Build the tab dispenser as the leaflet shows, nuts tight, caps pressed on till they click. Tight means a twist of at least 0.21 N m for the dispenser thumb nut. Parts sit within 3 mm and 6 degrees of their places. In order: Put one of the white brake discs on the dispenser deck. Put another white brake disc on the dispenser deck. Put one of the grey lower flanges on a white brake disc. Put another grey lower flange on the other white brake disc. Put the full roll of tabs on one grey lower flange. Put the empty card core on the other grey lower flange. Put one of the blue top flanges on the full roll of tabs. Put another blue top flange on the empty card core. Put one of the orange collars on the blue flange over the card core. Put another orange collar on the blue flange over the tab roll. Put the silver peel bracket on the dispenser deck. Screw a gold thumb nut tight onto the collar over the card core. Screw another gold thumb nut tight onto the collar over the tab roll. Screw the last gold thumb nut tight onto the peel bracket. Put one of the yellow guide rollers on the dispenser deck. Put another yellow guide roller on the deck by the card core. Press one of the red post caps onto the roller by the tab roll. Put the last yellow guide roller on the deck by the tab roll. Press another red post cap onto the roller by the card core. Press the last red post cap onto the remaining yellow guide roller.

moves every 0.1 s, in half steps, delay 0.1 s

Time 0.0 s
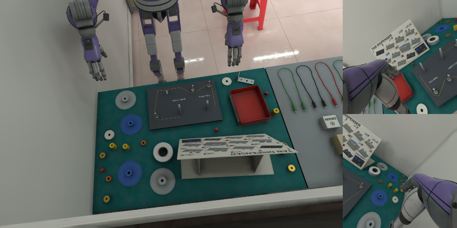C566 R407671390500600500506500400096t515488623i521606624m504606625r487607622e375670463 L543688411500600500494500600096t515512623i521394624m504394625r487393622e551679497

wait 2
Li501500500r500511501
Li502500500m501500500r500542494
Li502500500m502500500r502563467
Lr503549448
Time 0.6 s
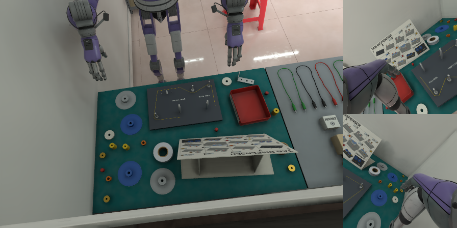C566 R407671390500600500506500400096t515488623i521606624m504606625r487607622e375670463 L543688411500600500494500600096t515512623i523395624m505394625r487425619e551679497

Lr502521457
Lr501502478
Lr500499492
hold
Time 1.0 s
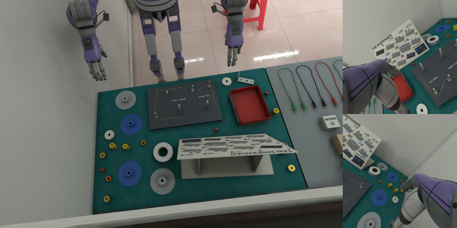C566 R407671390500600500506500400096t515488623i521606624m504606625r487607622e375670463 L543688411500600500494500600096t515512623i523394624m506394625r490460568e551679497

Lr500500499
Ri501500500r500489501
Ri502500500m501500500r500458494
Rm502500500r502437467
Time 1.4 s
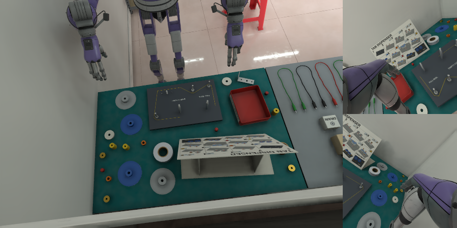C566 R407671390500600500506500400096t515488623i522605624m504606625r487598623e375670463 L543688411500600500494500600096t515512623i523394624m506394625r490460566e551679497

Rm502500500r503451448
Ri501500500r502480459
Rr501497481
Rr500499493
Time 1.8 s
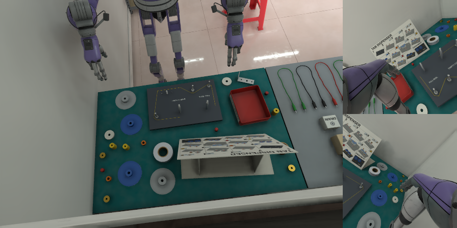C566 R407671390500600500506500400096t515488623i523605624m506606625r490540572e375670463 L543688411500600500494500600096t515512623i523394624m506394625r490460566e551679497

Rr500500495
B501501500
B503505501
B505511501
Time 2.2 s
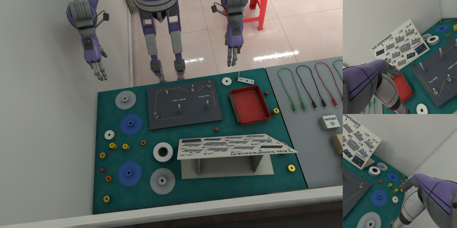C566 R408671390500600500506500400096t515488623i524605624m506606625r490540567e375670463 L543688411500600500494500600096t515512623i523394624m506394625r490460566e551679497

B508516502
B511521503
B513526504
B515530504
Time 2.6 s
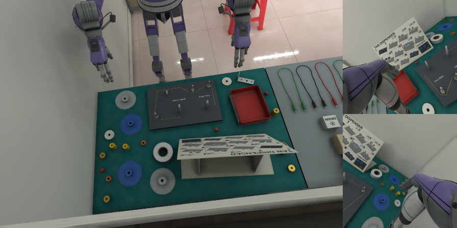C566 R416671386500600500507500400096t515488623i524605624m506606625r490540566e381670460 L551688408500600500493500600096t515512623i523394624m506394625r490460566e557679495

B517533504
B519535505
B519536505
B519538505
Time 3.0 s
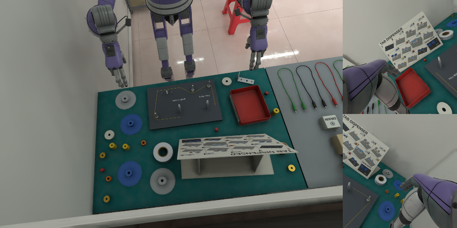C566 R433671379500600500508500400096t515488623i524605624m506606625r490540566e396670453 L568688403500600500492500600096t515512623i523394624m506394625r490460566e572679490

B519538505
B520538505
B519536505
B518534505
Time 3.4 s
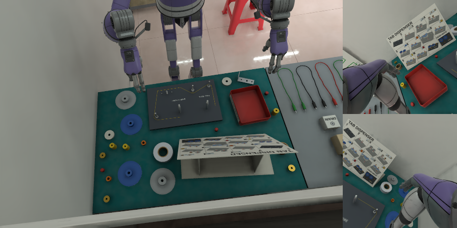C566 R451671372500600500510500400096t515488623i524605624m506606625r490540566e413670445 L586688398500600500490500600096t515512623i523394624m506394625r490460566e588679485

B516532504
B514528503
B513524503
B510519503
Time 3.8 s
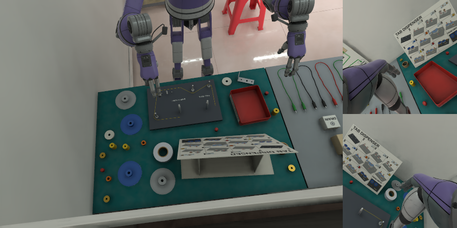C566 R466671366500600500511500401096t515488623i524605624m506606625r490540566e428670438 L601688394500600500489500599096t515512623i523394624m506394625r490460566e603679481

B507514502
B505509501
hold
hold
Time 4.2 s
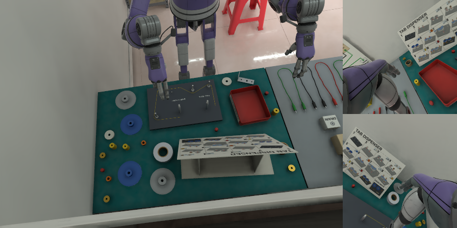C566 R473671364500600500511500401096t515488623i524605624m506606625r490540566e435670435 L607688392500600500489500599096t515512623i523394624m506394625r490460566e610679479

hold
hold
hold
hold
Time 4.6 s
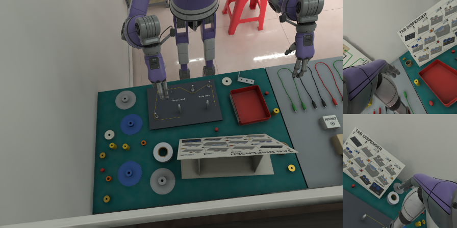C566 R472671364500600500511500401096t515488623i524605624m506606625r490540566e435670435 L606688392500600500489500599096t515512623i523394624m506394625r490460566e610679478

hold
hold
hold
Le528478511
Le555452523
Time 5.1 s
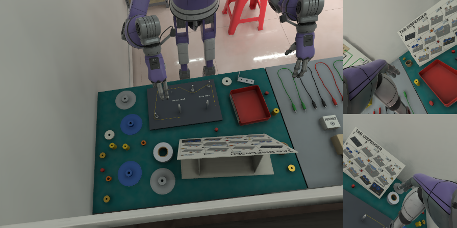C566 R472671364500600500511500401096t515488623i524605624m506606625r490540566e436670435 L606688392500600500489500599096t515512623i523394624m506394625r490460566e610679478

Le565436524
Le561432523
L500500500e554430517
Le546430513
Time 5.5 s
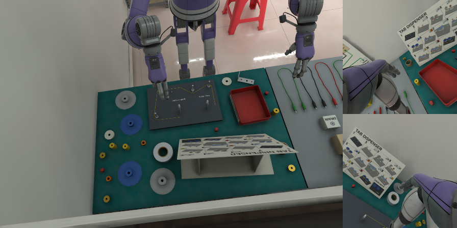C566 R472671364500600500511500401096t515488623i524605624m506606625r490540566e436670435 L607688392501600500489500599096t515512623i523394624m506394625r490460566e622668483

Le538430511
L500500500e532434507
Le526438505
Le520446504
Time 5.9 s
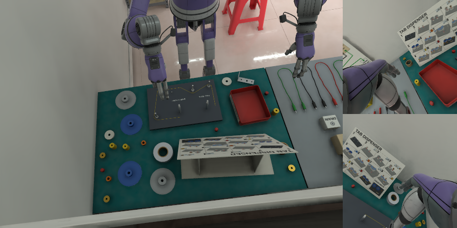C566 R472671364500600500511500401096t515488623i524605624m506606625r490540566e436670435 L606688392501600500489500599096t515512623i523394624m506394625r490460566e630653485

Le516448502
Le512454500
Le510458500
Le508462498
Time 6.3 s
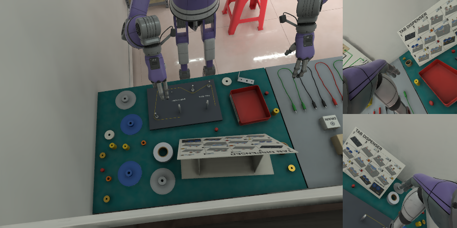C566 R472671364500600500511500401096t515488623i524605624m506606625r490540566e436670435 L606688392500600500489500599096t515512623i523394624m506394625r490460566e633642485

Le506464498
Le504466498
Le504468498
Le502470494
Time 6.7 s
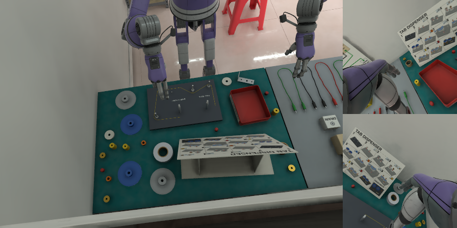C566 R472671364500600500511500401096t515488623i524605624m506606625r490540566e436669435 L606688392500600500489500599096t515512623i523394624m506394625r490460566e635635485

Le502472496
Le500470496
Le500472496
Le500474496
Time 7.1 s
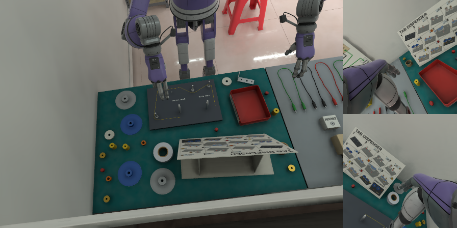C566 R472671364500600500511500401096t515488623i524605624m506606625r490540566e436670435 L606688392500600500489500599096t515512623i523394624m506394625r490460566e635629484

hold
hold
hold
hold
hold
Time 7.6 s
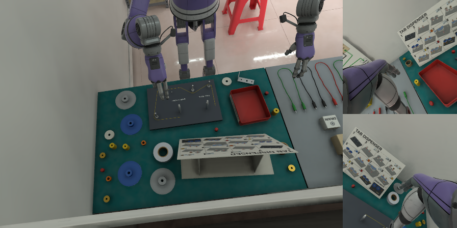C566 R472671364500600500511500401096t515488623i524605624m506606625r490540566e436670435 L606688392500600500489500599096t515512623i523394624m506394625r490460566e635625483

Re484490498
Re458472499
Re442454499
R500498500e440444501
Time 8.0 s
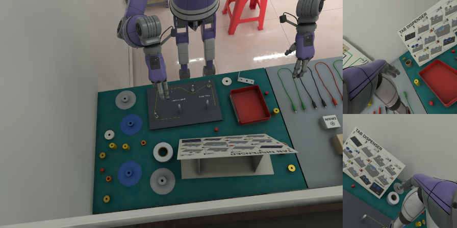C566 R472671364500600500511500401096t515488623i524605624m506606625r490540566e432667435 L606688392500600500489500599096t515512623i523394624m506394625r490460566e635626483

Re444440503
Re448438503
Re454440503
Re462440503
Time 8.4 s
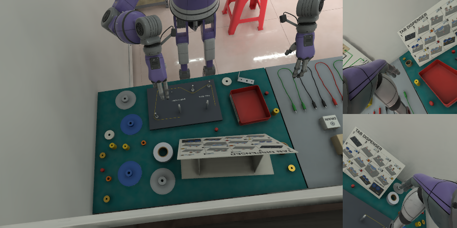C566 R472671364499600500511500401096t515488623i524605624m506606625r490540566e420655435 L606688392500600500489500599096t515512623i523394624m506394625r490460566e635625483

Re468440503
Re472440503
Re476440503
Re482440502
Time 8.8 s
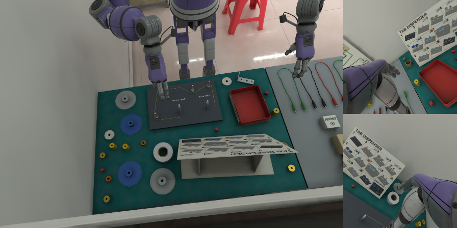C566 R472671364500600500511500401096t515488623i524605624m506606625r490540566e413642435 L606688392500600500489500599096t515512623i523394624m506394625r490460566e635626483

Re486442502
Re490446502
Re492444502
Re496444502
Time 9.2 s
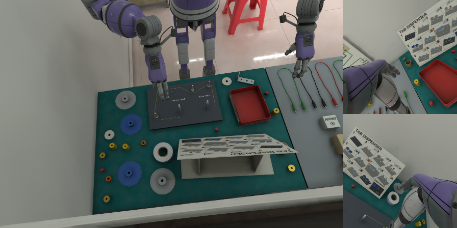C566 R472671364500600500511500401096t515488623i524605624m506606625r490540566e410630435 L606688392500600500489500599096t515512623i523394624m506394625r490460566e635626483

hold
R498500500e498482502
hold
hold
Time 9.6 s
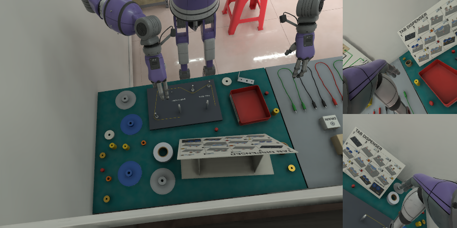C566 R472671364500600500511500401096t515488623i524605624m506606625r490540566e410622435 L606688392500600500489500599096t515512623i523394624m506394625r490460566e635626483

hold
R500496500 L500498500
L500496500
R500496500e496508496 Le504506502
Re494516492 Le506514502
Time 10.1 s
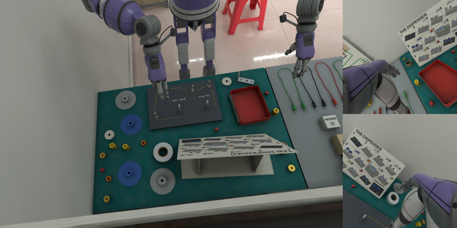C566 R472670364500600500511500401096t515488623i524605624m506606625r490540566e410622435 L606688392500600500489500599096t515512623i523394624m506394625r490460566e635626483

R500502502500500500500e492522490 Le508522502
R502490500e492520492 L500490498498500500500e508524504
Re494526488 L500496500e506530502
R500496500e494528488 Le506534502
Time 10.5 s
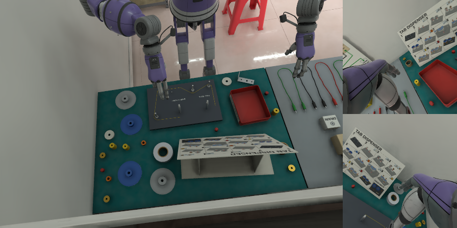C566 R472671364500600500511500401096t515488623i524605624m506606625r490540566e408626434 L606688392500600500489500599096t515512623i523394624m506394625r490460566e636629484

Re496532488 L500498500e506538502
Re498530488 Le506536500
Re498532488 Le504538498
Re500532488 Le504538498
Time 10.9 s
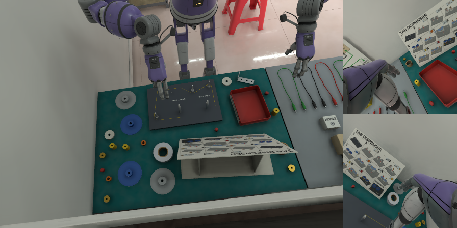C566 R472670364500600500511500401096t515488623i524605624m506606625r490540566e407632431 L606687392500600500489500599096t515512623i523394624m506394625r490460566e638637484

R500498500e500528488 Le504534498
Re502530488 L500500500e502538496
Re502532488 Le502542494
R500498500e504530488 Le502540494
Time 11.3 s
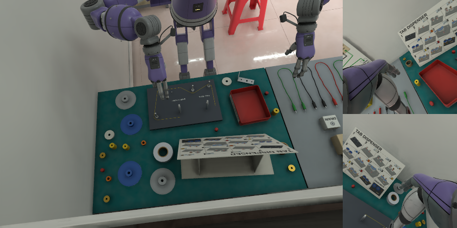C566 R472671364500600500511500401096t515488623i524605624m506606625r490540566e407639429 L606687392500600500489500599096t515512623i523394624m506394625r490460566e638645483

Re504530488 Le502538492
Re506530488 L500500500e500536492
R500502500e506528488 Le500534490
Re506524490 L500502500e500530490
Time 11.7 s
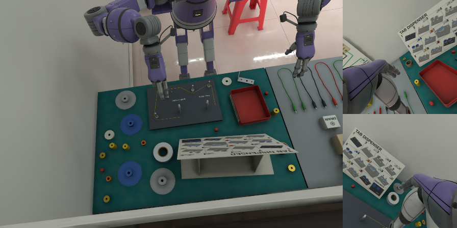C566 R472670364500600500511500401096t515488623i524605624m506606625r490540566e408645427 L606687392500600500489500599096t515512623i523394624m506394625r490460566e639653482

Re506520492 Le500526490
Re506518492 Le500524490
Re506518492 Le498524490
R500502500e506518492 L500502498e498524492
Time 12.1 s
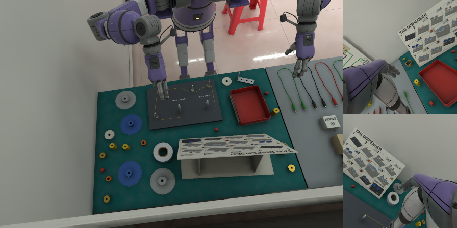C566 R472671364500600500511500401096t515488623i524605624m506606625r490540566e409650425 L606688392500600500489500599096t515512623i523394624m506394625r490460566e639659480

Re504512496 Le500516494
hold
hold
hold
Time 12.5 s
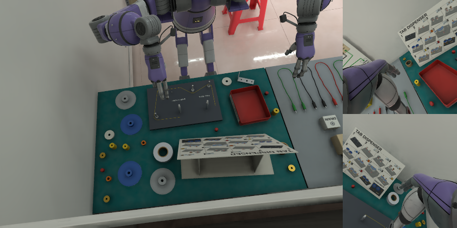C566 R472671364500600500511500401096t515488623i524605624m506606625r490540566e410653424 L606688392500600500489500599096t515512623i523394624m506394625r490460566e639662479

hold
hold
hold
R476516493500502500500t500505501i500491501m500494500 L478514497500510500500t500495501i500509501m500506500
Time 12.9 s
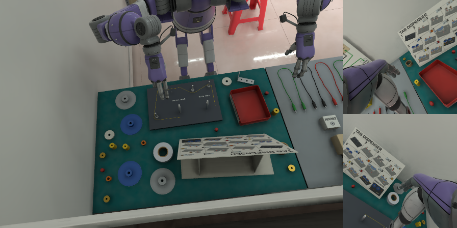C566 R472671364500600500511500401096t515488623i524605624m506606625r490540566e410652424 L606688392500600500489500599096t515512623i523394624m506394625r490460566e639662479

R452532483500504500500t500511501i500486501m500489500 L454528493500520500500t500489501i500514501m500511500
R427548476500506500500t500511501i500487500m500488500 L432542490500530500500t500489501i501513500m500512500
R413558474500508500500t500512500i500496500m500488500 L420550492500536500500t500488500i501504500m500512500
R407564472500508500500t500505500i500496500m500495500 L416556498500538500500t500495500i500504500m500505500
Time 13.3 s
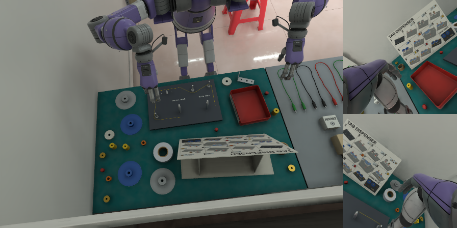C566 R461678360500600500508500400078t515499624i524591625m506594625r490540566e405656428 L596694390500600500505500600078t515501624i524409625m506406625r490460566e638663476

R407566472500508500500i500499500m501500500 L416556506500538500500i500501500m501500500
R407566472500508500500t500507500i500494500m500497500r500501499 L420556512500540500500t500493500i500506500m500503500r500500499
R407568472500508500500t500503500i500499500m500497500 L422558518500540502500t500497500i500501500m500503500r500501500e495508478
R411566474500508500500t500506500i500497500m500496500r500500499e483516528 L427556524500538502500t500494500i500503500m500504500r500500499
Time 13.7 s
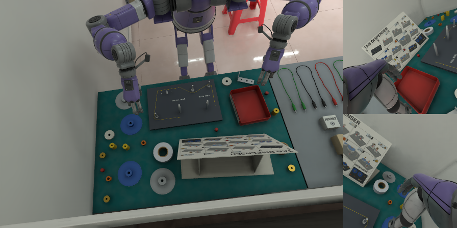C566 R442692354500600500502500400067t515506624i524587625m506589625r490540566e399663436 L579706391501600500533500594067t515494624i524413625m506411625r490460566e637665470

R413568474500508500500t500498500i500502500m500499500r500500501e487512524 L431556532500538500500t500502500i500499500m500501500r500500501
R413566472498508500500r500500501e490512518 L433558540500538500500m500499500
R411570472498510502500m500501500 L433560546500540502500m500499500
R411570474498510502500t500499500 L435560552500540502500t500501500i500499500
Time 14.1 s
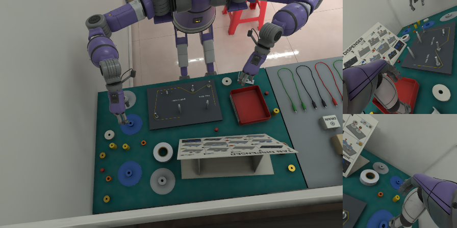C566 R423706348500600500497501400067t515506624i524588625m506587625r490540566e396666441 L564718398501600500557500582067t515494624i524413625m506412625r490460566e636668466

R411574474500508500500 L437562558502538500500
R415572474500508500500 L449560553500532500500
R417576474498508500500 L459558547500528502500
R419580474498508500500 L477560531500518502500
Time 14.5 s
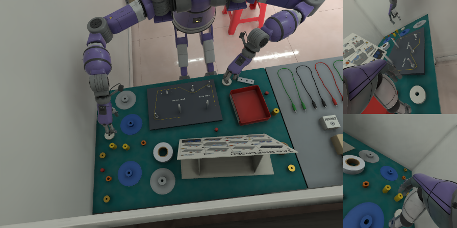C566 R405721342500600501490501400068t515505624i524588625m506588625r490541566e396670441 L552731409500600500577500564067t515494624i524412625m506412625r490460567e635673462

R427580478498506500500 L492556512
R444574481 L498538502
R464560489500504502500
R484534494
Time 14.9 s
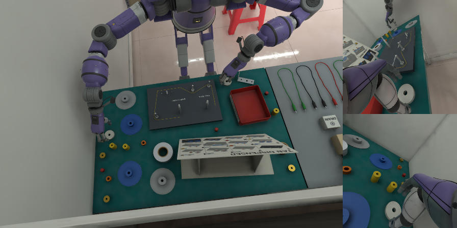C566 R391737338501600500487500401068t515505624i524588625m506588625r490541566e399676436 L550740412500600500580500560068t515494624i524412625m506412625r490460567e634678461

R496514498
hold
hold
hold
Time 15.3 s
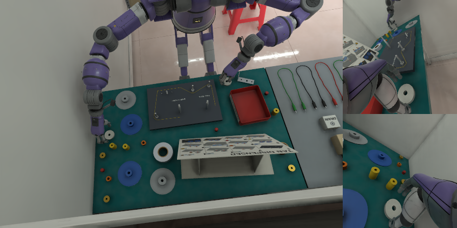C566 R390740338500600500486500401068t515505624i524588625m506588625r490541566e401678434 L550740412500600500580500560068t515494624i524412625m506412625r490460567e634678461

R498514500e502498498 L500514498
R498528500t500503500i500497500m500497500 L498526496t500497500i500503500m500503500e496502490
R500532500t500505500i500495500m500495500 L498532496t500495500i500505500m500505500e494504488
R500530502t500505500i500495500m500495500 L498528498500502500500t500495500i500505500m500505500e496510494
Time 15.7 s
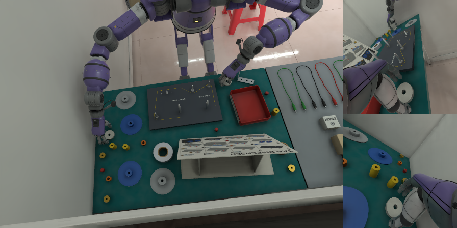C566 R390743338500600500486500401065t515507624i524587625m506587625r490541566e401678434 L550743411500600500580500560064t515493624i524414625m506414625r490460567e634678461

R500518502t500505500i500495500m500495500 L500520500t500495500i500505500m500505500
R500508500t500504500i500495500m500495500 Lt500496500i500505500m500505500
Rt500504500i500495500m500495500 Lt500496500i500505500m500505500
Rt500504500i500495500m500495500 Lt500496500i500505500m500505500
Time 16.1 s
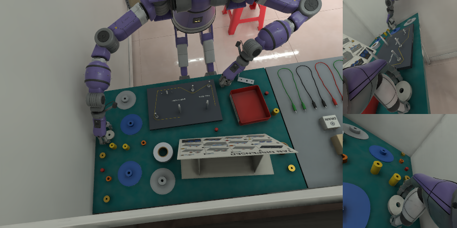C566 R390746338500600500486500401053t515513624i524580625m506582625r490541566e402679433 L549746411500600500580500559054t515489624i524420625m506419625r490460567e633679460

Rt500504500i500495500m500495500 Lt500495500i500505500m500505500
Rt500504500i500495500m500495500 Li500505500m500505500
Rt500499500i500499500m500495500 Lt499495500i500505500m500505500
Rm500495500 L500502500t499500500i499500500m500505500
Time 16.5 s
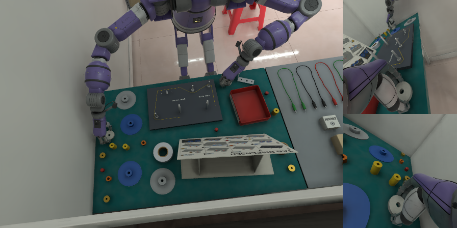C566 R390746338500600500486500401046t515516625i524576626m506578625r490541566e402679433 L549746411500600500580500559047t515487625i524426626m506424625r490460567e633679460

Rt499500500m500499500 Li500499500m500505500
Rt500506499i500497499m500498499r500500499 Lm500505500
Rt500511499i500494499m500495499r500500497 Lt500494499i500504499m500502499r500500499
R500500502t501514498i499493499m500493498 L502500500t501488499i499506499m500503499r500500497
R500494502r500500497 L500494500t501485498i499507499m500506498
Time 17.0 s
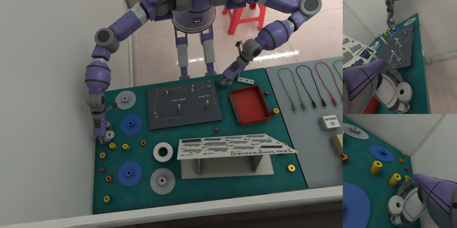C566 R390746338500600500486500401045t515516624i524575625m506576625r490541565e402679433 L549746411500600500580501559046t515488624i524426625m506427626r490460566e633680460

R506474502500498500500t501514498i499493499r500500497 L496472496500498498500r500500497
R520454506498494500500m500494499 L490452488500494500500t501487498i499508499m500508498r500500497
R548446513500484500500r500500497 L477440469500488500500r500500497
R577452522500476500500 L463440449500482500500r500500497
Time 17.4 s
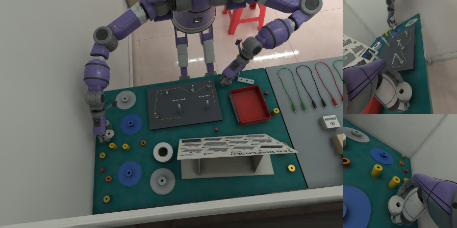C566 R392741338500600500488500401041t515518624i523574625m507575625r490541561e400677435 L549741410500600500579500561042t515484624i524428625m506428625r490460562e633678459

R595458526500470500500r500501497 L450440435500478500500
R603462530500468498500 L446442429500474500500t500487499r500499497e454482419
R603466530502468498500 L446448429500474500500
R609468531502466498500r500501498 L444448425498474500500
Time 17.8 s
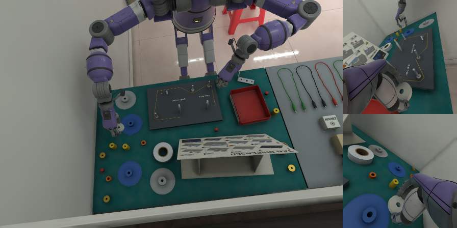C566 R409732344499600499507499400040t515519624i523574625m507574625r490541558e396674441 L540729398500600500569500572041t515484624i523429625m506429625r490460559e626675445

R607472529502466498500 L444454427500474500500t501487498m499505498r500499498
R607472529500466498500e502490494 L444458425498472500500
R607474529500466500500e504492492 L444466427498472500500
R605474532500466500500e506494488 L446474429498474500500
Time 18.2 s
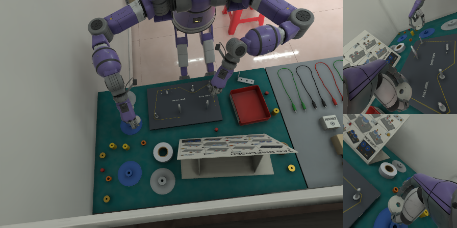C566 R432726350500600499531500405040t515519624i523574625m507574625r490542556e395672442 L528719382500600500553500584040t515484624i523428625m506429625r490458556e612672429

R607478531502466498500e511496478 L459492443498480500500
R611476531502464498500 L471508461498486500500
R609478531502466500500 L488512482
R609480531500466500500 Lt501490499i500506499m500505499r500499500
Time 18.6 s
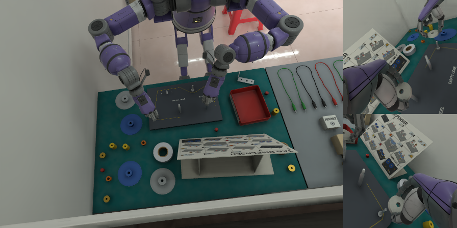C566 R454721357500600500554500416040t515519624i523574625m507574625r490542556e398671438 L519716370500600500540500592040t515484624i523428625m506429625r490458556e600670420

R607482529500466498500 Lt501492499i500505499m500504499
R603486530500466498500
R583496524500474500500e527498463
R560502519500480500500e523498471 Lt501491499
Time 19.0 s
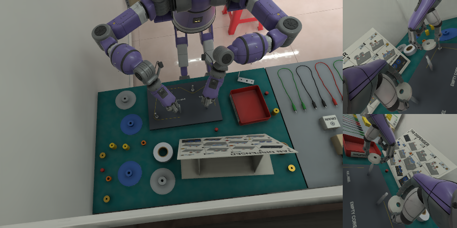C566 R476717364500600500572500431040t515519624i523574625m507574625r490542556e403672430 L519717369500600499540501592041t515485624i524429625m506429625r490457556e599671420

R530502509e512498486
R510502504
hold
hold
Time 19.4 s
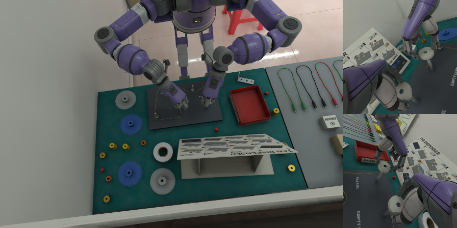C566 R484717366500600500578500438040t515519624i523574625m507574625r490542556e406671426 L519717369500600499540501592041t515485624i524429625m506429625r490457556e599671420

R498516498 L500516500
R498534496 L498532500
R498540498 L498538500
R500534500 L500534500e498510500
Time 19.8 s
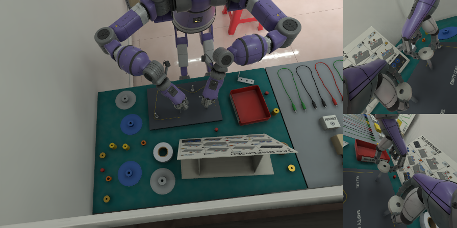C566 R484721366500600500578500438040t515519624i523574625m507574625r490542556e406673426 L519720369500600500540500592041t515485624i524429625m506429625r490457556e599673420

R500530502t500511498i500494499m499495499r500501500 L502532502
R500530500 L500530500
R500542500 L500542500
R500554500 L500554500
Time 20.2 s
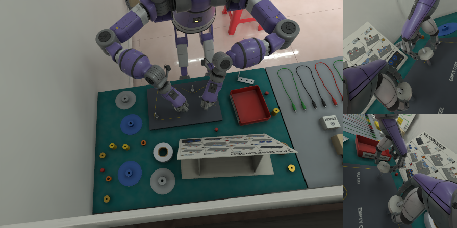C566 R484727366500600500578500438040t515519624i524574625m506575625r490543556e406675426 L519727369500600499540501592041t515485624i524428625m506429625r490457556e599676420

R500558500 L500558500
R500554500 L500554500
R500542500 L500544500
R500526500 L500528500
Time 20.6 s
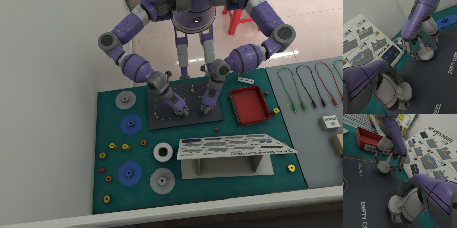C566 R484739366500600500578500438041t515518624i524574625m506575625r490543556e407680426 L519738369500600500540500592041t515485624i524428625m506429625r490457556e598682421

R500512500 L500512502
hold
L500500500
hold
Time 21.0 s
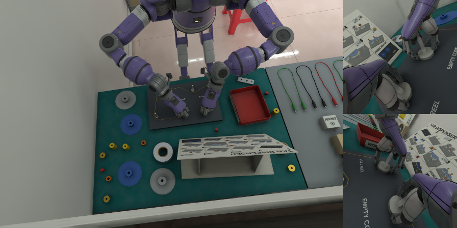C566 R484742366500600500578500438043t515517624i524574625m506575625r490543556e407681426 L519742369500600499540501592041t515485624i524428625m506429625r490457556e598685421

Rt500510499i499495500m500496499 Lt500493499i500504499m500502499
Rt500504500i500498500m500498500 Lt500498500i500501500m500501500
R500498500t500499500i500500499m500501500 L500498500t500501500i500499500m500499500
Rt500499500i500501500m500501500 Lt500501500i500499500m500499500
R498494500t500499500i500502500m500502500 L500494500t500502500i500498500m500498500
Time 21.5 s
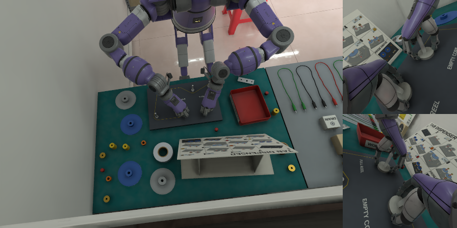C566 R484742366500600500578500438045t514516624i524575625m506576626r490543556e407681426 L519742369500600499540501592043t515486624i524427625m506428625r490457556e598685421

R498468500t500498500i500502500m500502500e496480500 L500474500t500502500i500498500m500498500e502480496
R498434500i500502500m500502500 L502452500t500505500i500493500m500493500r500501502e506468496
R492408502t500496500i500506500m500505500r500498504 L518448502500498500500t500509500i500488500m500487500r500501505e518466504
R482394506i500505500r500499505 L538456503502496500500t500507500i500488500m500488500r500501505
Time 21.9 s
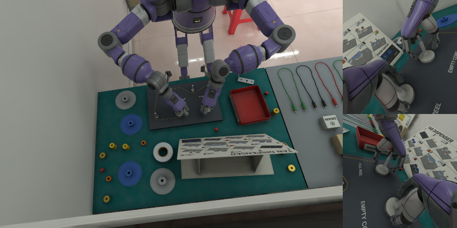C566 R484735366500600499578499438050t514514624i524578625m506579626r490543556e407678426 L519737369500600499540501592050t515489624i524424625m506424625r490457556e599681421

R462396513500504500500t501498500r500499505 L548478505502496500500t500503500r500501506
R440408519502506500500r500499505 L546496505r500501505
R417436526502508500500r500499504 L526504505500498500500t500499500r500501504
R401462530502510500500r500499503 L510502502
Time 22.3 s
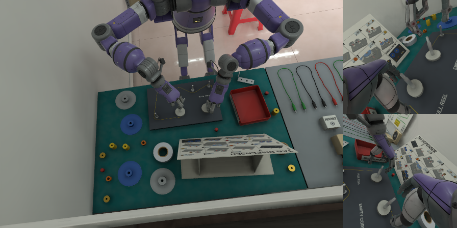C566 R477715368500600499577499436057t515511624i524583625m506583626r490541562e401670432 L527731370500600500538500593068t515495624i524412625m506412625r490459564e606678425

R393490535500510500500r500499502
R391508535500510500500
R393524535502510500500
R397534532502510500500
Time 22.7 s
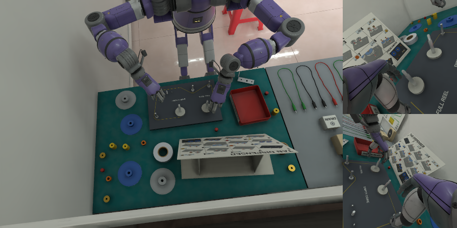C566 R454711375500600499572499430057t515511624i524583625m506583626r490540566e392668450 L528732371500600500537500593067t515495624i524412625m506412625r490460566e607678425

R395544533502510502500
R399548532500508502500
R401554530500508500500
R405558530500510500500e495498550
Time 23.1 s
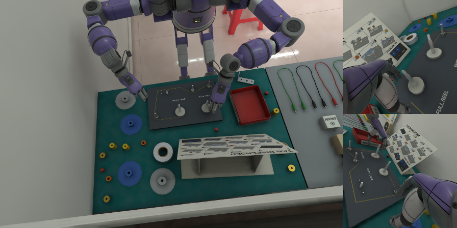C566 R433719382500600500567500426057t515511624i524583625m506583626r490540566e388666467 L528732371500600500537500593067t515495624i524412625m506412625r490460566e607678425

R407562530502510500500e497502542
R411564528500508500500
R428558522500506502500
R448552517500506502500
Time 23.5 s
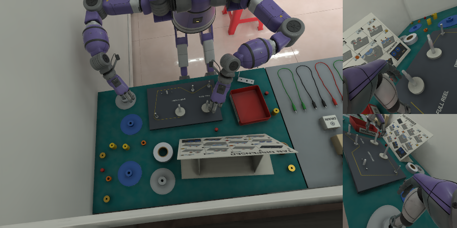C566 R413731388501600500562499422057t515511624i524583625m506583626r490540566e387666476 L528731371500600500537501593067t515495624i524412625m506412625r490460566e607678425

R474530509
hold
R500500500
hold
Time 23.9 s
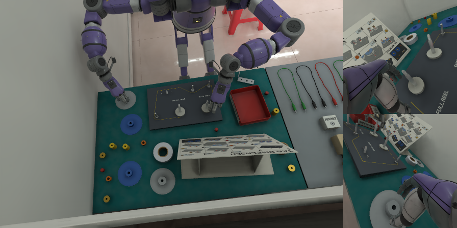C566 R406738390500600500560500420057t515511624i524583625m506583626r490540566e387666477 L528732371500600500537500593067t515495624i524412625m506412625r490460566e607678425

R500502500
R500514502
R500526502t500503500i500497500m500497500
R500532500t500505500i500495500m500495500
R500530500t500505500i500495500m500495500
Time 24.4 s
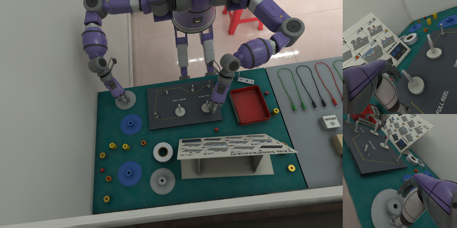C566 R406741390500600500560500420056t515511624i524582625m506582626r490540566e387666476 L528732371500600500537500593067t515495624i524412625m506412625r490460566e607678425

R500520500t500504500i500495500m500495500
Rt500504500i500495500m500495500
Rt500504500i500495500m500495500
Rt500504500i500495500m500495500
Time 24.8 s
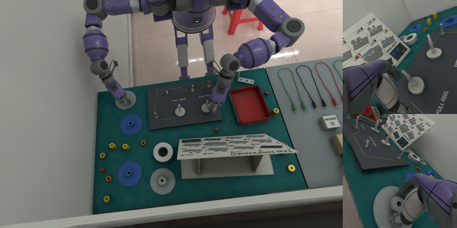C566 R406745390500600500560500420043t515517624i524575625m506576626r490540566e387666475 L528732371500600500537500593067t515495624i524412625m506412625r490460566e607678425

Rt500504500i500495500m500495500
Rt500499500i500501500m500497500
Rt500506499i499498500m500498499
Rt501512498i499495499m500495498r500500497
Rt501515498i499493499m500494498
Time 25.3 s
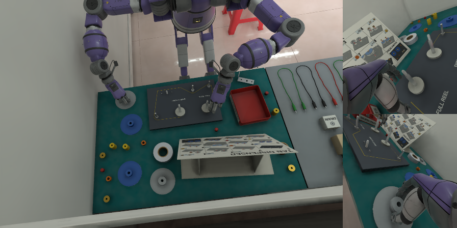C566 R406745390500600500560500420038t515518624i524572625m506571626r490540566e387666475 L528732371500600500537500593067t515495624i524412625m506412625r490460566e607678425

Rt500511498i499495499m500495498r500500497
Rt500511498i499493499m500494498r500500497
R500498500t500512498
R502492500r500500497
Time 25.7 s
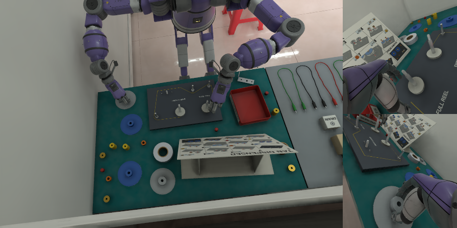C566 R406745390500600500560500420036t515520624i523572625m506571625r490540562e387666475 L528732371500600500537500593067t515495624i524412625m506412625r490460566e607678425

R508474498m500493498r500501497
R520456494500498500500t501513497
R546448485500496500500r500501498
R571450476500494500500t501514497r500501498
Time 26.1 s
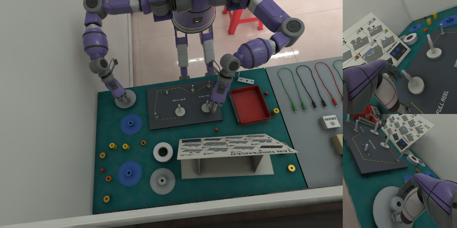C566 R408740390500600500560500420036t515520624i524571626m506571625r490541558e387666476 L528732371500600500537500593067t515495624i524412625m506412625r490460566e607678425

R589456472500492500500
R595458470500490500500i500493498r500501499
R595460470500490500500r500501499
R595462470500490498500t501515497i499492498m500492498
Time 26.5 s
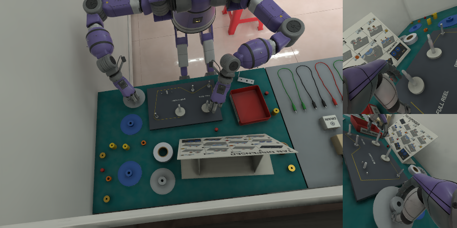C566 R425731384500600500565500424036t515520624i524571626m506571625r490542556e387666470 L528732371500600500537500593067t515495624i524412625m506412625r490460566e607678425

R597464468500490498500t502516497
R597466468500490500500
R599468468500490500500e518506424
R601470468500490500500
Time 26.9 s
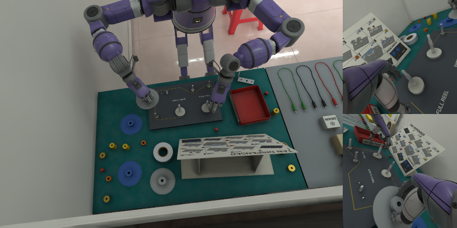C566 R445723378500600500570500428036t516520624i524571625m506571625r490543556e390669457 L528732371500600500537500593067t515495624i524412625m506412625r490460566e607678425

R601470468498490500500
R597476470500492500500
R599476468500492498500
R597482468498490498500
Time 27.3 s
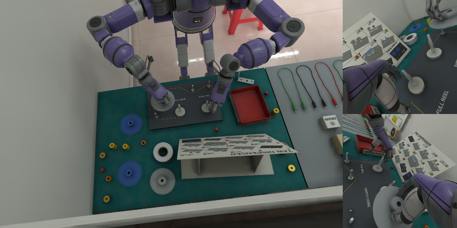C566 R466717372500600500575500433036t516520624i524571625m506571625r490543556e396670440 L528732371500600500537500593067t515495624i524412625m506412625r490460566e607678425

R579496476498492500500
R556504483498494500500e535498455
R528506491
R508502498
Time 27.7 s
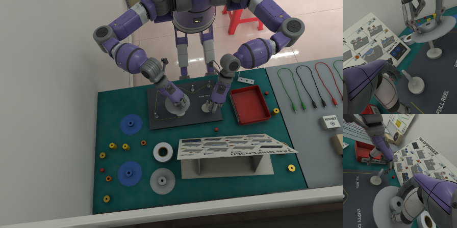C566 R483716366500600499578500438036t516520624i524571625m506571625r490543556e405671427 L529732371500600500537500593067t515495624i524412625m506412625r490460566e607678425

hold
hold
R498512498
R498526498
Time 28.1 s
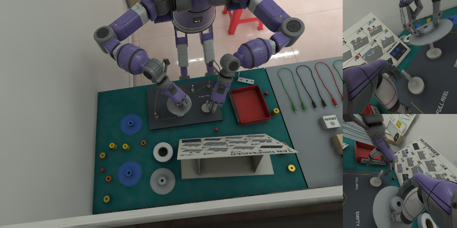C566 R484716366500600499578499438036t516520624i524571625m506571625r490543556e406670426 L528732371500600500537500593067t515495624i524412625m506412625r490460566e607678425

R498536500
R500538500500500502500
R500532500
R500526500500500500500
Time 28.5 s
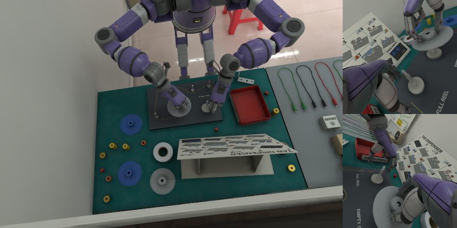C566 R484723366500600499578500438036t516520624i524571625m506571625r490543556e406673426 L528732371500600500537500593067t515495624i524412625m506412625r490460566e607678425

R500534500t500516497
R500548500
R500554500
R500552500
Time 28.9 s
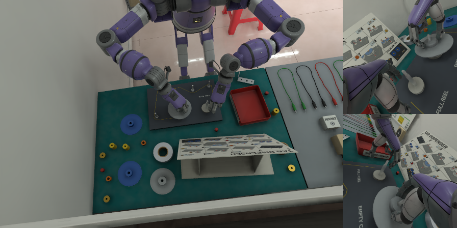C566 R484730366500600499579500438036t515520624i524571625m506571625r490543556e407676426 L528732371500600500537500593067t515495624i524412625m506412625r490460566e607678425

R500540500
R500526500
R500512500
hold
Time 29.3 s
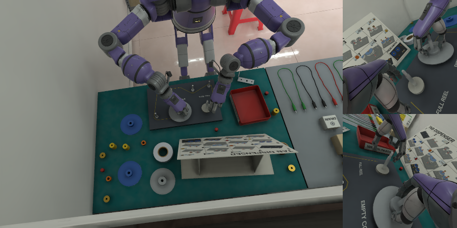C566 R484739366500600499578500438036t515520624i524571625m506571625r490543556e407679426 L528732371500600500537500593067t515495624i524412625m506412625r490460566e607678425

hold
Rt501508499i500496500m500496499 L510484512
R500500500t501500500i500499500m500499500 L521466526
Rt500499500i500501500m500501500 L531452537
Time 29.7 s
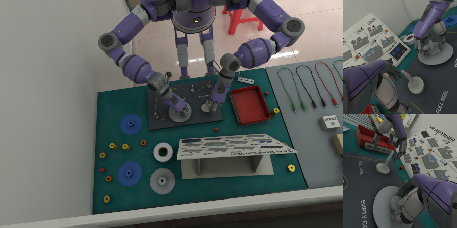C566 R484739366500600499578500438036t515520624i524571625m506571625r490543556e407680426 L529731371500600500537500593067t515494624i524412625m506412625r490460566e607677426

R500496500t500499500i500502500m500502500 L535450543
R498476498t500499500i500503500m500503500e498482498 L533460539
R496456492500502500500t500498500i500503500m500503500 L525474529e525478521
R483454466500508500500t500492500i500508500m500509500r500499504 L514488516502500498500
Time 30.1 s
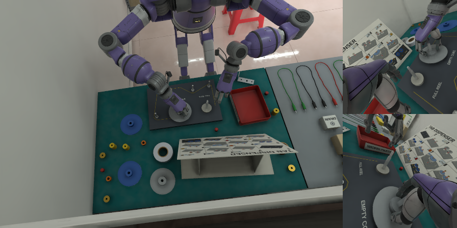C566 R484737366500600499578500438040t515518624i524574626m506573626r490543556e407678426 L535721380499600499537501593067t515494624i524412625m506412625r490460566e615673432

R469470441500516500500t500493500i500508500m500509500r500498506
R458484419500520500500r500498508
R454498409502522500500
R450508405500524500500r500500504 L500500500
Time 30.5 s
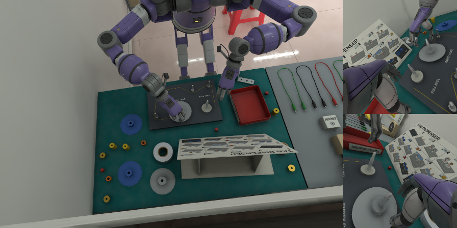C566 R479730355500600499572500431056t515511624i524582626m506583626r490541562e409676424 L537720382500600500537500593067t515494624i524412625m506412625r490460566e617671433

R454516413500522500500r500500502
R462524431500518500500
R475526451498514500500
R485518474
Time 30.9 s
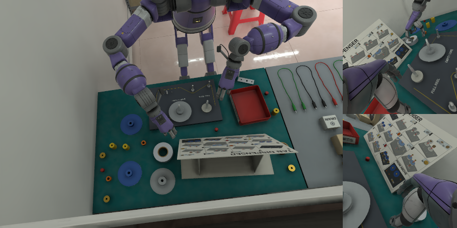C566 R469733337500600501561501421057t515510624i524582626m506583626r490540566e415678418 L537720382500600500537500593067t515494624i524412625m506412625r490460566e617671433

hold
hold
hold
B503499500
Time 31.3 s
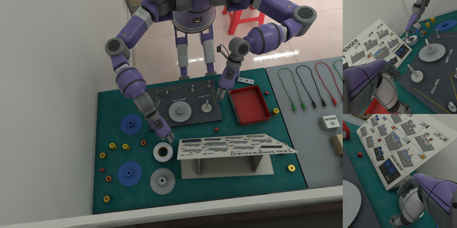C566 R468735334500600500558500419057t515510624i524582626m506583626r490540566e417679417 L537720382500600500537500593067t515494624i524412625m506412625r490460566e617671433

B514496500
B528492501
B542488501
B553485501
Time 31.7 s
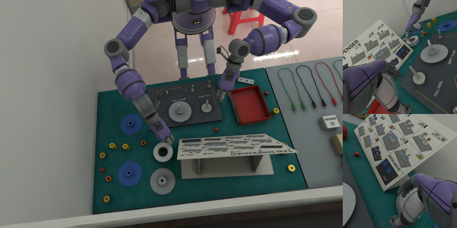C566 R467735329500600499558499419057t515510624i524582626m506583626r490540566e416679412 L537719377500600500537500593067t515494624i524412625m506412625r490460566e616671428

B558483501
B558483501
B553485501
B544488500
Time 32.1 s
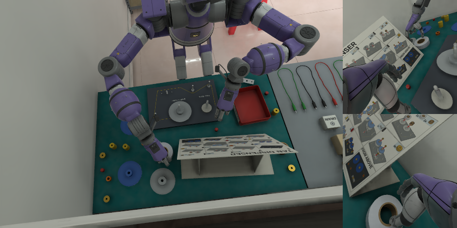C566 R463736304500600500559500419057t515510624i524582626m506583626r490540566e412679387 L533720352500600500537500593067t515494624i524412625m506412625r490460566e612671404

B532491500
B517495500
hold
hold
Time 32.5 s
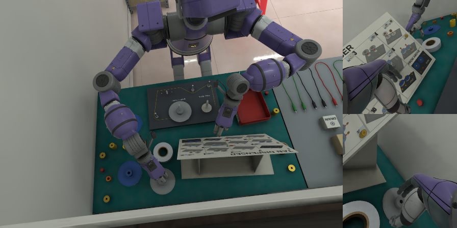C566 R461736289500600500559500419057t515510624i524582626m506583626r490540566e410679372 L530720337500600501536499593067t515494624i524412625m506412625r490460566e610671389

hold
hold
hold
hold
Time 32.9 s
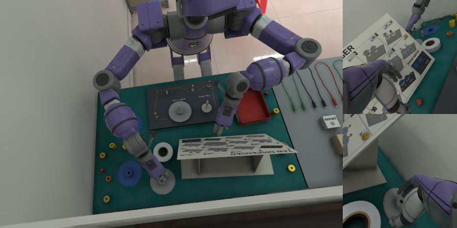C566 R461735290500600500559500419057t515510624i524582626m506583626r490540566e410679373 L531720338500600500537500593067t515494624i524412625m506412625r490460566e610671390

hold
R503504478 L516488496
R505508456500498500500 L534474489
R509514452 L552464483
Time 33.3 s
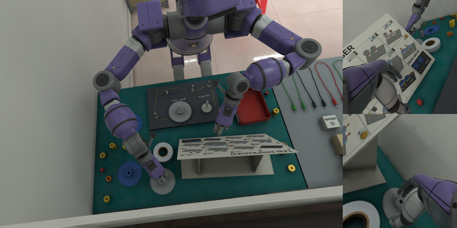C566 R461736288500600500559500419057t515510624i524582626m506583626r490540566e411679372 L531719338500600500537500593067t515494624i524412625m506412625r490460566e610671390

R507514460500498500500 L558462481
R503510476 L552470483
L538484489
L520492494
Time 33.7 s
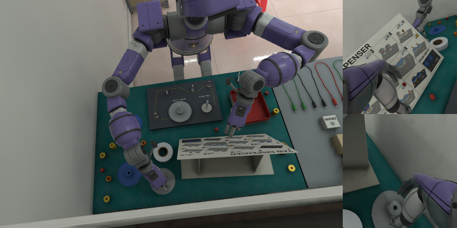C566 R463738280500600501560500420057t515510624i524582626m506583626r490540566e420682366 L543712334500600500537500593067t515494624i524412625m506412625r490460566e616668397

hold
hold
hold
R498514498
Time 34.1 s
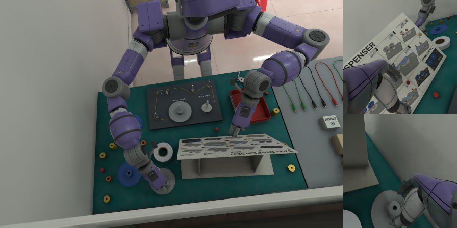C566 R462738280500600500560500420057t515510624i524582626m506583626r490540566e420682366 L545711333500600500536500593067t515494624i524412625m506412625r490460566e617667398

R496528496t500503500i500497500m500497500
R498534498t500505500i500495500m500495500
R498530498t500505500i500495500m500494500
R500518500t500504500i500495500m500494500
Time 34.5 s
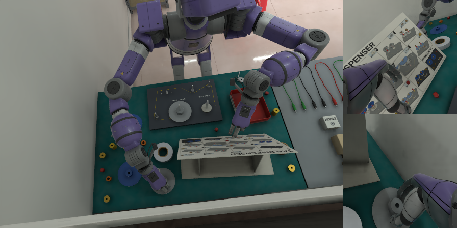C566 R462744279500600500560500420050t515514624i524579626m506579626r490540566e421684366 L545711333500600500536500593067t515494624i524412625m506412625r490460566e617667398

R500508500t500504500i500495500m500494500
Rt500504500i500494500m500494500
Rt500504500i500494500m500494500
Rt500504500i500494500m500494500
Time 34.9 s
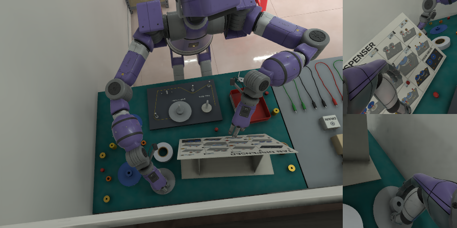C566 R462745279500600500560500420039t515518625i524572626m506572626r490540566e422685366 L545711333500600500536500593067t515494624i524412625m506412625r490460566e617667398

Ri499498500m500498499
Rt500510498i499497499m500496498r500500498
Rt501517497i499494498m500494497r500500497
Ri499493498m500493497r500500497
Rt501517496i499491498m500491497r500500497
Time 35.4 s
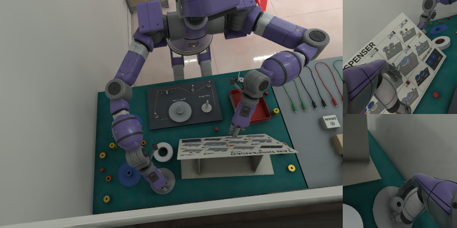C566 R462745279500600500560500420036t515519624i524571625m506571625r490540564e422685366 L545711333500600500537500593067t515494624i524412625m506412625r490460566e617667398

Rr500500497
R500496500t501517497r500500497
R500490500r500501497
R500464504
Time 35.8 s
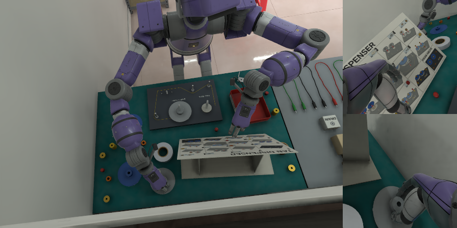C566 R462745279500600500560500420036t515520624i524571625m507570625r490540560e422685366 L545711333500600500536500593067t515494624i524412625m506412625r490460566e617667398

R500436510500498500500r500501498
R499416530500490500500e458458519
R497412556500484500500r500501498e443456529
R498420578500478500500e435462542
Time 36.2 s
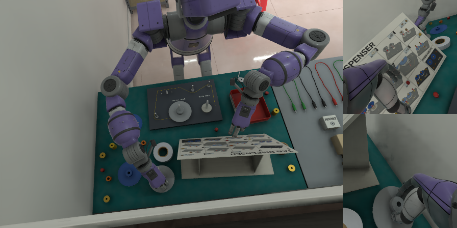C566 R462734282500600500562500422036t515520625i524571625m507570625r490542557e417680368 L545711333500600500536500593067t515494624i524412625m506412625r490460566e617667398

R502436592500472500500e439472545
R508446602502468500500
R515456606502466500500
R521462608502464498500
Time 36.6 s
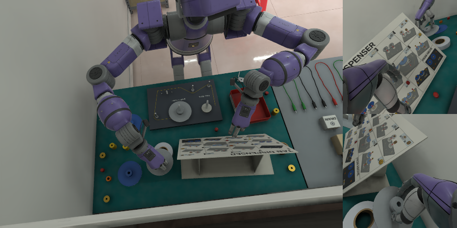C566 R462720300499600499575500434036t515520625i524571625m507570625r490542556e403673377 L545711333500600500537500593067t515494624i524412625m506412625r490460566e617667398

R527470605502462498500
R537476607502460500500
R545480605502460500500
R552484601504460500500e494490508
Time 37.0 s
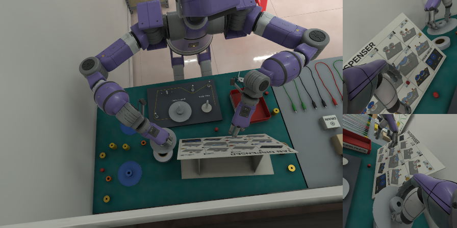C566 R467713322500600498590499456036t515520625i524571625m507570625r490542556e396672386 L545711333500600500537500593067t515494624i524412625m506412625r490460566e617667398

R560486597504460500500
R568490592502460500500
R574496586502460498500
R582500580502460498500
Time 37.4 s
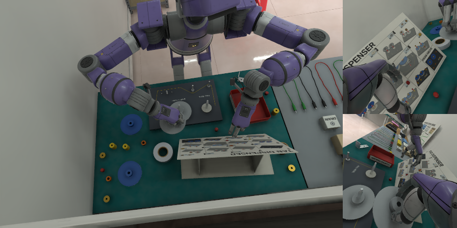C566 R479710343500600499599500483036t515520625i524571625m507570625r490542556e395671386 L545711333500600500536500593067t515494624i524412625m506412625r490460566e617667398

R590502576502460500500e545500447
R592504566500464500500
R595506560500464500500
R599512556502464498500 L500500500
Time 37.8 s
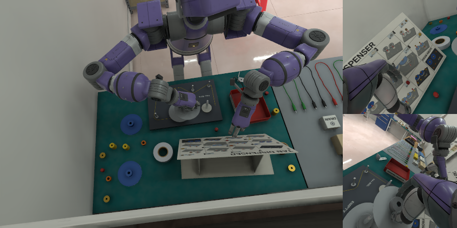C566 R497710358500600499599500511036t515520625i524571625m507570625r490542556e404671377 L545711333500600500536500593067t515494624i524412625m506412625r490460566e617667398

R595518548502468498500
R577526536500476500500
R555526525500484500500e553510471
R528518511500492498500
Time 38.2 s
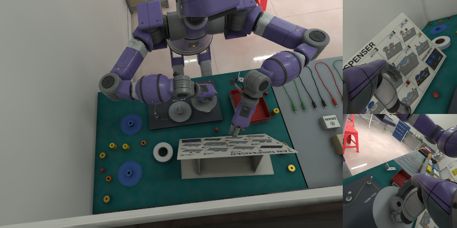C566 R516714369500600500594500533036t515520625i524571625m507570625r490542556e421675364 L545711333500600500536500593067t515494624i524412625m506412625r490460566e617667398

hold
hold
hold
R498512498500500502500
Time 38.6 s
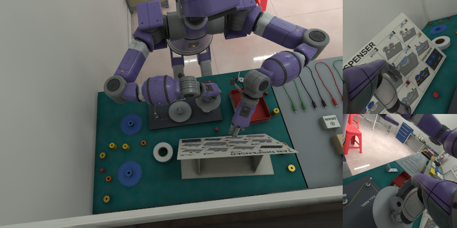C566 R519716370500600500593500537036t515520625i524571625m507570625r490542556e425676363 L545711333500600500537500593067t515494624i524412625m506412625r490460566e617667398

R498526496t502517496m499492498r500501500
R498536496
R498538498
R500532500
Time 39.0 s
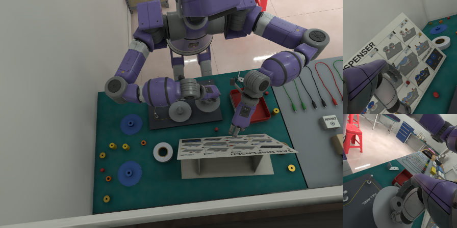C566 R519721370499600500593501537035t516520624i524571625m506570625r490543556e425678363 L545711333500600500536500593067t515494624i524412625m506412625r490460566e617667398

R500526500
R500534500
R500546500
R500554500
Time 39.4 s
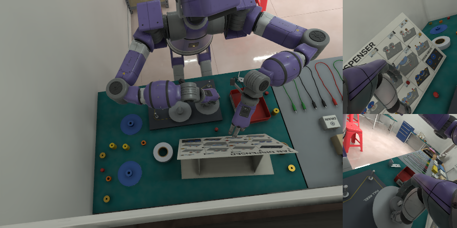C566 R519727370499600500593501537035t516520624i524571625m506570625r490543556e424682364 L545711333500600500536500593067t515494624i524412625m506412625r490460566e617667398

R500552500e502518504
R500538500e500512504
R500526500
R500512500
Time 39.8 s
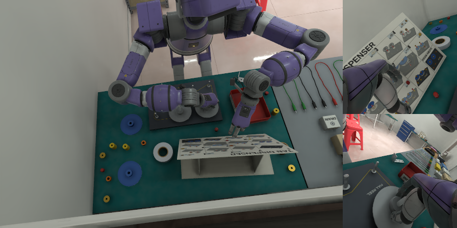C566 R519738370499600500593501537035t516520624i524571625m506570625r490543556e425686365 L545711333500600500536500593067t515494624i524412625m506412625r490460566e617667398

hold
hold
Rt500508498i500495499m500496499 L520476494t500501500i500499500m500499500
Rt500499500i500499500m500499500 L540452487
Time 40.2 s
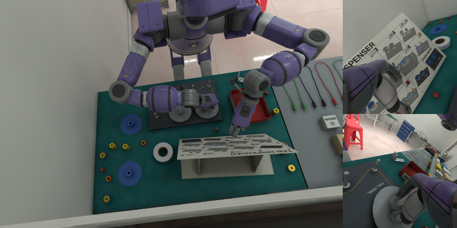C566 R519739370500600500593500537035t516520624i524571625m506570625r490543556e425687365 L545711333500600500536500593067t515494624i524412625m506412625r490460566e617667398

R500498500i500501500m500501500 L560432481500502500500
R500494500t500499500i500502500m500502500 L572424478e519468530
R498470500t500499500i500503500m500503500 L581422474
R498440500t500501500i500501500m500501500 L585428474
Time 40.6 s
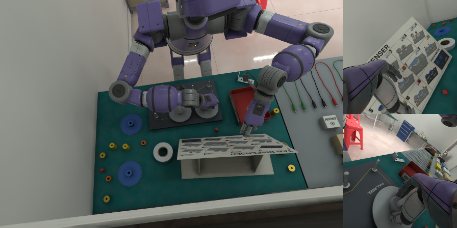C566 R519739370500600500593500537039t516518624i524572626m506572626r490543556e425687365 L556698330500600500537500593069t515495624i524411625m506411625r490460566e620662403

R494410492500502500500t500495500i500506500m500507500r500499502 L591436470500502500500
R486398486502506500500t499490500i500511500m500512500r500498506e486444496 L595448470
R473398475502510500500t499485500i500515500m500516500r500497507 L601472468
R463404463500514502500t499483500i500517500m500517500r500498506 L601498468
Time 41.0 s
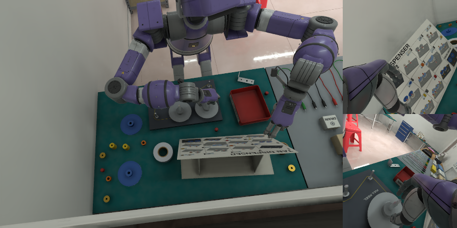C566 R518722368500600500594500535051t516513624i524579626m506579626r490542558e423679364 L575685324500600500538500592069t515495624i524411625m506411625r490460566e622659407

R453414453500518502500t500484500i500517500m500517500r500499504 L593536470
R445424445500522500500t500485498i499512499m500516499 L579568474500502500500e508520512
R436440437500524500500i499507498 L560590481
R430450430500528500500t500496499i500505499r500500501 L542600487
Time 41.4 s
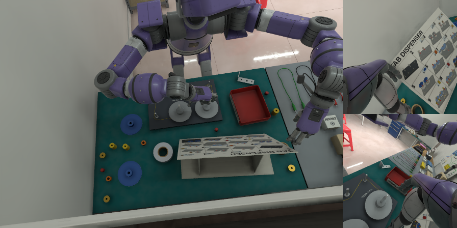C566 R508704359500600500597500523094t515492624i524601626m506602626r490540565e415670368 L595691318500600501539500592069t515495624i524411625m506411625r490460566e623662408

R428466428500530500500e461484531 L528608491
R424476422500530500500e461484533 L522614493
R422494422500530500500 L516614496
R420506422500532500500 L510614496
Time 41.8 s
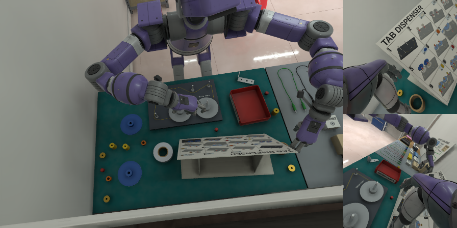C566 R493696344500600500600500502096t515488623i524606624m506606625r490540566e407666374 L602713316500600501539500592069t515495624i524411625m506411625r490460566e624670410

R424524426500530502500 L504602498
R428536428498528502500 L502584500
R432552432498528500500 L500552500
R436568437498526500500
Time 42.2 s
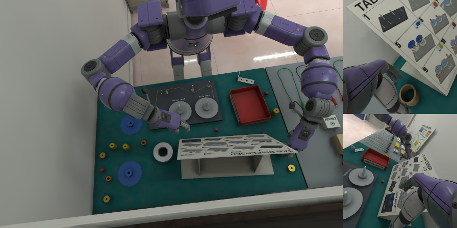C566 R478699328500600500598500480096t515488623i524606624m506606625r490540566e402668379 L603734316500600501539499592069t515495624i524411625m506411625r490460566e623677410

R447582447500520500500
R457592457500516500500e496524506
R469600469498512502500
R477600479498510502500
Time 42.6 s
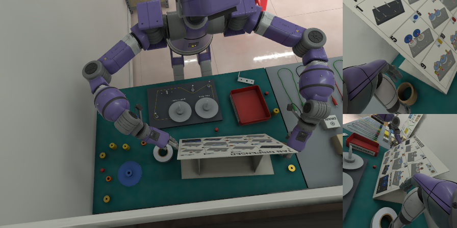C566 R466716316501600501594500465096t515488623i524606624m506606625r490540566e400673381 L603737316500600500539500592069t515495624i524411625m506411625r490460566e623678409

R488594488
R494574494498502500500
R498544498
hold
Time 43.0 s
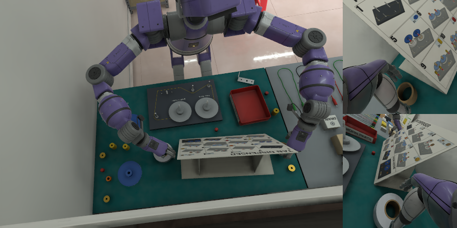C566 R463735313500600500592500461096t515488623i524606624m506606625r490540566e400680382 L603737316500600500539500592069t515495624i524411625m506411625r490460566e623678409

hold
hold
hold
R500514500500502500500 L498514498
R502528500t500502500i500494501m500496500 L498530496t500497500i500503500m500503500e496504492
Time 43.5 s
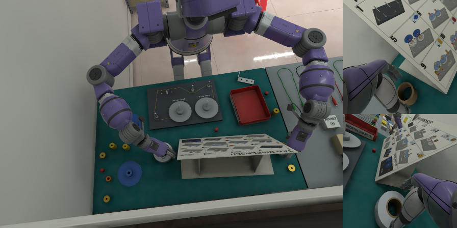C566 R463737313500600500592500461096t515488623i524606624m506606625r490540566e401681382 L603736316500600500539500592069t515495624i524411625m506411625r490460566e623678409

R502536500t500504501i500492501m500494500 L498536496t500495500i500505500m500505500
R500532500t500505501i500493500m500494500e504506498 L500530496m500505500
R500518500t500508501i500494500m501494500 L500520500t500496500i500505500m500505500
Rt500503501i500500501m501494501 Lt500496500i500505500m500505500
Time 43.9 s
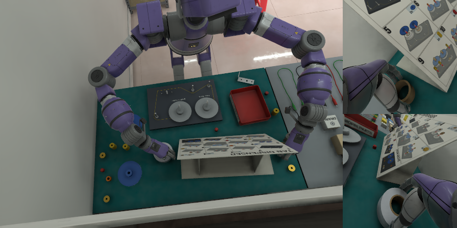C566 R463743313500600500592500460094t515491624i524599625m506601625r490540566e401683382 L603743315500600500539500592061t515491624i524415625m506416625r490460566e622680408

R500504500t500505501i500496501m500498500 Lt500496500i500505500m500505500
Rt500513503i499491502m500495501r500501498 Lt500496500i500505500m500505500
Rt501521503i499488501m500491500r500500497 Lt500496500i500505500m500505500
Rt501523503i499488501m500490500r500500497 Lt500501500i500505500m501500500
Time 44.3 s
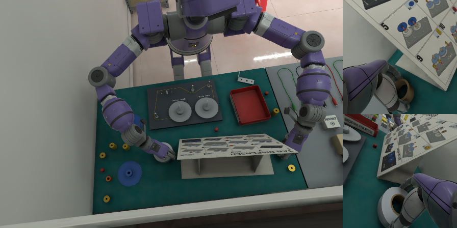C566 R463744313500600500592500460091t515492624i524598625m506599625r490540565e401683381 L603744315500600500539500592051t515487624i524421626m506421625r490460566e622680408

Ri499488501r500500497 Lt500495500i499502500m500501500
Rr500500497 Lt501487499i499504500m500505499r500500498
Rr500500497 Lt502479497i499507499m500509498r500500497
Li499509498r500500497
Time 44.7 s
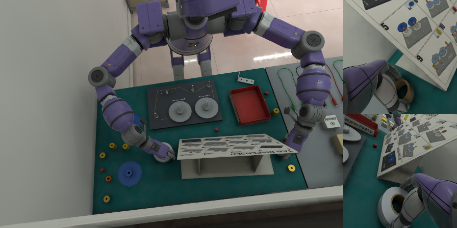C566 R463744313500600500592500460090t515493624i524598625m506598625r490540561e401683381 L603744315500600500539500592049t515487625i524423626m506423625r490460565e622680408

R500496500r500501497 Lt501480497i499512498m500511497r500500497
R500470500 Lr500500497
R502436502 Lr500500497
R506404508500498500500r500501498 Li499510498r500499497
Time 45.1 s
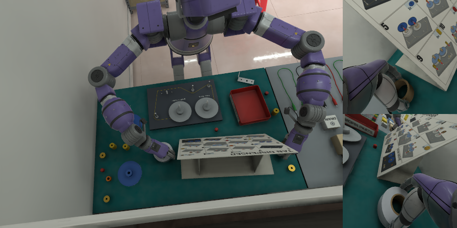C566 R463742313500600500592500460090t515493624i524598625m506598625r490541558e401682382 L603744315500600500539500592047t515485625i524424625m506423625r490460561e622680408

R514390516500494500500 L500500500
R525390523500490500500e496456496 Lr500499497
R537396535500486500500
R549408549502480500500
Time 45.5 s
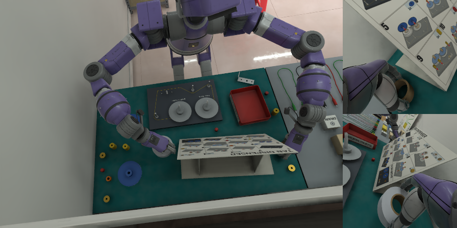C566 R466721316500600499593500464090t515493624i524598625m506598625r490542556e399675382 L603744315500600500539500592047t515485625i524424625m506424625r490458558e622680408

R559420561502476500500 Lr500499499
R568438568500472500500
R576454574500470500500
R582472580502468500500
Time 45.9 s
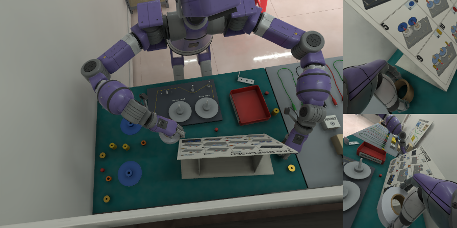C566 R477704328500600499598500479090t515493624i524598625m506598625r490542556e401669380 L603744315500600500539500592047t515485625i524424625m506424625r490457556e622680408

R582486580502468498500e527490473
R582500582500466498500
R580510582500466500500
R582520582500468500500
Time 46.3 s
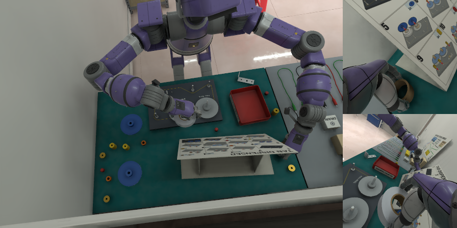C566 R494700345500600499600500502090t515493624i524598625m506598625r490542556e406668375 L603744315500600500539500592047t515485625i524424625m506424625r490457556e622680408

R582526580500468500500
R576536576502470500500e553514463
R572544572502470498500e559518465
R555546555500478498500e547522475
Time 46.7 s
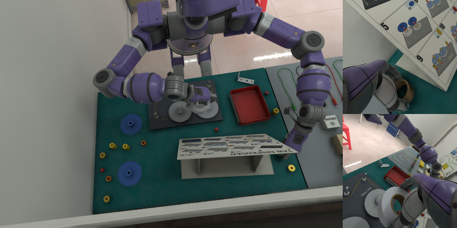C566 R510706362499600499597501525090t515493624i524598625m506598625r490542556e417670367 L603744315500600500539500592047t515485625i524424625m506424625r490457556e622680408

R537544537500486498500e532524485
R518528520500492500500
hold
hold
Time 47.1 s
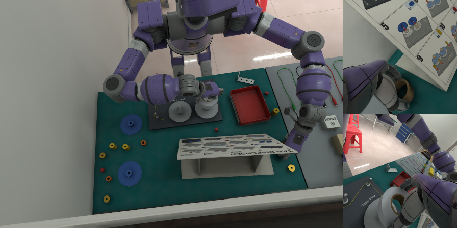C566 R519714370500600499593500537090t515493624i524598625m506598625r490542556e424674363 L603744315500600500539500592047t515485625i524424625m506424625r490457556e622680408

hold
R498518498
R498538498498500498500
R498554498
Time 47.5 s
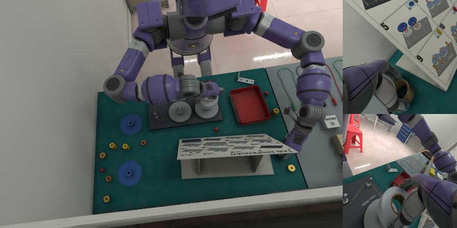C566 R519716370500600499593500537090t515493624i524598625m506598625r490542556e424675363 L603744315500600500539500592047t515485625i524424625m506424625r490457556e622680408

R500558500
R500560500
R500556500
R500542500e500516504
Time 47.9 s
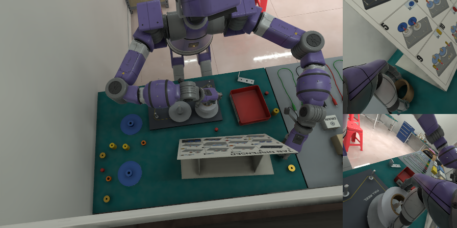C566 R519728370501600498593500537090t515493624i524598625m506598625r490542556e424682364 L603744315500600500539500592047t515485625i524424625m506424625r490457556e622680408

R500528500
R500520500
R500522500
R500514500
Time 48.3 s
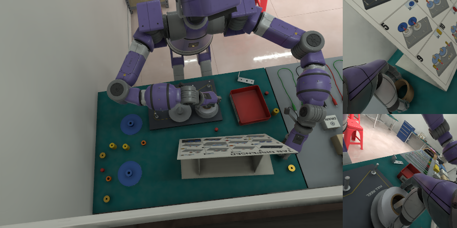C566 R519735370501600498593500537090t515493624i524598625m506598625r490542556e424685365 L603744315500600500539500592047t515485625i524424625m506424625r490457556e622680408

hold
hold
Rt500516502i500491501m500493500r500501500 L500468500
Rt500505501i500497500m500498500 L498434500500502500500t501481497i499509499m500509498
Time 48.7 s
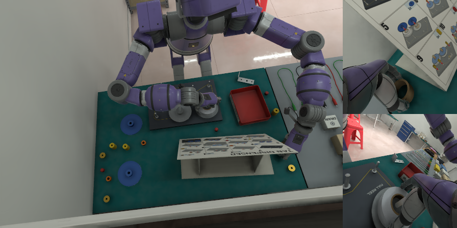C566 R519737370501600498593500537090t515493624i524598625m506598625r490542556e424686365 L603744315500600500539500592047t515485625i524424625m506424625r490457556e622680408

Rt500499500i500501500m500501500r500499500 L496404502t501482497
R500498500t500499500i500501500m500501500r500499500 L494390506500502498500t501483497
R500496500t500499500i500502500m500502500 L492386510500504500500
R500490500t500499500i500502500m500502500 L486384512500506500500i499508499
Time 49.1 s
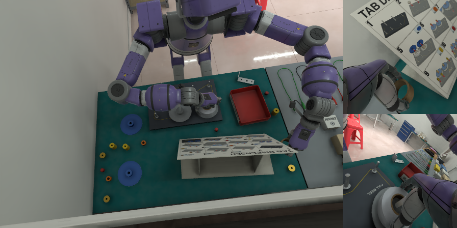C566 R519736370501600498593500537094t515491624i524599625m506600625r490542556e424686365 L602726315500600500540500592047t515485625i524424625m507423625r490457556e624674410

R500466500t500497499i499503500m500506500r500500502 L478390517502508500500t501483498m499508499e502460502
R498438498500502500500t500505501i499497501m500496500r500498510 L472388521500512500500e502460504
R490414492500504500500t500511501i500487501m500489500 L467396529500514500500t502484498e502464504
R480404484502508500500t500515501i500486500m500487500 L459402535502516500500m500508498e500468502
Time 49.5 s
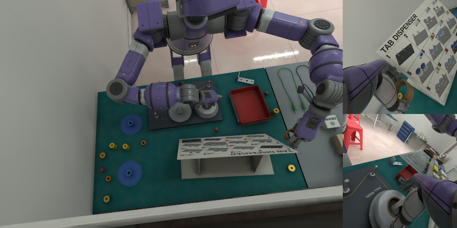C566 R519729370501600498593500537096t515490624i524601625m506603625r490541559e423682365 L598702319501600500546500589047t515486624i524424626m506423626r490457556e624666411

R463408469500514500500t500512500i500489500m500488500 L449406539502520502500e498470498
R447420455500520500500t500510500i500490500m500488500 L439414543502522502500e494474496
R431442444502526500500t500511500i500495500m500488500 L429430548502524500500e494476496
R422462436502530500500t500509500i500495500m500495500 L421440552500528500500
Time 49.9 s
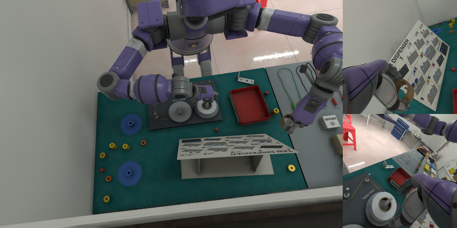C566 R511711364501600498596500528063t515507625i524585626m506585625r490540566e417672367 L588683327500600500557500582047t516486625i524424626m506424626r490457556e624660411

R416480432502532500500t500503500i500496500m500496500e441486547 L413452556500530500500
R414490428500534500500t500502500i500496500 L407464558502530502500t500484498
R414504430500532502500t500502500i500498500m500497500 L403480556502528502500
R414514430500532502500t500501500m501500500 L399494552502526502500
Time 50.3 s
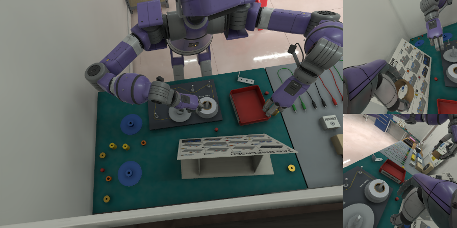C566 R494705349501600499600499505049t515514625i524579625m506578625r490540566e404670376 L570672338501600500573500568047t516486625i524424626m506424626r490457556e623656410

R414516428500534500500t500503500i500498500m500499500 L395502551500526502500
R416520432500532500500t500501500i500499500m500501500 L397512548502526502500
R416526432500532500500 L397522546502524500500
R416528432500532500500t500499500i500501500 L397528542500520500500e471492461
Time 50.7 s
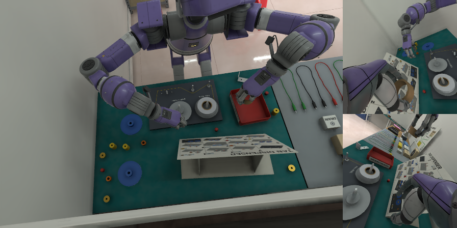C566 R477708335501600499598499481045t515517625i524577625m506577625r490540566e397671384 L548672349500600500585500553047t515486625i524424626m506424626r490457556e620655404

R416532432500532502500e486500518 L397534538500518502500
R418534432500532502500 L399538536500516502500
R418536430498532502500 L399546532500514502500
R420540436500532500500 L403552526500510502500
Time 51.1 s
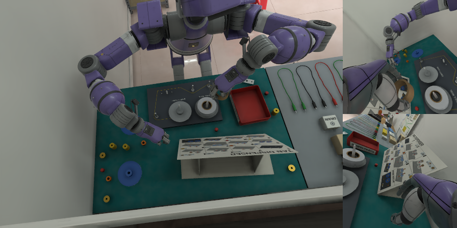C566 R459714320501600500591499459047t515516625i524578625m506578625r490540566e394672388 L527679357501600500591500541047t515486625i524424626m506424626r490457556e613654395

R418542434500532500500 L401556526502506502500
R420544434500530500500 L403558524e437506445
R422546434498530502500 L406564520500502502500e433508448
R424546438498530502500 L412568516
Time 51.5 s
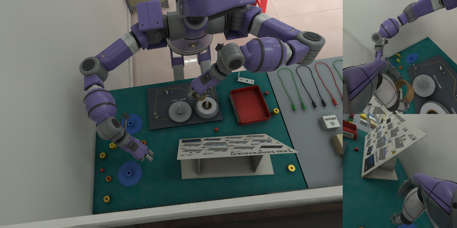C566 R443723306501600500580500440047t515516625i524578625m506578625r490540566e395675387 L506690363500600501593499537047t515486625i524424626m506424626r490457556e601655383

R424550438498530502500 L416578514
R429550440500528500500e527514469 L424580510
R443546451500524500500 L444576505
R461536465498516502500 L466564503
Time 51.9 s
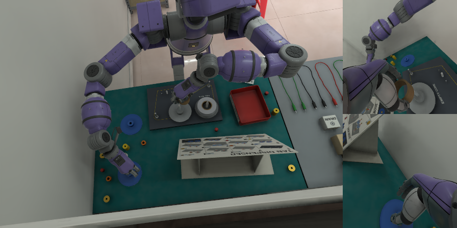C566 R427733293501600500565500424047t515516625i524578625m506578625r490540566e400678382 L488706366500600501593500536047t515486625i524424626m506424626r490457556e587661374

R482522482498508502500 L488538500
R496508494 L498514500
hold
hold
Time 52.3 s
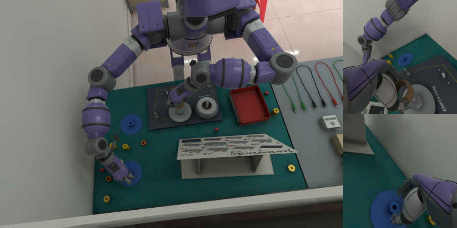C566 R422738289500600500559500420047t515516625i524578625m506578625r490540566e403680379 L484714366499600501593500536047t515486625i524424626m506424626r490457556e582666371

R500514498 L500518498498500498500t500483497
R498526498t500503500i500497500m500498500 L500538498496500498500
R500534500t500506500i500495500m500495500 L500554500498500498500e494522498
R500530500i500495500 L500558500e496528500
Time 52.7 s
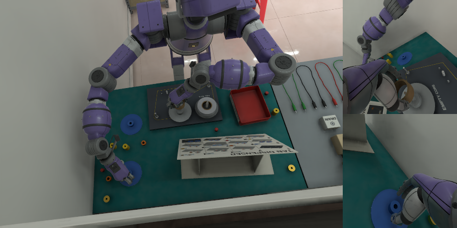C566 R421741288500600500560500420046t515516625i524577625m506578625r490540566e404682379 L484718366500600499593500536047t514486624i524424626m506423626r490457556e582668371

R502518500t500505500i500495500m500495500 L500560500
Rt500505500i500495500m500495500 L500556500
Rt500505500i500495500m500495500 L502542500
Rt500505500i500495500m500495500 L500526500
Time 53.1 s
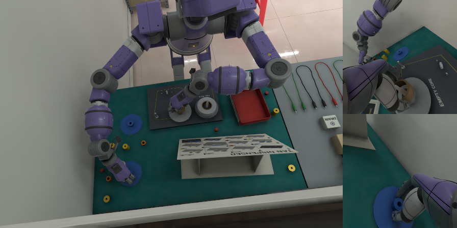C566 R422745288500600500560500420032t515523625i524570626m506571625r490540566e404683378 L484731366501600499593500536047t514486624i524424626m506423626r490457556e581675372

Rt500500499i500495500m500495500 L500522500
Ri500497500m500495500 L500522500
Rt501508498i500498499m500499499 L500514500
Rt501516497i499497499m500498499r500501498
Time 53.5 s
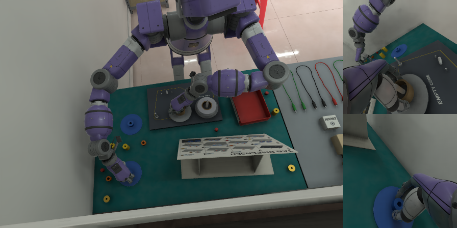C566 R422745288500600500560500420027t515523624i524565626m506565625r490540566e404683378 L484736366501600499593500536047t514486624i524424626m506423626r490457556e581679372

Rt502520496i499494498m500496498r500500497
Rt501516496i499492497m500493497r500500497
Ri499490497m500492497r500500497 Lt501487498i499507499m500507498
Rr500500497 Lt500496500i500502500m500502500
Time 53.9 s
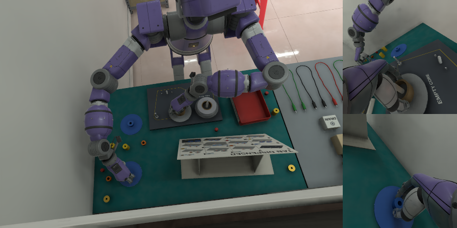C566 R422745288500600500560500420023t515528624i524566625m506567625r490540563e404683379 L484737366501600499593500536047t514486624i524424626m506423626r490457556e581680372

R500496500i499491498r500500497 L500498500t500501500i500499500m500499500
R502472502500498500500 Lt500501500i500498500m500499500
R510446508500496500500r500501497 Lt500501500i500498500m500498500
R531434525500488500500 L500496500t500502500i500498500m500498500
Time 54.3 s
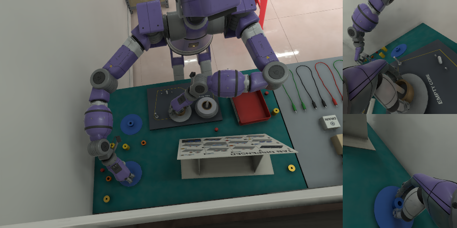C566 R422743289500600500560500420023t515528624i524565625m507567625r490540559e404683379 L484736366501600499593500536051t514488624i524422626m506422626r490457556e581679372

R553434545500480500500 L502490500t500505500i500494500m500494500r500501502
R569442558500474500500t502515496r500501499 L502472500t501509500i500490500m500490500r500501505
R577452562500470498500e475476527 L506454498t501506500r500501505
R580462566502468498500 L530456485r500501506e528462507
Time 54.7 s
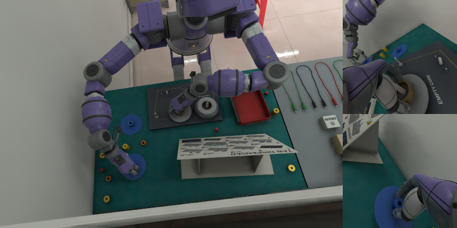C566 R431730296499600499569500428023t515528624i524565625m507567625r490542557e398677384 L484734366501600499593500536062t514493624i524415626m506415626r490458558e582678372

R580468566502468498500r500501499 L557472473r500501505e555468521
R584470568502468500500 L581486462i499499500r500501504e573476534
R586474570502468500500 L593496458
R584476568502468498500 L597502456r500500501
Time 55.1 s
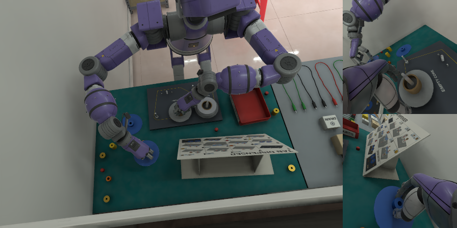C566 R447723311500600499584500445023t515528624i524565625m507567625r490543556e394674388 L495727361501600499593500536070t515496624i524411626m506411626r490460565e592671376

R586480568502466498500 L599508454
R584482568502468498500 L597512454
R586484570500468498500 L599514454
R584484568500468500500 L595518456
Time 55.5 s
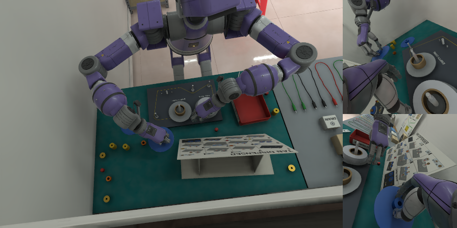C566 R465718325500600499594500466023t515528624i524565625m507567625r490543556e395673388 L515728352500600499593500536070t515496624i523411626m506411626r490460566e607671387

R586486570502466500500e519496474 L593522456e537504539
R586488568502466498500 L575526464502500500500
R584490568500468498500 L553524475
R584490570500468500500 L528516487
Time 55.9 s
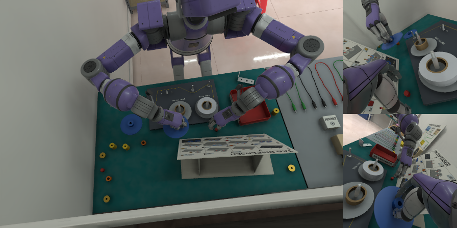C566 R482715340500600499599499489023t515528624i524565625m507567625r490543556e398673383 L534733343500600500593500536070t515496624i523411626m506411626r490460566e614673395

R584492570500468500500
R584494568502468500500t503515496i498492498e551500453
R584496568502468498500e555498453
R584500568500468498500
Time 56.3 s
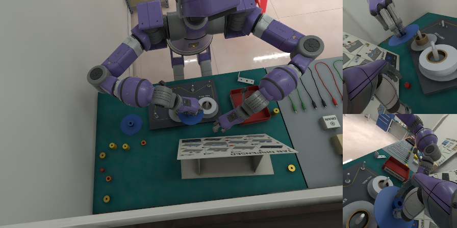C566 R500714354500600499599500512023t515528624i524565625m507567625r490543556e407674374 L537735342500600500593500536070t515496624i523411626m506411626r490460566e615674396

R580504566500468498500
R563510553500474500500
R543514537500484500500
R522510519500492498500
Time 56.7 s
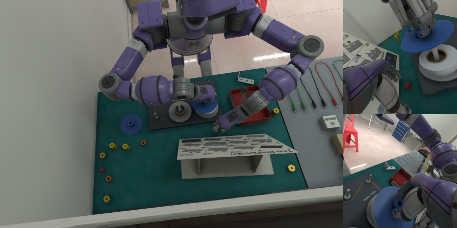C566 R515715368501600500594499534023t516528624i524566625m507567625r490543556e420675365 L537735342500600500593500536070t515496624i523411626m506411626r490460566e615674396

hold
hold
hold
R500512500502500502500
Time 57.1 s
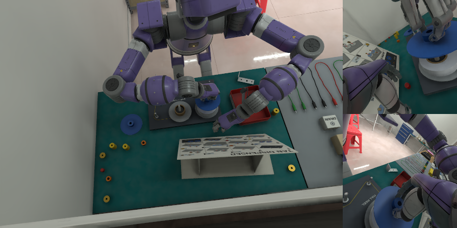C566 R518716370502600499593499537023t516528624i524566625m507567625r490543556e423676364 L537735342500600500593500536070t515496624i523411626m506411626r490460566e615674396

R502526500
R502536500
R500538500
R500530500e498508502
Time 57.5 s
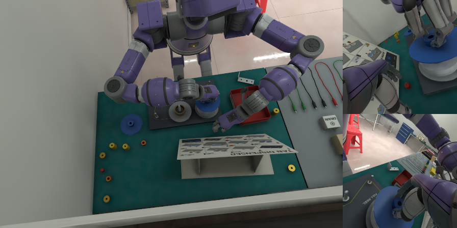C566 R519720370501600500593499537023t516528624i524566625m507567625r490543556e424679364 L537735342500600500593500536070t515496624i523411626m506411626r490460566e615674396

R500522498
R500526498
R500536500
R500532500
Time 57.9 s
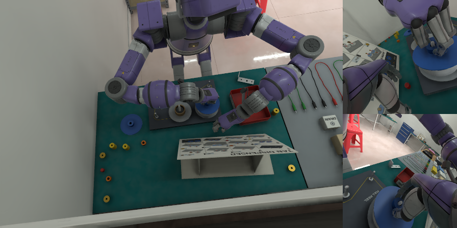C566 R519726370501600500593499537023t516528624i524566625m507567625r490543556e423681364 L537735342500600500593500536070t515496624i523411626m506411626r490460566e615674396

R500522500
R500510500
Rt500515496
hold
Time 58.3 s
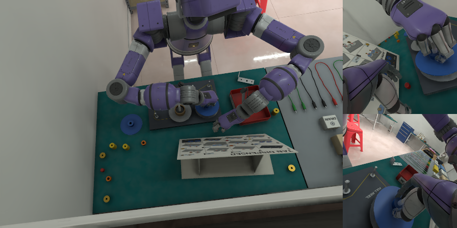C566 R519731370501600500593499537023t516528624i524565625m506566625r490543556e423684365 L537735342500600500593500536070t515496624i523411626m506411626r490460566e615674396

hold
Rt500508499i499496499m500496499
Rt501500500i501500500m500499500
R500500500t500499500i500501500m500501500
R500496500t500499500i500502500m500502500
R498470500t500498500i499502500m500502500
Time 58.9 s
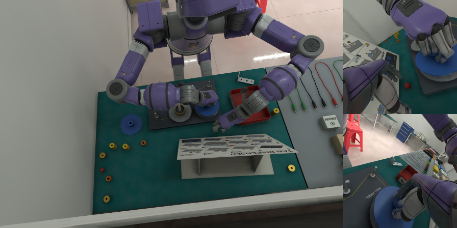C566 R519731370501600500593499537026t516526625i524566626m506567625r490543556e423683365 L537735342500600500593500536070t515496624i523411626m506411626r490460566e615674396

R494440500t500498500i500503500m500503500
R472420495t500492500i500508500m500508500r500499504
R446420491t500491500i500509500m500508500r500499505e456452519
R416438486r500499505
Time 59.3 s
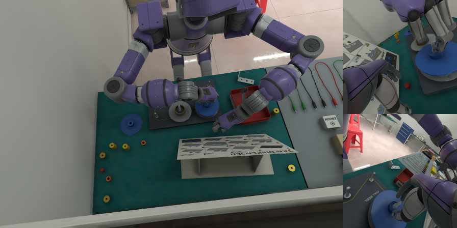C566 R516721370501600500593499537034t516522625i524571626m507572625r490543557e421679365 L537735342500600500593500536070t515496624i523411626m506411626r490460566e615674396

R398464482r500499505
R390486483500504502500r500499505
R386498483500508502500t499500500r500499504
R386510483502514502500
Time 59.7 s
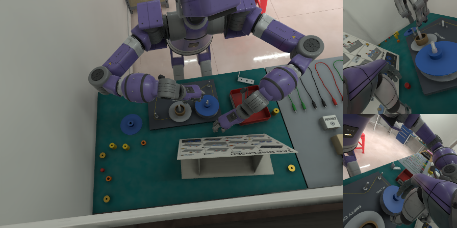C566 R497712366501600500593499536047t516516625i524578626m507578625r490541564e405674376 L537735342500600500593500536070t515496624i523411626m506411626r490460566e615674396

R386516483502518502500e430490592
R390522481500522500500e440484593
R390526481500526500500
R392528483500530502500
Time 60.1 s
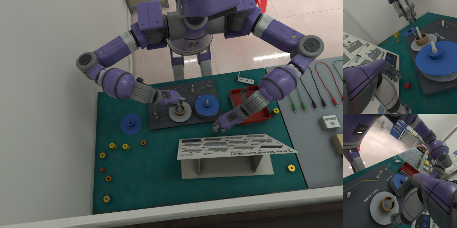C566 R473714362501600500597499524047t515516625i524578626m507578625r490540566e390672395 L537735342500600500593500536070t515496624i523411626m506411626r490460566e615674396

R390530483500532502500
R394534483500532502500
R392538483500534502500
R394540483500536502500
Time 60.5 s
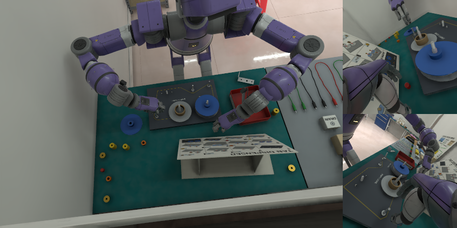C566 R450721358501600500600499502047t515516625i524578626m507578625r490540566e382669413 L537735342500600500593500536070t515496624i523411626m506411626r490460566e615674396

R398542484500536500500
R402548484500538500500
R408550484500536502500
R428550488500530502500
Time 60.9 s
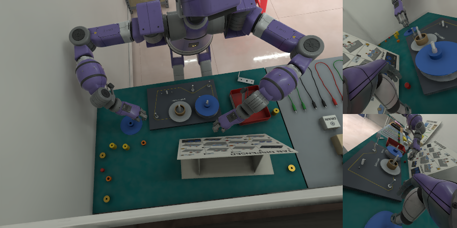C566 R429730355501600500597499475047t515516625i524578626m507578625r490540566e380665424 L537735342500600500593500536070t515496624i523411626m506411626r490460566e615674396

R452542493498520502500
R476526497
R494510500500502500500
R502500500500500500500
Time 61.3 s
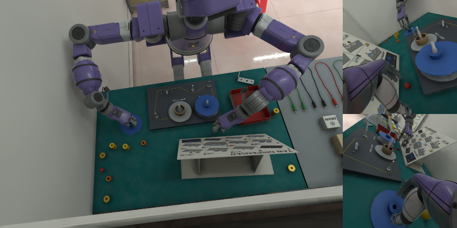C566 R417738353500600500592500461047t515516625i524578626m507578625r490540566e380665427 L537735342500600500593500536070t515496624i523411626m506411626r490460566e615674396

hold
R500500500
R502512498
R504526498t500504500i500497500m500497500
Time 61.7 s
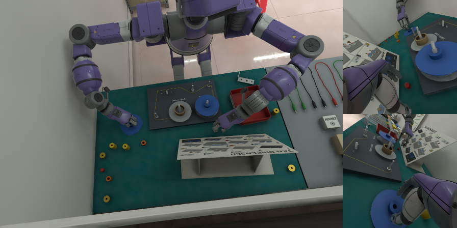C566 R417739353500600500592500460047t515516625i524578626m507578625r490540566e380665427 L537735342500600500593500536070t515496624i523411626m506411626r490460566e615674396

R504532500t500506500i500494500m500495500
R502530502m500495500
R500518500t500505500i500494500m500495500
Rt500505500i500494500m500495500
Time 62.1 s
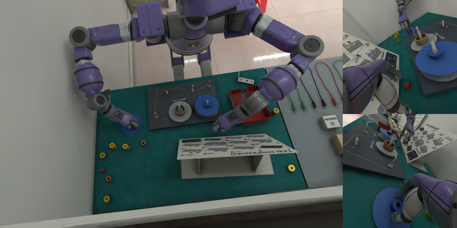C566 R418744353500600500592500461037t515521625i524572626m507573625r490540566e380666425 L537735342500600500593500536070t515496624i523411626m506411626r490460566e615674396

R500500500t500505500i500494500m500495500
Rt500505500i500494500m500495500
Rt500501500m500495500
Rt500503499i500498499m500499499
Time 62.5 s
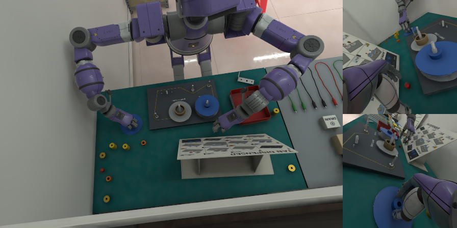C566 R418745353500600500592500461026t515525625i524566626m507567626r490540566e380666424 L537735342500600500593500536070t515496624i523411626m506411626r490460566e615674396

Rt501510498i499496499m500498499r500500499
Rt502516496i499494498m500496498r500500497
Rt502518495i499491497m499493497
Rr500500497
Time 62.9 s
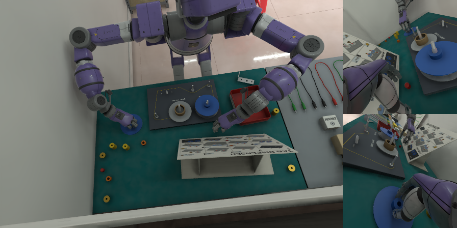C566 R418745353500600500592500461024t515527624i524566626m507566625r490540564e380666424 L537735342500600500593500536070t515496624i523411626m506411626r490460566e615674396

R500496500i498489497m500492497r500500497
R504472500m500493498
R512446502500496500500r500500497e496496514
R536430507500488500500e498498514
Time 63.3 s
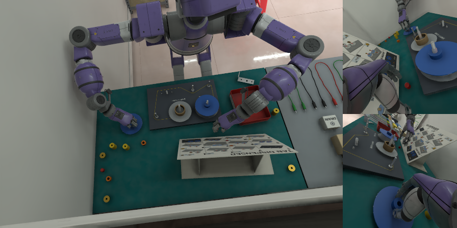C566 R419741353500600500592500461023t515527624i524566626m506565625r490540561e380666425 L537735342500600500593500536070t515496624i523411626m506411626r490460566e615674396

R562428513500478500500r500501497
R580436516500472500500
R590446516500470500500
R598456518502468498500r500501499
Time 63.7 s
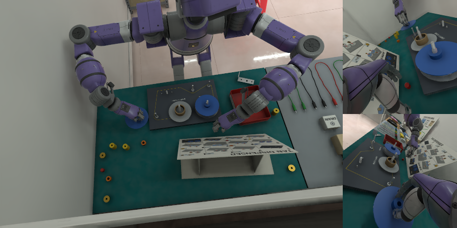C566 R432727355500600499597500476023t515527624i524566626m506565625r490541557e380665426 L537735342500600500593500536070t515496624i523411626m506411626r490460566e615674396

R600462520502466498500
R600466520500466498500
R604468520500464500500r500501499
R602474520500464500500
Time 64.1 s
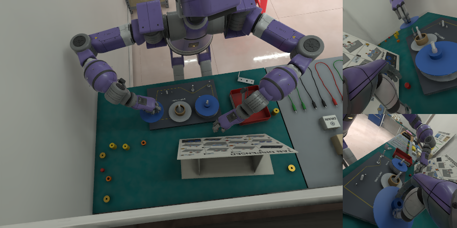C566 R453719360500600499600500500023t515527624i524566626m506565625r490542557e382668415 L537735342500600500593500536070t515496624i523411626m506411626r490460566e615674396

R602478520500464498500
R602482520500466498500e544516407
R600488520500466498500e550510407
R576498514500474500500
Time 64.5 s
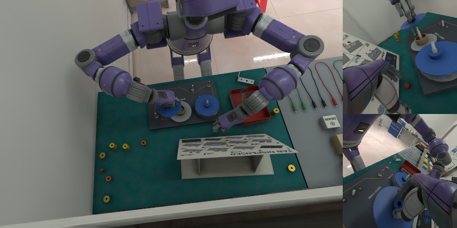C566 R474715364500600499597500526023t515527624i524566626m506565625r490543556e389673397 L537735342500600500593500536070t515496624i523411626m506411626r490460566e615674396

R554504511500482500500
R528504505500492498500
hold
hold
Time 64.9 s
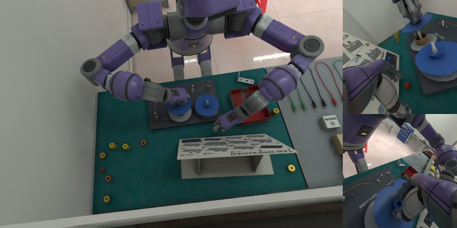C566 R484716366500600500593500537023t515527624i524566626m506565625r490543556e396674385 L537735342500600500593500536070t515496624i523411626m506411626r490460566e615674396

hold
R498512500
R498524500502500500500
R498534500
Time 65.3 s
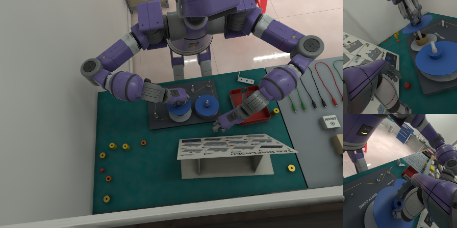C566 R484717366501600500593499536023t515527624i524566626m506565625r490543556e396675386 L537735342500600500593500536070t515496624i523411626m506411626r490460566e615674396

R500538498
R500532500
R500524500
R498528500
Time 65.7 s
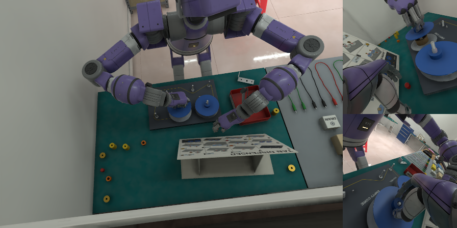C566 R484724366501600501593499536023t515527624i524566626m506565625r490543556e396678386 L537735342500600500593500536070t515496624i523411626m506411626r490460566e615674396

R500534500
R500530500
R500522500
R500512500
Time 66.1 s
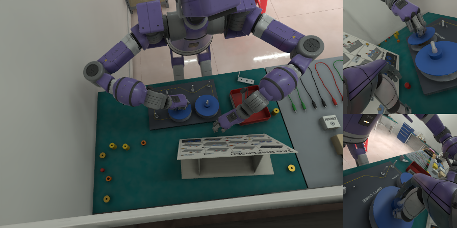C566 R484730366501600501593499536023t515527624i524566626m506565625r490543556e396680386 L537735342500600500593500536070t515496624i523411626m506411626r490460566e615674396

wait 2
R500500500t500508498i499494499m500497499
R500498500t501500500i500499500m500499500
Rt500499500i500501500m500501500
R500494500t500499500i500502500m500502500
R498470500t500499500i500502500m500502500
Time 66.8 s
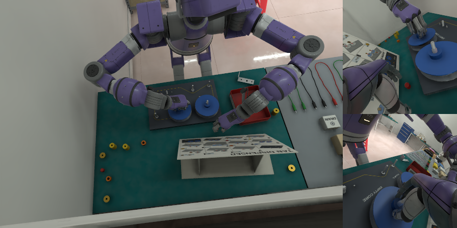C566 R484731366501600501593499536027t515525624i524567626m506567625r490543556e397681387 L537735342500600500593500536070t515496624i523411626m506411626r490460566e615674396

R496440498t500501500i500499500m500499500e496472498
R488418488500508500500t500495500i500505500m500505500r500500501e494462502
R475410477500518500500r500498505e488462512
R461424463500526500500t500496500r500499505e483468522
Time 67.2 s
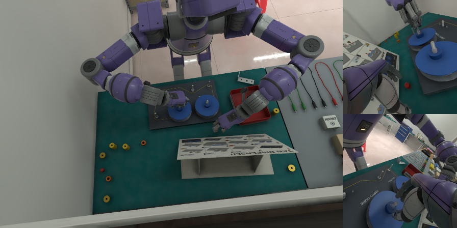C566 R482718364501600500594499533032t514523624i524570626m506570625r490543556e395676387 L537735342500600500593500536070t515496624i523411626m506411626r490460566e615674396

R449442453500534500500r500499505
R445466447502538500500i500500499r500499505
R445480447502538500500r500499504 L500500500
R443490447500538502500r500499503
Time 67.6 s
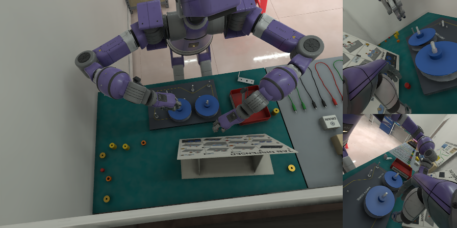C566 R472707354501600500600499509037t514520624i524573625m506573625r490541564e391670393 L537735342500600500593500536070t515496624i523411626m506411626r490460566e615674396

R445498449500538502500t501500500
R443502447500538500500
R443506447500538500500
R443510445498538500500
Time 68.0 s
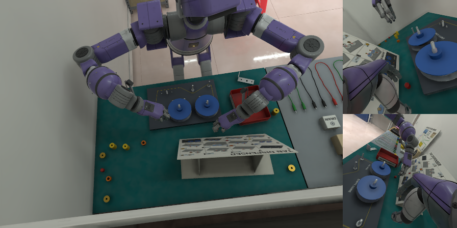C566 R460707343501600501598499481037t515520624i524573625m506573625r490540566e388670399 L537735342500600500593500536070t515496624i523411626m506411626r490460566e615674396

R445512447498538502500
R445514447500538502500
R445516449500538500500
R445520447498538500500
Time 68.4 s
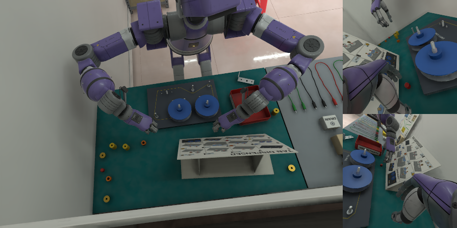C566 R449709332501600501589500455037t515520624i524573625m506573625r490540566e386670402 L537735342500600500593500536070t515496624i523411626m506411626r490460566e615674396

R445520447498538502500
R445522447500538502500
R445524449500538500500
R445526449498538500500e502498494
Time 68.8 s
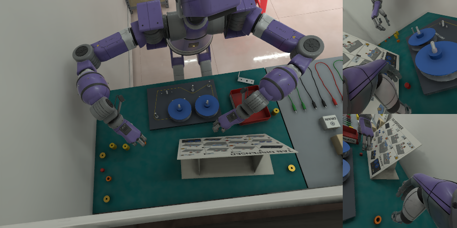C566 R437714321501600501574500433037t515520624i524573625m506573625r490540566e386671402 L537735342500600500593500536070t515496624i523411626m506411626r490460566e615674396

R443526447498538502500
R445526447498538502500
R445530447500538500500
R445530447500538500500
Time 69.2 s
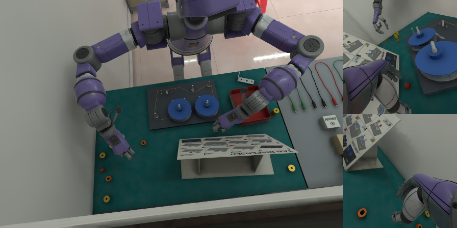C566 R425719310500600500553500415037t515520624i524573625m506573625r490540566e387671400 L537735342500600500593500536070t515496624i523411626m506411626r490460566e615674396

R445532447498540502500
R447532449498538502500
R447534447498538500500
R443536445500538500500
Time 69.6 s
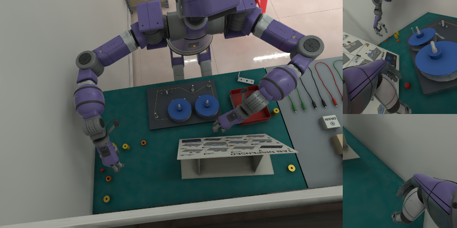C566 R414726299500600500527500404037t515520624i524573625m506573625r490540566e390673395 L537735342500600500593500536070t515496624i523411626m506411626r490460566e615674396

R445538447500538502500
R445540447500538502500
R449540449498536502500
R457538457498530502500
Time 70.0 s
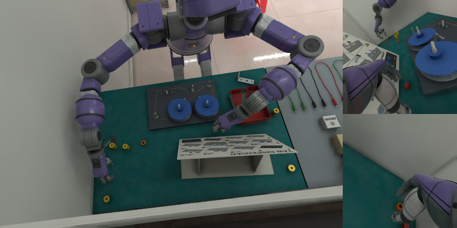C566 R402734288501600501500501400037t515520624i524573625m506573625r490540566e396677387 L537735342500600500593500536070t515496624i523411626m506411626r490460566e615674396

R469534469498524502500e529508467
R484520484
hold
hold
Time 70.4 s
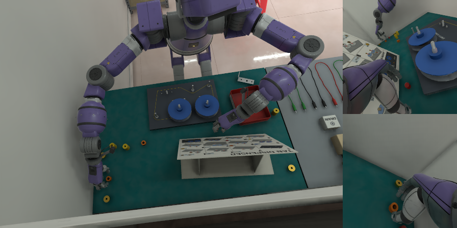C566 R396739283500600500486500401037t515520624i524573625m506573625r490540566e401679380 L537735342500600500593500536070t515496624i523411626m506411626r490460566e615674396

hold
R500514498500502500500
R500526496t500503500i500498500m500497500
R502534496t500505500i500496500m500495500
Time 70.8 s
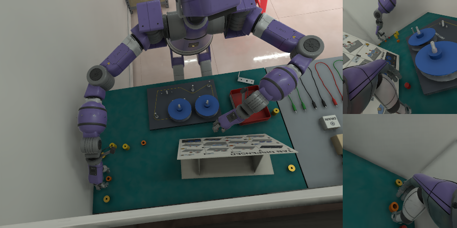C566 R396741282500600500485500401037t515520624i524573625m506573625r490540566e402679380 L537735342500600500593500536070t515496624i523411626m506411626r490460566e615674396

R502530498t500505500
R500518500t500505500i500496500m500495500
Rt500504500i500496500m500495500
R500500500t500504500i500496500m500495500
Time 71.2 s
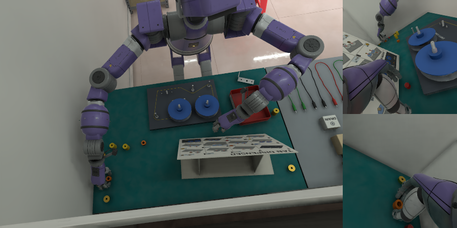C566 R397746282500600500485500401025t515527624i524568625m506566625r490540566e403682379 L537735342500600500593500536070t515496624i523411626m506411626r490460566e615674396

Rt500505500i500496500m500495500
Ri500496500m500495500
Rt499499500i500496501m501500500
Ri500496500
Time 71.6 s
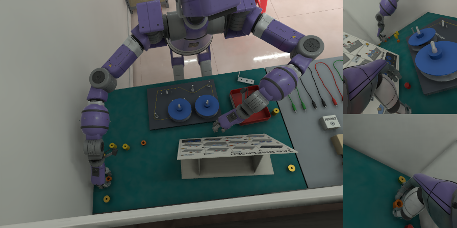C566 R397746282500600499485499401018t516529625i524563625m506562626r490540566e403682379 L537735342500600500593500536070t515496624i523411626m506411626r490460566e615674396

Ri500494500
Rt500504499i499498499m500498499
Rt501509498i499497499m499496499r500500499
R500498500t501509498r500500497 L502496502500498500500
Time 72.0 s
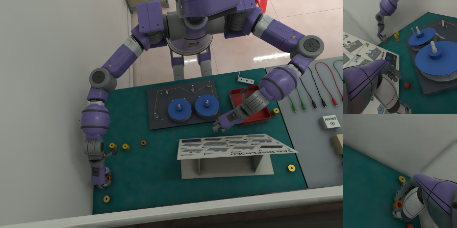C566 R396746282500600500485500401017t515528625i524559625m507562625r490540566e403682379 L537735342500600500593500536070t515496624i523411626m506411626r490460566e615674396

R502480502t501509498i499496499m500495499 L518482508500490500500
R508458504500498500500t501510498m500495498r500500497 L534468511500482500500
R530446509500490500500i499495498m500494497r500500497 L540464515500478500500
R552448515500484500500t500510497 L534470515500480500500
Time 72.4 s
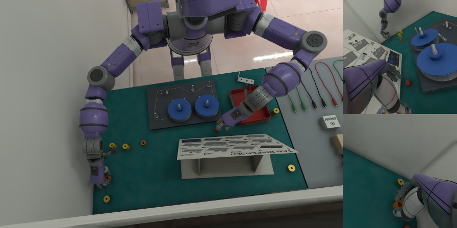C566 R398741283500600500487499401015t515530624i523559625m506562626r490540562e402680380 L542730343500600500590500544070t515496624i523411626m506411626r490460566e618672400

R569458520502478500500r500500497 L522484509500486500500
R571470520502478500500t500512497
R560486517500480498500t500513496m500493497r500501497
R542498513500486498500t501515496i499495499 L500500498
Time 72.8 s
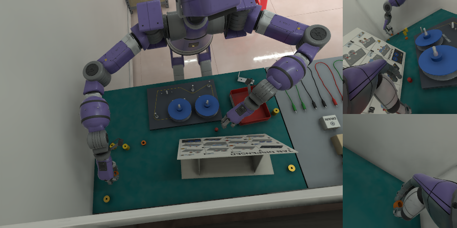C566 R411732287499600500502500400014t515530624i523558625m506562625r490540559e398677384 L546727345500600500586500552070t515496624i523411626m506411626r490460566e622670405

R522502507m499492497
Rt500514496i499495498r500501499
Rt500511497i499496498m499493497
Rr500501499
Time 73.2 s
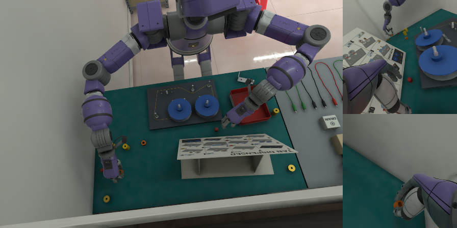C566 R415733288500600500506500400014t515531624i523558625m506562625r490542557e397677385 L546727345500600500586500551070t515496624i523411626m506411626r490460566e621670405

Rr500501499 B499500500
B492500500
Rt499509498i500498500 B480500500
B466501499
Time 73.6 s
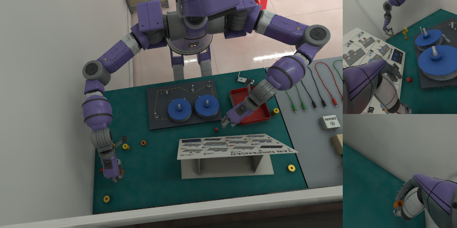C566 R415733289500600500506500400014t515531624i523558625m506562625r490543556e397677386 L545728346500600500586500551070t515496624i523411626m506411626r490460566e621670406

B453501499
Ri500497499m500494498 B444501499
B438500500
B437501499
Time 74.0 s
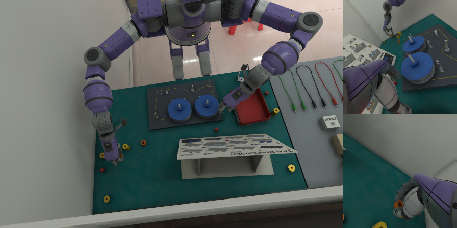C566 R413733310500600500506500400015t514530625i524558625m506562625r490543555e395677404 L543727367500600500586500551070t515496624i523411626m506411626r490460566e619670424

B438501499
B443501499
B451500500
B464500500
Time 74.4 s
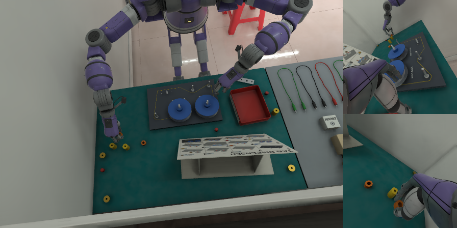C566 R410732336500600500505500400015t514530625i524558625m506562625r490543555e392677430 L540727393500600500586500551070t515496624i523411626m506411626r490460566e617670449

B478500499
hold
hold
L500502496
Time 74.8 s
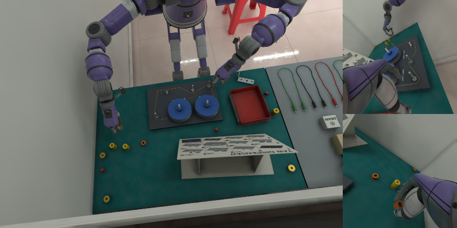C566 R409732344500600499505499400015t514530625i524558625m506562625r490543555e391677441 L539727401500600500586500551070t515496624i523411626m506411626r490460566e615670460

hold
hold
hold
hold
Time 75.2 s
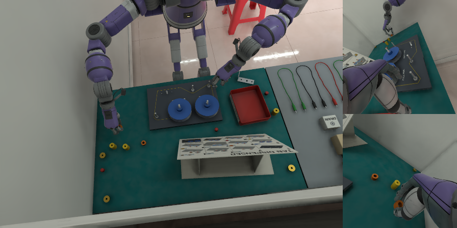C566 R409732343500600500505500400015t514530625i524558625m506562625r490543555e391677440 L539727400500600500586500551070t515496624i523411626m506411626r490460566e615670459

R504500500500498500500
R524494507500492500500
R548486515500484500500
R575480520500476500500
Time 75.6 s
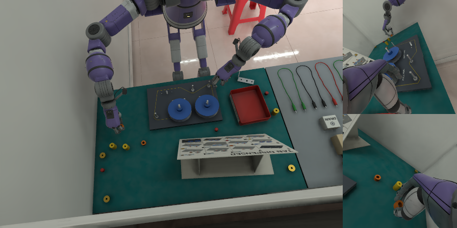C566 R412732344500600500509500400015t514530625i524558625m506562625r490543555e391677441 L539727400500600500586500551070t515496624i523411626m506411626r490460566e615670459

R593474526500470500500
R603472530500468500500t501510497
R603474530502468498500t502511497m500493497
R605474530502466498500t502513496i499495498m500492496e512490484
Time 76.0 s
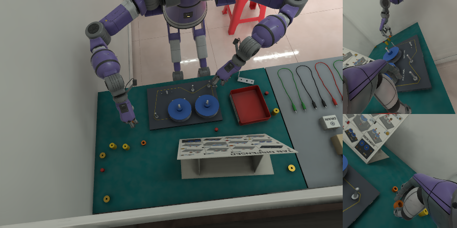C566 R431726350500600499530499405015t514530624i524558625m506562625r490543555e391676441 L539727400500600500586500551070t515496624i523411626m506411626r490460566e615670459

R603474528500466500500
R603474530500468500500t501514496m500492497
R605478530502466498500
R605478530502466498500
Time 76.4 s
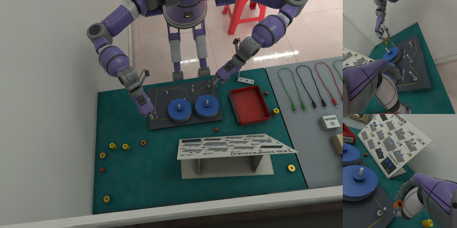C566 R453721357500600500552500414014t515531624i524558625m506562625r490543555e394675437 L539727400500600500586500551070t515496624i523411626m506411626r490460566e615670459

R605478530500466498500e533496465
R603478530500468500500e535492465
R599482528500468500500e539492463
R581492522500474500500
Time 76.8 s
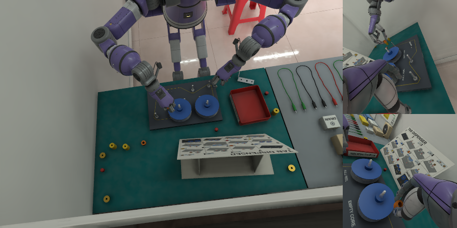C566 R474717363500600500571500429014t515531624i524558625m506562625r490543555e400674430 L539727400500600500586500551070t515496624i523411626m506411626r490460566e615670459

R556502517500482498500
R528504507500490498500
R510502504
R500500500
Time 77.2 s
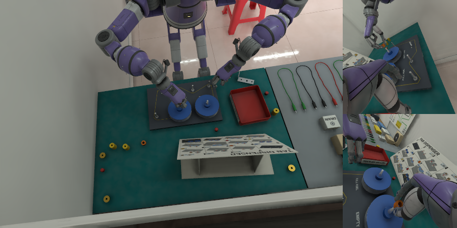C566 R485717366501600500579499438014t515531624i524558625m506562625r490543555e406675426 L539727400500600500586500551070t515496624i523411626m506411626r490460566e615670459

hold
R500502500
R500510502
R500522506498500500500
R498534504
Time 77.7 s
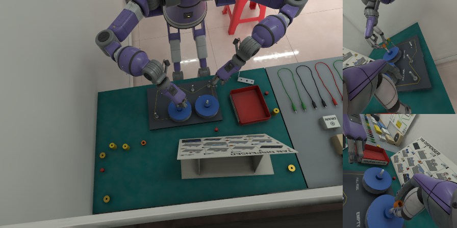C566 R485718366501600500579499438014t515531624i524558625m506562625r490543555e406675426 L539727400500600500586500551070t515496624i523411626m506411626r490460566e615670459

R498540502
R500534500
R500522500
R500518500
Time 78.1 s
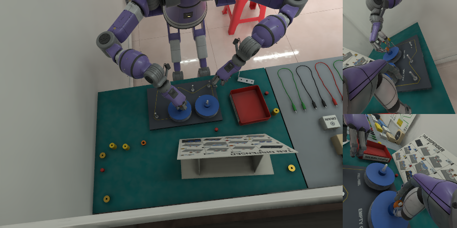C566 R485725367501600499579499438014t515531624i524558625m506562625r490543555e405678427 L539727400500600500586500551070t515496624i523411626m506411626r490460566e615670459

R500518500
hold
hold
hold
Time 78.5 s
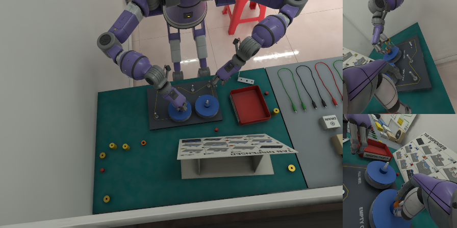C566 R485728367501600499579499438014t515531624i524558625m506562625r490543555e406680427 L539727400500600500586500551070t515496624i523411626m506411626r490460566e615670459

Lm500500499
Lt500501500i499498500m500505498
Lt500506500i497492500m499523490
Lt500512500i494487499m499537473
Lt500514499i494488498m500536460
Li496493498m499519464
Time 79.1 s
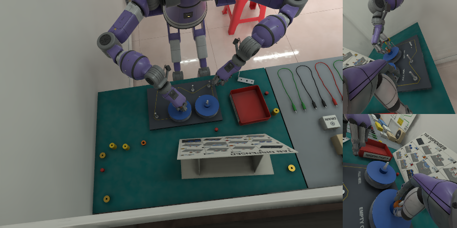C566 R485728367501600499579499438014t515531624i524558625m506562625r490543555e406680427 L539727400500600500586500551069t515506625i520400625m506444605r490460566e615670459

Li498496499m500507482
Li498498499m501502493
Lt500501500i499500500m501501495
hold
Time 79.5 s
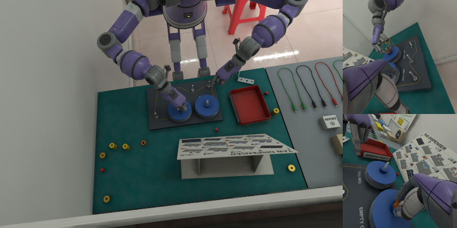C566 R485728367501600499579499438014t515531624i524558625m506562625r490543555e406680427 L539727400500600500586500551071t515512623i516394624m506456578r490460566e615670459

hold
hold
hold
Rt500508498i499497499m500495498 L516500506500490500500t500494502i500509502
Rt500501500i500499500m500499500 L534500511500478500500t500488502i500515502
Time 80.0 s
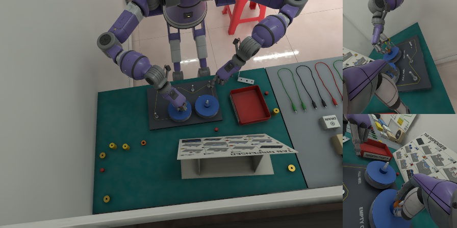C566 R484728367501600499579499438014t515531624i524558625m506562625r490543555e406680427 L539727400500600500586500551071t515512623i515395624m506457574r490460566e615670459

R500498500t500499500i500501500m500501500 L546502517500470500500t500487501i500515497
Rt500499500i500502500m500502500 L550504519500466500500t500490500i500511492
R500498500t500498500i500502500m500502500 L555504521500464500500i500510485
R500492500t500498500i500503500m500502500 L555504521500466500500i501511486
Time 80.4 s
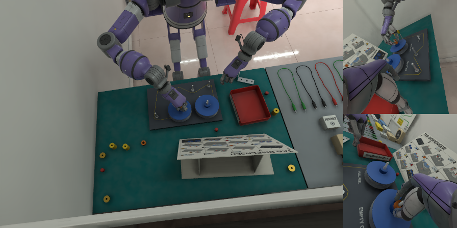C566 R484727367501600499579499438018t514528625i524560625m506564625r490543555e406680427 L549728403500600500572500569046t515497627i516415619m506457574r490460566e620670469

R498474498500502500500t500494500i500509500m500507500r500499503 L556504519500466500500t500500497i500503493
R494460494500504500500t501493500i500512500m500508500r500499505 L556506519500464500500t500495493i500503497
R478468481500512500500r500499506 L554508519500464500500t501489485
R457486465500520500500r500499506 L553510521500466500500t500489484
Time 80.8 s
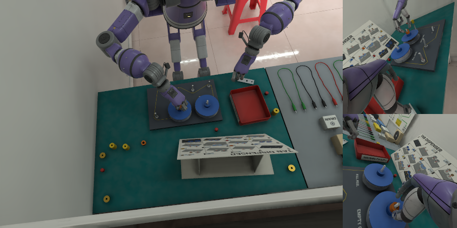C566 R484722366501600499577498436034t515522625i524570625m506571625r490542559e405678427 L561729408500600500552500585037t516492621i516423608m506457574r490460566e624670481

R439504449500528500500r500499505e490490506 L552514519502466500500t500493492i500502499
R429514442500532500500 L546520517502470500500t499501504i501504499m500500499r500500499
R422520436500536500500r500499502 L532538511500480498500t500499498i500501500m500500501r500500501
R424524436502536500500 L516556506500490498500t500500498m500500501r500500501
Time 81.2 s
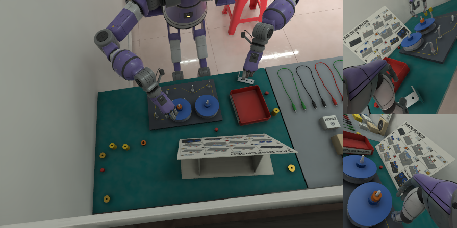C566 R471723355501600499562499422037t515521625i524573625m506573626r490541565e403676428 L571732412500600500532500595028t516485612i517427607m506457574r490460565e626670491

R424528436500536502500 L504562502t500496496i500503499m500500498r500500499
R426530438500536502500 L500556500t500499498i500499500m500500499r500500499
R424532438498536500500 L500534500t500501500i500501500
R426532438498536500500 L500512500t501500499i500497501m500500501r500500501
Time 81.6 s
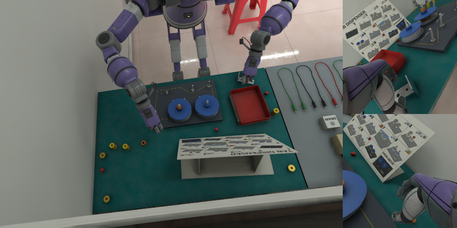C566 R455729341501600500540500408037t515521625i524573625m506573626r490540566e405678427 L572744412500600501529499596025t516482607i517427607m506457573r490460565e626673490

R429536440500534502500e528506481
R433536442500532502500e534506479 Lt500499499
R447534453498526502500e532510481
R465530471498518502500e526512487
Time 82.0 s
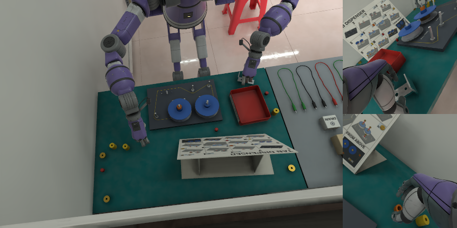C566 R440736329500600500517500401037t515521625i524573625m506573626r490540566e410680423 L572745412500600500529500596026t516482607i517425608m506457574r490460566e626673490

R482518486e514506494
R494508494
L500500500
hold
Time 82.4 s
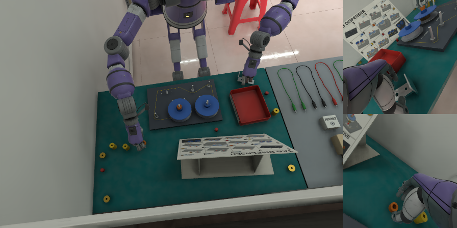C566 R437739326500600500511500401037t515521625i524573625m506573626r490540566e414682422 L572745412500600500529500596026t516482607i517425608m506457574r490460566e625673490

R500502500 L500502500
R500514498 L500514500
R502526498t500504500i499498500m500497500 L500526500
R502532498t500506500i499495500m500494500 L500532498
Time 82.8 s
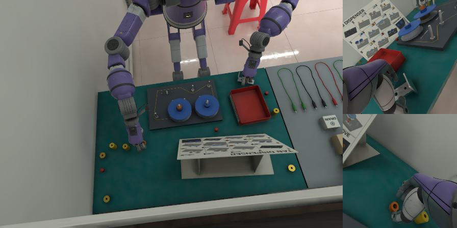C566 R437741326500600500511500401037t515521625i524573625m506573626r490540566e414682422 L572747412500600500529500596026t516482607i517425608m506457574r490460566e625673489

R502528500t500506500 L500530500
R500518500t500505500i500496500m500494500 L500518500
R500506500t500505500i500496500m500494500
Rt500505500i500496500m500494500 L500506502
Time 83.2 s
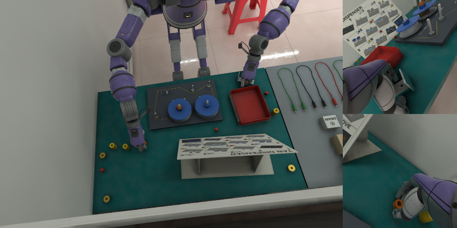C566 R437746326500600500512500401023t515528625i523567625m506565626r490540566e416685421 L572751412500600500529500596026t516482607i517425607m506457574r490460566e625675488

Rt500505500i500496500m500494500 Lt501497500i500502501
Rt500500499i500496500m500499499 Lt501495500i500505501
R500502500i500496500
Rt500503499i501500500m500497499 L500506502502502500500
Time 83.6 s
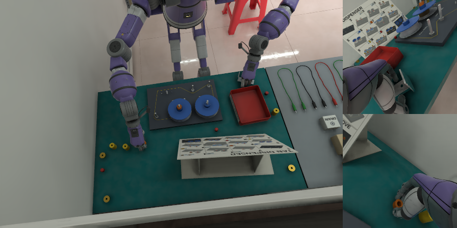C566 R437746326500600500512500401019t515529625i523563625m506563626r490540566e416685421 L572751411500600499529501596022t517478607i516427607m506457574r490460566e625675488

Rt500509498i500499499m500495499r500500499 Li501505500
Rt501514497i499497499m500493498r500500497
Ri499496499 Lt499504500i500505500
Rr500500497 Li500504501
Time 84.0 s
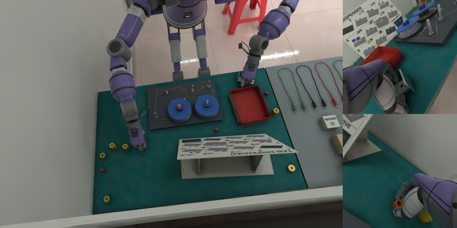C566 R437746326500600500512500401017t516531624i524563625m507562626r490540564e416685421 L572751411500600500530500595018t517477606i517431607m506457574r490460566e625675488

Ri499495498m499493497r500500497 Li500504501
Rt500512497r500500497 Li501504500
Rr500500497 Li500505500
Rt500513497r500501497
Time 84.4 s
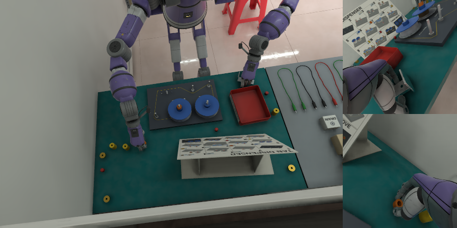C566 R437746326500600500512500401016t516531624i523562625m506562626r490540560e416685421 L572751411500600500530500595020t516480606i518434607m506457574r490460566e625675488

Li500502501
Rt500513496m500492497r500501498 Lt500498500i500502500r500500499
Ri499494499r500501498 Lt501495499i501504498m500500497r500500497
Rt500514496 Lt501492498i501507497
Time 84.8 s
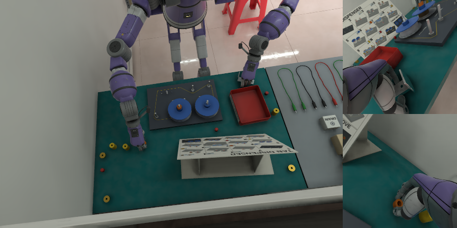C566 R437746326500600500512500401016t516531625i523563625m506562626r490541557e416685421 L572751411500600500530500595018t516479606i518436607m506457574r490460566e625675488

Rr500501499 Li501506498m500500497r500500497
Lt500494499i501508498m500500497r500500497
Rr500501500 Lm500500497r500500497
Rt501515496 Lm500500497r500500497
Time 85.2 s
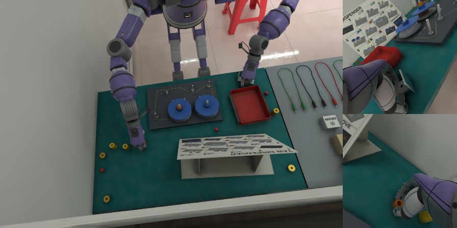C566 R437746326500600500512500401016t515531625i523563625m506562626r490542556e416685421 L572751412500600500530500595014t517475607i518436607m506456569r490460561e625675488

Ri499493498 Lm500500497r500499497
hold
Lm500500497r500499498
hold
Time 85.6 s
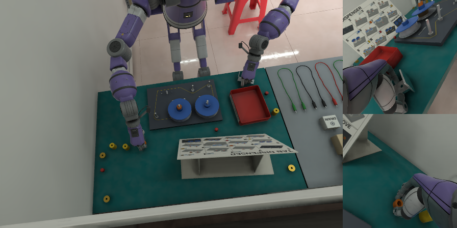C566 R437746326500600500512500401016t515531625i523563625m506562626r490543556e416685421 L572751412500600500530500595013t516475607i518436608m506456566r490459558e625675488

hold
Lm500499498r500499499
hold
R500502496
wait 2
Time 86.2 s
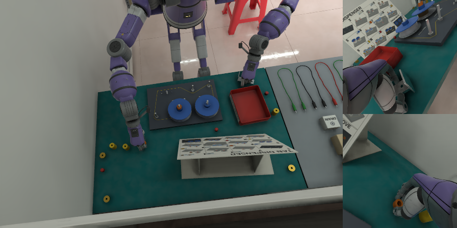C566 R437746326500600500512500401016t516531625i523562625m506562626r490543556e416685421 L572751412500600500530500595014t516475607i518436608m506455562r490457556e625675488

hold
R506482502
R518460508500496500500
R543450521500488498500
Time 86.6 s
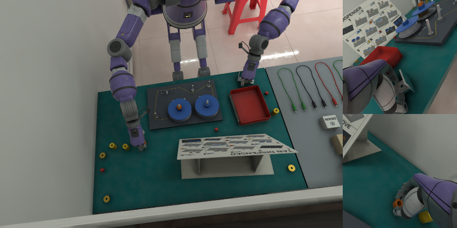C566 R437745326500600500512500401016t516531625i523562625m506562626r490543556e416685421 L572751412500600500530500595014t516475607i518436608m506455562r490457556e625675488

R567456534500482500500
R581462542500478500500e478480509
R591464546502476500500 Le500496494
R593466548502474500500
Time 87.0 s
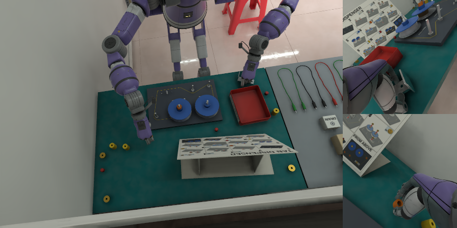C566 R449735332500600499523499403016t516531625i523562625m506562626r490543556e411681423 L572751412500600500530500595014t517475607i518436608m506455562r490457556e625675488

R593466548502474500500
R591470548502474500500
R591472548502474500500
R593472548500474498500t500515495e516488488
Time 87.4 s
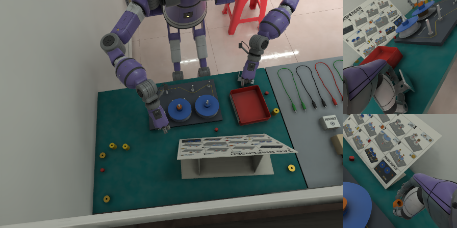C566 R469728343499600499540500408016t516531625i523562625m506562626r490543556e411678423 L572751412500600500530500595014t517475607i518436608m506455562r490457556e625674488

R593472548500474498500
R591476548502476500500
R593476548502476500500
R593478548500474500500
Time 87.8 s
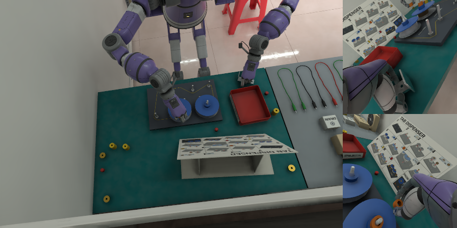C566 R488722354500600499556499417016t515531624i523562625m506562626r490543556e415676420 L572751412500600500530500595014t517475607i518436608m506455562r490457556e625674488

R591478546500474500500e542488479
R591480546502474500500e546486479
R589484546502476500500e546488481
R573494538500480500500e540498485
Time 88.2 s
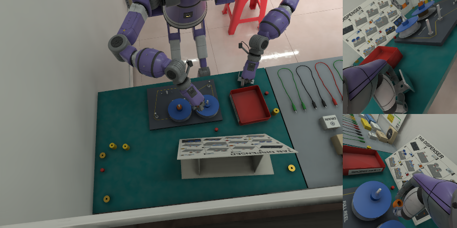C566 R507717364500600499571500429016t515531624i523562625m506562626r490543556e424674416 L572751412500600500530500595014t517475607i518436608m506455562r490457556e625674488

R551500525500486500500
R528504513
hold
hold
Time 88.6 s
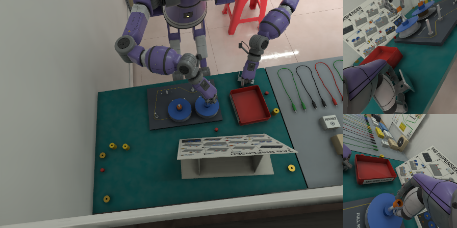C566 R519717370499600499578500437016t515531624i523562625m506562626r490543556e431674413 L572751412500600500530500595014t517475607i518436608m506455562r490457556e625674488

hold
R500512498500500498500
R500526498
R498536498
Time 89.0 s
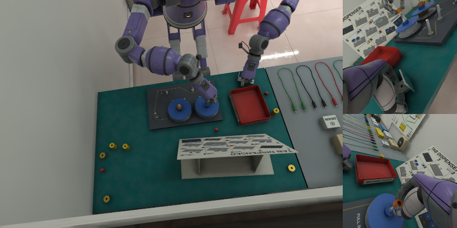C566 R519718370500600499578499437016t515531624i523562625m506562626r490543556e430675414 L572751412500600500530500595014t517475607i518436608m506455562r490457556e625674488

R498538498
R500530498
R500524498
R500518498
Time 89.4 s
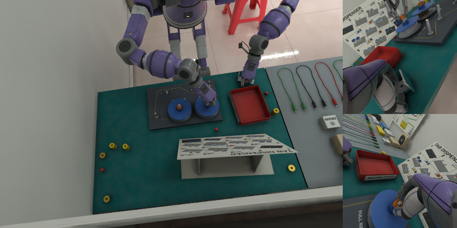C566 R519725370500600499578499437016t515531624i523562625m506562626r490543556e430679414 L572751412500600500530500595014t517475607i518436608m506455562r490457556e625674488

R500516498
R500512498
hold
hold
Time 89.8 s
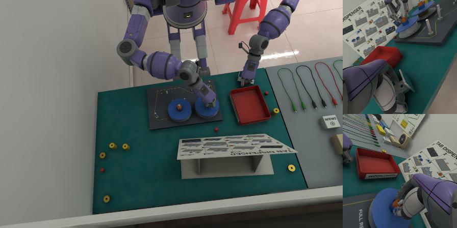C566 R519728370500600499578499437016t515531624i523562625m506562626r490543556e430680414 L572751412500600500530500595014t517475607i518436608m506455562r490457556e625674488

Rt500511497i500494498m500494498 L500504500t499495497i502510496
R500500498t500504499i500498499m500498499 L500496498t499494497
Rt500499500i500501500m500501500 L494472498500498500500
Rt500499500i499502500 L484444496i502511495
R500496500t500499500i499502500m500502500 L454432493500494500500
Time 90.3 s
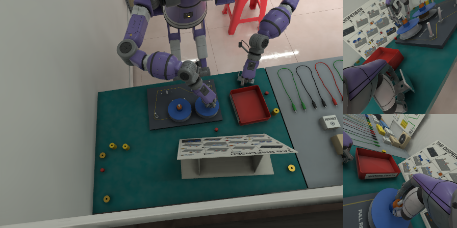C566 R519728370500600499578499437019t515529625i524563625m506563626r490543556e430680414 L571747412500600500530500596013t516474607i518435608m506455562r490457556e625674488

R500490500t500498500i500503500m500503500 L424434488500492500500
R498472500t500495500i500505500m500506500r500499502 L404450484500490500500
R494454498t500492500i500508500m500509500r500499505 L392462485500488500500e465502391
R472444487i500506500r500499505 L390474485500488500500
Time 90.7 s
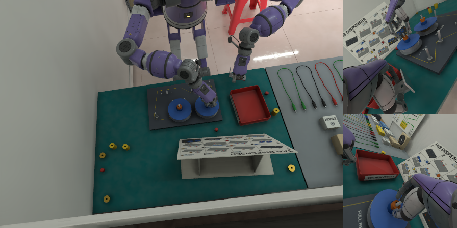C566 R518724370500600499578499437027t515526625i523568625m506568626r490542557e430679414 L555735409500600500524500597013t516474607i518436608m506455562r490457556e623673478

R449444477r500499506e468464507 L386478483500488500500
R427458468i501501500r500499505 L388486483502488500500
R417468462 L384486483500488500500
R413486460 L388492485500488500500e400512396
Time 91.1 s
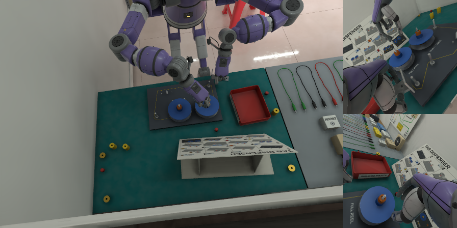C566 R507714365500600499578499437037t515521625i524573625m506573626r490541565e424673416 L532731405500600501515499599013t516474607i518435608m506455562r490457556e611675453

R415498462r500500501 L386494483500488500500e390508405
R433514470 L386498483500488500500e384510419
R455524479 L386498483500488500500e378512433
R480518490 L388502485500488500500e379514447
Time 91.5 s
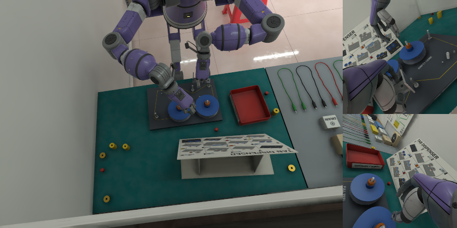C566 R492714357500600499578499437038t515520625i524573625m506573626r490541566e416673419 L508730401500600501506499600013t516474607i518436608m506455562r490457556e589678433

R494508498 L388504485498488500500e377510457
L386508485498488502500e375510469
L388510483500488502500e378510481
L386514483500488502500e376514493
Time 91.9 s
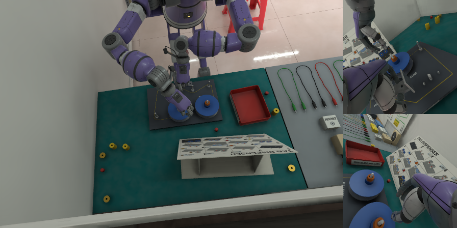C566 R490716357500600499578499437038t515520625i524573625m506573626r490541566e415675420 L484731398500600501497499600013t516474607i518435608m506455562r490457556e563680423

L396520484498488500500e386514503
L416528488498492500500e406514508
L442532491498494500500
L472520495
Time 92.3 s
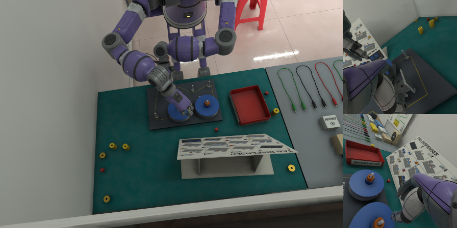C566 R490716357500600499578499437038t515520625i524573625m506573626r490541566e415675420 L464736395500600501489499599013t516474607i518435608m506455562r490457556e539683423

L490508498
L500502500500500502500
hold
hold
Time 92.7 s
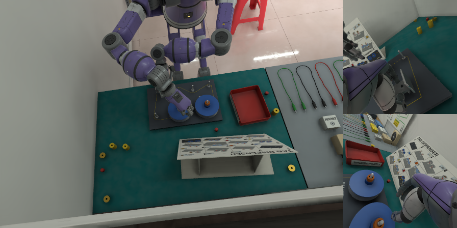C566 R490716357500600499578499437038t515520625i524573625m506573626r490541566e415675420 L462738394499600501488499599013t516474607i518435608m506455562r490457556e535684424

Lt501495497
hold
hold
hold
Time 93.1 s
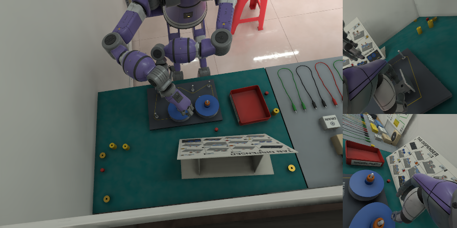C566 R490716357500600499578499437038t515520625i524573625m506573626r490541566e415675420 L462738394499600501488499599013t517474607i518436608m506455562r490457556e535684424

L500508500498500500500
L500516502496500502500e504524506
L500520502e504530508
L502520500e502528508
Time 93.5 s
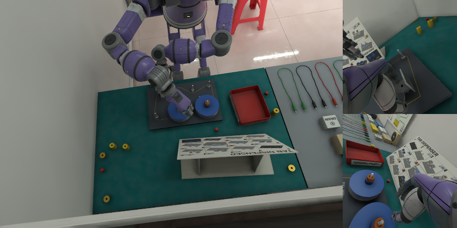C566 R490716357500600499578499437038t515520625i524573625m506573626r490541566e415675420 L462740394498600499488501599013t517474607i518436608m506455562r490457556e535686424

L502520498e500524506
L500520500e500526508
L500520500e500524508
L500520500e500522508
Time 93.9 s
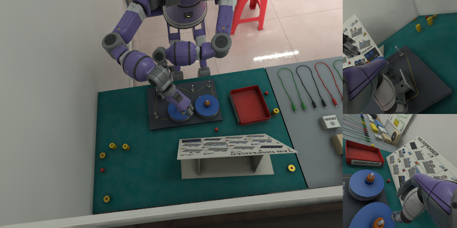C566 R490716357500600499578499437038t515520625i524573625m506573626r490541566e415675420 L462744394498600499488501599013t517474607i518436608m506455562r490457556e535692426

L500514500e500516506
hold
hold
hold
R486506482 Lt500497499i501506498
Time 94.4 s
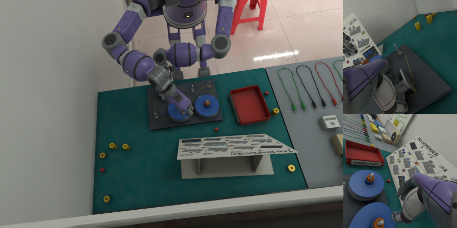C566 R490716357500600499578499437038t515520625i524573625m506573626r490541566e415674420 L462746394498600499488501599013t517474607i518436608m506455562r490457556e535695427

R469510463 L500498500t500501500i500501500
R455518445 Li500499500
R446522435 Lt500502500i500498500
R444528431 L500496500t500502499i500498499
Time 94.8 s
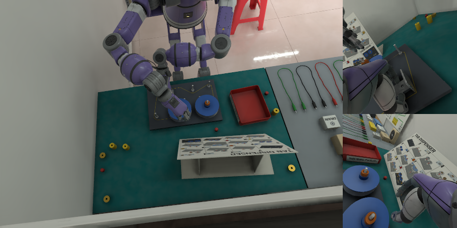C566 R484718350500600500578499437038t515520625i524573625m506573626r490541566e416676419 L462746394498600499488501599015t517475608i518435609m506455562r490457556e535695427

R446532435500500500500 L502490500t500503500i500497500
R459532449 L506470496t499507500i499491499m500501504r500501504
R473530467 L512448490t499505500i498492500m500501506r500501505
R486520482 L529434475500500498500t499502499i498495499m500500506r500501505
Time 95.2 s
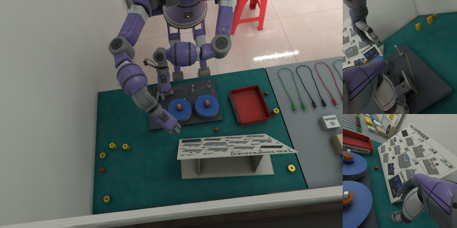C566 R474724337501600500578500438038t515520625i524573625m506573626r490541566e423678417 L462744394498600499488501599022t517479607i518430608m506456563r490458557e536694426

L545436463502500498500m500500506r500501505e540448479
L549452461502500498500m500500506r500501504e542440479
L539472469502500498500r500501503
L520490484
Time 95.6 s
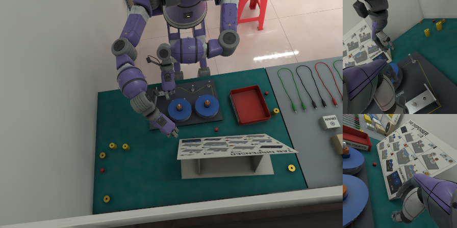C566 R472726335501600500578500438038t515520625i524573625m506573626r490541566e425679416 L470731388499600499488501599026t516482607i516425607m506457572r490459564e543684423

Lr500500501
L500500498
hold
hold
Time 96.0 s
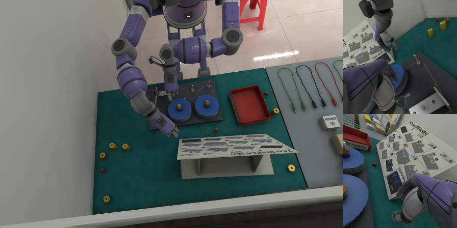C566 R472726335500600500578499437038t515520625i524573625m506573626r490541566e424679416 L473730385500600500488500599026t516482606i516425607m506456574r490460566e545683422

hold
B503498500
B510494500
B520488500
B530481500
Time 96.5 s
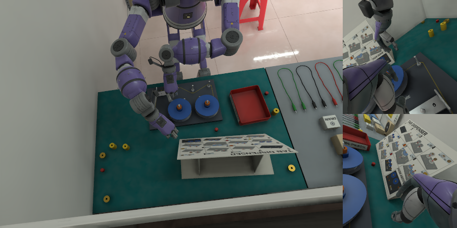C566 R471726333500600499578499437038t515520625i524573625m506573626r490541566e424679415 L472729383500600500488500599026t516482606i516425607m506456574r490460566e544683421

B539475501
B546470501
B551467501
B554465500
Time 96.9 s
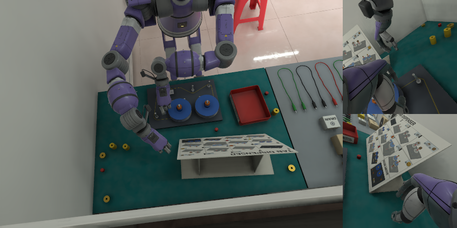C566 R462726314500600500578499438038t515520625i524573625m506573626r490541566e416679398 L463730365500600500488500599026t516482606i516425607m506456574r490460566e537683404

B556464501
B553466501
B549468501
B545470500
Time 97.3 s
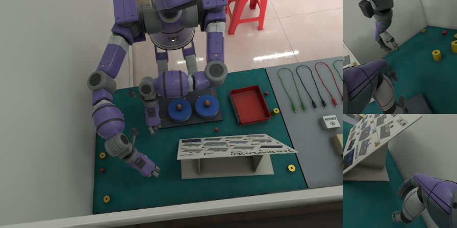C566 R451727289500600500578500438038t515520625i524573625m506573626r490541566e404679374 L451730340500600500487500599026t516482606i516425607m506456574r490460566e525683380

L500500500 B537476500
B529481500
B519488500
B508495500
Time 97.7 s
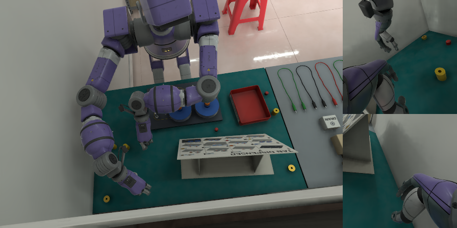C566 R443727273501600500578500438038t515520625i524573625m506573626r490541566e395679356 L443730324500600500487500599026t516482606i516425607m506456574r490460566e516683363

hold
hold
hold
hold
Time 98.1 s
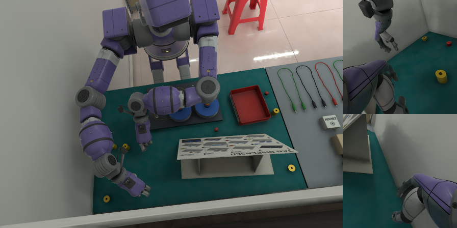C566 R443726273500600500578499438038t515520625i524573625m506573626r490541566e394679354 L443730324500600500487500599026t516482606i516425607m506456574r490460566e515683361

hold
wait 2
Lt500500501i500499502m500500501
Lt501504507i500494509m499499509
Lt501513515i501483516m498490530
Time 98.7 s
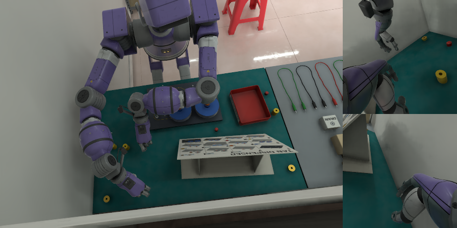C566 R442726273500600500578499438038t515520625i524573625m506573626r490541566e394679354 L443730323500600500487500599026t516482607i516425608m506456574r490460566e515683361

Lt500523515i503475513m499462546
Lt498524508i505482507m500447539
Lt499516502i506492502
Lt499507500i505496500m502475502
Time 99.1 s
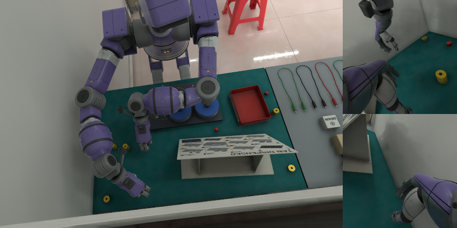C566 R442726273500600500578499438038t515520625i524573625m506573626r490541566e394679354 L443730323500600500487500599079t516504624i519398625m504422623r490460566e515683361

Lt500503499m501487499
hold
Lm500496500
Re496484500
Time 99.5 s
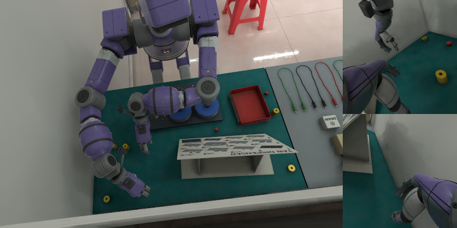C566 R442726273500600500578499438038t515520625i524573625m506573626r490541566e394679354 L443730323500600500487500599096t516512623i524395624m506395626r490460566e515683361

Re494472498
Re494468500
Re498470498
Re500468498
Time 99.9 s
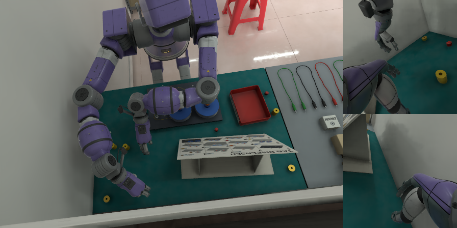C566 R442726273500600500578500438038t515520625i524573625m506573626r490541566e393675354 L443730323500600500487500599096t516512623i524394624m506394626r490460566e515683361

Re502472496
Re502472498
hold
hold
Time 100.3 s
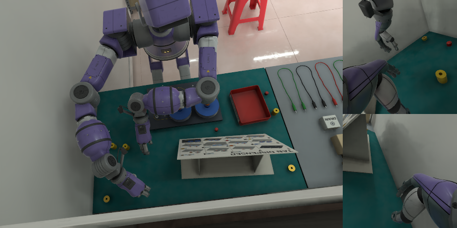C566 R442727273500600500578500438038t515520625i524573625m506573626r490541566e394669353 L443730323500600500487500599096t516512623i524394624m506394626r490460566e515683361

hold
hold
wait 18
R492502498500514500500
R482502494500528500500
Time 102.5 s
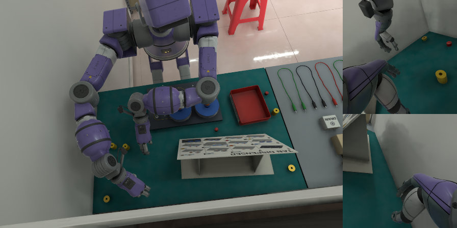C566 R442726273500600500578499437038t515520625i524573625m506573626r490541566e394668353 L443730323500600500487500599096t516512623i524394624m506394626r490460566e515683361

R476502493500534500500
R476504493500538500500
R474506493500538500500e488474506
R472506493500538500500
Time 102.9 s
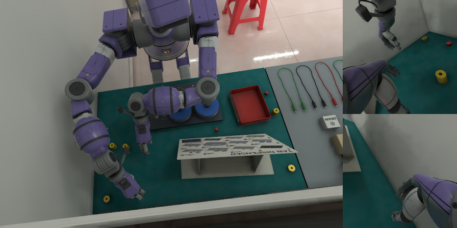C566 R437727271500600500559500419038t515520625i524573625m506573626r490541566e390665355 L443730323500600500487500599096t516512623i524394624m506394626r490460566e515683361

R474504493500538500500
R472504493500540500500
R472506493500538500500
R470506491500538500500
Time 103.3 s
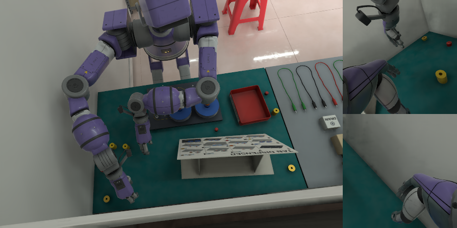C566 R431728270500600500534500406038t515520625i524573625m506573626r490541566e389660356 L443730323500600500487500599096t516512623i524394624m506394626r490460566e515683361

R470506491500538500500e502496500
R468506491500540500500
R466508491500540500500
R466508489500538502500
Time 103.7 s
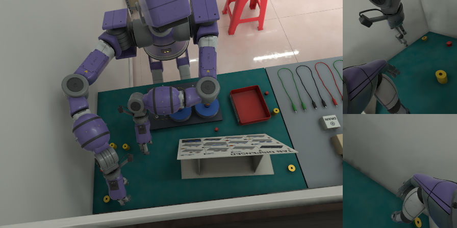C566 R425730268501600500507500400038t515520625i524573625m506573626r490541566e389659356 L443730323500600500487500599096t516512623i524394624m506394626r490460566e515682361

R462508489500538502500e506512496
R460508487500538500500e504516498
R454512487500540500500
R448514485500538500500
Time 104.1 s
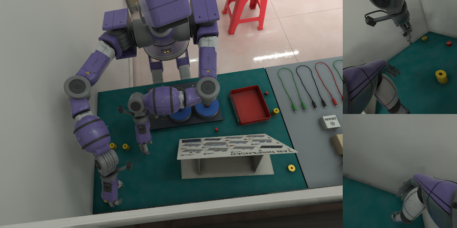C566 R417731265500600500480500402038t515520625i524573625m506573626r490541566e390660355 L443730323500600500487500599096t516512623i524394624m506394626r490460566e515683361

R438516481498530502500
R427522478500520502500
R431528480500510500500
R444530485
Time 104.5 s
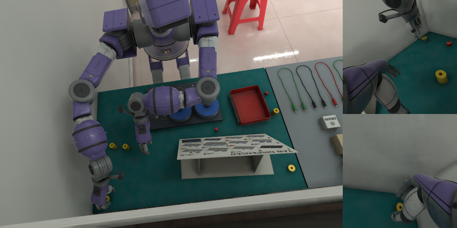C566 R403735261500600500461500408038t515520625i524573625m506573626r490541566e393665354 L443730323500600500487500599096t516512623i524394624m506394626r490460566e515683361

R470518493
R490506496
hold
hold
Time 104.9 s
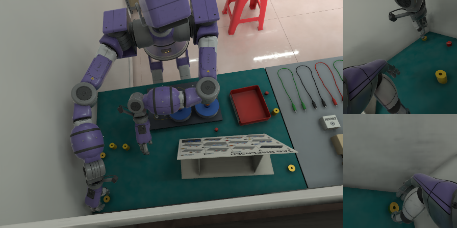C566 R398739259500600500461500408038t515520625i524573625m506573626r490541566e393669353 L443730323500600500487500599096t516512623i524394624m506394626r490460566e515683361

hold
R500500500
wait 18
R500514502
R500528502500502500500t500504499i500497500m500496499
R500534502t500506499i500495500m500494499
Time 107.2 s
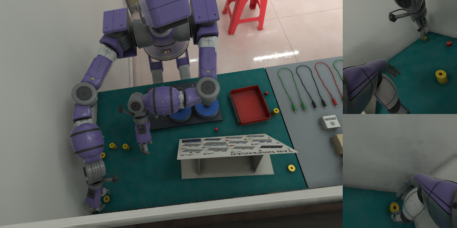C566 R398740259500600499461499408038t515520625i524573625m506573626r490541566e393670353 L443730323500600500487500599096t516512623i524394624m506394626r490460566e515683361

R500530500t500505500i500495500m500494500
R500520500i500495500m500495500
R500508500t500503500i500495500m500495500
Rt499504500i500495500m500501500
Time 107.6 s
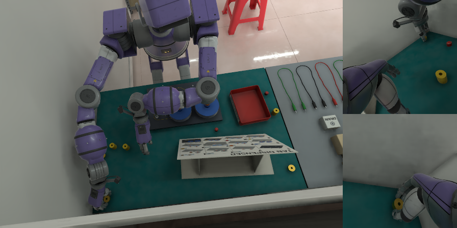C566 R398746260500600500460500408026t516526624i524567625m506567626r490541566e395674353 L443730323500600500487500599096t516512623i524394624m506394626r490460566e515683361

Rt500501500i500499500m500499500
Rt500507498i499498499m500496498r500500499
Rt501511497i499495498m500494498r500500497
Rt501509498i499495499
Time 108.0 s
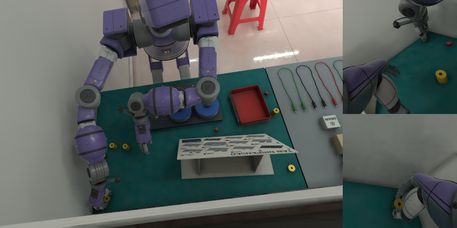C566 R398746260500600499460500408023t515527624i524565625m506566625r490541565e395674353 L443730323500600500487500599096t516512623i524394624m506394626r490460566e515683361

Rt501510498i499495499r500500497
Rr500500497
hold
Rr500500497
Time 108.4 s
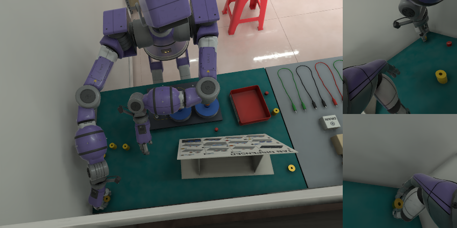C566 R398746260500600499460499408023t515528624i524565625m506565625r490541561e395674353 L443730323500600500487500599096t516512623i524394624m506394626r490460566e515683361

hold
Rr500501497
hold
hold
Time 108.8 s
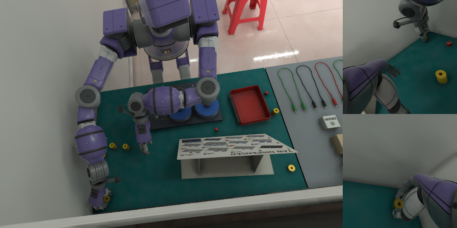C566 R398746260500600499460499408023t515528624i524565625m506565625r490541558e395674353 L443730323500600500487500599096t516512623i524394624m506394626r490460566e515683361

Rr500501498
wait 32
R500498500
R502482500e500482498
R506466500
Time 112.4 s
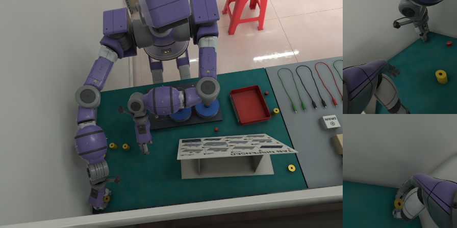C566 R398746260500600500460500408023t515528624i524565625m506565625r490543556e394674353 L443730323500600500487500599096t516512623i524394624m506394626r490460566e515683361

R526468503t501511497i499494498
R542484505
R548498505
R538508503
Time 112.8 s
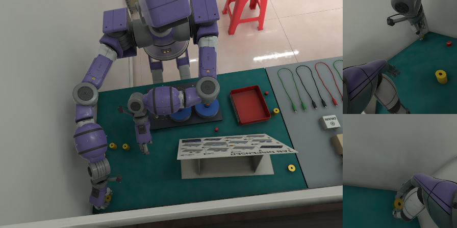C566 R402740260500600499460499408022t515528624i524565625m506565625r490543556e394669353 L443730323500600500487500599096t516512623i524394624m506394626r490460566e515683361

R522508503
hold
hold
hold
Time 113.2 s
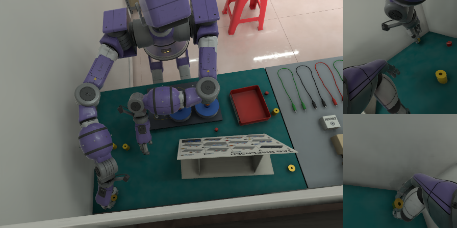C566 R408741261500600499460499408022t515528624i524565625m506565625r490543556e396669352 L443730323500600500487500599096t516512623i524394624m506394626r490460566e515683361

hold
B500504500
B499511500
B499519500
B499525500
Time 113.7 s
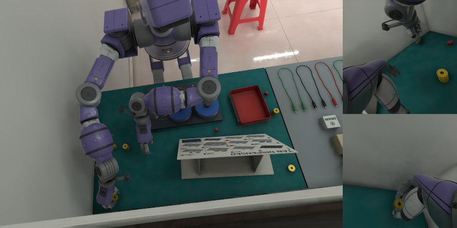C566 R410742261500600500460500408022t515528624i524565625m506565625r490543556e398669353 L445730324500600500487500599096t516512623i524394624m506394626r490460566e517683361

B499530500
B499533499
B499532499
B499529500
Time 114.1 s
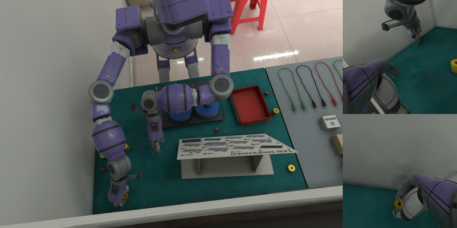C566 R423741263500600499460500408022t515528624i524565625m506565625r490543556e409669354 L458730326500600500488500599096t516512623i524394624m506394626r490460566e528683363

B500523500
B500517500
B500509500
hold
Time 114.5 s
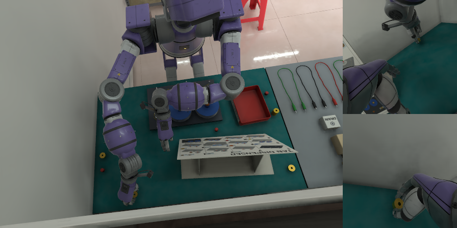C566 R432741264500600499460499408022t515528624i524565625m506565625r490543556e420669356 L467730327500600500488500599096t516512623i524394624m506394626r490460566e539683364

hold
hold
hold
hold
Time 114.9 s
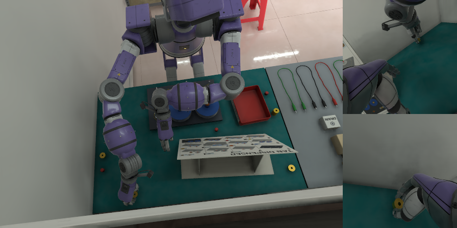C566 R431741264500600499460500408022t515528624i524565625m506565625r490543556e420669356 L467730327500600500488500599096t516512623i524394624m506394626r490460566e539683364

hold
hold
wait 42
Rm499496499
hold
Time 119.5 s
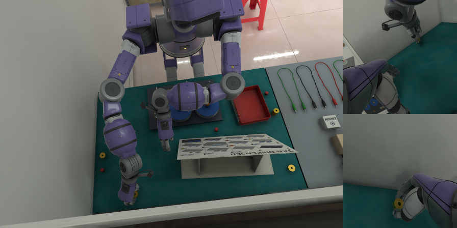C566 R432741264500600499460499408022t515528624i524565625m506565625r490543556e420669356 L467730327500600500488500599096t516512623i524394624m506394626r490460566e539683364

hold
Rt501509497m500497499
hold
L500490500t499490502i500507501m500504500
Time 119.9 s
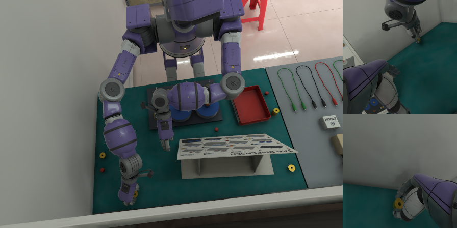C566 R432741264500600499460499408022t515528624i524565625m505566625r490543556e420669356 L467730327500600500488500599096t516512623i524394624m506394626r490460566e539683364

L502462498t499484502i500513501m500509500e500468494
L506430496t500484501i500514501m500511500e510442492
L514406492t500488500i500512500m500511500e512428492
L524394487t500489500i500512500m500512500
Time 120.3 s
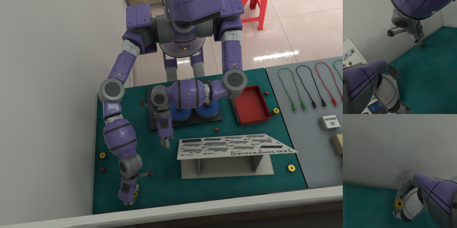C566 R432741264500600499460499408022t515528624i524565625m506566625r490543556e420669356 L468720326500600500487500599074t515496625i524409626m506404626r490460566e540677363

L534394483i500511500m500512500
L543396477t500493500i500505500m500512500
L551404473i500505500m500506500
L559410471m500505500e544450507
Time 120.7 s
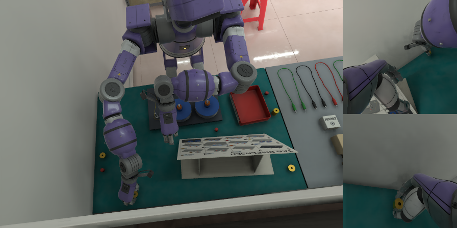C566 R432741264500600499460499408022t515528624i524565625m506566625r490543556e420669356 L476698323500600500488500599051t515486625i524420626m506419626r490460566e545665363

L567416466t500501500i500501500m500501500e550436511
Rt500509498 L575422464t500495499i500503499m500504499r500500499e552434517
L577432464t500498500i500501500m500502500r500500501
L585438462t500495500i500503500m500503500r500500499
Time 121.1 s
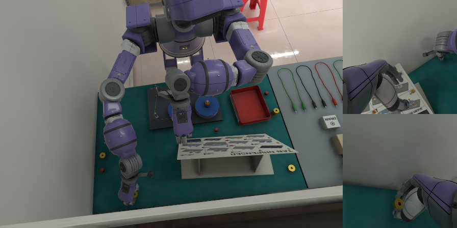C566 R432741265500600499460500408022t515528624i524565625m506566625r490543556e421669356 L490681316500600500487500599044t515483624i524424625m506423625r490460565e555652365

L591442462500502500500t500501500i500499500m501500500r500500501
L593450464t500501500i500499500m501500500
L597458464500504500500
L601466464500504500500m499500500e555494523
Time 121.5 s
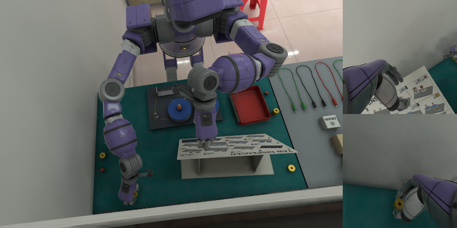C566 R432741264500600499460499408022t515528624i524565625m506566625r490543556e420669356 L509670308500600500489500599043t515482624i524424625m507424625r490460566e566648369

L603472466500504500500m499500500e553492525
L603480470498506500500
L607486469498506500500
L607494471500506500500
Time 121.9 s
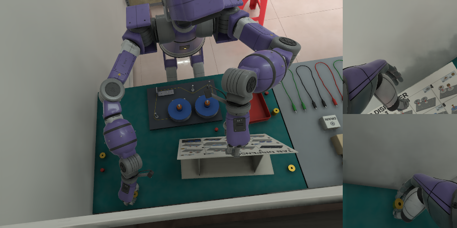C566 R432741265500600499460500408022t515528624i524565625m506566625r490543556e420669356 L531664301499600500493500600044t515483624i524424625m506424625r490460566e577648374

L609502475500506498500
L607512477500508500500
L608520479500508500500
L610528481500508500500
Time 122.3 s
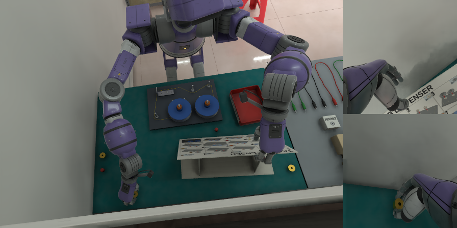C566 R432741265500600499460499408022t515528624i524565625m506566625r490543556e420669356 L554665296499600500498500600044t515483624i524424625m506424625r490460566e586651378

L606536485500508500500
L602544488500508500500
L596554490498508498500
L594562492498506498500
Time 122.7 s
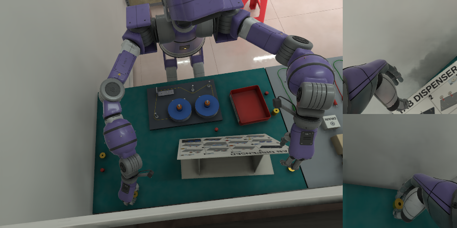C566 R432741264500600499460499408022t515528624i524565625m506566625r490543556e420669356 L576673294500600501505499600044t515483624i524424625m506424625r490460566e592656382

L586570494500506500500
L580578494500506500500
L572586496500506500500e518530518
L562590499500506500500e514532514
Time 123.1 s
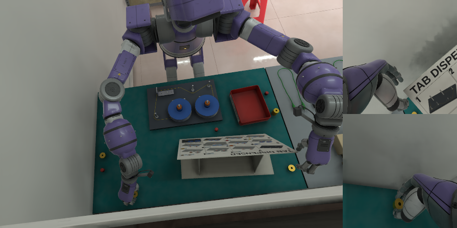C566 R432741264500600499460500408022t515528624i524565625m506566625r490543556e420669356 L593689293500600500509500600044t515483624i524424625m506424625r490460566e597664386

L558598501500506500500
L546600499
L538604499498502500500
L530608499498502500500
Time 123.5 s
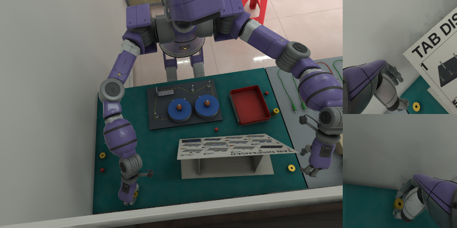C566 R432741264500600499460499408022t515528624i524565625m506566625r490543556e420669356 L605709293500600501513500599044t515483624i524424625m506424625r490460566e599671388

L522610501500502500500
L514604500
L508594500
L504570500
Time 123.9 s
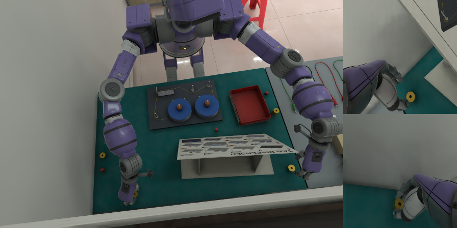C566 R432741264500600499460499408022t515528624i524565625m506566625r490543556e420669356 L609732293499600501514499599044t515483624i524424625m506424625r490460566e597681387

L500538502
hold
L500498500
hold
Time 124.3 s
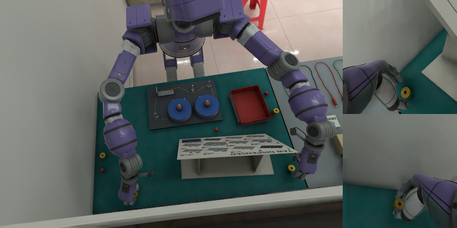C566 R432741265500600499460499408022t515528624i524565625m506566625r490543556e420669356 L609739293500600500514500599044t515483624i524424625m506424625r490460566e596686387

L500504498
L498516498500502500500
L498528498t500496500i500504500m500504500
L500534498t500495500i500505500m500505500
L500530498i500505500m500505500
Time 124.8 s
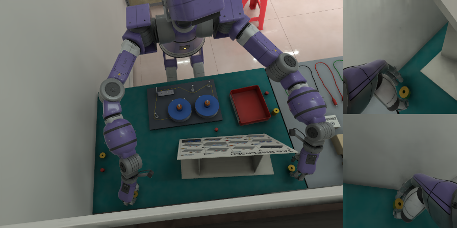C566 R432741265500600499460499408022t515528624i524565625m506566625r490543556e420669356 L609742292499600500515500599042t515482624i524425625m506425625r490460566e594687386

Rt502509498m501496498 L500518500t500496500i500505500m500505500
Lt500496500i500505500m500505500
Lt500496500i500505500m500505500
Lt500496500i500505500m500505500
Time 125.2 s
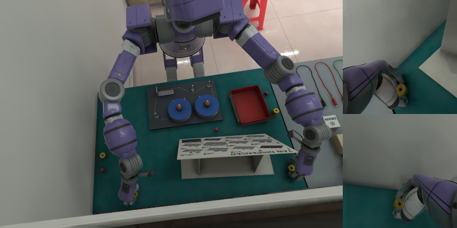C566 R432741264500600499460500408022t516527624i524565625m506565625r490543556e420669356 L609746292499600500515500599029t515476624i524432625m506432625r490460566e592688385

Lt500496500i500505500m500505500
Lt500499500i500501500m500501500
Lt500493498i499503499m500503498r500500498
Lt501487496i499505498m500505497r500500497
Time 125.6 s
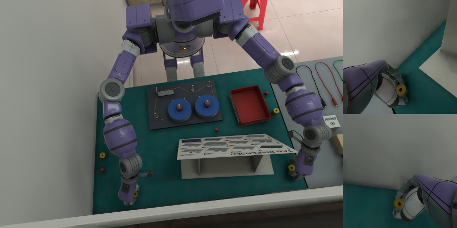C566 R432741264500600499460499408023t516527624i524565625m507565625r490543556e420669356 L609746292500600500515500599025t515475625i524435626m506435626r490460566e592688385

Lt501484496i499507498m500507497r500500497
Li499507498r500500497
R500494500 L500492500i499508498m500508497r500500497
R502476502500498500500 L498470504r500500497e520484514
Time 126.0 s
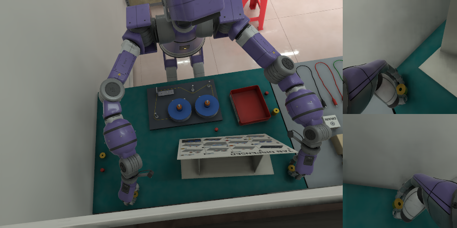C566 R432741264500600500460500408023t516527624i524565625m507565625r490543556e420669356 L609746292500600500515500599022t515472624i524435625m506435625r490460562e593688385

R504464508500492500500 L498446510r500500497
R512470520500482500500 L497428526
R519486530500472500500 L497416540t501485496r500499497
R523500533500468500500 L495418548500500500500
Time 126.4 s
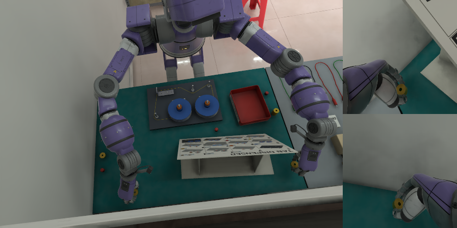C566 R434736267500600499468499405023t516527624i524565625m507565625r490543556e416665358 L608734296500600500515500599022t515473624i524436625m506436625r490460559e599684390

R523508533500466500500t500509498m500497499 L495418552
R523516533500466498500 L493422554r500499499
R521520534502468498500e474498515 L495430554
R519524528502474500500 L495448544
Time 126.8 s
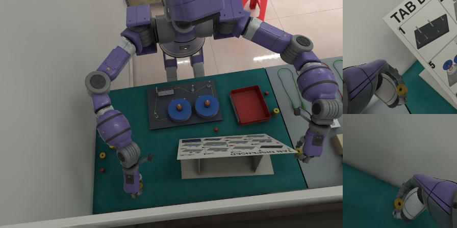C566 R438738274500600499492499400023t515527624i524565625m507565625r490543556e408664361 L607717307501600500515500599022t515473624i524436625m506436625r490458557e609679402

R514520518500480500500 L497468530
R508516510 L498486514
hold
hold
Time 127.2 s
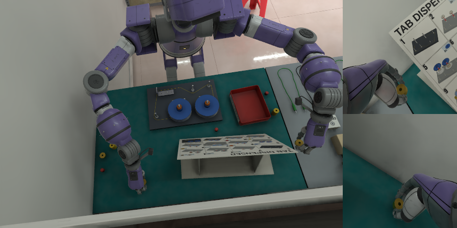C566 R441742278500600499504499400023t515527624i524565625m507565625r490543556e406664363 L607712312500600500515500599022t515473624i524436625m506436625r490458556e613676409

hold
hold
B498500500
B490504500
B476509500
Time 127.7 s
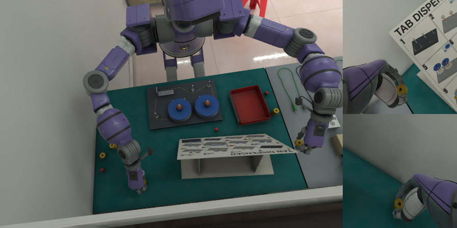C566 R441742278500600500503500400023t515527624i524565625m507565625r490543556e406664363 L607712312500600500515500599022t515473624i524436625m506436625r490458556e612676409

B461514500
R502492508 B450518500
L500496508 B447520500
B449519500
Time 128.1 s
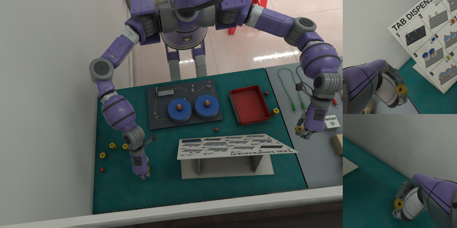C566 R445741296500600500503500400023t515527624i524565625m507565625r490543556e409664378 L611711330500600500515500599022t515473624i524436625m506436625r490458556e616676423

B455516500
B467512500
B483506500
hold
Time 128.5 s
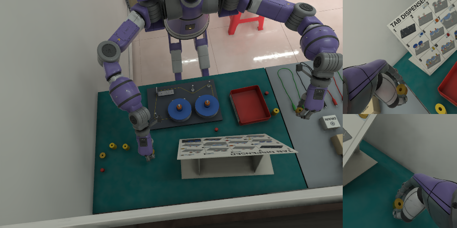C566 R449741314500600499503499400023t515527624i524565625m507565625r490543556e414664397 L615711349500600500515500599022t515473624i524436625m506436625r490458556e621676443

hold
hold
hold
hold
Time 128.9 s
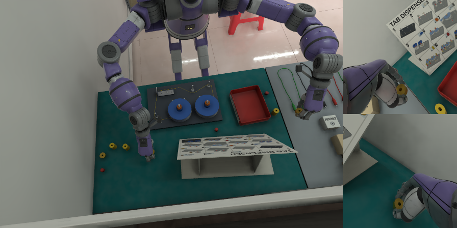C566 R449742313500600500503500400023t515527624i524565625m507565625r490543555e414664398 L615712348500600500515500599022t515473624i524436625m506436625r490458556e621676444

hold
hold
R502480504500496500500
R508460512500490500500
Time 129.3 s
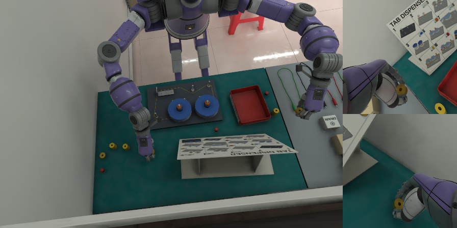C566 R449742313500600500504500400023t515527624i524565625m507565625r490543556e414664398 L615712348500600500515500599022t515473624i524436625m506436625r490458556e621676444

R515454524500478500500t502510498i499494498m499496499
R521466534500468500500
R525472537500464500500t502511498
R527474537500462500500t501512497i499493498m500495499
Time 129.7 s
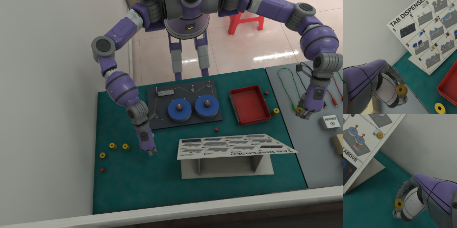C566 R452733319500600499521499402022t516527624i524565625m506565625r490543555e409661402 L615712348500600500515500599022t515473624i524436625m506436625r490458556e621676444

R527478537502462500500t501514497i499492498e480490516
R527480539502460500500e480490514
R525480537500462500500i499491497m500494498e482496514
R527482539500462498500t501514496e482502514
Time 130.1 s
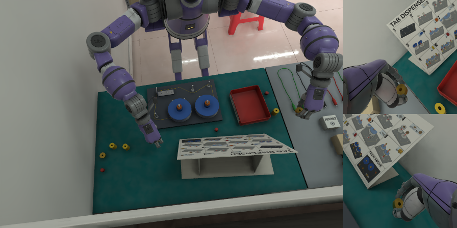C566 R458729326500600499547499412022t516528624i524565625m506565626r490543555e405659406 L615712348500600500515500599022t515473624i524436625m506436625r490458556e621676444

R527482539502462498500e484504512
R527484539502462500500e490504508
R525484537500462500500e490506508
R525484537500462500500e494504504
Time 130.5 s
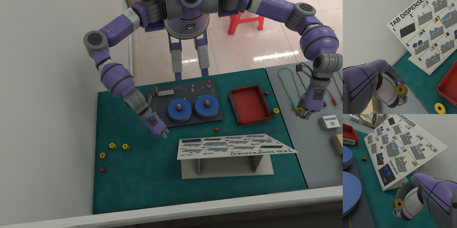C566 R463725335500600499569499428021t516528624i525564625m506565625r490543556e402659408 L615712348500600500515500599022t515473624i524436625m506436625r490458556e621676444

R525484537502462500500
R527484537502462500500t500512497i498493498r499501500
R525486539500462500500t500514496i498492498 Lt502485496m499507498r500499499
R527486539500462500500t500509498i499494499m500496499
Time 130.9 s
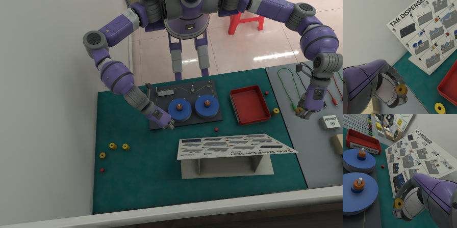C566 R469722343500600500586500450021t516528624i524564625m506565626r490543555e401660409 L615712348500600500515500599022t515473624i524436625m506436625r490458556e621676444

R527486539502462500500
R527486537502462500500
R527488537500462500500i498494498e508500492
R525488537500462500500e510494492
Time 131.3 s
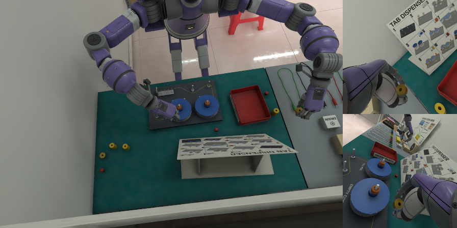C566 R474719351500600500597500475022t515528624i525564625m505565626r489543555e401661409 L615712348500600500515500599022t516473624i524436625m506436625r490457555e621676444

R527488539502462500500
R527490537502462500500t501511497m501495498
R525494539502462500500t501510497
R525492537500464500500t501511497
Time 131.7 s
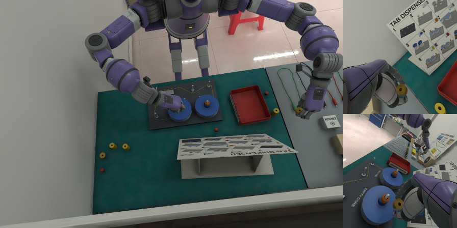C566 R480717359500600500600500503022t515528624i524564625m506565626r489543555e403661407 L615712348500600500515500599022t516473624i524436625m506436625r490457555e621675444

R523498533500468500500t501510497
R519504528500474500500t501510498
R510504516502484500500
hold
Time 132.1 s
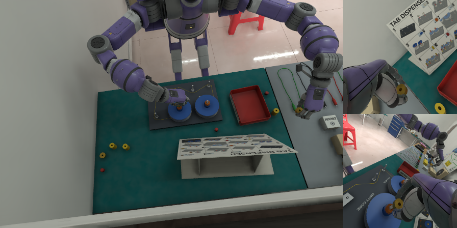C566 R484716366500600500597500525022t515527624i524564625m506565626r489543555e406662405 L615712348500600500515500599022t516473624i524436625m506436625r490457555e621675444

hold
hold
R500508500
R502518502
R502522502
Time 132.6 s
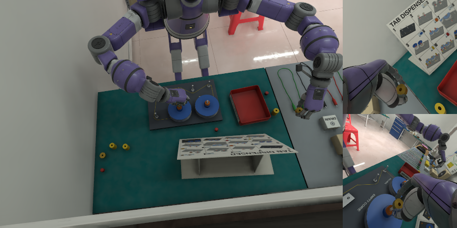C566 R484717366500600501597499526022t515527624i524564625m506565626r489543555e406662404 L615712348500600500515500599022t516473624i524436625m506436625r490457555e621675444

R500520500e502502498
R500518500
R500516500500508500500
R500510500498544500500
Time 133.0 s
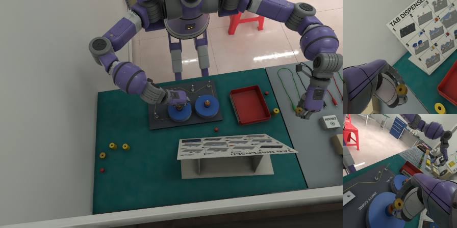C566 R484721366500600501597499526022t515527624i524564625m506565625r489543555e407664404 L615712348500600500515500599022t516473624i524436625m506436625r490457555e621676444

R498504500498578500500e461470535
R500502500500564498500t500513497
R500502500500528498500t501514496i499493498m500495498
R500502498t502516496m499494498 Lt500485496
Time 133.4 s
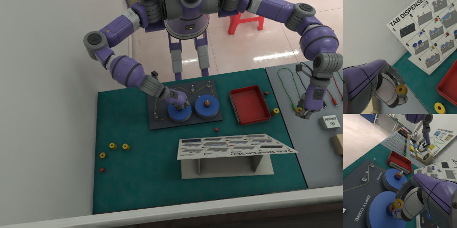C566 R484723366500600500599500487022t515527624i524564625m506565625r489543555e401660409 L615712348500600500515500599022t516473624i524436625m506436625r490457555e621676444

Ri499493498
Rt501512497i499494499m500495499
Rt500505499i499498499m501498499
R500500498t500499500i500501500m501500500
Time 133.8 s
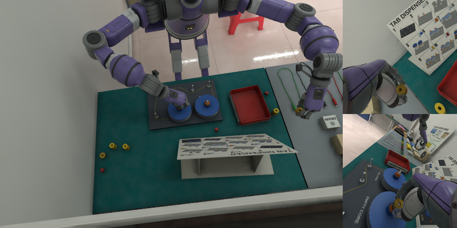C566 R484723366501600500599499485022t515527624i524564625m506564625r489543555e401660409 L615712348500600500515500599022t515472624i524436625m506436625r490457555e621676444

Rt500499500i500501500m500501500
R500498500t500498500i500502500m500502500
R506498500t499498500i500502500m500503500
R512498500t500495500i500505500m500506500r500499501
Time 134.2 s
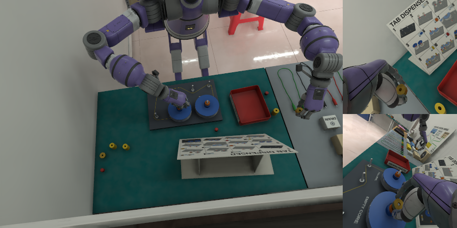C566 R484722366501600500599499485027t515525625i524566625m506566625r489543555e401660409 L615712348500600500515500599022t515472624i524436625m506436625r490457555e621676444

R518498508i500505500r500498505
R524498519m500504500r501497506
R530500519i500502500r501498507
R536500509t502505499r500499505e524488481
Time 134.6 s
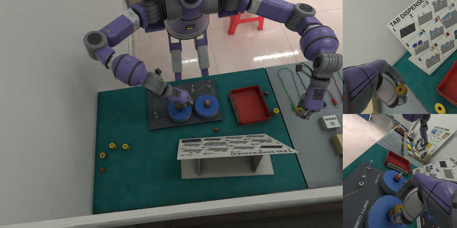C566 R488722368500600500599500485042t514515625i524571625m506572625r490541561e402659408 L615712348500600500515500599022t515472624i524436625m506436625r490457555e621676444

R534500491t501508499r500500504
R529500477t499509499
R515500468t496510499
R499500462t492507499
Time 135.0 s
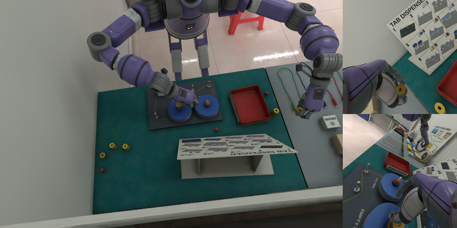C566 R494722367500600500599500485037t522521624i524572625m506573625r490540566e407658404 L615712348500600500515500599022t515472624i524436625m506436625r490457555e621676444

R481502466t491502499
R469502477t492497500
R466502493t494494501
R464504509t496491502
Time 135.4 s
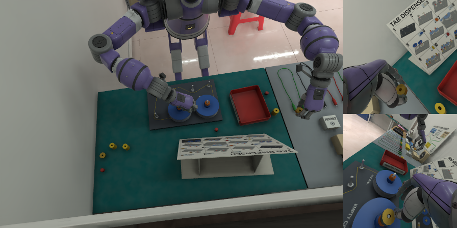C566 R491722361501600500599499485027t513530622i524572625m506573625r490540566e408659403 L615712348500600500515500599022t515472624i524436625m506436625r490457555e621676444

R473504523t499489502
R483502532t503489502
R501502536t506492502e488490510
R517500532t508496501
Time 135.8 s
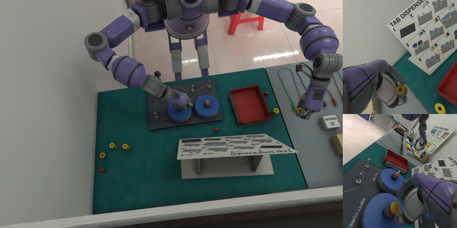C566 R487722365501600499599499485039t507518624i524572625m506573625r490540566e403660407 L615712348500600500515500599022t515472624i524436625m506436625r490457555e621676444

R528500519t509501500
R534500505t506505500
R532500489t504508499
R525500477t501511499
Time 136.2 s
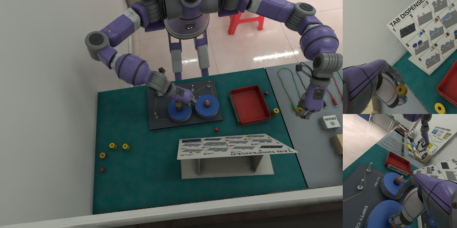C566 R492722369500600500599500485045t519512625i524572625m506573625r490540566e404658406 L615712348500600500515500599022t515472624i524436625m506436625r490457555e621676444

R511500468t497511499
R495500462t494509499
R479502466t492504500
R467504479t490498500
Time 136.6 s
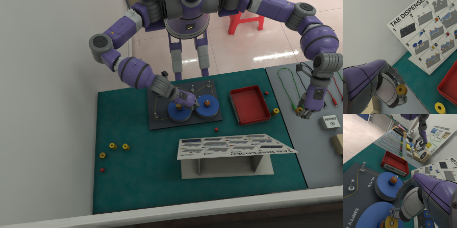C566 R494722363501600500599499485029t522528623i524572625m506573625r490540566e408659403 L615712348500600500515500599022t515472624i524436625m506436625r490457555e621676444

R462504495t490493501e480500514
R464504511t493489502
R475502525t497486502
R487502534t502487502 Lt502485496i498508497
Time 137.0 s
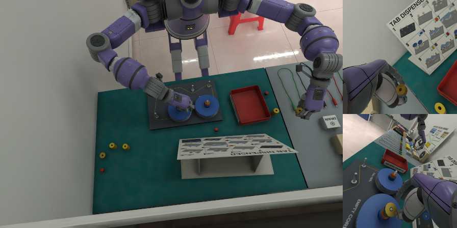C566 R488722362501600499599499485030t508527623i524572625m506573625r490540566e405659405 L615712348500600500515500599022t515472624i524436625m506436625r490457555e621676444

R503502536t506491502
R519502530t509497501
R528500515t508502501
R534500501t505505500
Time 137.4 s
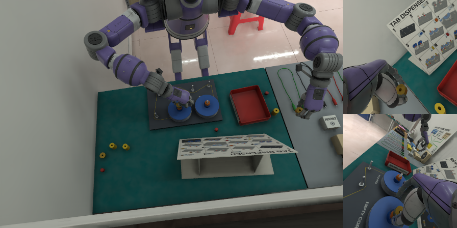C566 R489723369501600500599499485046t513512625i524572625m506573625r490540566e403659408 L615712348500600500515500599022t515473624i523436625m506436625r490457555e621676444

R532500487t504509500
R523500473t500512499
R509500466t496513499
R493500462t493510499
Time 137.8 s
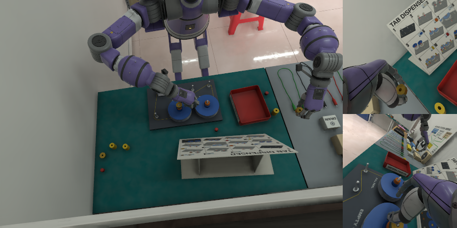C566 R495723366501600500599500485039t525519625i524572625m506573625r490540566e407659404 L615712348500600500515500599022t515473624i523436625m506436625r490457555e621676444

R475502469t491503499e500502500
R466504481t490498500
R464504499t491493501
R466504513t494489502
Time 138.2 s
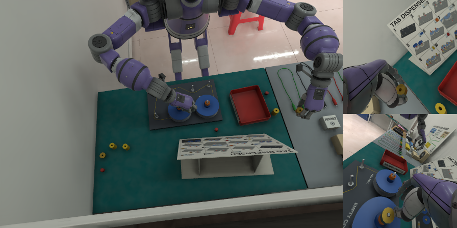C566 R491722361501600500599499485025t514532622i524572625m506573625r490540566e407659404 L615712348500600500515500599022t515473624i523436625m506436625r490457555e621675444

R476504515t499487502
R488502508t503487502
R496502504t506491501
Rt506496501
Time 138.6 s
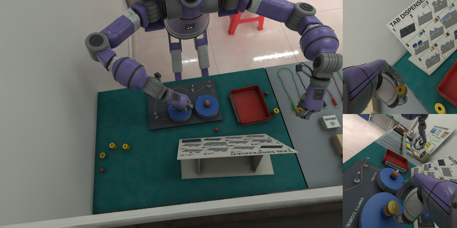C566 R487723363501600500599499485039t510518624i524572625m506573625r490540566e404660406 L615712348500600500515500599022t515473624i523436625m506436625r490457555e621676444

R500500502t504502500
R498500512t502504500
R501500524t502505500
R509500530t502506500
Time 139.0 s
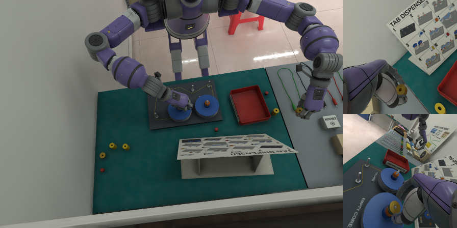C566 R487723364501600500599499485040t513517625i524572625m506573625r490540566e403660407 L615712348500600500515500599022t515473624i523436625m506436625r490457555e621675444

R521500528t504506500
R530500515t504508499
R536500501t504510499
R532500485t501511499e527494477
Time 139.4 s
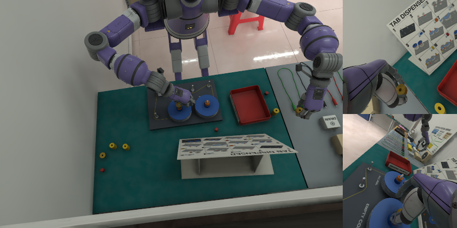C566 R490723369500600500599500485041t517516625i524572625m506573625r490540566e403659407 L615712348500600500515500599022t515473624i523436625m506436625r490457555e621675444

R523498471t498509499e526494479
R509498466t496506499
R493500464t494502499 Lt500485496i499507498m501507497
R479502472500500500500t493498500
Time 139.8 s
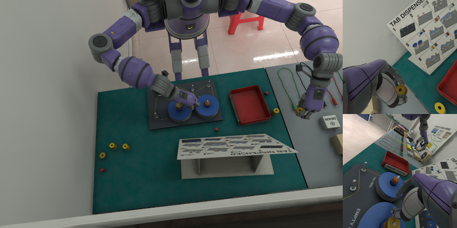C566 R495723364501600500599499485029t520529623i524572625m506573625r490540566e408659403 L615712348500600500515500599022t515473624i523436625m506436625r490457555e621676444

R470502483t494494500
R466502499t497492501
R466502511t498489502
R477502525t501488502
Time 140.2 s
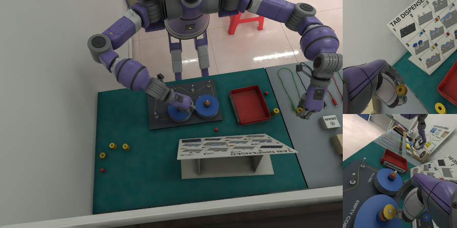C566 R489723362501600500599499485027t511530622i524572625m506573625r490540566e406660404 L615712348500600500515500599022t515473624i523436625m507436625r490457555e621676444

R489502532t504488502
R505502536t507493501
R519500530t508498501e502486498
R528500515t505501500
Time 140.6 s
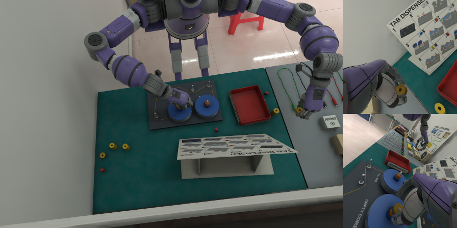C566 R487723368500600500599500485043t513514625i524572625m506573625r490540566e402660408 L615712348500600500515500599022t515473624i523436625m507436625r490457555e621676444

R534500501t503504500
R530500487t501505500
R523498475t499508500 Lt502485496m499508497
R511500468t496509499
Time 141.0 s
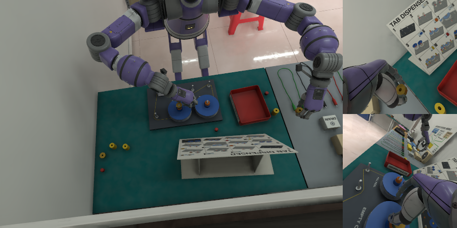C566 R493723368500600500599500485043t522514625i524572625m506573625r490540566e406659405 L615712348500600500515500599022t515473624i523436625m507436625r490457555e621676444

R497500462t493509499
R479502466
R469504475t489498500
R473504475t490493501
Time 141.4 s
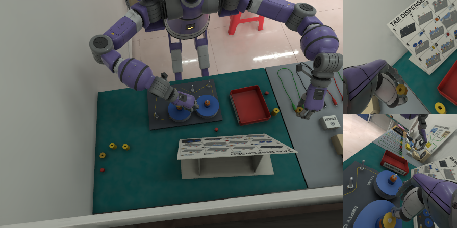C566 R493723362501600500599499485026t520531623i524572625m506573625r490540566e408660403 L615712348500600500515500599022t515473624i523436625m506436625r490457555e621676444

R483502472t492490501
R482500484t498493501
R474500503t503497501
R472500521e473494523
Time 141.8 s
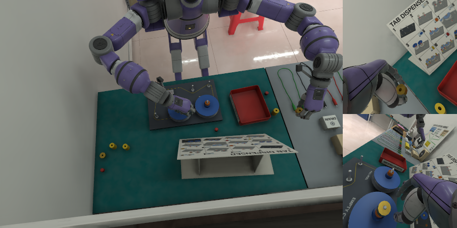C566 R488723358500600500599500485036t511521624i524572625m506573625r490540566e408661403 L615712348500600500515500599022t515473624i523436625m506436625r490457555e621676444

R479500527t503500500
R488500518
hold
hold
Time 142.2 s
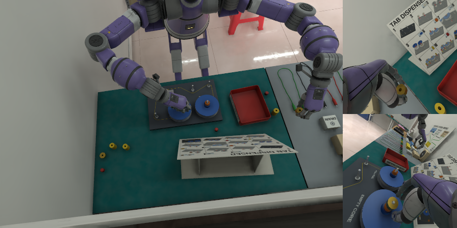C566 R485723362501600500599499485036t515521624i524572625m506573625r490540566e403661407 L615712348500600500515500599022t515473624i523436625m506436625r490457555e621676444

R496500516
R493498530t500503500i499498500m500497500
R495500524t500505500i499496500m500495500
R498502510m500495500
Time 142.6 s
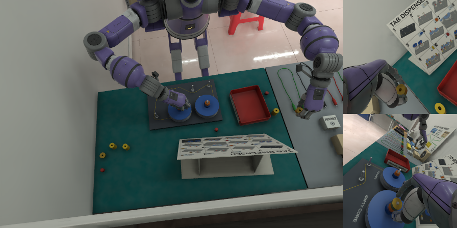C566 R484723366500600500599500485033t515522624i524571625m506571625r490540566e401661409 L615712348500600500515500599022t515473624i523436625m506436625r490457555e621676444

Rt500504500i500496500m500495500
Rt500504500i500496500m500495500
Rt500504500i500496500m500494500
Rt500503499i500499500m500497499
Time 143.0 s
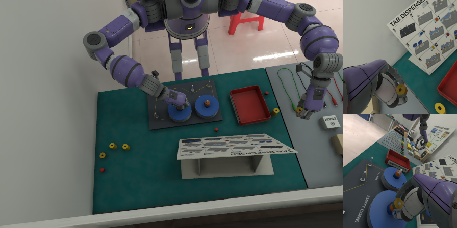C566 R484723366501600500599499485024t515527625i523566625m506566626r490540566e400661409 L615712348500600500515500599022t515473624i523436625m506436625r490457555e621676444

Rt501513496i499495498m500493496r500500498
R500500500500504500500t502523492i499490497m499489494r500500497
R500500500500528500500t503528490i498487496m499486494r500500497e494478508 Le500500500
R500498502500554500500r500500497
R500500502500568500500t504528490i498486496m500486495r500500497
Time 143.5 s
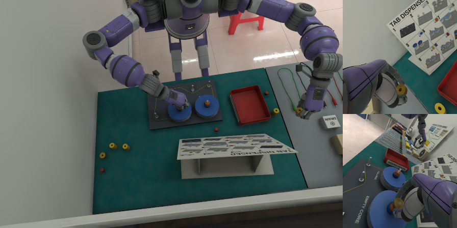C566 R484724366500600500597500477020t514529624i524565625m506564625r490540563e400659410 L615712348500600500515500599022t515473624i523436625m506436625r490457555e621676444

R500500502500570500500t504528489m500485494r500500497e492498508
R500500502500572500500t505528489r500501497e492528502
R500500502500578500500e500546492 Le500502500
R500500502500588500500i498486495r500501497
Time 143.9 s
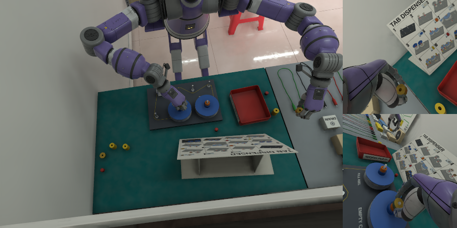C566 R484724366500600500575500434020t513530624i524565625m507565625r490541559e398658412 L615712348500600500515500599022t515473624i523436625m506436625r490457555e621676444

R502500502500598500500
R502500500500602500500
R502500500498588500500t506528489r500501499
R500498500498552502500
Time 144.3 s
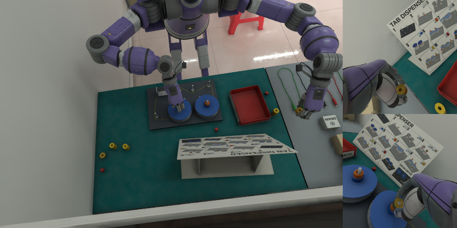C566 R484724366501600500517500402020t512530624i524565625m507565625r490542556e405663405 L615712348500600500515500599022t515473624i523436625m506436625r490457555e621676444

Rt509528489m498484493
hold
hold
hold
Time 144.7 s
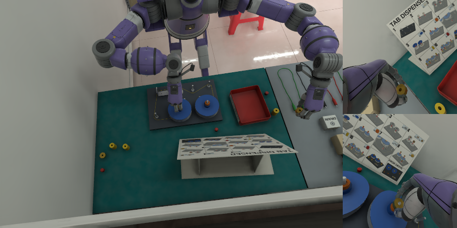C566 R484724366500600499495499400020t512530624i524565625m506565625r490543556e410664401 L615712348500600500515500599022t515473624i523436625m506436625r490457555e621676444

hold
hold
Rt510529488r500501500
hold
hold
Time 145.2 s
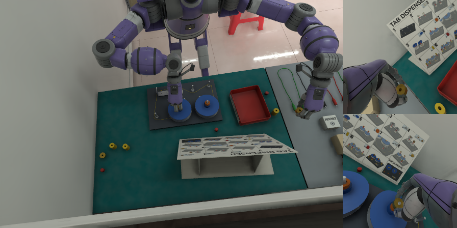C566 R484724366500600499495499400020t513530624i524565625m505564625r490543556e410664401 L615712348500600500515500599022t515473624i523436625m506436625r490457555e621676444

R500498500500528500500
R500498500500556500500e551496469
R502498498500568500500 Li499506499
R502498498500564500500
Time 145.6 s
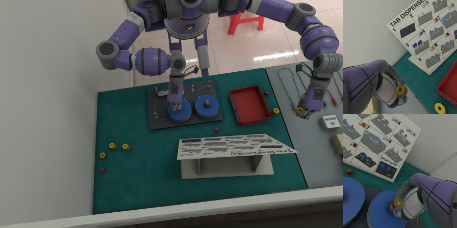C566 R484724366500600499471499404020t514530624i524565625m505564625r490544556e415664398 L615712348500600500515500599022t515473624i523436625m506436625r490457555e621676444

R500498500500540500500
R500498500500518500500
hold
Rt512529488i497486495
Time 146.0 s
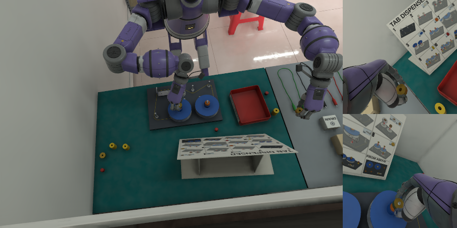C566 R484724366500600500449500414019t511530624i524564625m505564625r490544556e422665394 L615712348500600500515500599022t515472624i524436626m506436625r490457555e621676444

R500498500500506500500e506490498
R500498500500528500500e528474489
R502498500500554500500e554460481
R502498500500568502500t513529488e564450480
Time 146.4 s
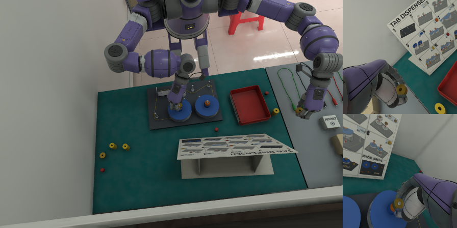C566 R484724366500600499439500421020t511530624i524564625m505564625r490544556e425663393 L615712348500600500515500599022t515472624i524436626m506436625r490457555e621676444

R500498500500566502500e562450487 Le500496498
R500498500500542500500
Rt516530488
hold
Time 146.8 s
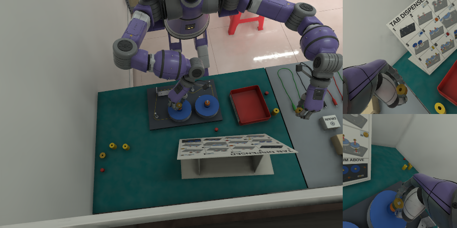C566 R484724366500600499415499448019t510530624i525564625m505564625r490544556e435655391 L615712348500600500515500599022t515472624i524436626m506436625r490457555e621676444

hold
R500496498t511523492i497488497m501489496e504486502 L476500507500492500500
Rt497508498i499496499m501496499e506482502 L450500513500482500500
R500496500t492499500i500501500m500500499 L424500518500474500500
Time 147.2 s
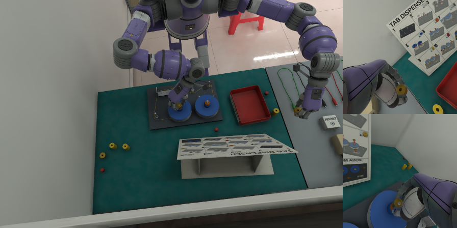C566 R484723366500600500415499448019t518530624i525564625m505564626r490544556e436654391 L612712349500600500511500599022t515472624i523436626m506436625r490457555e621676445

R500494500t493499499i500502499m500501499 L410498520500468500500
R498476500t495499499i500502500m500501499e500472506 L399502524500464500500
R492458496i500500499m500499500e496454512 L397500526500462500500
R470464483500496500500t500496500i500503500m500502500r500499501e470460519 L399500524500462502500
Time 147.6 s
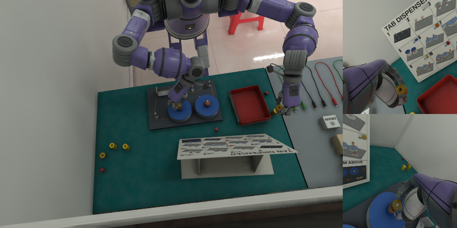C566 R484720366500600499414499448024t511527624i525567625m505566625r490544556e436650391 L593712353500600500487500599022t515472624i523436626m506436625r490457555e622676445

R443484469502492500500t502491500i500510500m500509500r500498505e446484521 L399502522502464502500
R419496456500488500500t503491501i499510501m501510500r500497506e427496528 L395500523502462500500
R409504450500486500500t503494501i499505501r500498506e421504532 L397500524500462500500
R407508450500486500500r500499505e425510534 L399504524500464500500
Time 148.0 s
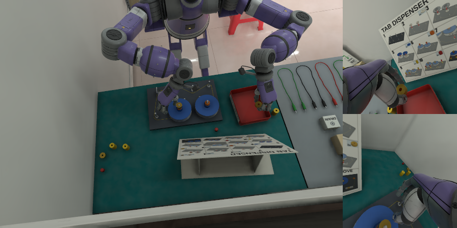C566 R471717359500600500418500443041t513519624i524576625m505575625r490541561e427645396 L571712358500600500461500592022t515472624i523436626m506436625r490457555e616678435

R405510448500486500500t502499500e425514538 L397502524502464500500
R405514448498486500500t501500500r500500502e435516538 L395504525502462500500e420492418
R403514448498486500500r500500501e441518537 L395504525502462500500e416468422
R405514448498484500500i500501500r500500501e447518535 L395504525502462500500e410452426
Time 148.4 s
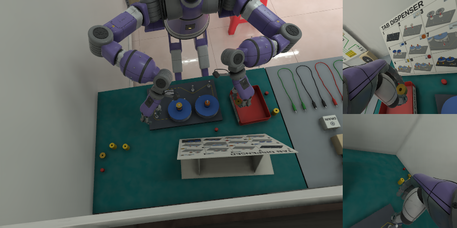C566 R452719348500600500424500435043t515517624i524576625m506576625r490540565e412648403 L550713363500600499438500578022t515472624i523436626m506436625r490457555e602679419

R407516448500486500500e455520531 L397506524502464502500e404438434
R409518448500486500500e463520527 L401508522500464500500e401432444
R405520448498486500500e469520525 L405508522500464500500e395438454
R407520450498486500500e472528521 L424512518502472500500e411458470
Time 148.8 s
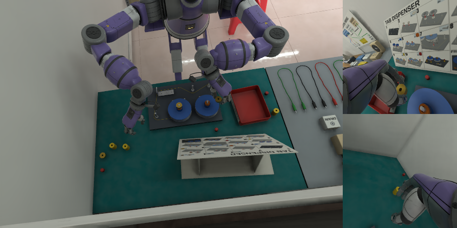C566 R432722337500600501432500427044t515517625i524576625m506576625r490540566e402652409 L528714368500600499420500560022t515472624i523436626m506436625r490457555e583668405

R407520448498486500500e476536517 L446514513502480500500e434476482
R409520448498486500500e484530510 L474508507500490502500e470488493
R409524448498486500500e494524500
R411524450498486500500e504522492 L500498500
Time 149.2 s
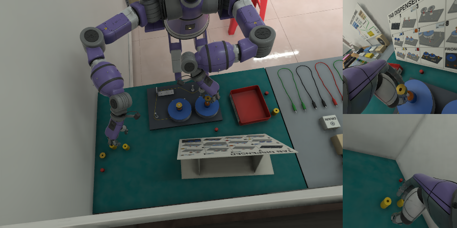C566 R413727326500600500440500420044t515517625i524576625m506576625r490540566e398658413 L519716370500600500413500549022t515472624i523436626m506436625r490457555e569662401

R409528448498486500500e512526484 L500500500500500500500
R409532448498486500500e519532478
R417534452498488500500e529538469
R435536462498490500500
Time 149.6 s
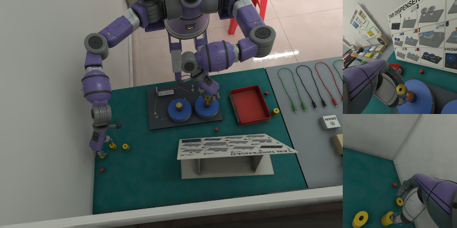C566 R393733315500600500448500414044t515517625i524576625m506576625r490540566e400663410 L519716370500600500413500549022t515472624i523436626m506436625r490457555e569661401

R457534473498494500500
R480524484
hold
hold
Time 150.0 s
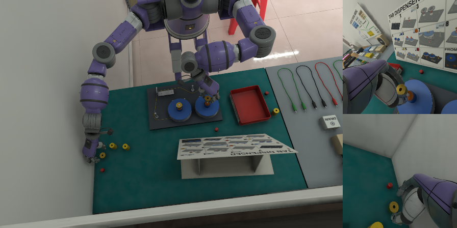C566 R385739311500600500452500413044t515517625i524576625m506576625r490540566e406671404 L519716370500600500413500549022t515472624i523436626m506436625r490457555e569661401

hold
hold
hold
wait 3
R500516500500498500500 L500508500e498496500
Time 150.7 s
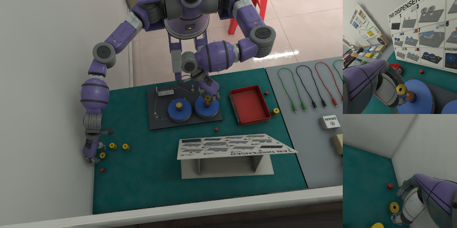C566 R386739310500600500451500413044t515517625i524576625m506576625r490540566e406671404 L519716370500600500413500549022t515472624i523436626m506436625r490457555e569661401

R500530500500496500500t500503500i500497500m500497500 L502518498t500485496i500507498e498494500
R500536500t500505500i500495500m500495500 L502522498e498494500
R500530500t500505500i500495500 L500520500e498494500
R500518500t500505500i500495500m501495500 L500518500e496492500
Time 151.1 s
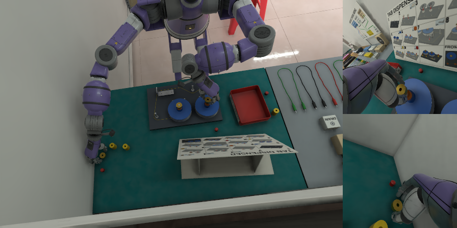C566 R385744310500600500453500412037t515521625i524573625m506573625r490540566e407674403 L519720370500600500413500549022t515472624i525436625m506436625r490457555e568661401

Rt500504500i500495500m501495500 L500518500500508500500e500484502
Rt500505500i500495500m500495500 L500510500500546500500e522462509
Rt500505500i500495500m500495500 L500502500500580500500e548458519
Rt500502500i500495500m500495500 L500502500500562500500
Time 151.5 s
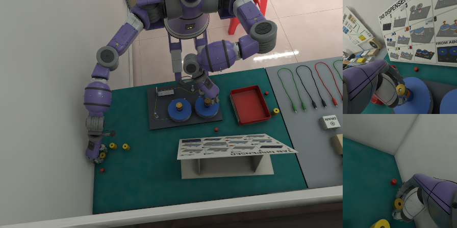C566 R385746310500600500453500412026t515526625i524567625m506567625r490540566e408675403 L519723370500600500425500566021t514473624i525437625m506436625r490457555e569656401

R500500500t500502500i500499500m500499500 L500502500
Rt501508498i499497499m500498499r500500499
Rt501515496i499495498m499495497r500500497
Rt502518495i499493498m499493497
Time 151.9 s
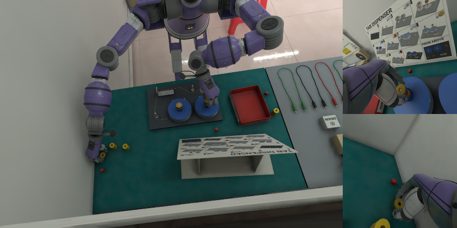C566 R385746310500600500453500412023t515527625i524565626m507566626r490540565e408675403 L519723370500600500440500580021t515472624i525437625m506436625r490457555e575654403

Rt501516495r500500497
R500496500i499491498m500492498r500500497 Lt501489497i499504499m500506498
R504472504 L500500500t500496499i500501499m500502499
R512444512t501515496m500492497r500500497 Lt500501500i500499500m500499500
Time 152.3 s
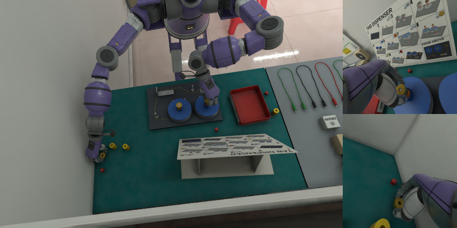C566 R386745311500600500453500412021t515529624i524565626m506565625r490540561e408675403 L519723370500600500439500580022t515473624i525437625m506436625r490457555e575654403

R531432531 L500498500t500501500i500499500m500499500
R551438553i498491497r500501497 Lt500502500i500498500m500498500
R566452568 L504496496t500502500i500498500m500498500
R574462576e451468559 L510496490t500505500i500493500m500494500r500501502
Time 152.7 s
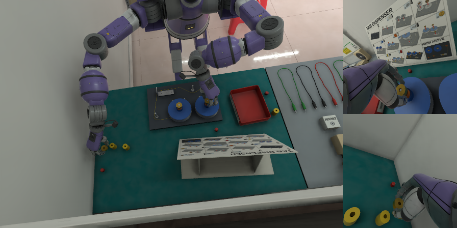C566 R393732319500600499453499412021t515528624i524564625m506564625r490541558e398665411 L519722370500600500439500580026t515475624i525434625m506434625r490457555e575654403

R574474574502488500500i499492498r500501499e459480557 L522498491i499494500r500501505
R570480570502476500500 L532500495t500502500m500496500r500503506
R562488563502468498500 L536500491i499498500r500502506
R555492555502462498500m500494498r500501499 L534500479r500501505
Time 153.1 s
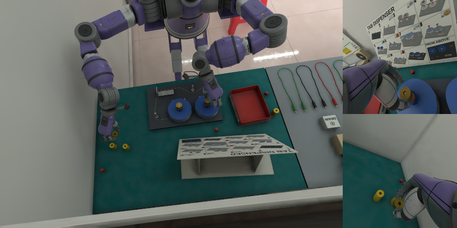C566 R408727334499600499463498407021t515528624i524565626m506564625r490542557e389661424 L523722369500600500439500579042t516485625i524428625m506428625r490459561e578653405

R547494545502460500500 L519500470t499493499r500500504
R541496539502460500500 L503502464t502490499
R537496537502460498500 L485500466t505490499
R533498535502460498500 L471500475t508492500
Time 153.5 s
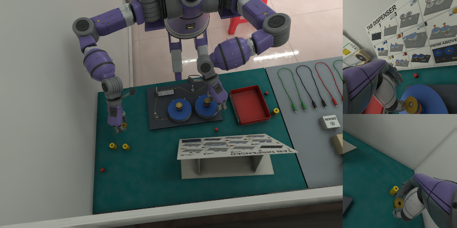C566 R417725344499600499490499401021t515528624i524565626m506565625r490543556e384662432 L527722363500600500439500579038t508481624i524427625m506428625r490460566e581653406

R531498533500460500500 L464502491t509498500
R531498533500460500500 L462504509t508503501
R531498531500460498500e494506512 L471502523t506506501e478496495
R531498531502460498500e496504510 L483502532t503509502e488492498
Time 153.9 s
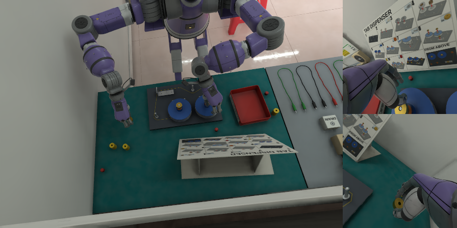C566 R424725351500600499519499402021t515528624i524565626m506565625r490543556e381664438 L520722361500600500439500579028t518471623i524427625m506428625r490460566e576654404

R529498529502460500500 L501502536t499510502
R527498529500460500500 L515504534t495510502
R527498527500460500500 L529502521t493508501
R527500527500462500500 L536502507t492503500
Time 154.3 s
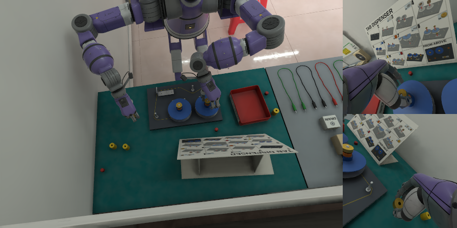C566 R429725357500600499546499411021t515528624i524565626m506565625r490543556e380665441 L521722368499600500439500579041t523483625i524427625m506428625r490460566e576653404

R527500525500462500500 L534502491t491498499
R527500525502460498500 L525502477t492494499
R525500523502460498500 L511500468t495491499
R523502523500462500500 L497500464t500489500
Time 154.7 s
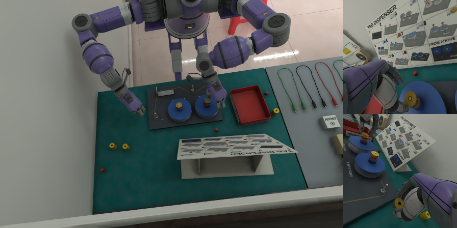C566 R435725363501600500569499428021t515528624i524565626m506565625r490543556e380665442 L527722366500600500439500579046t510489624i524427625m506428625r490460566e581653406

R523502523500462500500 L481500470t505488500
R523502523500462500500 L470500481t509490500
R514502514500474500500 L472502491t511496501
Lt510502501
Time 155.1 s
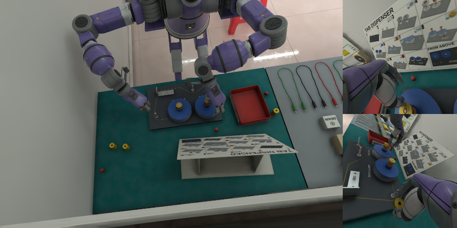C566 R440725367500600499586499449021t515528624i524565626m506565625r490543556e380665440 L524722360500600500439500580029t510472623i524427625m506428625r490460566e578654405

Lt508506501
Lt504506501
R500498502502498500500 L498500502t501506501
R508500510502486500500 L488500508
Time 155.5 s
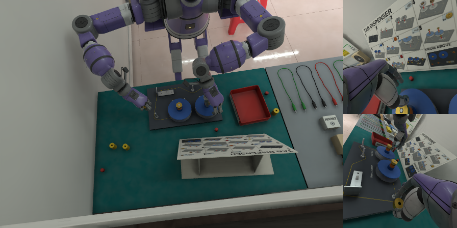C566 R440725368501600500587499451021t515528624i524565626m506565625r490543556e381665440 L522722360500600500439500579034t520476624i524427625m506428625r490460566e576655404

R516500518500470500500 L478500517t498505500
R521502522500462500500 L481502528t497506500
R523502523500460500500 L493502536t495507500
R523500523500460500500 L509502534t494506500
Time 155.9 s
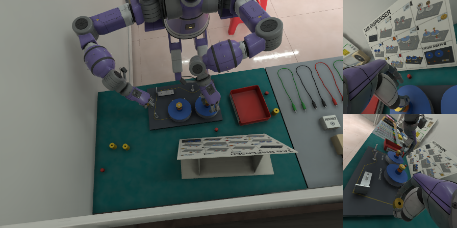C566 R443725371500600500595500470021t515528624i524565626m506565625r490543556e381665438 L519722364500600500439500579036t520478624i524427625m506428625r490460566e574655403

R523500523500462500500 L525500527t493505500
R523502521500462500500 L534500513t493501500
R520502520500462500500 L534500497t496498500
R520502520502460500500 L528502481t498497500e522494509
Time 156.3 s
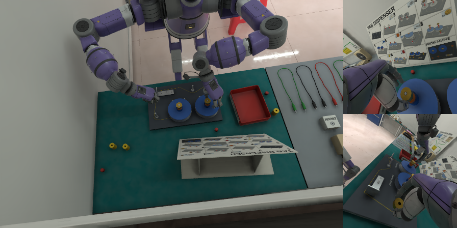C566 R448725376501600500600499498021t515528624i524565626m506565625r490543556e383665434 L524722368500600500439500579043t513485624i524427625m506428625r490460566e579655405

R520504520502460500500 L517500472t500495500
R520504520500460500500e515492470 L501500468t502495500
R518502520500462500500 L487500468t505494500
R520502520500462500500 L473500475t508493500
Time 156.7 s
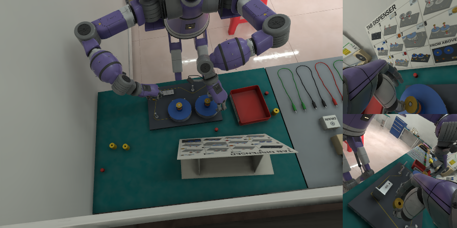C566 R452726380500600500596500527021t515528624i524565626m506565625r490543556e386664428 L527723363500600500439500579041t506483624i524427625m506428625r490460566e581654406

R518504520502462500500 L464500487t511496501
R518504520500460500500 L460502505t512502501
R518504520500460500500 L467504523t509506502
R521504522500460500500 L481504534t505509502
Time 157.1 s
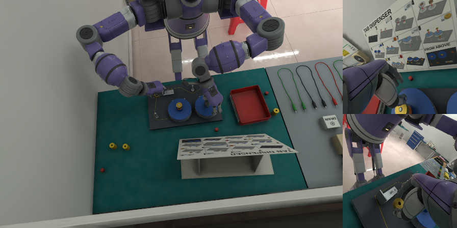C566 R456727384501600500585500553021t515528624i524565626m506565625r490543556e389664422 L521722361500600500439500579029t518471623i524427625m506428625r490460566e576655404

R518504520500462500500e523494469 L499502538t500510501
R518504520500460500500e523492469 L515502532t497509501
R520506520500460500500 L527502523t495506500e524494509
R518508520502462502500 L520504514t494502500
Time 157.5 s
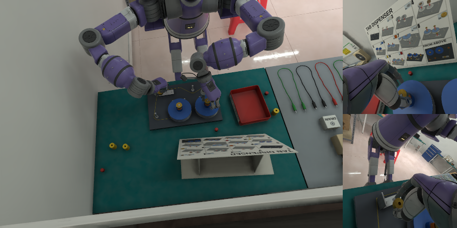C566 R460728389501600500566499575021t515528624i524565626m506565625r490543556e394663416 L521723368500600500439500579041t523484625i524427625m506428625r490460566e576655404

R518504518500462500500i498491497m500493497 L510498504t493498500
R518508518500462500500 Lt495496499
R518510518500462500500 Lt496495499
R516514518500464500500 Lt497495499
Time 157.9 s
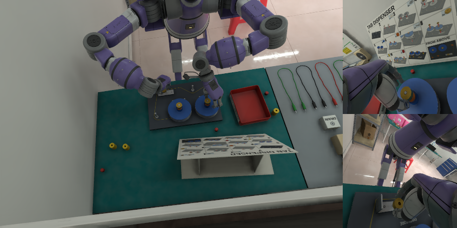C566 R464729392500600500543500590021t515528624i523565625m506564625r490543556e399663410 L523723369500600500439500579042t515484625i524427625m506428625r490460566e579654405

R514518516500470500500 Lt498495500
R508512510500482500500 Lt500495500
Lt501494500
R500500500500498500500
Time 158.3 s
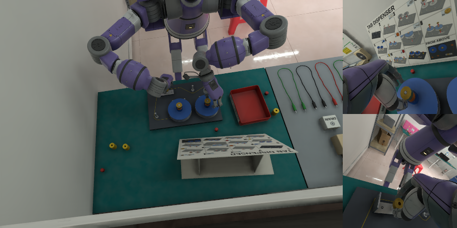C566 R466732395500600500526500597021t515528624i523564625m506564625r490543556e404665406 L523723369500600500439500579040t512482625i524427625m506428625r490460566e578654405

Lt502494499
L502500498t503494499
R502508500 L512500492
R502516500 L524498485t504494499
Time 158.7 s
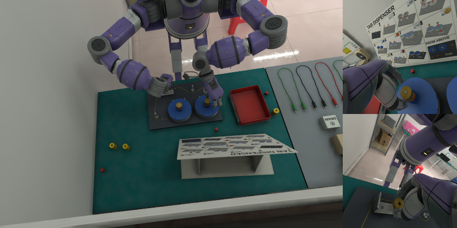C566 R466732395500600500526500597021t515528624i523564625m506564625r490543556e404665406 L523723369500600500439500580039t513482624i524427625m506428625r490460566e579654405

R500522500e502502498 L523498475500500500500
R500522500 L515500468t505493499
R500520500 L499500464t505493500
R500520500500506500500 L483500468t507494500
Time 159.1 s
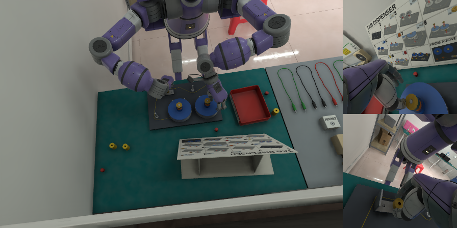C566 R466737395500600500526500597021t515528624i523565625m506564625r490543556e405666405 L527723364500600500440500580036t512478623i524427625m506428625r490460566e581655406

R498512500500542500500 L470500481
R498504500500578500500e451502547 L466502493t506502501
R500502500500566500500 L466502509t504506501
R500502500500530498500 L474502521t501507501
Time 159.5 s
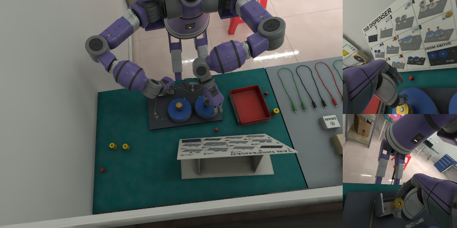C566 R466738395500600501557500582021t514528624i523564625m506565625r490543556e400667410 L522723361500600500440500580030t519472623i524427625m506428625r490460566e577655404

L487504528t499508501
L499502532t497507501
L515502530t495508501
L527500521t493505500e526492509
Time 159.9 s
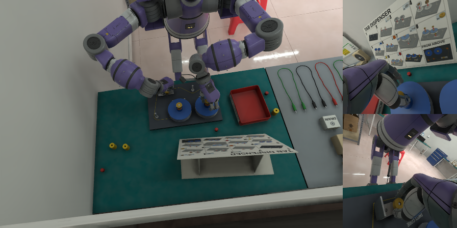C566 R466739396501600501562499578021t514528624i523564625m506565625r490543556e397667413 L519723366500600500439500580037t522479625i524427625m506428625r490460566e575655403

L534500507t492502500e530490511
L534500493t493498499e528494511
L528500479t496496500
L517500470t499494500
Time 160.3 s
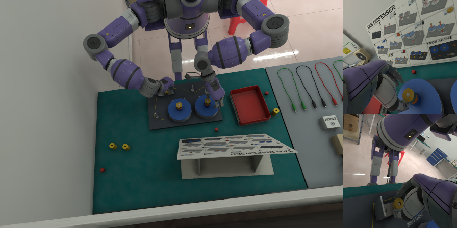C566 R466739396501600500562499578021t514528624i523564625m506565625r490543556e397667413 L525723368500600500440500580044t512487624i524427625m506428625r490460566e580654405

L501500466t501494500
L487500468t504493500
L473500477t508493500
L466500487t511496500
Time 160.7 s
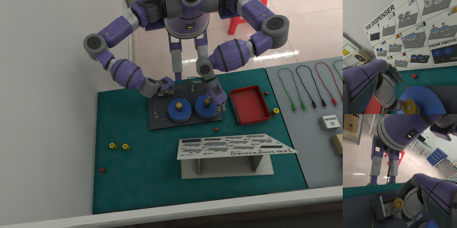C566 R466739396500600500562499578021t514528624i523564625m506564625r490543556e397667413 L526723362500600501440500580035t506477623i524427625m506428625r490460566e580655405

L462500503t512502501
L468502519t509507501
L481504530t505510502e488496496
L495504536t501511502e498494500
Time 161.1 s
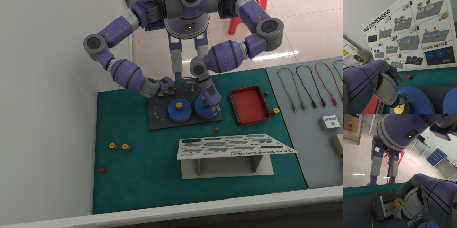C566 R466739396501600501562499578021t514528624i523564625m506564625r490543556e397667413 L520723362500600500439500580029t520472623i524427625m506428625r490460566e575656403

L511502534t497511501
L525500525t495508501
L532500509t494504500
L532502495t493499500
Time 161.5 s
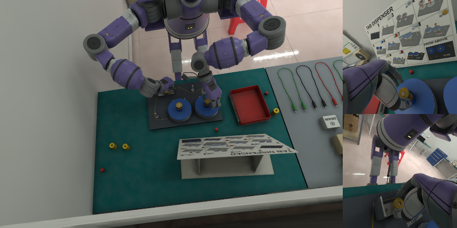C566 R466739396501600500562499578021t514528624i523564625m506564625r490543556e397668413 L522723369500600500440500580043t520486625i524427625m506428625r490460566e577655404

L526500481t495496499
L519500472t496492499
L505500466t499490499
L493500466t503489500
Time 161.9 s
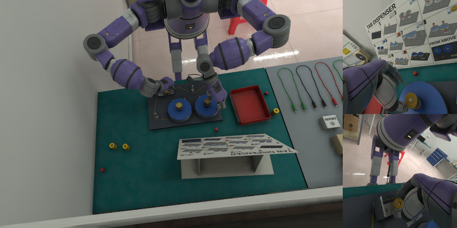C566 R466739396501600500562499578021t514528624i523564625m506564625r490543556e397668413 L527723365500600500440500580045t509487624i524427625m506428625r490460566e581655406

L495500466t507490500e490496496
L505500470t509494500
L518500500t507499500
L527500533t501501500
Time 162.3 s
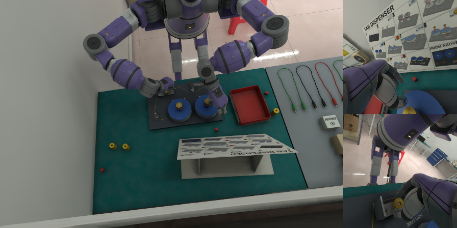C566 R466739395501600501562499578021t514528624i523564625m506564625r490543556e397667413 L528723359500600500440500580034t515476624i524427625m506428625r490460566e580655405

L513500554t499503501
L491500556
L467502541e478496489
L455500523e462496483
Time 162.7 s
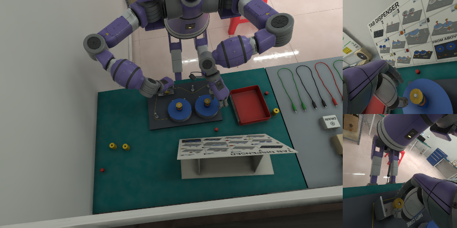C566 R466739396501600500562499578021t514528624i523564625m506564625r490543556e397667413 L529723369500600500440500580036t515479625i524427625m506428625r490460566e584655407

L464500509e468498487
hold
L498500500
hold
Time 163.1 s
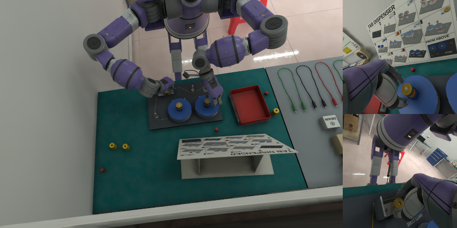C566 R466739396501600500562499578021t514528624i523564625m506564625r490543556e397667413 L523723371500600500439500580037t515479625i524427625m506428625r490460566e579654405

Rt502513497i499493498m500495499 L498500500
Rt501505499i500497499m500498499 L484500496
R500500498t500499500i500501500m500501500 L472500493t500497500i500502500m500502500
Rt500499500 L476502493t500494500i500504500m500505500
R500498500t500498500i499502500m500502500 Lt500494500i500504500m500505500
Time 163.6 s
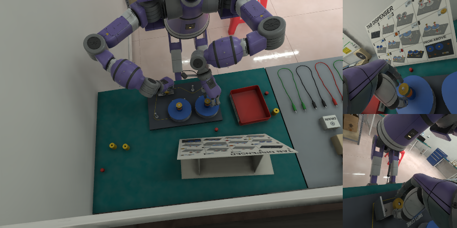C566 R466738395501600501562499578023t514527624i524565625m506565625r490543556e397667413 L520723371500600500439500580035t515478625i524428625m506428625r490460566e576655404

R504496506t500498500i500502500m500502500 Lt500495500i500504500m500505500
R508496512t500495500i500505500m500505500r500500501 Lt500495500i500504500m500501500
R505498522t500496500i500505500m500505500r500498505 Lt500498500i500504500
R497500532t501498499r500497506 Lt500496499i500501500m500503499
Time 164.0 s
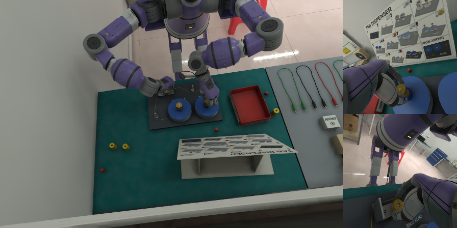C566 R467738396501600500563499578032t514522625i523569625m506569625r490543556e397667413 L519723370500600500439500580025t515472625i524433625m506433626r490460566e575655403

R501500538r500498506 Lt501484495i499506498m500509497r500500498
R511500536t503506499m500501500r500500505 L500500500500504500500t502481494i499507498m500510497r500500497
R523500525t502509499e508494492 L500500500500536500500t502480493i499509497m500511496r500500497
R532500515t500512499r500500502 L500500500500572500500t502479492i499509497r500500497
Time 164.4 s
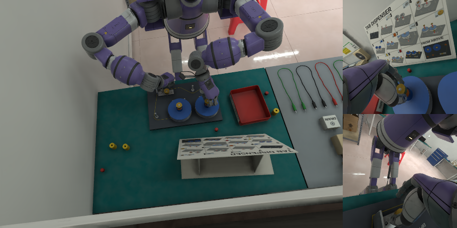C566 R467738403500600500563500578045t516512624i523572625m506572625r490540564e395668415 L519724370500600500440500580022t515470624i524434625m506433625r490460564e575655403

R536498497t497512499 L502500500500592502500t502478492i498510497m500513495r500500497e577486536
R534500481500498500500t492509499 L502500500500598502500t502476491r500500497
R519500468t491503500 L500500500500600502500t502473490i498511497m500514494r500500497
R505502464t491498501 L500500500500598500500t501471488i498513496m500515493r500499497e567494544
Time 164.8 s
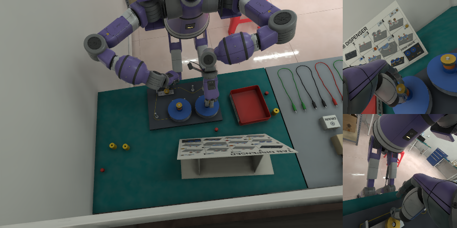C566 R473738404500600501563499578029t520528623i523572625m506573625r490540565e398667411 L519724370500600500496500600021t517470624i524435625m506434625r490460560e589653410

R489502466t494494501 L500500500500596500500
R477502475t496491502 L500500500502594502500m499515494r500499498e529480527
R472502487t499489502 L500500500502582502500r500499499
R472502499t502489502 L500498498500572502500
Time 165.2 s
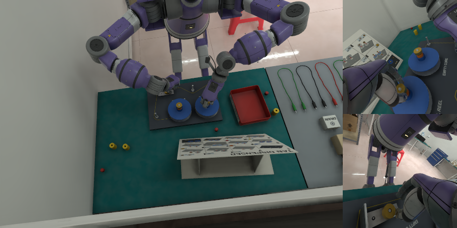C566 R473738397500600501562499578028t510529623i523572625m506573625r490540565e400667410 L519724370501600501561499579020t517469624i523435625m506434625r490459557e599651417

R474502507t505491501r500500501 L498498498500566502500t499473489r500499499e508528500
R478500515t508495501 L498498498500570500500t497480493i499509497m501511496e512572496
R485500522t508499500 L498498498500578500500t496477491i499510497m501511496e502588488
R493500528t506503500e484494516 L498498498500572502500t496473489i499512496m500512495
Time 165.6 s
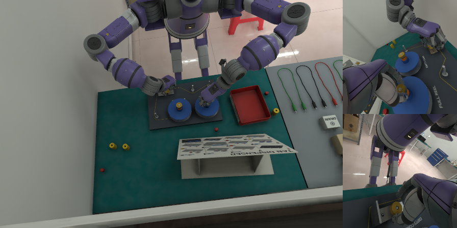C566 R468738398500600500562499578042t512515625i523572625m506573625r490540566e397667413 L519724370501600501591499540020t519470624i523435625m505435625r490457556e601656418

R505502532t505506500 L498498500500542502500t496471488m500513494
R517500526t502507499
R528502517t499509499 Lt495472488
R534500503t497510499 Lt494472488
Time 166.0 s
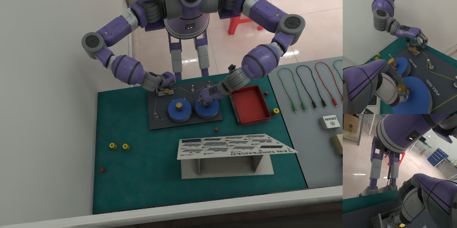C566 R468738404500600500562500578043t520514625i523572625m506573625r490540566e395667415 L519724370500600500600500509019t519470624i524435624m506436625r490457556e599665416

R534500487t494508499
R525500471t492504499
R511502464t490499500
R495502462t492495501
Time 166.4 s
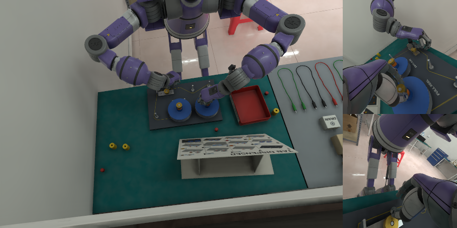C566 R474738403500600501562499578028t520529623i523572625m506573625r490540566e399667410 L519724370500600500600500509019t519469624i524435624m506435625r490457556e599665416

R479502470t494491502 Lt493472488
R470502481t497489502
R464502497t501489502e482494518
R466502513t504490501
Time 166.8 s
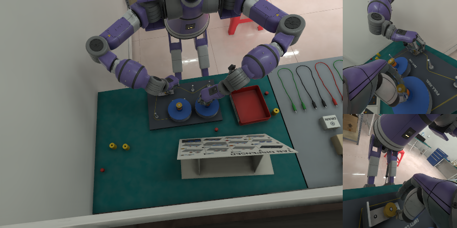C566 R472738397500600501562499578031t508526623i523572625m506573625r490540566e399668410 L519724370500600501600500509019t519470624i524435624m506435625r490457556e599665416

R477502527t508495501 Lt492472488
R491502532t509499501
R507502532t509504500
R519502526t506509500
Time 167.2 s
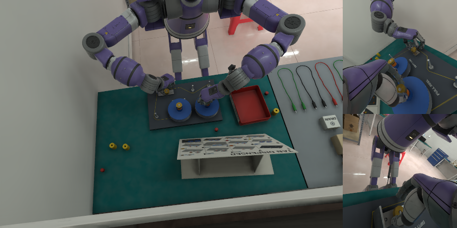C566 R467738401500600500562500578046t512511625i523572625m506573625r490540566e395667414 L519724370500600501600500509019t518470624i524436624m506435625r490457556e599665416

R528500515t502512499
R534500501t498513499
R534500483t495511499
R523500469t493506499 Lt492472488i499510497m500513495
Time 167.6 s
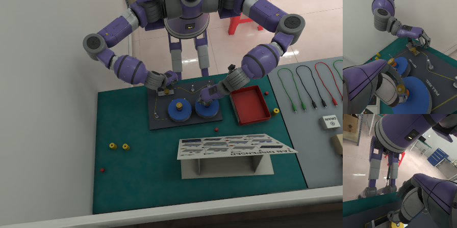C566 R471738405500600501562499578037t524520624i523572625m506573625r490540566e397667413 L519724370500600501600500509019t517470624i524436624m506435625r490457556e599665416

R507502462t491500500
R491502464t491495501e508496492
R477502471t492490502e498496502
R471504479t495487502e494496506
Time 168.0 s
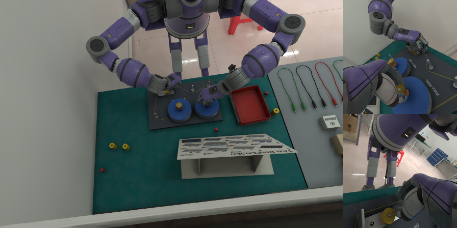C566 R474738399500600501562499578024t515533622i523572625m506573625r490540566e400667409 L519724370500600501600500509019t516470624i524436624m506435625r490457556e599665416

R480504490t500485502e494500506
Rt503488502
Rt506492501
Rt506497501
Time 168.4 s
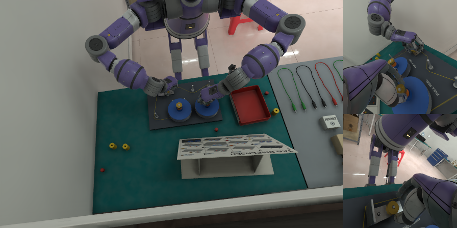C566 R471738397500600501562499579039t510518624i523572625m506573625r490540566e399667410 L519724370500600501600500509019t516470624i525436624m506435625r490457556e599665416

Rt503503500
Rt502505500 L498498496500504500500
R488500504t501506499 L498498496498524500500
R478500513t501506499 L498500496498548498500
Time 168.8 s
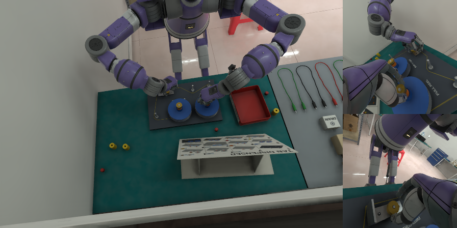C566 R470739397500600501562499578041t514517625i523572625m506573625r490540566e399667410 L519724370500600501600500508019t516470624i525436624m506435625r490457556e599665416

R479502523t502506499 L498498496500564498500
R487502532t504507500 L498498496500568500500
R501500536t505509500 L498498498500548500500
R517500534t504511499 L498498498500522500500
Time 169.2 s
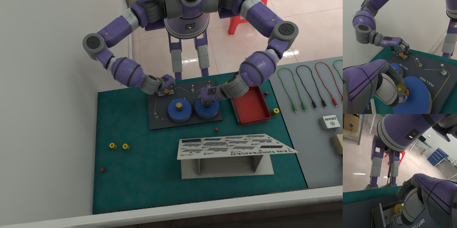C566 R467739400500600500562500578043t513515625i523572625m506573625r490540566e395667414 L519724370500600500595500470020t517470624i525436625m506435625r490457556e592669411

R529500521t501512499 Lt491472488
R536500507t498510498
R532500487t496506499
R525500475t494502499e527494471
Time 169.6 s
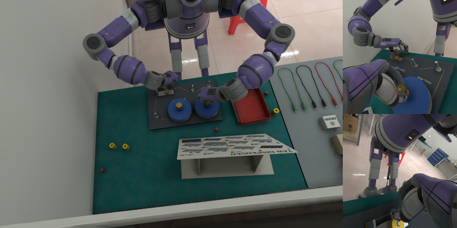C566 R471739405500600501562499578031t521526624i523572625m506573625r490540566e397668413 L519724370500600500592500461019t517470624i525436625m506435625r490457556e590670410

R511502470t495498500 Le498492498
R497500466t495494501
R481500472t497492502
R472502481t499490502 Lt490472488
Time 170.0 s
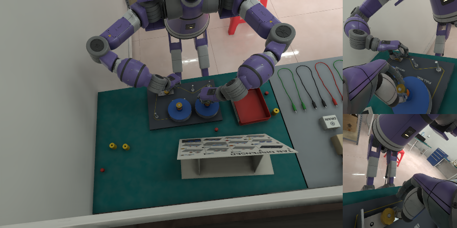C566 R474739399500600501562499578026t514531622i523572625m506573625r490540566e401667409 L519724370500600500592500462019t517470624i525436625m506435625r490457556e590669409

R466504495t502489502
R464502511t505490501
R473502525t507494501
R487502534t508499501
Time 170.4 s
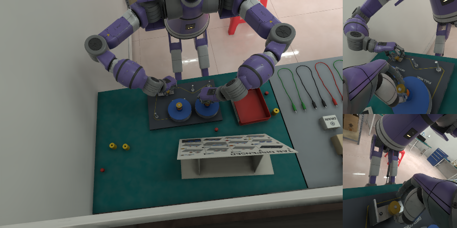C566 R469739397500600500562500578039t509518624i523572625m506573625r490540566e397668412 L519724370500600501592500461019t517470624i525436625m506435625r490457556e590669409

R503502534t507504500
R517500530t504507500
R528500519t501509499
R532500505t497508499e518494480
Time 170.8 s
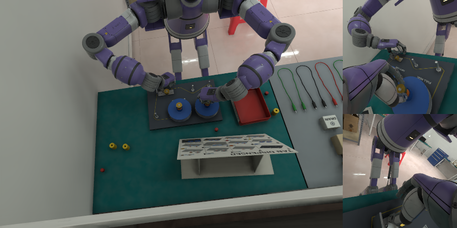C566 R468739404500600500562500578043t520514625i523572625m506573625r490540566e395668415 L519724370500600500592500461019t517470624i525436625m506435625r490457556e590669410

R532500487t495508499
R525500473t492505500
R513502466t491500500
R497502462t490495501
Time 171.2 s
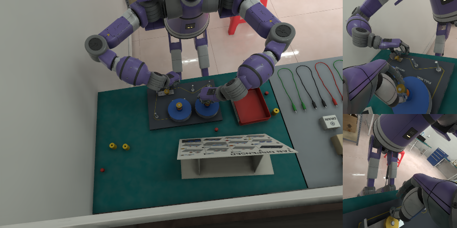C566 R474739403500600501562499578029t522529623i523572625m506573625r490540566e399667410 L519724370500600500592500462019t517470624i525436625m506435625r490457556e590669410

R481502468t492491501
R469502477t495488502
R476502481t499487502
R488502480t503490502
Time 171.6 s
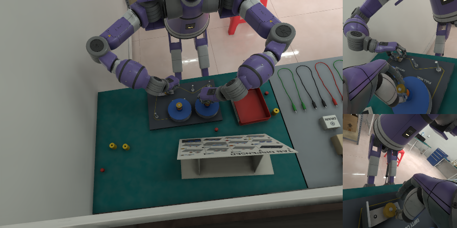C566 R472739397500600500562499578031t509526623i523572625m506573625r490540566e400668410 L519724370500600500592500461019t517470624i525436625m506435625r490457556e590669410

R498502484t505495501
Rt504501500
Rt503504499
hold
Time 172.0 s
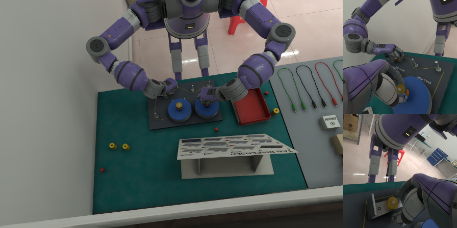C566 R470739394500600501562499578040t513517625i523572625m506573625r490540566e400668410 L519724370500600500592500461019t517470624i525436625m506435625r490457556e590669410

R498500500 Lt491476490i498509497m501512495
R486498504 Lt495490497i499504499m500505498
R470498509t500501500i500499500m500499500 Lt500501500i500499500m499500500
R472500507t500504500i500496500m500495500e484494516 Lm499499500
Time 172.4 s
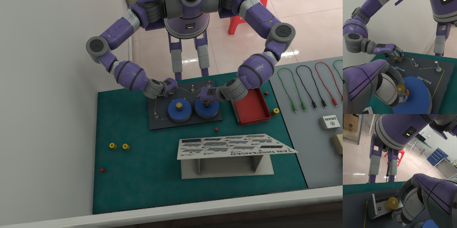C566 R470739394500600501562499578036t515521624i523572625m506573625r490540566e399668410 L519724370500600500592500461020t517470624i524435625m506435625r490457556e590669410

R488502502i500496500 L500498498500498498500t499501500i500498500m500498500
Rt500504500i500496500m500495500 L500500500500466498500t498501500i500498500m500497500
R500502500t500504500i500496500m500495500 L500500500500424500500t498504500i500495500m500495500r500500501
Ri500495500m499500500 L500500502500404500500t497507499i500494500m501495500r500502505e561468543
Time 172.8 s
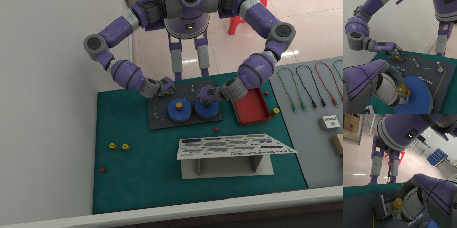C566 R466739395500600501562499578028t515525624i523568625m506568625r490540566e397667413 L519723370501600500595499469026t518473624i524433625m505433625r490457556e592668410

Rt500504500i500501500m500501500 L500498502500408500500t498506500r500501505e541446533
Rt500501500i500499500m500498500 L500500502500414500500t499502500i499499500r500501505
Rt501513497i499493498m500491498r500500498e502498498 L500500502498422502500r500501505e512440518
Rt503523492i498486496m500486495r500500497 L500502504500426502500r500501505e508472510
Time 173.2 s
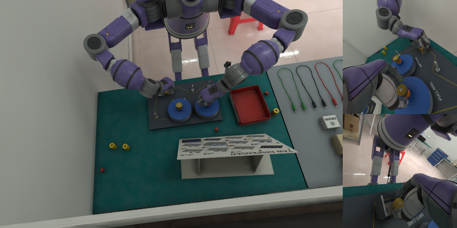C566 R466739395500600501562499578025t515528624i524567626m506568626r490540566e397667412 L519723370501600500594499533037t516480624i524427625m506428625r490459561e601659417

R500500500500510500500t503529489i498484495m499484493r500500497e502500500 L498500504500428500500e506512502
R500500500500542500500t503528489i498486495r500500497e473502533 L498500500500418500500t499500500e502552494
R500498500498578500500t503529489i498485495m499484494r500500497 L498500498500410500500t499499500m500502500e490558484
R500500500498598500500r500500497 L500498496498434502500t500495500i500503501m500505500
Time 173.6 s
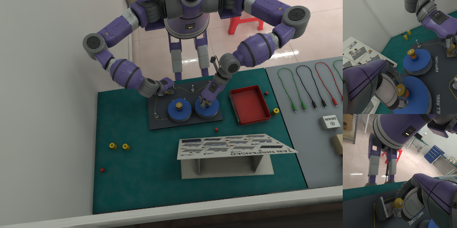C566 R466740396500600501571499570020t515530624i523564625m505566625r490540563e395667415 L519723371501600501563499578036t515479624i524428625m506428625r490460566e602660418

R498500500500602500500r500500497 L500500496498470500500m500505500
R500498498500572498500 Lt500496500i500504500m500505500
R500498498500534498500m500483493r500501497 Lt500496500i500506500m500505500
Lt500501500i500506500m500505500
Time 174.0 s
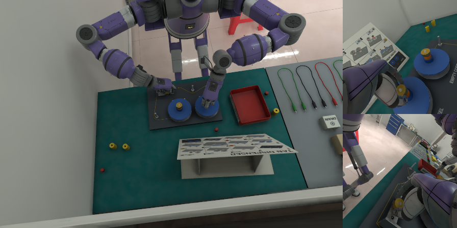C566 R466739396500600500599500513020t513530624i524564625m505566626r490540559e385668429 L519723370500600500537500593027t515475624i524431626m506433625r490460566e600664416

Li500505500m500501500
Rt506528489r500501499 Lt500496499i500502499m500502499
L500502502500504500500t501483496i499507498m500507497r500500498
L500502502500530500500t502473492i498512496m499513495r500500497
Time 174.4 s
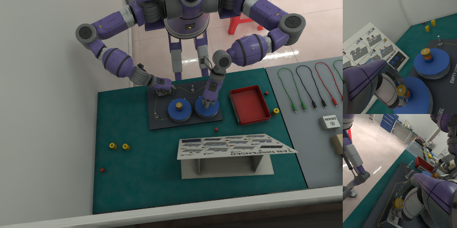C566 R466739396501600501600499510020t513530624i524564625m505566626r490542557e385668430 L519723370500600500537500593025t516475624i524436626m506435626r490460566e600664416

L500502500502566500500t503469489i498515495m499515494r500500497e520484518
L500500500500566500500t502470489r500500497
L498500500500536502500i498517494r500500497
Lt498470488r500500497
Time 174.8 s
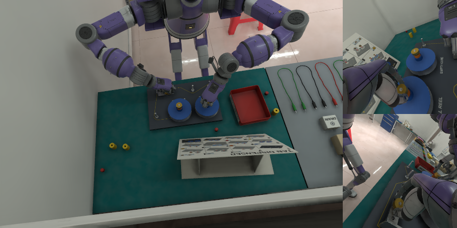C566 R466739396501600501600499510020t513530624i524564625m505566626r490542556e385668430 L519724370500600500566500575020t519472624i524435626m505439625r490460562e603662419

Rt506529488r500501499 L498500504500502500500m500511495r500500497
hold
Lt496471488r500499498
R500498498500510500500 L496500504502518500500e496482498
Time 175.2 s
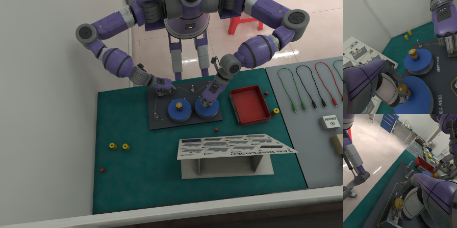C566 R466739396501600501600499510020t514530624i524564625m505566626r490543556e385668430 L519724369500600500569500572019t520471624i524435626m505439625r490460559e603662419

R500498498500528500500 L496500502502548500500
R500500500498542500500 L494500502500568500500t495471489i498518494r500499499
R500500500498554502500 L494498502498554502500
R500500498500562500500t508529489i497485495 L494498504500526502500
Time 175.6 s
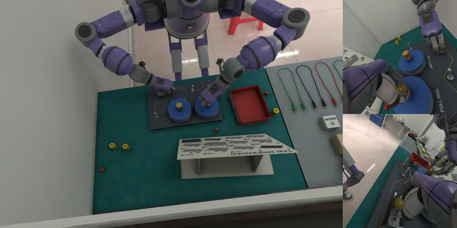C566 R466739396501600500600499492020t513530624i524564625m506566626r490543555e383668433 L519724369501600500586499551018t521471624i525435626m505440624r490458557e602661419

R500498498500548498500 Lt492471489m501509496r500499499
hold
Rt511529488 Lt490472488
hold
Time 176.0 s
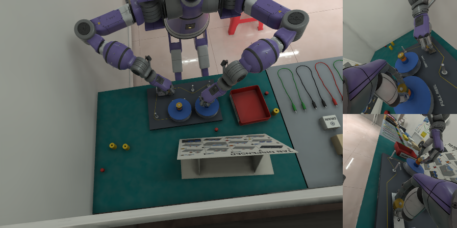C566 R466739396501600500593499463019t511530624i525563625m506565626r490543555e381669438 L519724369500600500591500542018t521471624i525435626m505441624r490457556e602662418

Rt511527490i497488496m500485494 Lt495474490i497516494m501507496
Rt505513497i498494499m500493498 Lt495488497i499507498m501503499
Rt500499500i500501500m499500500 Lt500501500i500499500m500499500
R498498496t500499500m500501500
Rt500499500i500502500m500502500 L496498504t499501500i500498500m500498500
R498500500500480502500t500499500i500501500m500503500 L498484504t499501500i500498500m500498500
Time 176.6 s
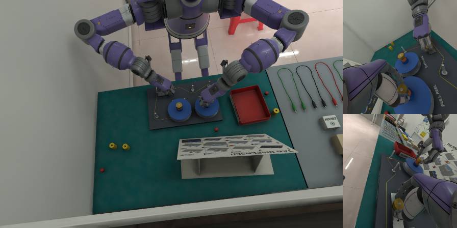C566 R466739396501600500593499462024t511527624i525565626m506566626r490543555e381669438 L519723369500600500591500541022t522474624i525434626m504439625r490457556e602662418

R498500500500448502500t500497500i500502500m500504500e511488470 L500466504t499502500i500496500m500497500
R498500500500426502500t502493500i499507499m500506499r500498504 L516462500500496498500t498504500i500495500m500494500r500501502
R498500498500416500500t503494500i499507499m501504499r500499505 L542474495500486498500t496506500i499494500m501490500r500501505e523480523
R500500500502412500500t503497500i498505500r500500506 L566490492500476500500t496505500r500501505e539484539
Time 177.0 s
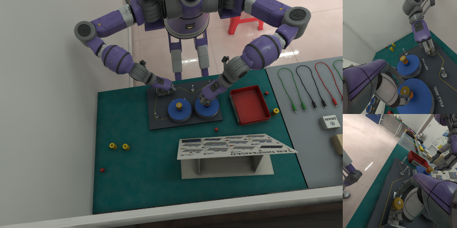C566 R466739395500600500600500500034t512523624i525571625m506572625r490542558e383667433 L521717370500600500590500543031t520477624i525429626m504433625r490458557e603660419

R500498498502412500500i499501500r500499506 L586502492500468500500t496503500m501495500r500501506
R500500500500410500500t501500500i500499500e544498431 L598508492500464500500m501498500r500501505
R500500498500412500500t501500500m500499500r500499503 L600510490500464500500r500501504
R500502498500428500500t501505500i500496500m500495500r500499502 L600516490502464500500t499500500
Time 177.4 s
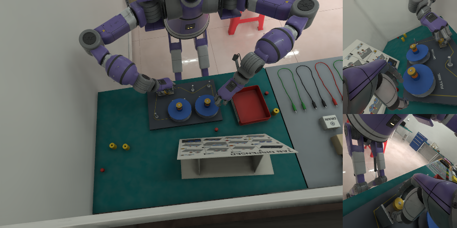C566 R466739395501600500580500560037t514521624i524573625m507573625r490541564e391667420 L539717368500600500578500563040t516481624i524426626m506426625r490459564e612658430

R502502498502460502500 L600520490502462500500
R502500498500488502500i500496500m500495500 L598518492500464500500
Rt500504500i500496500m500495500 L600520492500464498500
Ri500496500m499500500 L600522490500464498500e521508544
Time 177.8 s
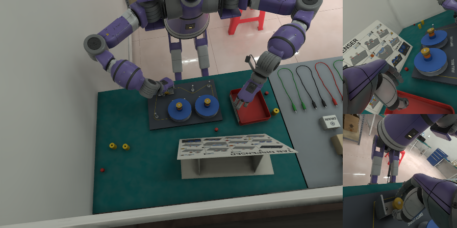C566 R466739395500600501562499578028t515526624i524569625m507568625r490540566e397667412 L560721366499600500559500581040t515481624i524426626m506426625r490460566e620661441

Rt500504500i500496500m500501500 L600522490500462498500e519502542
Rt500504500i500501500 L602522488500462500500
Rt500502499i499498499m500498499 L598524490500464500500
R500500500500512500500t501514496i498492498m500492497r500501498e492492508 L600526490500464498500
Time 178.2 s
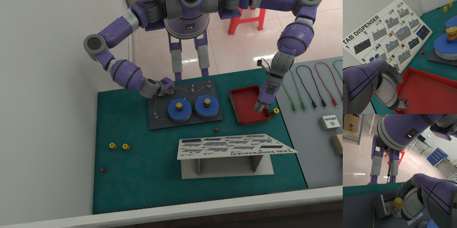C566 R466739395500600500563500578025t515529624i524568625m506569626r490540566e397668413 L581726364499600501535500594040t515481624i524426626m506426625r490460566e624663450

R500500500500538500500t502524491i498485496m499486495r500500497 L598530490500464498500
R500500498500558500500t503526490i498485496m499486495r500500497 L584530492500468500500
R500500498500568500500t503520493i499489497m499489496r500500497 L566530494498476500500
R502498496500556498500t506523492i498489497m500487495r500500497 L538524495498486498500
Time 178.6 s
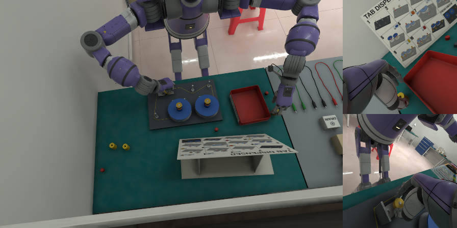C566 R466739395500600501582500557020t511531623i524565625m506568625r490540563e393667417 L600732363499600501511500599040t515481624i524426626m506426625r490460566e625665455

R502498496500532498500t509525490i497488496m500486494r500500497 L518512498500494498500
Rt511527489i496487495m500485494r500500497 L504504498
Rr500501497
Rt512526490
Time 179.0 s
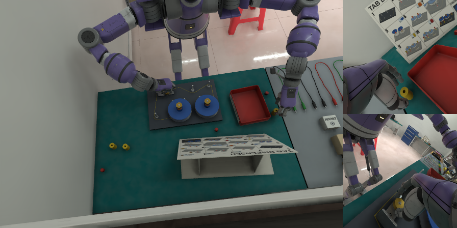C566 R466739396500600501592499540019t509532623i525564625m506567625r490540559e389668423 L603735362500600500507500600040t515481624i524426626m506426625r490460566e626666456

Rt513526490r500501498
hold
Rt514527489r500501499 L500500498
hold
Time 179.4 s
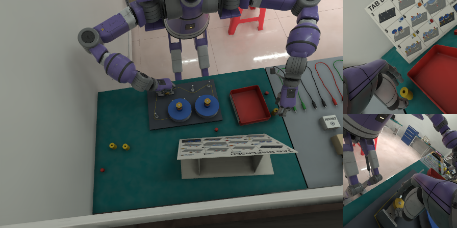C566 R466739396500600501592499540019t510532623i525564625m506567625r490542557e389668423 L603735362500600500507500600040t515481624i524426626m506426625r490460566e626666456

hold
hold
R502498496498532500500e487492522 L502516496500498500500
R502498498498558500500t513527489i496486495r500501499 L504532494t500497500i500504500m500502500
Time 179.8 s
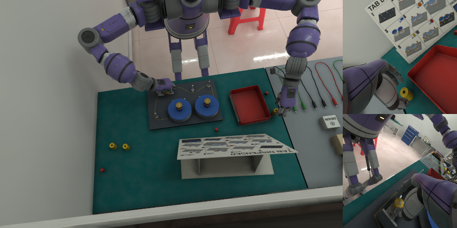C566 R466739395500600501592499539019t512532623i525564625m506567625r490542556e389668423 L603735362500600500507500600040t515481624i524426626m506426625r490460566e626666455

R502498496498548498500 L502538496500498500500t500495500i500506500m500504500
R504498494500520498500 L502534498t500495500i500506500m500504500
R504498494t514528488 L502522498t500495500i500506500m500504500
Lt500496500i500506500m500504500
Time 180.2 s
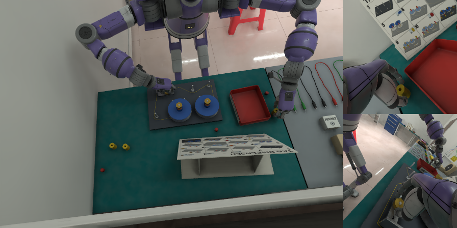C566 R466739396501600501599499514019t512531623i525564624m506567625r490543555e385667429 L603742362500600500506500600030t515476624i524432626m506430625r490460566e625668453

R502498494498504500500 Lt500496500i500506500m500504500
Rt515528488 Lt500495500i500507500m500504500
Lt500498500i500502499m500504500
Lt500501500m500504500
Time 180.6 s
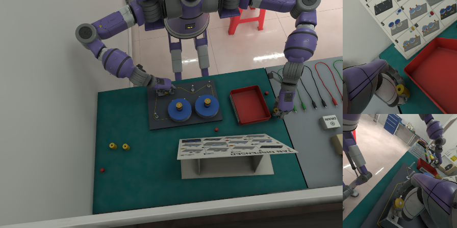C566 R466739396501600501599499514019t512531623i525564624m506567625r490543555e385667429 L604742361500600500506500600021t515472625i524438626m506435625r490460566e625668453

Lm500504500
Rt515528487i495486495 Lm500505500
Lt500491498i499503499m500501499
Lt501479494i498508498m500505497r500500498
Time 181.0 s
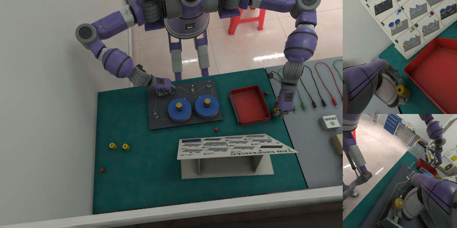C566 R466739396501600501599499514020t514531623i525564625m506567625r490543555e385667429 L604742361500600500506500600021t515474625i524438625m506439626r490460566e625668453

Rt512522492i497489497m499488496 L500496500t502472490i498511496m500509495r500500497
Rt504508498i499496499m500496499 L498472500t502483495i499509498m500508497
R502496494t500499500i500501500m500501500 L494442502500502500500t502487496m500507497r500500497
Rt500499500m501501500 L476428511500514500500t501488497i498508498r500500497
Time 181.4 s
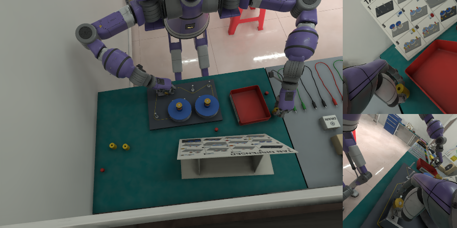C566 R466739396501600501599499514021t513530624i525564625m506568625r490543555e385667429 L603738362500600500506500600017t515470624i524438625m506438625r490459563e625668454

R502494496t500499500i499501500m500502500 L457430523500528500500t501489497i498507497m500506497
R500472498t500499500i500501500m500503500 L443446531500536500500t501488496r500500497
R498448496500502500500t500498500i500502500m500503500 L435460536500538500500t501486496i499508497e504486512
R486448484500510500500t501492500i500506500m500506500r500498504 L433472536502538500500t501485496m500507498r500499497
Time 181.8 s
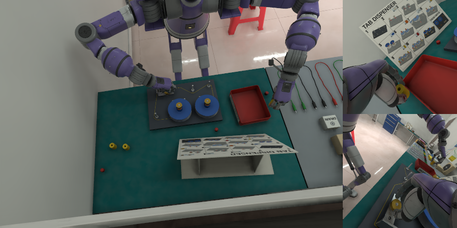C566 R466735395501600500599499513026t514528624i525567625m506570625r490543555e385666430 L594725366501600499526500597017t515471624i524438625m506438625r490459559e626665458

R469462469500520500500i499505500m500504500r500497506 L433478536502540500500
R453476453500530500500i499504500m500502500r500497507 L433484536500540500500
R445484441500538500500r500499506 L433488536500540500500t502486496i498507498r500499499
R443492439502538500500r500500504 L435490536502540500500
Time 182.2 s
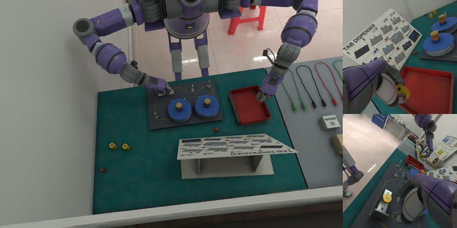C566 R459727387501600500600499496039t514520624i524573625m506575625r490540562e383665435 L580721374501600499552500585017t515470624i525439625m507438625r490458557e627663460

R442496437502538500500 L433490536502540500500t501489497i498506498m499505497r499499499
R440500437500540502500r500500501 L433492536502540500500t501487497i498507498m499506497
R440500437498540502500r500500501 L433494536500540500500t501489497m500505498
R442500437498540500500t501500501 L433496536500540500500t500491498i499506499m500504499e493492474
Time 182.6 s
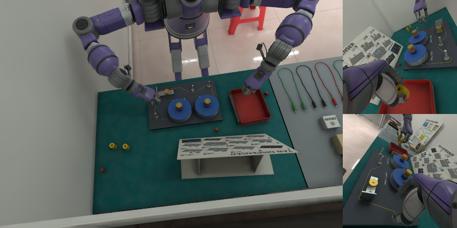C566 R447727374501600501595500468039t514520624i524574625m506575625r490540565e381666438 L566719381502600500574499567017t516471624i524438625m506438625r489457556e626663457

R442502437500538500500 L433498534502538500500e491488470
R442502437500538500500 L435498534502538500500t500490498i499506498m500505498e487490464
R442504437498540502500e502494490 L435500536502540500500t501491498m500504498
R443506439498540502500e504492488 L435502536500540500500
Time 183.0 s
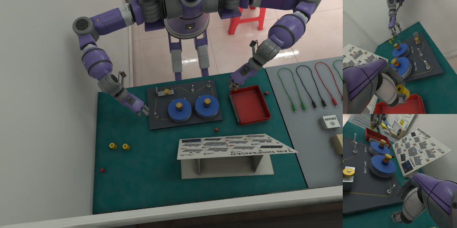C566 R435727361501600501582499443039t515520625i524574625m506575625r490540566e381666438 L552718388502600499590498543018t515471625i524438625m506438625r489457556e624661451

R440504437498540500500e506492484 L433502536500540500500
R440506437500538500500 L433504536502540500500
R440508437500538502500 L433506536502540500500
R442508437498540502500 L433508538502540500500
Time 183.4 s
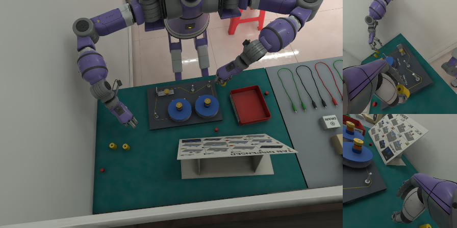C566 R422728348501600500563500422039t515520625i524574625m506575625r490540566e383664434 L538719396503600499599498515018t515471625i524438625m506438625r489457556e620660442

R445508439498540500500 L437510536500538500500
R442508437498538500500 L445512529500532500500
R440510435500540502500 L457516523500526500500e471500461
R442512437500540502500 L476512513502514500500
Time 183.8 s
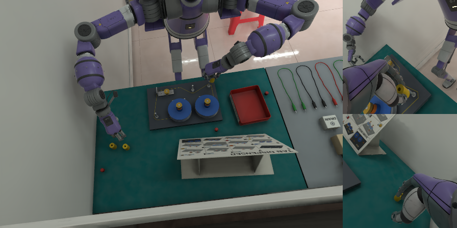C566 R410730335501600500538499408039t515520625i524574625m506575625r490540566e386664428 L525721402503600499599497490018t515471625i524438625m506438625r489457556e614661431

R445516439498538502500
R453520451498530502500 L500500500500500500500
R465518461498524500500
R481512478498514500500
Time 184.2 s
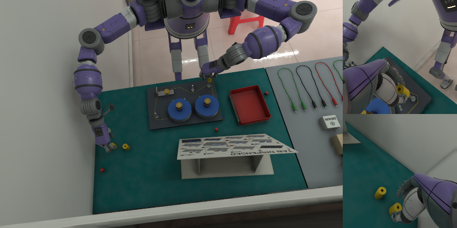C566 R400733323501600500514500401039t515520625i524574625m506575625r490540566e392665419 L523722403503600499599497486018t515471625i524438625m506438625r489457556e611661428

L500500500
R500500500500500502500
hold
hold
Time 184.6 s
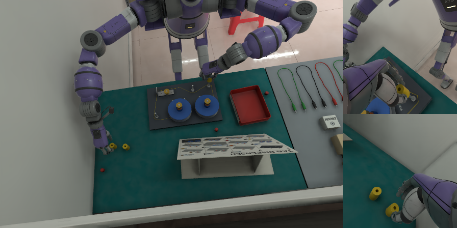C566 R398734321500600499510499401039t515520625i524574625m506575625r490540566e393666417 L523722403503600499599497486018t515471625i524438625m506438625r489457556e611661428

R498516502 L502508498504500502500
R498532504500498500500t500504500i500498500m500497500 L504516498506500502500
R498540504t500506500i500495500m500495500 L502526498504500502500
R500534500t500506500m500495500 L500532500
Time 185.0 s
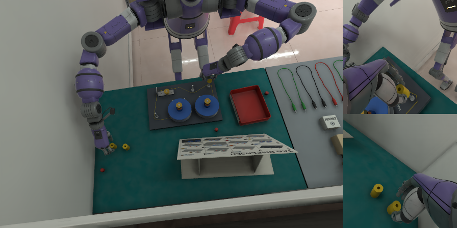C566 R398738322500600499511499401036t515522625i524572625m506573625r490540566e394667416 L524725403502600501599498486018t515471625i524438625m506438625r489457556e611662428

R500522500t500505500i500495500m500495500 L500542500
Rt500505500i500496500m500495500 L502550500
Rt500505500i500495500m500495500 L500542500
Rt500505500i500495500m500495500 L500528500
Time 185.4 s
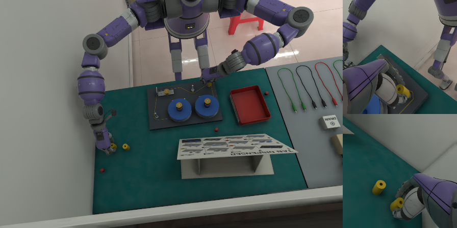C566 R398742322500600499511499401022t516529625i524566625m506566625r490540566e394669416 L524734403502600502599499485018t515471625i524438625m506438625r489457556e611667427

Rt499500500i500495500m500499500 L500514500
Rt500504499i499499500m500498499 Lt500490497m500503499
Rt501511497i499498499m500496498r500500498
Rt501513496i499497499m500495498r500500497
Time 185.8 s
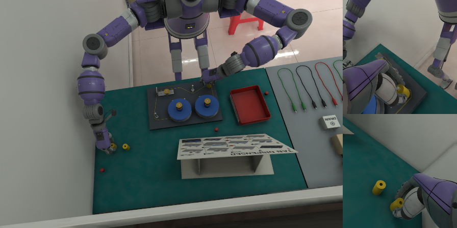C566 R398742322500600499511499401020t515529625i524564626m506565625r490540566e394669416 L524736403502600501599498485018t515471624i524438625m506438625r489457556e610669427

Rr500500497
Ri499495498m500494498r500500497
R500496500i499494498r500500497 Lt500493499i499504499m500503499
R506480504500496500500r500500497 Lt500498500i500501500m500501500
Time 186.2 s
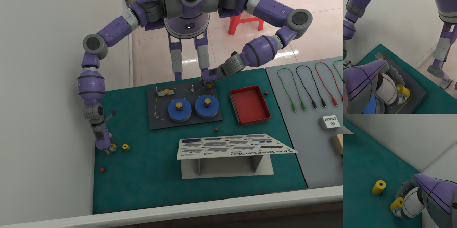C566 R398742322500600499511499401018t515531624i524564625m507565625r490540562e394669416 L524736403502600501599499485018t515471624i524438625m506438625r489457556e611669427

R514462510500492500500e488476514 L500498500t500501500i500499500m500499500
R533454523500482500500i499495499r500501497e481472524 Li500499500e500492498
R553458537500472498500e477476531 L500494500t500501500i500498500m500498500
R565464546500464498500e475488537 L500472500t500502500i500498500m500497500
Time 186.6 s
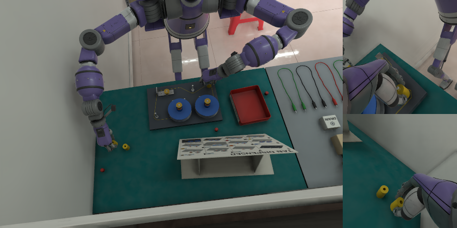C566 R403735325500600499520499402018t515531624i524564625m507565625r490541558e392666419 L524736403502600502599499486021t515473625i524437625m506437625r489457556e611668427

R569470548500462498500t501513496i499494498m499492497r500501499e479494531 L504450500500498500500m500498500
R569476548500462498500t502514496i499493498r500501499 L520450498500488500500t500503500i500495500m500495500r500501503
R571476548500462498500t502515496r500501499 L538464493500476500500r501502506
R571478548500460498500m500492497r500501499 L554476491500468500500r501503507
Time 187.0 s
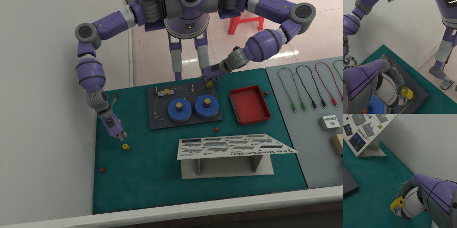C566 R417729335501600499545498411018t515531624i524563625m506564625r490542557e387664426 L526727403502600501600498491028t514475625i524433625m506432625r489458557e612664429

R569480546500462498500 L562484489500464500500r500501506
R569482548502462498500 L564490486500462500500r500500504
R567482548502462498500 L564494488500462500500
R569484546500462498500e498492500 L564496488500462498500
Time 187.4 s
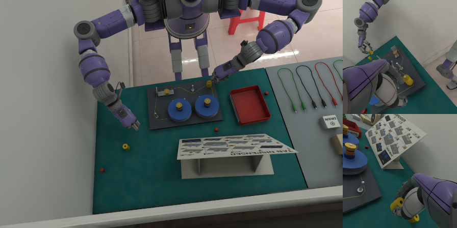C566 R431725345502600499568498427017t516531624i524563625m506564625r490543556e385664429 L539724401501600502598499518031t514476625i524431625m506430625r490460565e621663443

R571486548500462498500 L566496488500462498500m501500500r500500501
R569488546500462498500 L564498488498462500500
R567492546500462498500 L566500488498460500500
R557500539500468498500t501513496i499494498 L564502488500460500500
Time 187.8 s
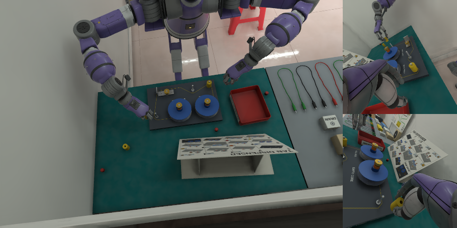C566 R445722355503600499585497448017t516531624i524563625m506564625r490543556e385663429 L553723398500600501590499544031t514476625i524431625m507430625r490460566e626664457

R541506529500478500500t500511497i499495499m500493498 L564502488500462498500
R520506514500488500500t500510497m500494498 L564504488500462498500
L566504488498462498500
R500500500 L564506488498462500500
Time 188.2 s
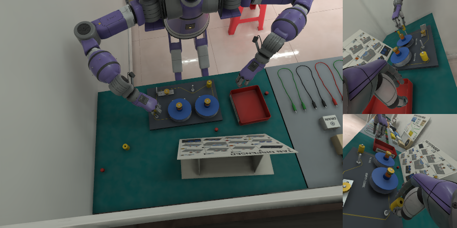C566 R453722360503600499592496461018t515531624i524563625m507565626r490543556e386663427 L566724396501600501574499568031t514476625i524431625m507430625r490460566e628666468

L564508488500462500500
L564510486500462500500
L566512486500460500500
L562516489498462500500
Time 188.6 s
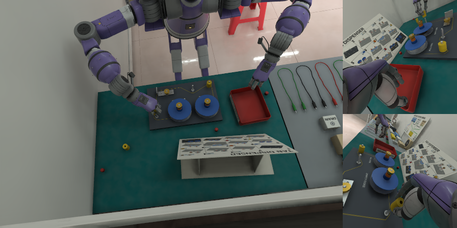C566 R453722360504600499592496461018t515531624i524563625m507565626r490543556e386663427 L580726394500600501552499585031t514476625i524431625m507430625r490460566e629667477

L564520488498462498500
L564528488500462498500
L562536489500462500500
L548544493500472500500
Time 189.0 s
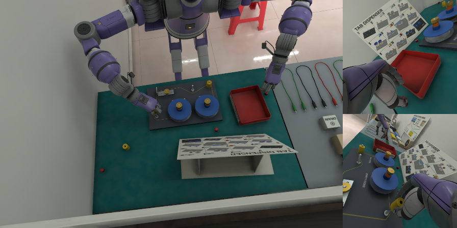C566 R453722360504600499592496461018t515531624i524563625m507565626r490543556e386663427 L593731391500600501526499596031t514476625i524431625m507430625r490460566e628668482

L532546495500482500500
L514530498500492498500
hold
hold
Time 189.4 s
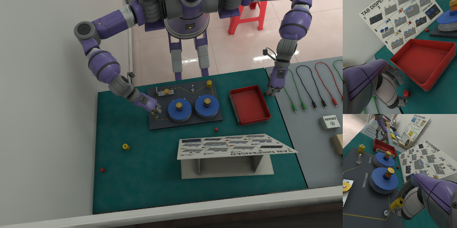C566 R453722360504600499592496461018t515531624i524563625m507565626r490543556e386663427 L599738390500600501515499599031t514476625i524431625m507430625r490460566e628669481

hold
R502508500t502510497
R502518502
R502526502
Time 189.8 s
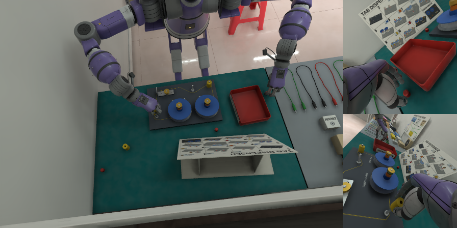C566 R453724360504600499592496461018t515531624i524563625m507564625r490543556e386663427 L599738390500600501515499599031t514476625i524431625m507430625r490460566e628669481

R500532500
R500542500
R500550500
R500542500
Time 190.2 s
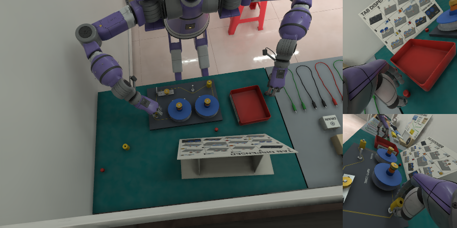C566 R453731361504600499592496461018t516531624i524563625m507564625r490543556e387665426 L599738390500600501515499599031t514476625i524431625m507430625r490460566e628669481

R500528500
R500514500
hold
hold
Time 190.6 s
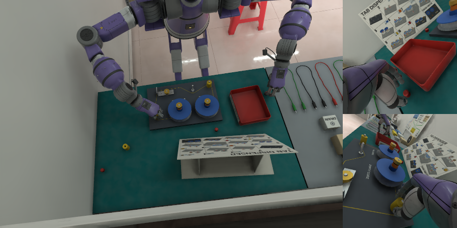C566 R453736361504600499592496461018t516531624i524563625m507564625r490543556e387667425 L599738390500600501515499599031t514476625i524431625m507430625r490460566e628669481

R500500500t500508498i500497499m499495498 L500514498
R500498500t500503500i500499500m500498500 L500528498t501496500i500503500m500503500
Rt500499500i500501500m500501500 L500536498t501494500i500505500m500505500
R500494500t500499500i500501500 L500532500i500506500m500505500
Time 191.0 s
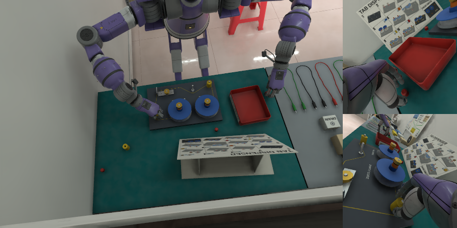C566 R453736361504600499592496461019t516530625i524564626m506565626r490543556e387667425 L599742390500600501515499599027t515474625i524432626m507432625r490460566e628669480

R500474500t500498500i500502500m500502500 L500520500t500495500i500506500m500505500
R498452498500502502500t500498500i500503500m500503500 Lt500496500i500506500m500505500
R484452482500508502500t500495500i500506500m500506500r500499502 Lt500495500i500506500m500505500
R467468465500514500500t500492500i500508500m500507500r500499505e500488500 Lt500495500i499506500m500505500
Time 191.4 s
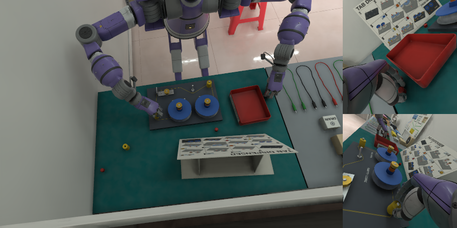C566 R452730360503600499591497460025t515527625i524567626m506568626r490543556e387666426 L599745390500600501515499599014t515468625i524440626m507439625r490460566e628669478

R447482443500520500500r500499505e506488490 Lt500500499i499501500m500503500
R434494432502526502500r500499506 Lt500492497i499504498m499503498r500500499
R426504424502528502500r500499505 Lt501484495i499507497m499506497r500500497
R426508424500528502500r500499504 Lt502478492i498510496m499508495
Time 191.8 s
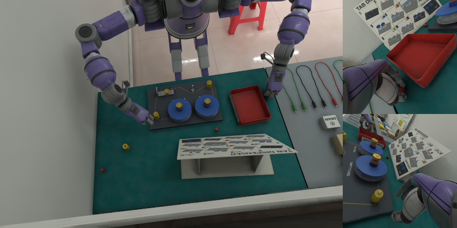C566 R441726348502600500584498445038t515520625i524574626m506574626r490541563e388664425 L599745390500600501515499599011t515467624i524442626m506441625r490460565e628669478

R424514422500530502500 Lt502480493r500500497
R428516424500530502500 Li498510496m500509496r500500497
R426522424500530502500 Li498511496
R432524430498528502500e535508455 Lr500500497
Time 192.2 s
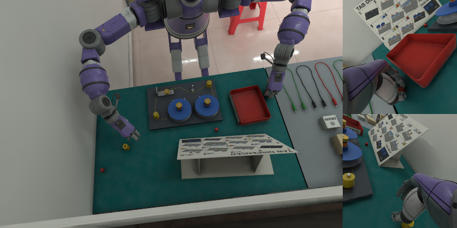C566 R425729331502600500571499429039t515520625i524574626m506574626r490540566e392666418 L599745390500600501515499599009t515466624i524442625m506441625r490460561e628669478

R447526443498522502500e533512463
R461524459498516502500 Lr500499497
R482518480
hold
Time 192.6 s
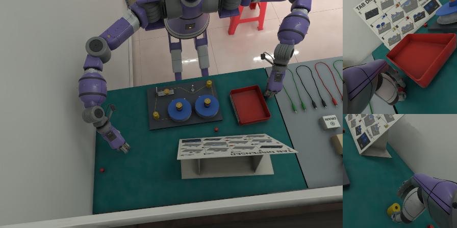C566 R415734321501600500560499420039t515520625i524574626m506574626r490540566e399669411 L599745390500600501515499599009t515466624i524442625m506441625r490459558e628669478

Lr500499499
R500500500500500502500
hold
Lr500499499
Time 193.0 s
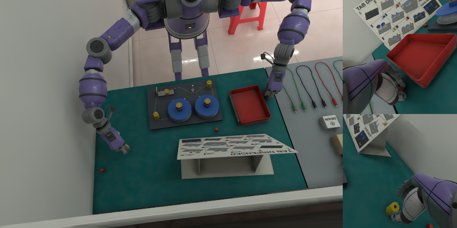C566 R415735320500600500560500420039t515520625i524574626m506574626r490540566e400670410 L599745390500600501515499599009t515466624i524442625m506441625r490458557e628669478

R500504500
R500516500
R500530498t500504500i500496500m500496500
R500536498t500506500i500494500m500494500
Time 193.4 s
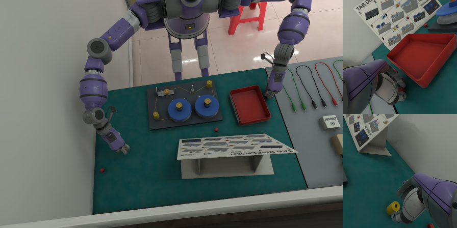C566 R415737320500600500560500420039t515520625i524574626m506574626r490540566e400670409 L599745390500600501515499599009t515466624i524442625m506441625r490457556e628669478

R500534500t500506500i500494500m500494500
R500520500t500505500i500494500m500494500
Rt499505500i500494500m500494500
R500500500t499505500i500494500m500494500
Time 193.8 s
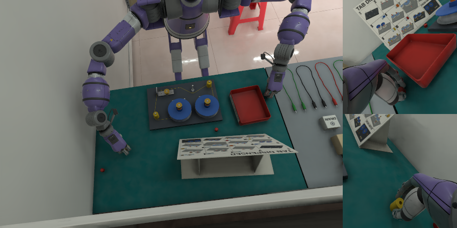C566 R415742320500600500560500420024t516527625i524566626m506566626r490540566e402674408 L599745390500600501515499599009t515466624i524442625m506441625r490457556e628669478

Rt500502500i500494500m500494500
Rt501504499i499497499m500498499
Rt501510497i499496498m500496497r500500498
Rt501516495i499495498m500495497r500500497
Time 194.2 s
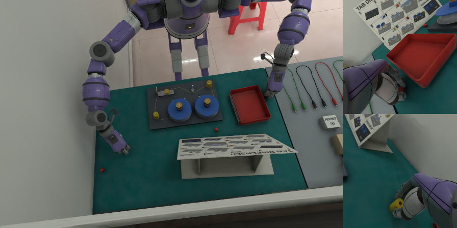C566 R415742320500600500560500420019t515528625i524562626m506562626r490540566e402674408 L599745390500600501515499599009t515466624i524442625m506441625r490457556e628669478

Rt501516495i499493498m500494497r500500497
Ri498492498m499493498r500500497
Ri498491497m499492497r500500497
R500496500t501514496r500500497
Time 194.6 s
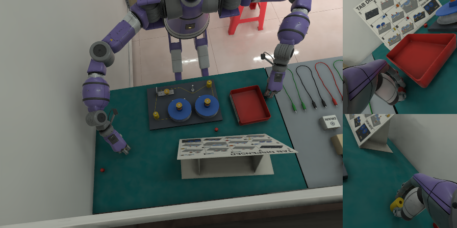C566 R415742320500600500560500420017t515530624i524563626m506563626r490540562e402674409 L599745390500600501515499599009t515466624i524442625m506441625r490457556e628669478

R504478504500498500500r500500497
R512456512500494500500
R535446531500486500500r500501498
R555450549500476500500e467464535
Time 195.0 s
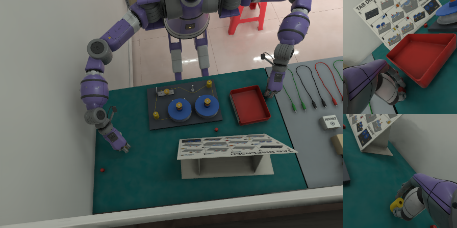C566 R417736322500600500562500422017t515530624i524563625m506562625r490540558e400671410 L599745390500600501515499599009t515466624i524442625m506441625r490457556e628669478

R569458560502470498500e471466535
R578464568502468498500r500501499
R580468570502466498500
R580472572502464500500
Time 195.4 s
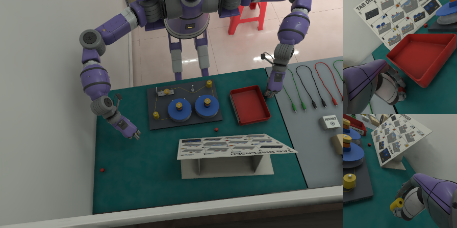C566 R432728335500600500577500436017t515530624i524563625m506562625r490542557e393665417 L599745390500600501515499599009t515466624i524442625m506441625r490457556e628669478

R580476570502464500500r499501499
R582478570502464498500
R582480572502464498500e498492502
R582482570502466498500e500486500
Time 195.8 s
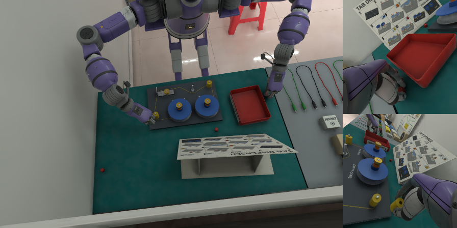C566 R448723350500600500591500458017t515530624i524563625m506562625r489543556e390663421 L599745390500600501515499599009t515466624i524442625m506441625r490457556e628669478

R582484572502466498500
R582486572502464498500
R582486572502464498500
R584488572502464498500
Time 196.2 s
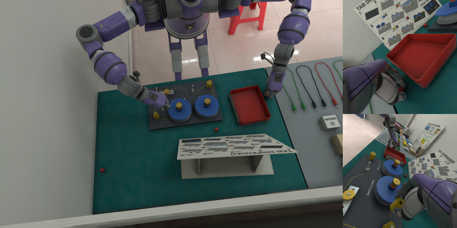C566 R465719365501600501598499482017t515530624i524563625m506562625r489543556e391661420 L599745390500600501515499599009t515466624i524442625m506441625r490457556e628669478

R582490570502464498500e523488469
R582492572502464498500
R582496572502464498500
R582500572502466498500
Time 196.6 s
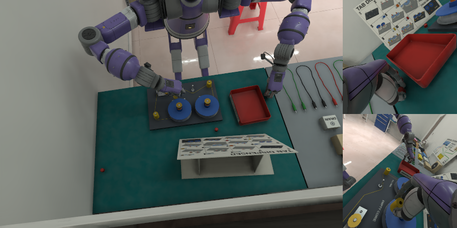C566 R482717381501600502600499508017t515530624i524563625m506562625r489543556e395660415 L599745390500600501515499599009t515466624i524442625m506441625r490457556e628669478

R582506570502466498500e547492453
R576512568502468498500
R557522551500474498500
R539528535500482498500
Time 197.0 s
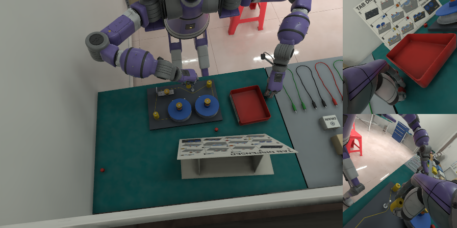C566 R498719395501600503595498531017t515530624i524563625m506562625r489543556e405658406 L599745390500600501515499599009t515466624i524442625m506441625r490457556e628670478

R518518516
hold
R500500500500500500500
hold
R500502500
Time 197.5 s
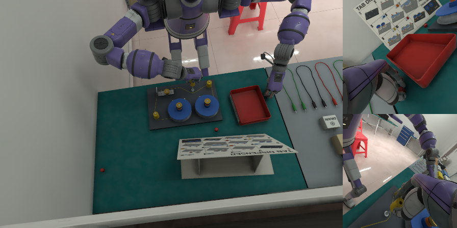C566 R502722398502600503593497537017t515530624i524563625m506562625r489543556e409660402 L599745390500600501515499599009t515466624i524442625m506441625r490457556e628670478

R500510500498500500500t500514496m500494498
R500518500
R500526500498500500500
R500532500
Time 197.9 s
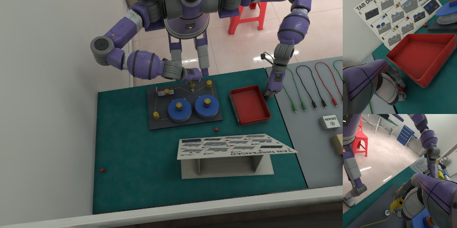C566 R502725398501600502593498537017t514530624i524563625m506562626r489543556e409661402 L599745390500600501515499599009t515466624i524442625m506441625r490457556e628670478

R500542500
R500550500e508516494
R500542500e510510494
R498530500e502508498
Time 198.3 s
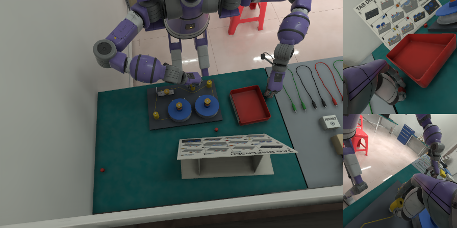C566 R502734398501600502593498537017t514530624i524563625m506562626r489543556e410665401 L599745390500600501515499599009t515466624i524442625m506441625r490457556e628670478

R498516500e500508500
R500504500e500504500
Re500502500
hold
Rt501511497i499494498m500495498 L500496500
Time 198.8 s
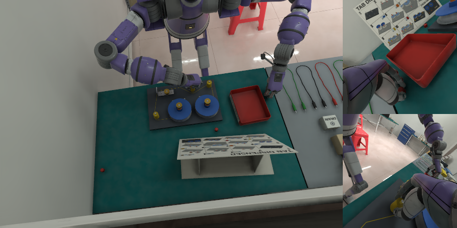C566 R502736398502600502593498537017t514530624i524562625m506562626r489543556e411666401 L599745390500600501515499599009t515466624i524442625m506441625r490457556e628670478

Rt500504499i500498499m500498499 L500476496500502500500
R500500500t500499500i500501500m500501500 L502452488500506500500
Rt500499500i500501500 L503438472500518500500
R500494500t500498500i500502500m500502500 L505438458500528500500
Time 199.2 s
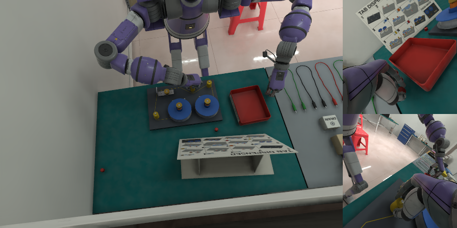C566 R502736398502600502593498537020t514528624i524564625m506563626r489543556e411666401 L599739389500600501518499598009t515466624i524442625m506441625r490457556e628669479

R500472500t500498500i500502500m500503500 L503452456500528502500
R498448496t500495500i500506500m500507500r500499502 L503470464500522502500
R484434488500508502500t501492500i500509500m500510500r500499505 L502484480498514500500
R467434473500516502500t501494500m500507500r501497506
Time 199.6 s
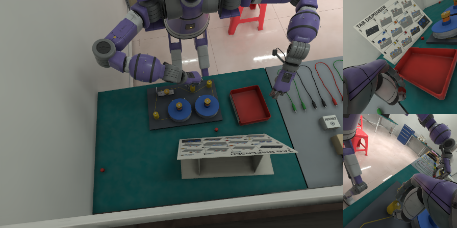C566 R501729398501600502593498536029t514524624i524568625m506569626r489542557e410664401 L600730380500600501536500593009t515466624i524442625m506441625r490457556e628668473

R447448457500524500500r501498506e451476541
R431464444500532500500r500499505e447484549
R422478436500536500500e447494551
R422488434500536502500r500500502
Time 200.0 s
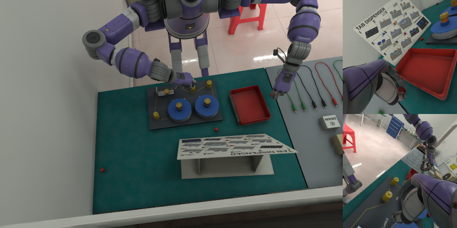C566 R489719388501600501598498517039t515520624i524574625m506574626r490540564e401659409 L600730380500600500537500593009t515466624i524442625m506441625r490457556e628668473

R422498436500536502500
R424500436500536502500
R422504436500536502500
R420508434498536502500e477502529
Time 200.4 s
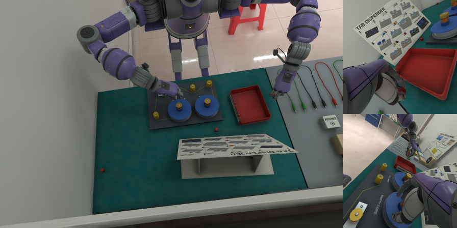C566 R473718374501600501600499491039t515520624i524574625m506574626r490540566e393660418 L600730380500600500537500593009t515466624i524442625m506441625r490457556e628668473

R420514436498536500500e483502524
R422516436498536500500
R424520438500536502500
R431524442500534502500
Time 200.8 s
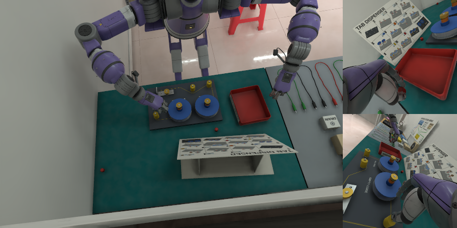C566 R457721361501600501594499466039t515520624i524574625m506574626r490540566e389662423 L600730380500600500537500593009t515466624i524442625m506441625r490457556e628668473

R443528453498526502500
R463528469498516500500
R480520484498510500500
hold
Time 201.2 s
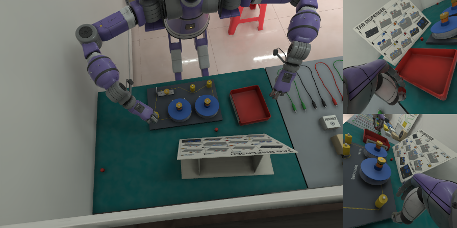C566 R447727352501600500587499450039t515520624i524574625m506574626r490540566e388664424 L600730380500600500537500593009t515466624i524442625m506441625r490457556e628668473

R500500500
hold
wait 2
B505500500
B517499500
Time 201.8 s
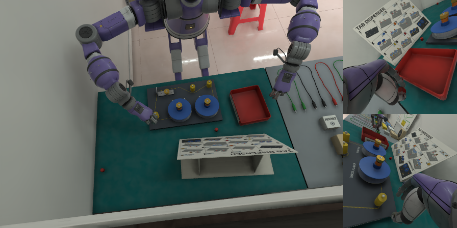C566 R446727352501600500586499450039t515520624i524574625m506574626r490540566e388664424 L600730380500600500537500593009t515466624i524442625m506441625r490457556e628668473

B533498500
B545497501
B548497501
B542497500
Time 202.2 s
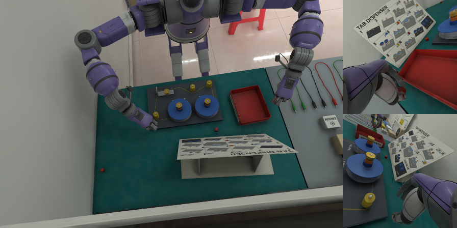C566 R447727340501600499586499450039t515520624i524574625m506574626r490540566e389664413 L601730369500600500536500593009t515466624i524442625m506441625r490457556e629668461

B527498500
L500498506500500500500t503482494
hold
L500496506
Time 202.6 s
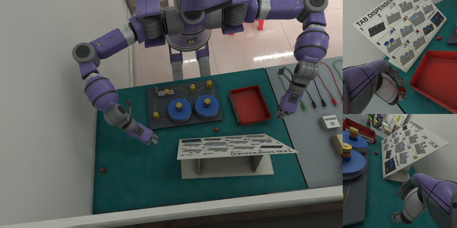C566 R448728326501600500587500450039t515520624i524574625m506574626r490540566e390664400 L601730355500600501536500593009t515466624i524442625m506441625r490457556e630668448

hold
hold
hold
hold
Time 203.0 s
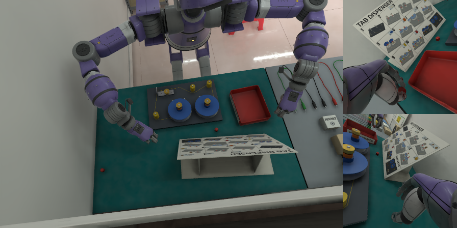C566 R448727328501600500587499450039t515520624i524574625m506574626r490540566e389664401 L601730357500600500536500593009t516466624i524442625m506441625r490457556e630668449

R482502490500512500500t500502500i500498500m500498500 L480498510500512500500
R463504479500524500500i500499500m500498499 L458496517500522500500
R451506473500534500500t501508499i499496500m500495499r500500499 L441494525500532500500
R447506471500538500500t500501500i499500500m500499500r500500501 L433494530500536500500
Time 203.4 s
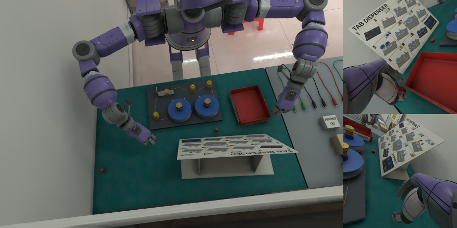C566 R444728326501600500582499443037t515521624i524573625m506573625r490540566e389664401 L597729359500600500544500590009t516466624i524442625m506441625r490457556e630668449

R443506467500538500500t500507499i499496499m500496499r500500499 L429494532500538500500
R443506467500538500500t499499500i500499500m501500500r500500501 L429494530500538500500
R443506467500540500500t500504500i500497500m500498500r500500499 L427494530500540500500
R443506467498540500500t500497501i501500501m500501501r500500501 L427494530502540502500
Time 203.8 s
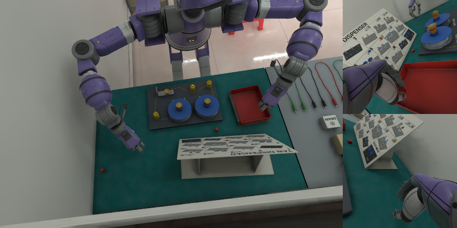C566 R433729319501600500564499423028t515526624i523570625m506569625r490540565e388665403 L583728364501600500566500576009t516466624i524442625m506441625r490457556e630668448

R443508467498538502500e500492500 L429494532502538502500
R445508469500538502500 L431494530500538500500
R445506467500538500500 L429494530500540500500
R443508467500540500500 L429496530500540500500e493496458
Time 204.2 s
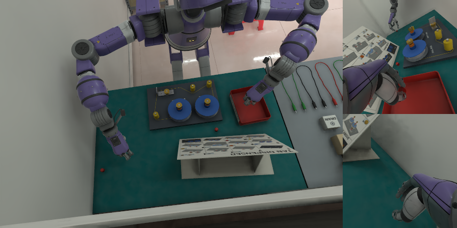C566 R421730313500600500540499408031t515524625i524570626m506570625r490540566e388664403 L568727371500600500584500554009t516466624i524442625m506441625r490457556e629668443

R443508467500540502500 L429496532500538500500e491492456
R445506469498538502500 L431494530500536500500
R445508467498538500500 L429496532502538500500
R443510467500538500500 L429496530502538502500t501481494
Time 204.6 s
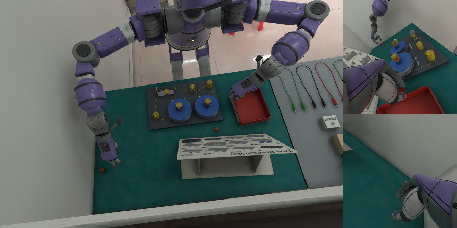C566 R410732306500600499512499401031t515524625i524570626m506570625r490540566e390664400 L553726377501600499596499529009t516466624i524442625m506441625r490457556e627667434

R445510467500538502500 L431496530500538502500
R445510469500540502500 L429496532500538500500
R445512469500538502500e525502467 L429496530500538500500
R445516467500538500500e531504463 L427496530500540500500
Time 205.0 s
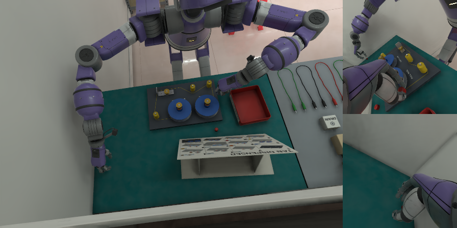C566 R398734299500600500484500401031t515524625i524570626m506570625r490540566e393665395 L538725383501600499600499501009t515466624i524442625m506441625r490457556e623668421

R451518471498534500500 L429496530500540500500
R463518479498526502500 L431496530500538500500e450498429
R480512488500514502500 L429496532502538500500e442498427
L429498532502538500500e434500428
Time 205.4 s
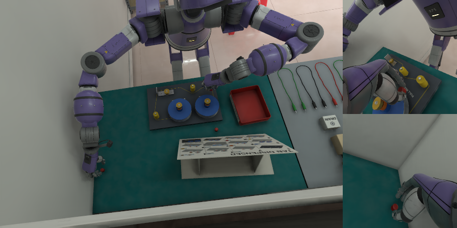C566 R388738293500600499461500408031t515524625i524570626m506570625r490540566e399667388 L523724389501600499596499473009t515466624i524442625m506441625r490457556e614668406

L429500530500538502500e430504434
L431502530500536502500e429504440
L443506525500532500500
L454510519500524500500
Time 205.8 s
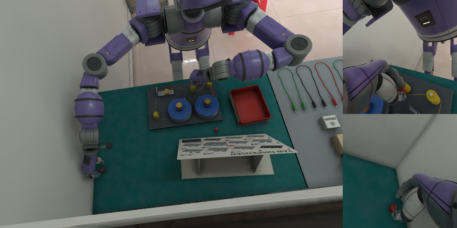C566 R387738293500600499459499409031t515524625i524570626m506570625r490540566e400667387 L508724396501600499585499448009t515466624i524442625m506441625r490457556e599668391

L476506511500514500500
L492502504500504502500
L500500500
hold
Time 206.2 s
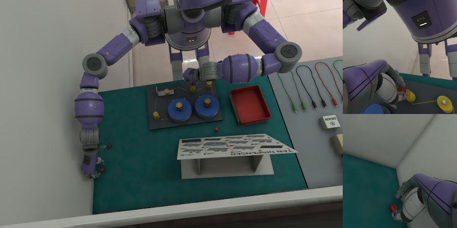C566 R387738293500600500459500409031t515524625i524570626m506570625r490540566e400667387 L502725398501600499579499438009t515466624i524442625m506441625r490457556e592670386

L500500500500500500500
hold
R498500500
R498500502 L502500502
hold
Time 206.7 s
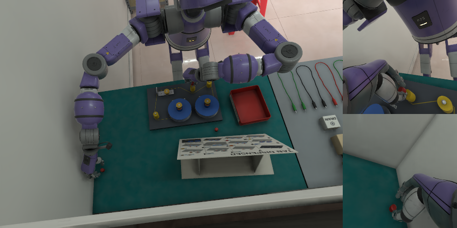C566 R387738293500600500459499409031t515524625i524570626m506570625r490540566e400667387 L502725398500600499579499438009t515466624i524442625m506441625r490457556e592670386

hold
hold
R500516498 L498510498
R500530498500498500500t500504500i500495500m500497500 L498520498502500500500
R502536498t500506500i500493500m500495500 L498522498
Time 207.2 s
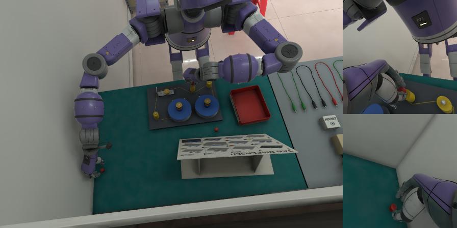C566 R387739293500600499459499409031t515524625i524570626m506570625r490540566e400668387 L502726398500600499579499438009t515466624i524442625m506441625r490457556e592670386

R500532500t500506500i500493500m500495500 L500518500
R500518500t500505500i500493500m500495500 L500516500
Rt500505500i500493500m500495500 L500514500
R500500500t500505500i500493500m500495500 L500512500
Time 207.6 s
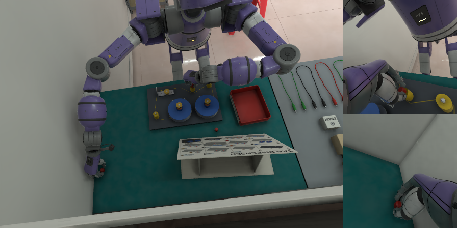C566 R387745293500600500460500408017t515530625i524562626m506564626r490540566e402671386 L502730398500600500579500438009t515466624i524442625m506441625r490457556e591673386

R500502500t500505500i500492500m500494500 L500514500
Rt500502499i499496499m500499499 L500514500
Rt501510497i498494497m500496498r500500499
Rt502518494i497492496m500493496r500500497 L500506500
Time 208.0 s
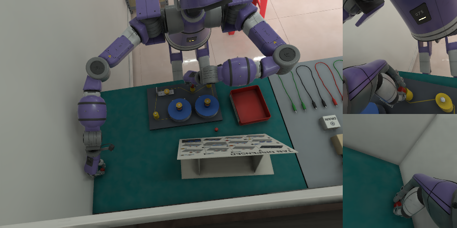C566 R387745293500600499460499408011t515532625i525556627m506560626r490540566e402671386 L502731398500600500579500438009t515466625i524443625m506442624r490457556e591673386

Rt503520493i498492495m500492496 L500500500
Rr500500497 L500494500
Rr500500497 L500492500
Ri498491497r500500497 L500492500
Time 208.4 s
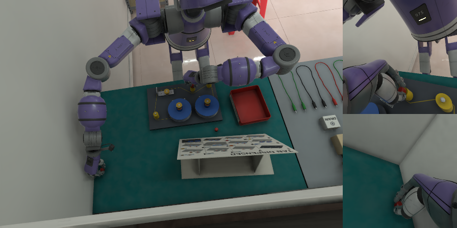C566 R387745293500600500460500408008t515535624i524556626m506560625r490540563e402671386 L502730398500600500579500438009t515466625i524443625m506441625r490457556e591673386

Rr500500497
hold
Ri497490496m499491496r500501497
R502496500 Lt502485495i498508497m499506497
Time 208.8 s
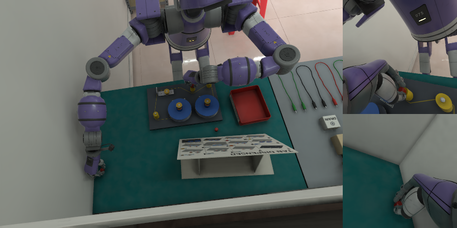C566 R387745293500600500460500408008t515535624i525556626m506560625r490540559e402671386 L502730398500600500579500438010t515466625i524442625m506441625r490457556e591673386

R506480506500502500500 L500492500t500495499i499503499m500502499
R512464516500504500500r500501499 Lt500501500i500499500m500499500
R533458535500512500500 Lt500501500i500499500
R555464553500518500500t502518493m500490496r500501499 L500492500t500502500i500499500m500498500
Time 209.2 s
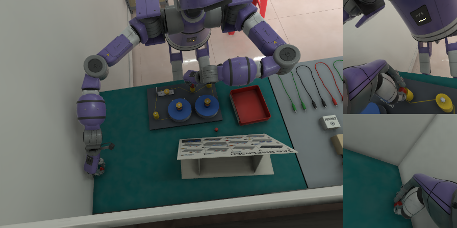C566 R388742294500600499459499409008t515535624i524555626m506560625r490541557e400668388 L502729398500600500579500438012t515467625i524441626m506440625r490457556e592673386

R568470564500522500500t502519493r500501499 L502476496t500502500i500498500m500498500e504482500
R574472570500524500500r500501499 L506458488500496500500t500505500i500494500m500494500r500501502e510472504
R576474576502526500500 L517456464500486500500t500508500i500490500m500491500r500501505e520470512
R578478576502526500500 L531464437500474500500m500493500r500503506
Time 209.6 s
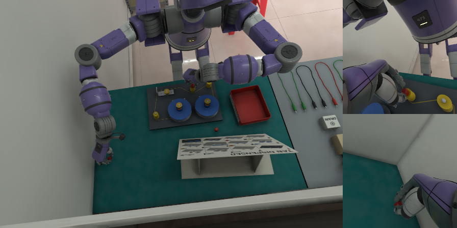C566 R401735306499600499446498416008t515535624i524555626m506560625r490543556e392662396 L502724397500600500579500439018t515471625i524438626m506437625r490457556e592670387

R578482574502524500500 L540474417500468500500r500502506
R578480574502526498500 L544480407500464500500r500501505
R576482574502526498500 L546490407500464500500t500500499e533492525
R576484574502526500500 L546496405500462500500r500500502e527492521
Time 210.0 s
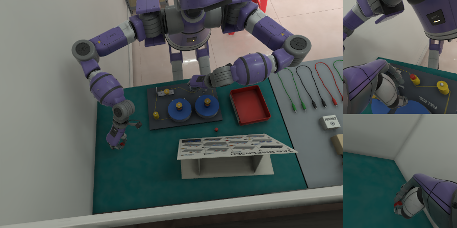C566 R417730322499600498431498428008t515535624i524555626m506560625r490543556e390661400 L510718381500600500591500458032t515477625i524430626m506430625r490460564e600667392

R578486576504524500500 L548504403498462498500e518498516
R578486576504526500500 L546512403498462498500e514504512
R578486576502526500500e533482457 L546522405500462500500e504508504
R578490576502526500500e543480451 L544536409500464500500e502514502
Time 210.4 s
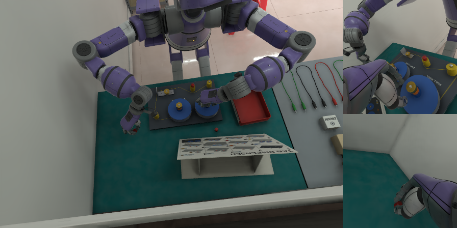C566 R432727338499600498419498441008t515535624i524555626m506560625r490543556e393660396 L520719361500600500599500484032t515477624i524430626m506430625r490460566e604666395

R578492574504526500500e547486447 L540554417498468500500
R576496572504524500500e553496445 L534570431498472498500
R559502559504520500500e551498453 L521570455498482498500
R543508545504514500500e545494463 L509566478498492500500
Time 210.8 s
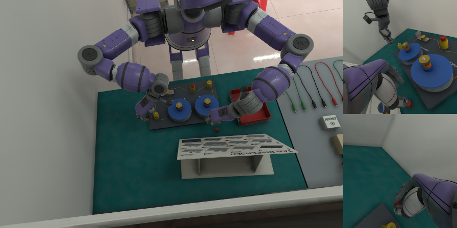C566 R448724353499600498410498457008t515535624i524555626m506560625r490543556e402657386 L529729344500600501600500507032t515477624i524430626m506430625r490460566e603671395

R523508523502508500500e528492479 L500540492498498500500
hold
hold
R500498500 L500498502
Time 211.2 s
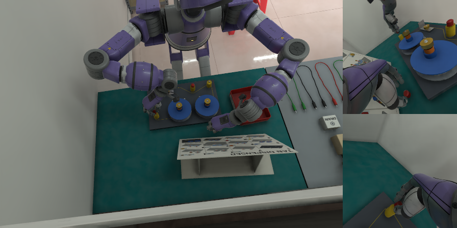C566 R453726359499600499407498463008t515535624i524555626m506560625r490543556e408656381 L530738341500600501599500511032t515477624i524430626m506430625r490460566e602675394

hold
hold
R502500500
hold
R502500500
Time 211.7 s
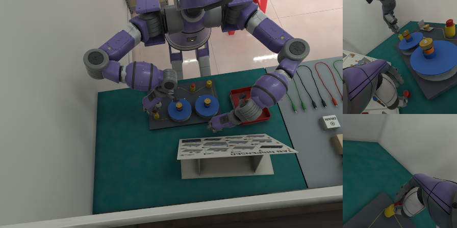C566 R454725359499600499407499463008t515535624i524555626m506560625r490543556e408656381 L530738341500600500599500511032t515477624i524430626m506430625r490460566e602675394

hold
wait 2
R500510500 L500516498
R498520500502500500500 L500530498t500498501i500504500m500503500
R498522500 L500538498t500496501i500506500m500505500
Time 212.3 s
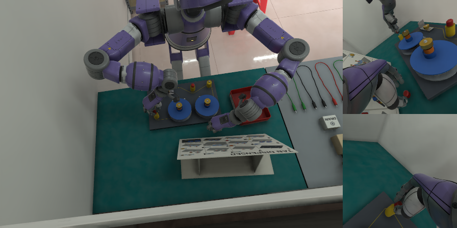C566 R454726359499600499407499463008t515535624i524555626m506560625r490543556e409656381 L530739341500600500599500511032t515477624i524430626m506430625r490460566e602675394

R498520500 L500534498t500495500i500506500m500505500
R500516500 L500522500500498500500t500494500i500507500m500505500
R500514500 Lt500494500i500506500m500505500
R500514500 Lt500495500i500507500m500505500
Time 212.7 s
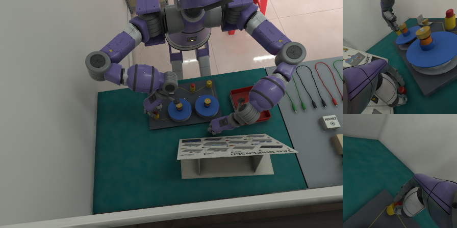C566 R454730359499600500407499463008t515535624i524555626m506560625r490543556e409658380 L530745341500600500599500512020t515471625i524437626m506436625r490460566e601679394

R498518500 Lt500494500i500507500m500505500
R498516500 Lt500499500i499502500m500506500
Lt501492497i499504498m500503498
R498508500 Lt502484494i498507496m499506496r500500497
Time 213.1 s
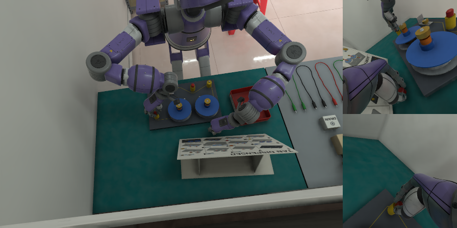C566 R454731359499600499407499463008t515534624i524554625m506559624r490543556e409659380 L530745341500600500599500512012t514468625i524443627m506441626r490460566e601679394

R498502500 Lt502483494
R500496500 Lt502486495m500506497r500500497
R500494500 Li498508498r500500497
R500494500
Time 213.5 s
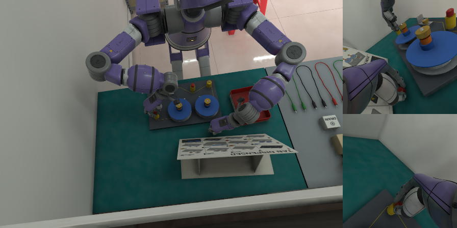C566 R454730359499600500407499463008t515534624i524554625m506560625r490543556e409659380 L530745341500600500599500512009t515466624i524442625m506440625r490460563e601679394

Lt501486496r500500497
hold
Li498508497r500499497
Rt500515495i498494498m500493497 L500494500t502485495m499507497
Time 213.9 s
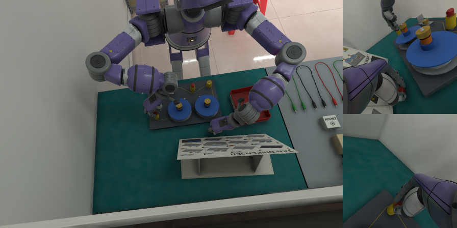C566 R454730359499600500407499463008t515534624i524555625m506560625r490543556e409659380 L530745341500600500599500512010t515466624i524443626m506440625r490460559e601679394

R498494500t500505499i499498499m500497499 L500470502i498509497r500499498
Rt500499500i500501500m500501500 L498440506500502500500t502484495r500499499
R500494500t500499500i500501500 L498414520500508500500m500508497r500499499
R500492500t500499500i500502500m500502500 L497404538500514500500i498509496r500499499e520452512
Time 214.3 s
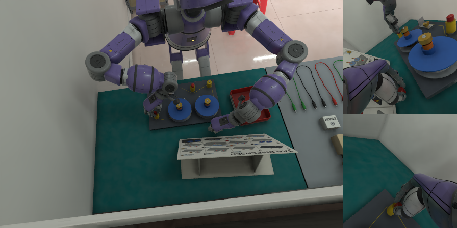C566 R454730359499600500407499463011t515532625i524555625m506560625r490543556e409658380 L530739341500600500599500511009t515466624i524443626m506441625r490458557e602676395

R500476500t500499500i500502500m500502500 L495412560500522500500t502483494i498510496m500508496r500499499e524454517
R500462494t500495500i500507500m500506500r500499502e494476508 L492432580502530500500t502481493i498511496m500509496e522466519
R503478472t500492500i500513500m500509500r500499505e508482498 L492450594502536500500i498510496e525480523
R507508446i500511500m500506500r500499505e516498488 L490466602502538500500e518488520
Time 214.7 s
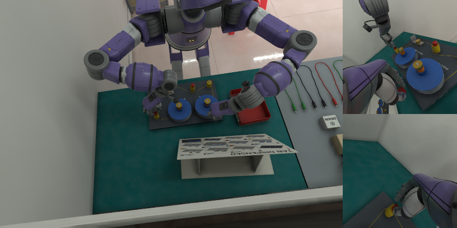C566 R453725359499600500407499463016t515530625i524559626m506564625r490543556e408656381 L529721353500600500600500496009t515466624i524443626m506441625r490457556e607667398

R508542430r500499506e525516477 L490484604502538500500e518494520
R508560424r500499505e531526475 L491494606502538500500e514498516
R506560436r500499504 L491504608502540500500e510504512
R505548454 L491512606502540500500e504508506
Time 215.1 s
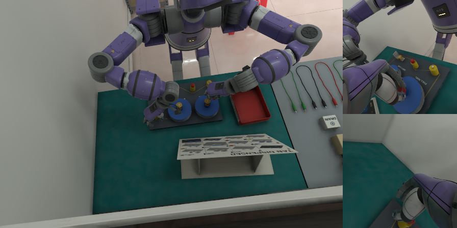C566 R455731346499600501407499463031t515524625i524570626m506570625r490541564e413658377 L527717375501600500595499470009t514466624i524443625m506441625r490457556e611666402

R501528478 L490522604502538500500e504512504
R500512492r500500501 L490530600502536500500e498516498
L494534578502528500500
L495534552502520500500
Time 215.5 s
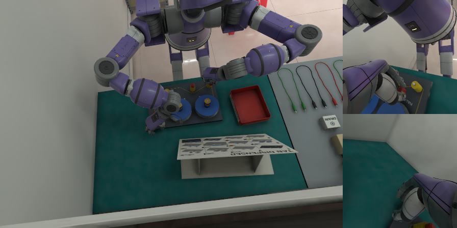C566 R456738340499600500407499463031t515523625i524570626m506570625r490540566e416661375 L524721396501600499584499445009t514466624i524443625m506441625r490457556e612668403

L497522526
hold
hold
hold
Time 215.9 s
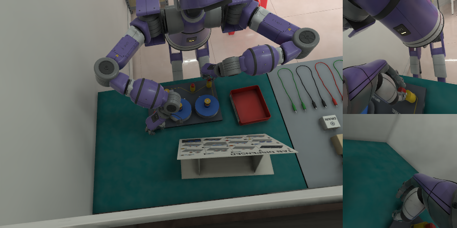C566 R456738340499600500407499463031t515523625i524570626m506570625r490540566e416661375 L524725403501600500579499438009t514466624i524443625m506441625r490457556e611670403

L502510498500502500500
L504520498500502502500
L502522500
L502518500
L500516500
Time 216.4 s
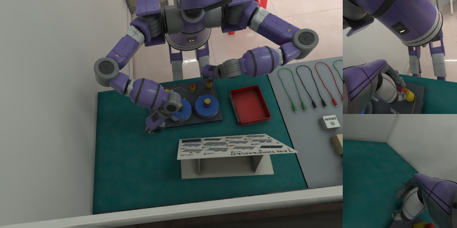C566 R456738340499600500407499463031t515523625i524570626m506570625r490540566e416661375 L524728403500600500578500437009t514466624i524443625m506441625r490457556e611672403

L500514498
L500512500
L500516500
R500502500
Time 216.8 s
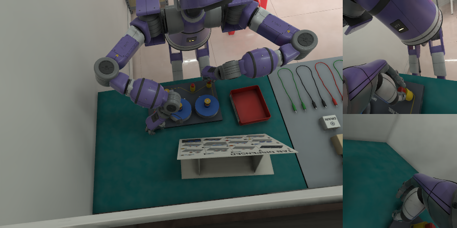C566 R456738340499600500407499463031t515523625i524570626m506570625r490540566e416661375 L524731403500600500578500437009t514466624i524443625m506441625r490457556e611674403

hold
L500506498
L500500498
L500496498
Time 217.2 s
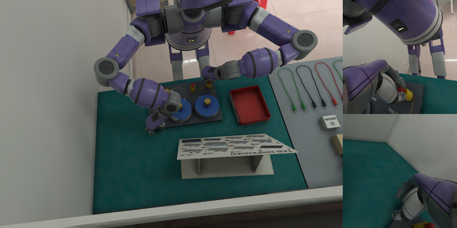C566 R456738340499600500407499463031t515523625i524570626m506570625r490540566e416661375 L524731403500600500578500437009t514466624i524444625m506441624r490457556e611674403

L500492500
L500492500
hold
hold
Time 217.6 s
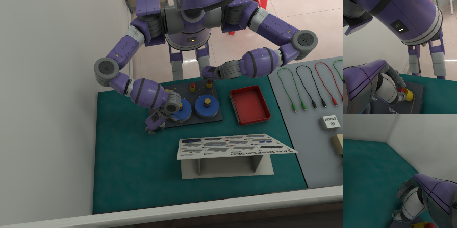C566 R456738340499600500407499463031t515523625i524570626m506570625r490540566e416661375 L524730403500600500578500437009t514466624i524443625m506441625r490457556e611674403

R500474500 Lt501490497i499505498m500505498
R500448500 L500492500t500501500i500501500m500501500
R500424500 Li500499500m500499500
R500414500 L500490500t500501500i500499500m500499500
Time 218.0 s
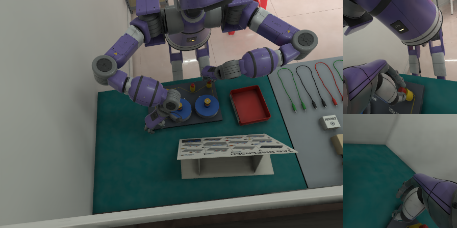C566 R456731340499600500407499463031t515523625i524570626m506570625r490540566e415659375 L524730403500600500578500437012t515468624i525442626m506440626r490457556e611674404

R500412500500500500500e492448514 L500474500t500501499i500498499m500498499e500478498
R500414500e500434516 L500452498t500503500i500497500m500497500
R500430502e502446514 L500430500t500508500i500489500m500492500r500501504
R500448500 L500416502i499490500m500493500r500503506
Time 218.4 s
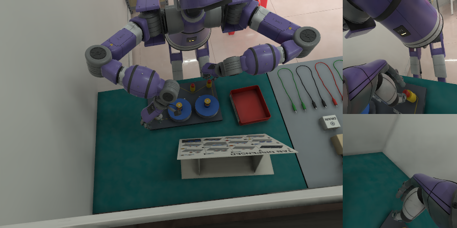C566 R456713340499600499407499463031t515523625i524570626m506570625r490540566e414648379 L524722403500600500578500437017t514470624i524439625m506437625r490457556e612670403

R500472500 L500424500m500495500r500503507
L500446500r500501506
L500472500
L500490500
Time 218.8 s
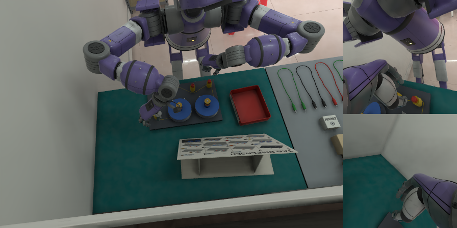C566 R456708340499600500407499463031t515523625i524570626m506570625r490540566e414644380 L524708403500600500578500437030t514476624i524430625m506430625r490460564e612663404

Lr500500501
hold
hold
hold
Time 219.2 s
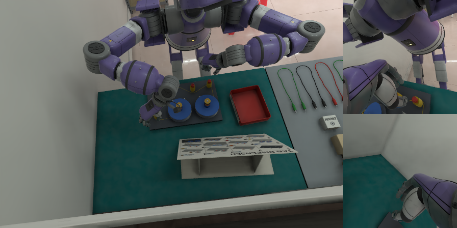C566 R456708340499600500407499463031t515523625i524570626m506570625r490540566e414644380 L524708403500600500578500437031t514476624i523430625m506430625r490460566e612662404

hold
hold
hold
hold
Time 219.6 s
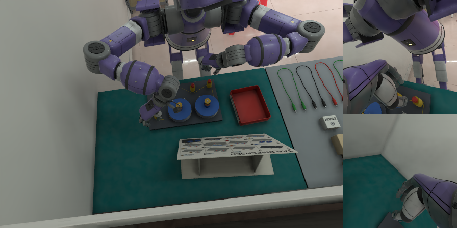C566 R456708340499600500407499463031t515523625i524570626m506570625r490540566e414644380 L524708403500600500578500437031t514476624i523430625m506430625r490460566e612662404

done
